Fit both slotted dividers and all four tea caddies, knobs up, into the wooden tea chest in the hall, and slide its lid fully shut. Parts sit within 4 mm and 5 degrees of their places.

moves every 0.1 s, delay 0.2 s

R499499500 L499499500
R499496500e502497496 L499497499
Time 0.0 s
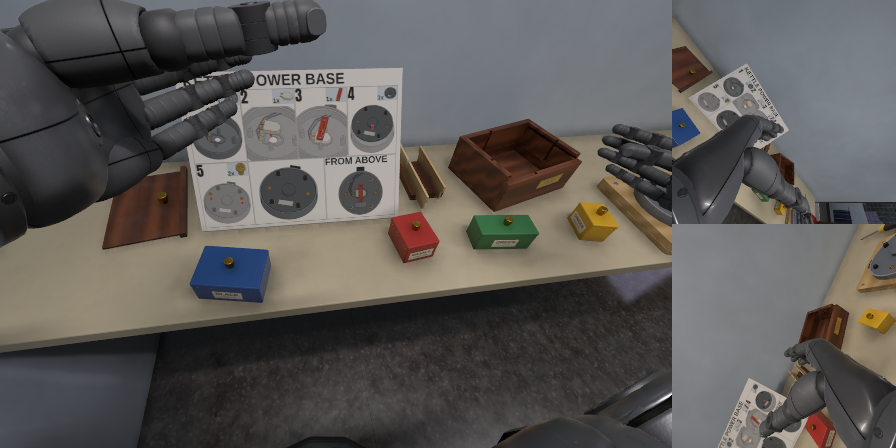C549 R591555336419498559556530577096t515488623i521606624m504606625r487607622l472604602e595622264 L489517301584496554549467420096t515512623i521394624m504394625r487393622l472396602e397549274 E477544

R499490499e506489488 L499490498e499488496
R499481498e509480483 L499481498e497479491
R499473498501500500500e511472482 L499474498501500500500e497473489
R499468499e513468486 L499469499e498470490
R499472500e510470488 L499472500e499474491
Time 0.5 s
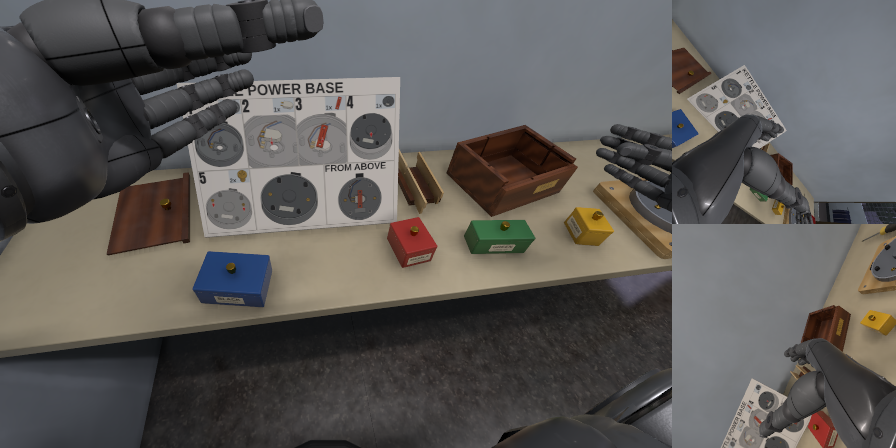C548 R590555337419498559556530577096t515488623i521606624m504606625r487607622l472604602e596622263 L489517303584496554549467420096t515512623i521394624m504394625r487393622l472396602e396549274 E477544

R499475501e507472490 L498474501e499476492
R499478501e504475491 L498479501e499480493
R498478501e504475492 L498479501e499480493
R498478500e505474491 L498479501e499480494
R498479501499500500500e505474490 L498479502499500500500e499480495
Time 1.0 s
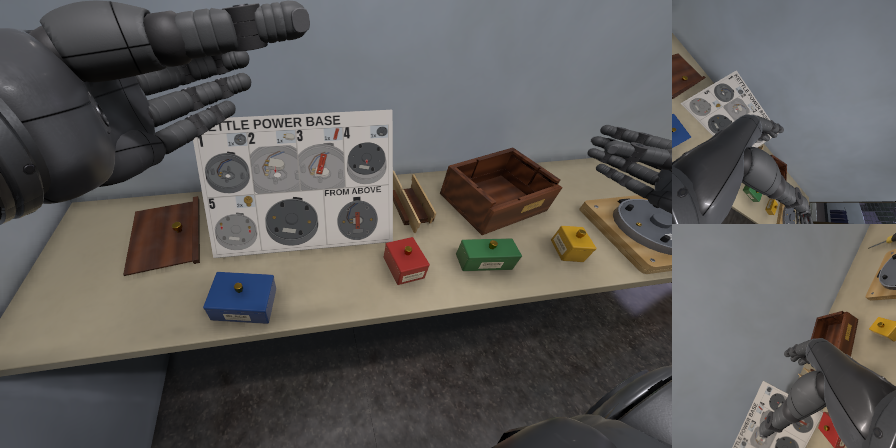C546 R588555342419497559556530578096t515488623i521606624m504606625r487607622l472604602e599620261 L487517307584495554550468419096t515512623i521394624m504394625r487393622l472396602e393548274 E477544

R499484501e501477487 L498484502e499484495
R499491501e500485489
Re500494492
hold
hold
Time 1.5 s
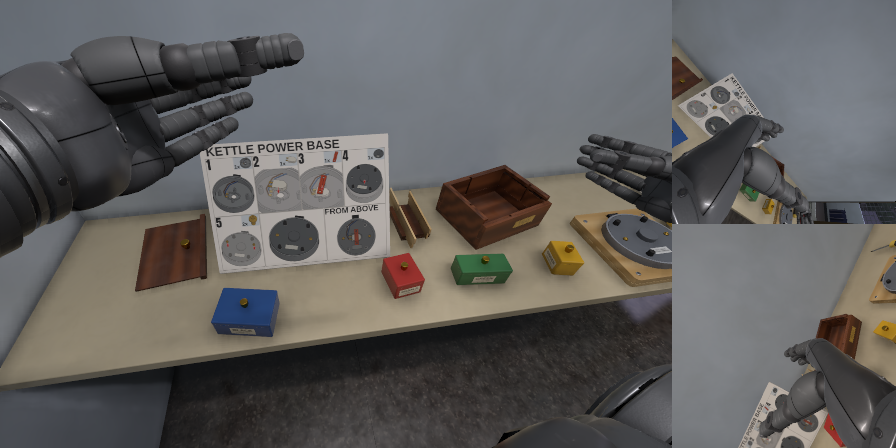C545 R587558345419498559555531577096t515488623i521606624m504606625r487607622l472604602e599620259 L485520310584496554550467420096t515512623i521394624m504394625r487393622l472396602e391551275 E477544

hold
L498499500
E509502
E532509
E561517
E582523
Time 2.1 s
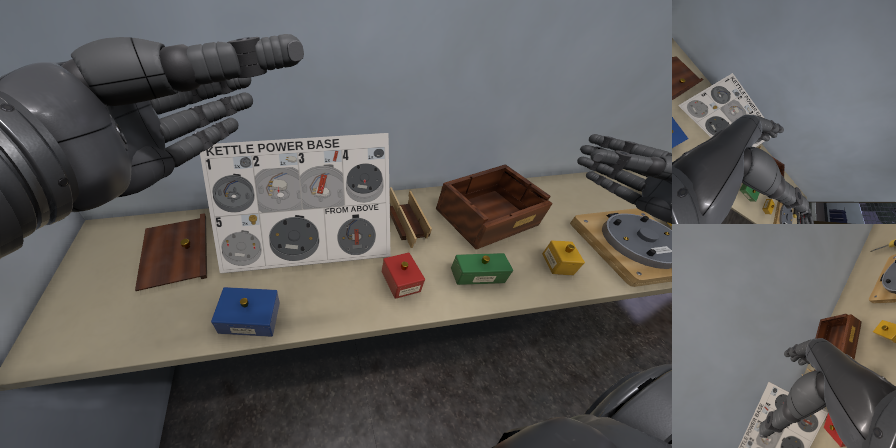C545 R589557343420497560557531576096t515488623i521606624m504606625r487607622l472604602e599619257 L487519310585496552548467419096t515512623i521394624m504394625r487393622l472396602e392551276 E478544

E581523
E558517
hold
hold
hold
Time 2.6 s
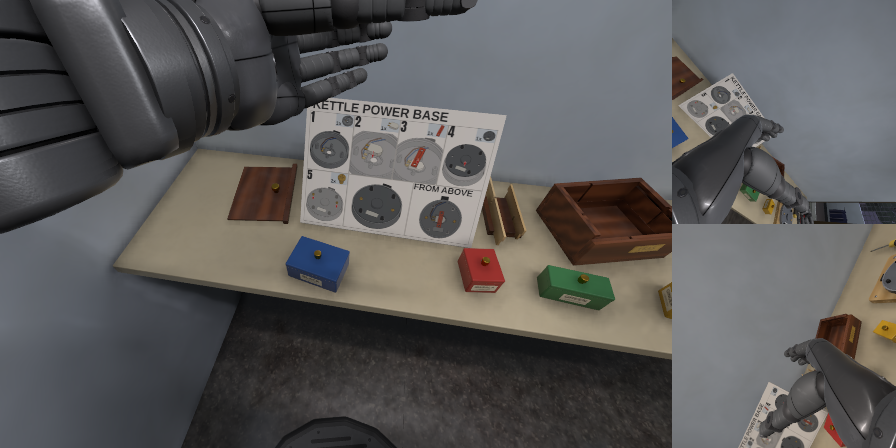C551 R622556307446497584580531552096t515488623i521606624m504606625r487607622l472604602e602618222 L515518311598496520517467407096t515512623i521394624m504394625r487393622l472396602e414549312 E499550

hold
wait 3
L499500501
L500502500499501500500
L501505499497503501500
L501508497495506501500
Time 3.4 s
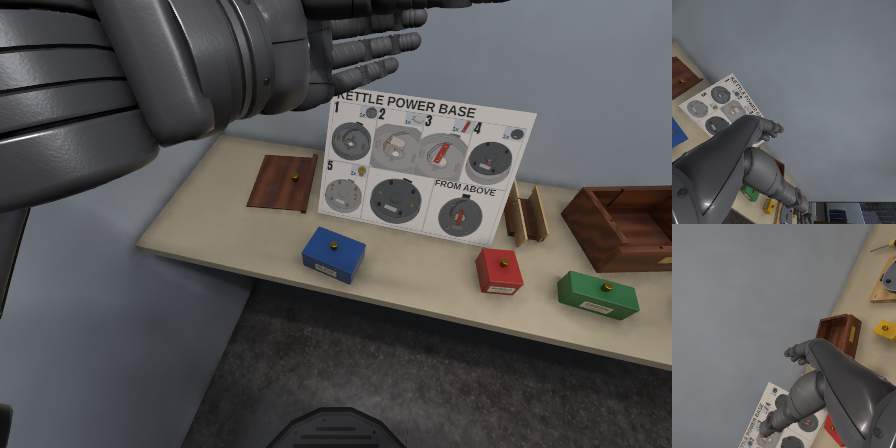C551 R624555304448497585581531550096t515488623i521606624m504606625r487607622l472604602e602617220 L517517311598496517515467407096t515512623i521394624m504394625r487393622l472396602e416549314 E500550

L502510496493508501500
L503512494492510502500
L503514492490511502500e493512498
L503515489489513501500e492513496
L503515486487515500500e491517496
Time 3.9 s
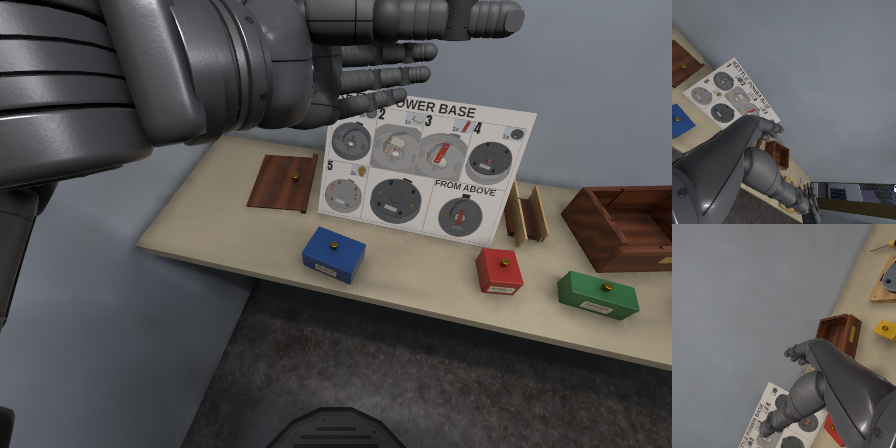C551 R624555304448497585581531550096t515488623i521606624m504606625r487607622l472604602e602617220 L519523308600500504504457410096t515512623i521394624m504394625r487393622l472396602e415554314 E500550

L502513483485517499500e491518495
L500510481483519497500e490522494
L498506478482520494500e489523492
L495502477480521492500e489526491
L491495477479521489500e488526489
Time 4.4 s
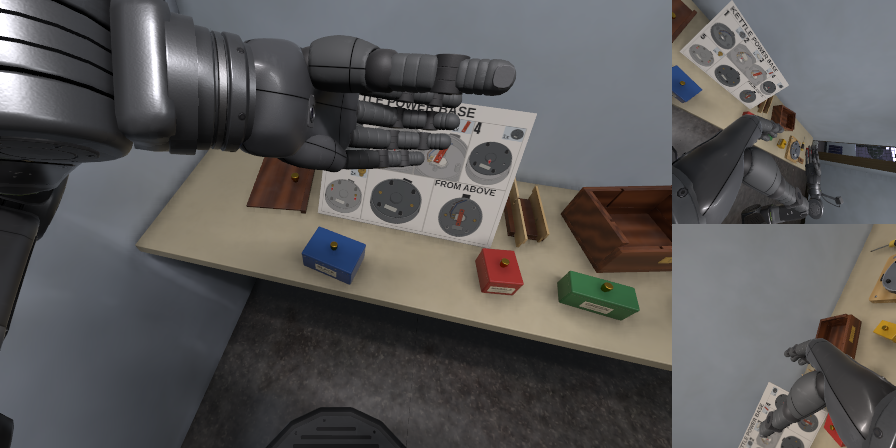C551 R624555304448497585581531550096t515488623i521606624m504606625r487607622l472604602e602617220 L520529298597494476478436427096t515512623i521394624m504394625r487393622l472396602e410563311 E500550

L488488480477520486500e487526487
L484481484475518483500e486527486
L479475490473517480500e487527484
L474470499472515477500e486528482
L469466509471512475500e486527480
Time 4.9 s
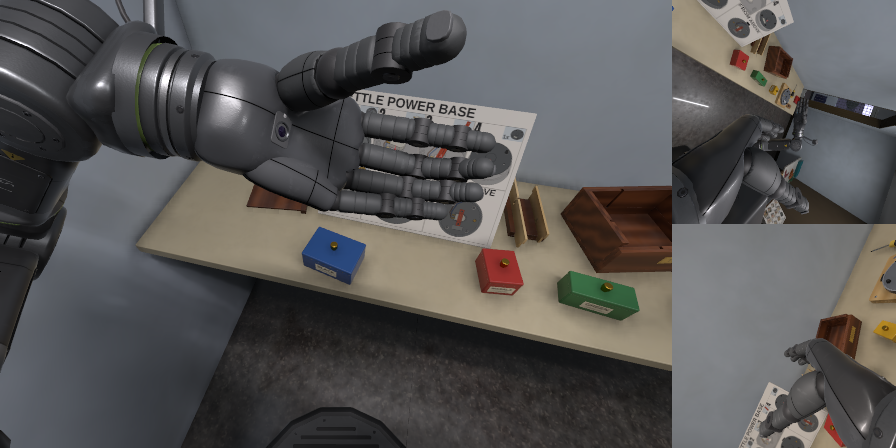C551 R624555304448497585581531550096t515488623i521606624m504606625r487607622l472604602e602617220 L514521287580458457443424468096t515512623i521394624m504394625r487393622l472396602e404575305 E500550

L463465521469508473500e486527477
L458466532467505473500e486527476
L454471545465501472500e487525475
L451479556463498473500e487524474
L449490564462494475500e487522473
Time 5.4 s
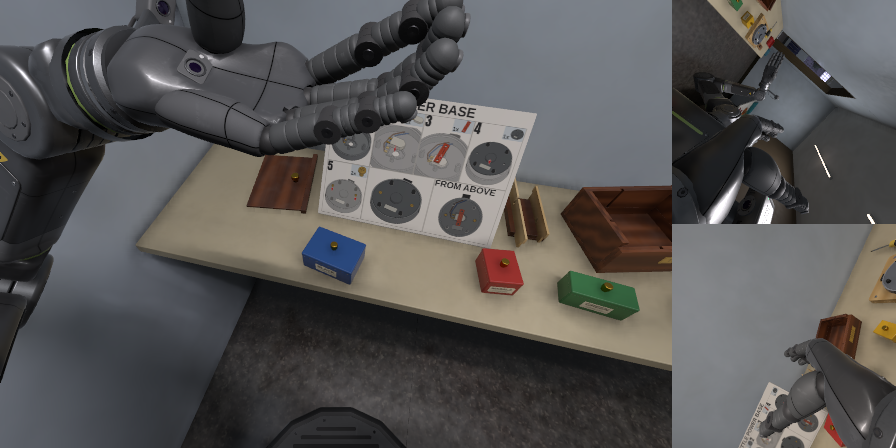C551 R624555304448497585581531550096t515488623i521606624m504606625r487607622l472604602e602617220 L495504299547413483413451510096t515512623i521394624m504394625r487393622l472396602e397587294 E500550

L448502571461492477500e487520472
L448516574460489479500e488518472
L449530574459488482500
L450544571459488486500
L452555565459488489500e488511471
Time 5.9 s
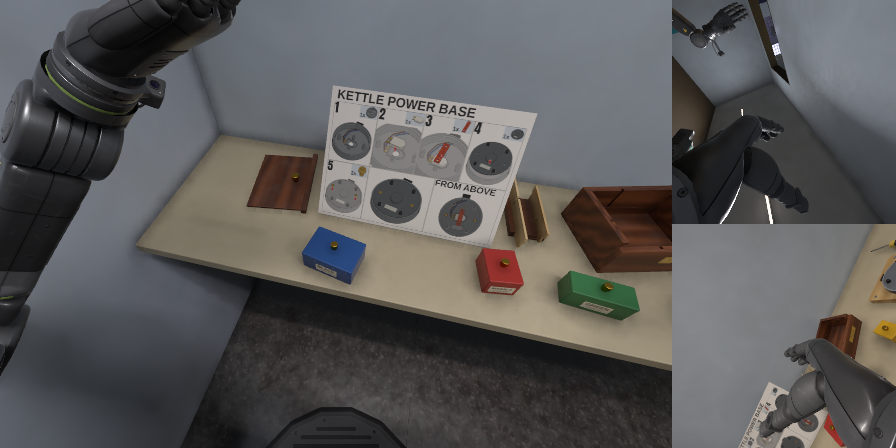C551 R624555304448497585581531550096t515488623i521606624m504606625r487607622l472604602e602617220 L470506334511412547401495514096t515512623i521394624m504394625r487393622l472396602e390596281 E500550

L456565557459489491500e489509472
L461573547459490494500e491508474
L466577536460492496500e490506474
L470578525461494498500e491504476
L474578515462496500500e491502477
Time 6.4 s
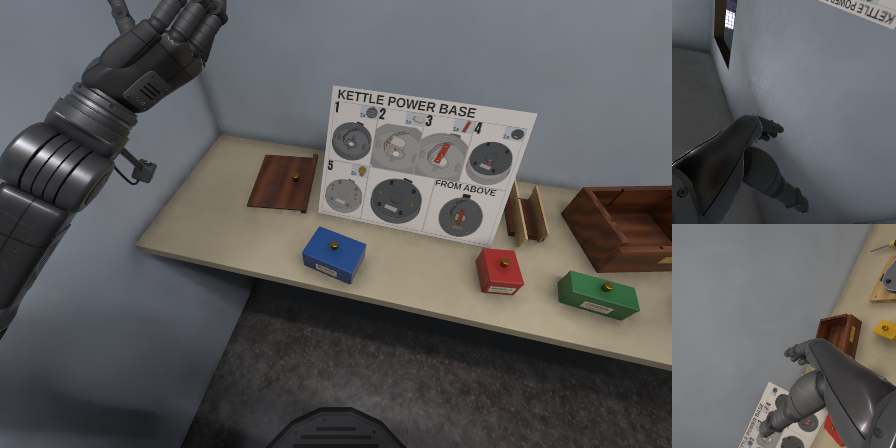C551 R624555304448497585581531550096t515488623i521606624m504606625r487607622l472604602e602617220 L451535360491454588401511495096t515512623i521394624m504394625r487393622l472396602e385599270 E500550

L478576506464498501500e492500479
L483571498467499501500e492499481
L487564492470501501500e493499482
L489557487473502501500e494498484
L491550484475503501500e494497486
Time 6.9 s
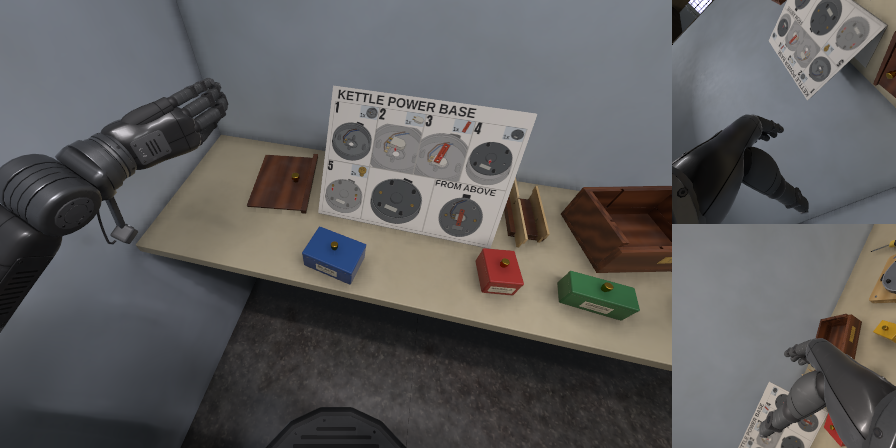C551 R624555304448497585581531550096t515488623i521606624m504606625r487607622l472604602e602617220 L439576363486515598401503486096t515512623i521394624m504394625r487393622l472396602e381600257 E500550

L494543482478503500500e494497488
L496536482481504500500e495497490
L497530483483504500500e496498491
L497524486486503500500e498498493
L498518489489503500500e498498495
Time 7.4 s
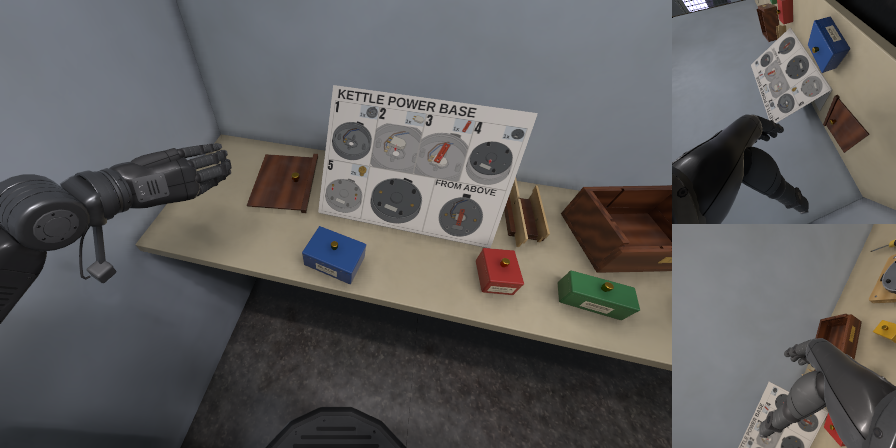C551 R624555304448497585581531550096t515488623i521606624m504606625r487607622l472604602e602617220 L437596355491545589400498491096t515512623i521394624m504394625r487393622l472396602e378598252 E500550

L499513492492502500500e498498496
L499507495e499499498
hold
hold
hold
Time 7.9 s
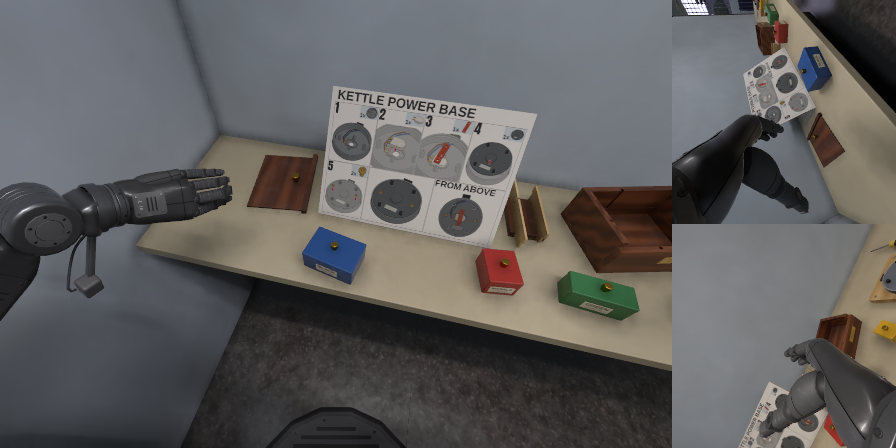C551 R624555304448497585581531550096t515488623i521606624m504606625r487607622l472604602e602617220 L436604350494557582400497494096t515512623i521394624m504394625r487393622l472396602e377598249 E500550

hold
hold
hold
L500500502
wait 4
Li501500500r500507501l500501501
Li502500500m501500500r500533498l501518507
Li502500500m502500500r502561474l505549500
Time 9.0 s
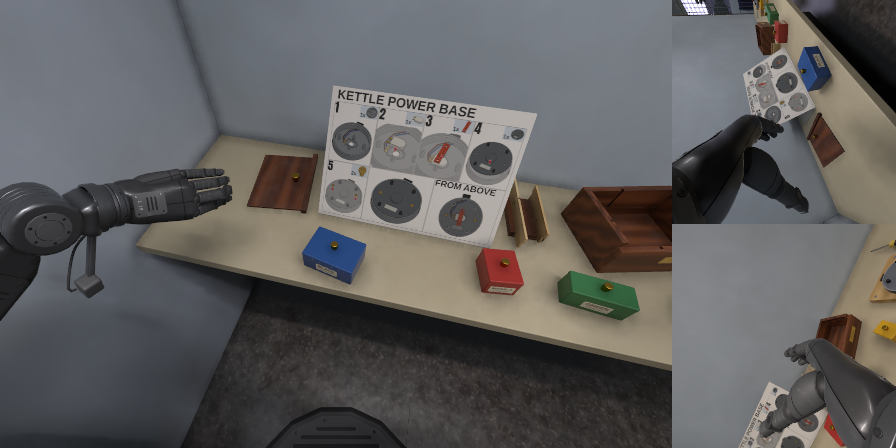C551 R624555304448497585581531550096t515488623i521606624m504606625r487607622l472604602e602617220 L436604350494557582400498494096t515512623i521394624m504394625r487393622l472396602e377598250 E500550

Lr502554453l507562474
Lr504530452l505543454
Lr502507473l503515459
Lr500501492l500500482
Lr500500495l501499494
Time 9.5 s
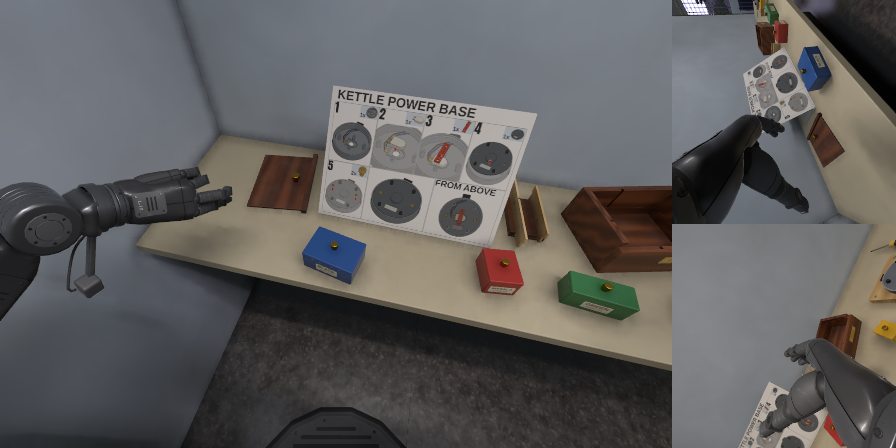C551 R624555304448497585581531550096t515488623i521606624m504606625r487607622l472604602e602617220 L436604350494557582400498494096t515512623i523394624m506394625r490460574l478462572e377598249 E500550

L499505501t500495501i501508501m500505500
L499514501499501500500t500490501i501514501m500511500
L500524502t500488501i500514501m500512500
L500529502t500487500i500512500m500512500r500500499
L500526501t500488500i500511500m500512500
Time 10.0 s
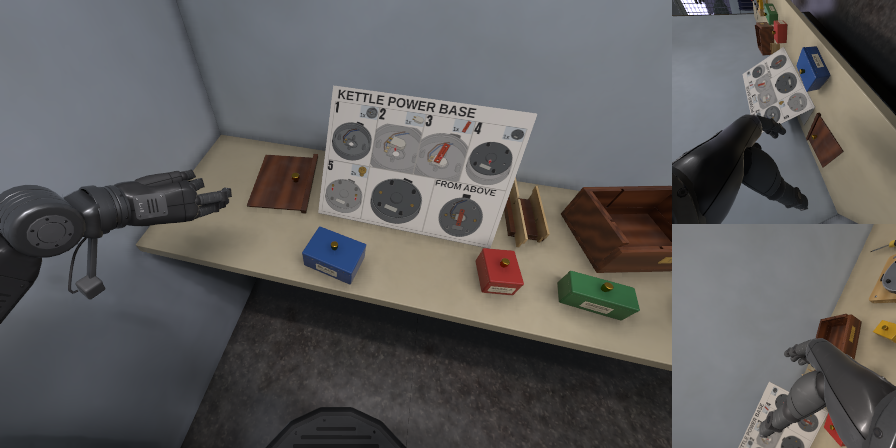C551 R624555304448497585581531550096t515488623i521606624m504606625r487607622l472604602e602617220 L436607350494557582400497495086t515505624i524406626m506402625r490460567l479461560e378599248 E500550

L500515500t500487500i500511500m500512500
L500505501t500487500i500511500m500512500
Lt500488500i500512500m500512500
Lt500490500i500513500m501512500
Lt500491500i500513500m501512500
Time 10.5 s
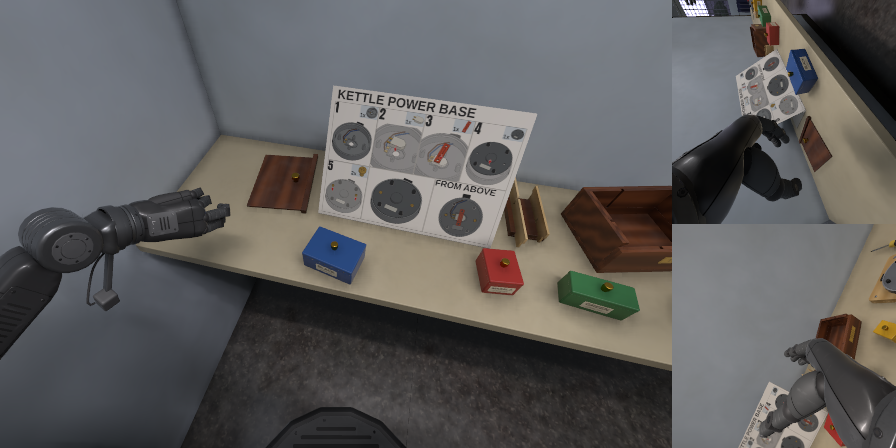C551 R624555304448497585581531550096t515488623i521606624m504606625r487607622l472604602e602617220 L436615350495558582400497495048t515485624i524423626m506420625r490460566l479461560e379601246 E500550

Lt500491500i500506500m500512500 B500499500
Lt500491500i500504500m500505500 B500495499
Lt500497500m500504500 B501489497
Lt500496500 B501483496
Lt500497499i499503499m500504499l500500499 B502477495
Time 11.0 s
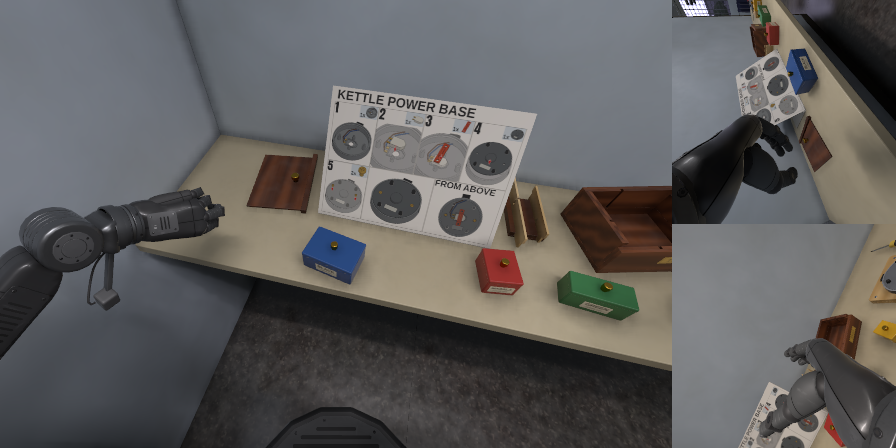C551 R624555304448498585581530550096t515488623i521606624m504606625r487607622l472604602e603617220 L436615351495558582400498495021t515473624i524436626m506436625r490460566l479461560e380601246 E500550

Lt500499500i500501500m500501500 B502471494
Lt500499500 B503465492
B503460491
B503455489
B503450488
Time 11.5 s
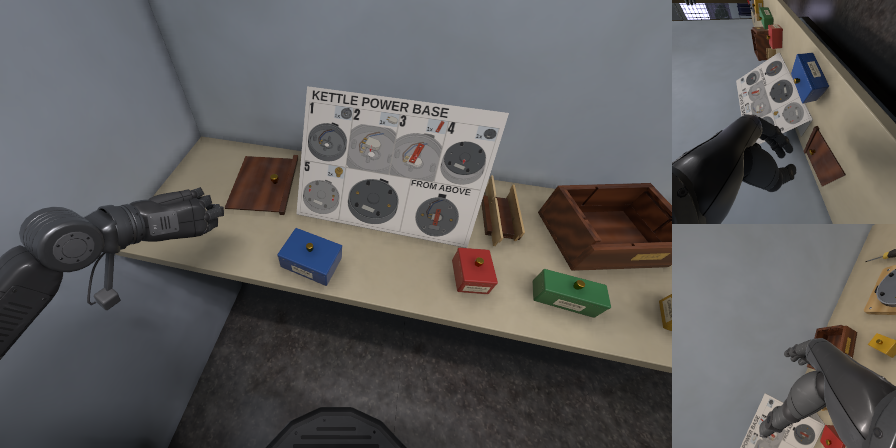C551 R624555304448497585581531550096t515488623i521606624m504606625r487607622l472604602e605617220 L436615351495558582400498495016t515469624i524438626m507438625r490460566l479461559e382601247 E500550

B504446488
B504441487
B504438486
R502501502 B504436485
B504434485
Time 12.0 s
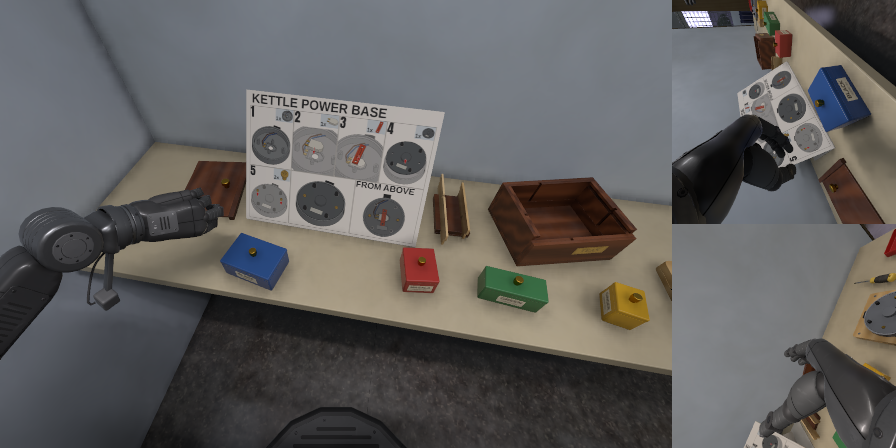C551 R624555304448498585581530550096t515488623i521606624m504606625r487607622l472604602e603617220 L436615351495558582400498495015t515469624i524438626m507438625r490460566l479461559e380601246 E500550

B504431484
B504430484
B505429484
B505428484
B505429484
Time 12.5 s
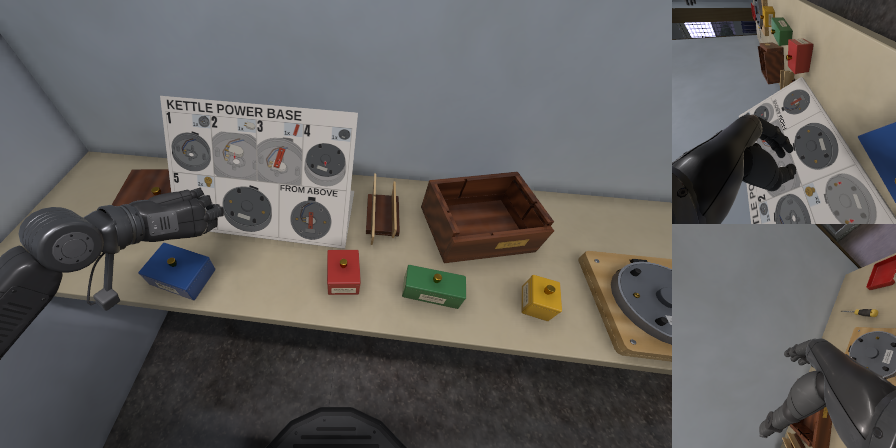C551 R624555304448497585581531550096t515488623i521606624m504606625r487607622l472604602e603617220 L436615350495558582400498495015t515469624i524438626m507438625r490460566l479461559e379601246 E500550

B504430484
B504432484
B504434485
B504436485
B504440486
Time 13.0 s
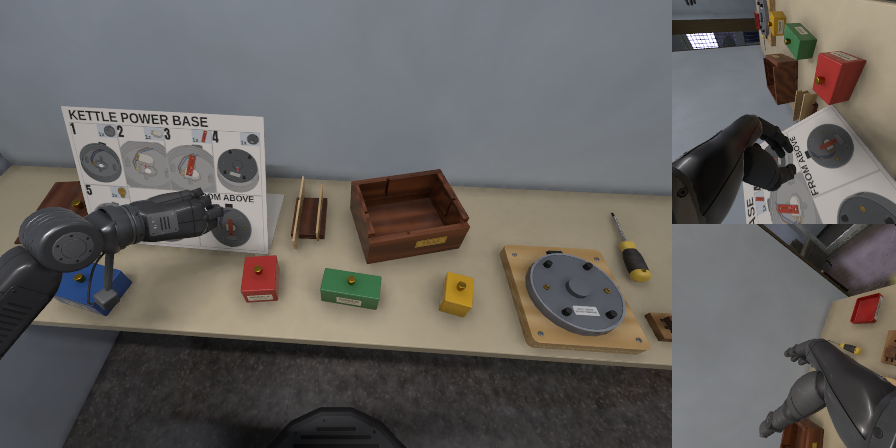C551 R624555304448497585581531550096t515488623i521606624m504606625r487607622l472604602e606617220 L436615350495558582400497495015t515469624i524438626m507438625r490460566l479461559e383601247 E500550

B504442487
B504446488
B503452489
B503457490
B502462491
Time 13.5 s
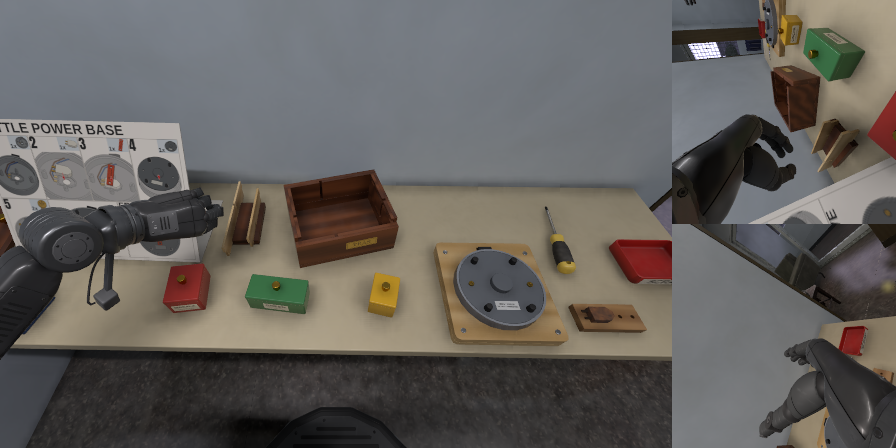C551 R624556304448497585581531550096t515488623i521606624m504606625r487607622l472604602e602617220 L436615350494558582400497495015t515469624i524438626m507438625r490460566l479461559e378601246 E500550

B502467492
B502472494
B502479496
B501485497
B501491498
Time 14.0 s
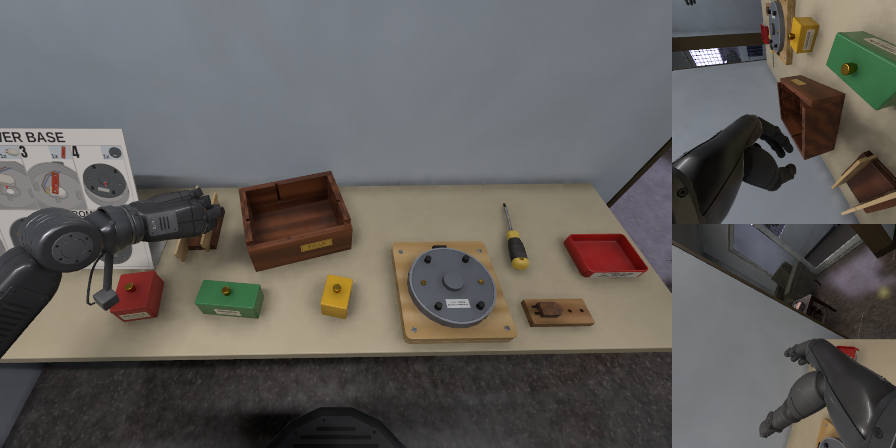C551 R624555304448497585581531550096t515488623i521606624m504606625r487607622l472604602e603617220 L436615350494558582400497495015t515469624i524438626m507438625r490460566l479461559e379601247 E500550

hold
hold
hold
hold
hold
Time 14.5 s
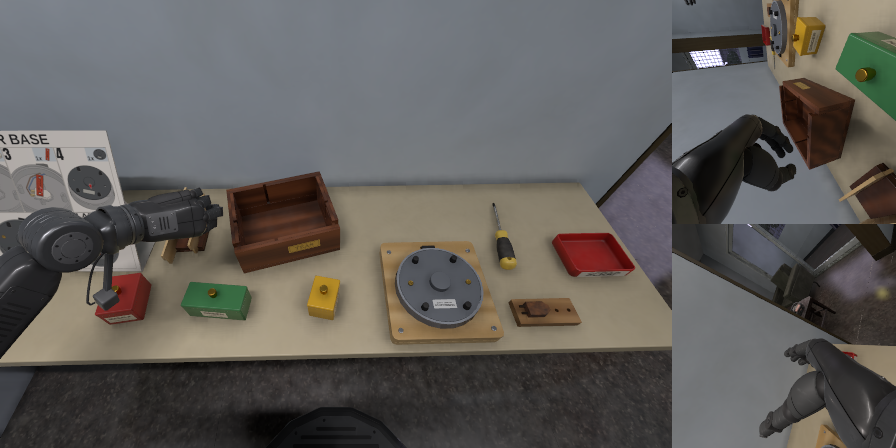C551 R624555304448497585581531550096t515488623i521606624m504606625r487607622l472604602e602617220 L436615350495558582400497495015t515469624i524438626m507438625r490460566l479461559e379601246 E500550

L492504506494500499500
L482509511489500499500
L473513515484500498500
L471514517483500498500
L470514517482499498500
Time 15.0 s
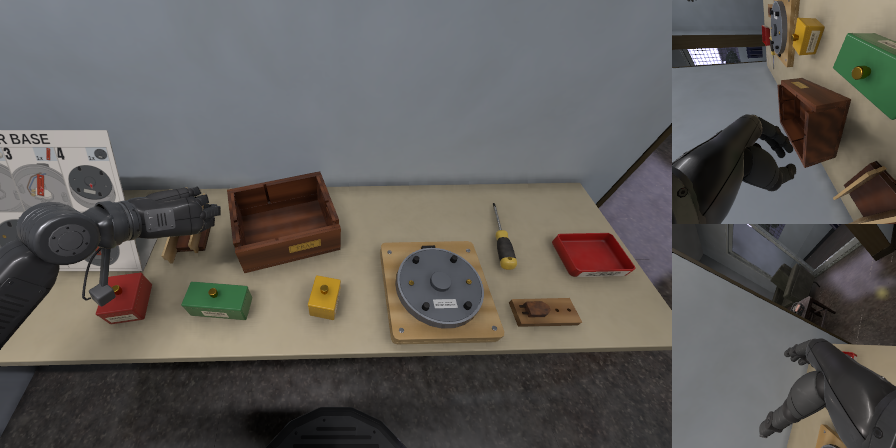C551 R624555304448497585581531550096t515488623i521606624m504606625r487607622l472604602e602617220 L432618353495565576400498495015t515469624i524438626m507438625r490460566l479461559e378599250 E500550

L471514517482499498500
L471516517483499498500
L469518518485500498500
L469521517491500499500
L471523515
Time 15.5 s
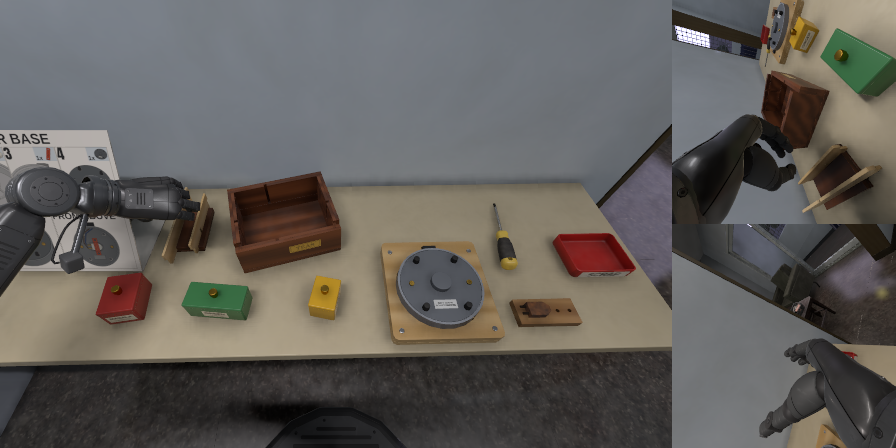C551 R624555304448497585581531550096t515488623i521606624m504606625r487607622l472604602e602617220 L418626359497584555400500495015t515469624i524438626m507438625r490460566l479461559e380596263 E500550

L479523510
L486520507
L494512503
hold
L500500501
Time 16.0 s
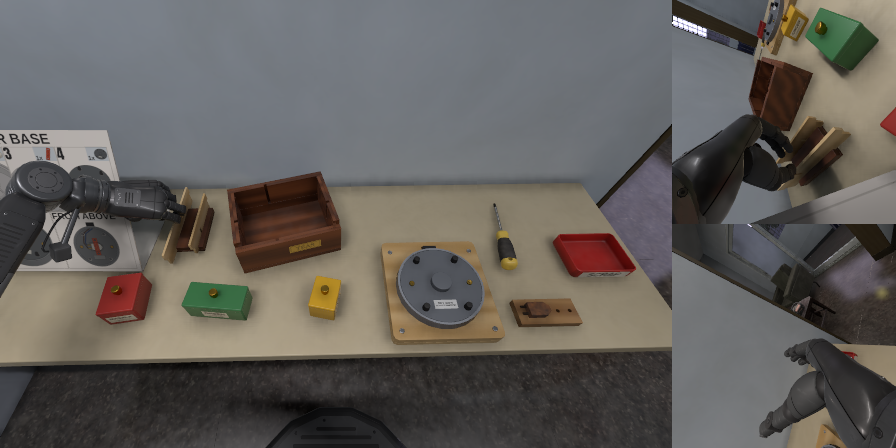C551 R624555304448498585581531550096t515488623i521606624m504606625r487607622l472604602e602617220 L407636364498587550400501495015t515469624i524438626m507438625r490460566l479461559e383598267 E500550

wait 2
L500500500
hold
L500504500
L499510500
L499516499
L499519499
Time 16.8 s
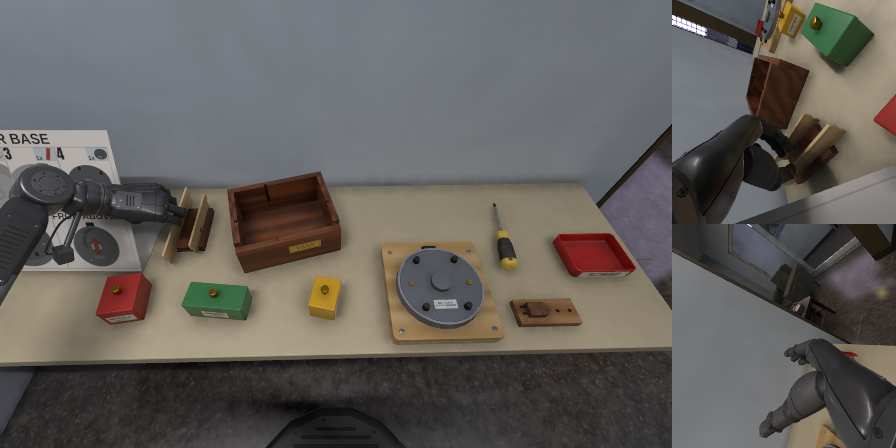C551 R624555304448497585581531550096t515488623i521606624m504606625r487607622l472604602e602617220 L407637365498586550400500495015t515469624i524438626m507438625r490460566l479461559e383598266 E500550

L500518500
L500516500500499500500
L500511501
hold
hold
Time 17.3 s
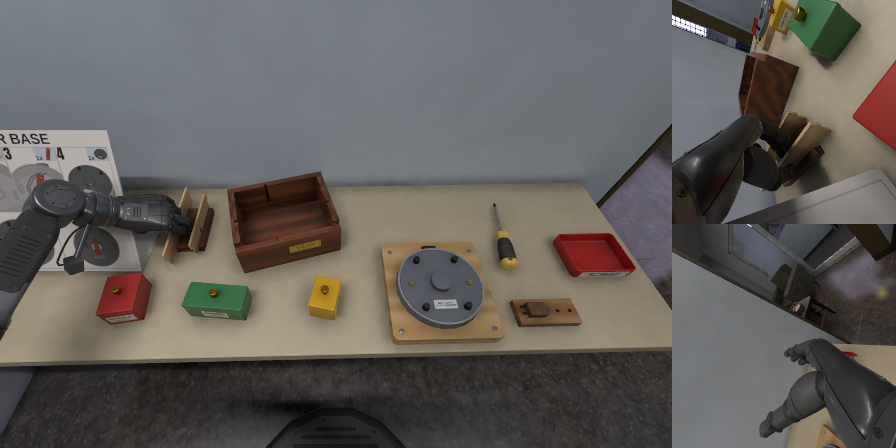C551 R624555304448497585581531550096t515488623i521606624m504606625r487607622l472604602e602617220 L407646364497587550400500494015t515469624i524438626m507438625r490460566l479461559e385601266 E500550

hold
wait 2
Lt500494500i498504499m499505498
hold
Lt500493500i498504499m499505499
Lt501492499i499504499m499504499
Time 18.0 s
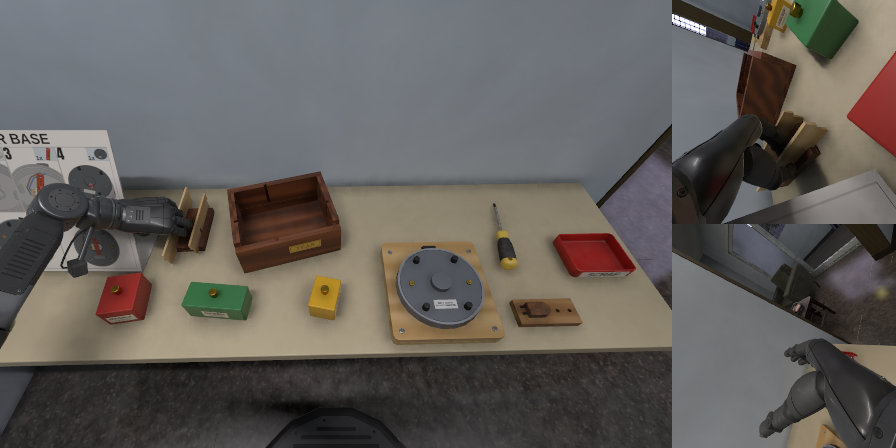C551 R624555304448497585581531550096t515488623i521606624m504606625r487607622l472604602e602617220 L407646364497586550400500494008t515465624i522441625m506442624r490460566l479461559e385601266 E500550

L500500500i499504499m499504499
Lt501492497i499504499m499505498
Lt501490496
Lt501488496i500504499m499505498
Lt501487495
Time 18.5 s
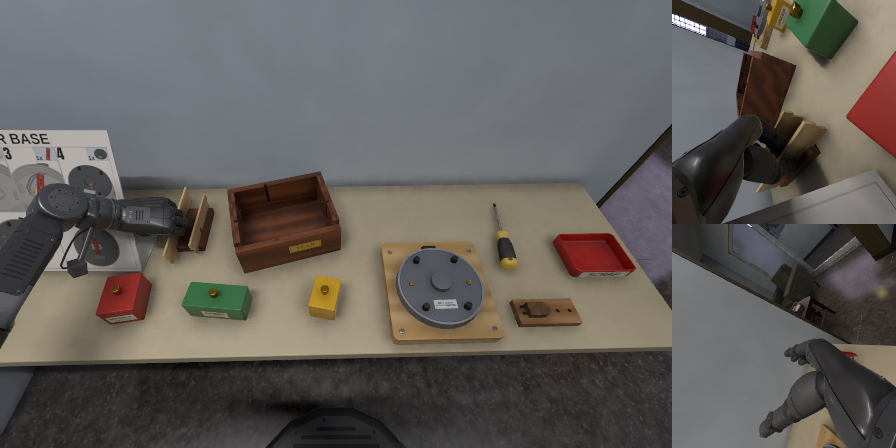C551 R624555304448497585581531550096t515488623i521606624m504606625r487607622l472604602e602617220 L407646364497586550400500494001t516461624i521444625m504445624r490460566l479461559e385601266 E500550

hold
Lt501486495i500505498m501506497
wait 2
L500492501
L500484501
L500475501
L500471500
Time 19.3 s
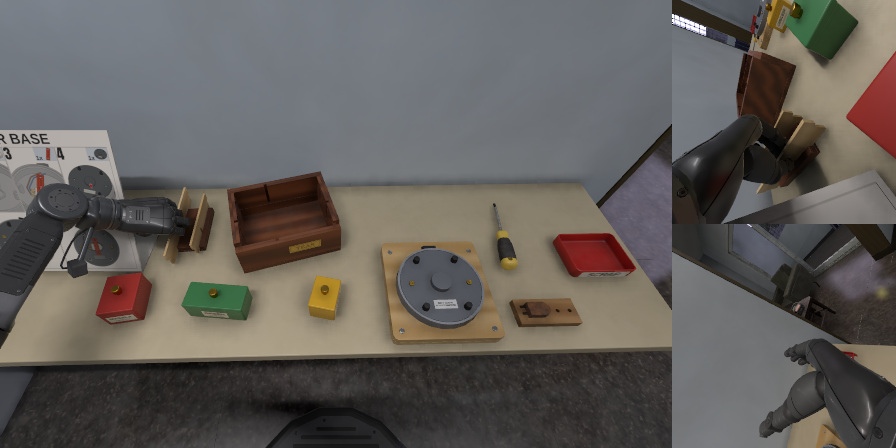C551 R624555304448497585581531550096t515488623i521606624m504606625r487607622l472604602e602617220 L407646364497587550400500494000t515460624i522444625m504445624r490460566l479461559e385601266 E500550

L500469500
L500473500
L499483501
L500493501
hold
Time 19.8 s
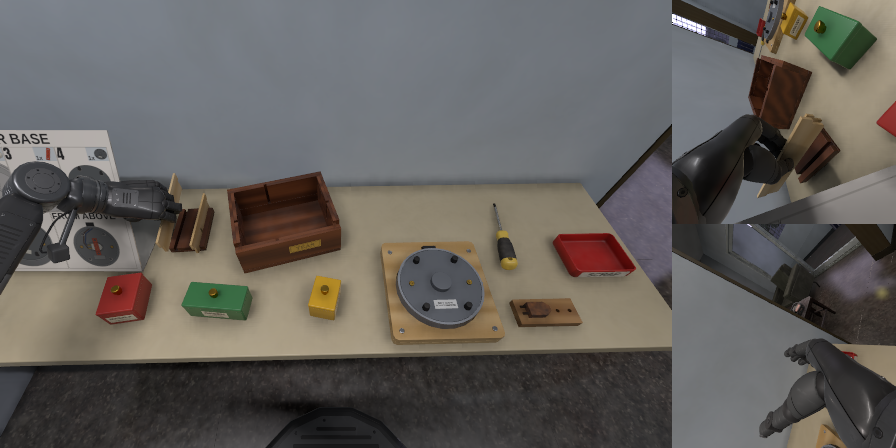C551 R624555304448497585581531550096t515488623i521606624m504606625r487607622l472604602e602617220 L407633364497586550400500494000t516459624i522443625m504445624r490460566l479461559e382597266 E500550

hold
hold
L509492496500494500500
L519484491500487501500
L528476486500482501500
L531474484500480501500
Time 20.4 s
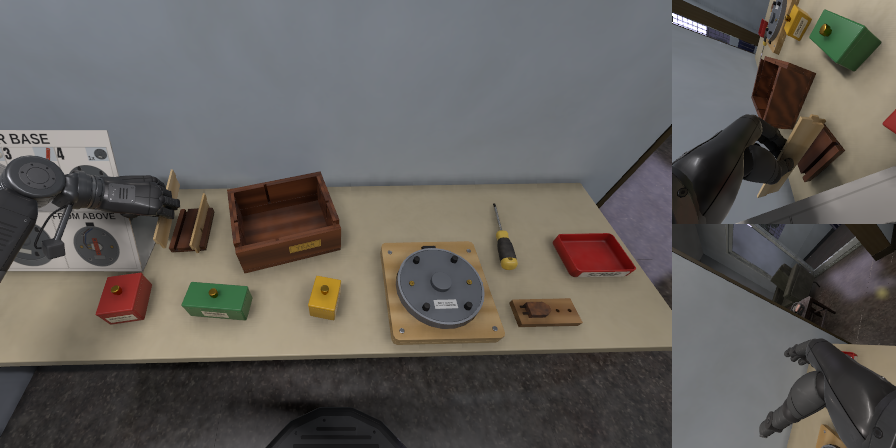C551 R624555304448498585581531550096t515488623i521606624m504606625r487607622l472604602e602617220 L408631364496587550400500492000t516459624i522443625m504445624r490460566l479461559e381596265 E500550

L533473484500479500500
L534473485500479500500
L535474488500479500500
L536474489500479500500
L536475491500478500500
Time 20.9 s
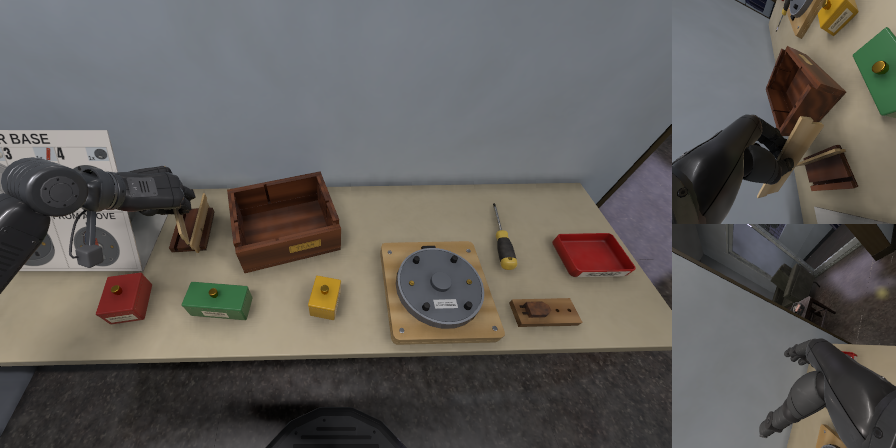C551 R624555304448497585581531550096t515488623i521606624m504606625r487607622l472604602e602617220 L423618355478586546409499458000t516459624i522443625m504445624r490460566l479461559e378595260 E500550

L536475492500478500500
L537476495500478500500
L538477498500478500500
L540479502500478500500
L540482506499479501500
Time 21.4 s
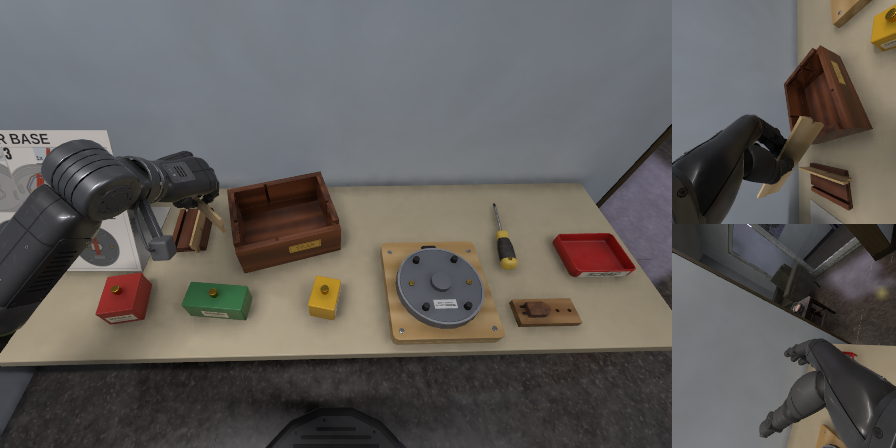C551 R624555304448497585581531550096t515488623i521606624m504606625r487607622l472604602e602617220 L440606351463586535430499429000t516459624i522443625m504445624r490460566l479461559e391601276 E500550

L540485512499479501500
L540489517499479501500
L539493522500478501500
L537498525500479501500
L535504526500479501500
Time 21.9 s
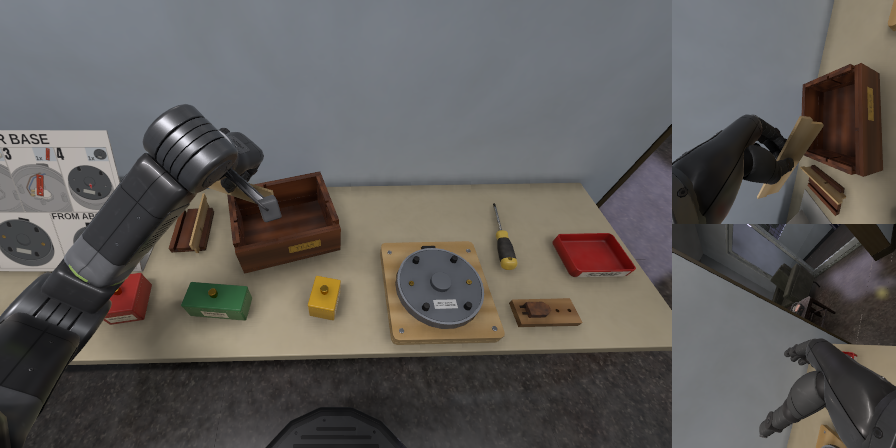C551 R624555304448497585581531550096t515488623i521606624m504606625r487607622l472604602e602617220 L456599354453586521456498410000t516459624i522443625m504445624r490460566l479461559e411601294 E500550

L532512525500479501500
L527522521500479501500
L521531517500479500500
L512538512500480500500
L505541507500481500500
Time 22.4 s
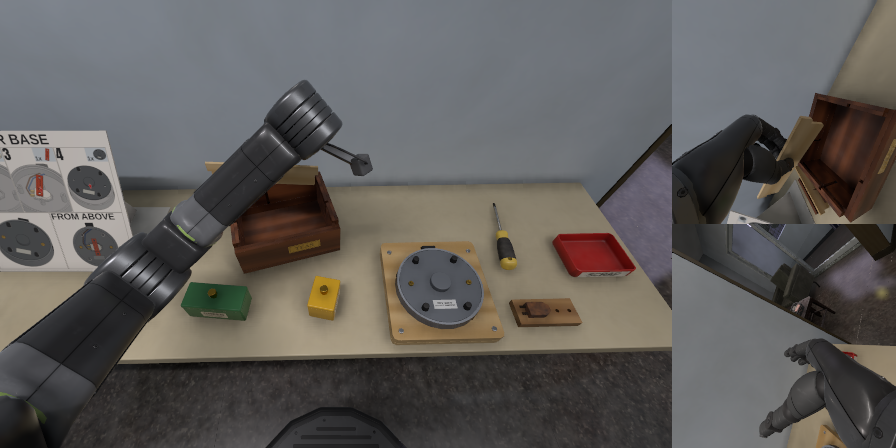C551 R624556304448497585581531550096t515488623i521606624m504606625r487607622l472604602e602617220 L474604365447585500494497400000t516459624i522443625m504445624r490460566l479461559e439597305 E500550

L501537503500485500500
L500528501500491500500
L499515500
L498506500501499500500
hold
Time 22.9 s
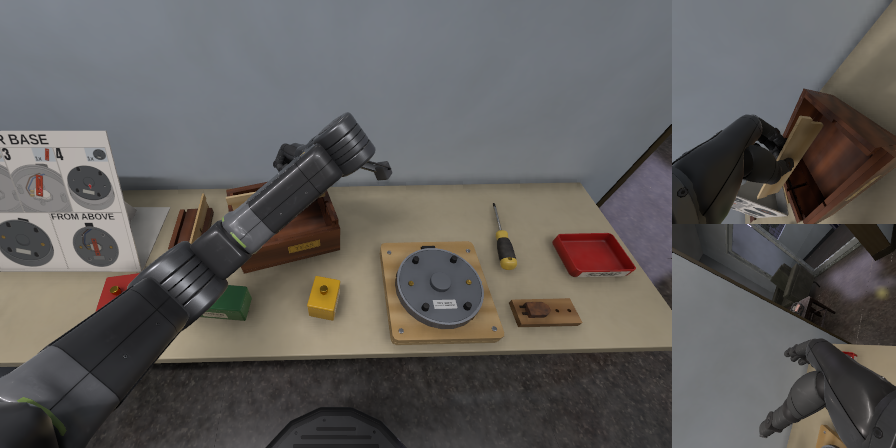C551 R624555304448498585581531550096t515488623i521606624m504606625r487607622l472604602e602617220 L477619367449585487518497402000t516459624i522443625m504445624r490460566l479461559e446600303 E500550

L499500500
hold
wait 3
L498499499
hold
hold
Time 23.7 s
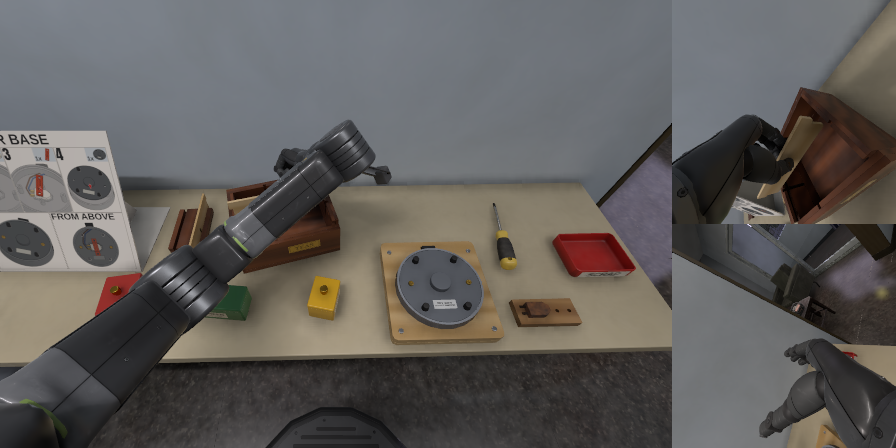C551 R624555304448497585581531550096t515488623i521606624m504606625r487607622l472604602e602617220 L476621367449585488519498402000t516459624i522443625m504445624r490460566l479461559e446601303 E500550

L499499500
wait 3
L499501499499501500500
L499503499
L499505500
L499506500
L499506500
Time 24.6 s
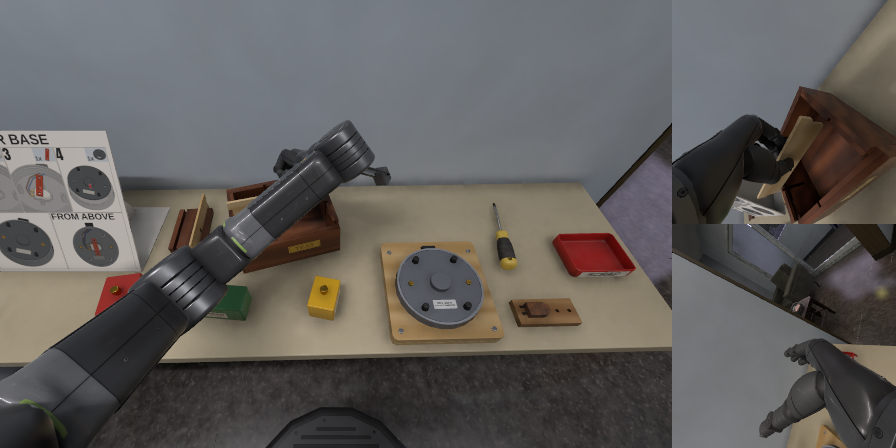C551 R624555304448497585581531550096t515488623i521606624m504606625r487607622l472604602e602617220 L476621367449585487518497402000t516459624i522443625m504445624r490460566l479461559e446601302 E500550

L500505500
L501503501
L501504501
L500505500
L498508500500500499500
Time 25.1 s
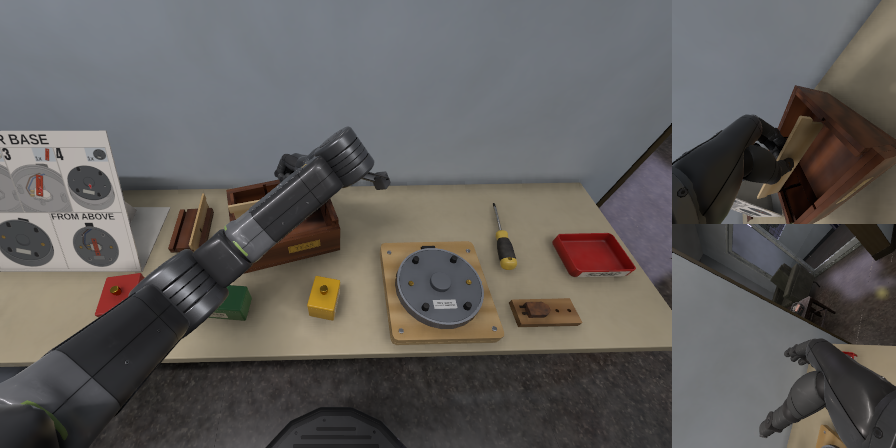C551 R624555304448497585581531550096t515488623i521606624m504606625r487607622l472604602e602617220 L477624367449585487519497402000t516459624i522443625m504445624r490460566l479461559e446602302 E500550

L497509499501500498500
L497509500501500497500
L498507500
L499504500500500498500
hold
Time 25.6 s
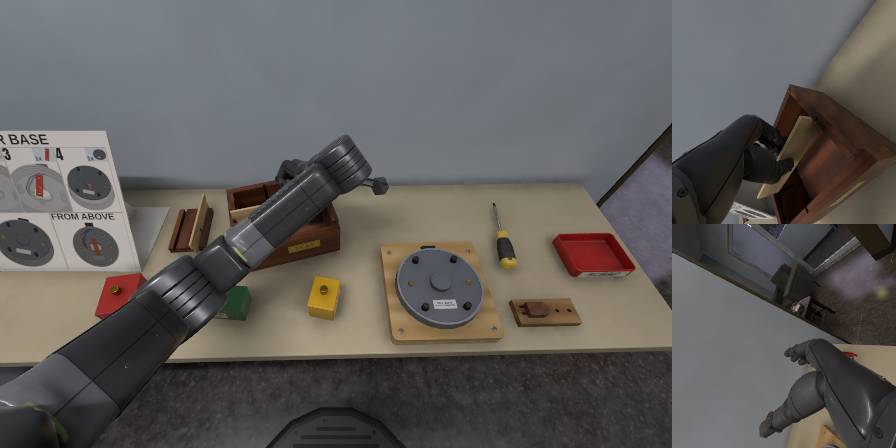C551 R624555304448497585581531550096t515488623i521606624m504606625r487607622l472604602e602617220 L476628367451586488518497402000t516459624i522443625m504445624r490460566l479461559e445604300 E500550

hold
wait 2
L499500500
L499500500501501500500
L499501500
L499502500
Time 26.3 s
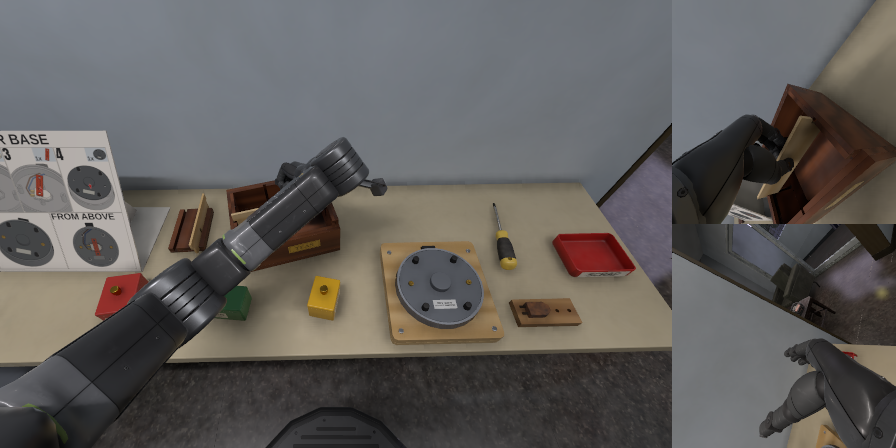C551 R624555304448497585581531550096t515488623i521606624m504606625r487607622l472604602e602617220 L476629367452587489518497402000t516459624i522443625m504445624r490460566l479461559e445605300 E500550

L499503500
L499504500
L500505500
L499505500
hold
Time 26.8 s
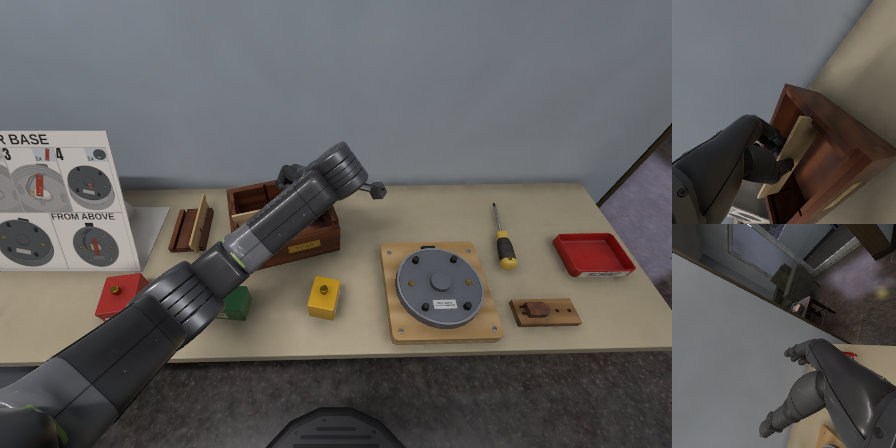C551 R624555304448497585581531550096t515488623i521606624m504606625r487607622l472604602e602617220 L476631367451587489518498402000t516459624i522443625m504445624r490460566l479461559e444606299 E500550

hold
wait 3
L500498501
L500495501
L500493501499499500500
L499492500
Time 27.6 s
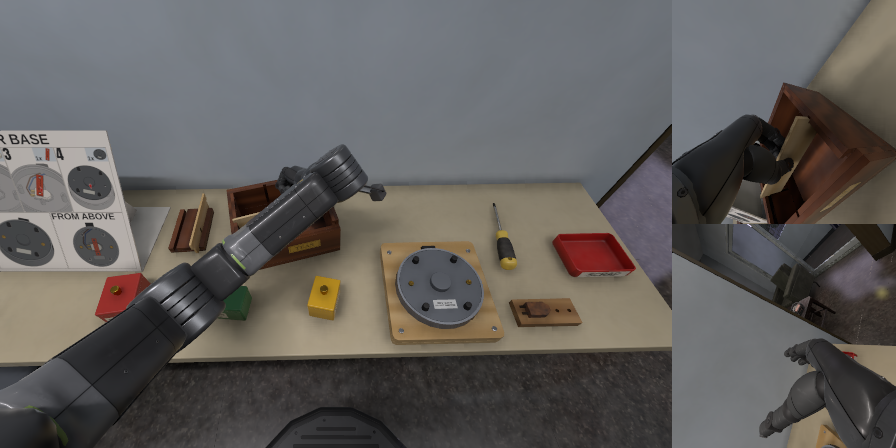C551 R624555304448497585581531550096t515488623i521606624m504606625r487607622l472604602e602617220 L476631367452587489518498402000t515459624i522443625m504445624r490460566l479461559e445606299 E500550

hold
hold
L499499501
hold
hold
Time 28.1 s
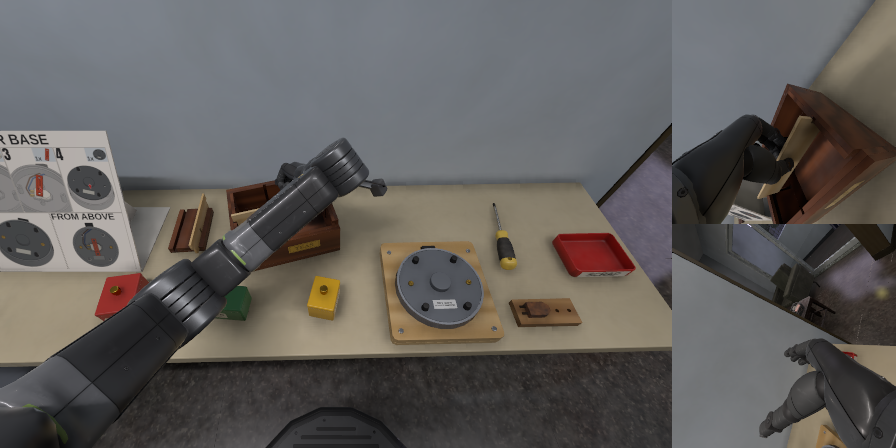C551 R624555304448497585581531550096t515488623i521606624m504606625r487607622l472604602e602617220 L476629367452587488518497402000t516459624i522443625m504445624r490460566l479461559e445605300 E500550

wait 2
L499501499500501501500
hold
L499502500
L499503501
L499505500
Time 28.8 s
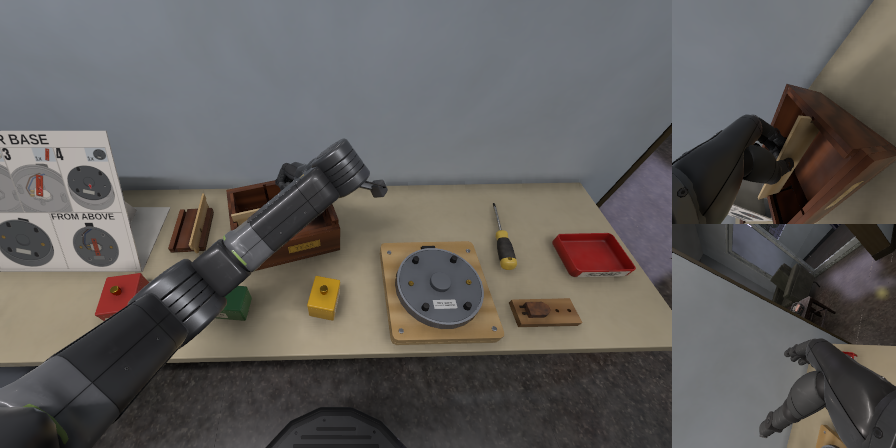C551 R624555304448497585581531550096t515488623i521606624m504606625r487607622l472604602e602617220 L476629367451586489518497402000t516459624i522443625m504445624r490460566l479461559e445605300 E500550

L499505500
L499504500
L499503500
hold
hold
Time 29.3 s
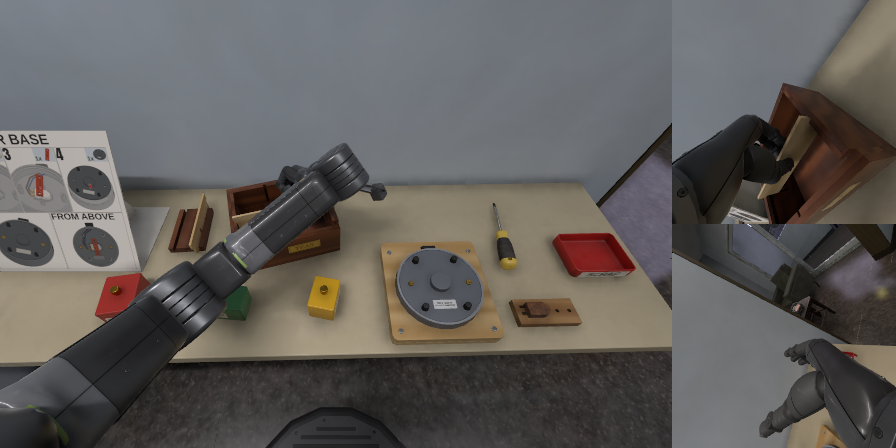C551 R624555304448497585581531550096t515488623i521606624m504606625r487607622l472604602e602617220 L476631367451586489518497402000t516459624i522443625m504445624r490460566l479461559e445605299 E500550

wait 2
L499500500
L499502500
L499504500
L499506500
L499506500
L499506500
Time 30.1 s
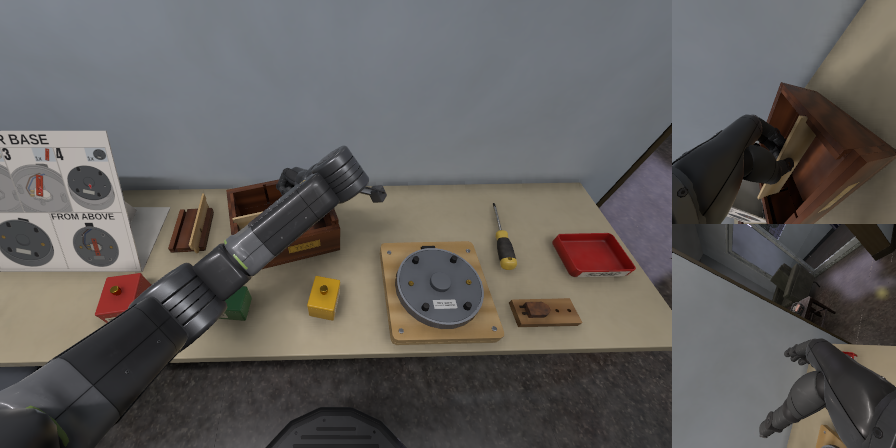C551 R624555304448497585581531550096t515488623i521606624m504606625r487607622l472604602e602617220 L476633367451586489518497402000t516459624i522443625m504445624r490460566l479461559e445606298 E500550

L499505500
hold
hold
hold
hold
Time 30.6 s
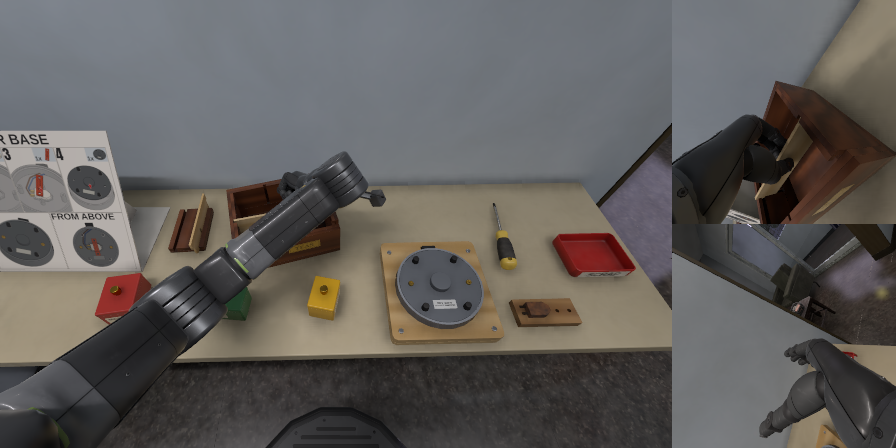C551 R624555304448497585581531550096t515488623i521606624m504606625r487607622l472604602e602617220 L476635367451586489518497402000t516459624i522443625m504445624r490460566l479461559e445607298 E500550

L499496500
L499493500
L499490501
L499491500
L500494500
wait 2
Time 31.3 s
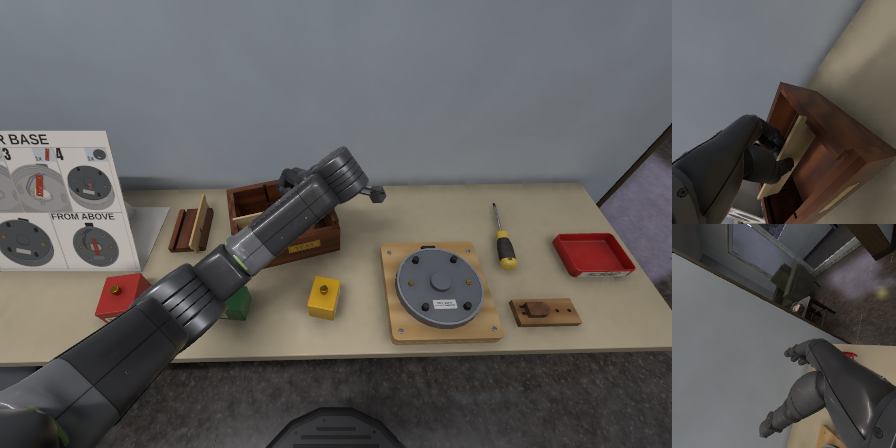C551 R624555304448497585581531550096t515488623i521606624m504606625r487607622l472604602e602617220 L476632367451586489518497402000t516459624i522443625m504445624r490460566l479461559e445606299 E500550

L499499500
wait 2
L499501500
L498502501
L498504501499500499500
L499505500
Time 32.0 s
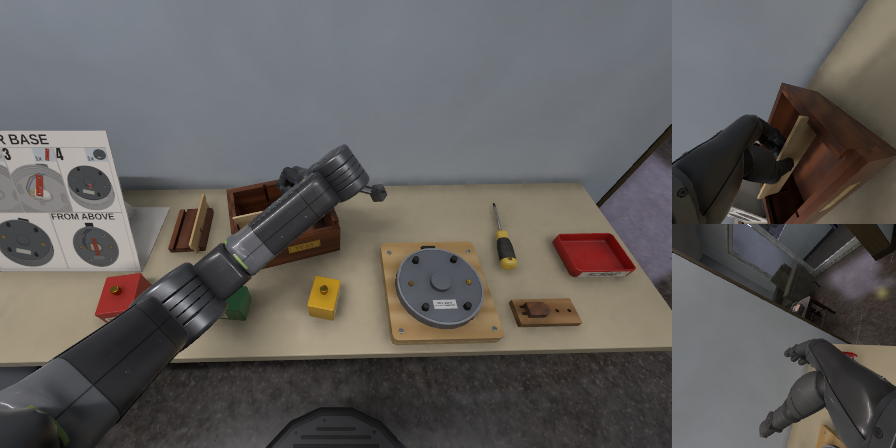C551 R624555304448497585581531550096t515488623i521606624m504606625r487607622l472604602e602617220 L476632367451586489518497402000t516459624i522443625m504445624r490460566l479461559e445606299 E500550

L499507500
L500507500
hold
hold
L499500500
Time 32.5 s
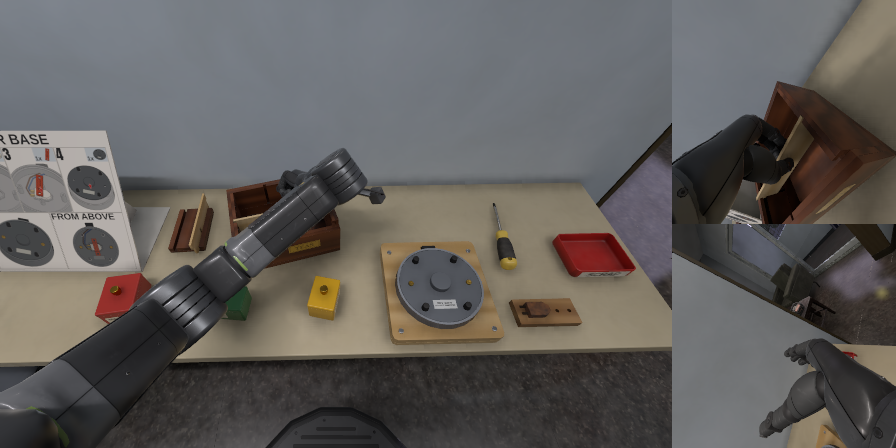C551 R624555304448497585581531550096t515488623i521606624m504606625r487607622l472604602e602617220 L476635367451587488518496402000t516459624i522443625m504445624r490460566l479461559e445607298 E500550

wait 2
L498502500
L498505500
L498508500
L499508500501501500500
L500507500
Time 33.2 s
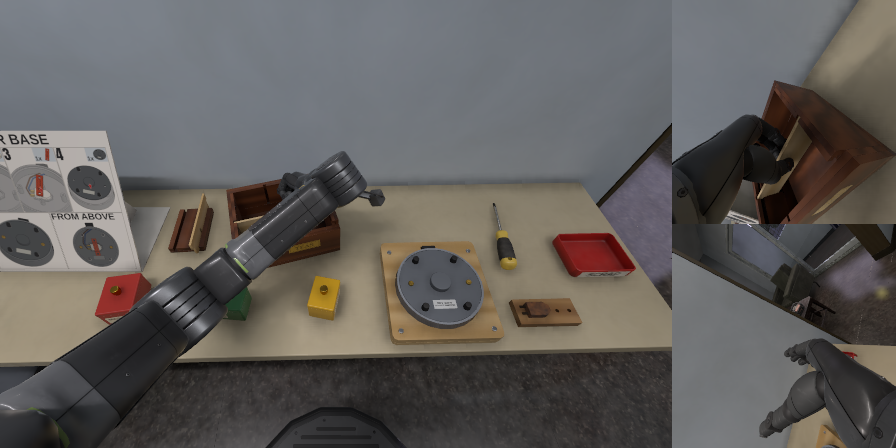C551 R624555304448497585581531550096t515488623i521606624m504606625r487607622l472604602e602617220 L476636367451587488518496402000t516459624i522443625m504445624r490460566l479461559e445607297 E500550

L499507500
L499506500e500499501
L499506500
hold
L499502500
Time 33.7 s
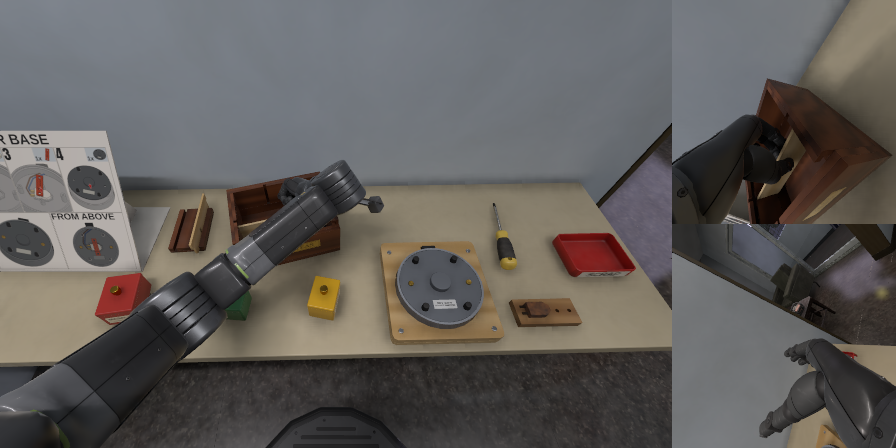C551 R624555304448497585581531550096t515488623i521606624m504606625r487607622l472604602e602617220 L476640367451587489517497401000t516459624i522443625m504445624r490460566l479461559e445608297 E500550

hold
hold
hold
L500503500499500500500
L500507500
L500510500
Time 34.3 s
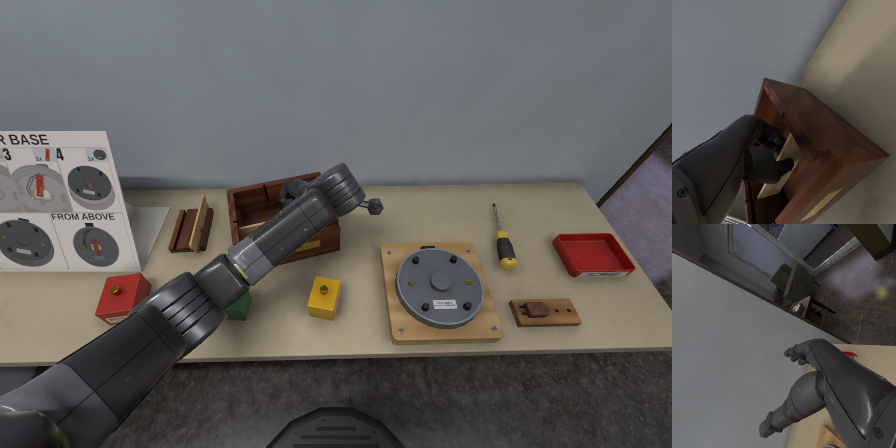C551 R624556304448497585581531550096t515488623i521606624m504606625r487607622l472604602e602617220 L476641367451587489517497401000t516459624i522443625m504445624r490460566l479461559e444608297 E500550

L499509500
L499506500
L499503500
hold
hold
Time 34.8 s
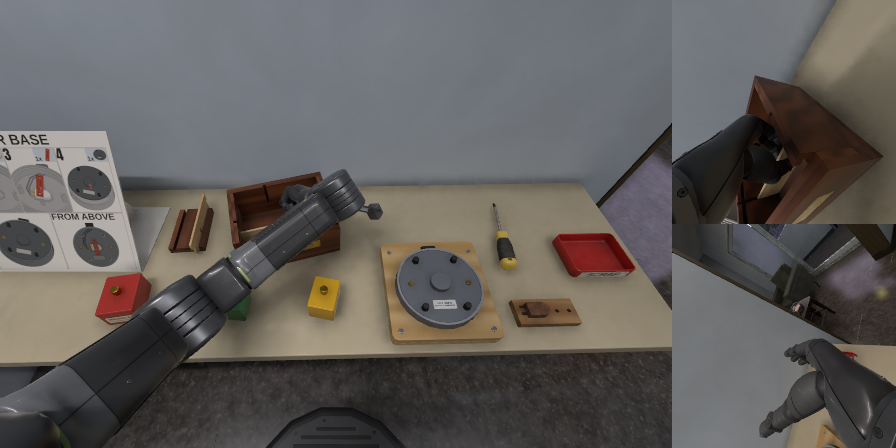C551 R624556304448497585581531550096t515488623i521606624m504606625r487607622l472604602e602617220 L476645367451586488517496401000t516459624i522443625m504445624r490460566l479461559e445609296 E500550

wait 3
Lt499499499i500503499m500502499
Lt499500500i500501500m500501500
Lt500501500i500499500m500499500
L499500500t500501500i500498500m500498500
Lt500501500i500497500m500497500
Lt500502500i500497500m500497500
Lt500504500i500497500m500497500
Lt500506500i501499500m501498501
Lm502498501
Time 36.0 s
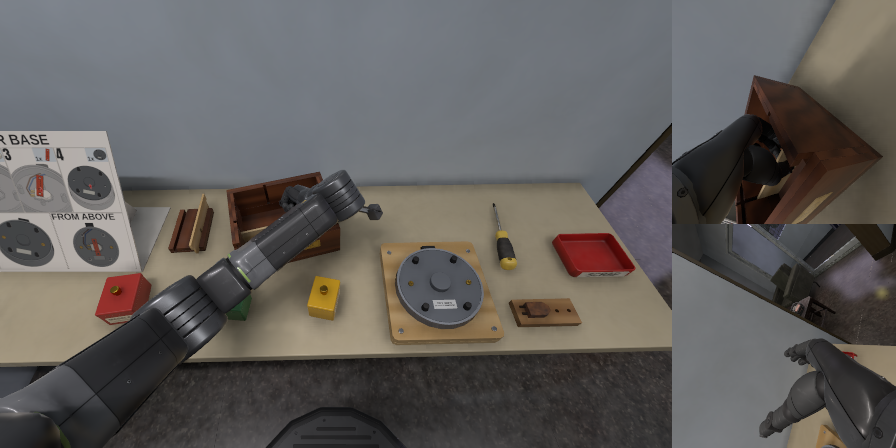C551 R624556304448497585581531550096t515488623i521606624m504606625r487607622l472604602e602617220 L476645367451586488517496401006t515462624i522440625m504441624r490460566l479461559e445609296 E500550

Li501500500
Lt500502500
Lm501499500e497495506
L500499501i501500500e490487513
Le484479519
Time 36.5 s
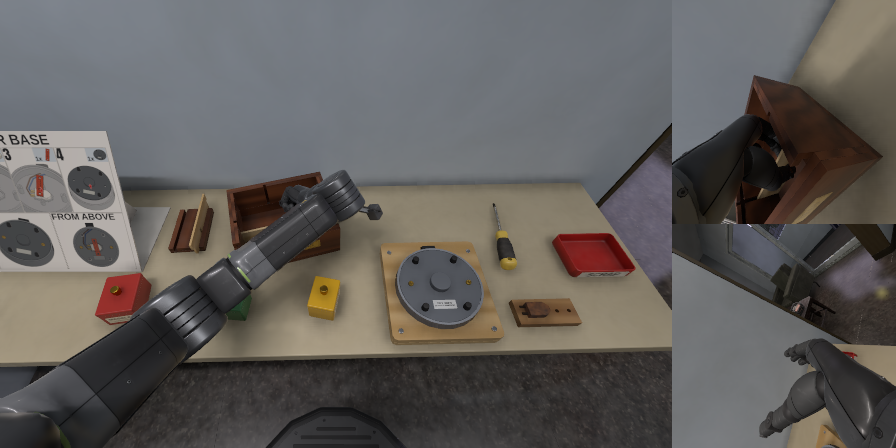C551 R624556304448497585581531550096t515488623i521606624m504606625r487607622l472604602e602617220 L476645367451586488517496401014t515468624i523438625m505439625r490460566l479461559e445609296 E500550

Le484474520
Le486472520
Le488471519
Le490471519
Le493469518
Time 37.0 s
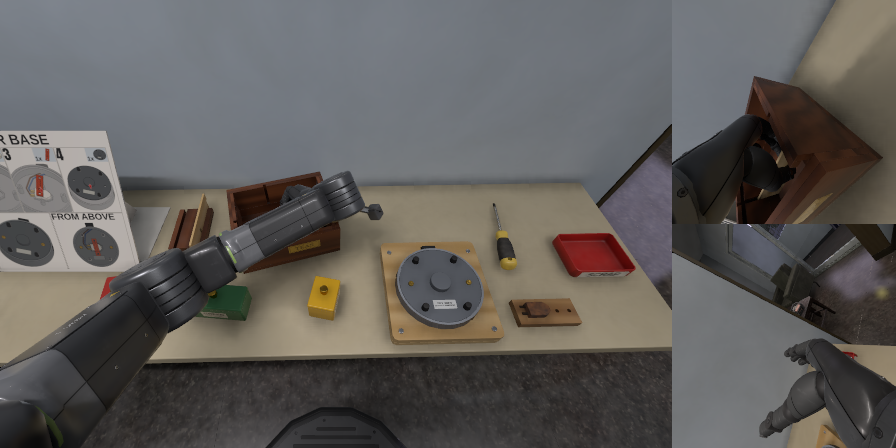C551 R624556304448497585581531550096t515488623i521606624m504606625r487607622l472604602e602618220 L476645367451586489517497401015t515468624i524438625m506438625r490460566l479461559e438597305 E500550

Le496468517
Le499466516
Le502465515
Le504465513
Le507466512
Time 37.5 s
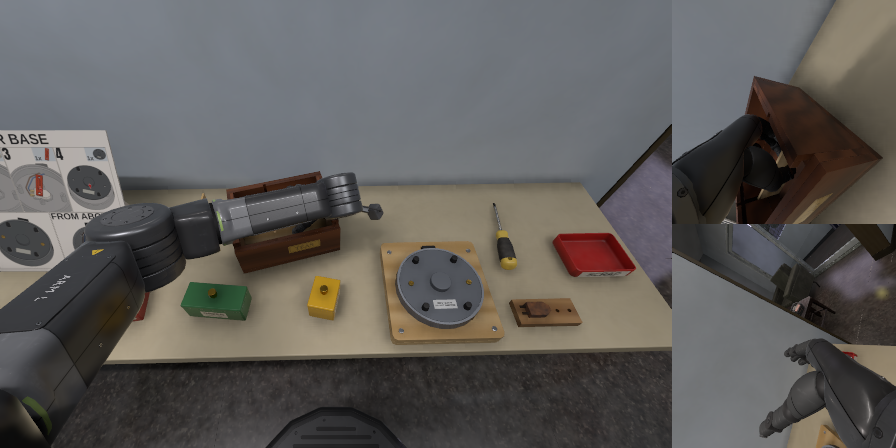C551 R624555304448497585581531550096t515488623i521606624m504606625r487607622l472604602e602617220 L476645367451586489517496401015t515468624i524438625m506438625r490460566l479461559e435585311 E500550

Le511466511
L499497500e511466509
L499485500e507469507
L499472499500499499500
L498459499503494498500
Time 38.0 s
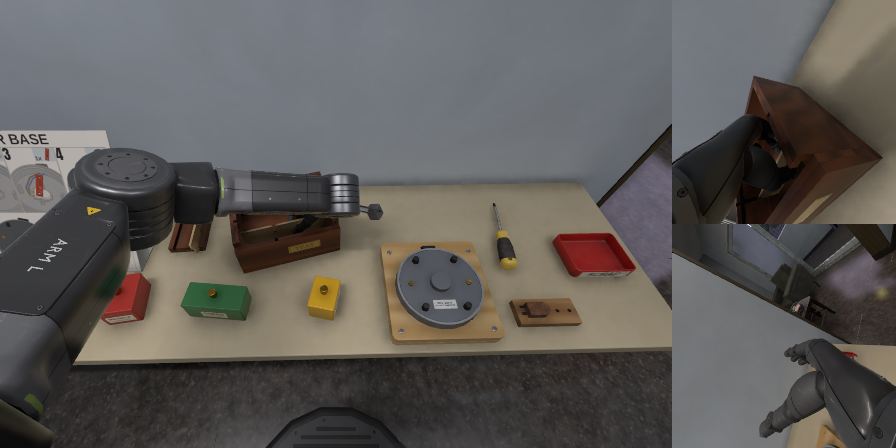C551 R624556304448497585581531550096t515488623i521606624m504606625r487607622l472604602e602617220 L476644367451586488517496401015t515468624i524438625m506438625r490460566l479461559e439566318 E500550

L497452499507489497500
L496449497509484496500e493472501
L494449495510482496500e496469501
L491449493510481496500e492469499
L488451490509482495500
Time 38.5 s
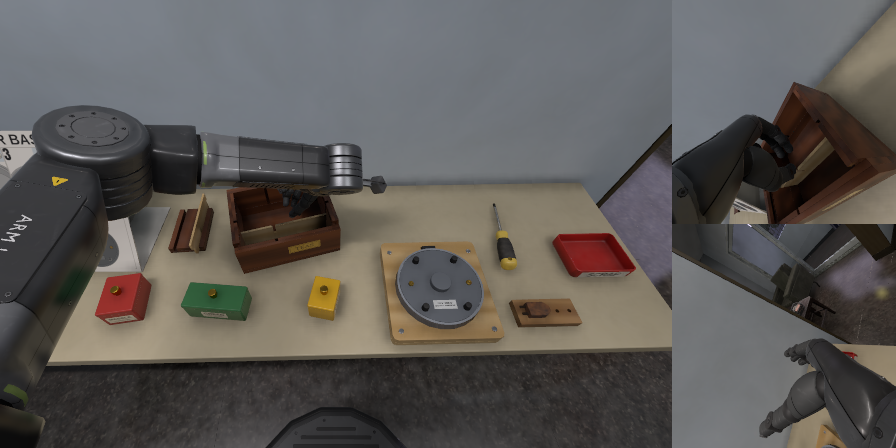C551 R624556304448497585581531550096t515488623i521606624m504606625r487607622l472604602e602617220 L476627366456589489528503404015t515469624i524438625m506438625r490460566l479461559e435556318 E500550

L483453487509481495500e484472496
L479458482508481495500e484463493
L473465477508480495500e484455490
L468474472508481495500e481453486
L462485470507480495500e479456483
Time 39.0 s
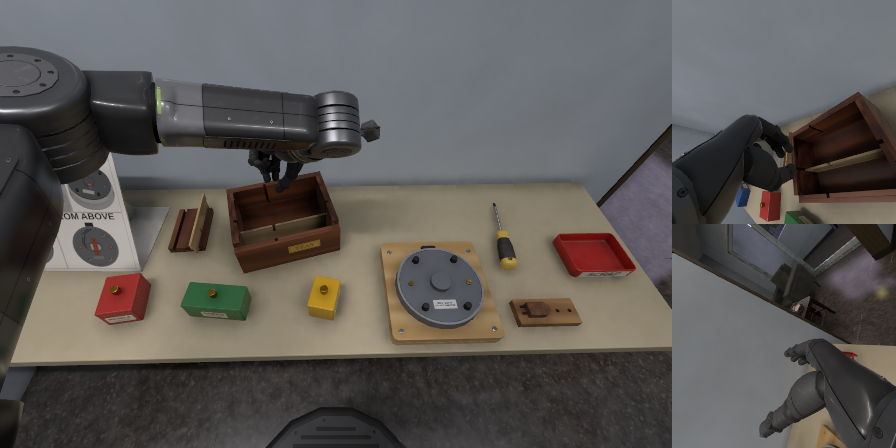C551 R624555304448497585581531550096t515488623i521606624m504606625r487607622l472604602e602617219 L470604361466594492557514419015t515469624i524438625m506438625r490460566l479461559e429541317 E500550

L458494472506480495500e475468483
L454503480505479494500e469486485
L452511489505480494500
L452519501505480494500
L456524510505480494500
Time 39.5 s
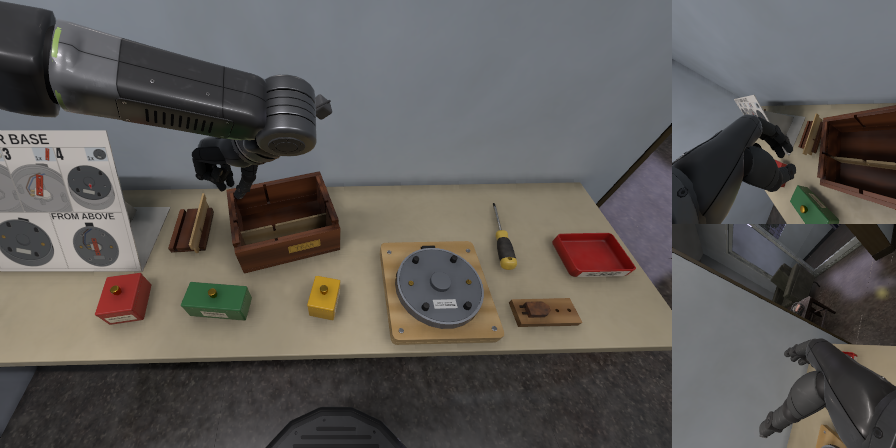C551 R624555304448497585581531550096t515488623i521606624m504606625r487607622l472604602e602617220 L453598349477597495581516443015t515469624i524438625m506438625r490460566l479461559e417524310 E500550

L460526518504479494500
L463528522504479494500
L465529524504479494500
L467530524504480494500
L470532525503480494500
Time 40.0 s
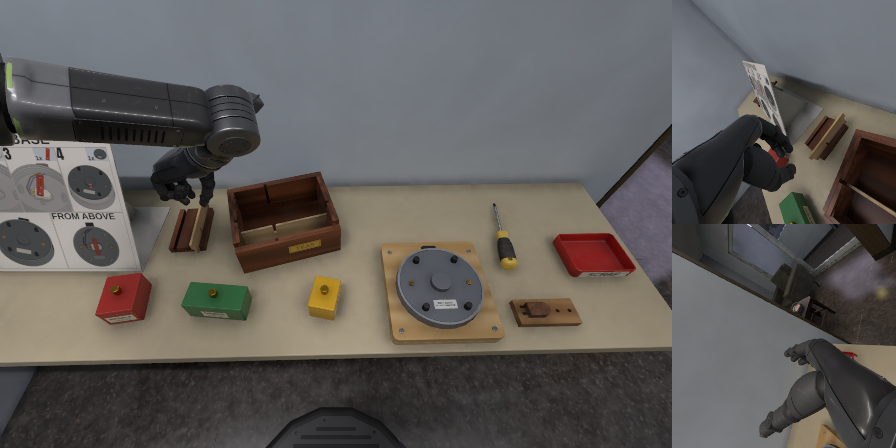C551 R624555304448497585581531550096t515488623i521606624m504606625r487607622l472604602e602617220 L432610355490599497597509478015t515469624i524438625m506438625r490460566l479461559e404535306 E500550

L475535526503481494500
L482539528502487495500
L488540528501494497500
L492535525
L495527519501500500500
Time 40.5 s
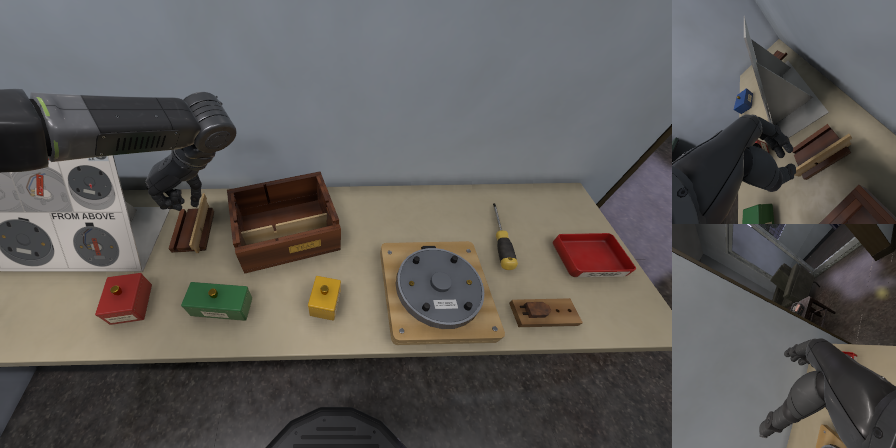C551 R624555304448498585581531550096t515488623i521606624m504606625r487607622l472604602e602617220 L421625366499600499600501506015t515469624i524438625m506438625r490460566l479461559e405546309 E500550

L497515511
hold
hold
hold
L499506500
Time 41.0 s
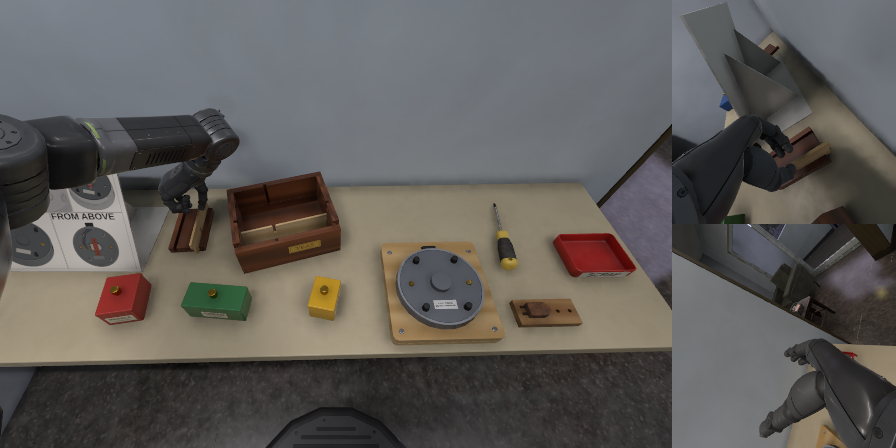C551 R624555304448498585581531550096t515488623i521606624m504606625r487607622l472604602e602617219 L419636373500600500600500508015t515469624i524438625m506438625r490460566l479461559e411555312 E500550

L499513501
L499519500e507509503
L499518501
L500516500500500501500
L500512500
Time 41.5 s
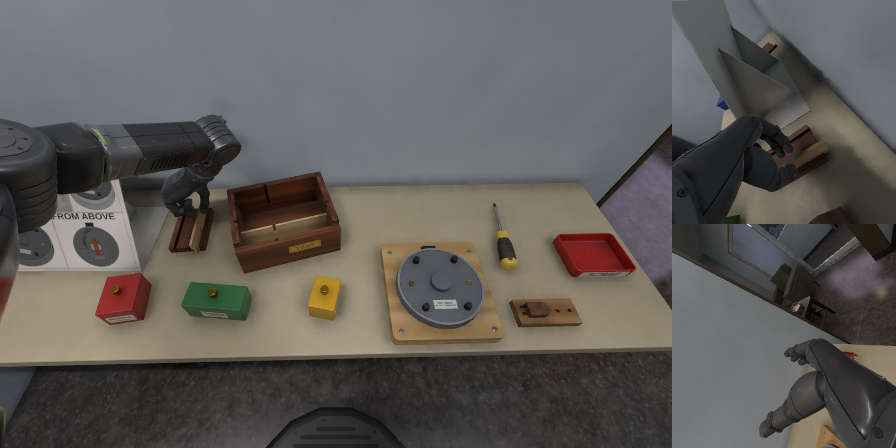C551 R624555304448498585581531550096t515488623i521606624m504606625r487607622l472604602e602617219 L418641373500600500600500508015t515469624i524438625m506438625r490460566l479461559e413558313 E500550

L499507500
hold
hold
hold
Lt500496501i498503500m499503501
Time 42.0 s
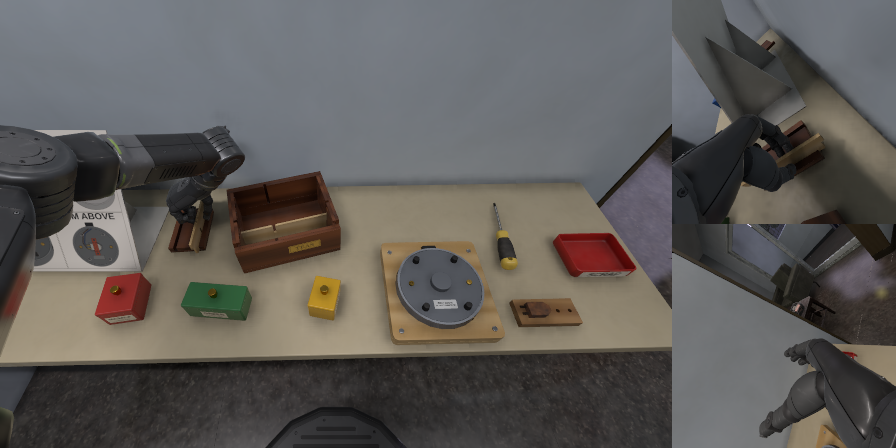C551 R624555304448498585581531550096t515488623i521606624m504606625r487607622l472604602e602617220 L418646374499600500600501508015t515469624i524438625m506438625r490460566l479461559e415560313 E500550

Lt500495500m499504499
Lt500494500m499505499
Lt501491498i499504499m499505498
Lt501493499i499504499m499505499
Lt501494499i499504499m499505499
Lt501491498i499504499m499505498
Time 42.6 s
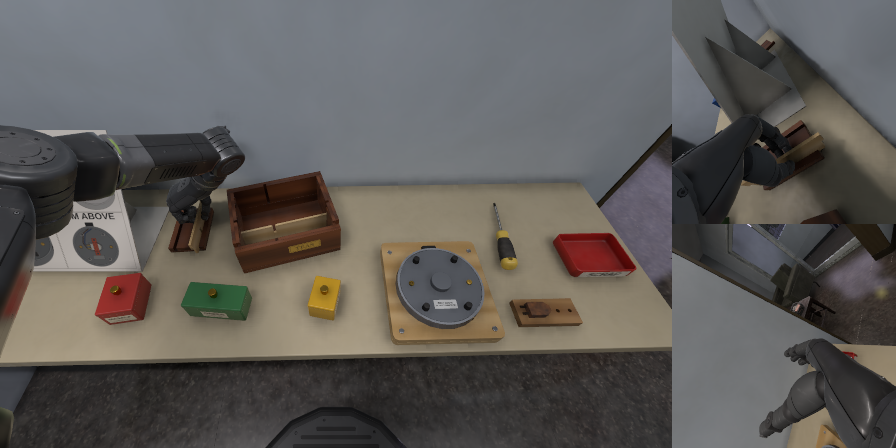C551 R624555304448498585581531550096t515488623i521606624m504606625r487607622l472604602e602617220 L418646374499600500600501507003t516461624i522443625m505443624r490460566l479461559e415560313 E500550

Lt501489497m500506497
Lt501487496i500504499
Lm501506497
Lt501487495
Lt500487495i500506498m501506497
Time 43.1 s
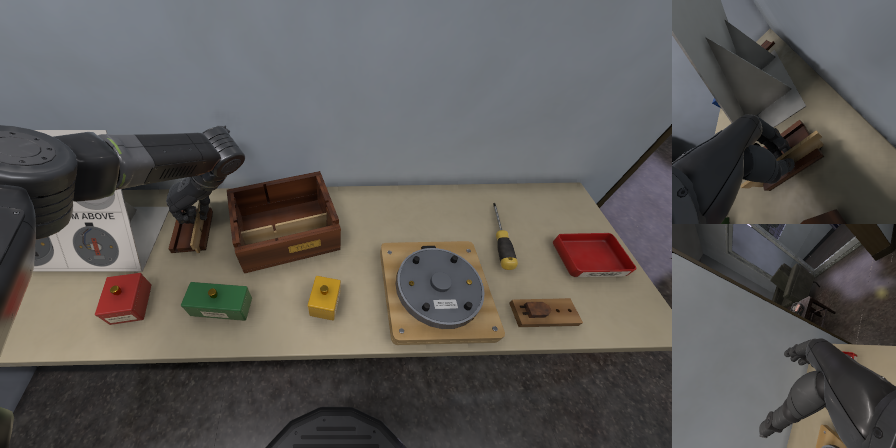C551 R624555304448498585581531550096t515488623i521606624m504606625r487607622l472604602e602617219 L418645374499600500600501507001t516460624i521444625m504445624r490460566l479461559e415560313 E500550

hold
L500499499
L500493499
L499485500
L499475501
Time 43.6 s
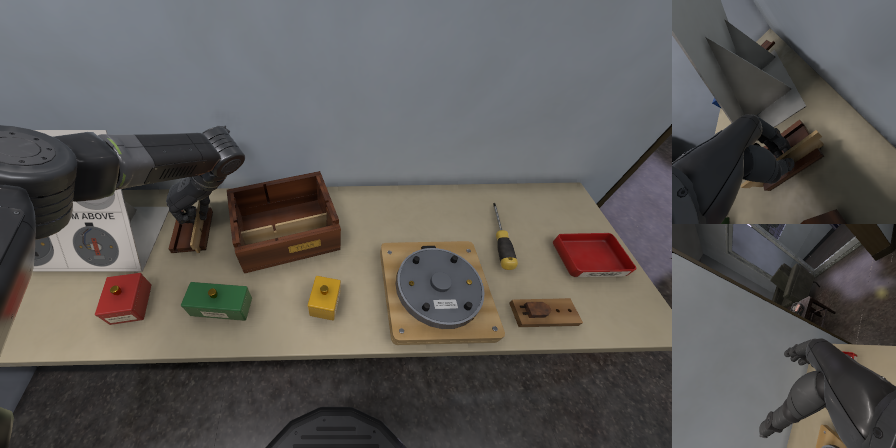C551 R624555304448498585581531550096t515488623i521606624m504606625r487607622l472604602e602617220 L419645373499600500600501507000t516459624i522444625m504445624r490460566l479461559e414560313 E500550

L499470500
L499469500
L499473499
L499483500
hold
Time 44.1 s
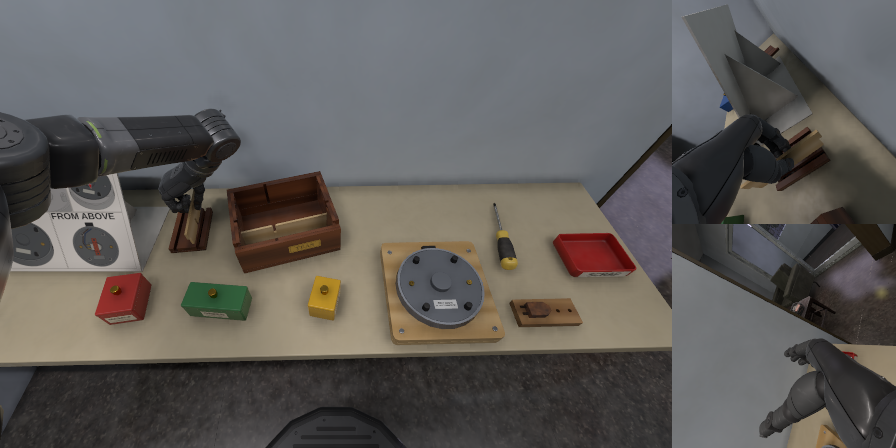C551 R624555304448497585581531550096t515488623i521606624m504606625r487607622l472604602e602617220 L418633374499600500600501507000t516459624i522444625m504445624r490460566l479461559e411553312 E500550

hold
hold
hold
L501490493e494489496
L503479485e488480493
L507466478
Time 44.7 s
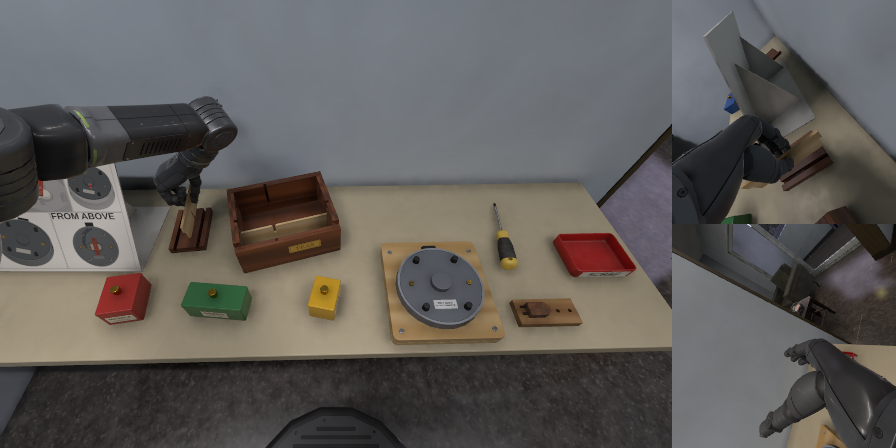C551 R624555304448498585581531550096t515488623i521606624m504606625r487607622l472604602e602617219 L419631374499600500600501507000t516459624i522444625m504445624r490460566l479461559e410551311 E500550

L511463475
L525466480500498500500
L539475488499496500500
L551489499499495500500e535497516
L555498507499494500500
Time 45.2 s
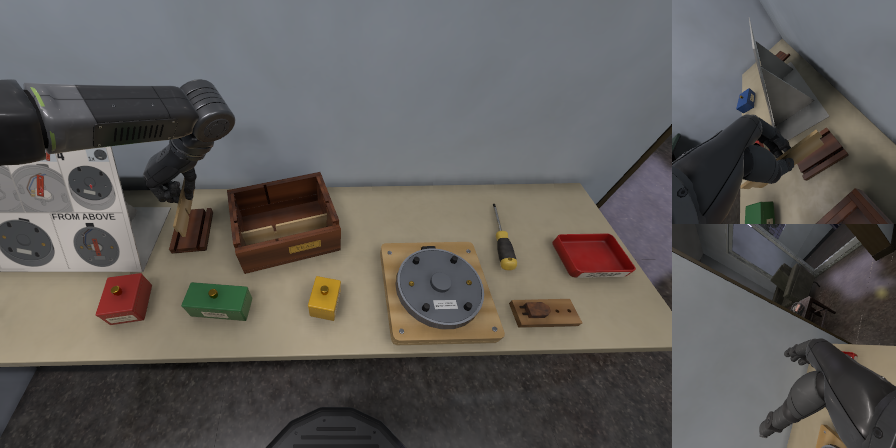C551 R624556304448497585581531550096t515488623i521606624m504606625r487607622l472604602e602618220 L426616365499600501600501509000t516459624i522444625m504445624r490460566l479461559e407542310 E500550

L556504511499494500500
L554505512499494500500
L550507510499494500500
L543508508499495500500
L530511506500497500500
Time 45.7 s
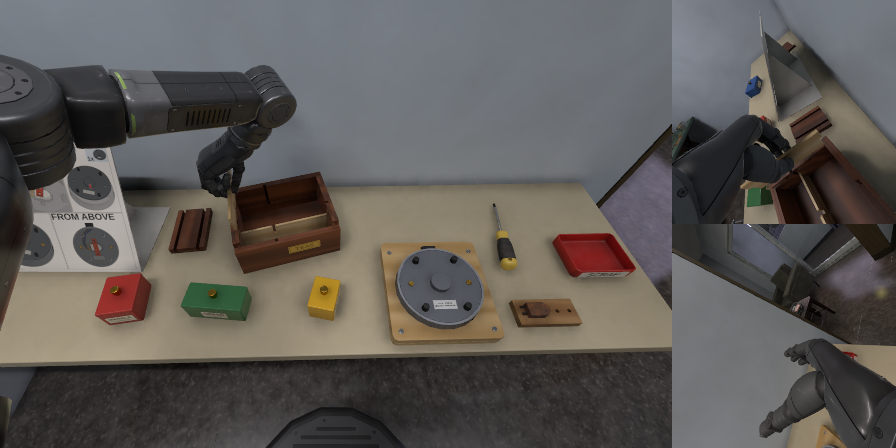C551 R624556304448498585581531550096t515488623i521606624m504606625r487607622l472604602e602617219 L451616368499600499598502518000t516459624i522444625m504445624r490460566l479461559e430546317 E500550

L519512504500498500500
L508508502
hold
hold
hold
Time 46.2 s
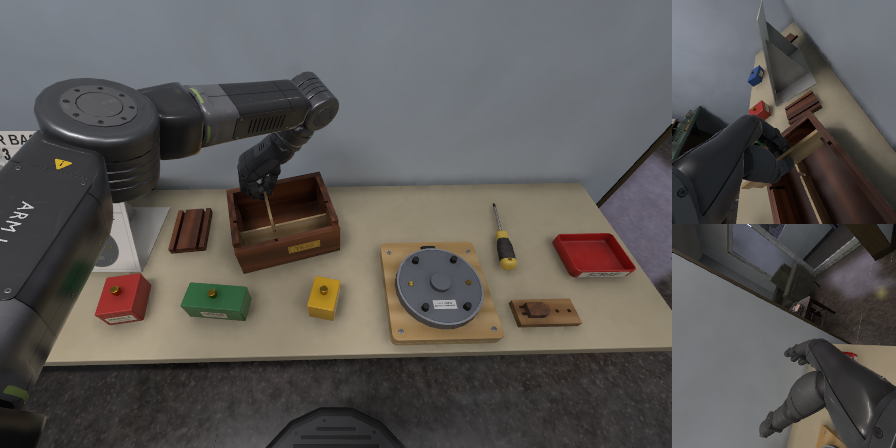C551 R624556304448498585581531550096t515488623i521606624m504606625r487607622l472604602e602617219 L463620370498600498597502523000t516459624i522444625m504445624r490460566l479461559e441552319 E500550

hold
L498501500501501500500e500496500
L498503500502501500500
L498505500
L498506500
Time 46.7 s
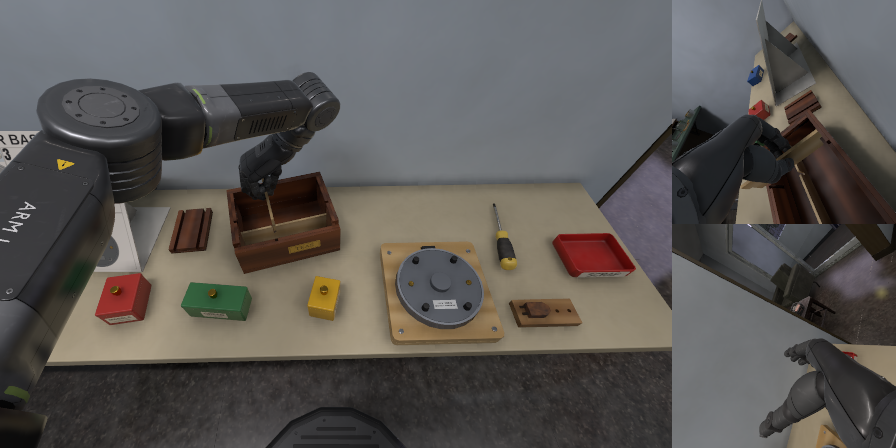C551 R624556304448498585581531550096t515488623i521606624m504606625r487607622l472604602e602617219 L463621370498600499597502522000t516459624i522444625m504445624r490460566l479461559e441551319 E500550

L499507500
L499508500
L499507500
L498506501
L499506501
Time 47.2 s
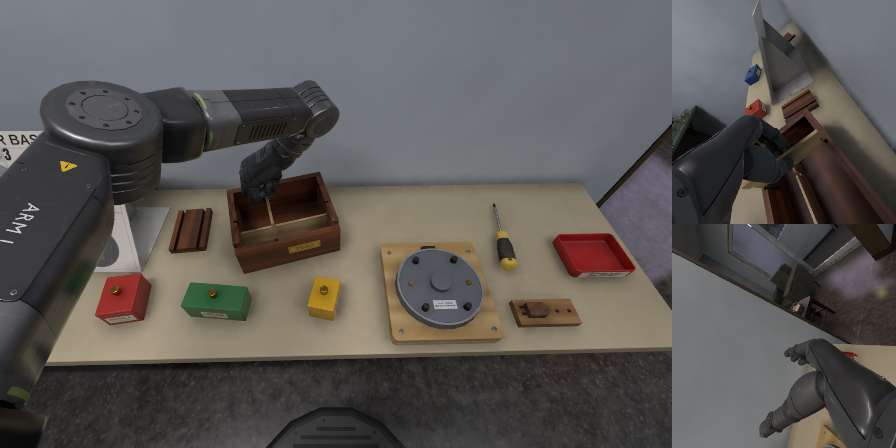C551 R624556304448498585581531550096t515488623i521606624m504606625r487607622l472604602e602617219 L463624370498600500597502522000t516459624i522444625m504445624r490460566l479461559e441552319 E500550

L499507500
L499508500
L499507499
hold
hold
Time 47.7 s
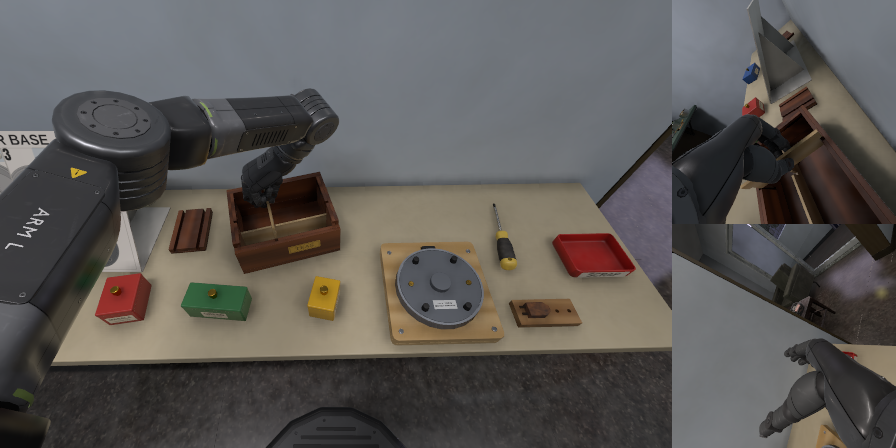C551 R624556304448498585581531550096t515488623i521606624m504606625r487607622l472604602e602617219 L462628371498600500597502522000t516459624i522444625m504445624r490460566l479461559e442555319 E500550

hold
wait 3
L499500501499500499500
hold
L499502500
L499503499
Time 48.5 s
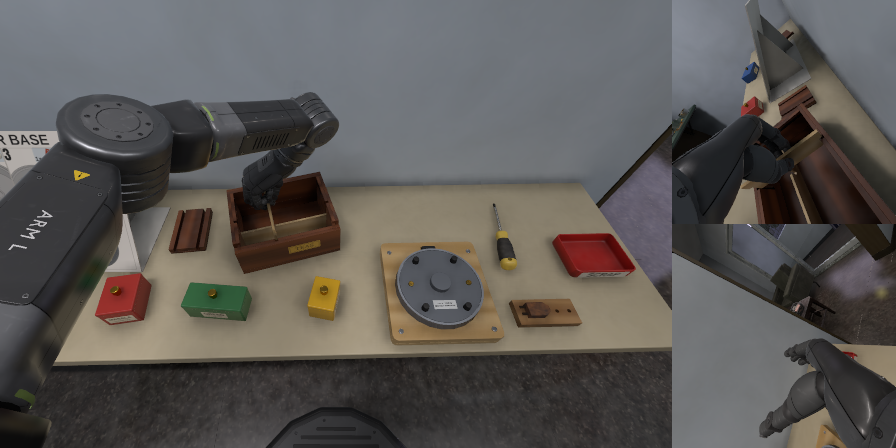C551 R624556304448497585581531550096t515488623i521606624m504606625r487607622l472604602e602618219 L462629371499600499597501522000t516459624i522444625m504445624r490460566l479461559e442556319 E500550

L499505499
L499505500
L499505500
L499504500
hold
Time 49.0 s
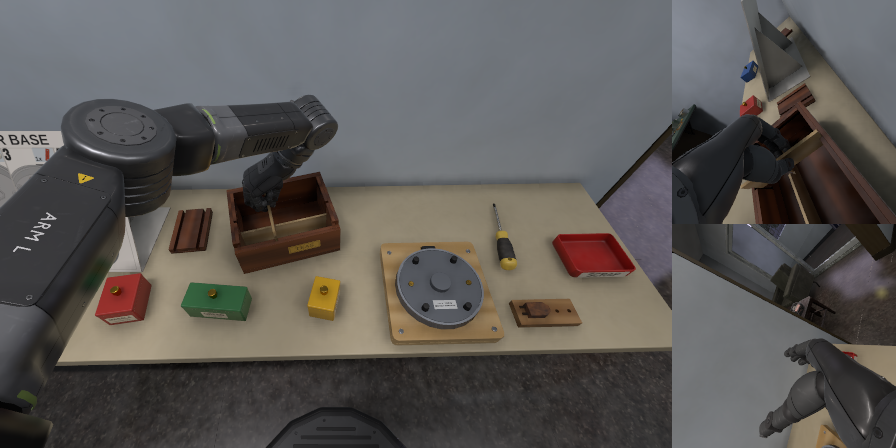C551 R624556304448498585581531550096t515488623i521606624m504606625r487607622l472604602e602617219 L463631371499600499597501522000t516459624i522444625m504445624r490460566l479461559e443557319 E500550

hold
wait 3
L500500499500500501500
L500501499
L500503499
L498504500
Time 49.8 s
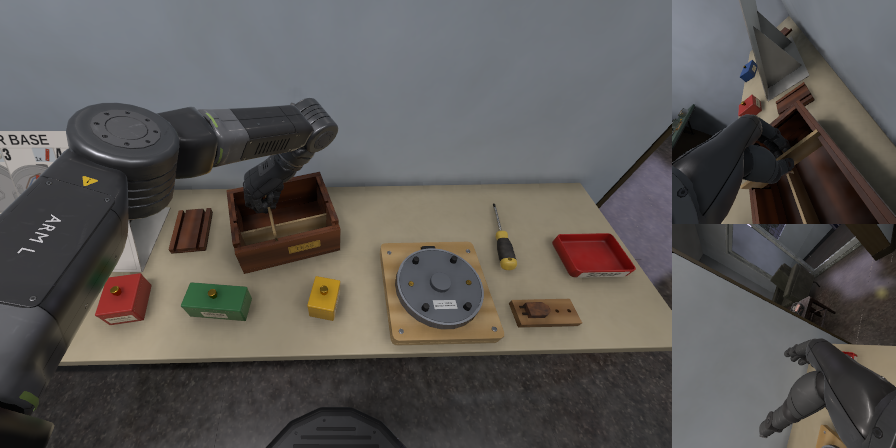C551 R624556304448498585581531550096t515488623i521606624m504606625r487607622l472604602e602618219 L463632370498600499598502522000t516459624i522444625m504445624r490460566l479461559e444558319 E500550

L499504500
L499505500
L499505500
hold
hold
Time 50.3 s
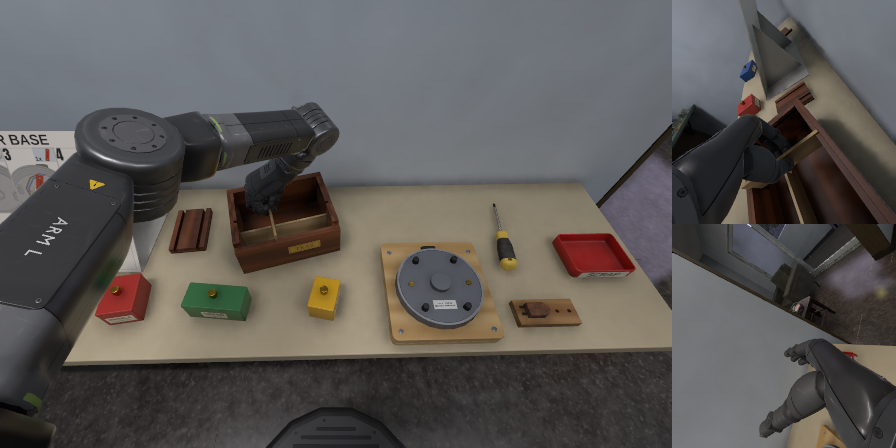C551 R624556304448498585581531550096t515488623i521606624m504606625r487607622l472604602e602617219 L463634370498600499597502522000t516459624i522444625m504445624r490460566l479461559e444560318 E500550

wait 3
L499502499
L499505499500499499500
L499508499
L499508500
L500507500
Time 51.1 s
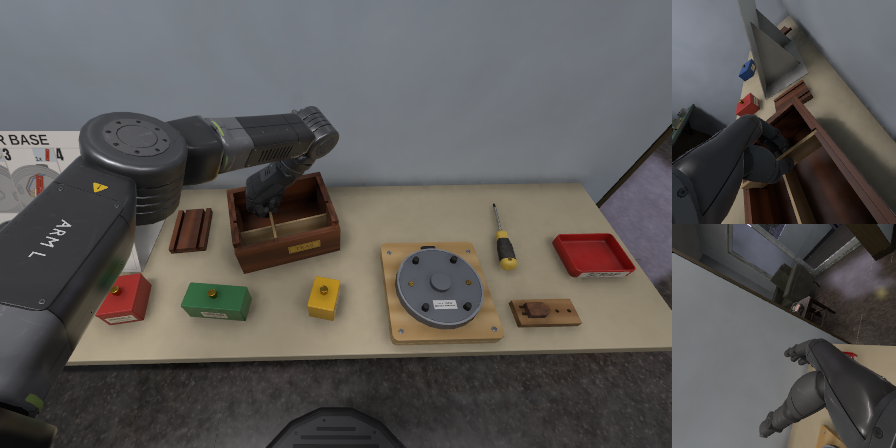C551 R624556304448497585581531550096t515488623i521606624m504606625r487607622l472604602e602617219 L462636370499600499597502523000t516459624i522444625m504445624r490460566l479461559e444561318 E500550

L499506500
L499506499
L499505499
L500503500
hold
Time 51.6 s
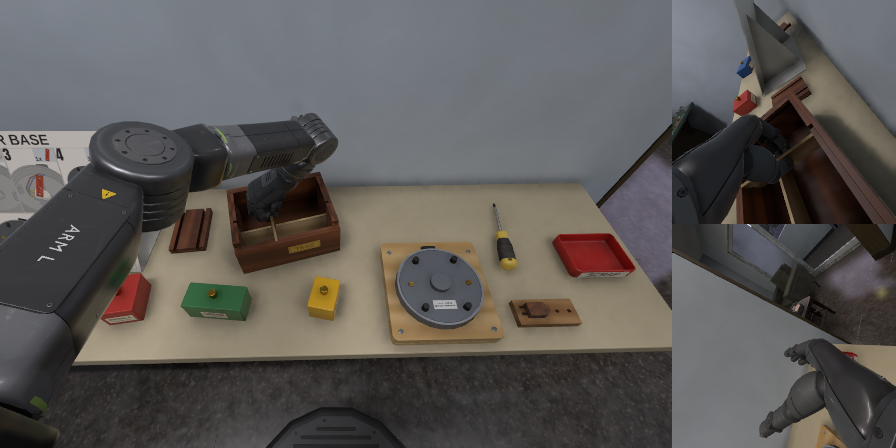C551 R624556304448498585581531550096t515488623i521606624m504606625r487607622l472604602e602617219 L462640370499600499597501523000t516459624i522444625m504445624r490460566l479461559e445563318 E500550

L500501499
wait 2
L499498499
L499495499
L500493499
L500492499
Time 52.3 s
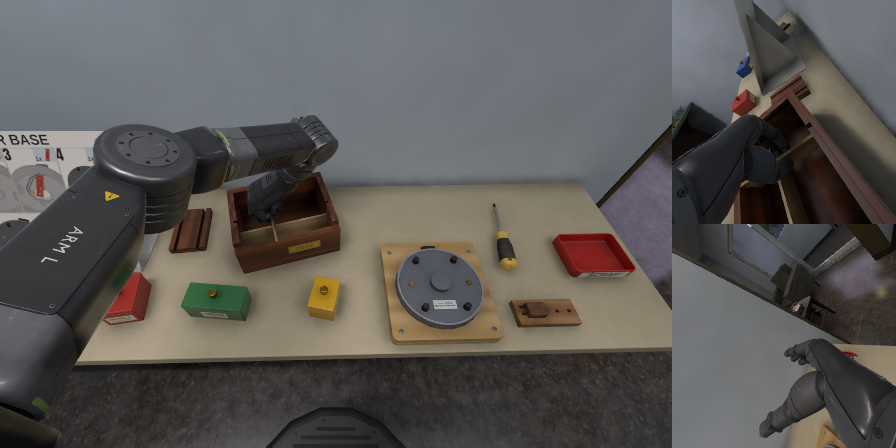C551 R624556304448498585581531550096t515488623i521606624m504606625r487607622l472604602e602618219 L462640370499600499597502523000t516459624i522444625m504445624r490460566l479461559e445563318 E500550

L499494500
hold
hold
hold
hold
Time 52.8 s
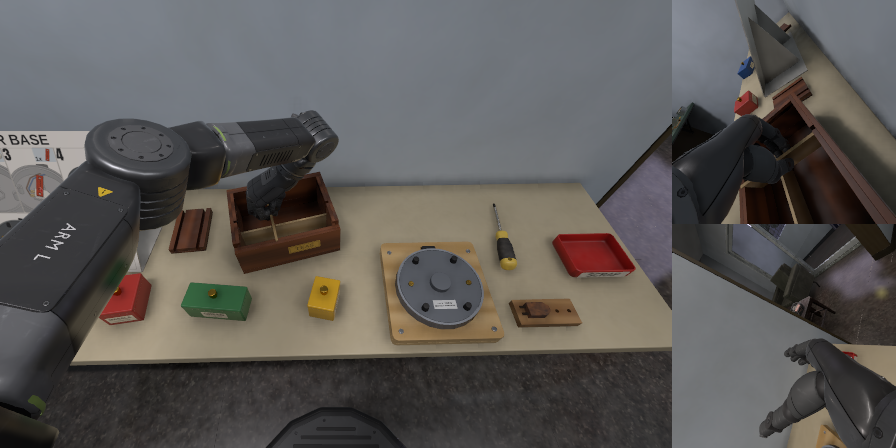C551 R624556304448497585581531550096t515488623i521606624m504606625r487607622l472604602e602618219 L463637370499600499597502523000t516459624i522444625m504445624r490460566l479461559e445562318 E500550

L499500499501500500500
L499501499502501500500
L499503500
L499504500
L499506500
L499506499
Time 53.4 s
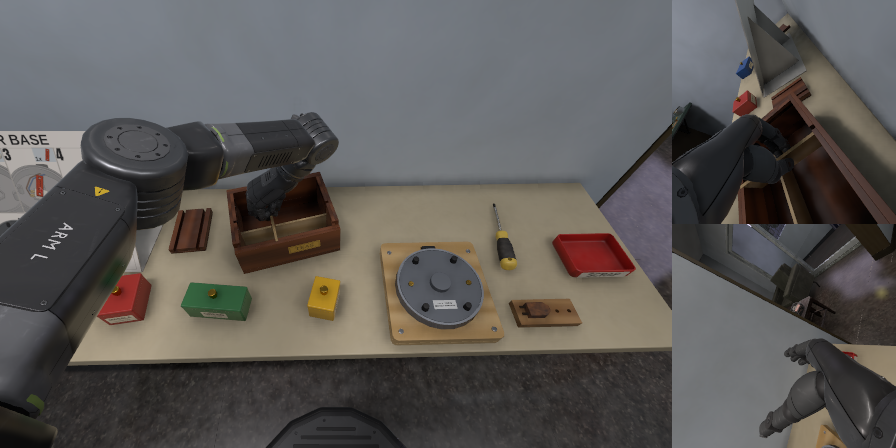C551 R624556304448497585581531550096t515488623i521606624m504606625r487607622l472604602e602618220 L463638370499600501598501522000t516459624i522444625m504445624r490460566l479461559e444562318 E500550

Le504499501
hold
hold
hold
hold
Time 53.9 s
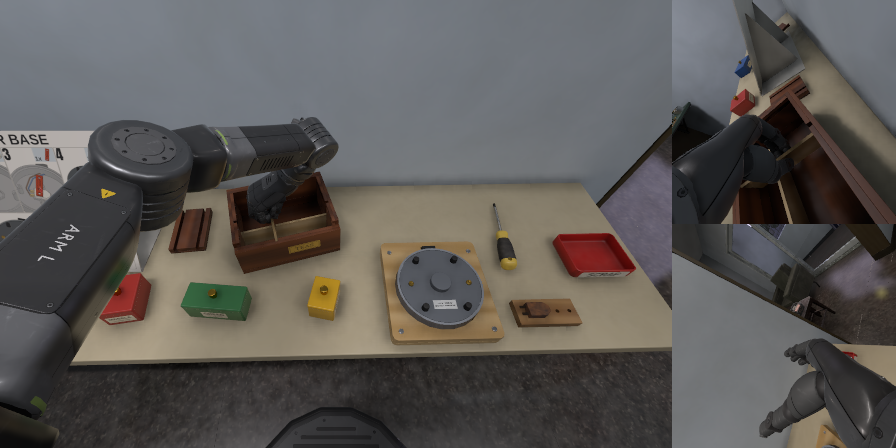C551 R624556304448498585581531550096t515488623i521606624m504606625r487607622l472604602e602617219 L463640370499600501598501522000t516459624i522444625m504445624r490460566l479461559e445562318 E500550

L499504500
L499507500499500500500
L499509500
L499508500
L499506500
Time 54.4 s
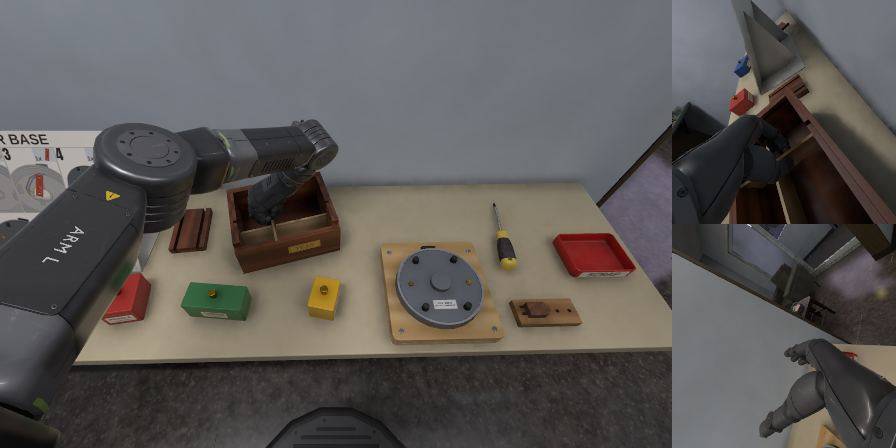C551 R624555304448498585581531550096t515488623i521606624m504606625r487607622l472604602e602617219 L463642370498600500598502522000t516459624i522444625m504445624r490460566l479461559e446563318 E500550

L499504500
hold
hold
hold
hold
hold
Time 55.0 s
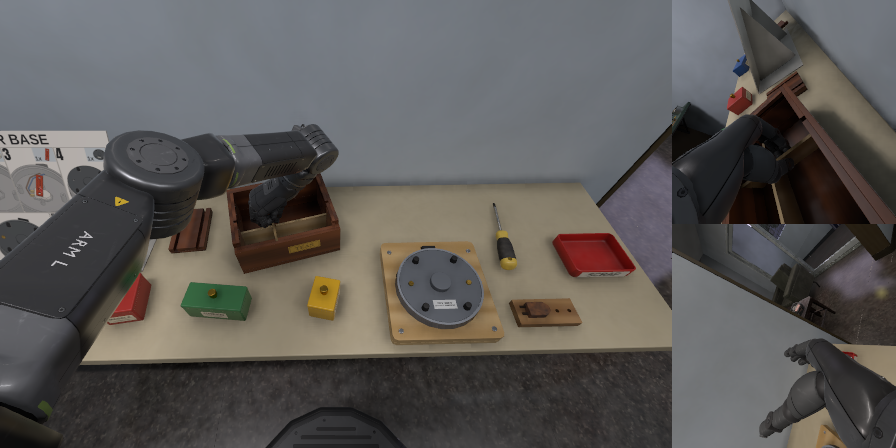C551 R624555304448497585581531550096t515488623i521606624m504606625r487607622l472604602e602617220 L463644370498600500598502522000t516459624i522444625m504445624r490460566l479461559e447565318 E500550

Lt499498499i499503499m500503498
Lt501500500i500501500m500501500
Lt500501500i500499500m500499500
Lt500501500i500498500m500498500
Lt500501500i500497500m500497500
Lt500502500i500497500m500497500
Lt500506500i501496500m500495501
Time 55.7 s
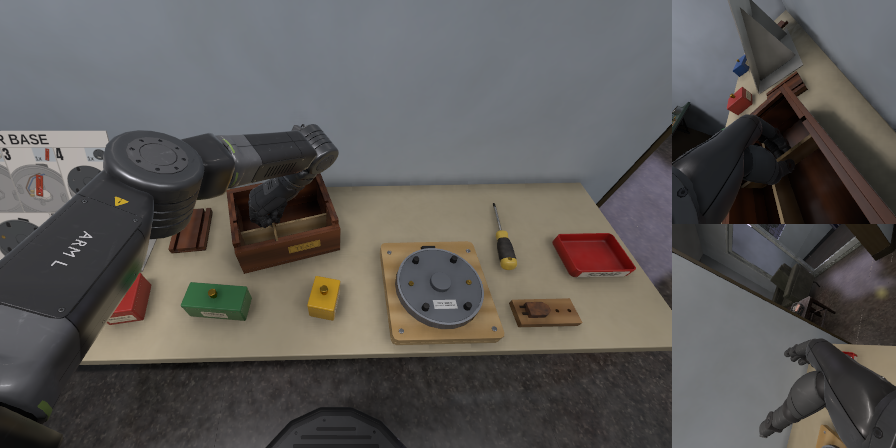C551 R624555304448497585581531550096t515488623i521606624m504606625r487607622l472604602e602617220 L463644370498600500598502522004t516462625i522442625m504443624r490460566l479461559e447566318 E500550

Lt499506500i501498500m501497501
Li501499500
Li501500500m502499500
hold
L499493500
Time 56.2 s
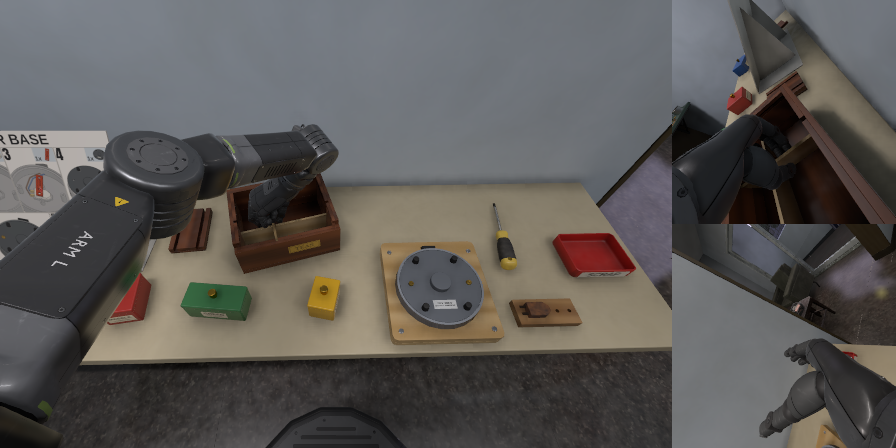C551 R624555304448497585581531550096t515488623i521606624m504606625r487607622l472604602e602617219 L463644370498600500598502522014t515468625i523439625m505438625r490460566l479461559e447566318 E500550

L499481500
L499473500503501500500
L499473498507504499500
L499478496511508499500
L498482496514510499500
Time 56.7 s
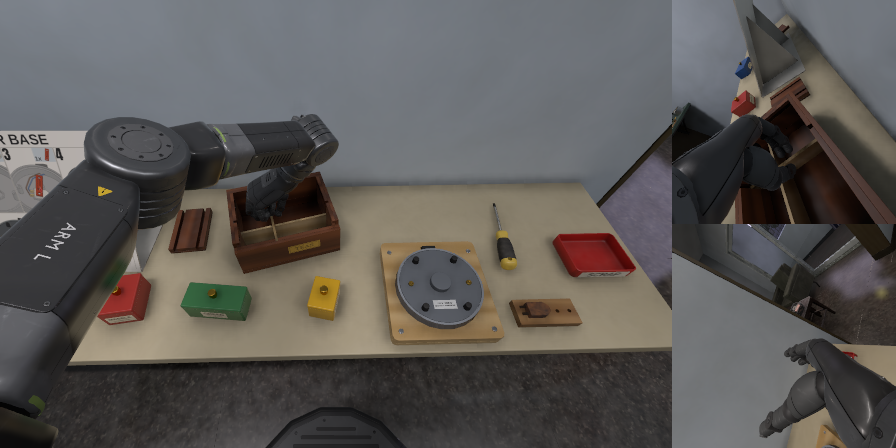C551 R624556304448497585581531550096t515488623i521606624m504606625r487607622l472604602e602617219 L463637370499600504598501520015t515468625i523439625m507438625r490460566l479461559e442559318 E500550

L498485495516511499500e473476498
L498487494516511499500
L498487493516511500500
L499488493516511500500e479493496
L500488493516511501500e473511494
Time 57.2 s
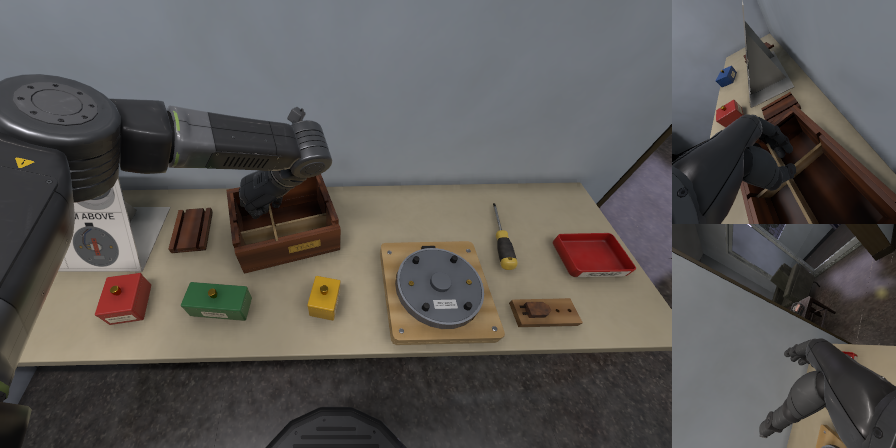C551 R624555304448497585581531550096t515488623i521606624m504606625r487607622l472604602e602617220 L462629369503596528600497502015t515468625i523439625m507438625r490460566l479461559e429549317 E500550

L499489493517510501500e469532492
L498489493517510502500e470539490
L497489493518509503500e474535489
L498488494518509503500e479529489
L498489493518509504500e484525490
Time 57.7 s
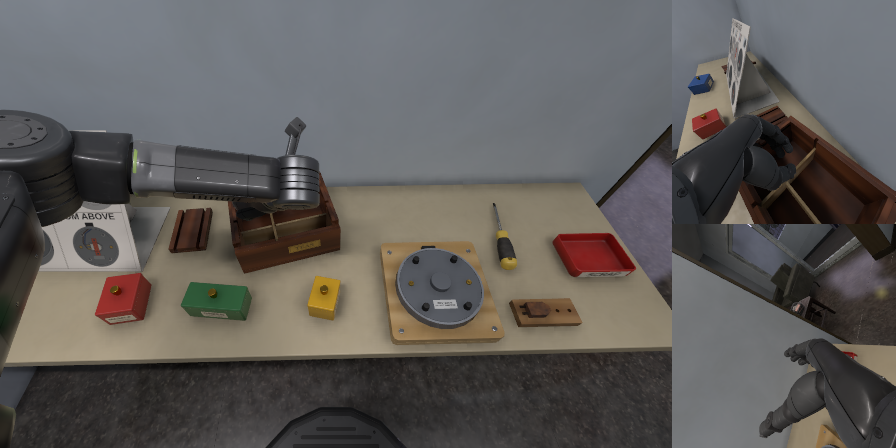C551 R624555304448497585581531550096t515488623i521606624m504606625r487607622l472604602e602617220 L463623366507585553599501484015t515468625i523439625m507438625r490460566l479461559e416559313 E500550

L499489493517509505500e487521491
L499490493518508505500e490519492
L498490494518508505500e491517492
L498491494518507506500e491516492
L498492495514506505500e495512494
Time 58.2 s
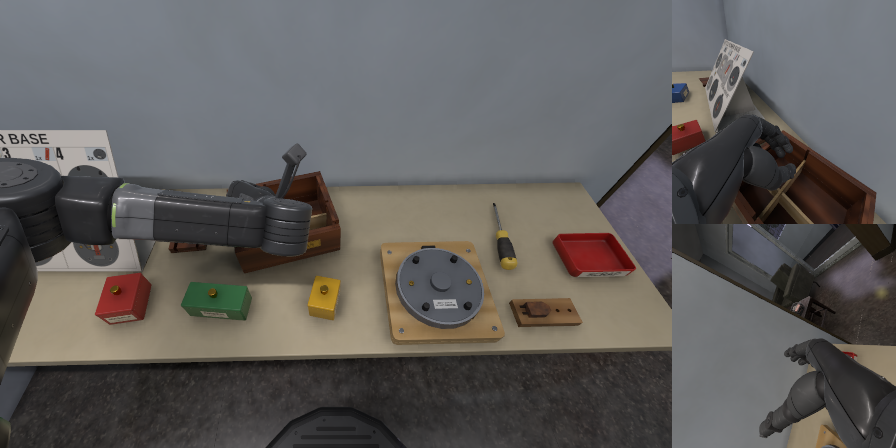C551 R624555304448497585581531550096t515488623i521606624m504606625r487607622l472604602e602617220 L463617364511569572595513473015t515468625i523439625m507438625r490460566l479461559e410568310 E500550

L500496497508503503500
hold
hold
hold
hold
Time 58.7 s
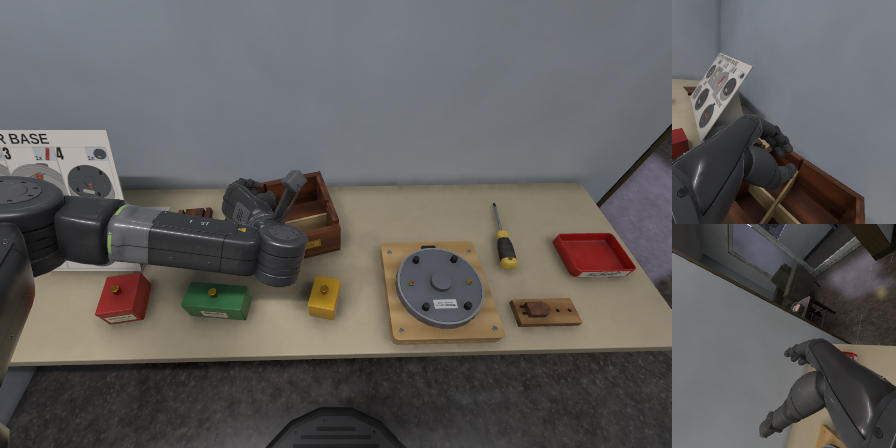C551 R624555304448497585581531550096t515488623i521606624m504606625r487607622l472604602e602617220 L463614363512557581593523470015t515468625i523439625m507438625r490460566l479461559e408572308 E500550

L498500500
Lt500502500i500497501m500501500
Lt500511502i500486503m499507496
Lt500526502i497471502m498518477
Lt500536499i493464498m499517461
Lt500533497i494471496m500509458
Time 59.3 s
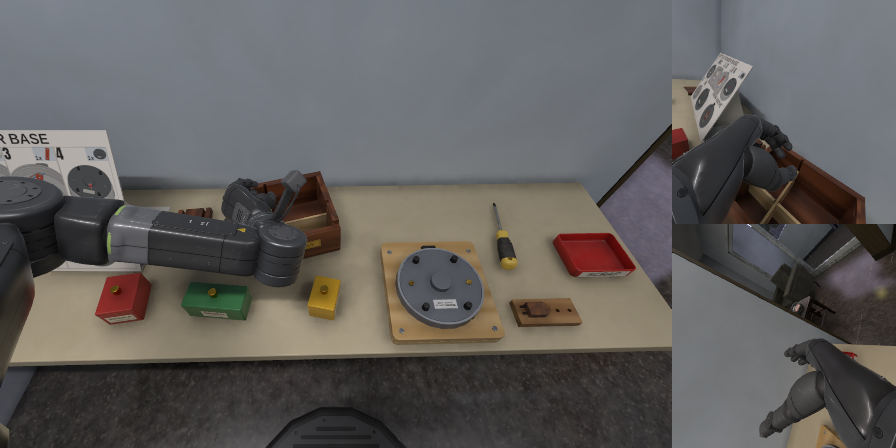C551 R624555304448497585581531550096t515488623i521606624m504606625r487607622l472604602e602617220 L463614363512557581593523470023t515475626i523429628m506443622r490460566l479461559e408572308 E500550

Li495484496m501499477
Lm501501491
Lm501500496
hold
hold
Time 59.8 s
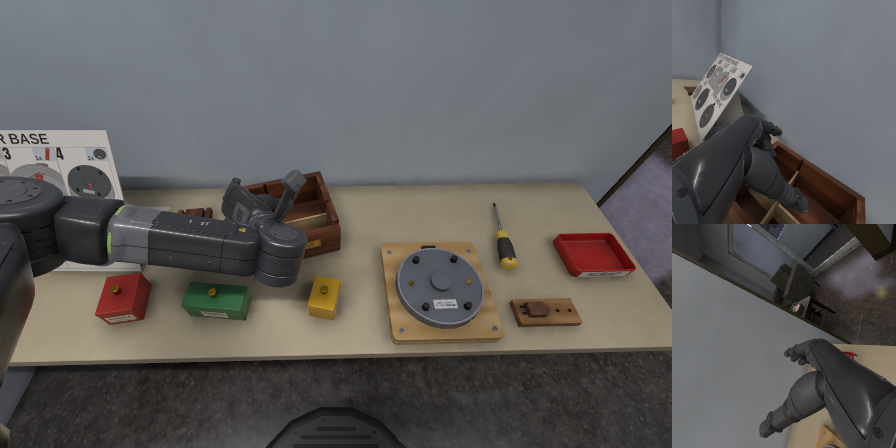C551 R624555304448497585581531550096t515488623i521606624m504606625r487607622l472604602e602617220 L463614363512557581593523470070t515512623i516397625m506457577r490460566l479461559e408572308 E500550

L506501492495503504500t500492501i499504500e502504500
L513503484489505508500t500486501i499509500e505508500
L518504478485507510500t500485501i499510500e507516498
L519504477484508510500t500487500i500507499e509512500
L519505477484509510500t500487500i500508499e512501505
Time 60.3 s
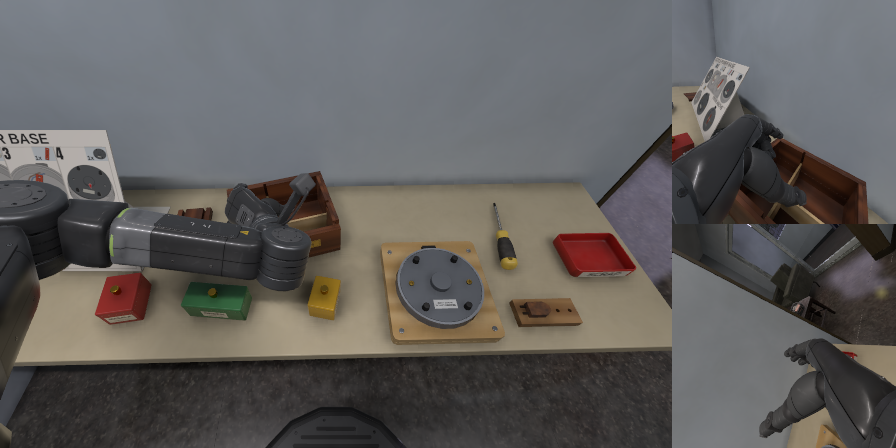C551 R624555304448497585581531550096t515488623i521606624m504606625r487607622l472604602e602617220 L467616358511567573589527463052t515499624i515408626m507456574r490460566l479461559e409575308 E500550

L520504478484509510500t500486500i500511500e517484513
L519504478484509510500t500488500i500512500e519479514
L519505477484510509500t500490500i500512500e519479513
L519505477484510508500t500502500i500502500e518481511
L519505477483510508500t501497499i501505499m500500499r500499499
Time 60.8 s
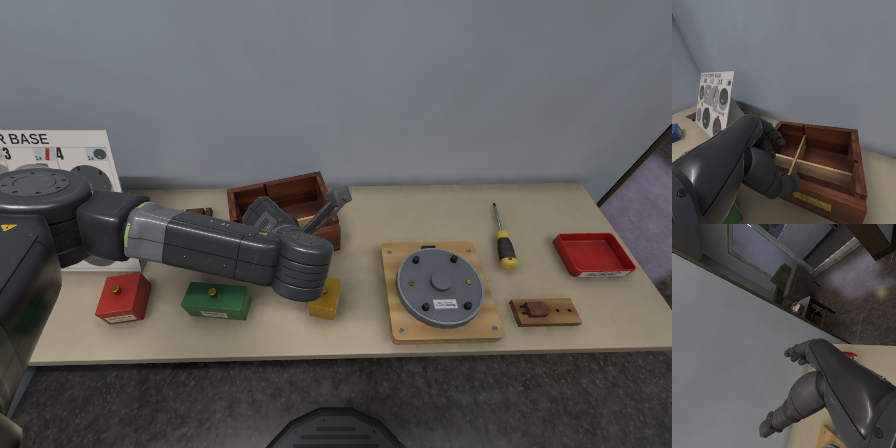C551 R624555304448497585581531550096t515488623i521606624m504606625r487607622l472604602e602617220 L476619346508585552577528443026t515481624i515423625m507456574r490460566l479461559e416570312 E500550

L519504478483511507500t500501500i500503500m499500500r500499500
L519505478483511506500t500496500i500505500
L519506478483512505500t500497500i500503500m500500501r500500501e517488506
L519507478483512505500t500498500e521477508
L519509479483512505500t500493499i500507499m500500498r500500498l500500499e521470509
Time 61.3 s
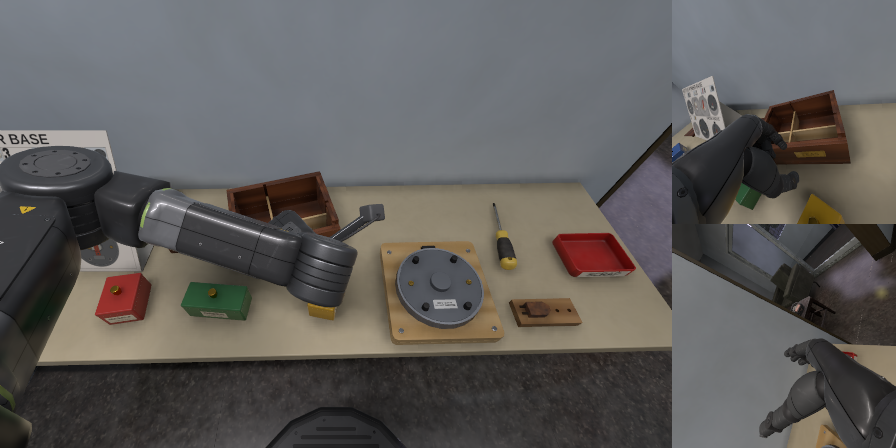C551 R624555304448497585581531550096t515488623i521606624m504606625r487607622l472604602e602617220 L486622334504597526562518424021t515479624i515428625m506456574r490459566l479461559e424566315 E500550

L518511480483511504500t499500500i499500500m500501500r500501500l500500501e519480506
L514515484486509503500t500495499i500504499m500500499r500500499l501500500e514495503
L510516488490506501500t500501501i500498501m500500501r500500501l500500501e508505501
L505512493
L501505498498501500500
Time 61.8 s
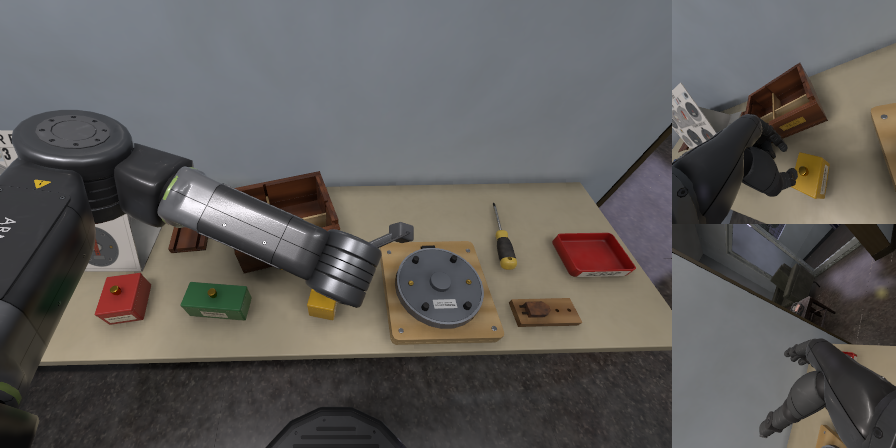C551 R624555304448497585581531550096t515488623i521606624m504606625r487607622l472604602e602617220 L494628324500600502548501412015t515474624i515432625m506457573r490460566l479461559e432560318 E500550

Lt500501500
hold
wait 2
L499506501
L498513501
L498519500
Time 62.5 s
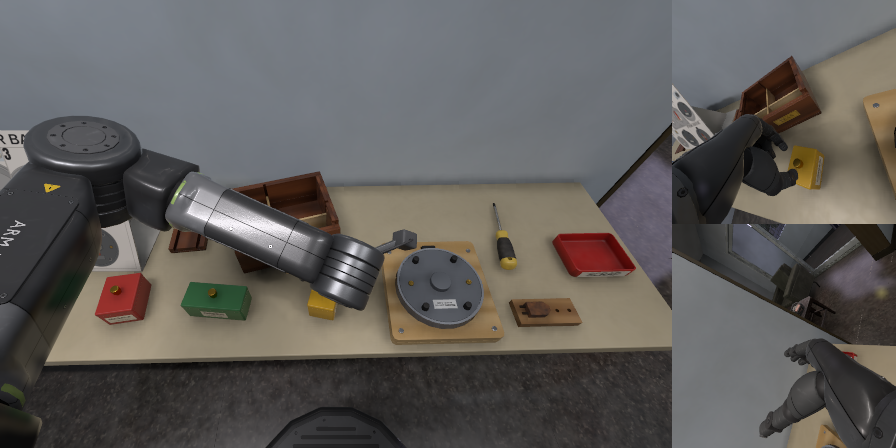C551 R624555304448497585581531550096t515488623i521606624m504606625r487607622l472604602e602617220 L494630323500600500547500412018t515476624i515430626m506457574r490460566l478461560e432561318 E500550

L498519500
L499517500
L499513500
L500507500
hold
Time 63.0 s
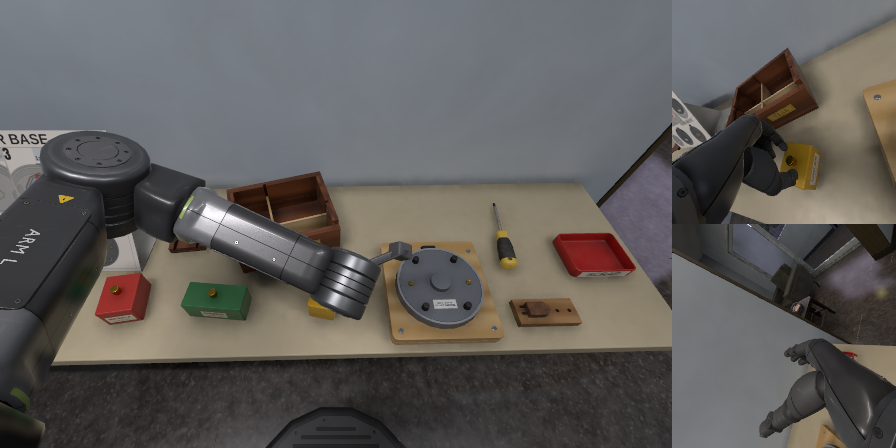C551 R624555304448497585581531550096t515488623i521606624m504606625r487607622l472604602e602617220 L494637323500600500547500412018t515476624i515430626m506457574r490460566l478461560e433565317 E500550

hold
hold
Lt500495500i500506500
hold
Lt500495500i500507500
Lt500495500i500507500
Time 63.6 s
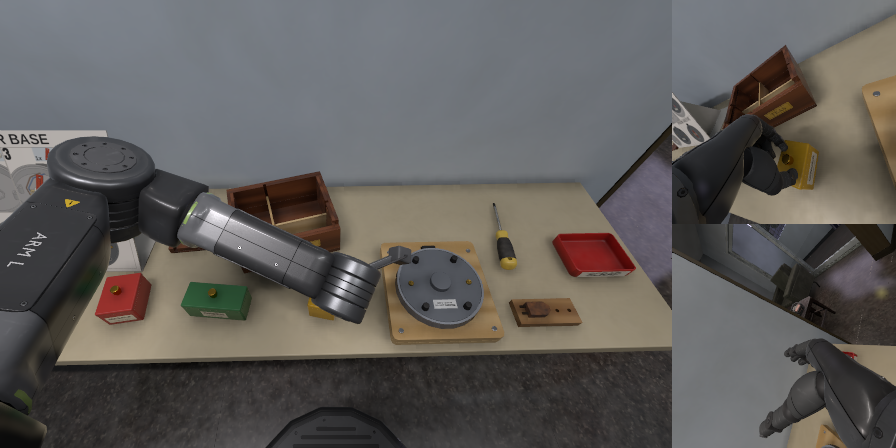C551 R624555304448497585581531550096t515488623i521606624m504606625r487607622l472604602e602617220 L494639323500600500547500412013t515473624i515433626m506457574r490460566l478461560e433566317 E500550

Lt500496500i501507500
Lt500496500i501508499
Lt500501500i501508500
Lt500498499i500503499
Lt500492498i501507497m500500499r500500499l501500499
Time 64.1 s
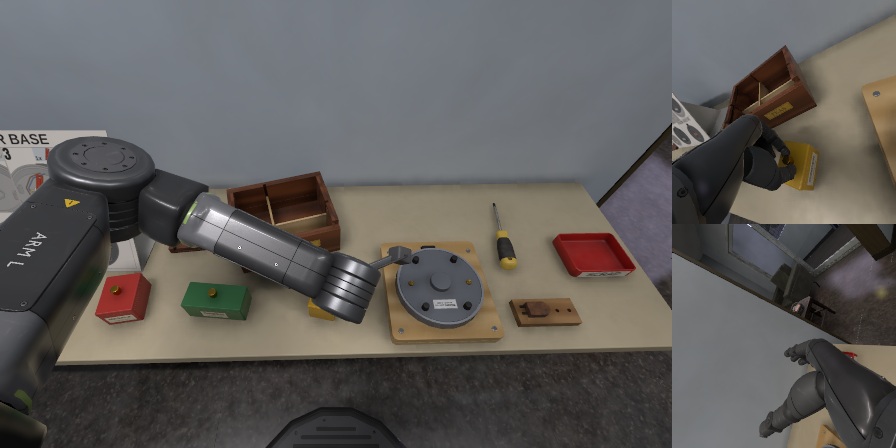C551 R624555304448497585581531550096t515488623i521606624m504606625r487607622l472604602e602617220 L494639323500600500547500412005t515469625i516442626m506457574r490460566l478461560e433566317 E500550

Lt501485496i502511495m500500497r500500497l501500497
Lt502482495i503514494
Lm500500497r500500497l501500497
Li502515495m500500497r500500497l500500498
L499500501m500500497r500500497l500500498
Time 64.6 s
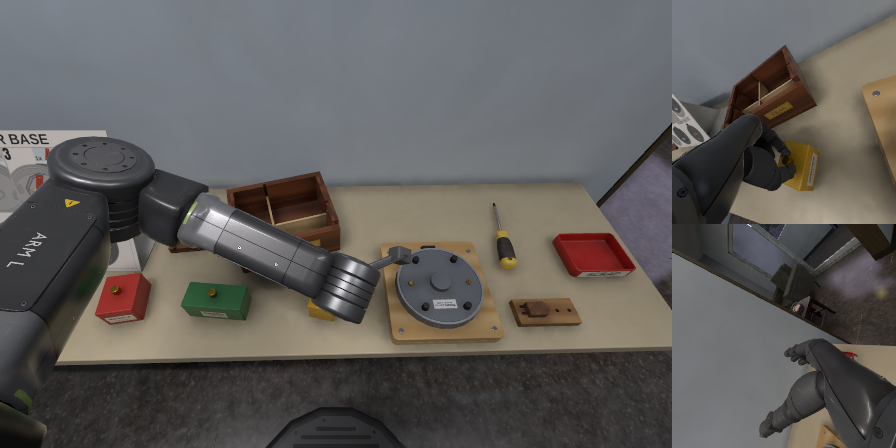C551 R624555304448497585581531550096t515488623i521606624m504606625r487607622l472604602e602617220 L494639323500600500547500412003t515468624i517443625m506456571r490460563l479460557e433567317 E500550

Li502515494m500500497r500500497l500500498
hold
Lt502485495m500500497r500499497l500499498
hold
Lm500500497l500499498
Lr499499498l500499498
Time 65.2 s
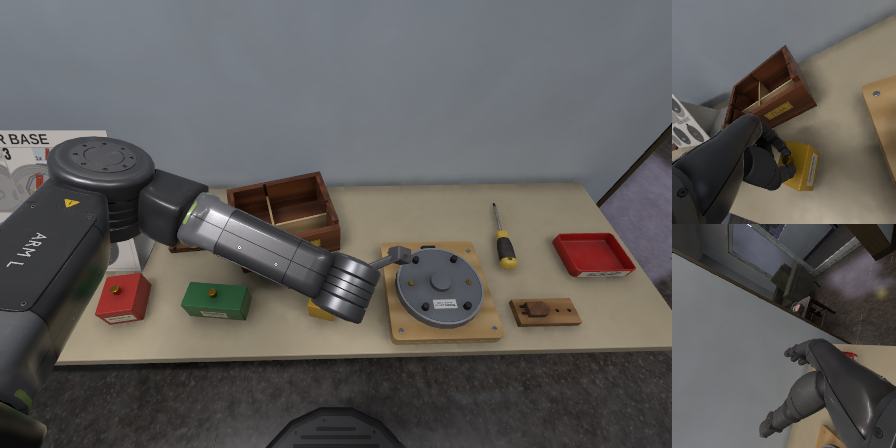C551 R624555304448497585581531550096t515488623i521606624m504606625r487607622l472604602e602617220 L494639323500600500547500412003t515468624i517443625m506456566r490460558l479460553e433567317 E500550

L499501501
Lm500499498r500499499l500499499
hold
Lt502484495i501514495r500498499
hold
L499499501
L499493501
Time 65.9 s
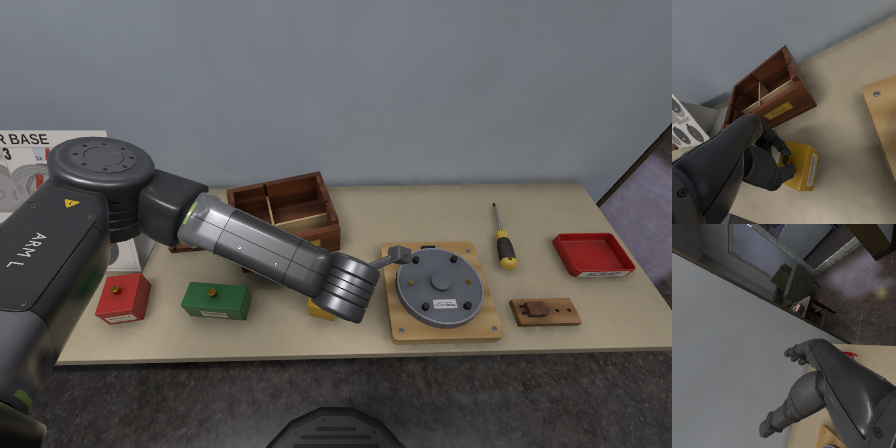C551 R624555304448497585581531550096t515488623i521606624m504606625r487607622l472604602e602617220 L494639324500600500547500412004t515468624i516443625m506455562r490457556l478458551e433567317 E500550

L499486501
L499476500e500484502
L499470500e499481502
L499468500e499480502
L499473500
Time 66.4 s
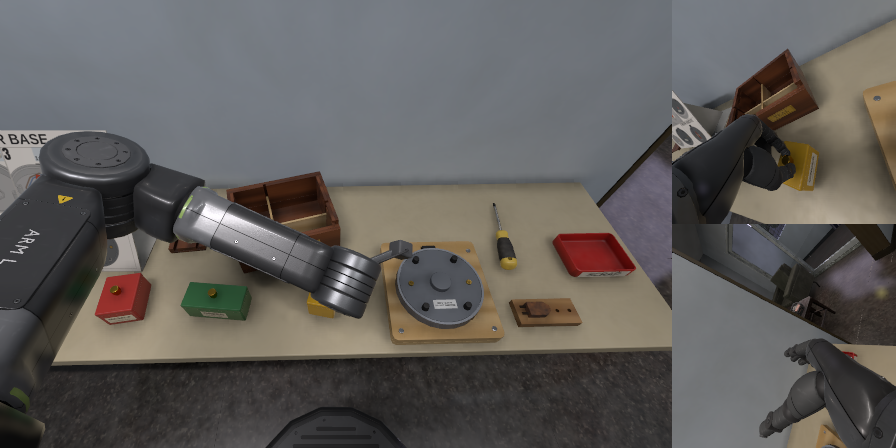C551 R624555304448497585581531550096t515488623i521606624m504606625r487607622l472604602e602617220 L494635323500600500547500412004t515467624i516442626m506455562r490457555l478458551e432564317 E500550

L499483500
L499492501
hold
hold
hold
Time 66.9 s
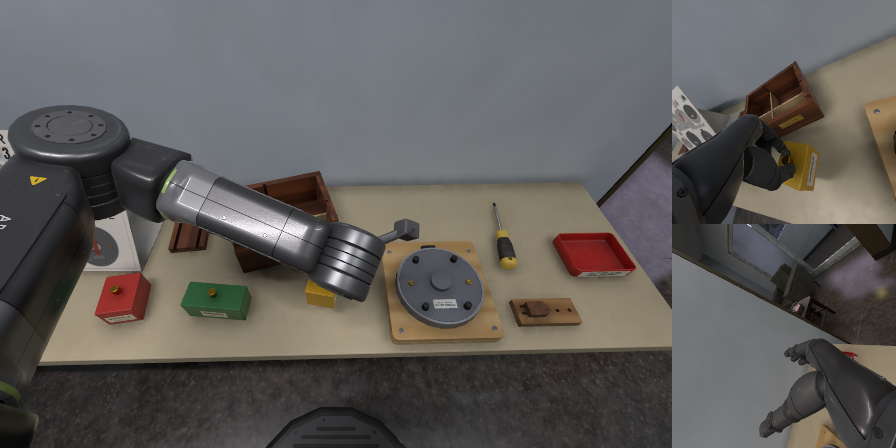C551 R624555304448497585581531550096t515488623i521606624m504606625r487607622l472604602e602617220 L494624323500600500547500412004t515467624i516442626m506455562r490457555l478458551e431557318 E500550

L493492505500506500500
L487484511500513500500
L481477517500518500500
L479477518500519499500
L478477519500520499500e458474485
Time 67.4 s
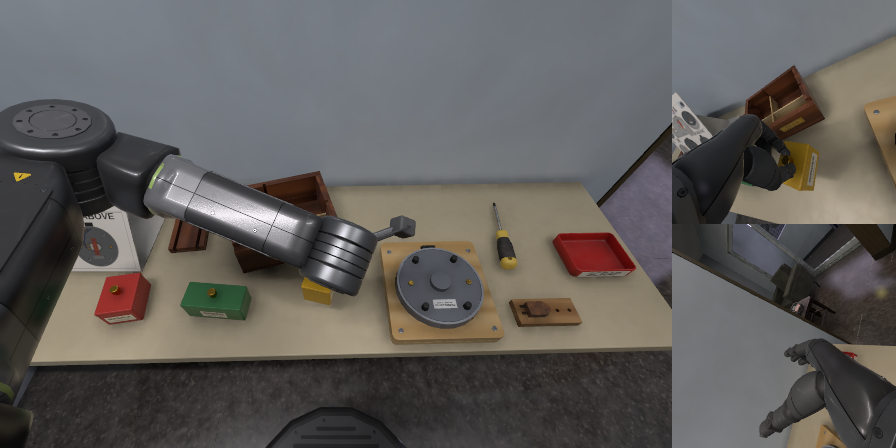C551 R624555304448497585581531550096t515488623i521606624m504606625r487607622l472604602e602617220 L491621326500600500538500407004t515467624i516442626m506455562r490457555l478458551e423552316 E500550

Re499500500 L479477519500520499500
L478478519500520499500
L478479520500520499500
L476483521500520499500
L475484522500520499500
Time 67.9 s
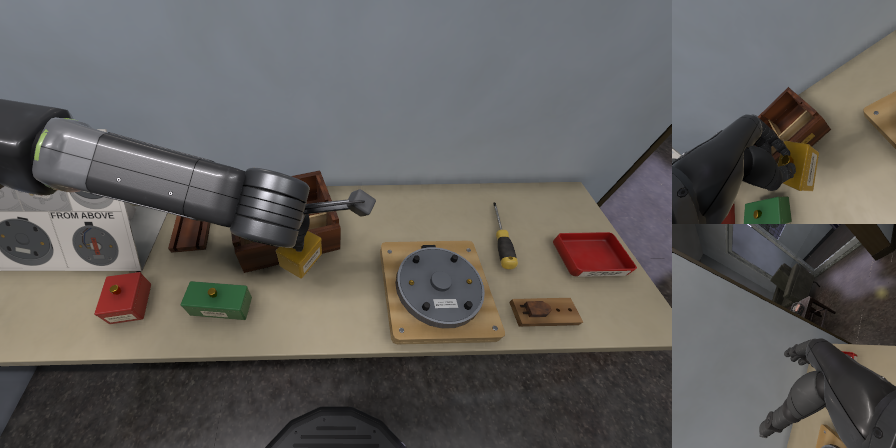C551 R624555304448497585581531550096t515488623i521606624m504606625r487607622l472604602e602617220 L483611334501600500509500400004t515467624i516442626m506455562r490457555l478458551e407543310 E500550

L474488523500520499500
L474493523500520499500
L473500524500520500500
L473505524500520500500
L474510523500519499500
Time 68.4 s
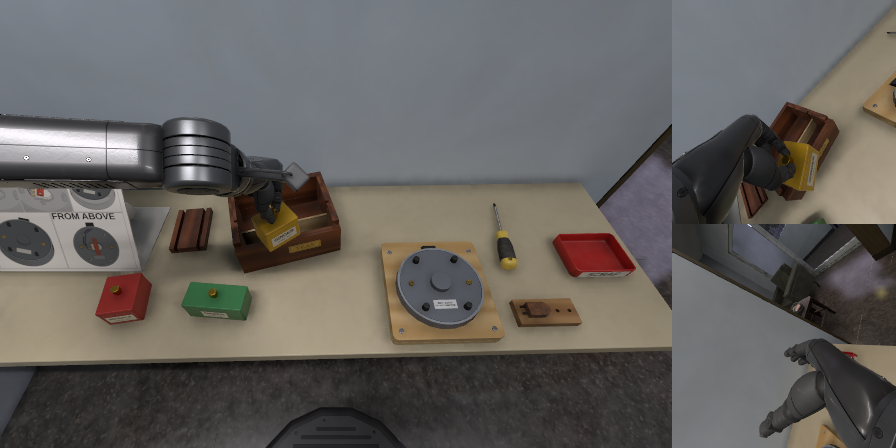C551 R624555304448497585581531550096t515488623i521606624m504606625r487607622l472604602e602617220 L470605345502600499473499404004t515467624i516442626m506455562r490457555l478458551e388541296 E500550

L476513521500518499500
L481515516500514500500
L488515511500509500500
L494510506500504500500
hold
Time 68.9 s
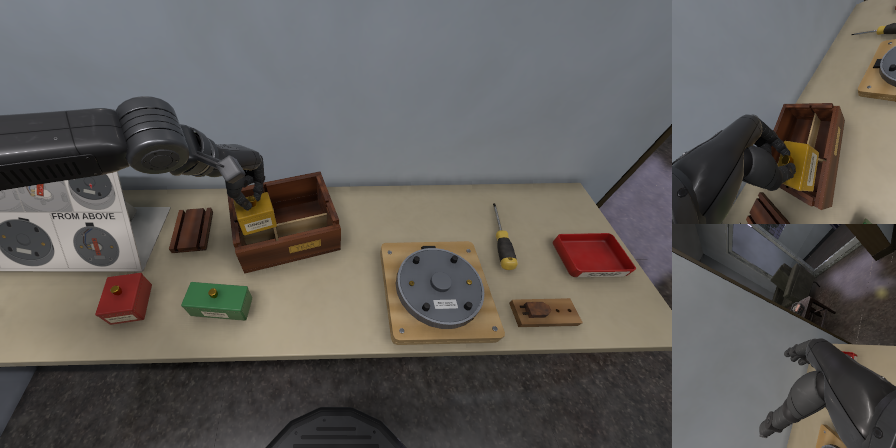C551 R624555304448498585581531550096t515488623i521606624m504606625r487607622l472604602e602617220 L460611355501600498447499415004t515467624i516442626m506455562r490457555l478458551e383545291 E500550

L499500500
Le499498500
hold
hold
hold
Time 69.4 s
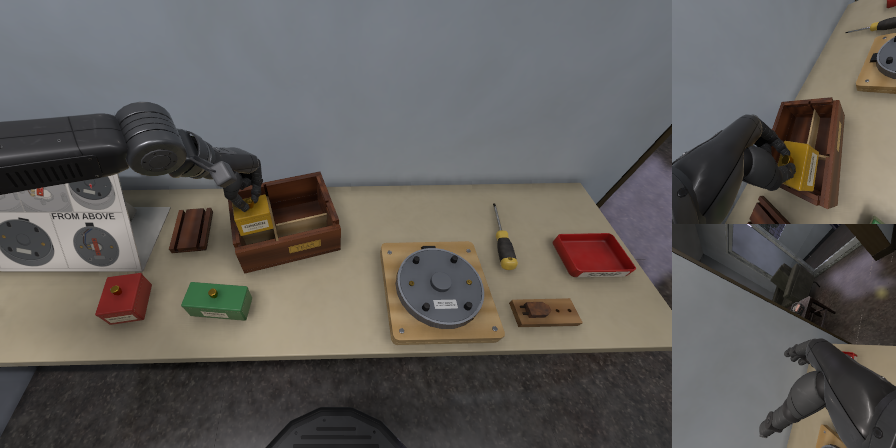C551 R624555304448497585581531550096t515488623i521606624m504606625r487607622l472604602e602617220 L459613356502600498446499416004t515467624i516442626m506455562r490457555l478458551e383545291 E500550

hold
hold
L500499500t504485495
hold
hold
L500501500501500500500
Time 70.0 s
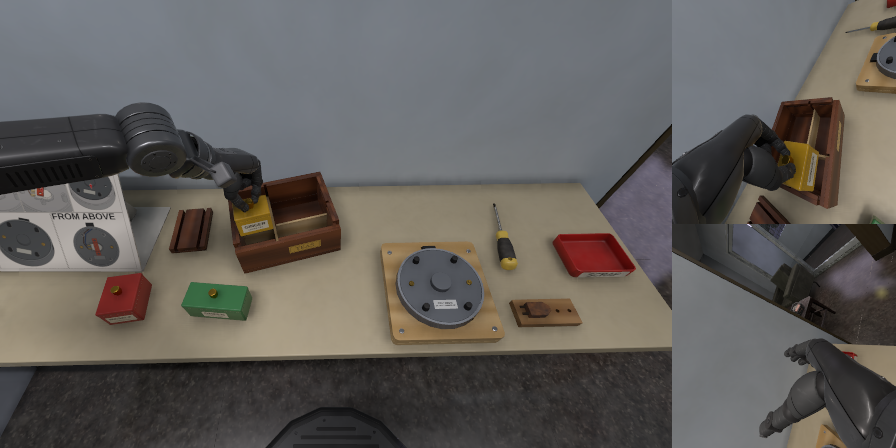C551 R624555304448497585581531550096t515488623i521606624m504606625r487607622l472604602e602617220 L459613356501600498446499416003t516467624i516442626m506455562r490457555l478458551e383545291 E500550

L500504500t500485495i503516494
L500509499501500499500
L499513500
L499515500
L499515500
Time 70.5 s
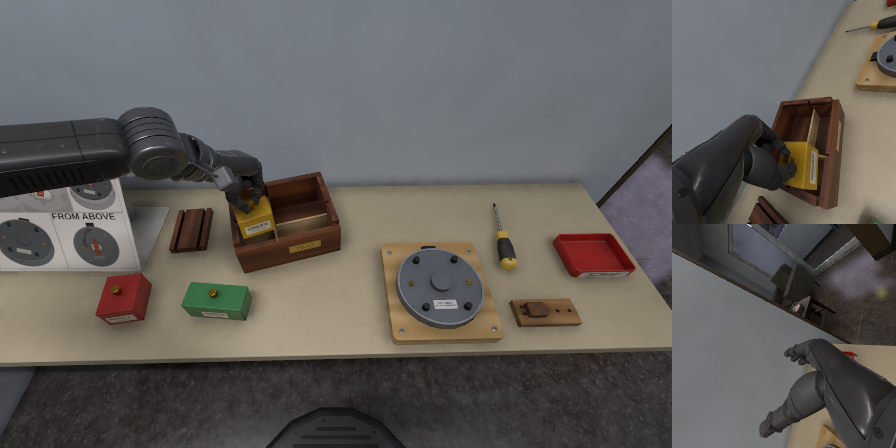C551 R624555304448497585581531550096t515488623i521606624m504606625r487607622l472604602e602617220 L459615355502600499445501416003t517467624i516442626m506455562r490457555l478458551e383547291 E500550

L499514498
L498512498e501503501
L497513497
L497512498t500488496
L498507499
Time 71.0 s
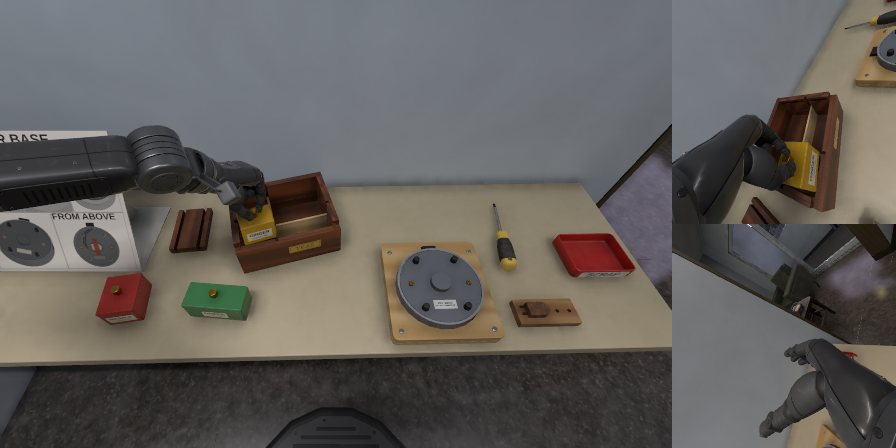C551 R624556304448497585581531550096t515488623i521606624m504606625r487607622l472604602e602618220 L459621355502600500445501416003t516466624i516441626m506455562r490457555l478458551e383549292 E500550

L499507499
L500506500
L500507501
hold
hold
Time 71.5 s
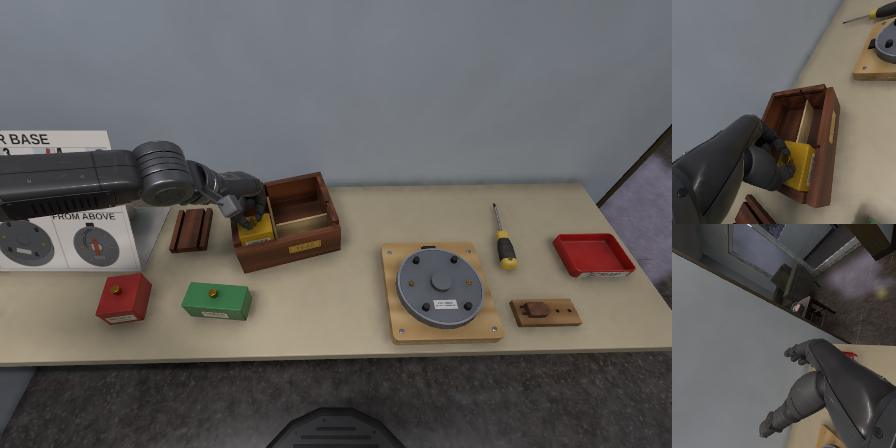C551 R624555304448497585581531550096t515488623i521606624m504606625r487607622l472604602e602618220 L458625354502600500445501416003t515467624i516442626m506455562r490457555l478458551e383551292 E500550

hold
L500504500
L500509500500499500500
L499514501t502486496
L499516501
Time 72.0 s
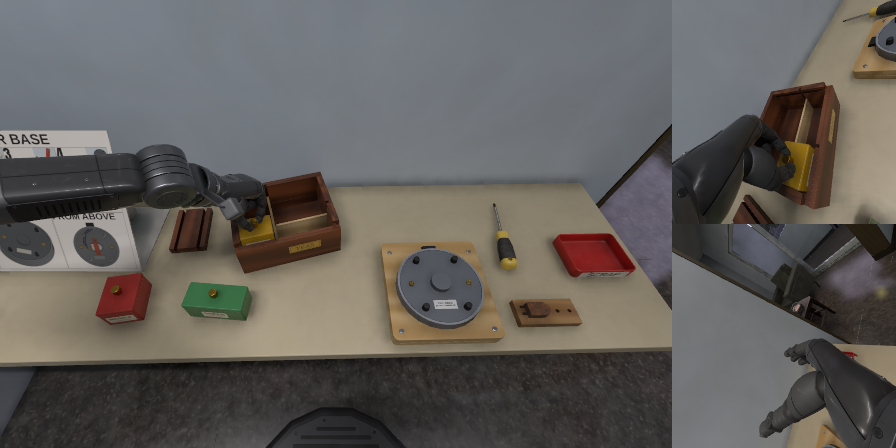C551 R624555304448497585581531550096t515488623i521606624m504606625r487607622l472604602e602618220 L458628354502600500445501416003t515467624i516442626m506455562r490457555l478458551e383553292 E500550

L499516501
L500514500
L500511500
L500508500
hold
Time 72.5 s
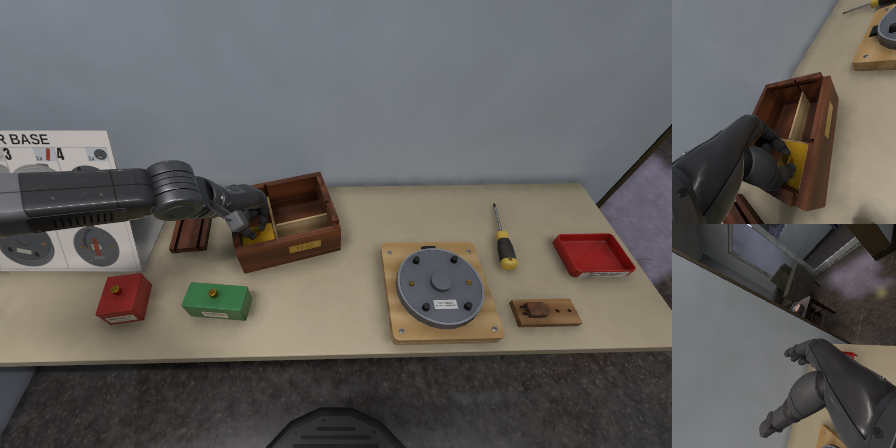C551 R624555304448498585581531550096t515488623i521606624m504606625r487607622l472604602e602617220 L458635355502600499446501416003t515467624i516442626m506455562r490457555l478458551e384557293 E500550

hold
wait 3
L499501500
hold
hold
hold
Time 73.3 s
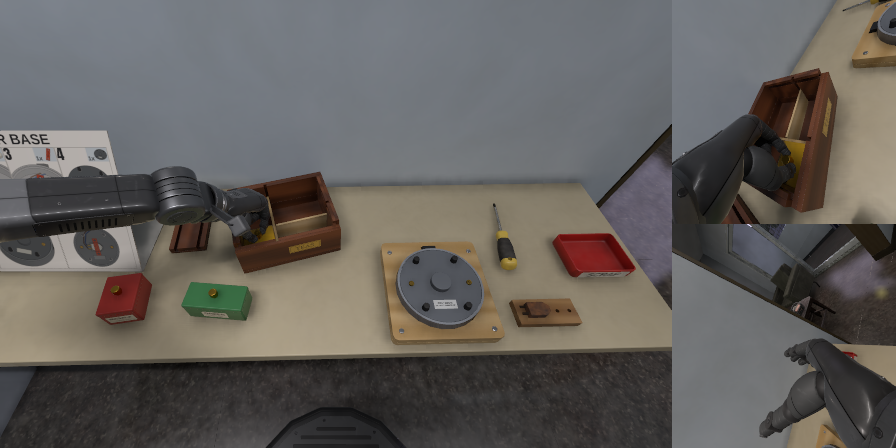C551 R624555304448497585581531550096t515488623i521606624m504606625r487607622l472604602e602618220 L458636355502600500446501416003t516468624i517443626m506455562r490457555l478458551e384557293 E500550

Lt501492498i501508497
Lt500499500i500501500
Lt500501500i500499500
Lt500502500i500498500
Lt500502500i500498500
Lt500502500i499497500
Lt500504500i499493500m500501504r500502504l501502502
Lt500505500i499492500r500501503l500501503
Li499492500m500501508r500502507l501502506
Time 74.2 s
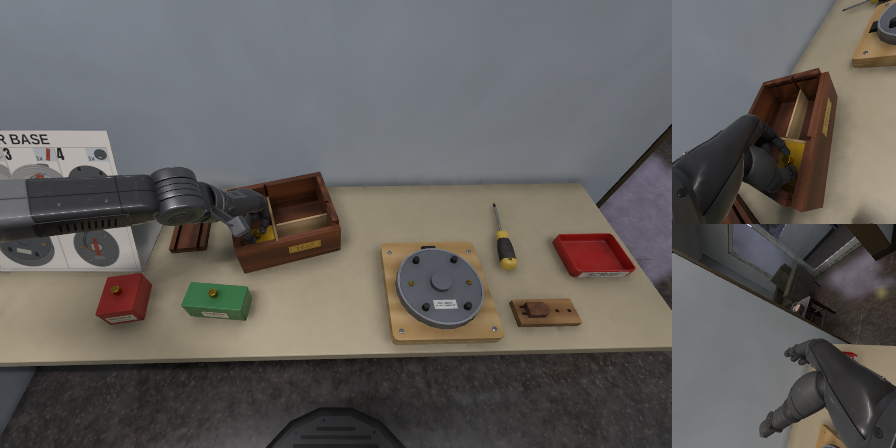C551 R624556304448497585581531550096t515488623i521606624m504606625r487607622l472604602e602618220 L458637354502600500446501416008t515471624i516440626m506455562r490457556l478458551e384557293 E500550

Lt500503500i499495500m500500505r500501504l500500504
Li499497500m500500503l500500502
Lt500497499i500502499m500500505r500501504l500501503
Lt500490498i501509498m500500503r500500502l501501502
Lt501485497i502514497m500500498r500499499l501500499
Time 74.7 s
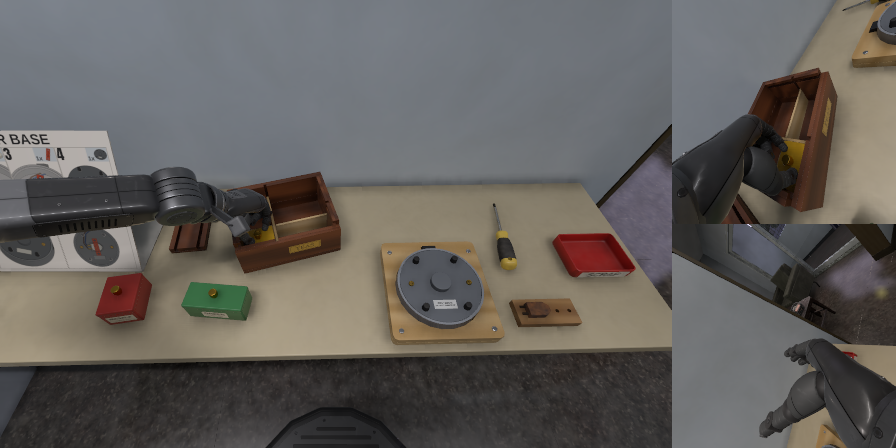C551 R624556304448497585581531550096t515488623i521606624m504606625r487607622l472604602e602618220 L458637354502600500446501416015t515475624i515432625m506457571r490460563l478460557e384557293 E500550

Lt501486497i502513497m500500497r500500497
Lm500500497r500500497
Lt501492498i501507498m500500497r500500497l500500498
Lt500495499i500504499l500500498
Lt500497500i499502500m500500497r500500497l500499498
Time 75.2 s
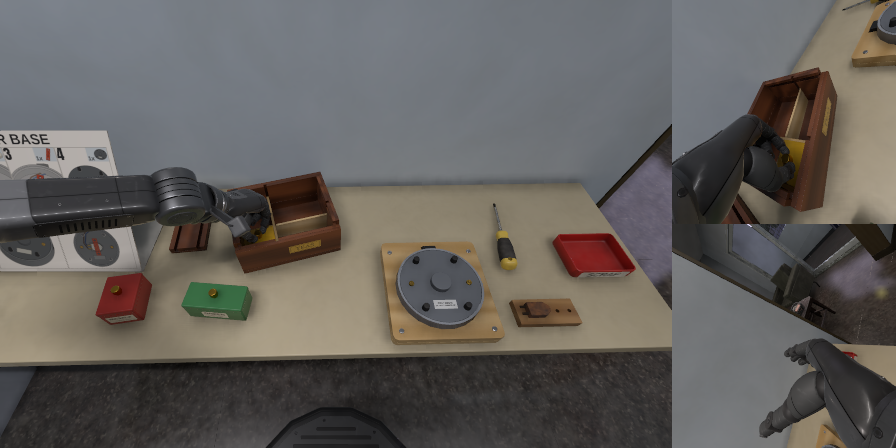C551 R624555304448497585581531550096t515488623i521606624m504606625r487607622l472604602e602618220 L458637354502600500446501416003t515466623i517440624m507457570r490459561l479460556e385558293 E500550

Lt500499500i499500500m500500497r500499498l500499498
Lt500501500i500499500m500499498
Li500498500m500499501r499499501l500500501
Li500500501m500500503r500500502
Lm500500502
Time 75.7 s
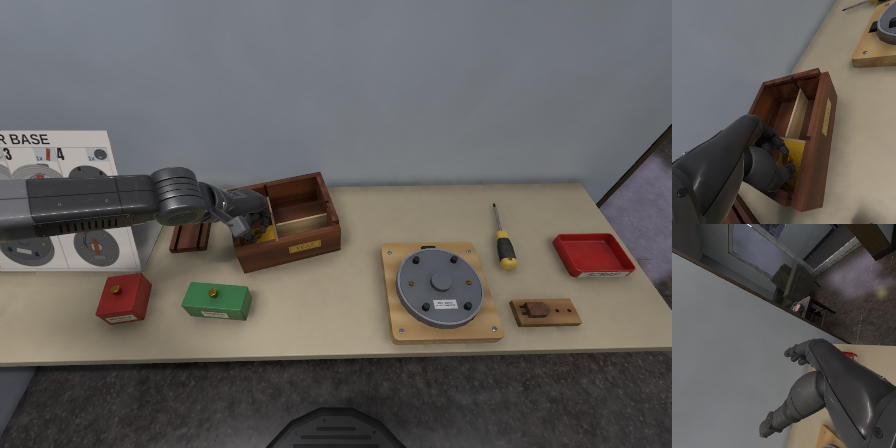C551 R624555304448497585581531550096t515488623i521606624m504606625r487607622l472604602e602618220 L458637354502600500446501416006t515468624i516438624m507456565r490458558l478459553e384557293 E500550

Lt500501500i500499500m500500502r500500502l501501502
Lt500503501i500497500m500500502r500501504l501502503
Lt500505501i499495500r500501505l500501504
Lm499500502r500501504l500501504
Lt500505500i499497500m499500502l500500502
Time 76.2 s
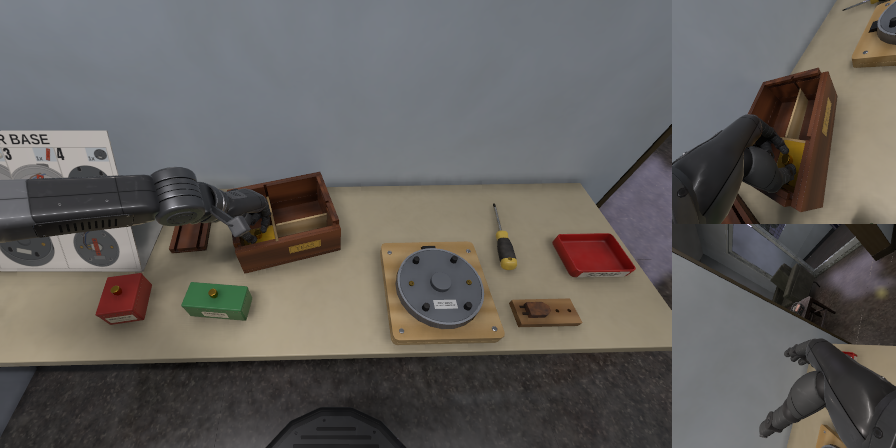C551 R624556304448497585581531550096t515488623i521606624m504606625r487607622l472604602e602618220 L458637354502600500446501416009t515470624i516436625m507456569r490460564l479461557e384557293 E500550

Lt500504500m500500502
Lm500500502
Lm500500502
Lm500500502
Lm500500502
Lt500498500i500502500
L499494501t500493499i501506499m500500499r500500498l500500499
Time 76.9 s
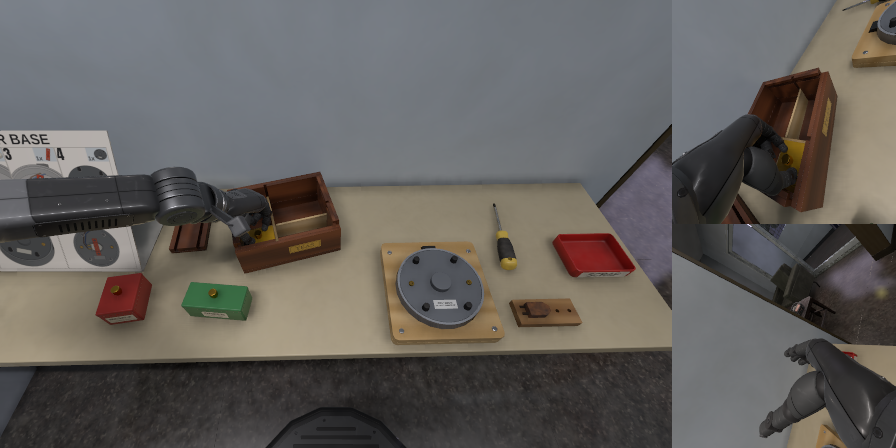C551 R624556304448497585581531550096t515488623i521606624m504606625r487607622l472604602e602618220 L458637354502600500446501416015t515475624i515433625m506456573r490460566l479461559e384557293 E500550

L499482501t501489498i502510498m500500497r500500497l501500497e498487499
L498473501503502501500t500501500i500498500m500500501r500500501l500500501
L497474500508508501500
L494481500512513502500r500500502l500500502
L491485501514515503500
L489488502514515504500
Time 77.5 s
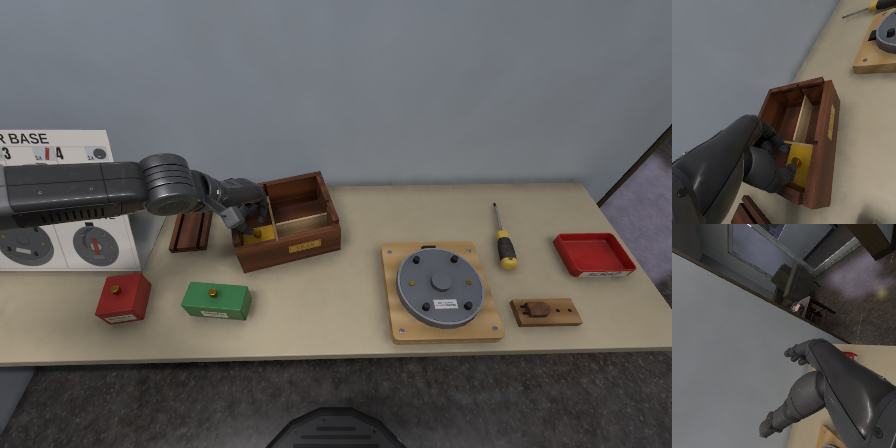C551 R624555304448497585581531550096t515488623i521606624m504606625r487607622l472604602e602617220 L457628355501600506441505419012t515472624i516434625m506457574r490460566l479461560e381552290 E500550

L487490503514515505500
L486493503514515505500
L485494503514515506500
L485495504514515506500
L485494504514515507500
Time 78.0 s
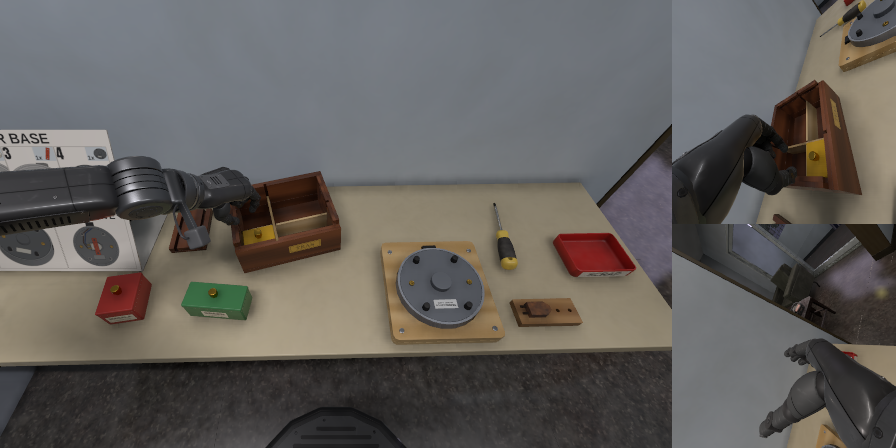C551 R624555304448497585581531550096t515488623i521606624m504606625r487607622l472604602e602617220 L452623356498596529422517439014t515473624i515433625m506456575r490460566l479461560e376551283 E500550

L485495504513514508500
L485494504513513509500
L485495504513513509500
L485495504514513510500
L485495504514513511500
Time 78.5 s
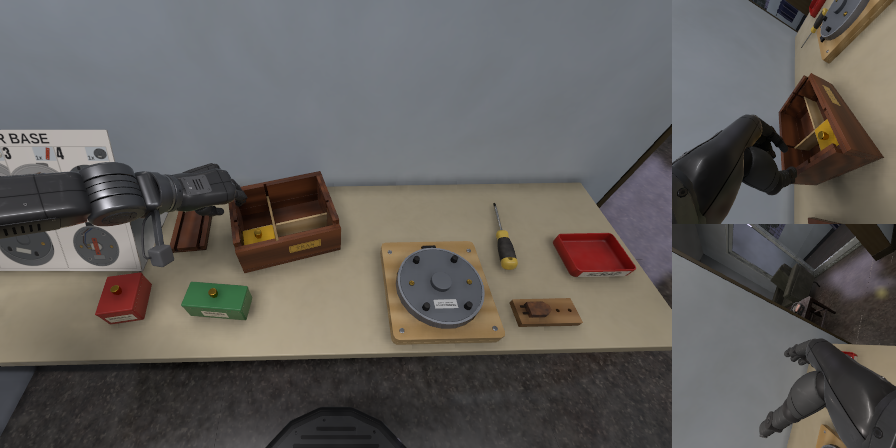C551 R624555304448497585581531550096t515488623i521606624m504606625r487607622l472604602e602617220 L445619359496586551408517464014t515473624i515433625m506456575r490460566l479461560e374547278 E500550

L485495504513512511500
L485495504513511511500
L485496504513511512500
L486496504513511513500
L485495505513510514500
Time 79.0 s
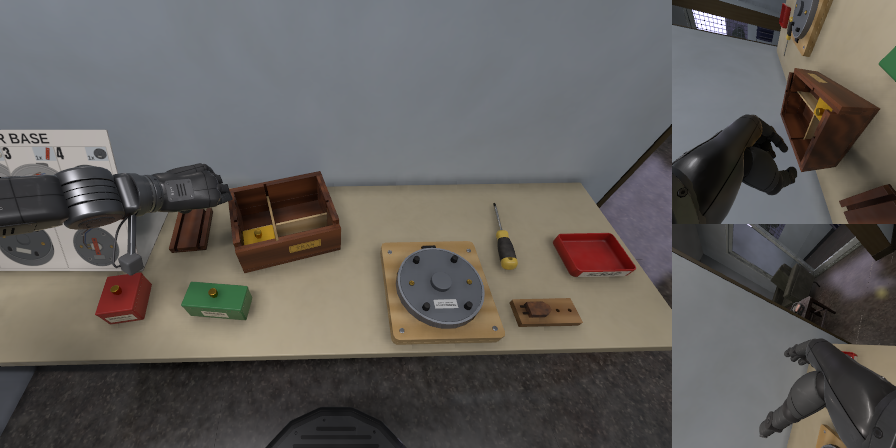C551 R624555304448497585581531550096t515488623i521606624m504606625r487607622l472604602e602617220 L438617361494573568402507484014t515473624i515433625m506456575r490460566l479461560e372544276 E500550

L488496504511508511500
L492498503506504507500
hold
hold
hold
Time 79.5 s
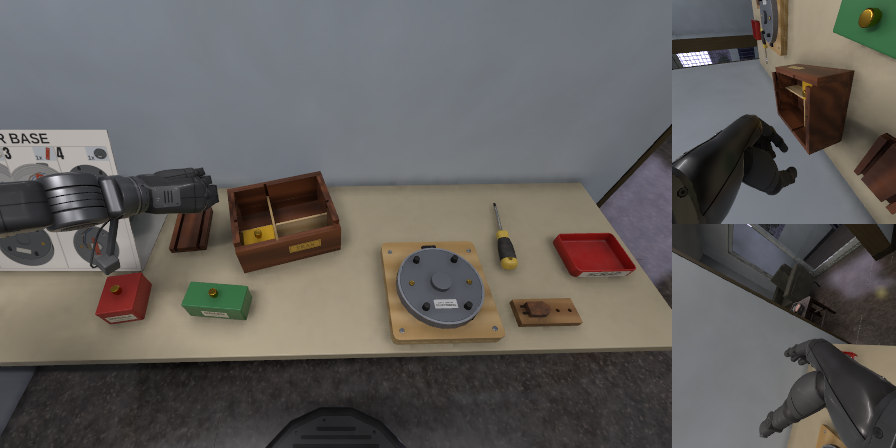C551 R624555304448497585581531550096t515488623i521606624m504606625r487607622l472604602e603617220 L432615363492558581401489498014t515473624i515433625m506456575r490460566l479461560e371543273 E500550

hold
hold
hold
L501500501
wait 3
B499501500
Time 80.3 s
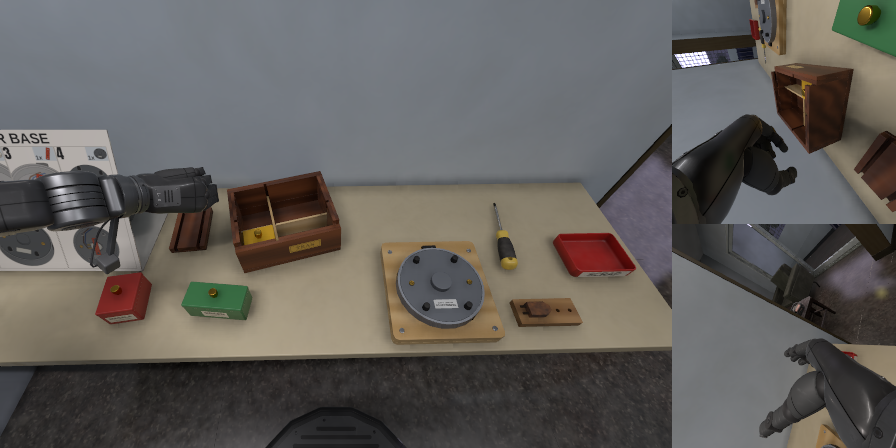C551 R624555304448497585581531550096t515488623i521606624m504606625r487607622l472604602e602617220 L432615363492558581401489498014t515473624i515433625m506456575r490460566l479461560e371543273 E500550

B497506500
B494514500
B491522500
B488529500
L496499499 B485536501
B481543501
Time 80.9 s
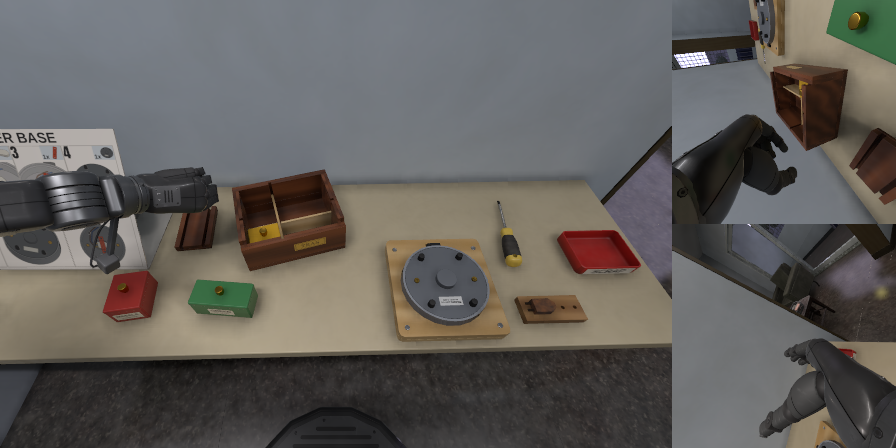C551 R624555304448497585581531550096t515488623i521606624m504606625r487607622l472604602e600617219 L432615363492558581401489498014t515473624i515433625m506456575r490460566l479461560e368543272 E500550

B479550501
B477555500
B475559500
B473562501
B472565501
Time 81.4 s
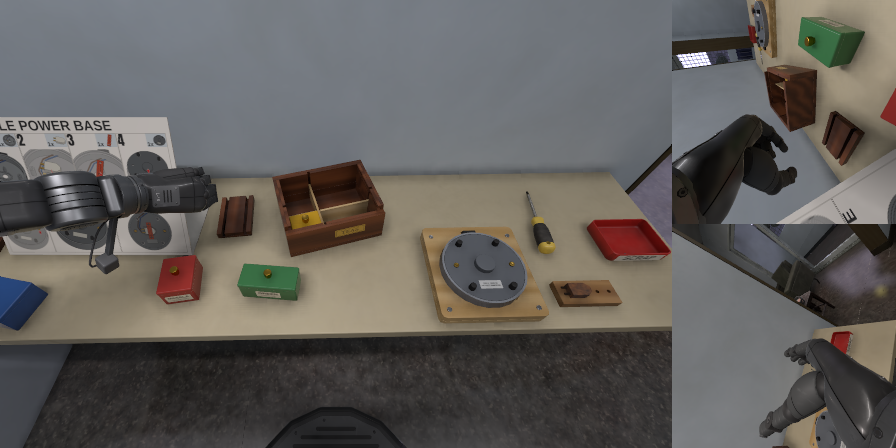C551 R624555304448497585581531550096t515488623i521606624m504606625r487607622l472604602e599617218 L432614363492558581401489498014t515473624i515433625m506456575r490460566l479461560e367542271 E500550

B471567501
B471569501
B471569501
B471568500
B471566500
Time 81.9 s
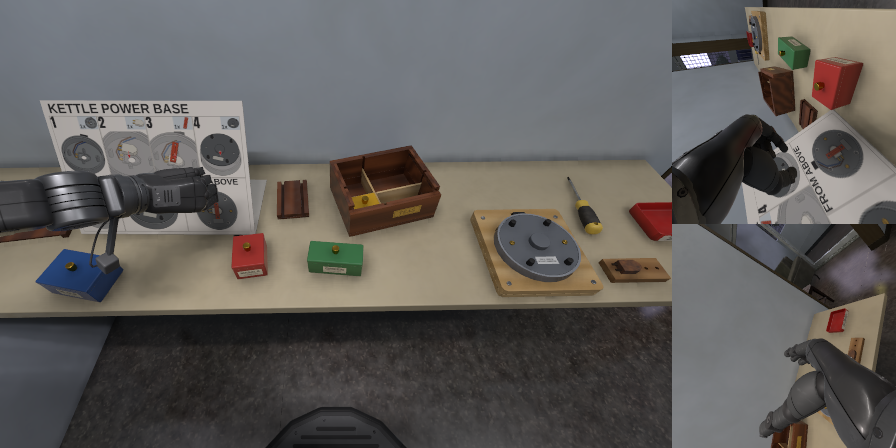C551 R624555304448497585581531550096t515488623i521606624m504606625r487607622l472604602e599617219 L432614363492558581401489498014t515473624i515433625m506456575r490460566l479461560e368542272 E500550

B473562501
B474560501
B476556501
B479550501
B482544501
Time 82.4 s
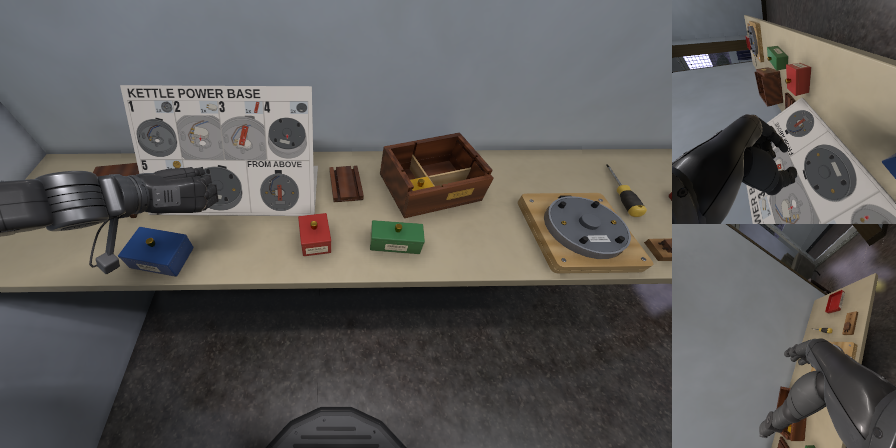C551 R624555304448497585581531550096t515488623i521606624m504606625r487607622l472604602e600617219 L432614363492558581401489498014t515473624i515433625m506456575r490460566l479461560e369542272 E500550

L503500502500500500500 B484538500
B486531500
B490523500
B493516500
B497508500
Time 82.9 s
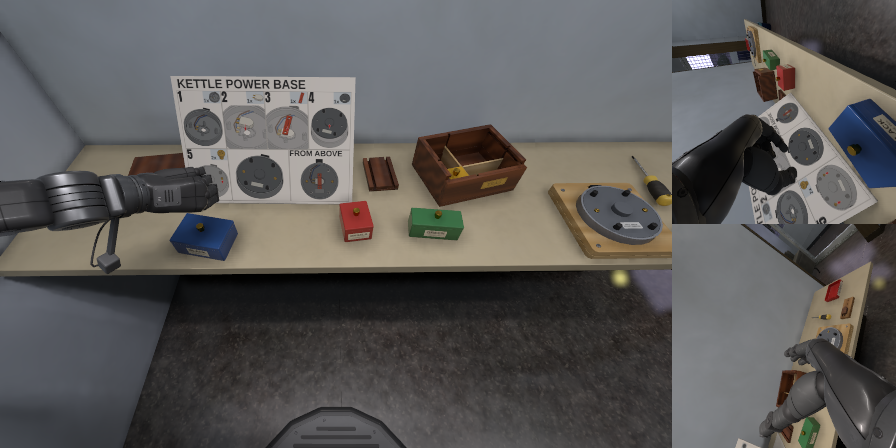C551 R625555304448498585581530550096t515488623i521606624m504606625r487607622l472604602e602617220 L433614363492558581401490498014t515473624i515433625m506456575r490460566l479461560e371543273 E500550

hold
hold
hold
hold
hold
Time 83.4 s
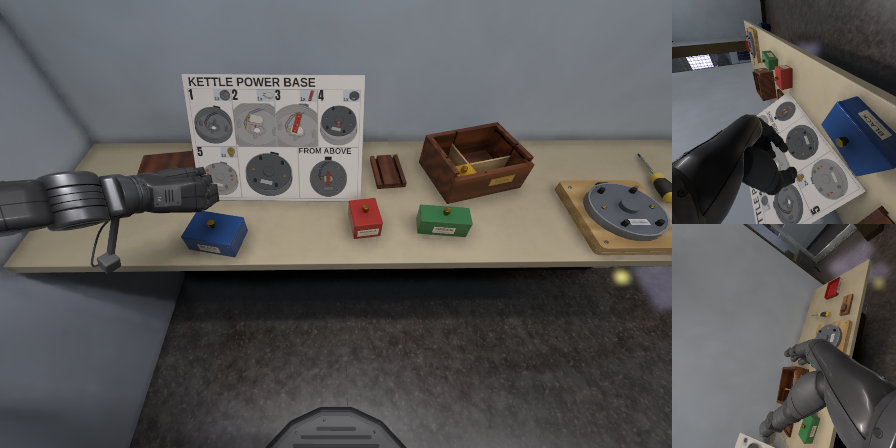C551 R624555304448497585581531550096t515488623i521606624m504606625r487607622l472604602e602617220 L433614363492558581401490498014t515473624i515433625m506456575r490460566l479461560e371543273 E500550

hold
hold
hold
L500496488t500503500i500498500
L500491475499500499500i500497500
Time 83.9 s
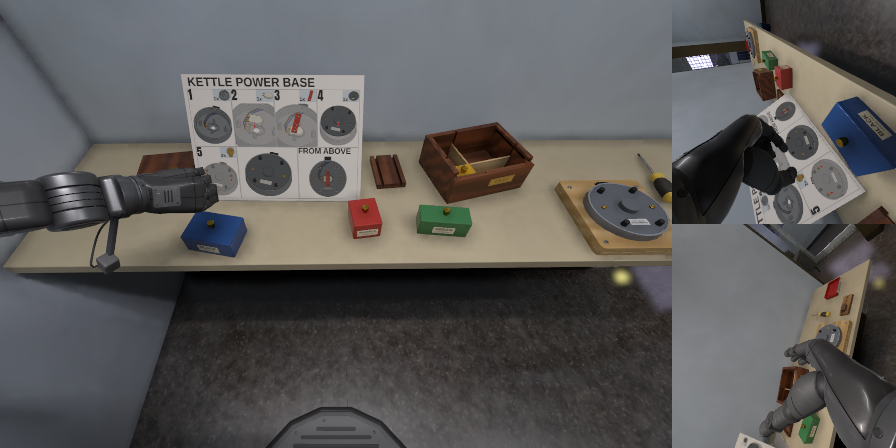C551 R624555304448497585581531550096t515488623i521606624m504606625r487607622l472604602e603617220 L432614363492558581401490498014t515473624i515433625m506456575r490460566l479461560e371543273 E500550

L500488465499501498500
L500488464
L499489463499501498500
L499492456
L499496450498501497500
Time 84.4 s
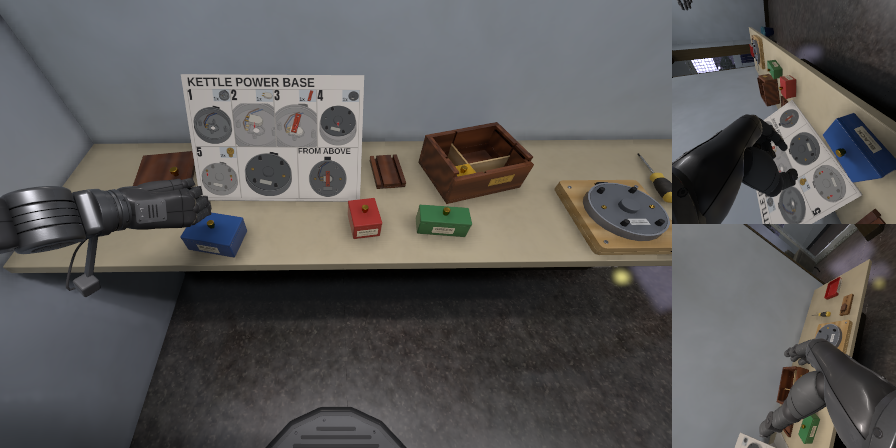C551 R624555304448497585581531550096t515488623i521606624m504606625r487607622l472604602e602617220 L432610350494558581400491499018t515476624i515430625m506456575r490460566l479461560e367541263 E500550

L497512471498502497500
Re500500499 L495528502498502497500e501504509
L495531526
L498523530499500499500e506493536
Re501501500 L498511527500500499500e505504522
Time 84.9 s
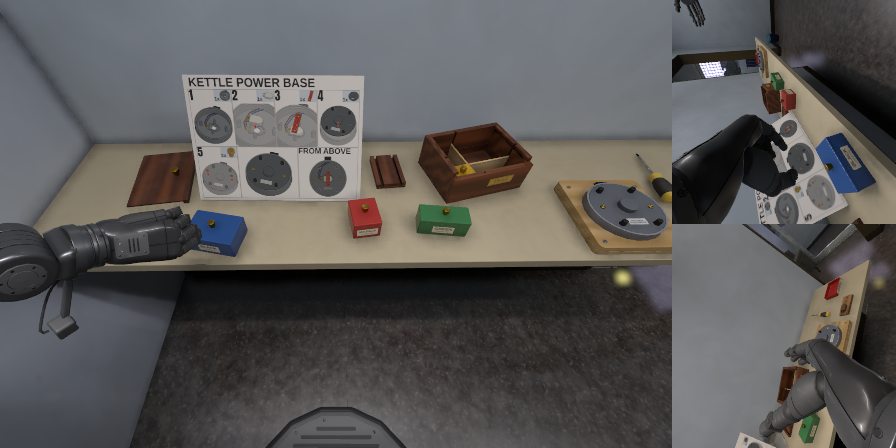C551 R624555304448497585581530550096t515488623i521606624m504606625r487607622l472604602e603617221 L431617340498561580400496501018t515476624i515430625m506456575r490460566l479461560e364551252 E500550

Re500501500 L497509523e503514514
L497508523499501498500e504522511
L497512529e506521518
L498516536499502497500e509525523
L499520536500501498500
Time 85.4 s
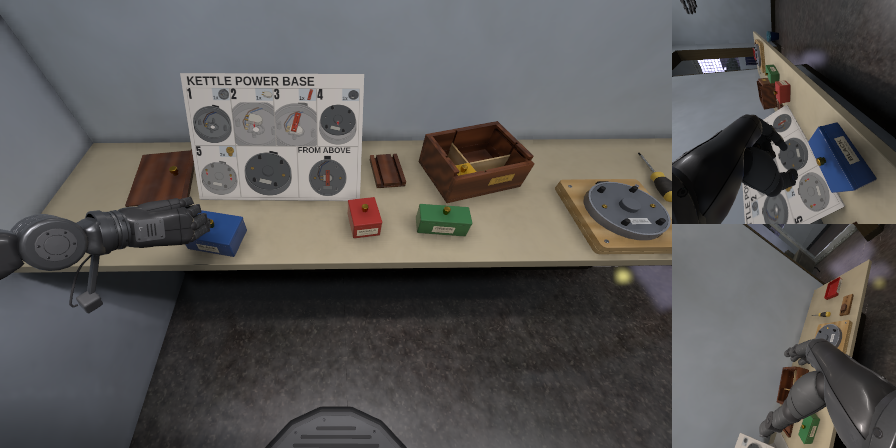C551 R624555304448497585581531550096t515488623i521606624m504606625r487607622l472604602e603617220 L430622352499561579400498501018t515476624i515430625m506456575r490460566l479461560e366556260 E500550

L499523526
L499518515500500499500
L499509506
hold
hold
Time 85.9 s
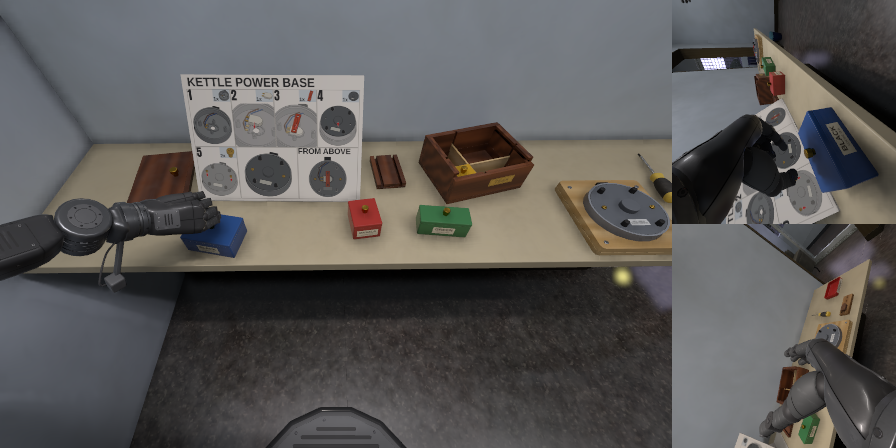C551 R624555304448498585581531550096t515488623i521606624m504606625r487607622l472604602e602617220 L429631363502562578400500502018t515476624i515430625m506456575r490460566l479461560e369566267 E500550

hold
hold
L500506501
L500513500501500501500
L500519500
L500519500
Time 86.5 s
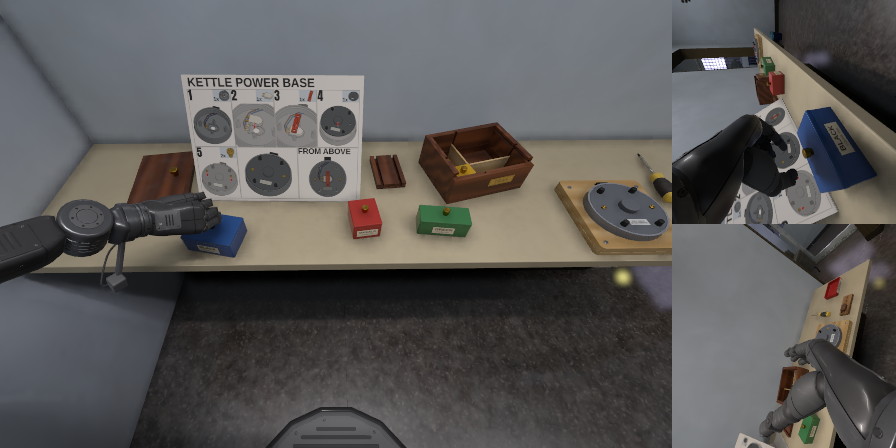C551 R624555304448497585581531550096t515488623i521606624m504606625r487607622l472604602e602617220 L429633363501562579400500502018t515476624i515430625m506456575r490460566l479461560e370568267 E500550

L500517500
L500513500
L500507501
hold
hold
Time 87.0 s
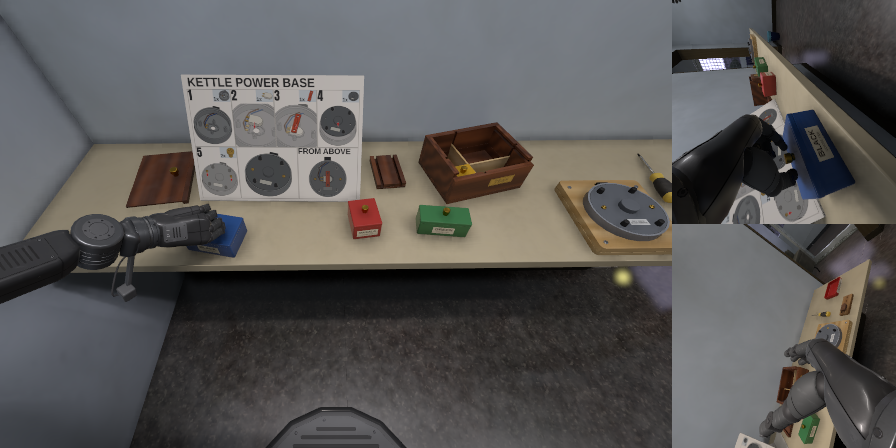C551 R624555304448497585581531550096t515488623i521606624m504606625r487607622l472604602e602617220 L429640362501561579400499502018t515476624i515430625m506456575r490460566l479461560e371573267 E500550

L500500500
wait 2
L500500501
Lt500496500i499503500
hold
Lt500496500i500503500
Lt500497500i500504500
Lt500497500i500504500
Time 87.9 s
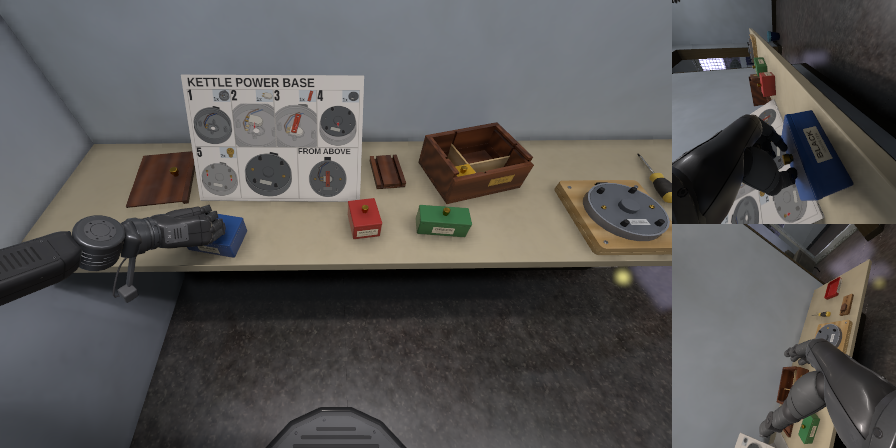C551 R624555304448497585581531550096t515488623i521606624m504606625r487607622l472604602e602617220 L429640363501561579400499502013t515473624i515432625m506457574r490460566l479461560e371574267 E500550

Lt500497500i500504500
Lt500497500i501504500
Lt500497500i500504500
Lt500497500i500504500
Lt500497500i500504500
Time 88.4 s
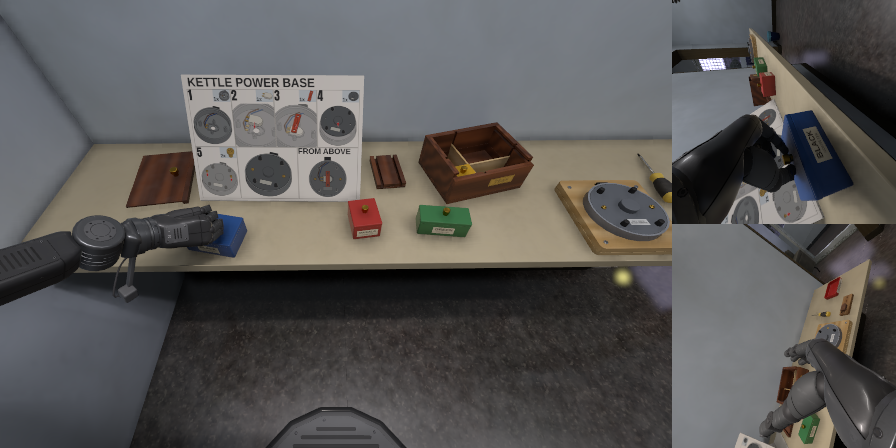C551 R624555304448497585581531550096t515488623i521606624m504606625r487607622l472604602e602617220 L429640363501561579400499502007t515469624i515437625m506457574r490460566l479461560e371574267 E500550

Lt500501500i500501500
Lt500495499i501506498m500500499l500500499
Lt501489497i502512496m500500497r500500497l500500497
Lt502484495i503516494l501500497
Lm500500497r500500497
Lt502484495m500500497r500500497l501499497
Lt501485495m500500497
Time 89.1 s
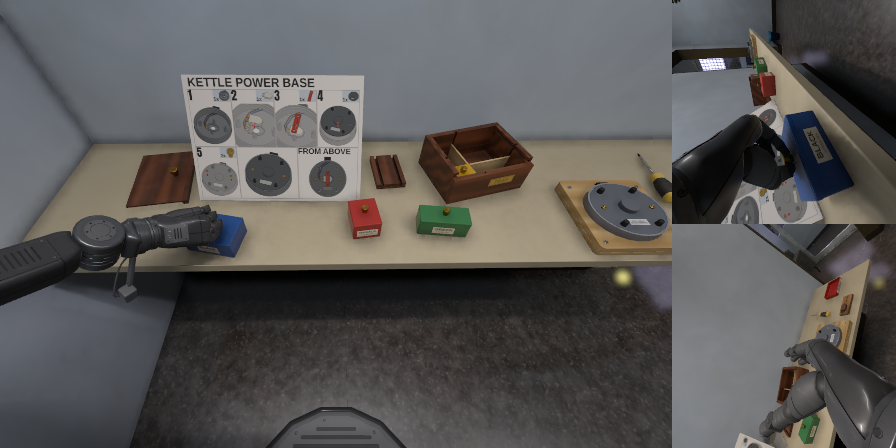C551 R624555304448497585581531550096t515488623i521606624m504606625r487607622l472604602e602617220 L429640363501561579400499502002t515466624i516441625m507456571r490460563l479461557e371574267 E500550

Lm500500497r500500497
Lm500500497r500500497l500500498
hold
Lm500500497r500499498l500500498e500505497
Le501509496
Lm500500497r499499498l500499499e501512493
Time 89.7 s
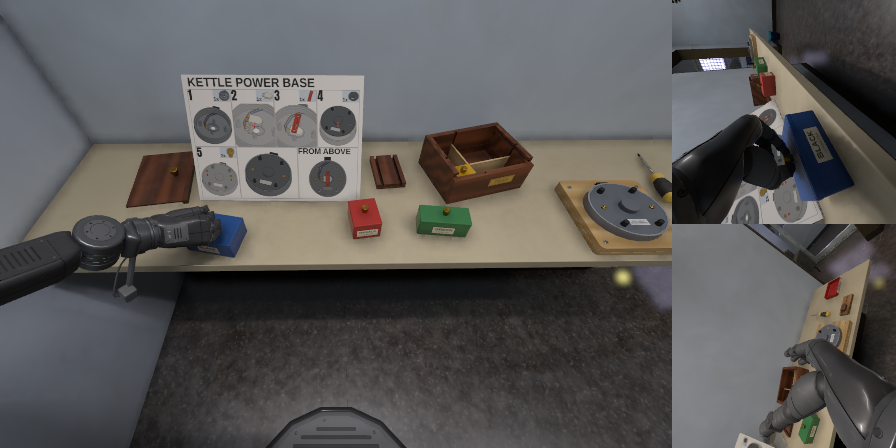C551 R624555304448497585581531550096t515488623i521606624m504606625r487607622l472604602e602617220 L429640363501561579400500502002t515466624i516441625m507456566r491460558l479460553e371574267 E500550

Le501512492
Le502514493
Lm500499499r500498499l500499499e503515493
Le503515492
Le504516492
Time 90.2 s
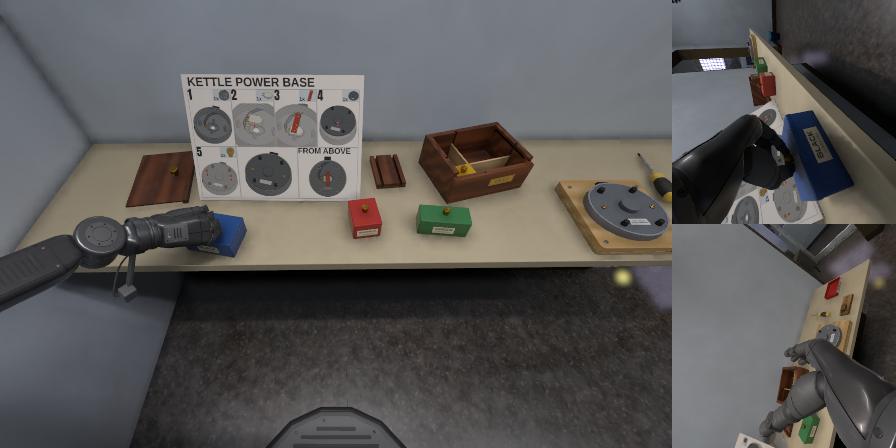C551 R624555304448497585581531550096t515488623i521606624m504606625r487607622l472604602e603617220 L429640363501561579400500502002t515466624i516441625m507456563r490459557l478459552e372579264 E500550

Le505518491
Le506520491
Le508521491
L500496501500499500500e506516492
L501485501500498500500e501503497
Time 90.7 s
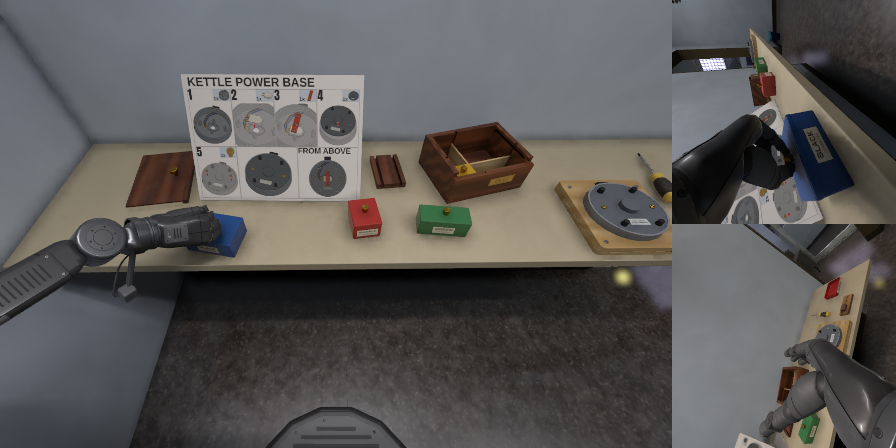C551 R624555304448497585581531550096t515488623i521606624m504606625r487607622l472604602e603617220 L429640362501561579400500502003t515466624i516441625m507455563r490457556l478458551e374589259 E500550

L507473504500496500500
L518466507500493501500
L530465510500490500500e505499516
L541466513500487500500e518518521
L546467516500485500500
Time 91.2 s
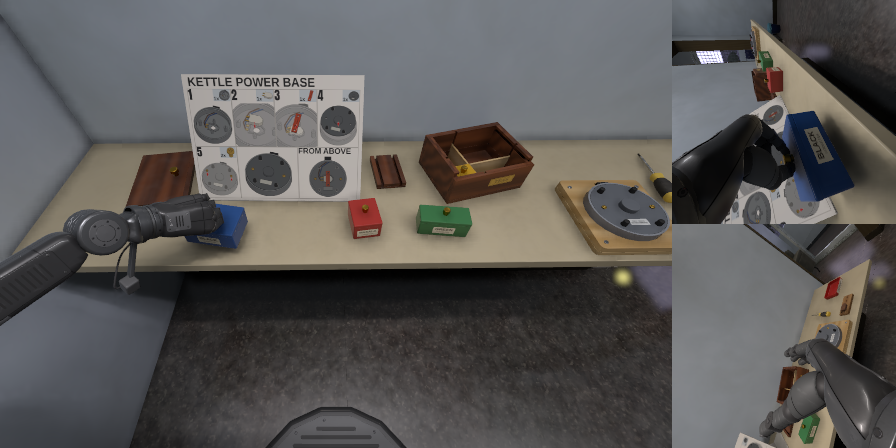C551 R624555304448497585581531550096t515488623i521606624m504606625r487607622l472604602e603617220 L435629364494561579400499494003t515466624i516441625m507455563r490457556l478458551e375588261 E500550

L547468518500484500500
L547468518500484500500t502485495
L546468518501485499500
L545469516501486500500
L539473514500488500500
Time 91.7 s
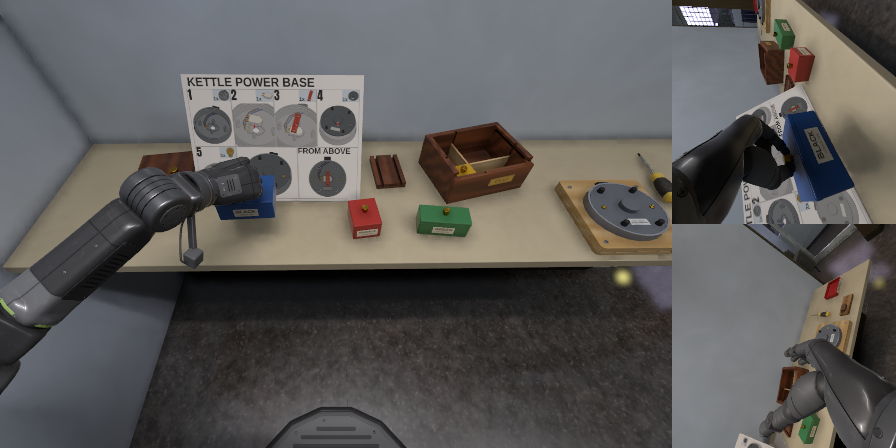C551 R624555304448498585581531550096t515488623i521606624m504606625r487607622l472604602e602617220 L457614372476562575405499470003t516466624i516441625m507455563r490457556l478458551e393602277 E500550

L532478511500490500500
L518488507500494500500
hold
hold
hold
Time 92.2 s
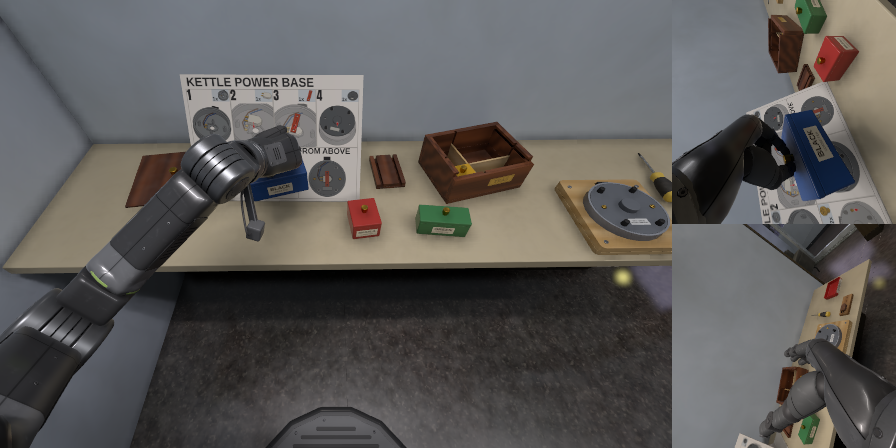C551 R624555304448497585581531550096t515488623i521606624m504606625r487607622l472604602e602617219 L469606376466562571410499457003t516466624i516441625m507455563r490457556l478458551e408605288 E500550

hold
L500499500
hold
B501496500
B502489500
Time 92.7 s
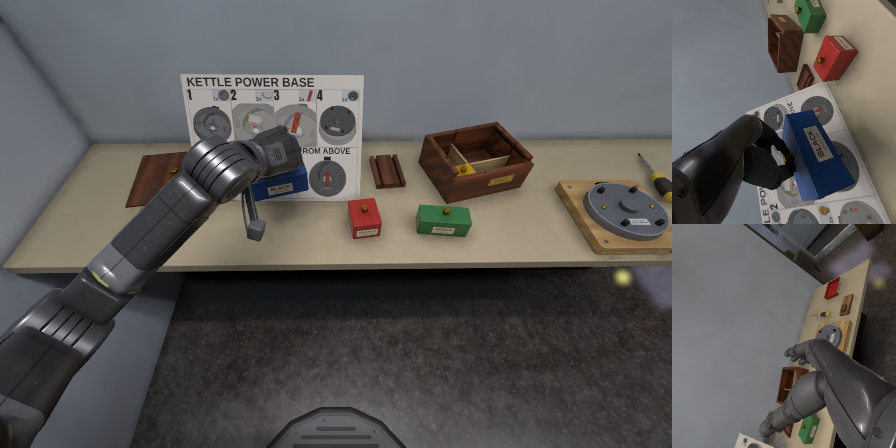C551 R624555304448497585581531550096t515488623i521606624m504606625r487607622l472604602e602617220 L469606376466561571410500457003t516466624i516441625m507455563r490457556l478458551e409605288 E500550

B502481500
B503473500
B504466501
B506460501
B506454501
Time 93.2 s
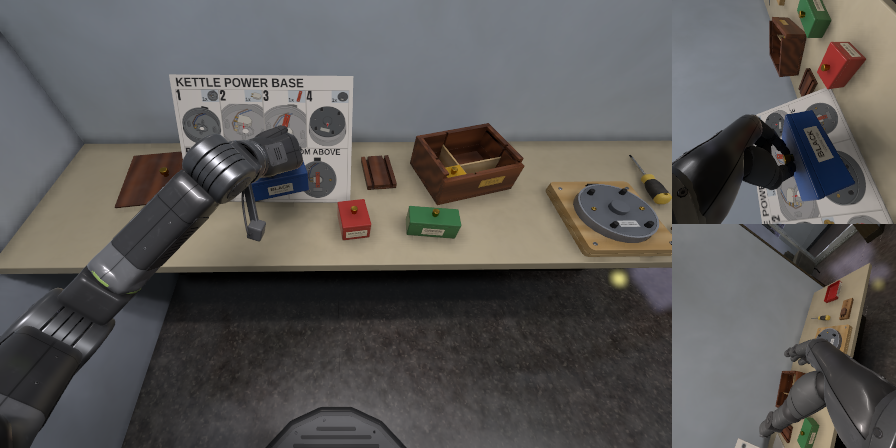C551 R624555304448498585581530550096t515488623i521606624m504606625r487607622l472604602e601617219 L469606376466561571410500457003t516466624i516441625m507455563r490457556l478458551e408605288 E500550

B507449500
B507444501
B508440501
B508437501
B509435500
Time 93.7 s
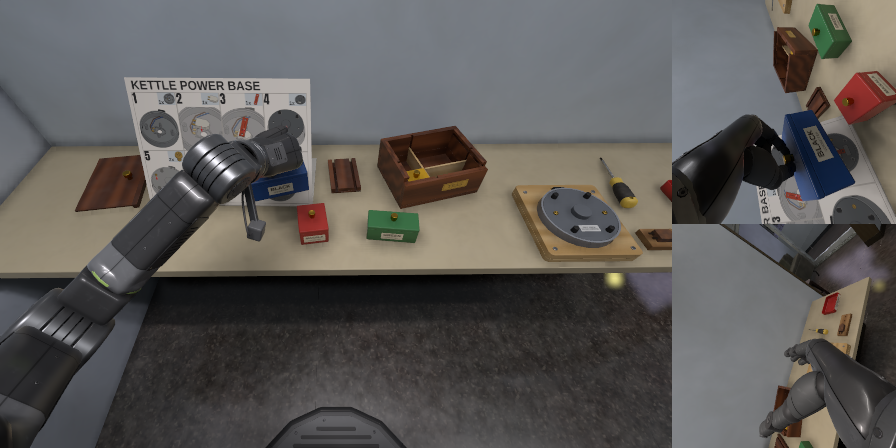C551 R624555304448498585581531550096t515488623i521606624m504606625r487607622l472604602e603617220 L469606376466561571410500457003t516466624i516441625m507455563r490457556l478458551e409605288 E500550

B509434501
B509434501
B509435501
B508437500
B508439501
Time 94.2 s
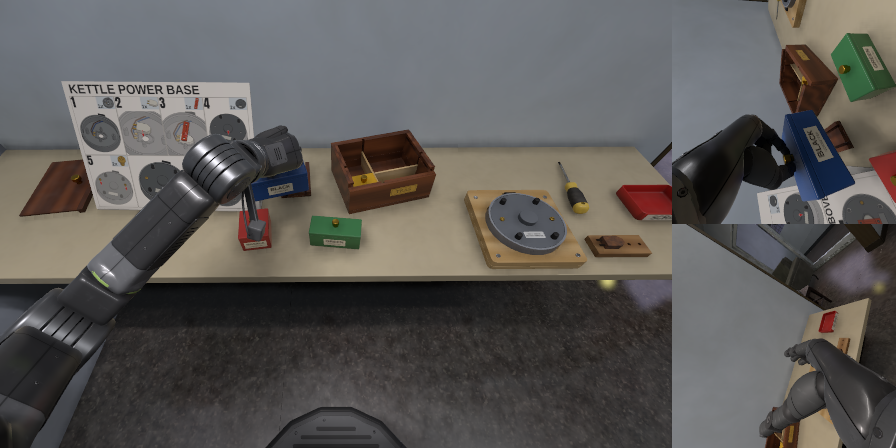C551 R624555304448497585581531550096t515488623i521606624m504606625r487607622l472604602e602617219 L469606376466561571410499457003t516466624i516441625m507455563r490457556l478458551e408605288 E500550

B508442501
B507447501
B506453500
B505458500
B505464500
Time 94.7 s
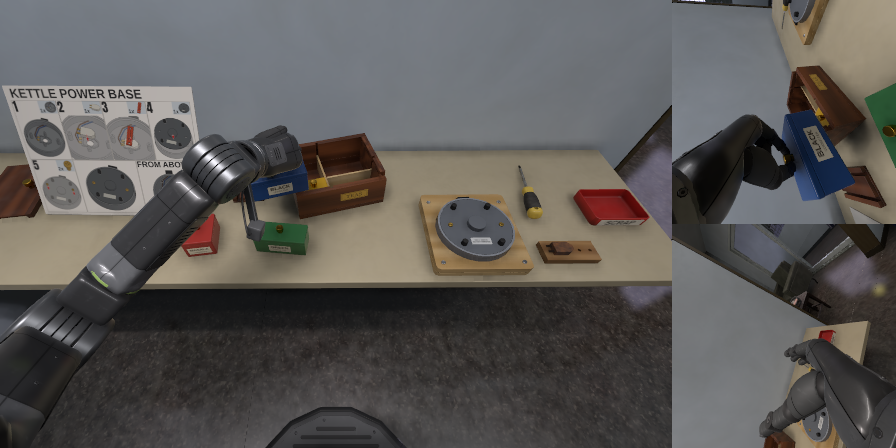C551 R624555304448497585581531550096t515488623i521606624m504606625r487607622l472604602e601617219 L469606376466561571410499457003t516466624i516441625m507455563r490457556l478458551e408605288 E500550

B504471501
B503479501
B502487500
B501494500
hold
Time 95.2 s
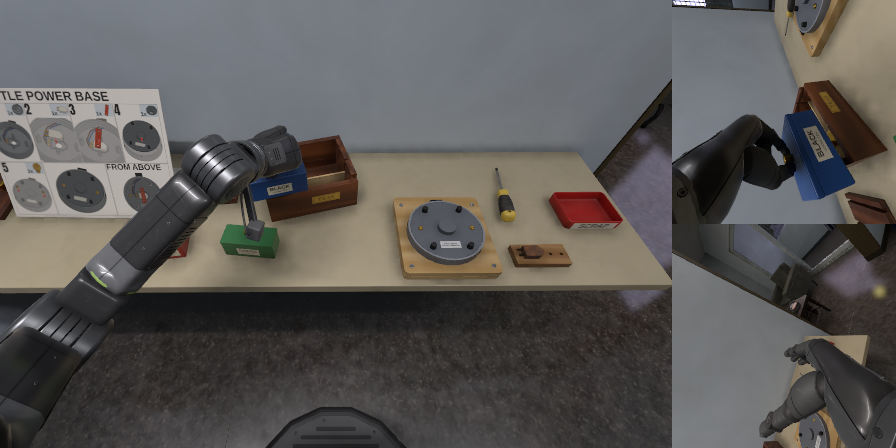C551 R623556304448497585581531550096t515488623i521606624m504606625r487607622l472604602e600617219 L468606376466561571410499457003t516466624i516441625m507455563r490457556l478458551e406605288 E500550

hold
hold
hold
L506500512
L511502525
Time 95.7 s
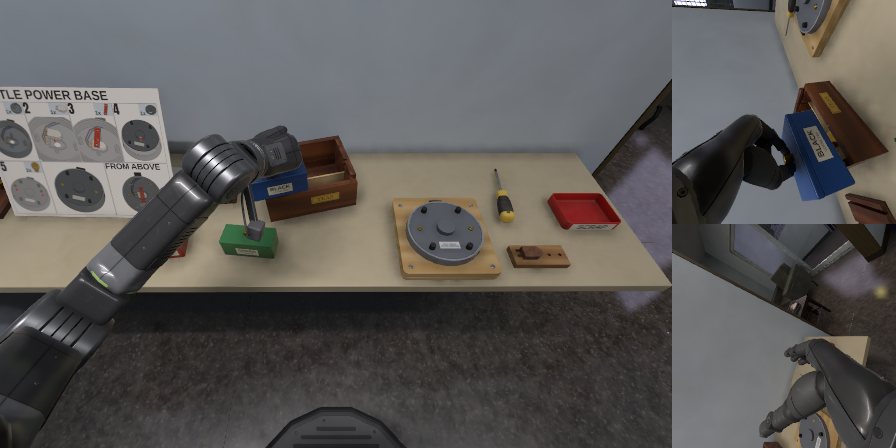C551 R624555304448498585581531550096t515488623i521606624m504606625r487607622l472604602e602617220 L469606376466561571410500457003t516466624i516441625m507455563r490457556l478458551e409605288 E500550

L518503538
R498499501 L522504546500501500500
L524504551
L525504553501501500500
L524505550
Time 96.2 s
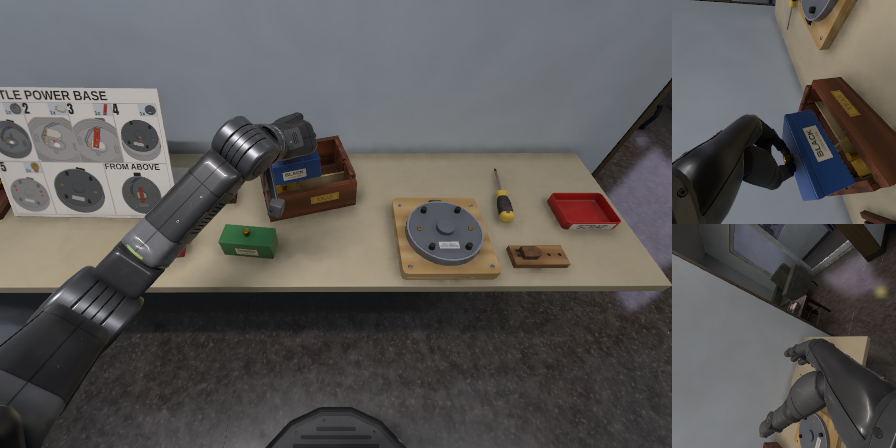C551 R624555304448497585581531550096t515488623i521606624m504606625r487607622l472604602e602617219 L476607391466562571410499457003t516466624i516441625m507455563r490457556l478458551e417603295 E500550

L521507543501501499500
L515510532t500484494i502515495
L509511520
L504507510
hold
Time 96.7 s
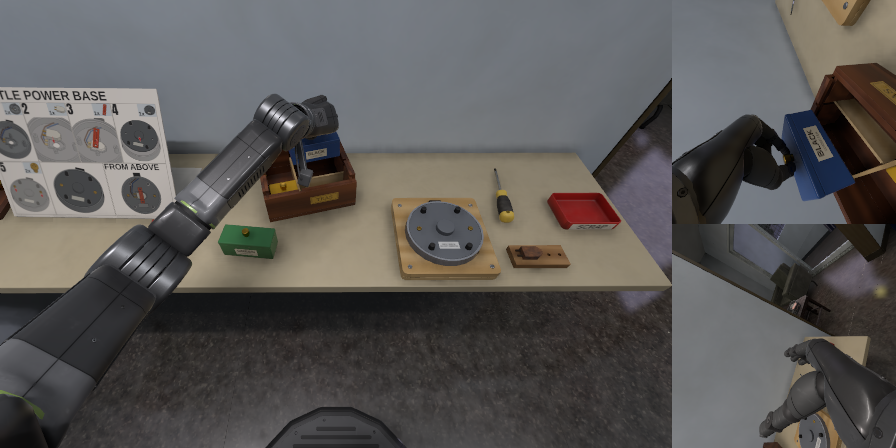C551 R624555304448498585581531550096t515488623i521606624m504606625r487607622l472604602e602617219 L486612412467562571409499458002t516465624i516440625m507455563r490457556l478458551e436594307 E500550

hold
L499499499
hold
hold
hold
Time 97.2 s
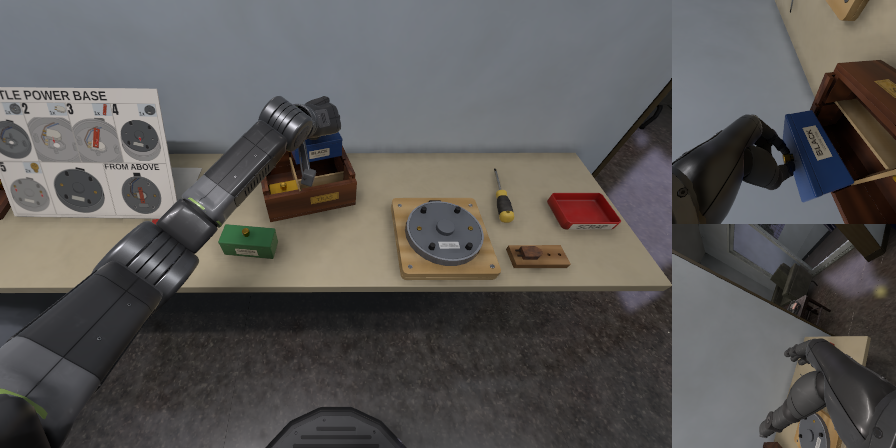C551 R624555304448498585581531550096t515488623i521606624m504606625r487607622l472604602e602617219 L487613413467561572409500458002t516465624i516440626m507455563r490457556l478458551e437593307 E500550

hold
hold
L498498498
hold
hold
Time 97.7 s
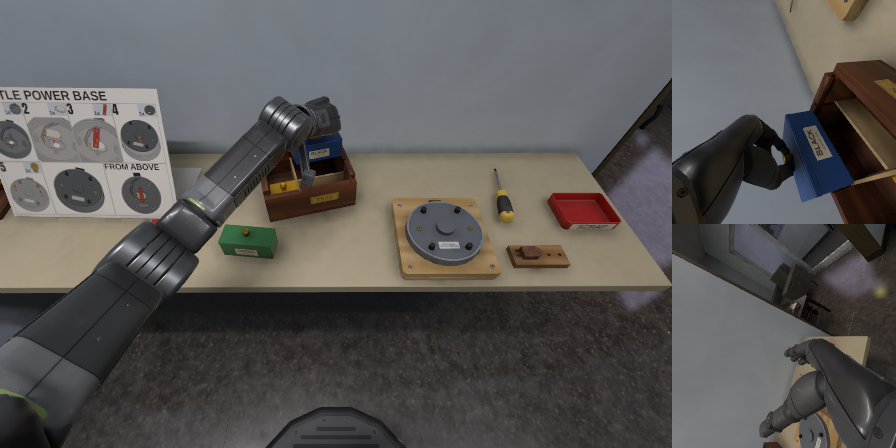C551 R624555304448498585581531550096t515488623i521606624m504606625r487607622l472604602e602617219 L487613413467561572409500458002t516465624i516440626m507455563r490457556l478458551e437593307 E500550

Lt500486495i502517494
hold
hold
L499500499501502500500
L499503499501504499500
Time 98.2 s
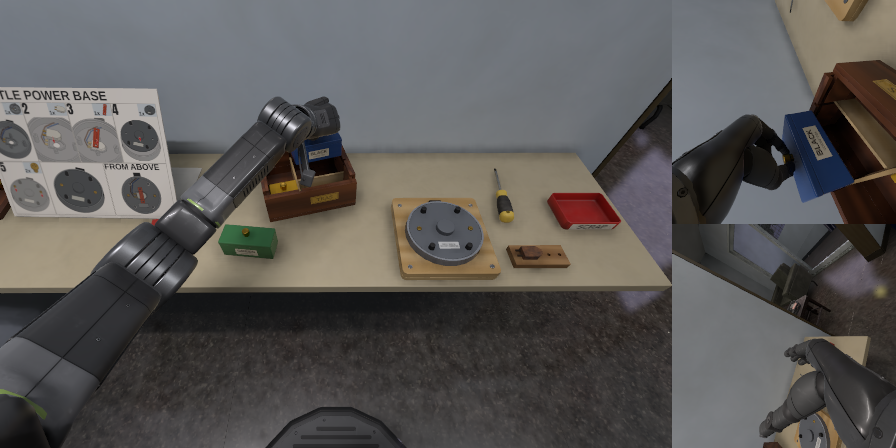C551 R624555304448498585581531550096t515488623i521606624m504606625r487607622l472604602e602617219 L486613413467561572409500458002t516465624i516440626m507455563r490457556l478458551e436594307 E500550

L498508499
L498512499
L499514499
L500514500
L501513501
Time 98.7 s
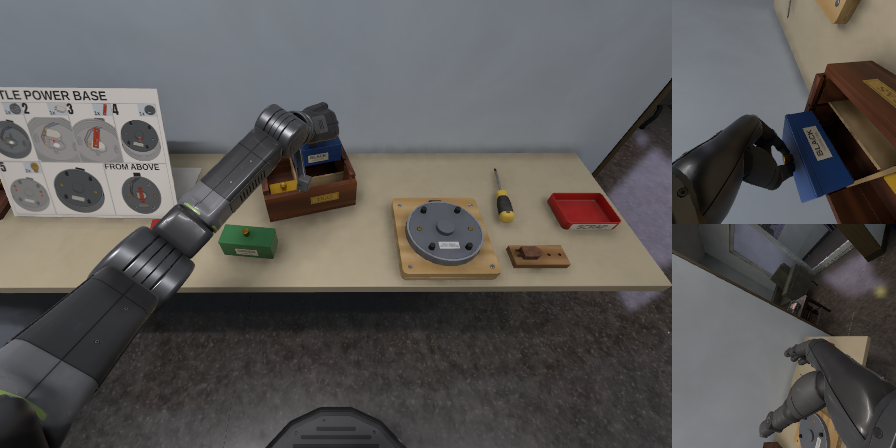C551 R624555304448498585581531550096t515488623i521606624m504606625r487607622l472604602e602617219 L486617413470561573408501461002t516465624i516440626m507455563r490457556l478458551e435595306 E500550

L501511502
L501509502
L501507502
L500507501
L499506500
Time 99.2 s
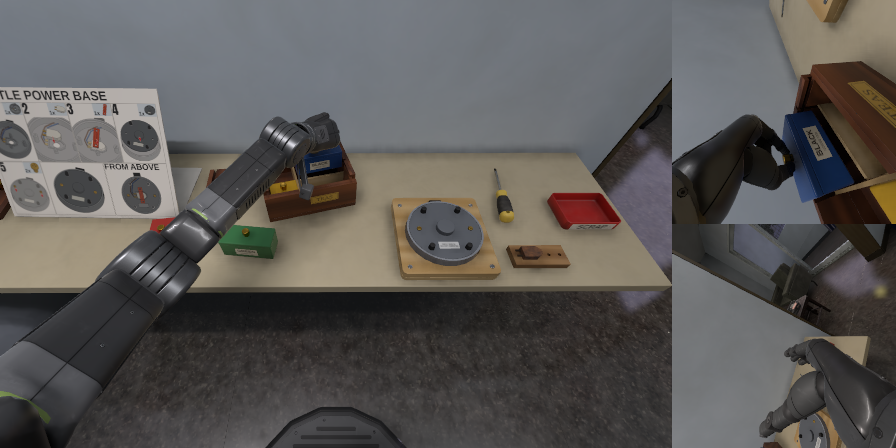C551 R624555304448498585581531550096t515488623i521606624m504606625r487607622l472604602e602617219 L487623414470561573408501461002t516465624i516440626m507455563r490457556l478458551e437596305 E500550

L499506499
L499506499
L499504499
hold
hold
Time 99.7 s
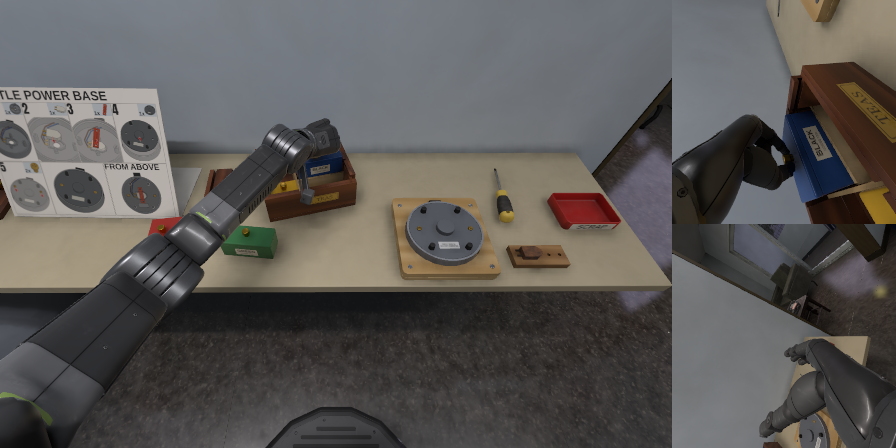C551 R624555304448498585581531550096t515488623i521606624m504606625r487607622l472604602e602617219 L487627414470561573408501461002t516465624i516440625m507455563r490457556l478458551e438597305 E500550

hold
L499503499500501500500
L498507499
L498513499
L499515500
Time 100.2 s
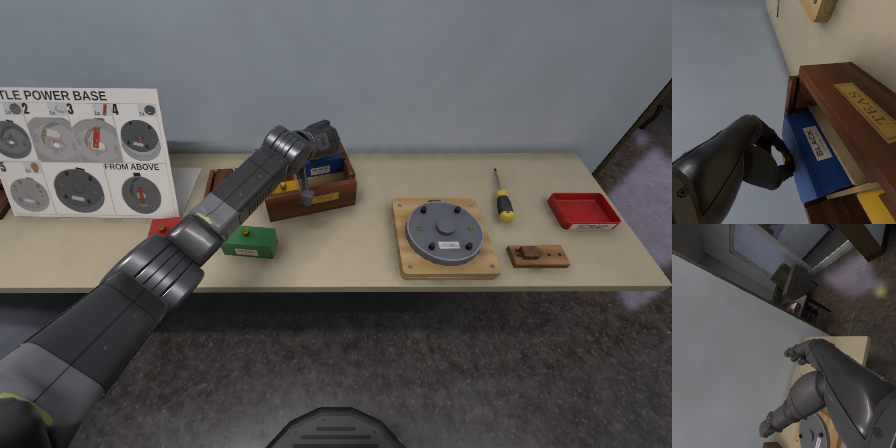C551 R624555304448498585581531550096t515488623i521606624m504606625r487607622l472604602e602617219 L487628414470561574407501462002t516465624i516440625m507455563r490457556l478458551e438597305 E500550

L500516499
L499514499
L499510499
L499507500
hold
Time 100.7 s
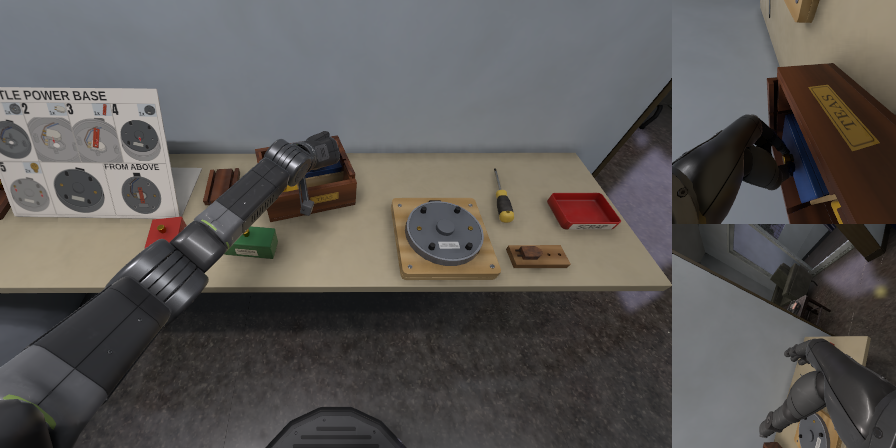C551 R624555304448498585581531550096t515488623i521606624m504606625r487607622l472604602e602617219 L487635414470561574407501462002t516465624i516440625m507455563r490457556l478458551e439599304 E500550

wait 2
Lt500489497i502513496
Lt500496499i501504499
Lt500501500i500499500
Lt500501500i500499500
Lt500501500i500498500
L499500500t500502500i500498500
Lt500503500i499497500
hold
Lm500501505r500500503l500501504
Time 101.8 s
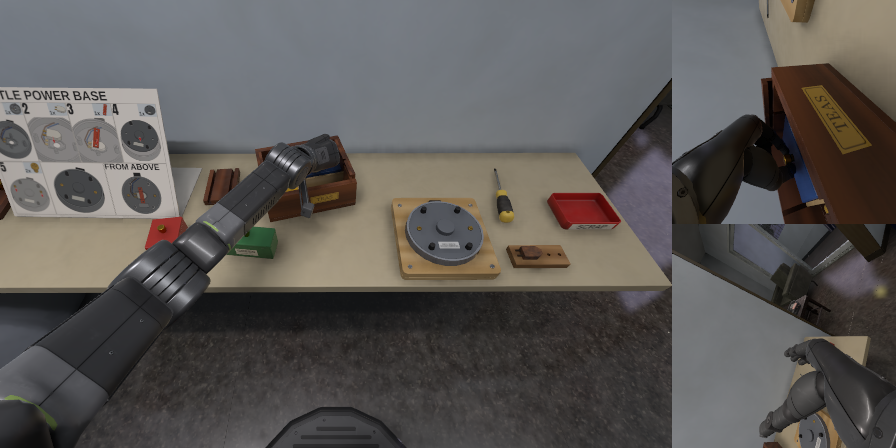C551 R624555304448497585581531550096t515488623i521606624m504606625r487607622l472604602e602617219 L487636414470561574407501462007t516468624i516437626m507455563r490457556l478458551e440599304 E500550

Lt500501500m500501504r500501504l500501503
Lm500501507r500502507l501502506
Lr500501504l500501503
Lm499499504r500499503l500500503
Lm499499503r500500502l500500502
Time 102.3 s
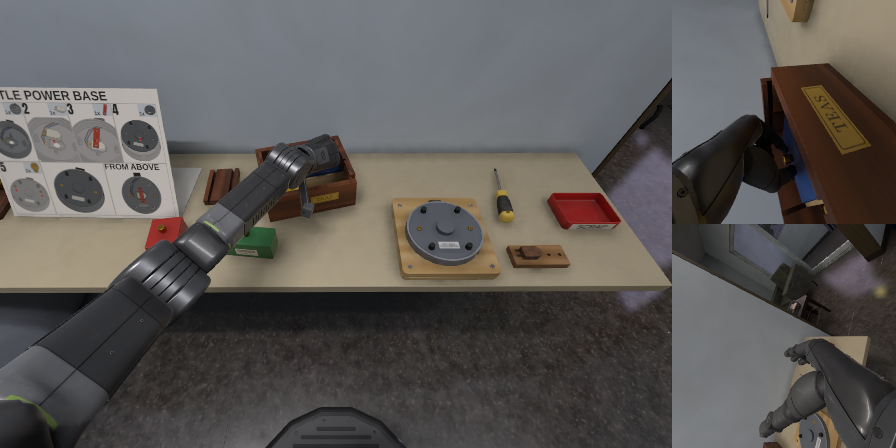C551 R624555304448497585581531550096t515488623i521606624m504606625r487607622l472604602e602617219 L487636414470561574407501462010t515471624i515435626m507457569r490459562l479460556e440599304 E500550

Ll501501502
Lm500500502l501500501
L499492499m500500502r500501501l501500501
L499480499r500501501l500500501
L492468496500498499500m500500501r500501501
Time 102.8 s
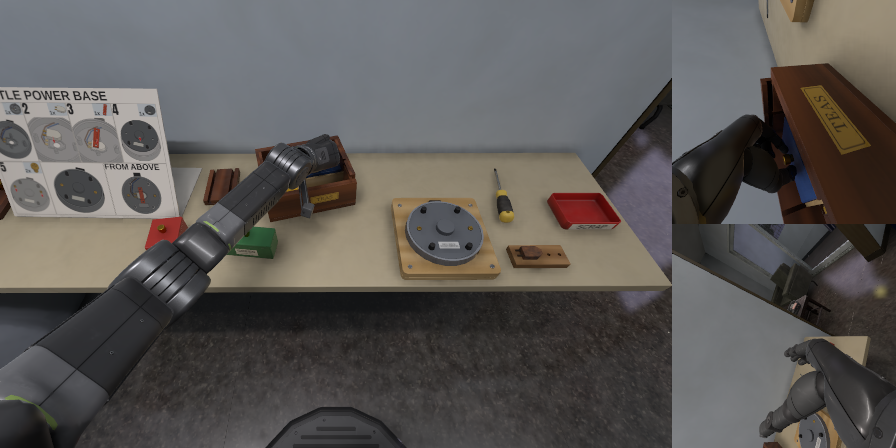C551 R624555304448497585581531550096t515488623i521606624m504606625r487607622l472604602e602617219 L487636414470561574407501462010t515471624i515435626m506456573r490459565l479461559e440599304 E500550

L481463489499495499500r500500501
L467467480498492499500
L458473473498490499500
L452480469498489499500
L450482468498489499500
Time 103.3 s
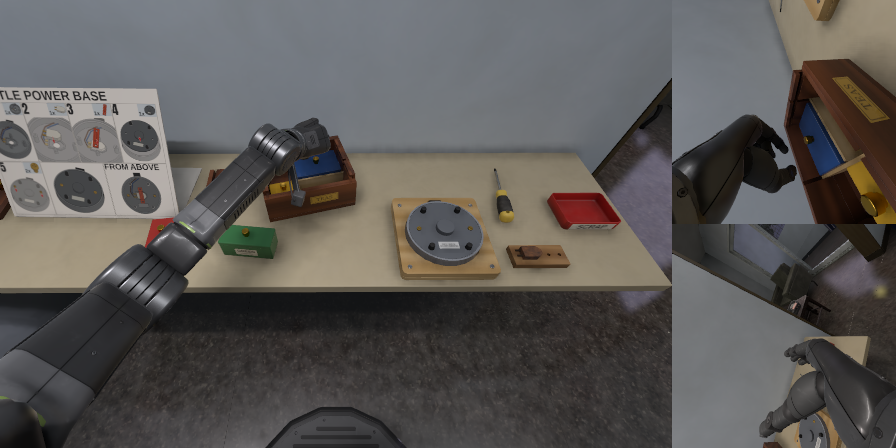C551 R624555304448497585581531550096t515488623i521606624m504606625r487607622l472604602e602617219 L477621407465562570411501454010t515471624i515435626m506456574r490460566l479461560e428601300 E500550

L450484468498489499500
L450487469498489500500
L450491468499489500500
L448495468499489500500
L448500467499489500500
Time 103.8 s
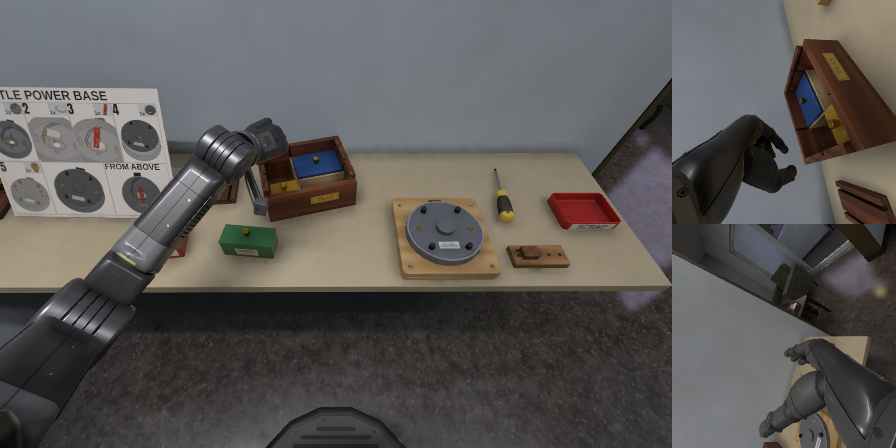C551 R624555304448497585581531550096t515488623i521606624m504606625r487607622l472604602e602617220 L453614392454564562420501440010t515471624i515435626m506456574r490460566l479461560e411606290 E500550

L448504468499489501500
L449509468499489501500
L449512469500489501500
L450516469500489502500
L451517469500489502500
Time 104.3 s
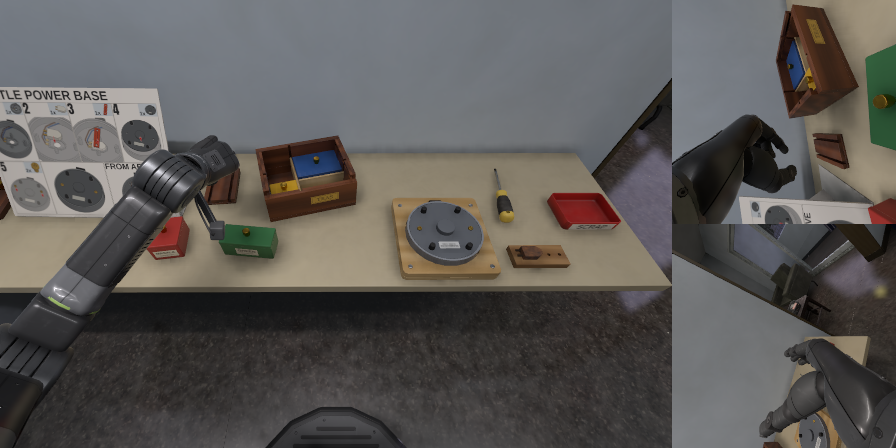C551 R624555304448497585581531550096t515488623i521606624m504606625r487607622l472604602e602617220 L429616376444564552432501426010t515471624i515435626m506456574r490460566l479461560e396607274 E500550

L454519471500490502500
L457521473501490502500
L465522479501492502500
L476522485500494501500
L487517493500497501500
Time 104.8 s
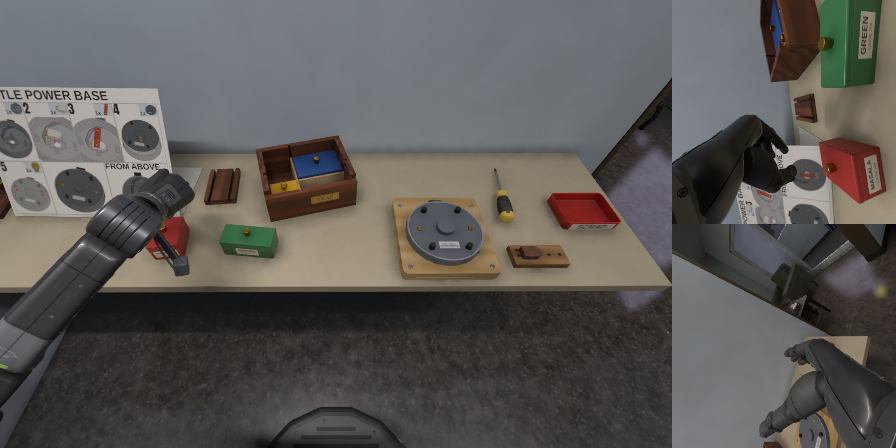C551 R624555304448497585581531550096t515488623i521606624m504606625r487607622l472604602e602617220 L408626362435562543445500417010t515471624i515435626m506456574r490460566l479461560e386607256 E500550

L495511498
hold
hold
hold
hold
hold
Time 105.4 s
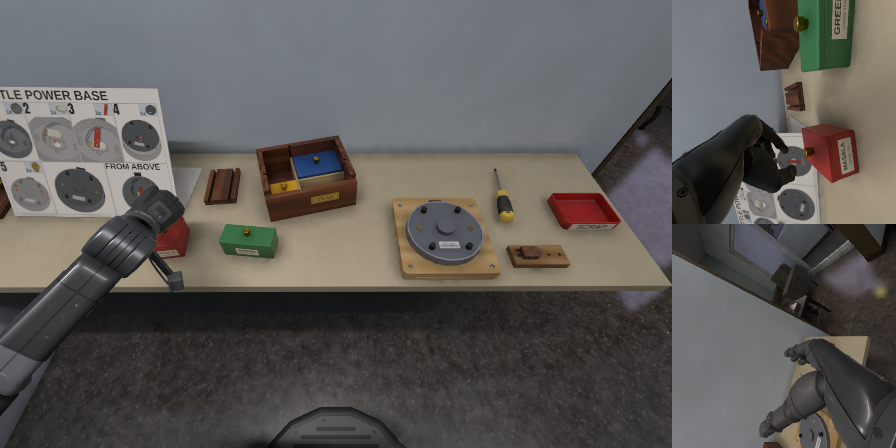C551 R624555304448497585581531550096t515488623i521606624m504606625r487607622l472604602e602617220 L404630360433561542447500415010t515471624i515435626m506456574r490460566l479461560e385607252 E500550

hold
L501501502
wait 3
L499506501t499503500i500498499
L499513501t499506500i500495499
L499519501t500505500
L499520501500499500500
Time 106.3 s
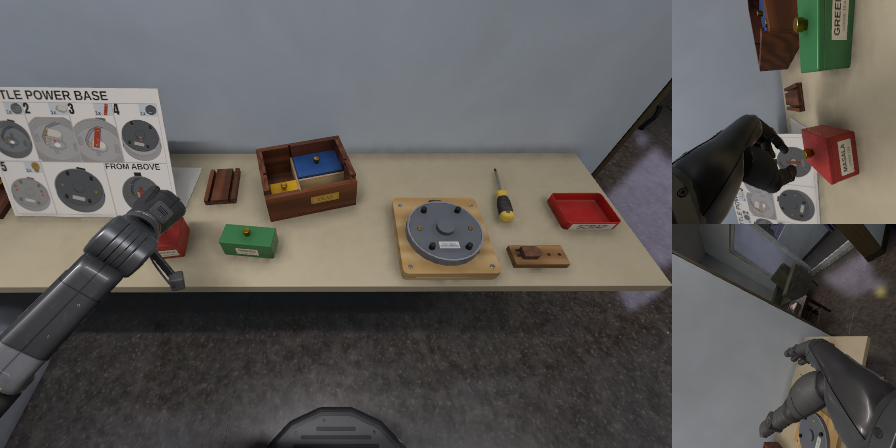C551 R624555304448497585581531550096t515488623i521606624m504606625r487607622l472604602e602617220 L405632360433561542447500415012t515472624i515434625m506456574r490460566l479461560e386608252 E500550

L499517501
L500513501
L500507501
hold
hold
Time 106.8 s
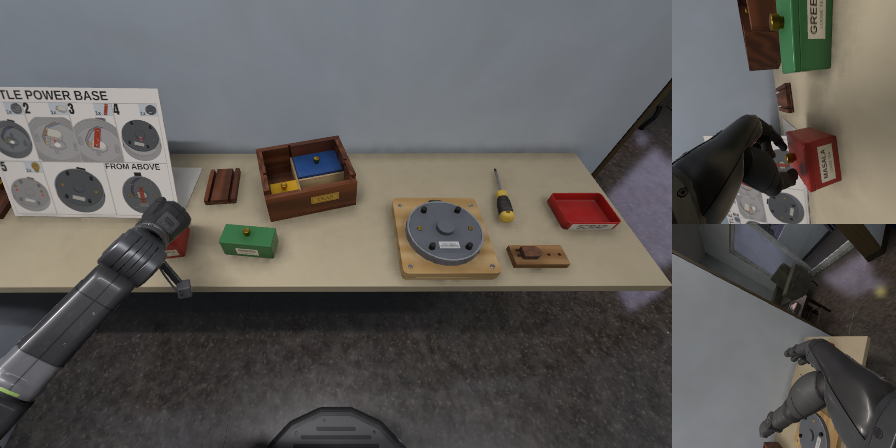C551 R624555304448497585581531550096t515488623i521606624m504606625r487607622l472604602e602617220 L404639360433561541448500415018t515476624i515430625m506456574r490460566l479461560e388611251 E500550

hold
Lt500495500i500503500
hold
Li500504500
Lt500496500i500504500
hold
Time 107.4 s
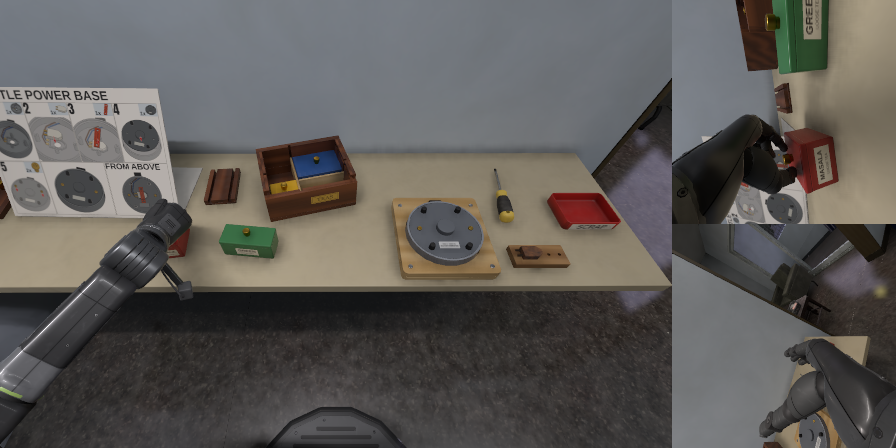C551 R624555304448497585581531550096t515488623i521606624m504606625r487607622l472604602e602617220 L404640360433561541448500415012t515472624i515433625m506456574r490460566l479461560e389611251 E500550

Lt500497500i500504500
Lt500497500i500504500
Lt500497500i500504500
Lt500497500i500504500
Lt500496500i500499500
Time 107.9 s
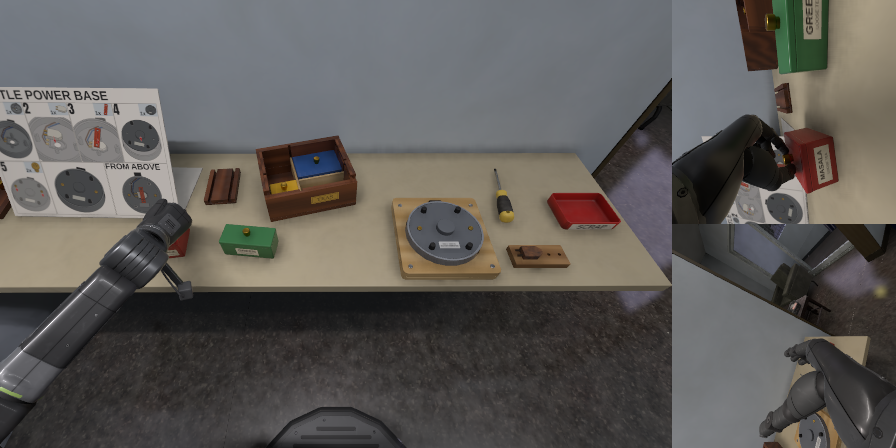C551 R624555304448497585581531550096t515488623i521606624m504606625r487607622l472604602e602617220 L404640360433561541448500415005t515467624i515438625m506456574r490460566l479461560e389611251 E500550

Lt500496499i501505499
Lt501490496i502511496m500500497r500500497l501500498
Lt502485494i503517494
Lm500500497r500500497l501500497
Lt501485495m500500497r500500497l501500497
Lm500500497r500500497
Lm500500497r500500497l500500498
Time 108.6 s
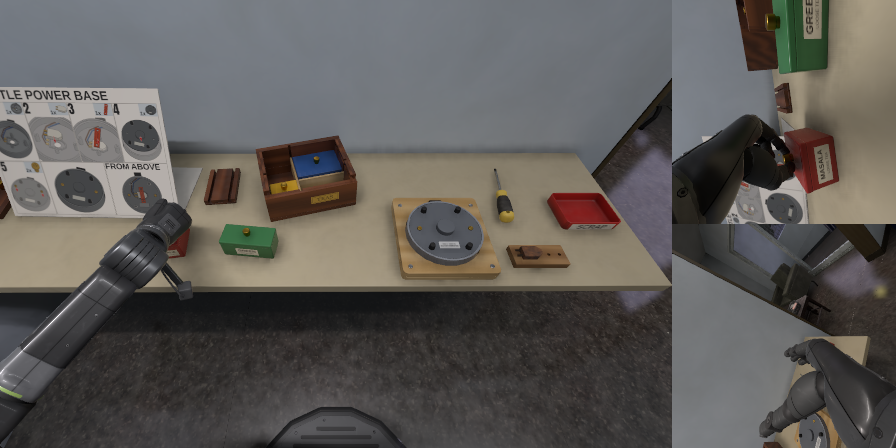C551 R624555304448497585581531550096t515488623i521606624m504606625r487607622l472604602e602617220 L404640360433561541448500415002t516465624i516440625m506456571r490460563l479461557e389611251 E500550

Lm500500497r500500497l500500498
hold
L500499501m500500497r500499498l500499498
L500493501
L500485501m500500497r499499498l500499498
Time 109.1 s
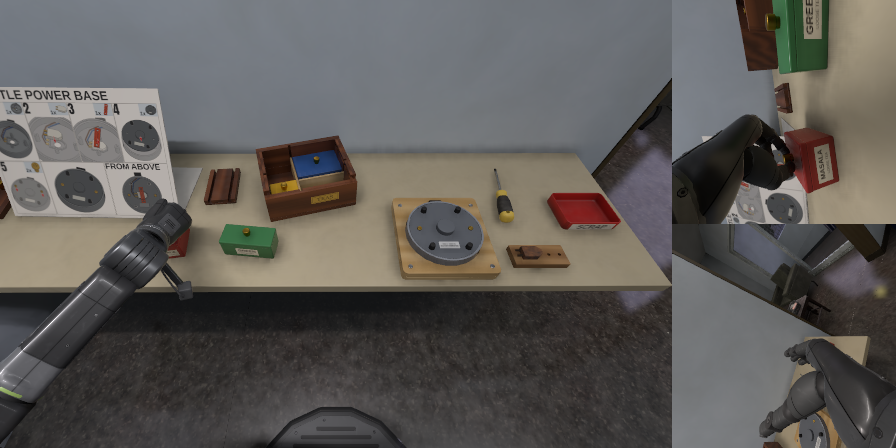C551 R624555304448497585581531550096t515488623i521606624m504606625r487607622l472604602e602617220 L404640360433561541448500415002t516465624i516440625m506456566r491460559l479461554e389611251 E500550

L499475501
L500470501
L500469501m500499499r500498499l500499499
L500473501
L500482501
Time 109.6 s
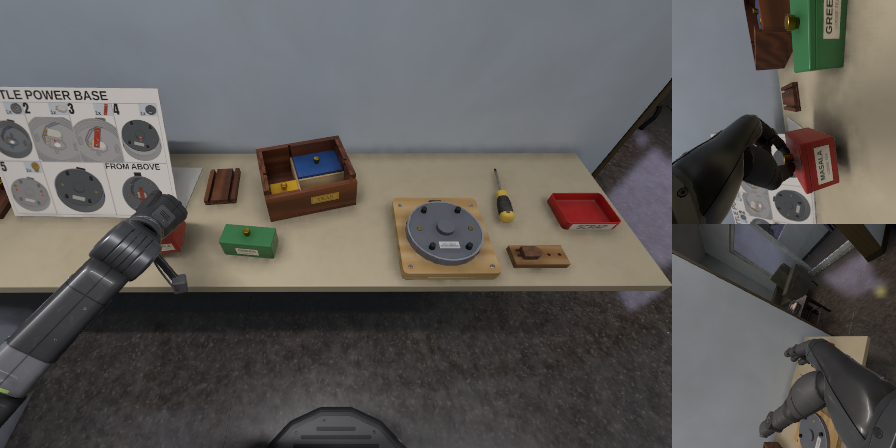C551 R624555304448497585581531550096t515488623i521606624m504606625r487607622l472604602e602617220 L404632360433561541448500415002t515465624i516440625m506456563r490459557l479460551e387608252 E500550

hold
hold
hold
L507493508
L517487515500499499500
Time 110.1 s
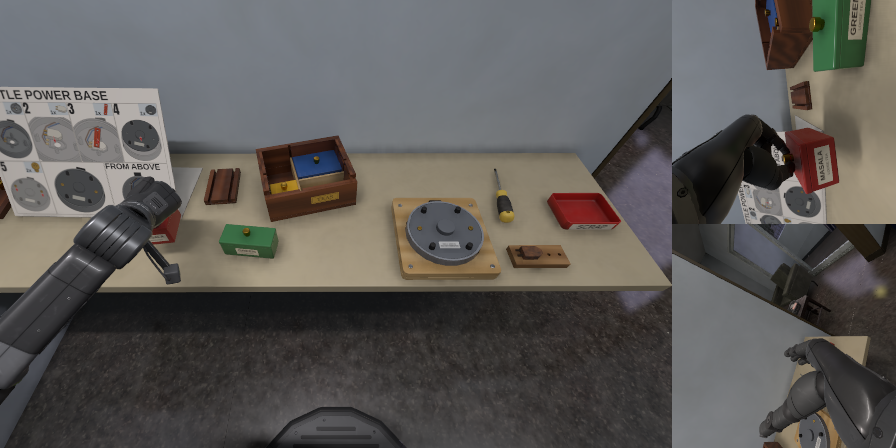C551 R624555304448497585581531550096t515488623i521606624m504606625r487607622l472604602e602617220 L405625360433561541448500415003t515465624i516440625m506455563r490457556l478459551e385606254 E500550

L528480523500498499500
L534477527500498500500
L538474531501498500500
L540475532501498500500t502486495
L541477532501497500500
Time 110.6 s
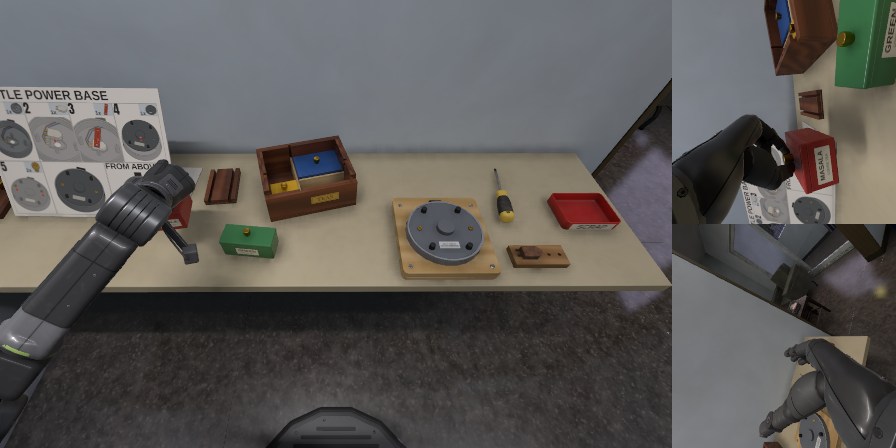C551 R624555304448497585581531550096t515488623i521606624m504606625r487607622l472604602e602617220 L415617368432562540450500414003t515465624i516440625m506455563r490457556l478459551e395609270 E500550

L542478533500497500500
L542482534500497499500
L543485535
L544491535501498499500
L544495534501498500500
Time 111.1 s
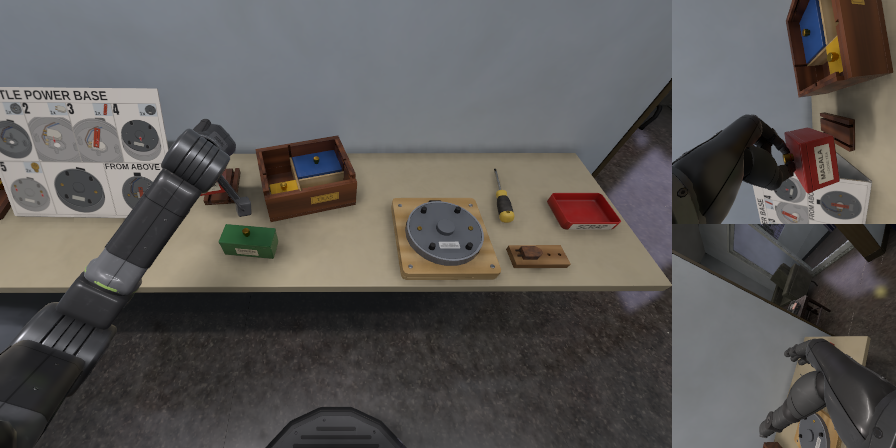C551 R624555304448497585581531550096t515488623i521606624m504606625r487607622l472604602e602617220 L433608382430562537454501411003t516465624i516440625m506455563r490457556l478459551e411608287 E500550

L545502535501497500500
L543507534
L539512531501498499500
L533513526
L523514519501499499500
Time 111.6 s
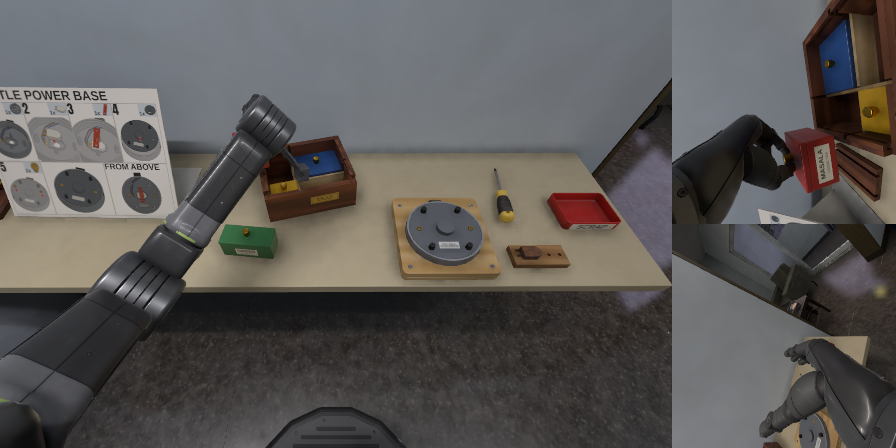C551 R624555304448498585581531550096t515488623i521606624m504606625r487607622l472604602e602617219 L456607400429562534458502409003t516465624i516440625m506455563r490457556l478459551e437599303 E500550

L514514512
L505510505
hold
hold
hold
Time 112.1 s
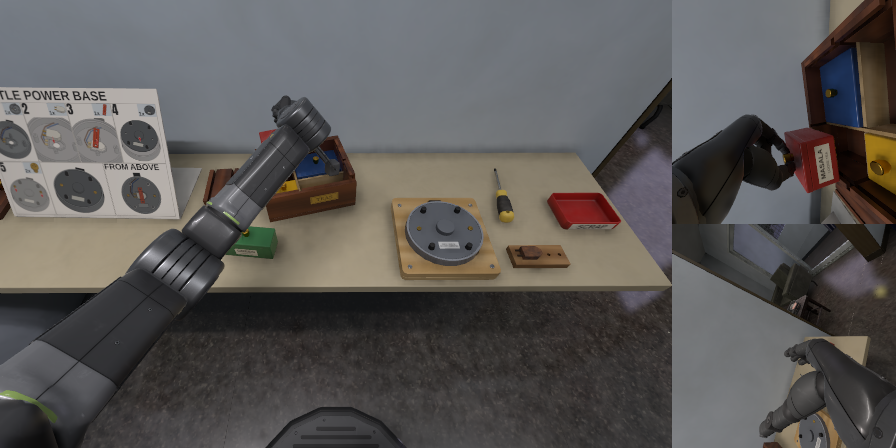C551 R624555304448498585581531550096t515488623i521606624m504606625r487607622l472604602e602617219 L465613407429562533459502409003t516465624i516440625m506455563r490457556l478459551e445596306 E500550

L499500500
hold
hold
hold
hold
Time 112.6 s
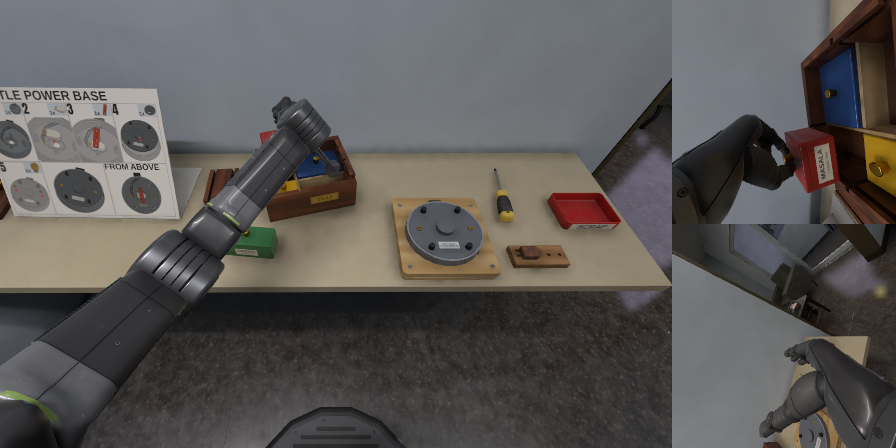C551 R624555304448498585581531550096t515488623i521606624m504606625r487607622l472604602e602617219 L465613408429562534459503409003t516465624i516440625m507455563r490457556l478459551e445596306 E500550

hold
L498498498
hold
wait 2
L499501500500500501500
L499503500500501502500
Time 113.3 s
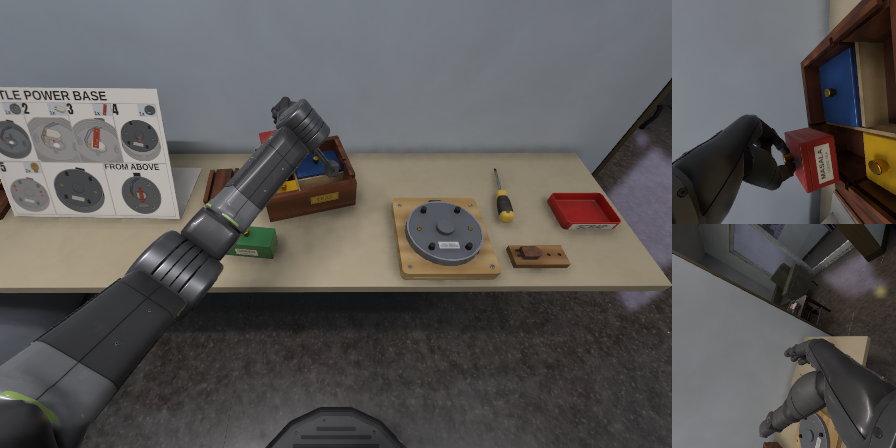C551 R624555304448498585581531550096t515488623i521606624m504606625r487607622l472604602e602617219 L464613407429562534459503409003t516465624i516440625m506455563r490457556l478459551e445596306 E500550

L499508500
L499512499
L498515499
L499515500
L498513501
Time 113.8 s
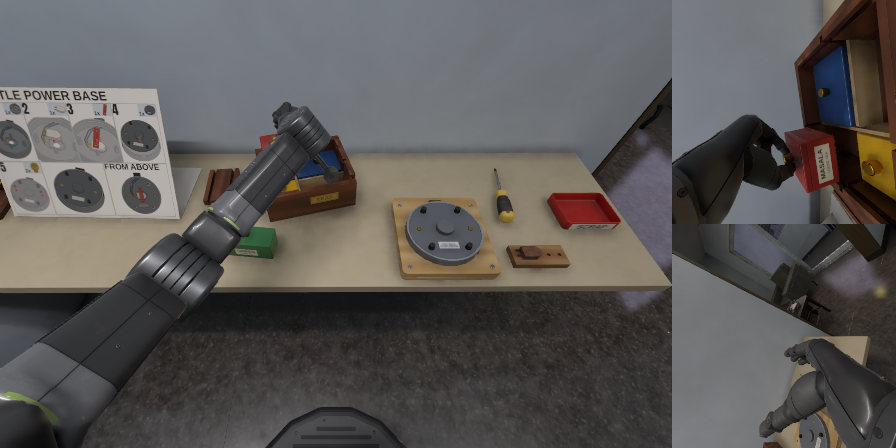C551 R624555304448498585581531550096t515488623i521606624m504606625r487607622l472604602e602617219 L464617407428561534458502409003t516465624i516440625m507455563r490457556l478459551e445598305 E500550

L497511501
L496509501
L496508501
L498507500
L499507500
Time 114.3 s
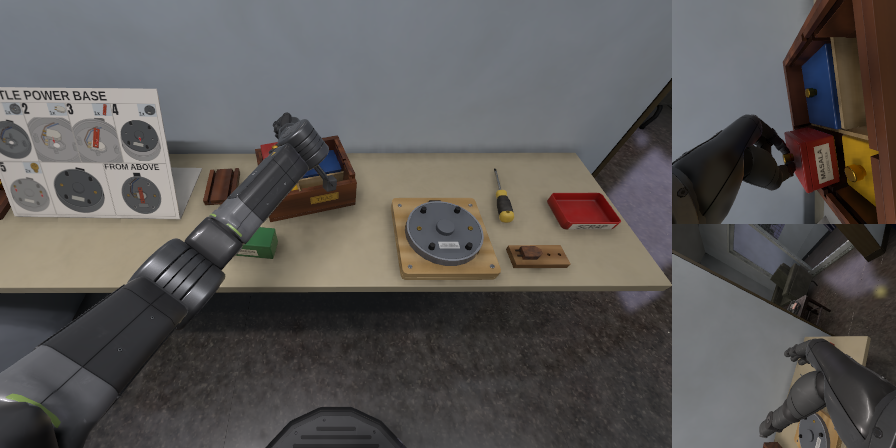C551 R624555304448498585581531550096t515488623i521606624m504606625r487607622l472604602e602617219 L463623408428561534458502409003t516465624i516440625m506455563r490457556l478459551e445599304 E500550

L500507499
L499506499
L499504499
hold
hold
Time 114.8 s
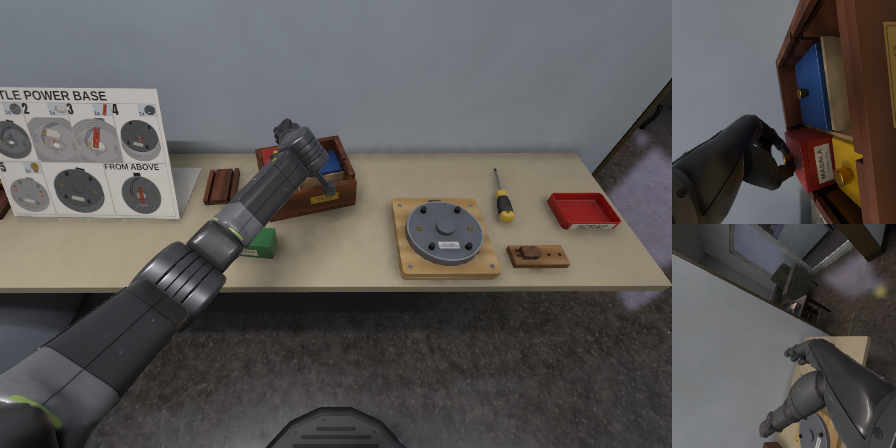C551 R624555304448498585581531550096t515488623i521606624m504606625r487607622l472604602e602617219 L463626408428561534458502409003t516465624i516440625m506455563r490457556l478459551e445600303 E500550

hold
L500504500
L500509500499500500500
L500514499
L500515499
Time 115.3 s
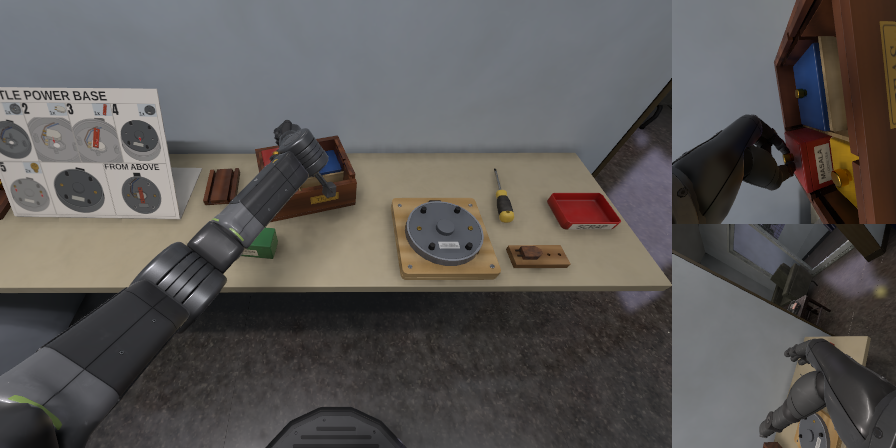C551 R624555304448498585581531550096t515488623i521606624m504606625r487607622l472604602e602617219 L463628408428561534458501409003t516465624i516440625m506455563r490457556l478459551e446600303 E500550

L499515499
L499514500
L499510500
L500508500
hold
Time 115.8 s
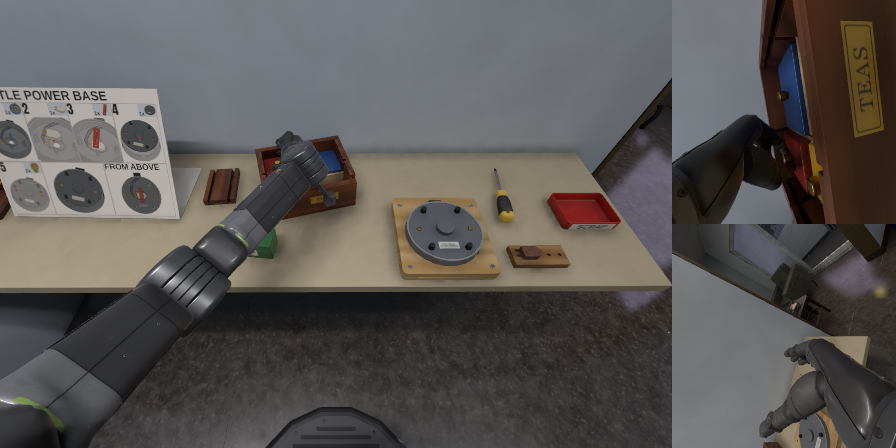C551 R624555304448498585581531550096t515488623i521606624m504606625r487607622l472604602e602617219 L463635408428561534458501409003t516465624i516440625m506455563r490457556l478459551e447601302 E500550

hold
hold
Lt501493498i501508498
Lt499500500i500501500
Lt500501500i500499500
Lt500502500i500499500
Lt500502500i500498500
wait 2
L499500500t500502500m500501503r500501502l500501501
Li499499500m500502507r500501504l500501503
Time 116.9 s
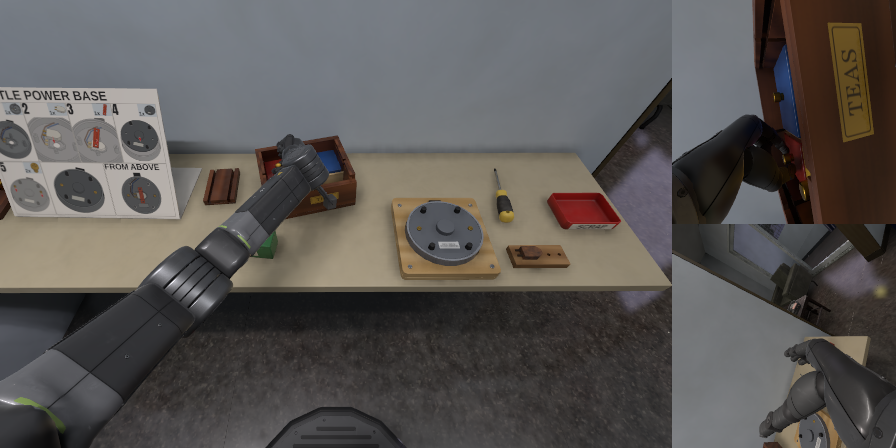C551 R624555304448497585581531550096t515488623i521606624m504606625r487607622l472604602e602617219 L463636408428561534458501409008t516469624i516437625m506455563r490457556l478459551e448601302 E500550

Lt500502500m500501507l501502506
Li499499500
Lm500500502r500500502
Lt500501501m500500502r500500502
L499497499l500500501
L499487499r500500502
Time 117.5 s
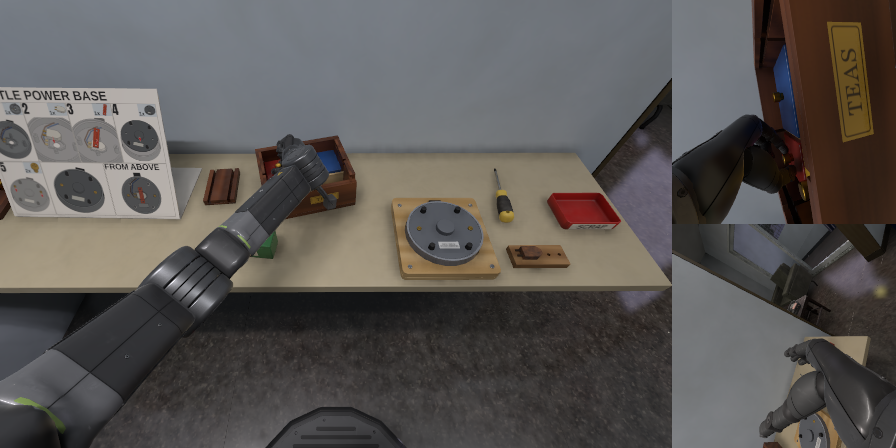C551 R624555304448497585581531550096t515488623i521606624m504606625r487607622l472604602e602617219 L463637408428561534458501409010t515471624i515435626m507456570r490458561l479461557e448601302 E500550

L498475499500501500500m500500501l500500501
L498469494497506498500m500500502r500500502l500500501e481499501
L498470487493512495500r500500502l500500502
L497478478491516494500m500500502
L496486472491518494500r500501501
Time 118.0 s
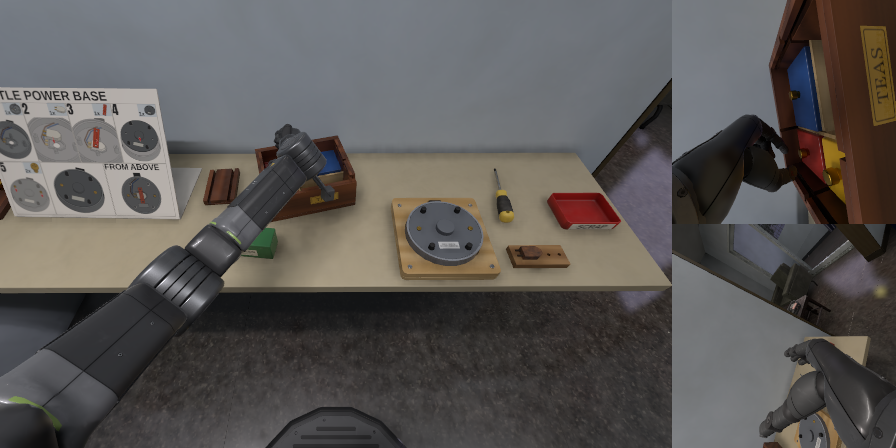C551 R624555304448497585581531550096t515488623i521606624m504606625r487607622l472604602e602617219 L463627406432564537452499412010t515471625i515435626m507457573r490458564l478461559e441601302 E500550

L497493468491519494500r500501501
L497495468492520494500
L497496467493520495500r500501501
L495498467494520495500
L494498467495520496500
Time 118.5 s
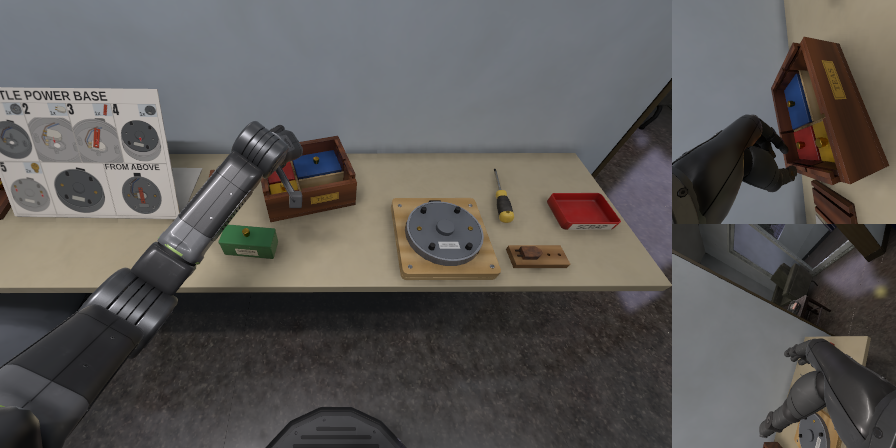C551 R624555304448497585581531550096t515488623i521606624m504606625r487607622l472604602e602617220 L463623393450574545429494430010t515471625i515435626m507457574r490459565l478461560e428606297 E500550

L492499468496520496500
L491500468496520496500
L489502468497521496500
L486502470498521497500
L484503470500521497500
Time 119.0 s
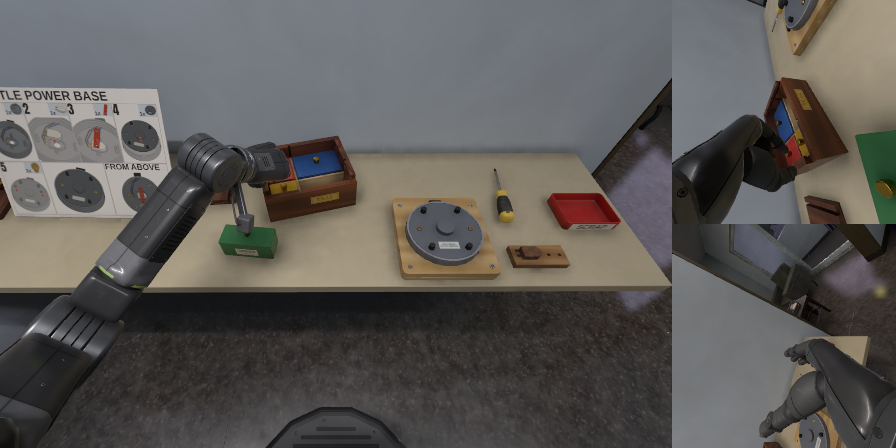C551 R624555304448497585581531550096t515488623i521606624m504606625r487607622l472604602e602617220 L461622377473580554408496460010t515471625i515435626m507457574r490460566l478461560e408608285 E500550

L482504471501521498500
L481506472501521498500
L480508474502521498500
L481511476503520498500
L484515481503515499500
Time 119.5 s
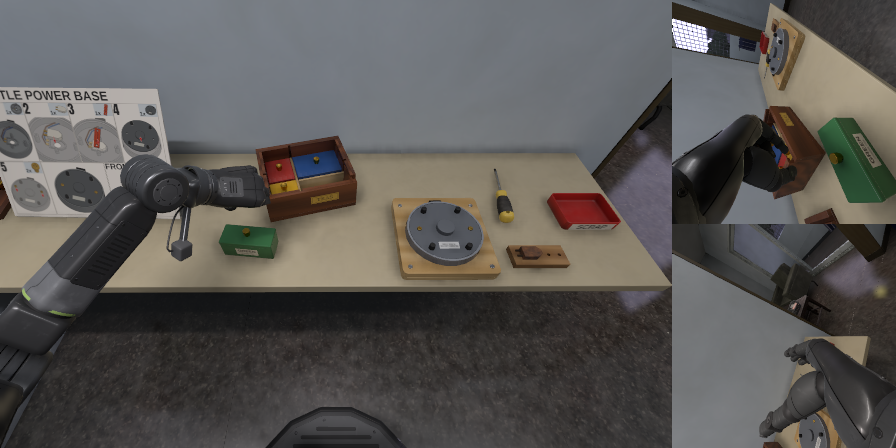C551 R624555304448497585581531550096t515488623i521606624m504606625r487607622l472604602e602617220 L454624363495579561400499494010t515471625i515435626m507457574r490460566l478461560e391604273 E500550

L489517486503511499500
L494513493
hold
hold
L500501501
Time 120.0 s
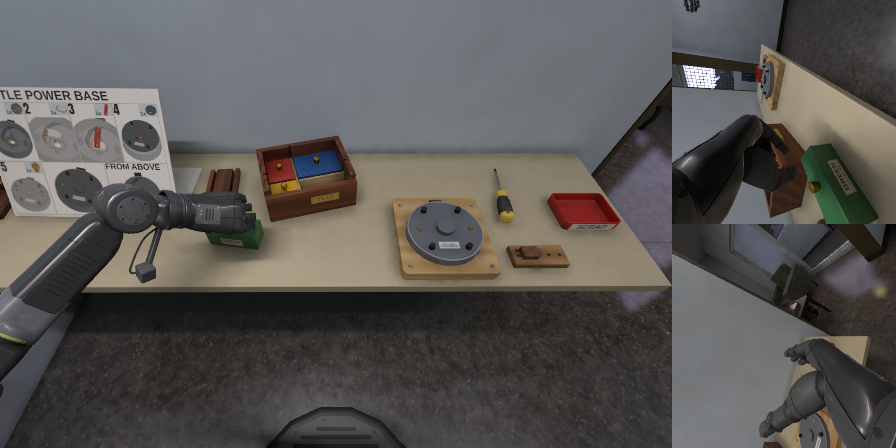C551 R624555304448497585581531550096t515488623i521606624m504606625r487607622l472604602e602617220 L450630357507576564401500510010t515471625i515435626m507457574r490460566l478461560e386603265 E500550

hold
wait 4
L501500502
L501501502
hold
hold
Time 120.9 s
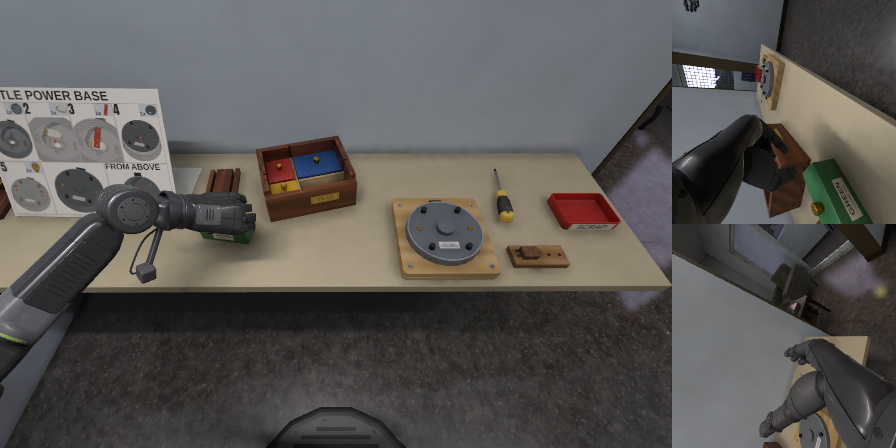C551 R624555304448497585581531550096t515488623i521606624m504606625r487607622l472604602e602617220 L450630357507576564401500510010t515471625i515435626m507457574r490460566l478461560e386603265 E500550

hold
L489496507500501500500t500502500i500498500
L478493515500502500500t500505500i500495500
L467492523500503500500
L464495525500504500500
L469501522500503500500
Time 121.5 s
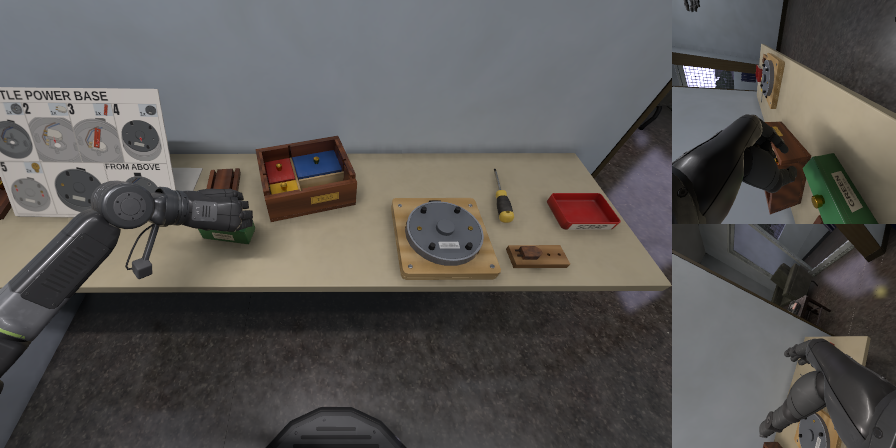C551 R624555304448497585581531550096t515488623i521606624m504606625r487607622l472604602e602617220 L446629360508576564401500512015t515474625i515432626m507457574r490460566l478461560e386601268 E500550

L479507515500502500500
L490508508
L496504503
hold
hold
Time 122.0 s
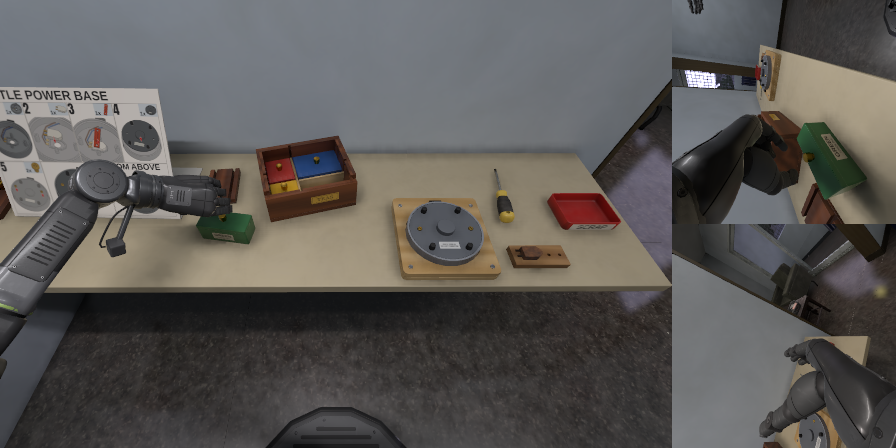C551 R624555304448497585581531550096t515488623i521606624m504606625r487607622l472604602e602617220 L435630368510576564401500516018t515476625i515430626m507457574r490460566l478461560e387600271 E500550

L499507501
L499514501
L499519501499500500500
L499519500
L500517500
L500513500
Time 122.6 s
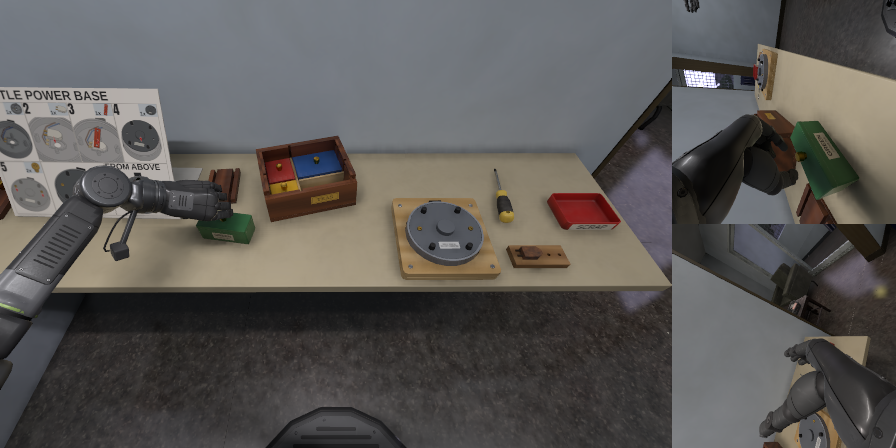C551 R624555304448497585581531550096t515488623i521606624m504606625r487607622l472604602e602617220 L435635368510576564401500516018t515476625i515430626m507457574r490460566l478461560e388601270 E500550

L500507501
hold
hold
hold
Lt501492500i500505500
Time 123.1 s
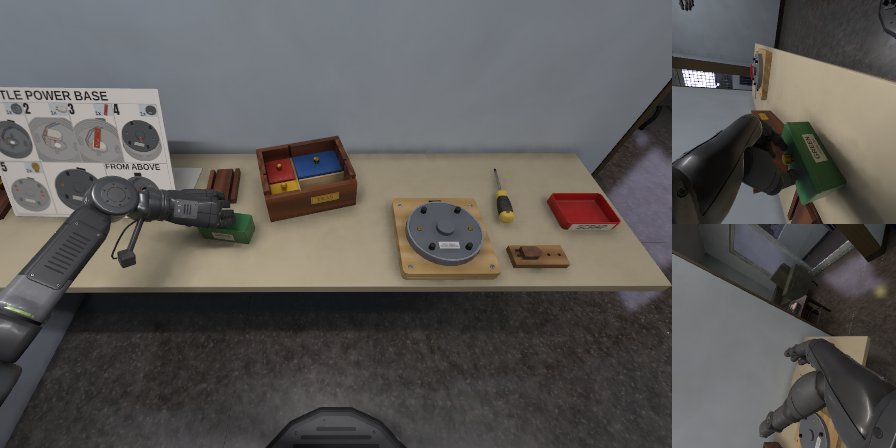C551 R624555304448497585581531550096t515488623i521606624m504606625r487607622l472604602e602617220 L435640368510577564401500516018t514476625i515431625m507457574r490460566l478461560e389603270 E500550

hold
Lt501492500i500506500
Lt501493500i501506500
Lt501494500i501506500
Lt501494500i501507500
Lt501499499i501507499
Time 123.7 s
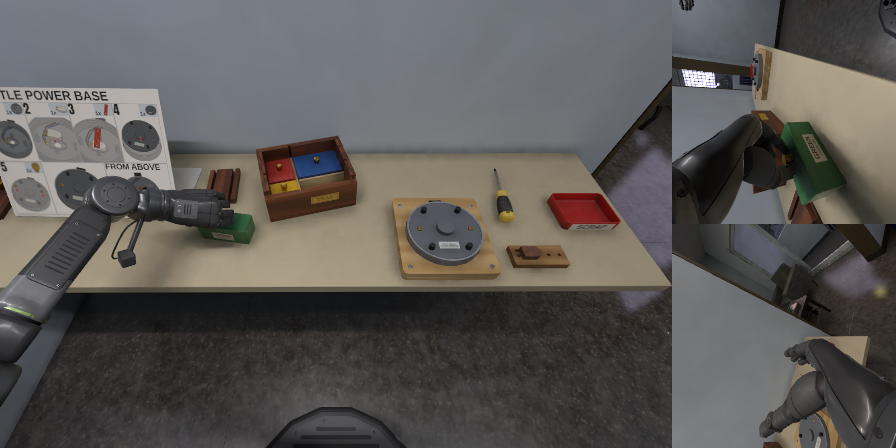C551 R624555304448497585581531550096t515488623i521606624m504606625r487607622l472604602e602617220 L435640368510577564401500516005t514467625i515437626m507457574r490460566l478461560e389603270 E500550

Lt501496499i501504499
Lt501490497i501509497m500500499r500500499l501500499
Lt501483495i502513495m500500497r500500497l501500497
Lt502481493i503516494
Lt502482494m500500497r500500497l501500497
Lm500500497r500500497l501500498
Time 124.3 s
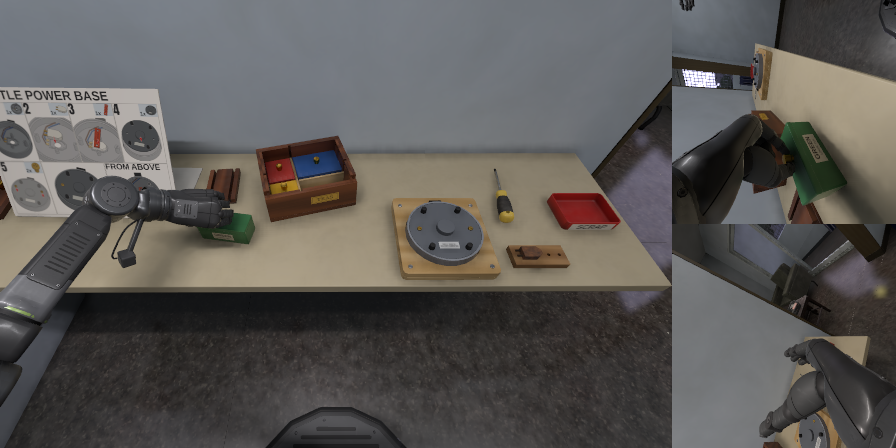C551 R624555304448497585581531550096t515488623i521606624m504606625r487607622l472604602e602617220 L435640368510577564401500516002t514465625i515440626m507456572r490460564l479461558e389603270 E500550

Lm500500497r500500497l501500498
Lm500500497r500500497l500500498
hold
Lm500500497r500499497l500500498
L499500500
L499494500m500500497l500499498
L499486501
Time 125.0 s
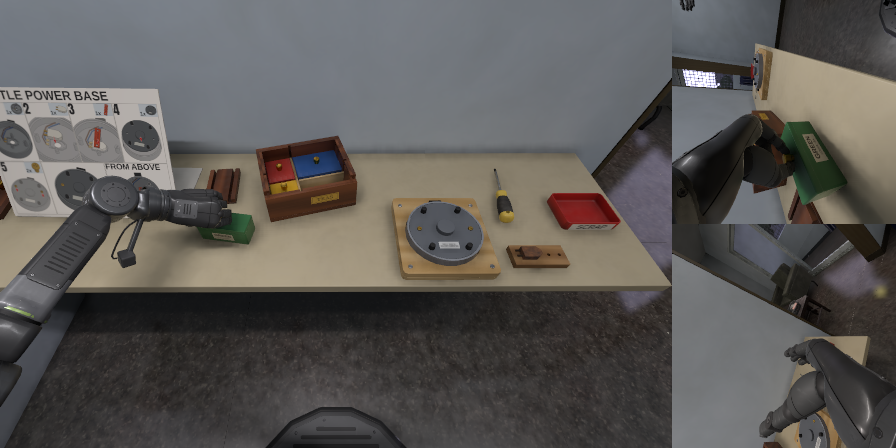C551 R624555304448497585581531550096t515488623i521606624m504606625r487607622l472604602e602617220 L435640368510577564401500516002t515465625i516440626m507456566r491460558l479461553e389603270 E500550

L500475502t501485495i502514495m500499498r499499499
L500469501t501490497i501509497l500499499
L500469500t500491498i500508498r499498499
L500473500t501491497i501509497r500498500l500499500
L499482501t501489497i501511497
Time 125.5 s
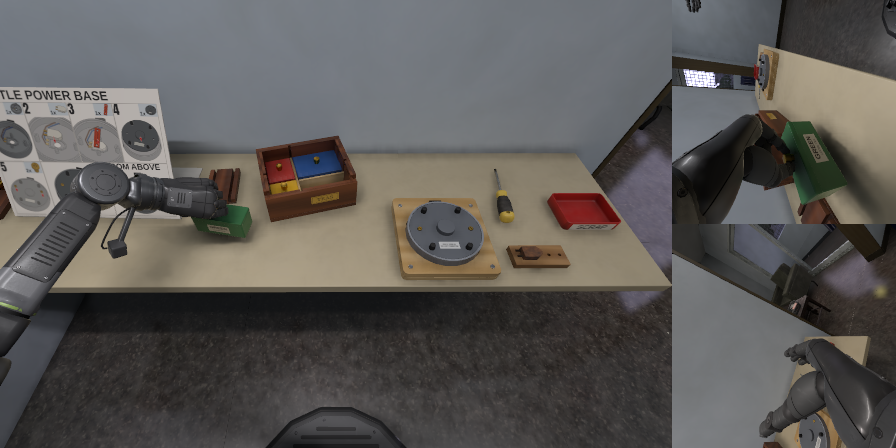C551 R624555304448497585581531550096t515488623i521606624m504606625r487607622l472604602e602617220 L435631368510577563401500516003t515465625i516439626m507455563r490459557l478459551e387600271 E500550

Lt501488496i502513496r500499500
Lt501486495i502514495
Lt501484495i502515495
Lt502483494i503517494r500500499
hold
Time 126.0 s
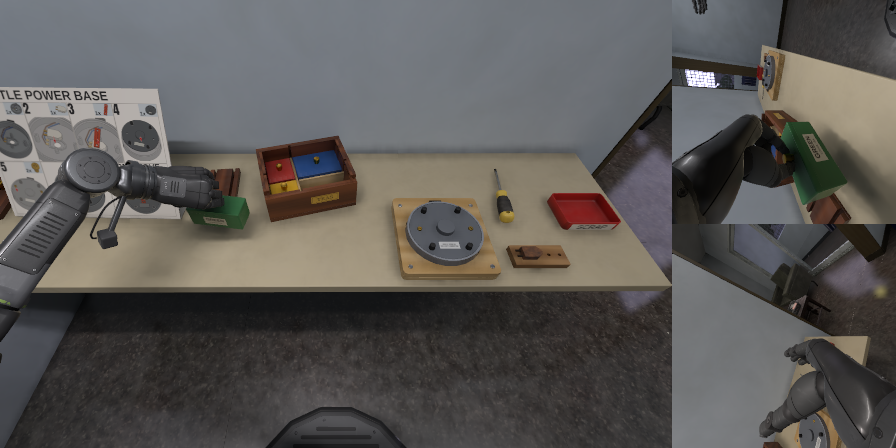C551 R624555304448497585581531550096t515488623i521606624m504606625r487607622l472604602e602617220 L434625368510577563401500516002t515465625i515440626m507455563r490457557l478459551e386598272 E500550

hold
L502486501500498500500t501483494l500500499
L505472502500495500500
L514459507500493500500
L525456512500492500500
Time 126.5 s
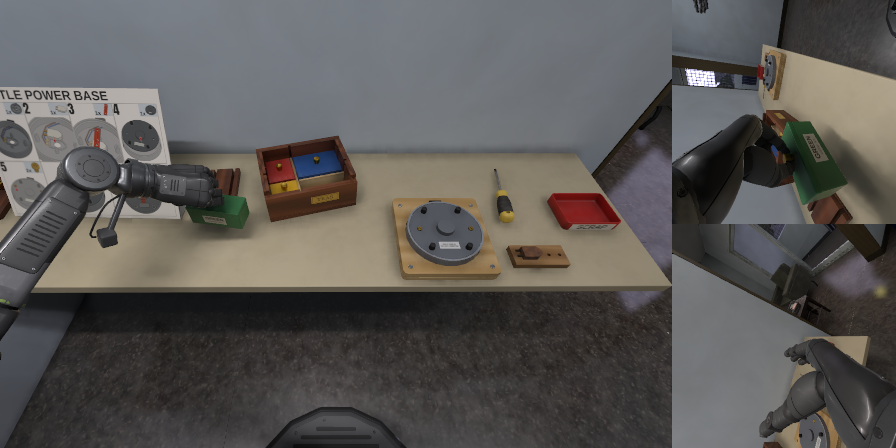C551 R624555304448498585581531550096t515488623i521606624m504606625r487607622l472604602e602617220 L435622368509577563401500514002t515465625i516440626m507455563r490457556l478459551e386598272 E500550

L537458519500492499500
L546464523500491499500
L551473526500491500500
L554479527501491500500
L555489527501491500500
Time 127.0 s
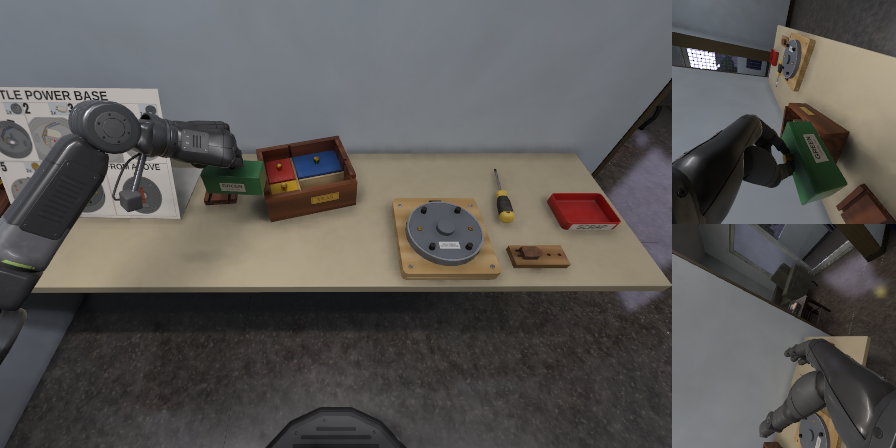C551 R624555304448497585581531550096t515488623i521606624m504606625r487607622l472604602e602617220 L450604376501577564400501501002t515465625i516440626m507455563r490457556l478459551e390593283 E500550

L555498527501490499500
L555508527501490499500
L553516526501491499500
L548522524500492500500
L541524521500493500500
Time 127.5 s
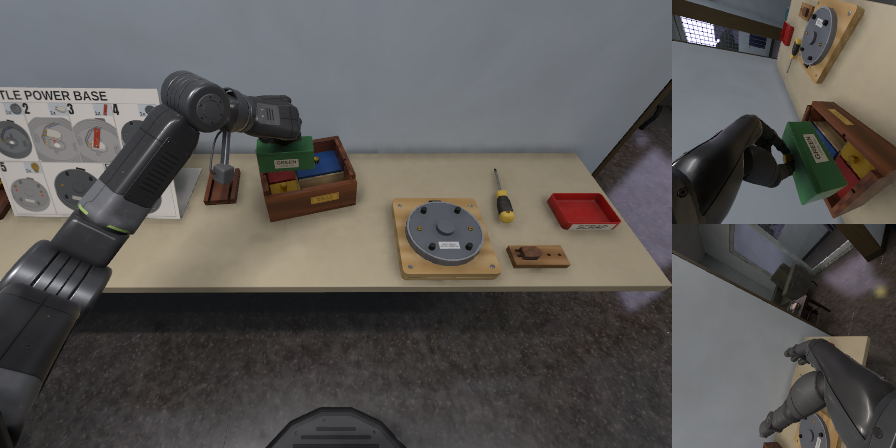C551 R624555304448498585581531550096t515488623i521606624m504606625r487607622l472604602e602617219 L478603390490576564401501484002t515465625i516440626m507455563r490457556l478459550e415593301 E500550

L529523515501494500500
L517520508
L507513503
hold
L499501500
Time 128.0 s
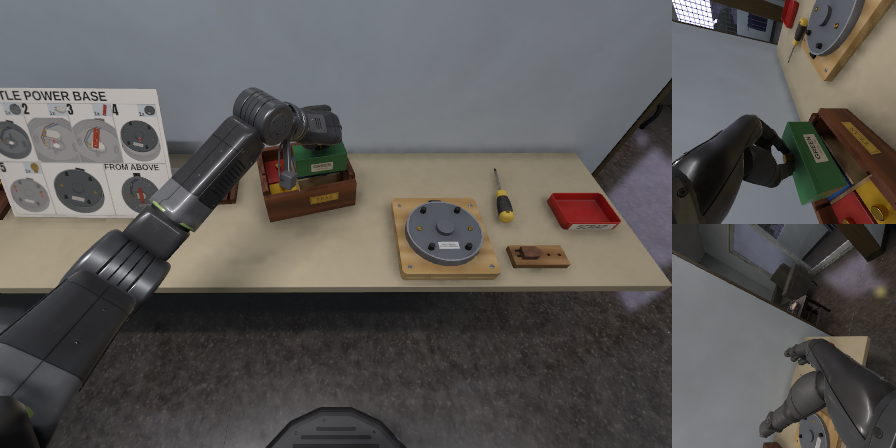C551 R624555304448498585581531550096t515488623i521606624m504606625r487607622l472604602e602617219 L491612396485576563403501476002t515465625i516440626m507455563r490457556l478459550e427595305 E500550

hold
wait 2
Lt502484495
L498498499
hold
hold
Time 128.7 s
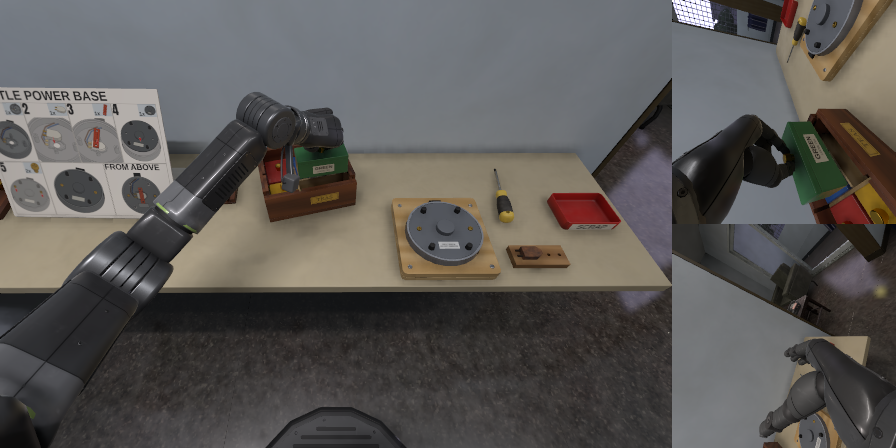C551 R624555304448498585581531550096t515488623i521606624m504606625r487607622l472604602e602617219 L491613397485576563403501476002t515465625i516440626m507455563r490457556l478459550e428595304 E500550

hold
L499502499500499499500
L498505499501498498500
L498509499
L498512500
L499514500
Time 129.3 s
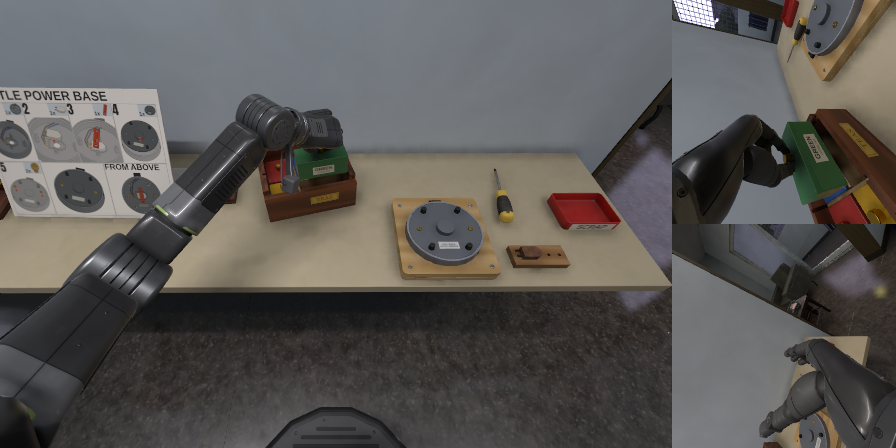C551 R624555304448497585581531550096t515488623i521606624m504606625r487607622l472604602e602617219 L491614396485576563403503474002t515465625i516440626m507455563r490457556l478459550e427597303 E500550

L500515499
L501513499
L502512498
L502509498
L501508498
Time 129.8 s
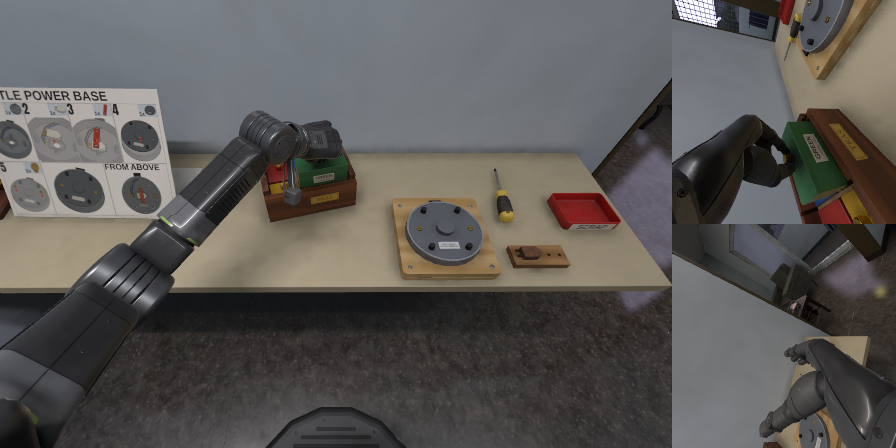C551 R624555304448498585581531550096t515488623i521606624m504606625r487607622l472604602e602617219 L491621396485576564403503474002t515465625i516440626m507455563r490457556l478459550e428600302 E500550

L500507499
L499506500
L499506500
L499506500
hold
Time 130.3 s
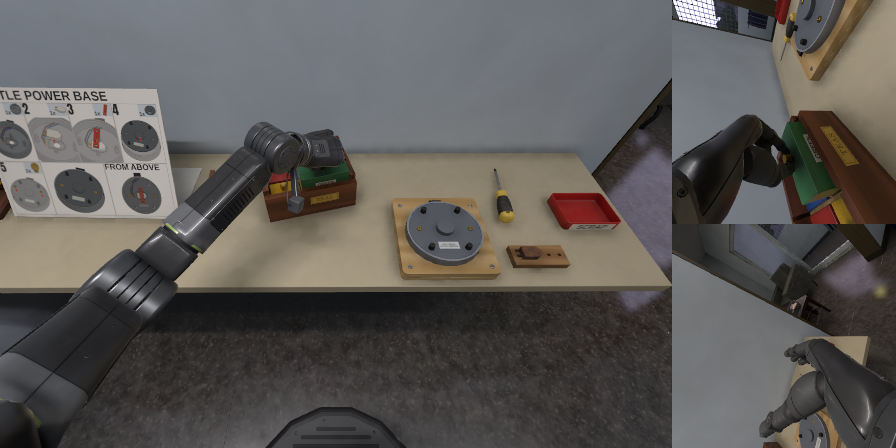C551 R624555304448498585581531550096t515488623i521606624m504606625r487607622l472604602e602617219 L492625396485576564403503474002t515465625i516440626m507455563r490457556l478459550e428601301 E500550

L499502500
hold
hold
hold
L499502500
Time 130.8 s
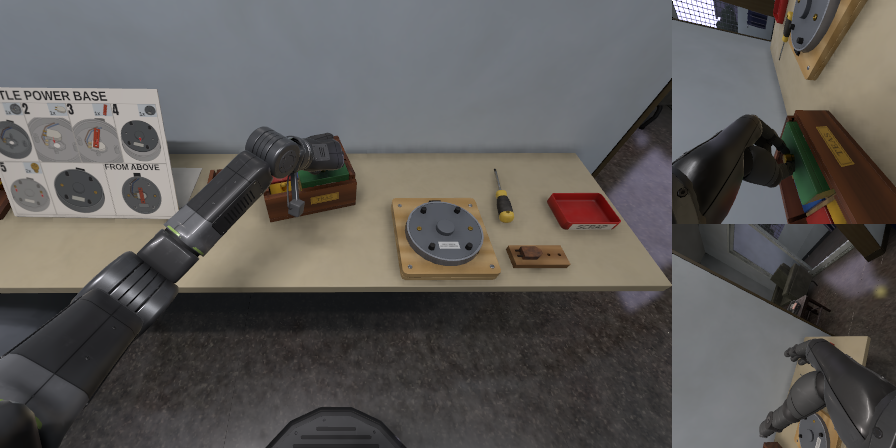C551 R624555304448498585581531550096t515488623i521606624m504606625r487607622l472604602e602617219 L492627396485576564403503474002t515465625i516440626m507455563r490457556l478459551e429601300 E500550

L499507500
L499513500
L499515500
L499515500
L499514500
L500511499
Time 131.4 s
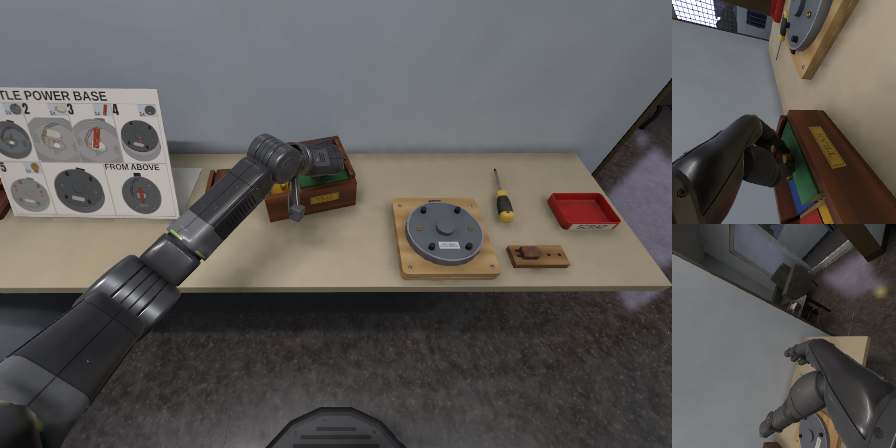C551 R624555304448497585581531550096t515488623i521606624m504606625r487607622l472604602e602617219 L492631396485576564403503474002t515465625i516440626m507455563r490457556l478459551e429603300 E500550

L500508499
hold
hold
hold
L499500500500499500500t501492498i501509498
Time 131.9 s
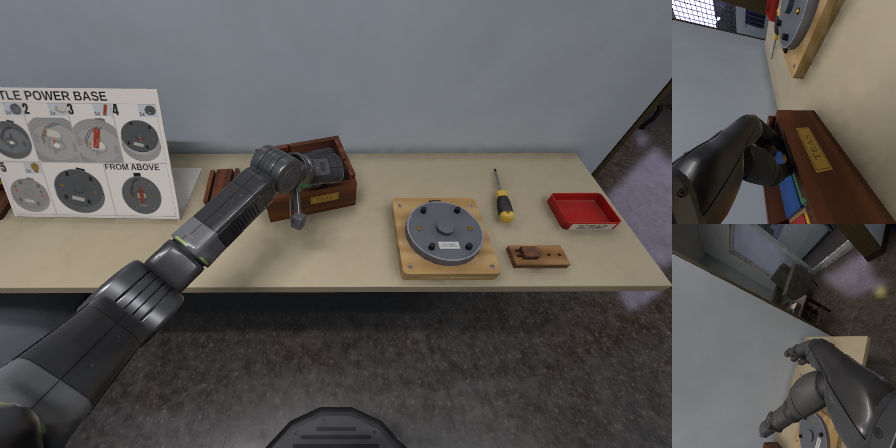C551 R624555304448497585581531550096t515488623i521606624m504606625r487607622l472604602e602617219 L492636396485576564403503474002t515465625i516440626m507455563r490457556l478459550e430604298 E500550

Lt501500500i500501500
Lt500501500i500499500
Lt500501500i500498500
Lt500502500
Lt501503500i500498500
Lt500507499i499496499m500500502r500501504l501502502
Lt501506499m500501507l501502505
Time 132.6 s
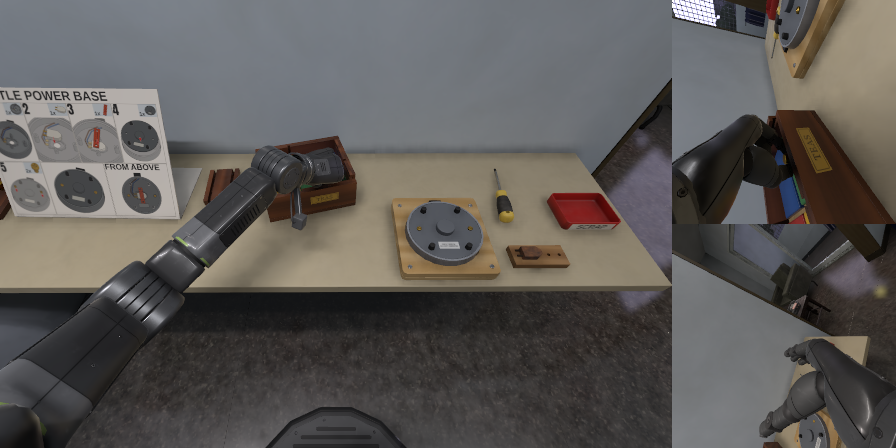C551 R624555304448497585581531550096t515488623i521606624m504606625r487607622l472604602e602617220 L492636396485576564404503474006t515467625i516437626m507455563r490457556l478459550e430604298 E500550

Lt501505499i499499499m499500505r500502507l500501504
Lt501503500m499500503l500500506
Li500501500m500501504r500499503
Lm500501505r500500502
Lt501500500m500500505r500500502
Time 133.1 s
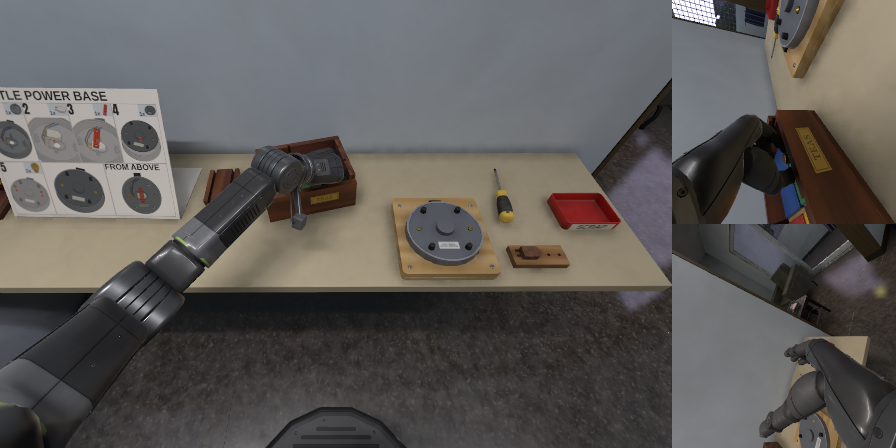C551 R624555304448497585581531550096t515488623i521606624m504606625r487607622l472604602e602617219 L492636396485576564404503474014t515474624i515434625m506456569r490459563l478461557e430604298 E500550

Lm500500502r500501502l501500501
Lt501499500m500500501
L499497500t501498501
L498486500
L497474500501500499500
L490468498503495495500t500499500
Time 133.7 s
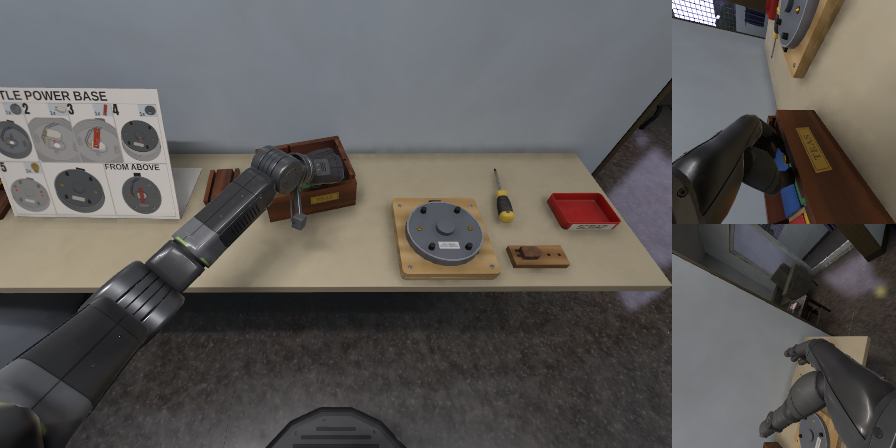C551 R624555304448497585581531550096t515488623i521606624m504606625r487607622l472604602e602617219 L492636396485576564404503473013t515473624i515434625m506457574r490459566l479460559e430604298 E500550

L483472494505490490500
L473481491506487486500
L468488489507486485500
L465493489507486484500
L465494489507486485500
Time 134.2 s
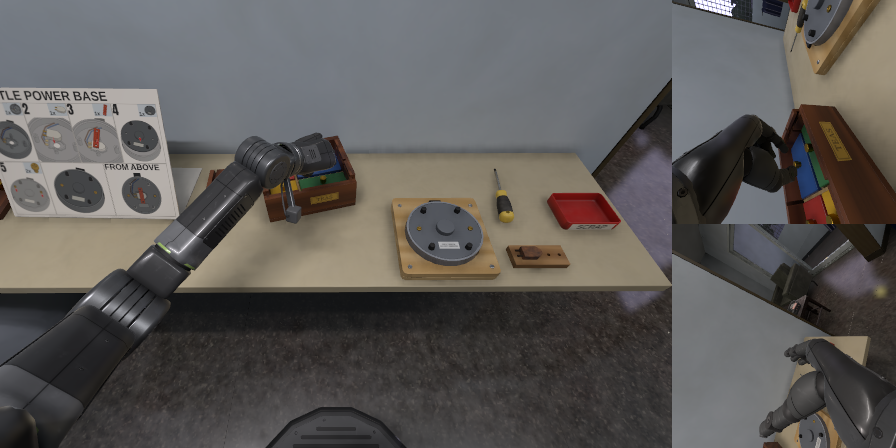C551 R624555304448497585581531550096t515488623i521606624m504606625r487607622l472604602e602617220 L485624394487573567409518463011t516472625i515434625m506457574r490459566l479460559e422609292 E500550

L465494489507487485500
L465494489507487485500
L465494489507487484500
L465494489506487484500
L465494488506487484500
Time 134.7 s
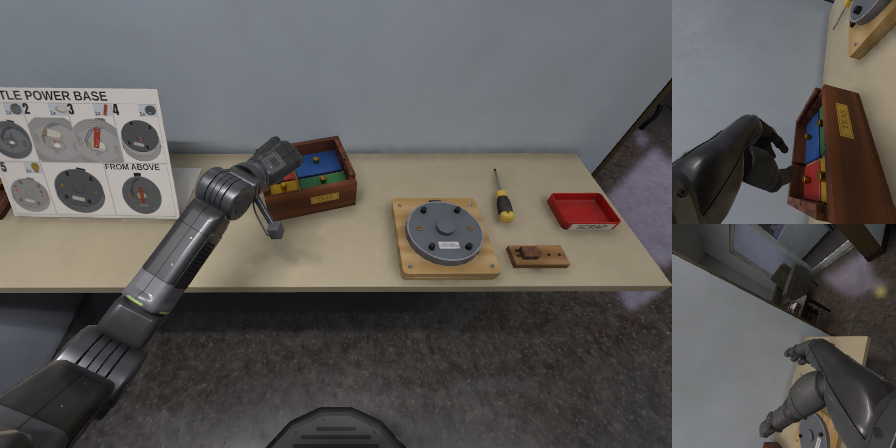C551 R624555304448497585581531550096t515488623i521606624m504606625r487607622l472604602e602617220 L470621389489569572425542449011t516472625i515434625m507457574r490459566l479460559e418618279 E500550

L465495489506487484500
L465495489506487483500
L465495489506488483500
L465494489506488483500
L465494489506488483500
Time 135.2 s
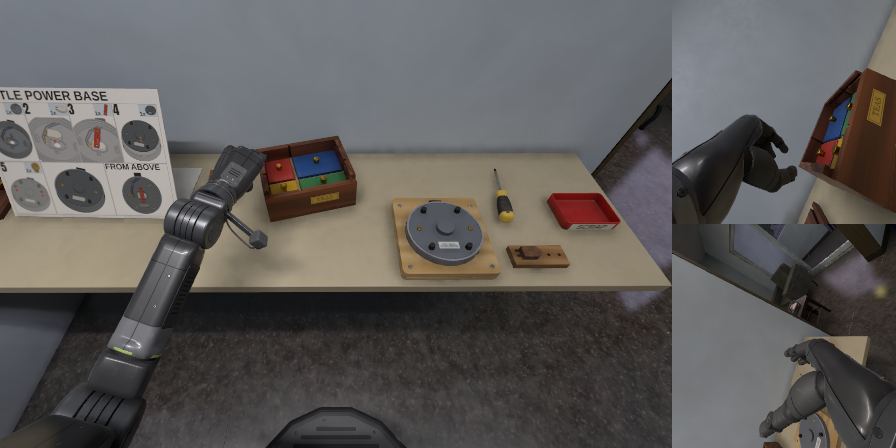C551 R624555304448497585581531550096t515488623i521606624m504606625r487607622l472604602e602617220 L452617383493563577455567441011t516472625i515434625m507457574r490459566l479460559e422627260 E500550

L466494490506489483500
L469495491505490484500
L478497494503493490500
hold
L498501501500499499500
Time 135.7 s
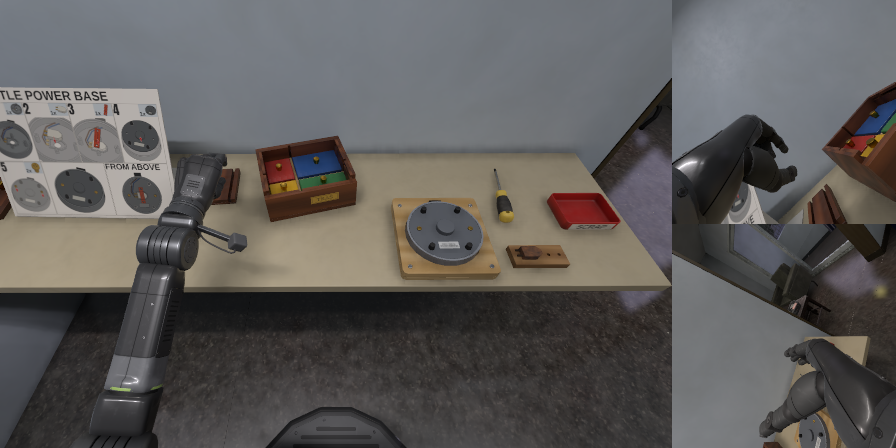C551 R624555304448497585581531550096t515488623i521606624m504606625r487607622l472604602e602617220 L437614378496558582485580442011t516472625i515434625m507457574r490459566l479460559e429631251 E500550

hold
hold
L499500501 B501502501
B506508506
B512517512
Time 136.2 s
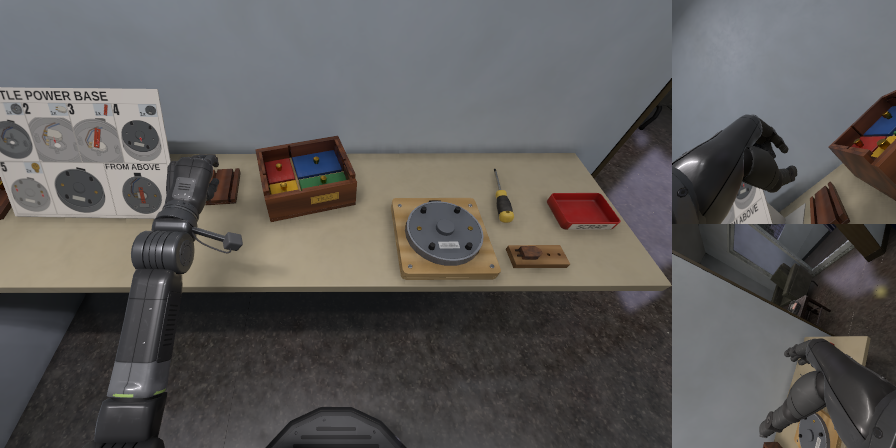C551 R624555304448497585581531550096t515488623i521606624m504606625r487607622l472604602e602617220 L436614377495557582488581443011t516472625i515434625m506457574r490459566l479460559e429632251 E500550

L496502503 B518526518
B524535524
B529542529
B533549534
B535554537
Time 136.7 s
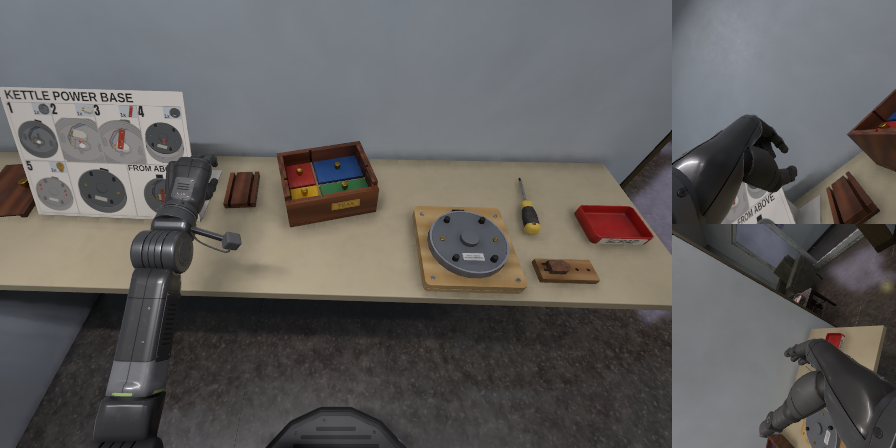C551 R623555304448497585581531550096t515488623i521606624m504606625r487607622l472604602e599617223 L435614378495557582488581442011t516472625i515434625m507457574r490459566l479460559e425631253 E500550

B537556539
B539559541
B539559541
B538558540
B536555538
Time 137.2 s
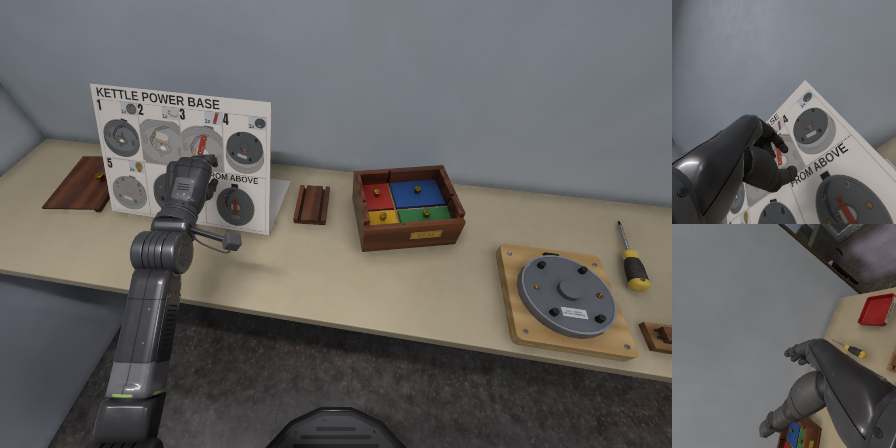C551 R624555304448497585581531550096t515488623i521606624m504606625r487607622l472604602e602617220 L435614377495557582488581442011t516472625i515434625m507457574r490459566l479460559e429632251 E500550

B533550535
B530544531
B525537526
B519529520
B514520514
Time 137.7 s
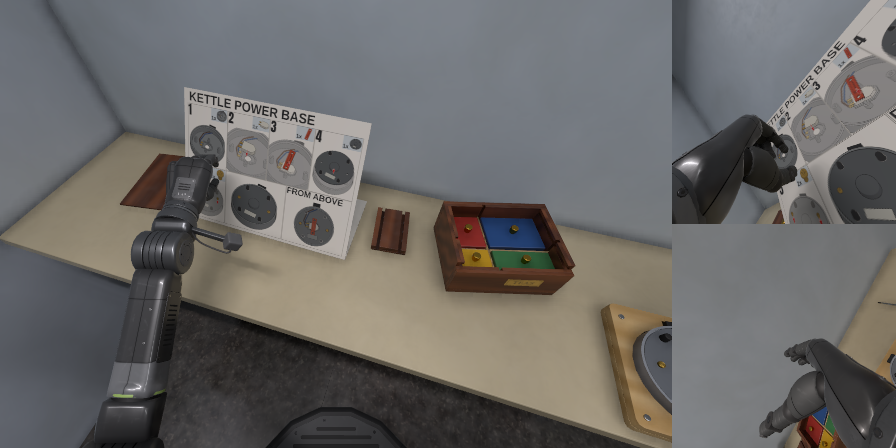C551 R624555304448498585581531550096t515488623i521606624m504606625r487607622l472604602e601617221 L436615377495558582488581442011t516472625i515434625m506457574r490459566l479460559e428632251 E500550

B508511508
hold
hold
hold
hold
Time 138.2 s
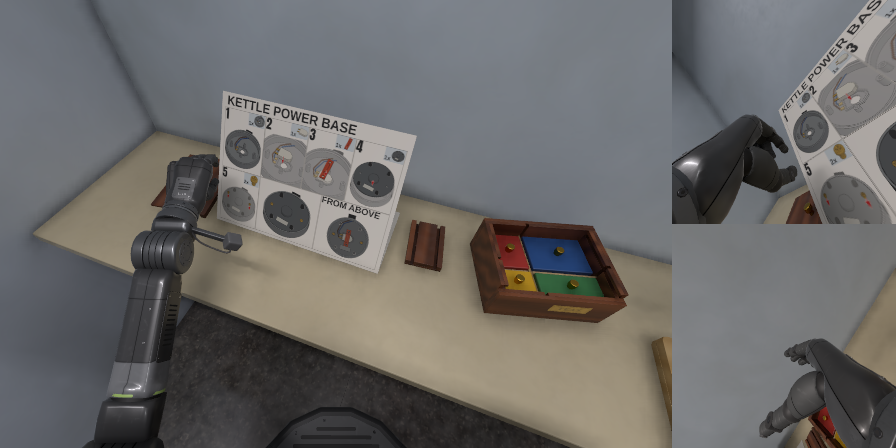C551 R624555304448498585581531550096t515488623i521606624m504606625r487607622l472604602e603617219 L436615377495558582488581442011t516472625i515434625m506457574r490459566l479460559e430632250 E500550

hold
hold
hold
hold
hold
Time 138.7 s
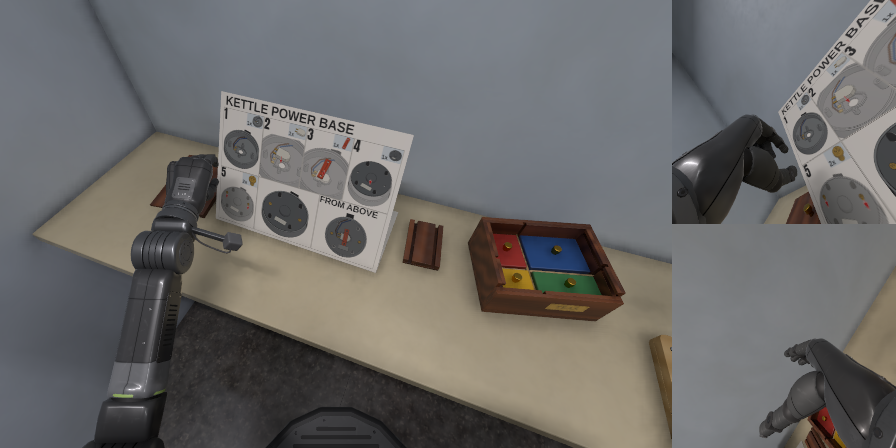C551 R624555304448497585581531550096t515488623i521606624m504606625r487607622l472604602e602617220 L436614377495557582488581442011t516472625i515434625m506457574r490459566l479460559e429632251 E500550

L491505502499497493500t500506500i500495500
L482510504499495485500t500508500i500493500
L477514505498493480500
L477513506498493480500
L478513508497493480500
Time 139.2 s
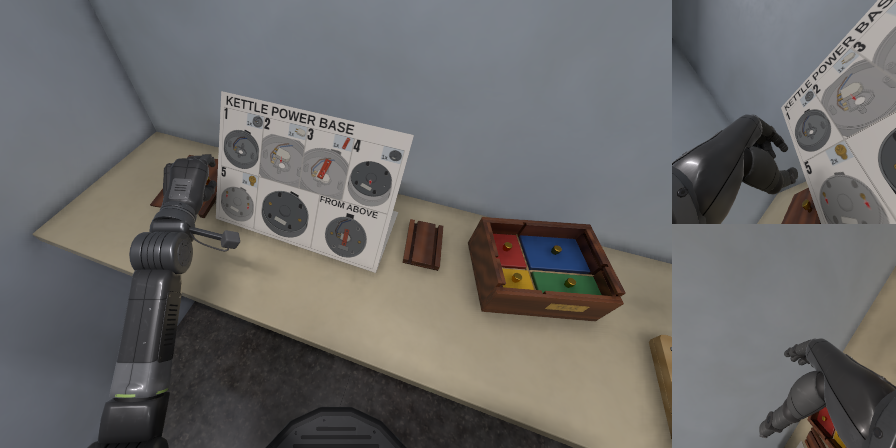C551 R624555304448497585581531550096t515488623i521606624m504606625r487607622l472604602e602617220 L432617378499559581500581441019t515478625i515429625m506457574r490459566l479460559e432632251 E500550

L478513510497492481500
L480513512496492481500
L481512514496492481500
L482512516496492481500
L483512518496492481500e516494523
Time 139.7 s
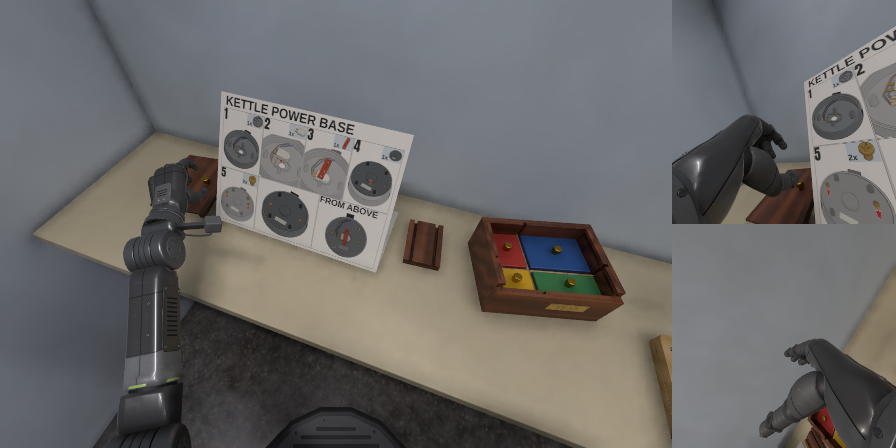C551 R624555304448497585581531550096t515488623i521606624m504606625r487607622l472604602e602617220 L423623382509561579533573440022t515479625i515427625m506457574r490459566l479460559e440632257 E500550

L486512519495492481500e510492524
L487511521495492481500e505491525
L489509522495492481500e504490526
L490509523495492481500e502489527
L492509523494492482500e500488527
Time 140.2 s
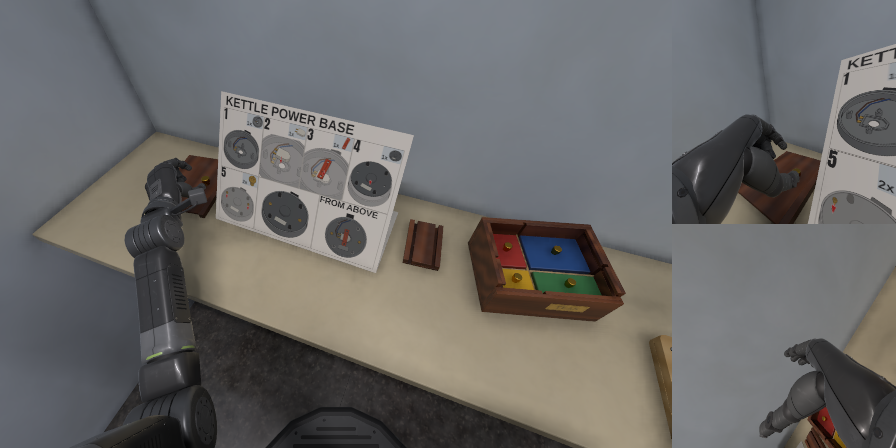C551 R624555304448497585581531550096t515488623i521606624m504606625r487607622l472604602e602617220 L416629390519562576561553441022t515479625i515427625m506457574r490459566l479460559e444628268 E500550

L492509524493492482500e498486527
L492509523493492482500e495485527
L493509523493492482500e491484526
L493511522493492482500e488484525
L493513521493492483500e485483524
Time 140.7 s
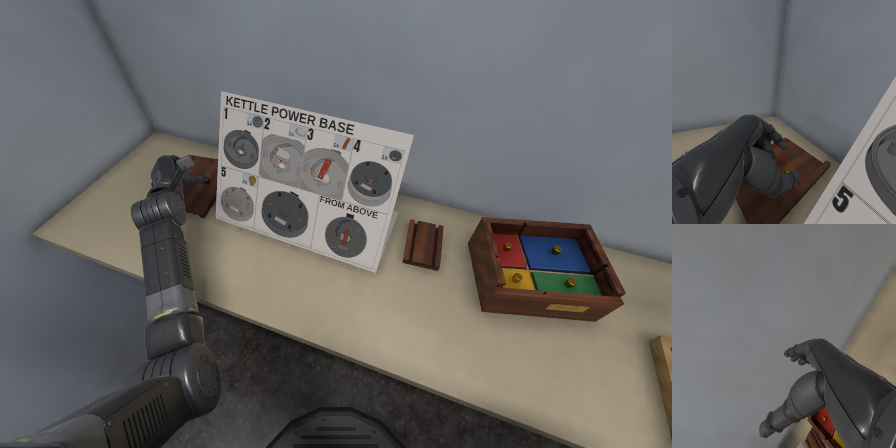C551 R624555304448497585581531550096t515488623i521606624m504606625r487607622l472604602e602617220 L413632400528562573579529446022t515479625i515427625m506457574r490459566l479460559e443623278 E500550

L495516517494494486500e485486519
L496516513495496490500e486489513
L497512507497498494500e491494507
L498504503
hold
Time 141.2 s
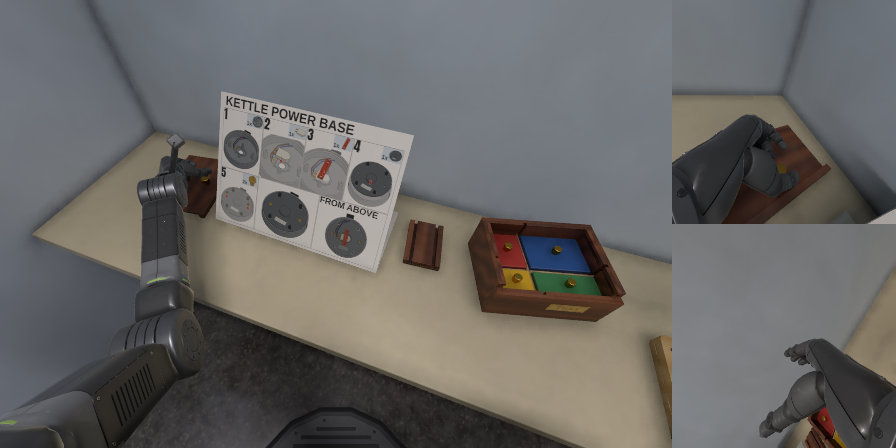C551 R624555304448497585581531550096t515488623i521606624m504606625r487607622l472604602e602617219 L411639409536562570588502453022t515479625i515427625m506457574r490459566l479460559e437616288 E500550

hold
L499506499
L499513499
L499519498
L499518499500499501500
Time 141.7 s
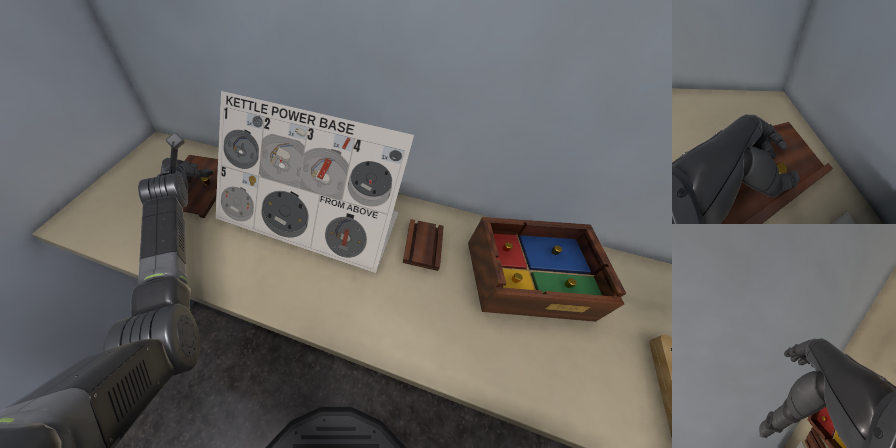C551 R624555304448497585581531550096t515488623i521606624m504606625r487607622l472604602e602617220 L411642409537561570589500454022t515479625i515427625m506457574r490459566l479460559e436615288 E500550

L499516499
L500512500
L499507500
hold
hold
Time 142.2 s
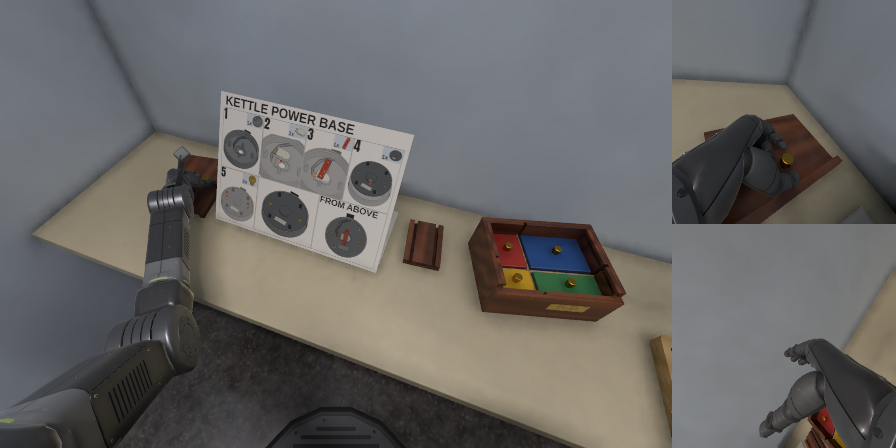C551 R624555304448497585581531550096t515488623i521606624m504606625r487607622l472604602e602617220 L411649409536562570589501454022t515479625i515427625m506457574r490459566l479460559e436615288 E500550

hold
Lt500495500i500502500
Lt500493500i500505500
hold
Lt500494500i500505500
Lt500495500i500505500
Lt500495500i500505500
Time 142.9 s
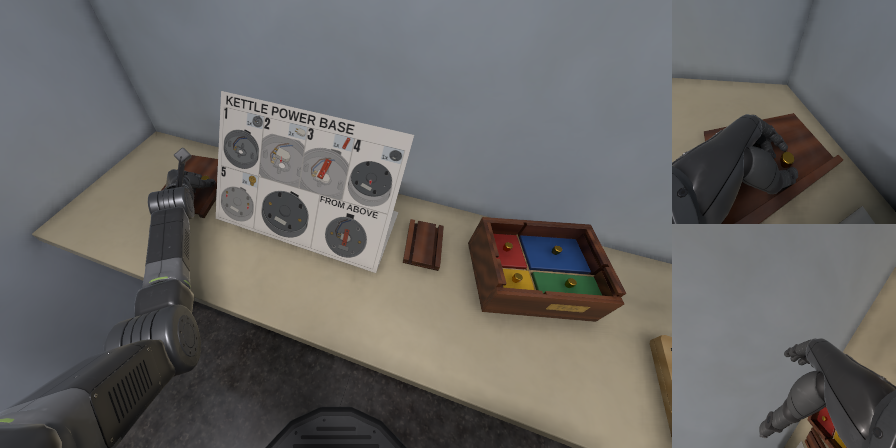C551 R624555304448497585581531550096t515488623i521606624m504606625r487607622l472604602e602617220 L411649409535562570589501454015t516474625i515431625m506457574r490459566l479460559e436615288 E500550

Lt499495500i500505500
Lt499500500i500505500
Lt500495498i500505498
Lt501487496i502512496m500500498r500500498l500500498
Lt502479492i503518493m500500497r500500497
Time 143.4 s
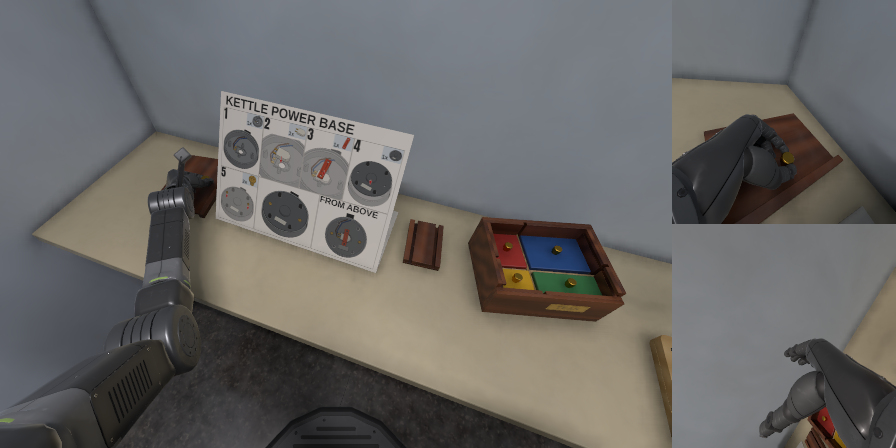C551 R624555304448497585581531550096t515488623i521606624m504606625r487607622l472604602e602617220 L411649409535562570589501454008t515469625i515436626m506457574r490459566l479460559e436615288 E500550

Lt502479493m500500497l500500497
Li503518493m500500497r500500497
Li503519493m500500497r500500497l501499498
Lm500500497l501499498
Lm500500497r500500497l500499498
hold
Lm500500497r500499497l500500498
L499493499500501500500
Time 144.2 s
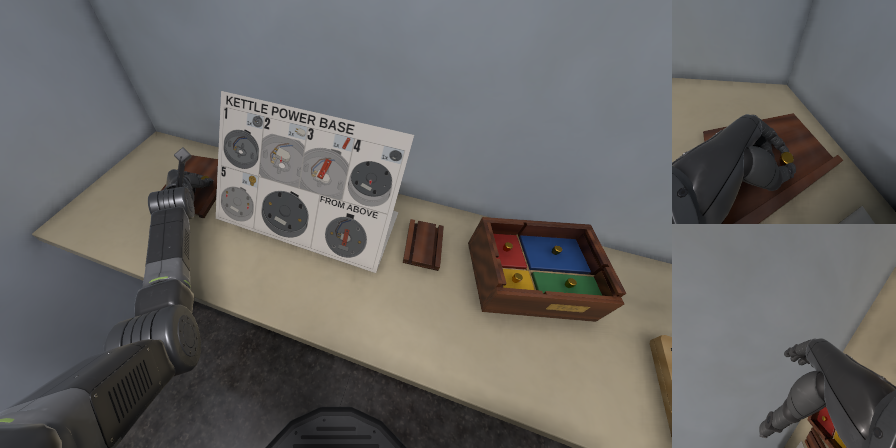C551 R624555304448497585581531550096t515488623i521606624m504606625r487607622l472604602e602617220 L411649409535562570589501454005t515467624i515438625m507457567r490459559l479459554e436615288 E500550

L498481497500502500500m500500497l500499498
L492472488501504500500m500499498r499499499e483509484
L485473471501506499500e463515468
L480481455500509499500e451519453
L478489446500512500500m500499499r500499499l500500499
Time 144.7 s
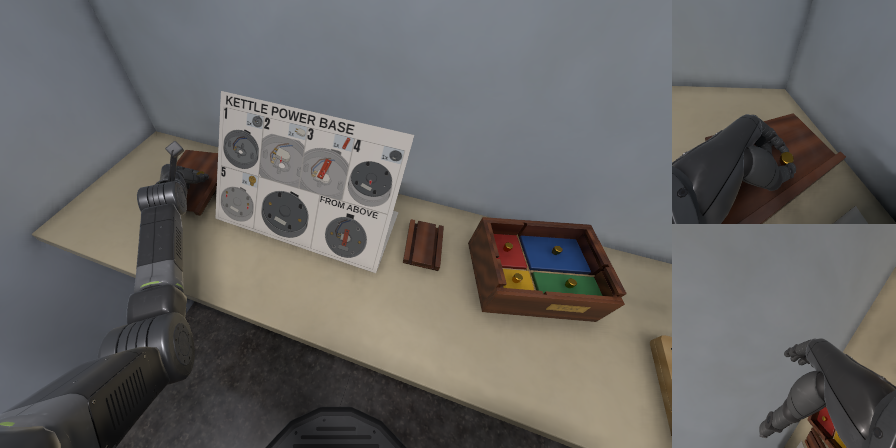C551 R624555304448498585581531550096t515488623i521606624m504606625r487607622l472604602e602617219 L408642404538562569587501451005t516467624i515438625m507456563r490458557l478458552e430619282 E500550

L478494443500513500500
L477496442500513500500
L478493443500512499500
L479490443500512500500
L482483444501512500500
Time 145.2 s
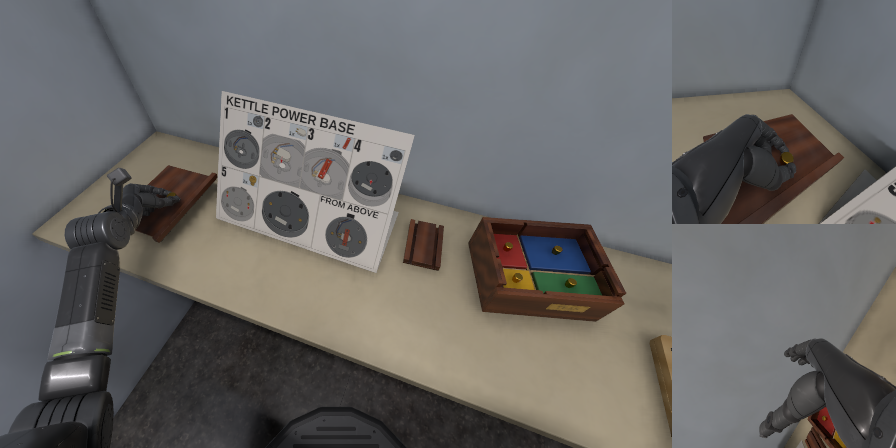C551 R624555304448497585581531550096t515488623i521606624m504606625r487607622l472604602e602617220 L400639380549562561578500437006t516467624i515438625m507455562r490457556l478458551e413624262 E500550

L485477446501512500500
L490468450500512499500
L495461454500512500500
L500455458500512500500
L504451463500512500500
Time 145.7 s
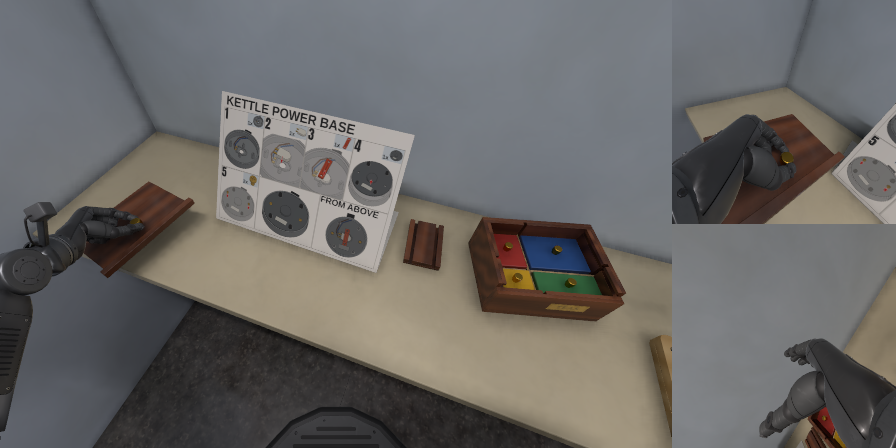C551 R624555304448497585581530550096t515488623i521606624m504606625r487607622l472604602e603617220 L394627352561562550563500422006t516467624i515438625m507455562r490457556l478458551e392615233 E500550

L506449466500512500500
L507448467500512500500
L508448467500512500500
L511448468500512499500
L518451470500512499500
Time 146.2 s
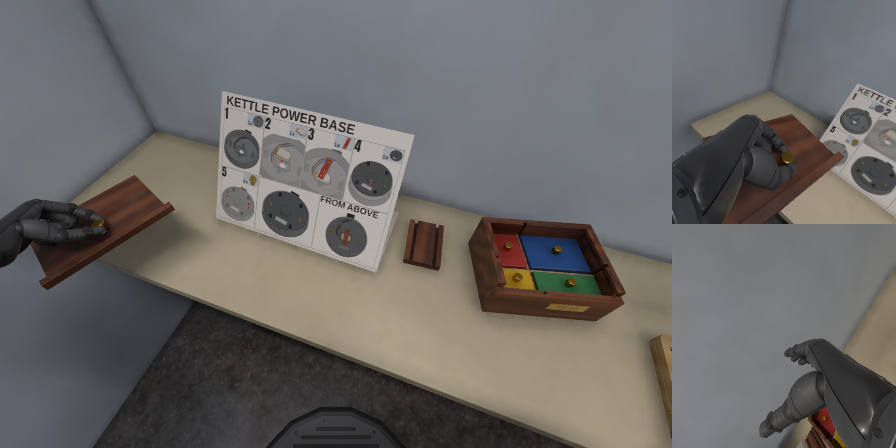C551 R624555304448497585581531550096t515488623i521606624m504606625r487607622l472604602e603617220 L397604334569562537547501412006t516467624i515438625m507455562r490457556l478458551e383604222 E500550

L528456474500512500500
L539471486500512500500
L547492503500512500500e490490509
L549514517500512499500e492494516
L545530522500512500500
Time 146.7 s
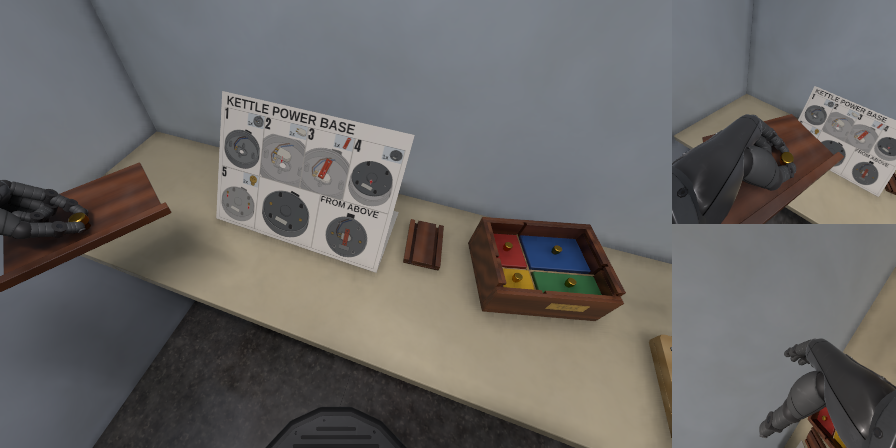C551 R624555304448497585581531550096t515488623i521606624m504606625r487607622l472604602e603617220 L412588324575562524530500405006t516467624i515438625m507455562r490457556l478458551e379599223 E500550

L536541521500511500500
L528549517500510500500
L518550512501509499500
L509547508501509499500
L502534504501506500500
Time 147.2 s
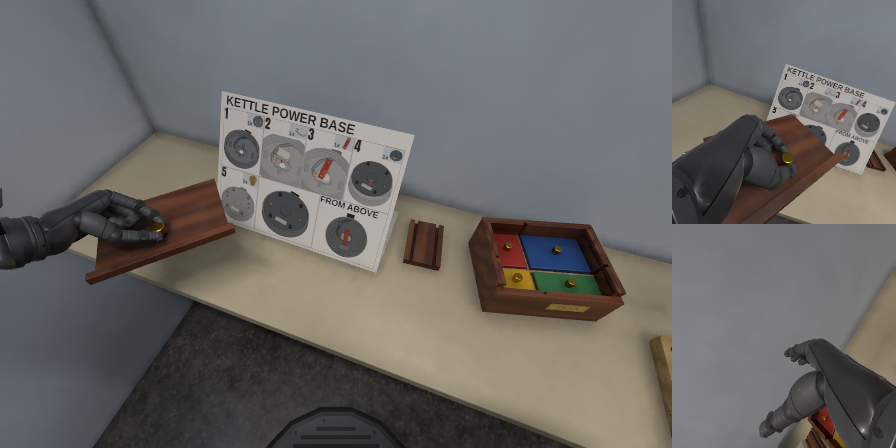C551 R624555304448498585581531550096t515488623i521606624m504606625r487607622l472604602e603617220 L429607332578562509511500401006t516467624i515438625m507455562r490457556l478458551e379601230 E500550

L500518502
hold
L500500501500500500500
hold
hold
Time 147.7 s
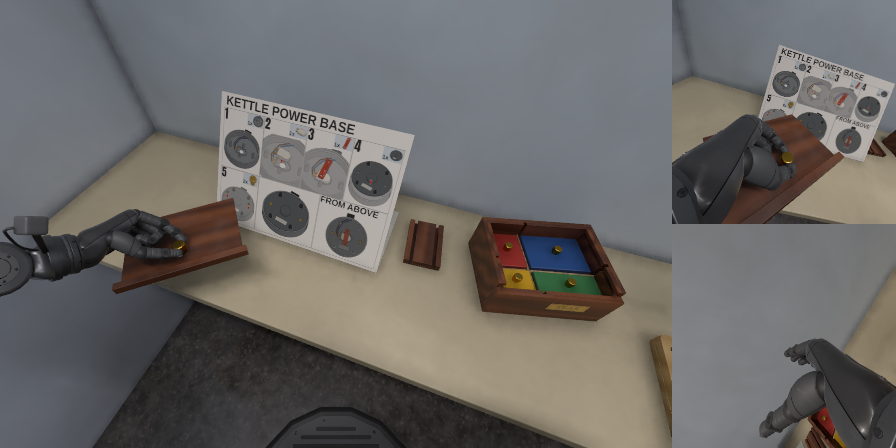C551 R624555304448497585581531550096t515488623i521606624m504606625r487607622l472604602e603617220 L430616332578562505506501400006t516467624i515438625m507455562r490457556l478458551e382604230 E500550

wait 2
L500499502
L500499503
hold
Lt500481493
hold
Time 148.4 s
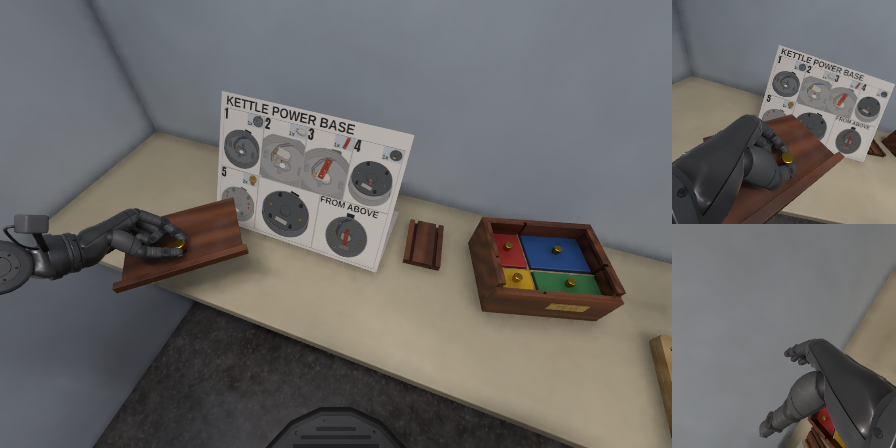C551 R624555304448497585581531550096t515488623i521606624m504606625r487607622l472604602e602617220 L430616333579562505506500400006t516467624i515438625m507455562r490457556l478458551e382604231 E500550

hold
B499498499
B496492496
B492483491
B488474485
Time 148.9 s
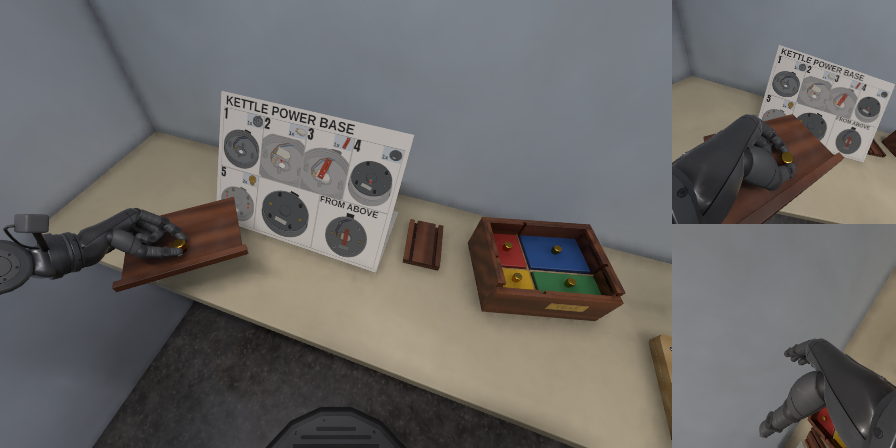C551 R624555304448498585581530550096t515488623i521606624m504606625r487607622l472604602e603617219 L430617333579562505506500400006t516467624i515438625m507455562r490457556l478458551e383604230 E500550

B484465480
B480458476
L502499500 B476451472
B473445469
B471440467
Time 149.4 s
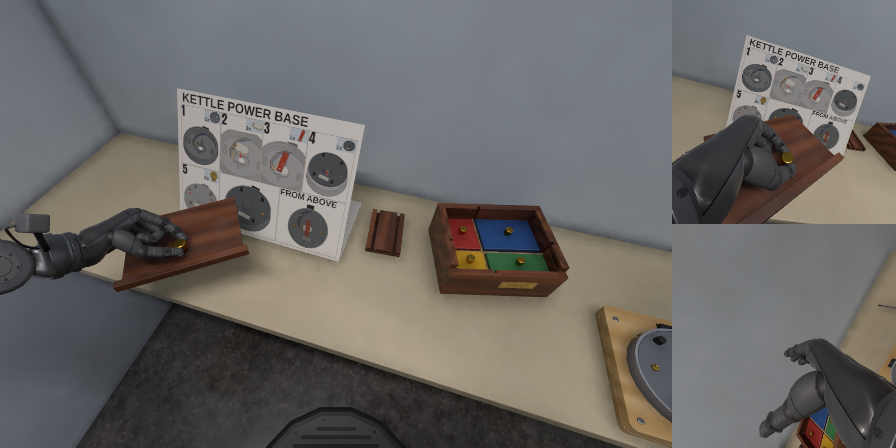C551 R625555304448498585581531550096t515488623i521606624m504606625r487607622l472604602e603617219 L430616332579562505505500400006t516467624i515438625m507455562r490457556l478458551e382604230 E500550

B469438465
B468437464
B468436463
L499499500 B469436464
B470438465
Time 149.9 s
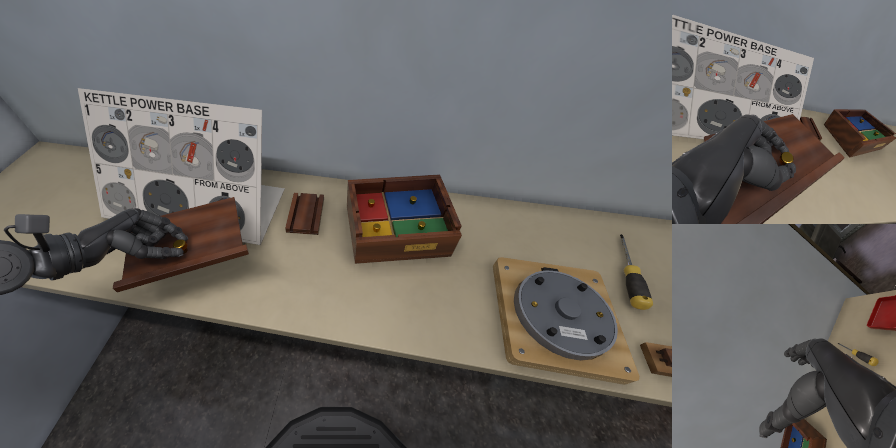C551 R624555304448497585581531550096t515488623i521606624m504606625r487607622l472604602e602617220 L430616333579562505506500400006t516467624i515438625m507455562r490457556l478458551e381605231 E500550

B471442468
B473447470
B477453473
B481459476
B484467481
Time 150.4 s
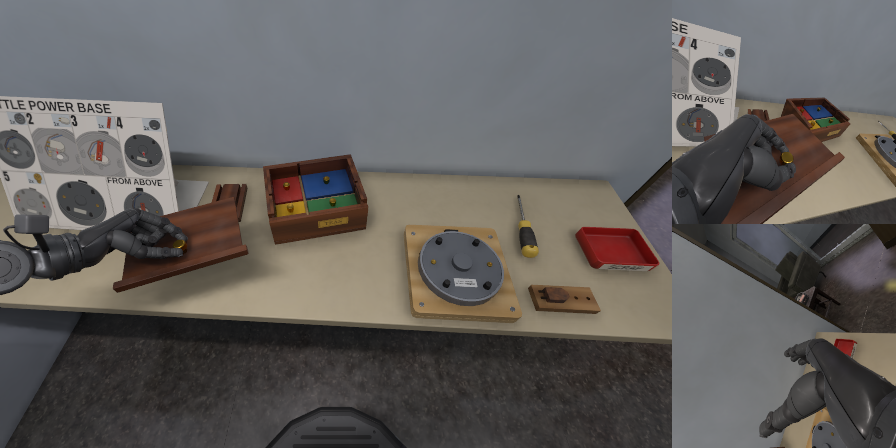C551 R624555304448497585581531550096t515488623i521606624m504606625r487607622l472604602e601617220 L429616333578562505506501400006t515467624i515438625m507455562r490457556l478458551e381605231 E500550

B488475486
B493484492
hold
hold
hold
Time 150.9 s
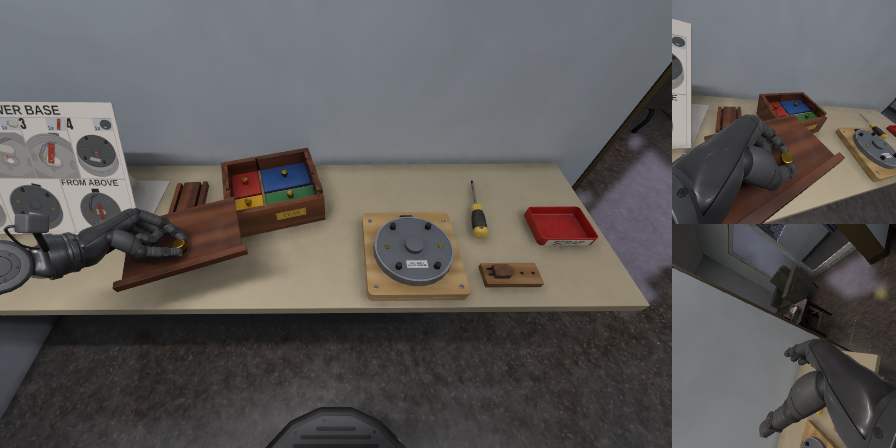C551 R623555304448497585581531550096t515488623i521606624m504606625r487607622l472604602e601617221 L429616333578562505506501400006t515467624i515438625m507455562r490457556l478458551e380605232 E500550

hold
hold
hold
hold
hold
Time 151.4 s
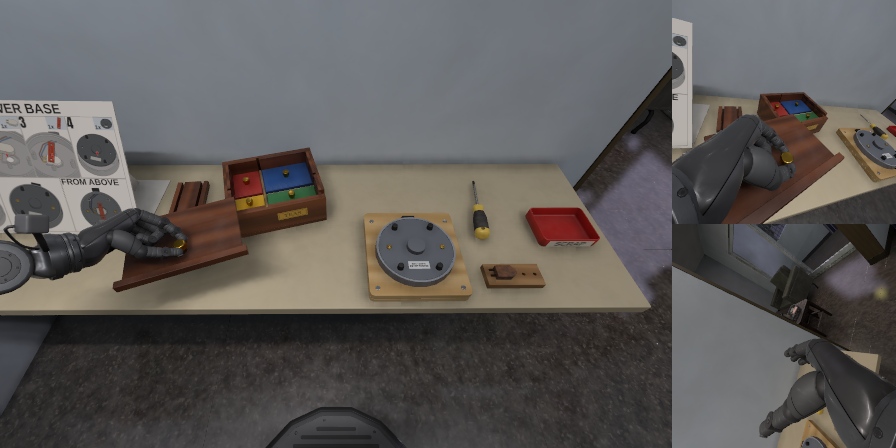C551 R624555304448497585581531550096t515488623i521606624m504606625r487607622l472604602e602617220 L430616333578562505506501400006t515467624i515438625m507455562r490457556l478458551e382604231 E500550

hold
hold
hold
L511500504
L523501507501500501500
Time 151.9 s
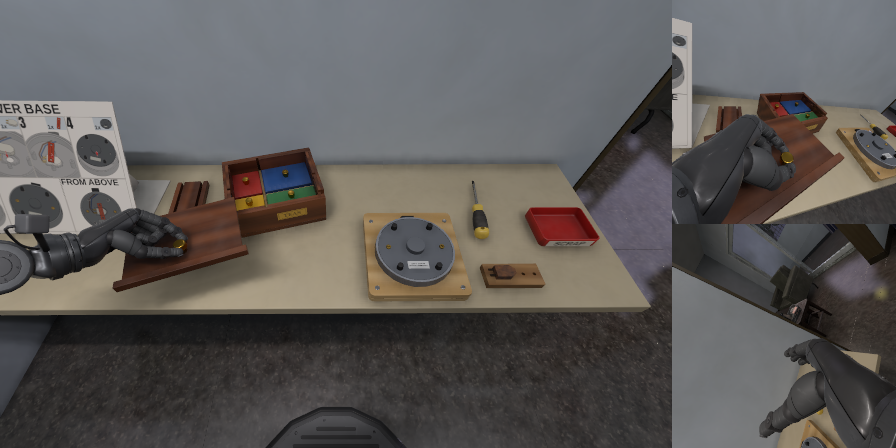C551 R624555304448497585581531550096t515488623i521606624m504606625r487607622l472604602e603617220 L430616333579562505506500400006t515467624i515438625m507455562r490457556l478458551e382605231 E500550

L536502510501501502500
L543503512502501502500
L549503514502501502500
L552503515502501502500
L552503515502501502500e528524528
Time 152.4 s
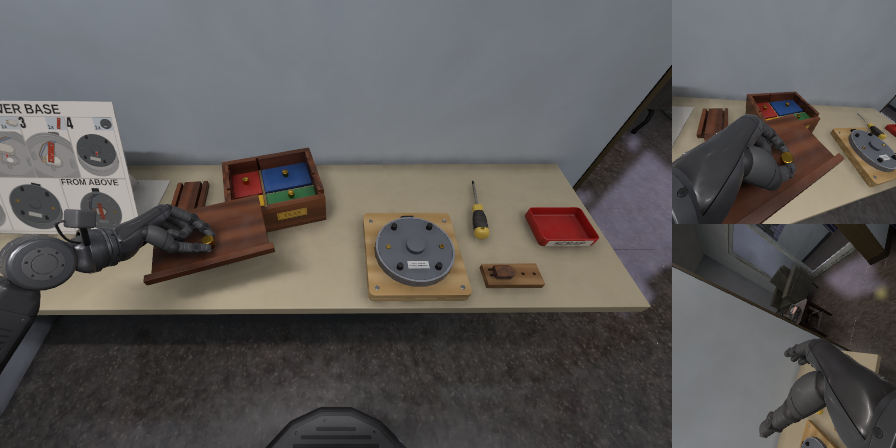C551 R624555304448497585581531550096t515488623i521606624m504606625r487607622l472604602e602617220 L446618337577563505504502400006t515467624i515438625m507455562r490457556l478458551e385609239 E500550

L552504514502501502500
L547506512
L540507511502500501500
L528510509502500501500
L518511506
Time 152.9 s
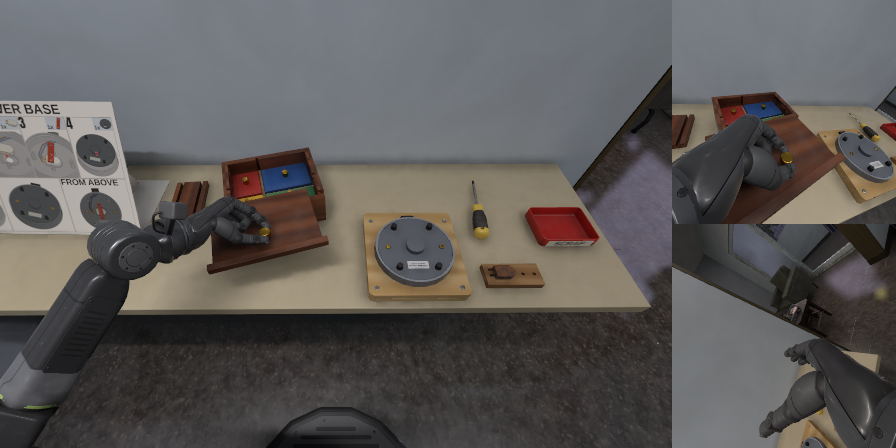C551 R624555304448497585581531550096t515488623i521606624m504606625r487607622l472604602e602617220 L469621343575565505503505400006t515467624i515437625m507455562r490457556l478458551e399619251 E500550

L507508503
hold
hold
hold
hold
hold
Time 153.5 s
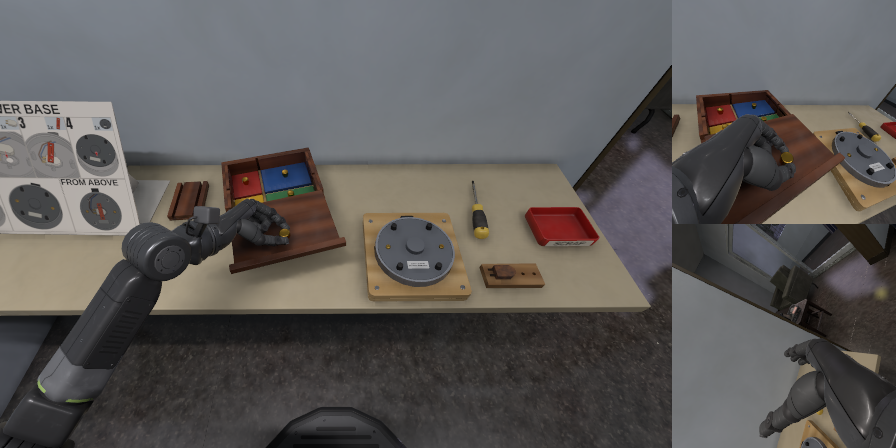C551 R624555304448497585581531550096t515488623i521606624m504606625r487607622l472604602e602617220 L474624344575566506502506400006t515467624i515437625m507455562r490457556l478458551e403621252 E500550

L499503502499499500500
L499506503499498499500
L499509504
L498510504
L498508504
L498506503
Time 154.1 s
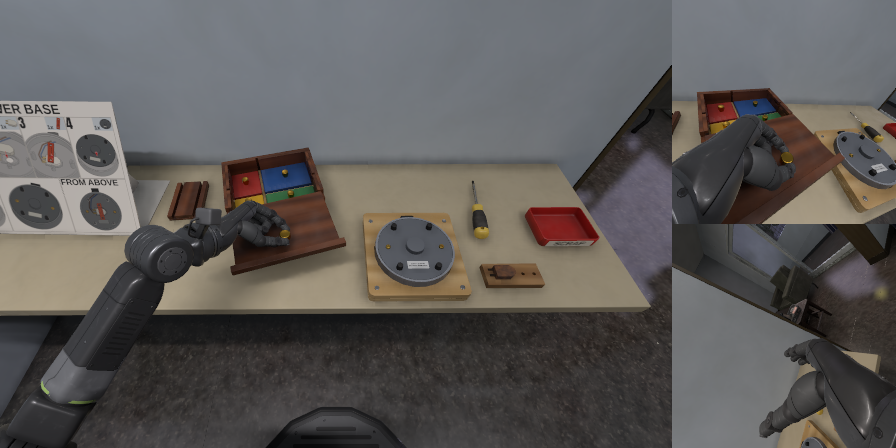C551 R624555304448497585581531550096t515488623i521606624m504606625r487607622l472604602e602617220 L474626345575565507504505400006t515467624i515437625m507455562r490457556l478458551e404622252 E500550

L499504503
hold
hold
L499500501
hold
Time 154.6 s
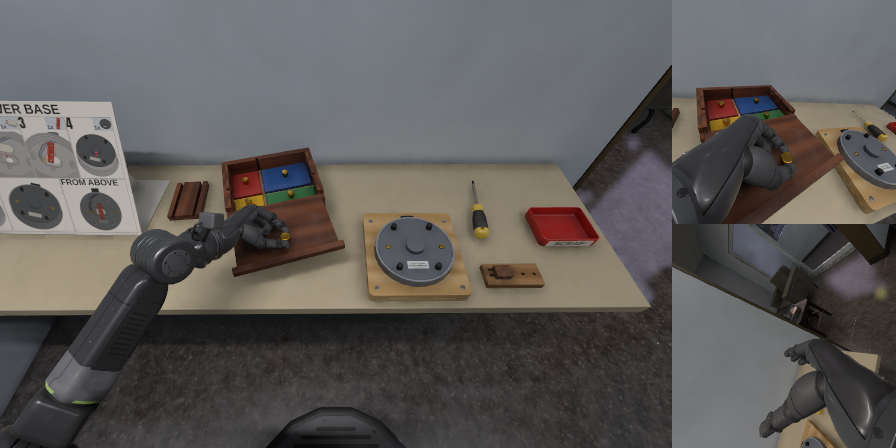C551 R624555304448497585581531550096t515488623i521606624m504606625r487607622l472604602e602617220 L474629346575565507504505400006t515467624i515437625m507455562r490457556l478458551e404622251 E500550

hold
L499499501
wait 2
L499499502499500500500
L498499503498500499500
L498500504
L498500505
L499500506
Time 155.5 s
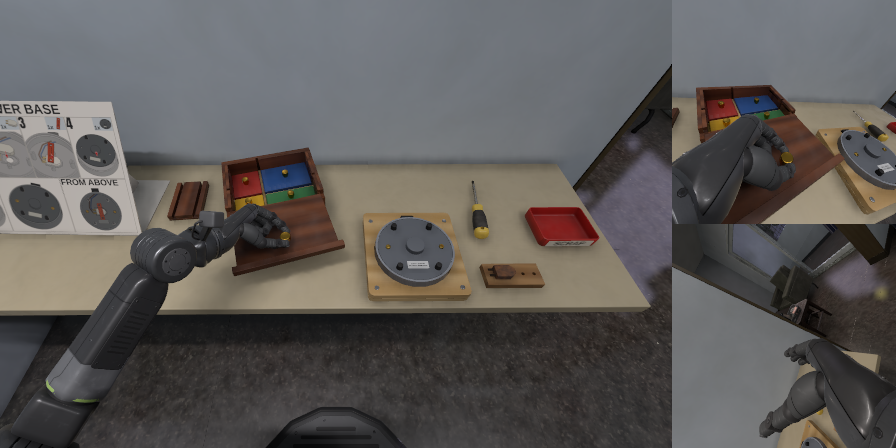C551 R624555304448497585581531550096t515488623i521606624m504606625r487607622l472604602e602617220 L474629347576565506504504400006t515467624i515438625m507455562r490457556l478458551e404622252 E500550

L500500506
L499500505
L498499506
L496499507500501500500
L495500508500502500500
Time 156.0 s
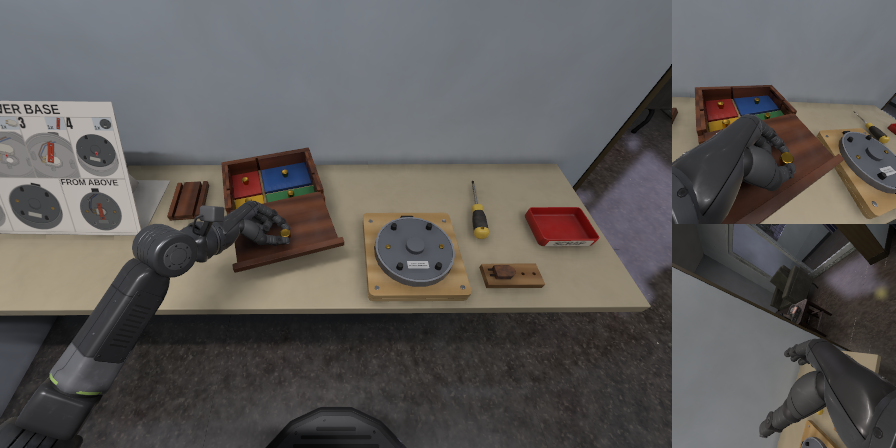C551 R624555304448497585581531550096t515488623i521606624m504606625r487607622l472604602e602617220 L474629349576565506504504400006t515467624i515438625m507455562r490457556l478458551e404622254 E500550

L495500506500502500500
hold
hold
hold
hold
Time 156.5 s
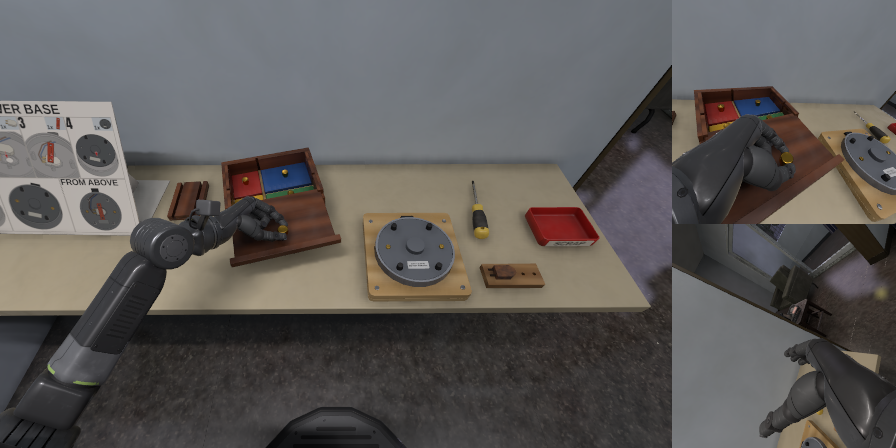C551 R624555304448497585581531550096t515488623i521606624m504606625r487607622l472604602e602617220 L472629351576565504502504400006t515467624i515438625m507455562r490457556l478458551e403621256 E500550

hold
L498500504499500499500t502481494
L496499508498500499500
L495499514
L494500518
L493500522
L492500524
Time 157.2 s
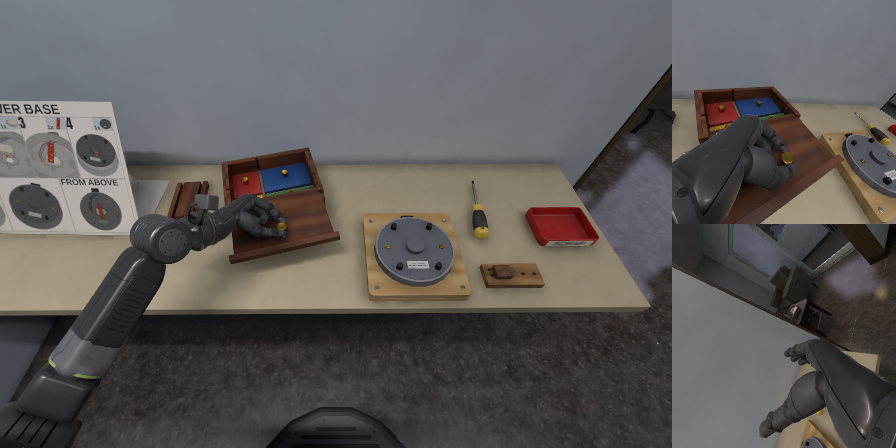C551 R624555304448497585581531550096t515488623i521606624m504606625r487607622l472604602e602617220 L471629354577564503502502400006t515467624i515438625m507455562r490457556l478458551e404620260 E500550

L492499527
L492500528
L491500528
L491500528
L492500528
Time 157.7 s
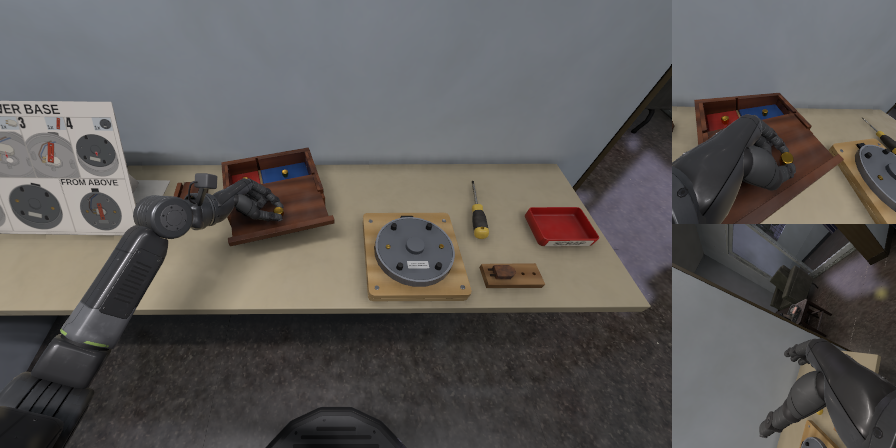C551 R624555304448497585581531550096t515488623i521606624m504606625r487607622l472604602e602617220 L468629366577564503502502400006t515467624i515438625m507455562r490457556l478458551e406617269 E500550

L492500527
L492500524
L493501521
L495501516
L496500513
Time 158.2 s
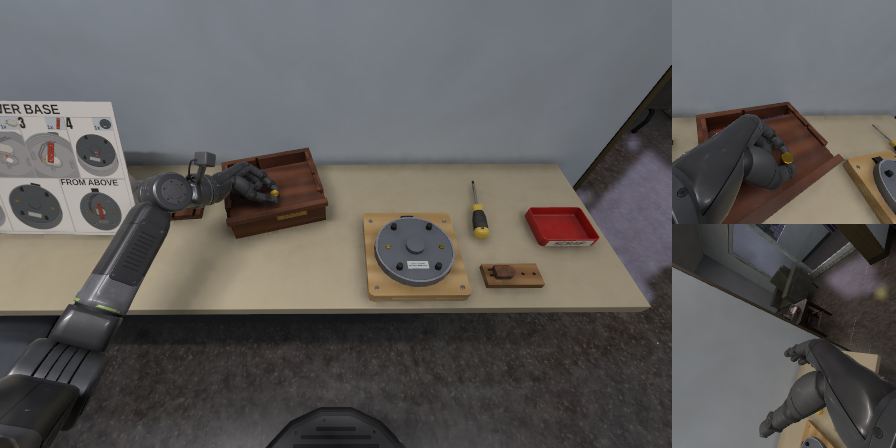C551 R624555304448497585581531550096t515488623i521606624m504606625r487607622l472604602e602617220 L464629378577564503502502400006t515468624i515438625m507455562r490457556l478458551e409613278 E500550

L497500509
L497500507
L498500504
hold
hold
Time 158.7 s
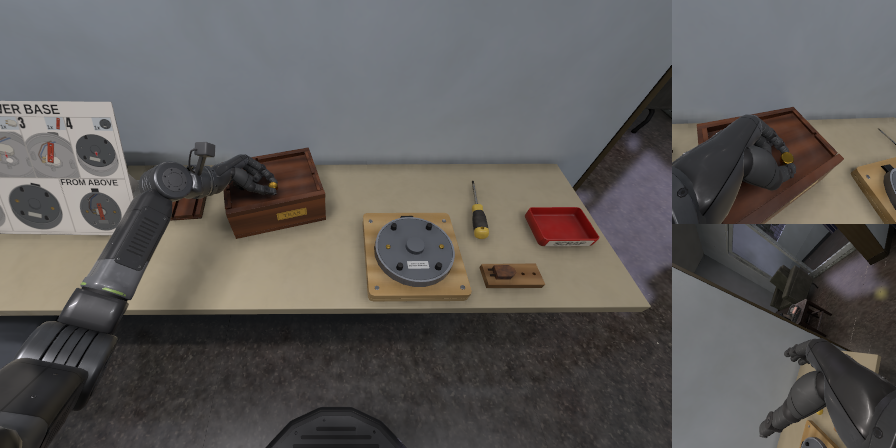C551 R624555304448497585581531550096t515488623i521606624m504606625r487607622l472604602e602617220 L463629383577564503502502400006t515468624i515438625m507455562r490457556l478458551e410612282 E500550

L499501501500500499500t501485495i502514495
Lt501495499i501505499
Lt500501500i500499500
Lt500501500
Lt500501500i500498500
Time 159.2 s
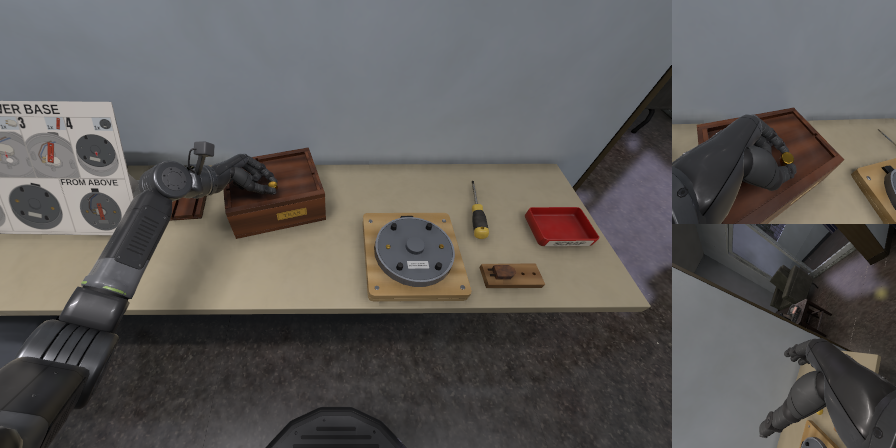C551 R624555304448497585581531550096t515488623i521606624m504606625r487607622l472604602e602617220 L463629383577564503502502400009t516470625i515436625m507455562r490457556l478458551e410612282 E500550

Lt500502500i500498500
Lt500507500i500494500m500500502r500501501l500501501
Lt499508499m500501505r500503503
Lt499505499m500501506r500502506l501502505
Lt500501500m499500506r500501504l501501504
Lt500499500m499500506r500500503l501502504
Lm500500502r500500502l501501503
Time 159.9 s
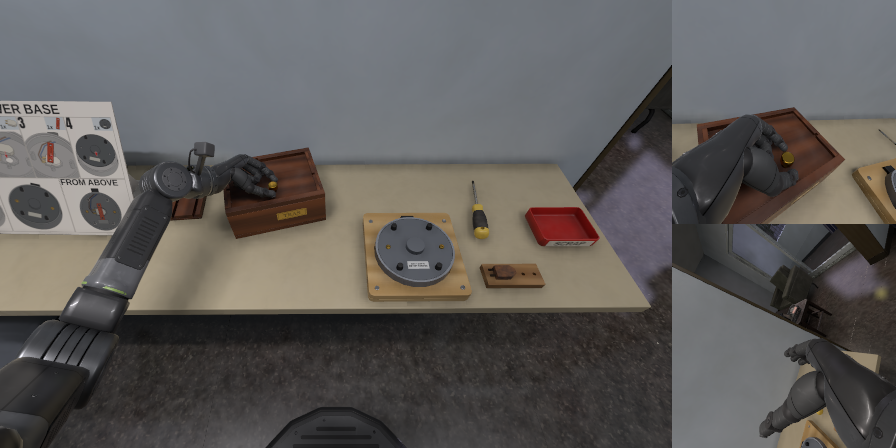C551 R624555304448497585581531550096t515488623i521606624m504606625r487607622l472604602e602617220 L463629383577564503502502400019t515477624i515430625m507456568r490460560l478460554e410612282 E500550

Lm500500502r500500502
Lm500500502r500500502
Lr500500502l500500502
Lr500500502
Lm500500501r500500502
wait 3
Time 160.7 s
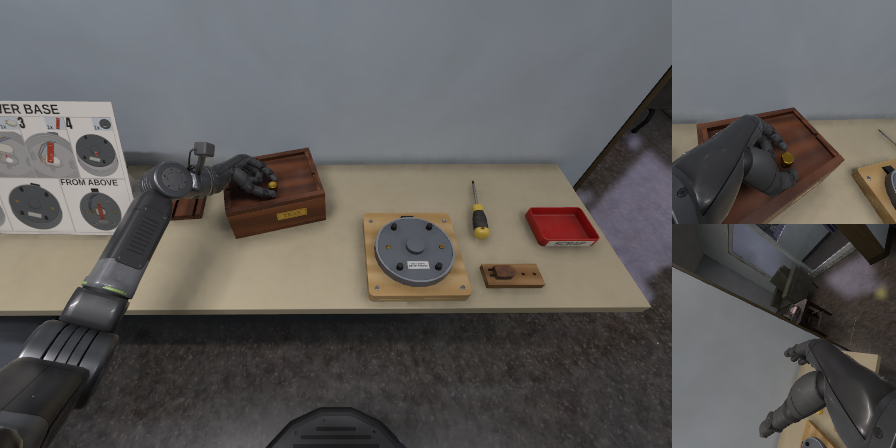C551 R624555304448497585581531550096t515488623i521606624m504606625r487607622l472604602e602617220 L463629383577564503502502400018t515476624i515430625m506456574r490460566l479461559e410612282 E500550

L499486499t500507500i500494500
L498472497t500512500i500488500
L497461486t500514500i500486500
L495461472
L494463457
L492467449
L492472447
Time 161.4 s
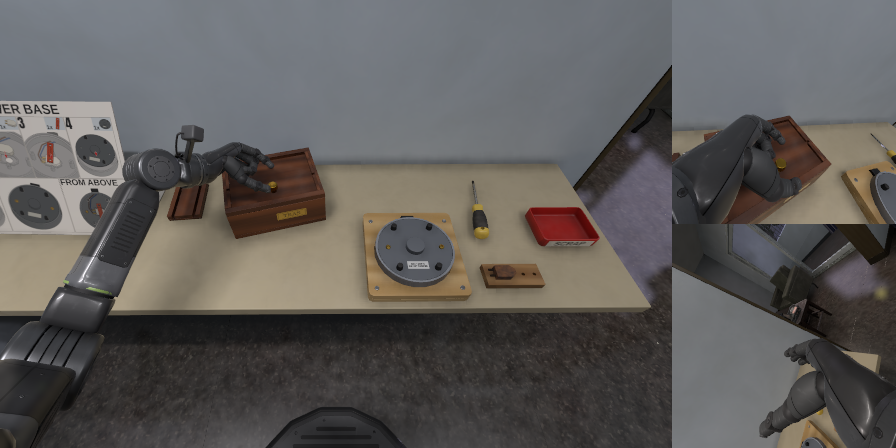C551 R624555304448497585581531550096t515488623i521606624m504606625r487607622l472604602e602617219 L462615376577564503502502400040t515491624i515415625m506456574r490460566l479461559e403610277 E500550

L493475451
L494480460
L496485470
L497492484
L499497494
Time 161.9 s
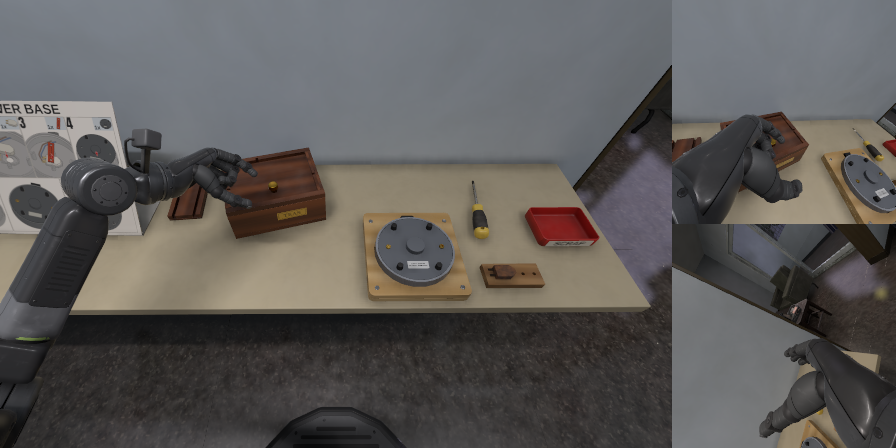C551 R624555304448497585581531550096t515488623i521606624m504606625r487607622l472604602e602617220 L459603354577564504503502400041t515492624i515415625m506456574r490460566l479461559e392609264 E500550

L499500500
hold
hold
hold
hold
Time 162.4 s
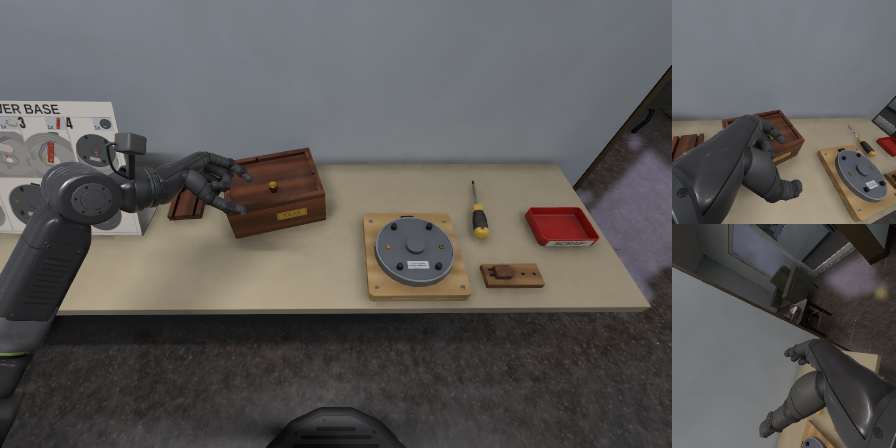C551 R624555304448497585581531550096t515488623i521606624m504606625r487607622l472604602e602617220 L459601351577564503502502400041t515492624i515415625m506456574r490460566l479461559e391609262 E500550

hold
hold
hold
hold
hold
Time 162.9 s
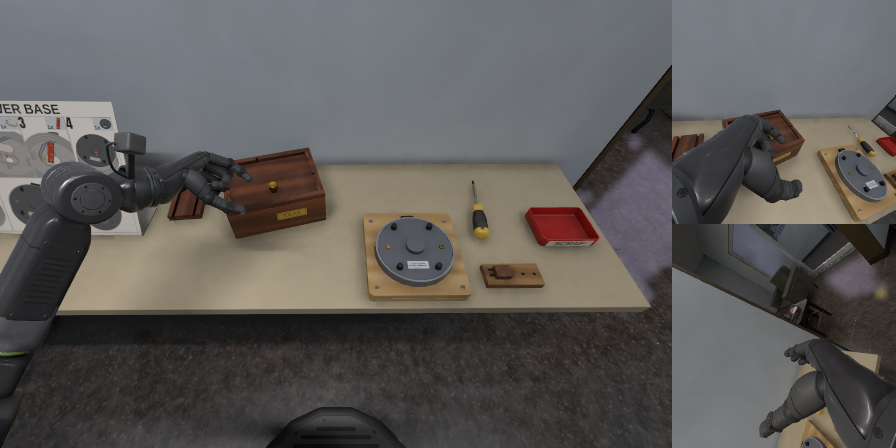C551 R624555304448497585581531550096t515488623i521606624m504606625r487607622l472604602e602617220 L458601351577564503502502400041t515492624i515415625m506456574r490460566l479461559e391609262 E500550

hold
hold
hold
hold
hold
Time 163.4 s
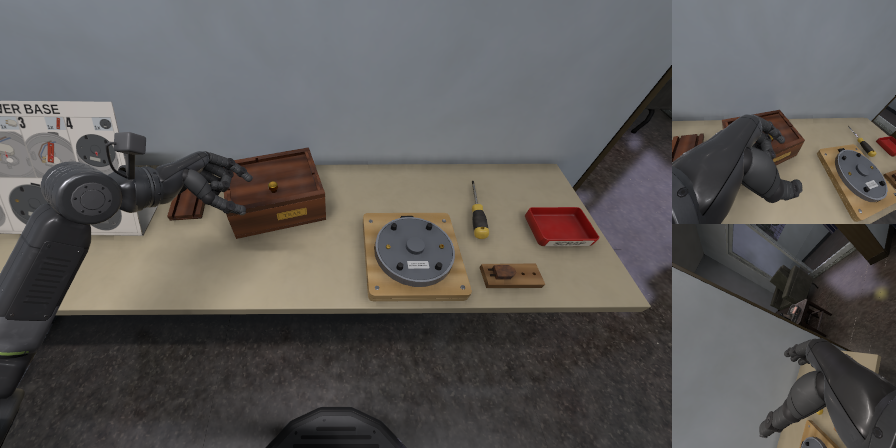C551 R624555304448497585581531550096t515488623i521606624m504606625r487607622l472604602e602617220 L458601351577564503502502400041t515492624i515415625m506456574r490460566l479461559e391609262 E500550

done
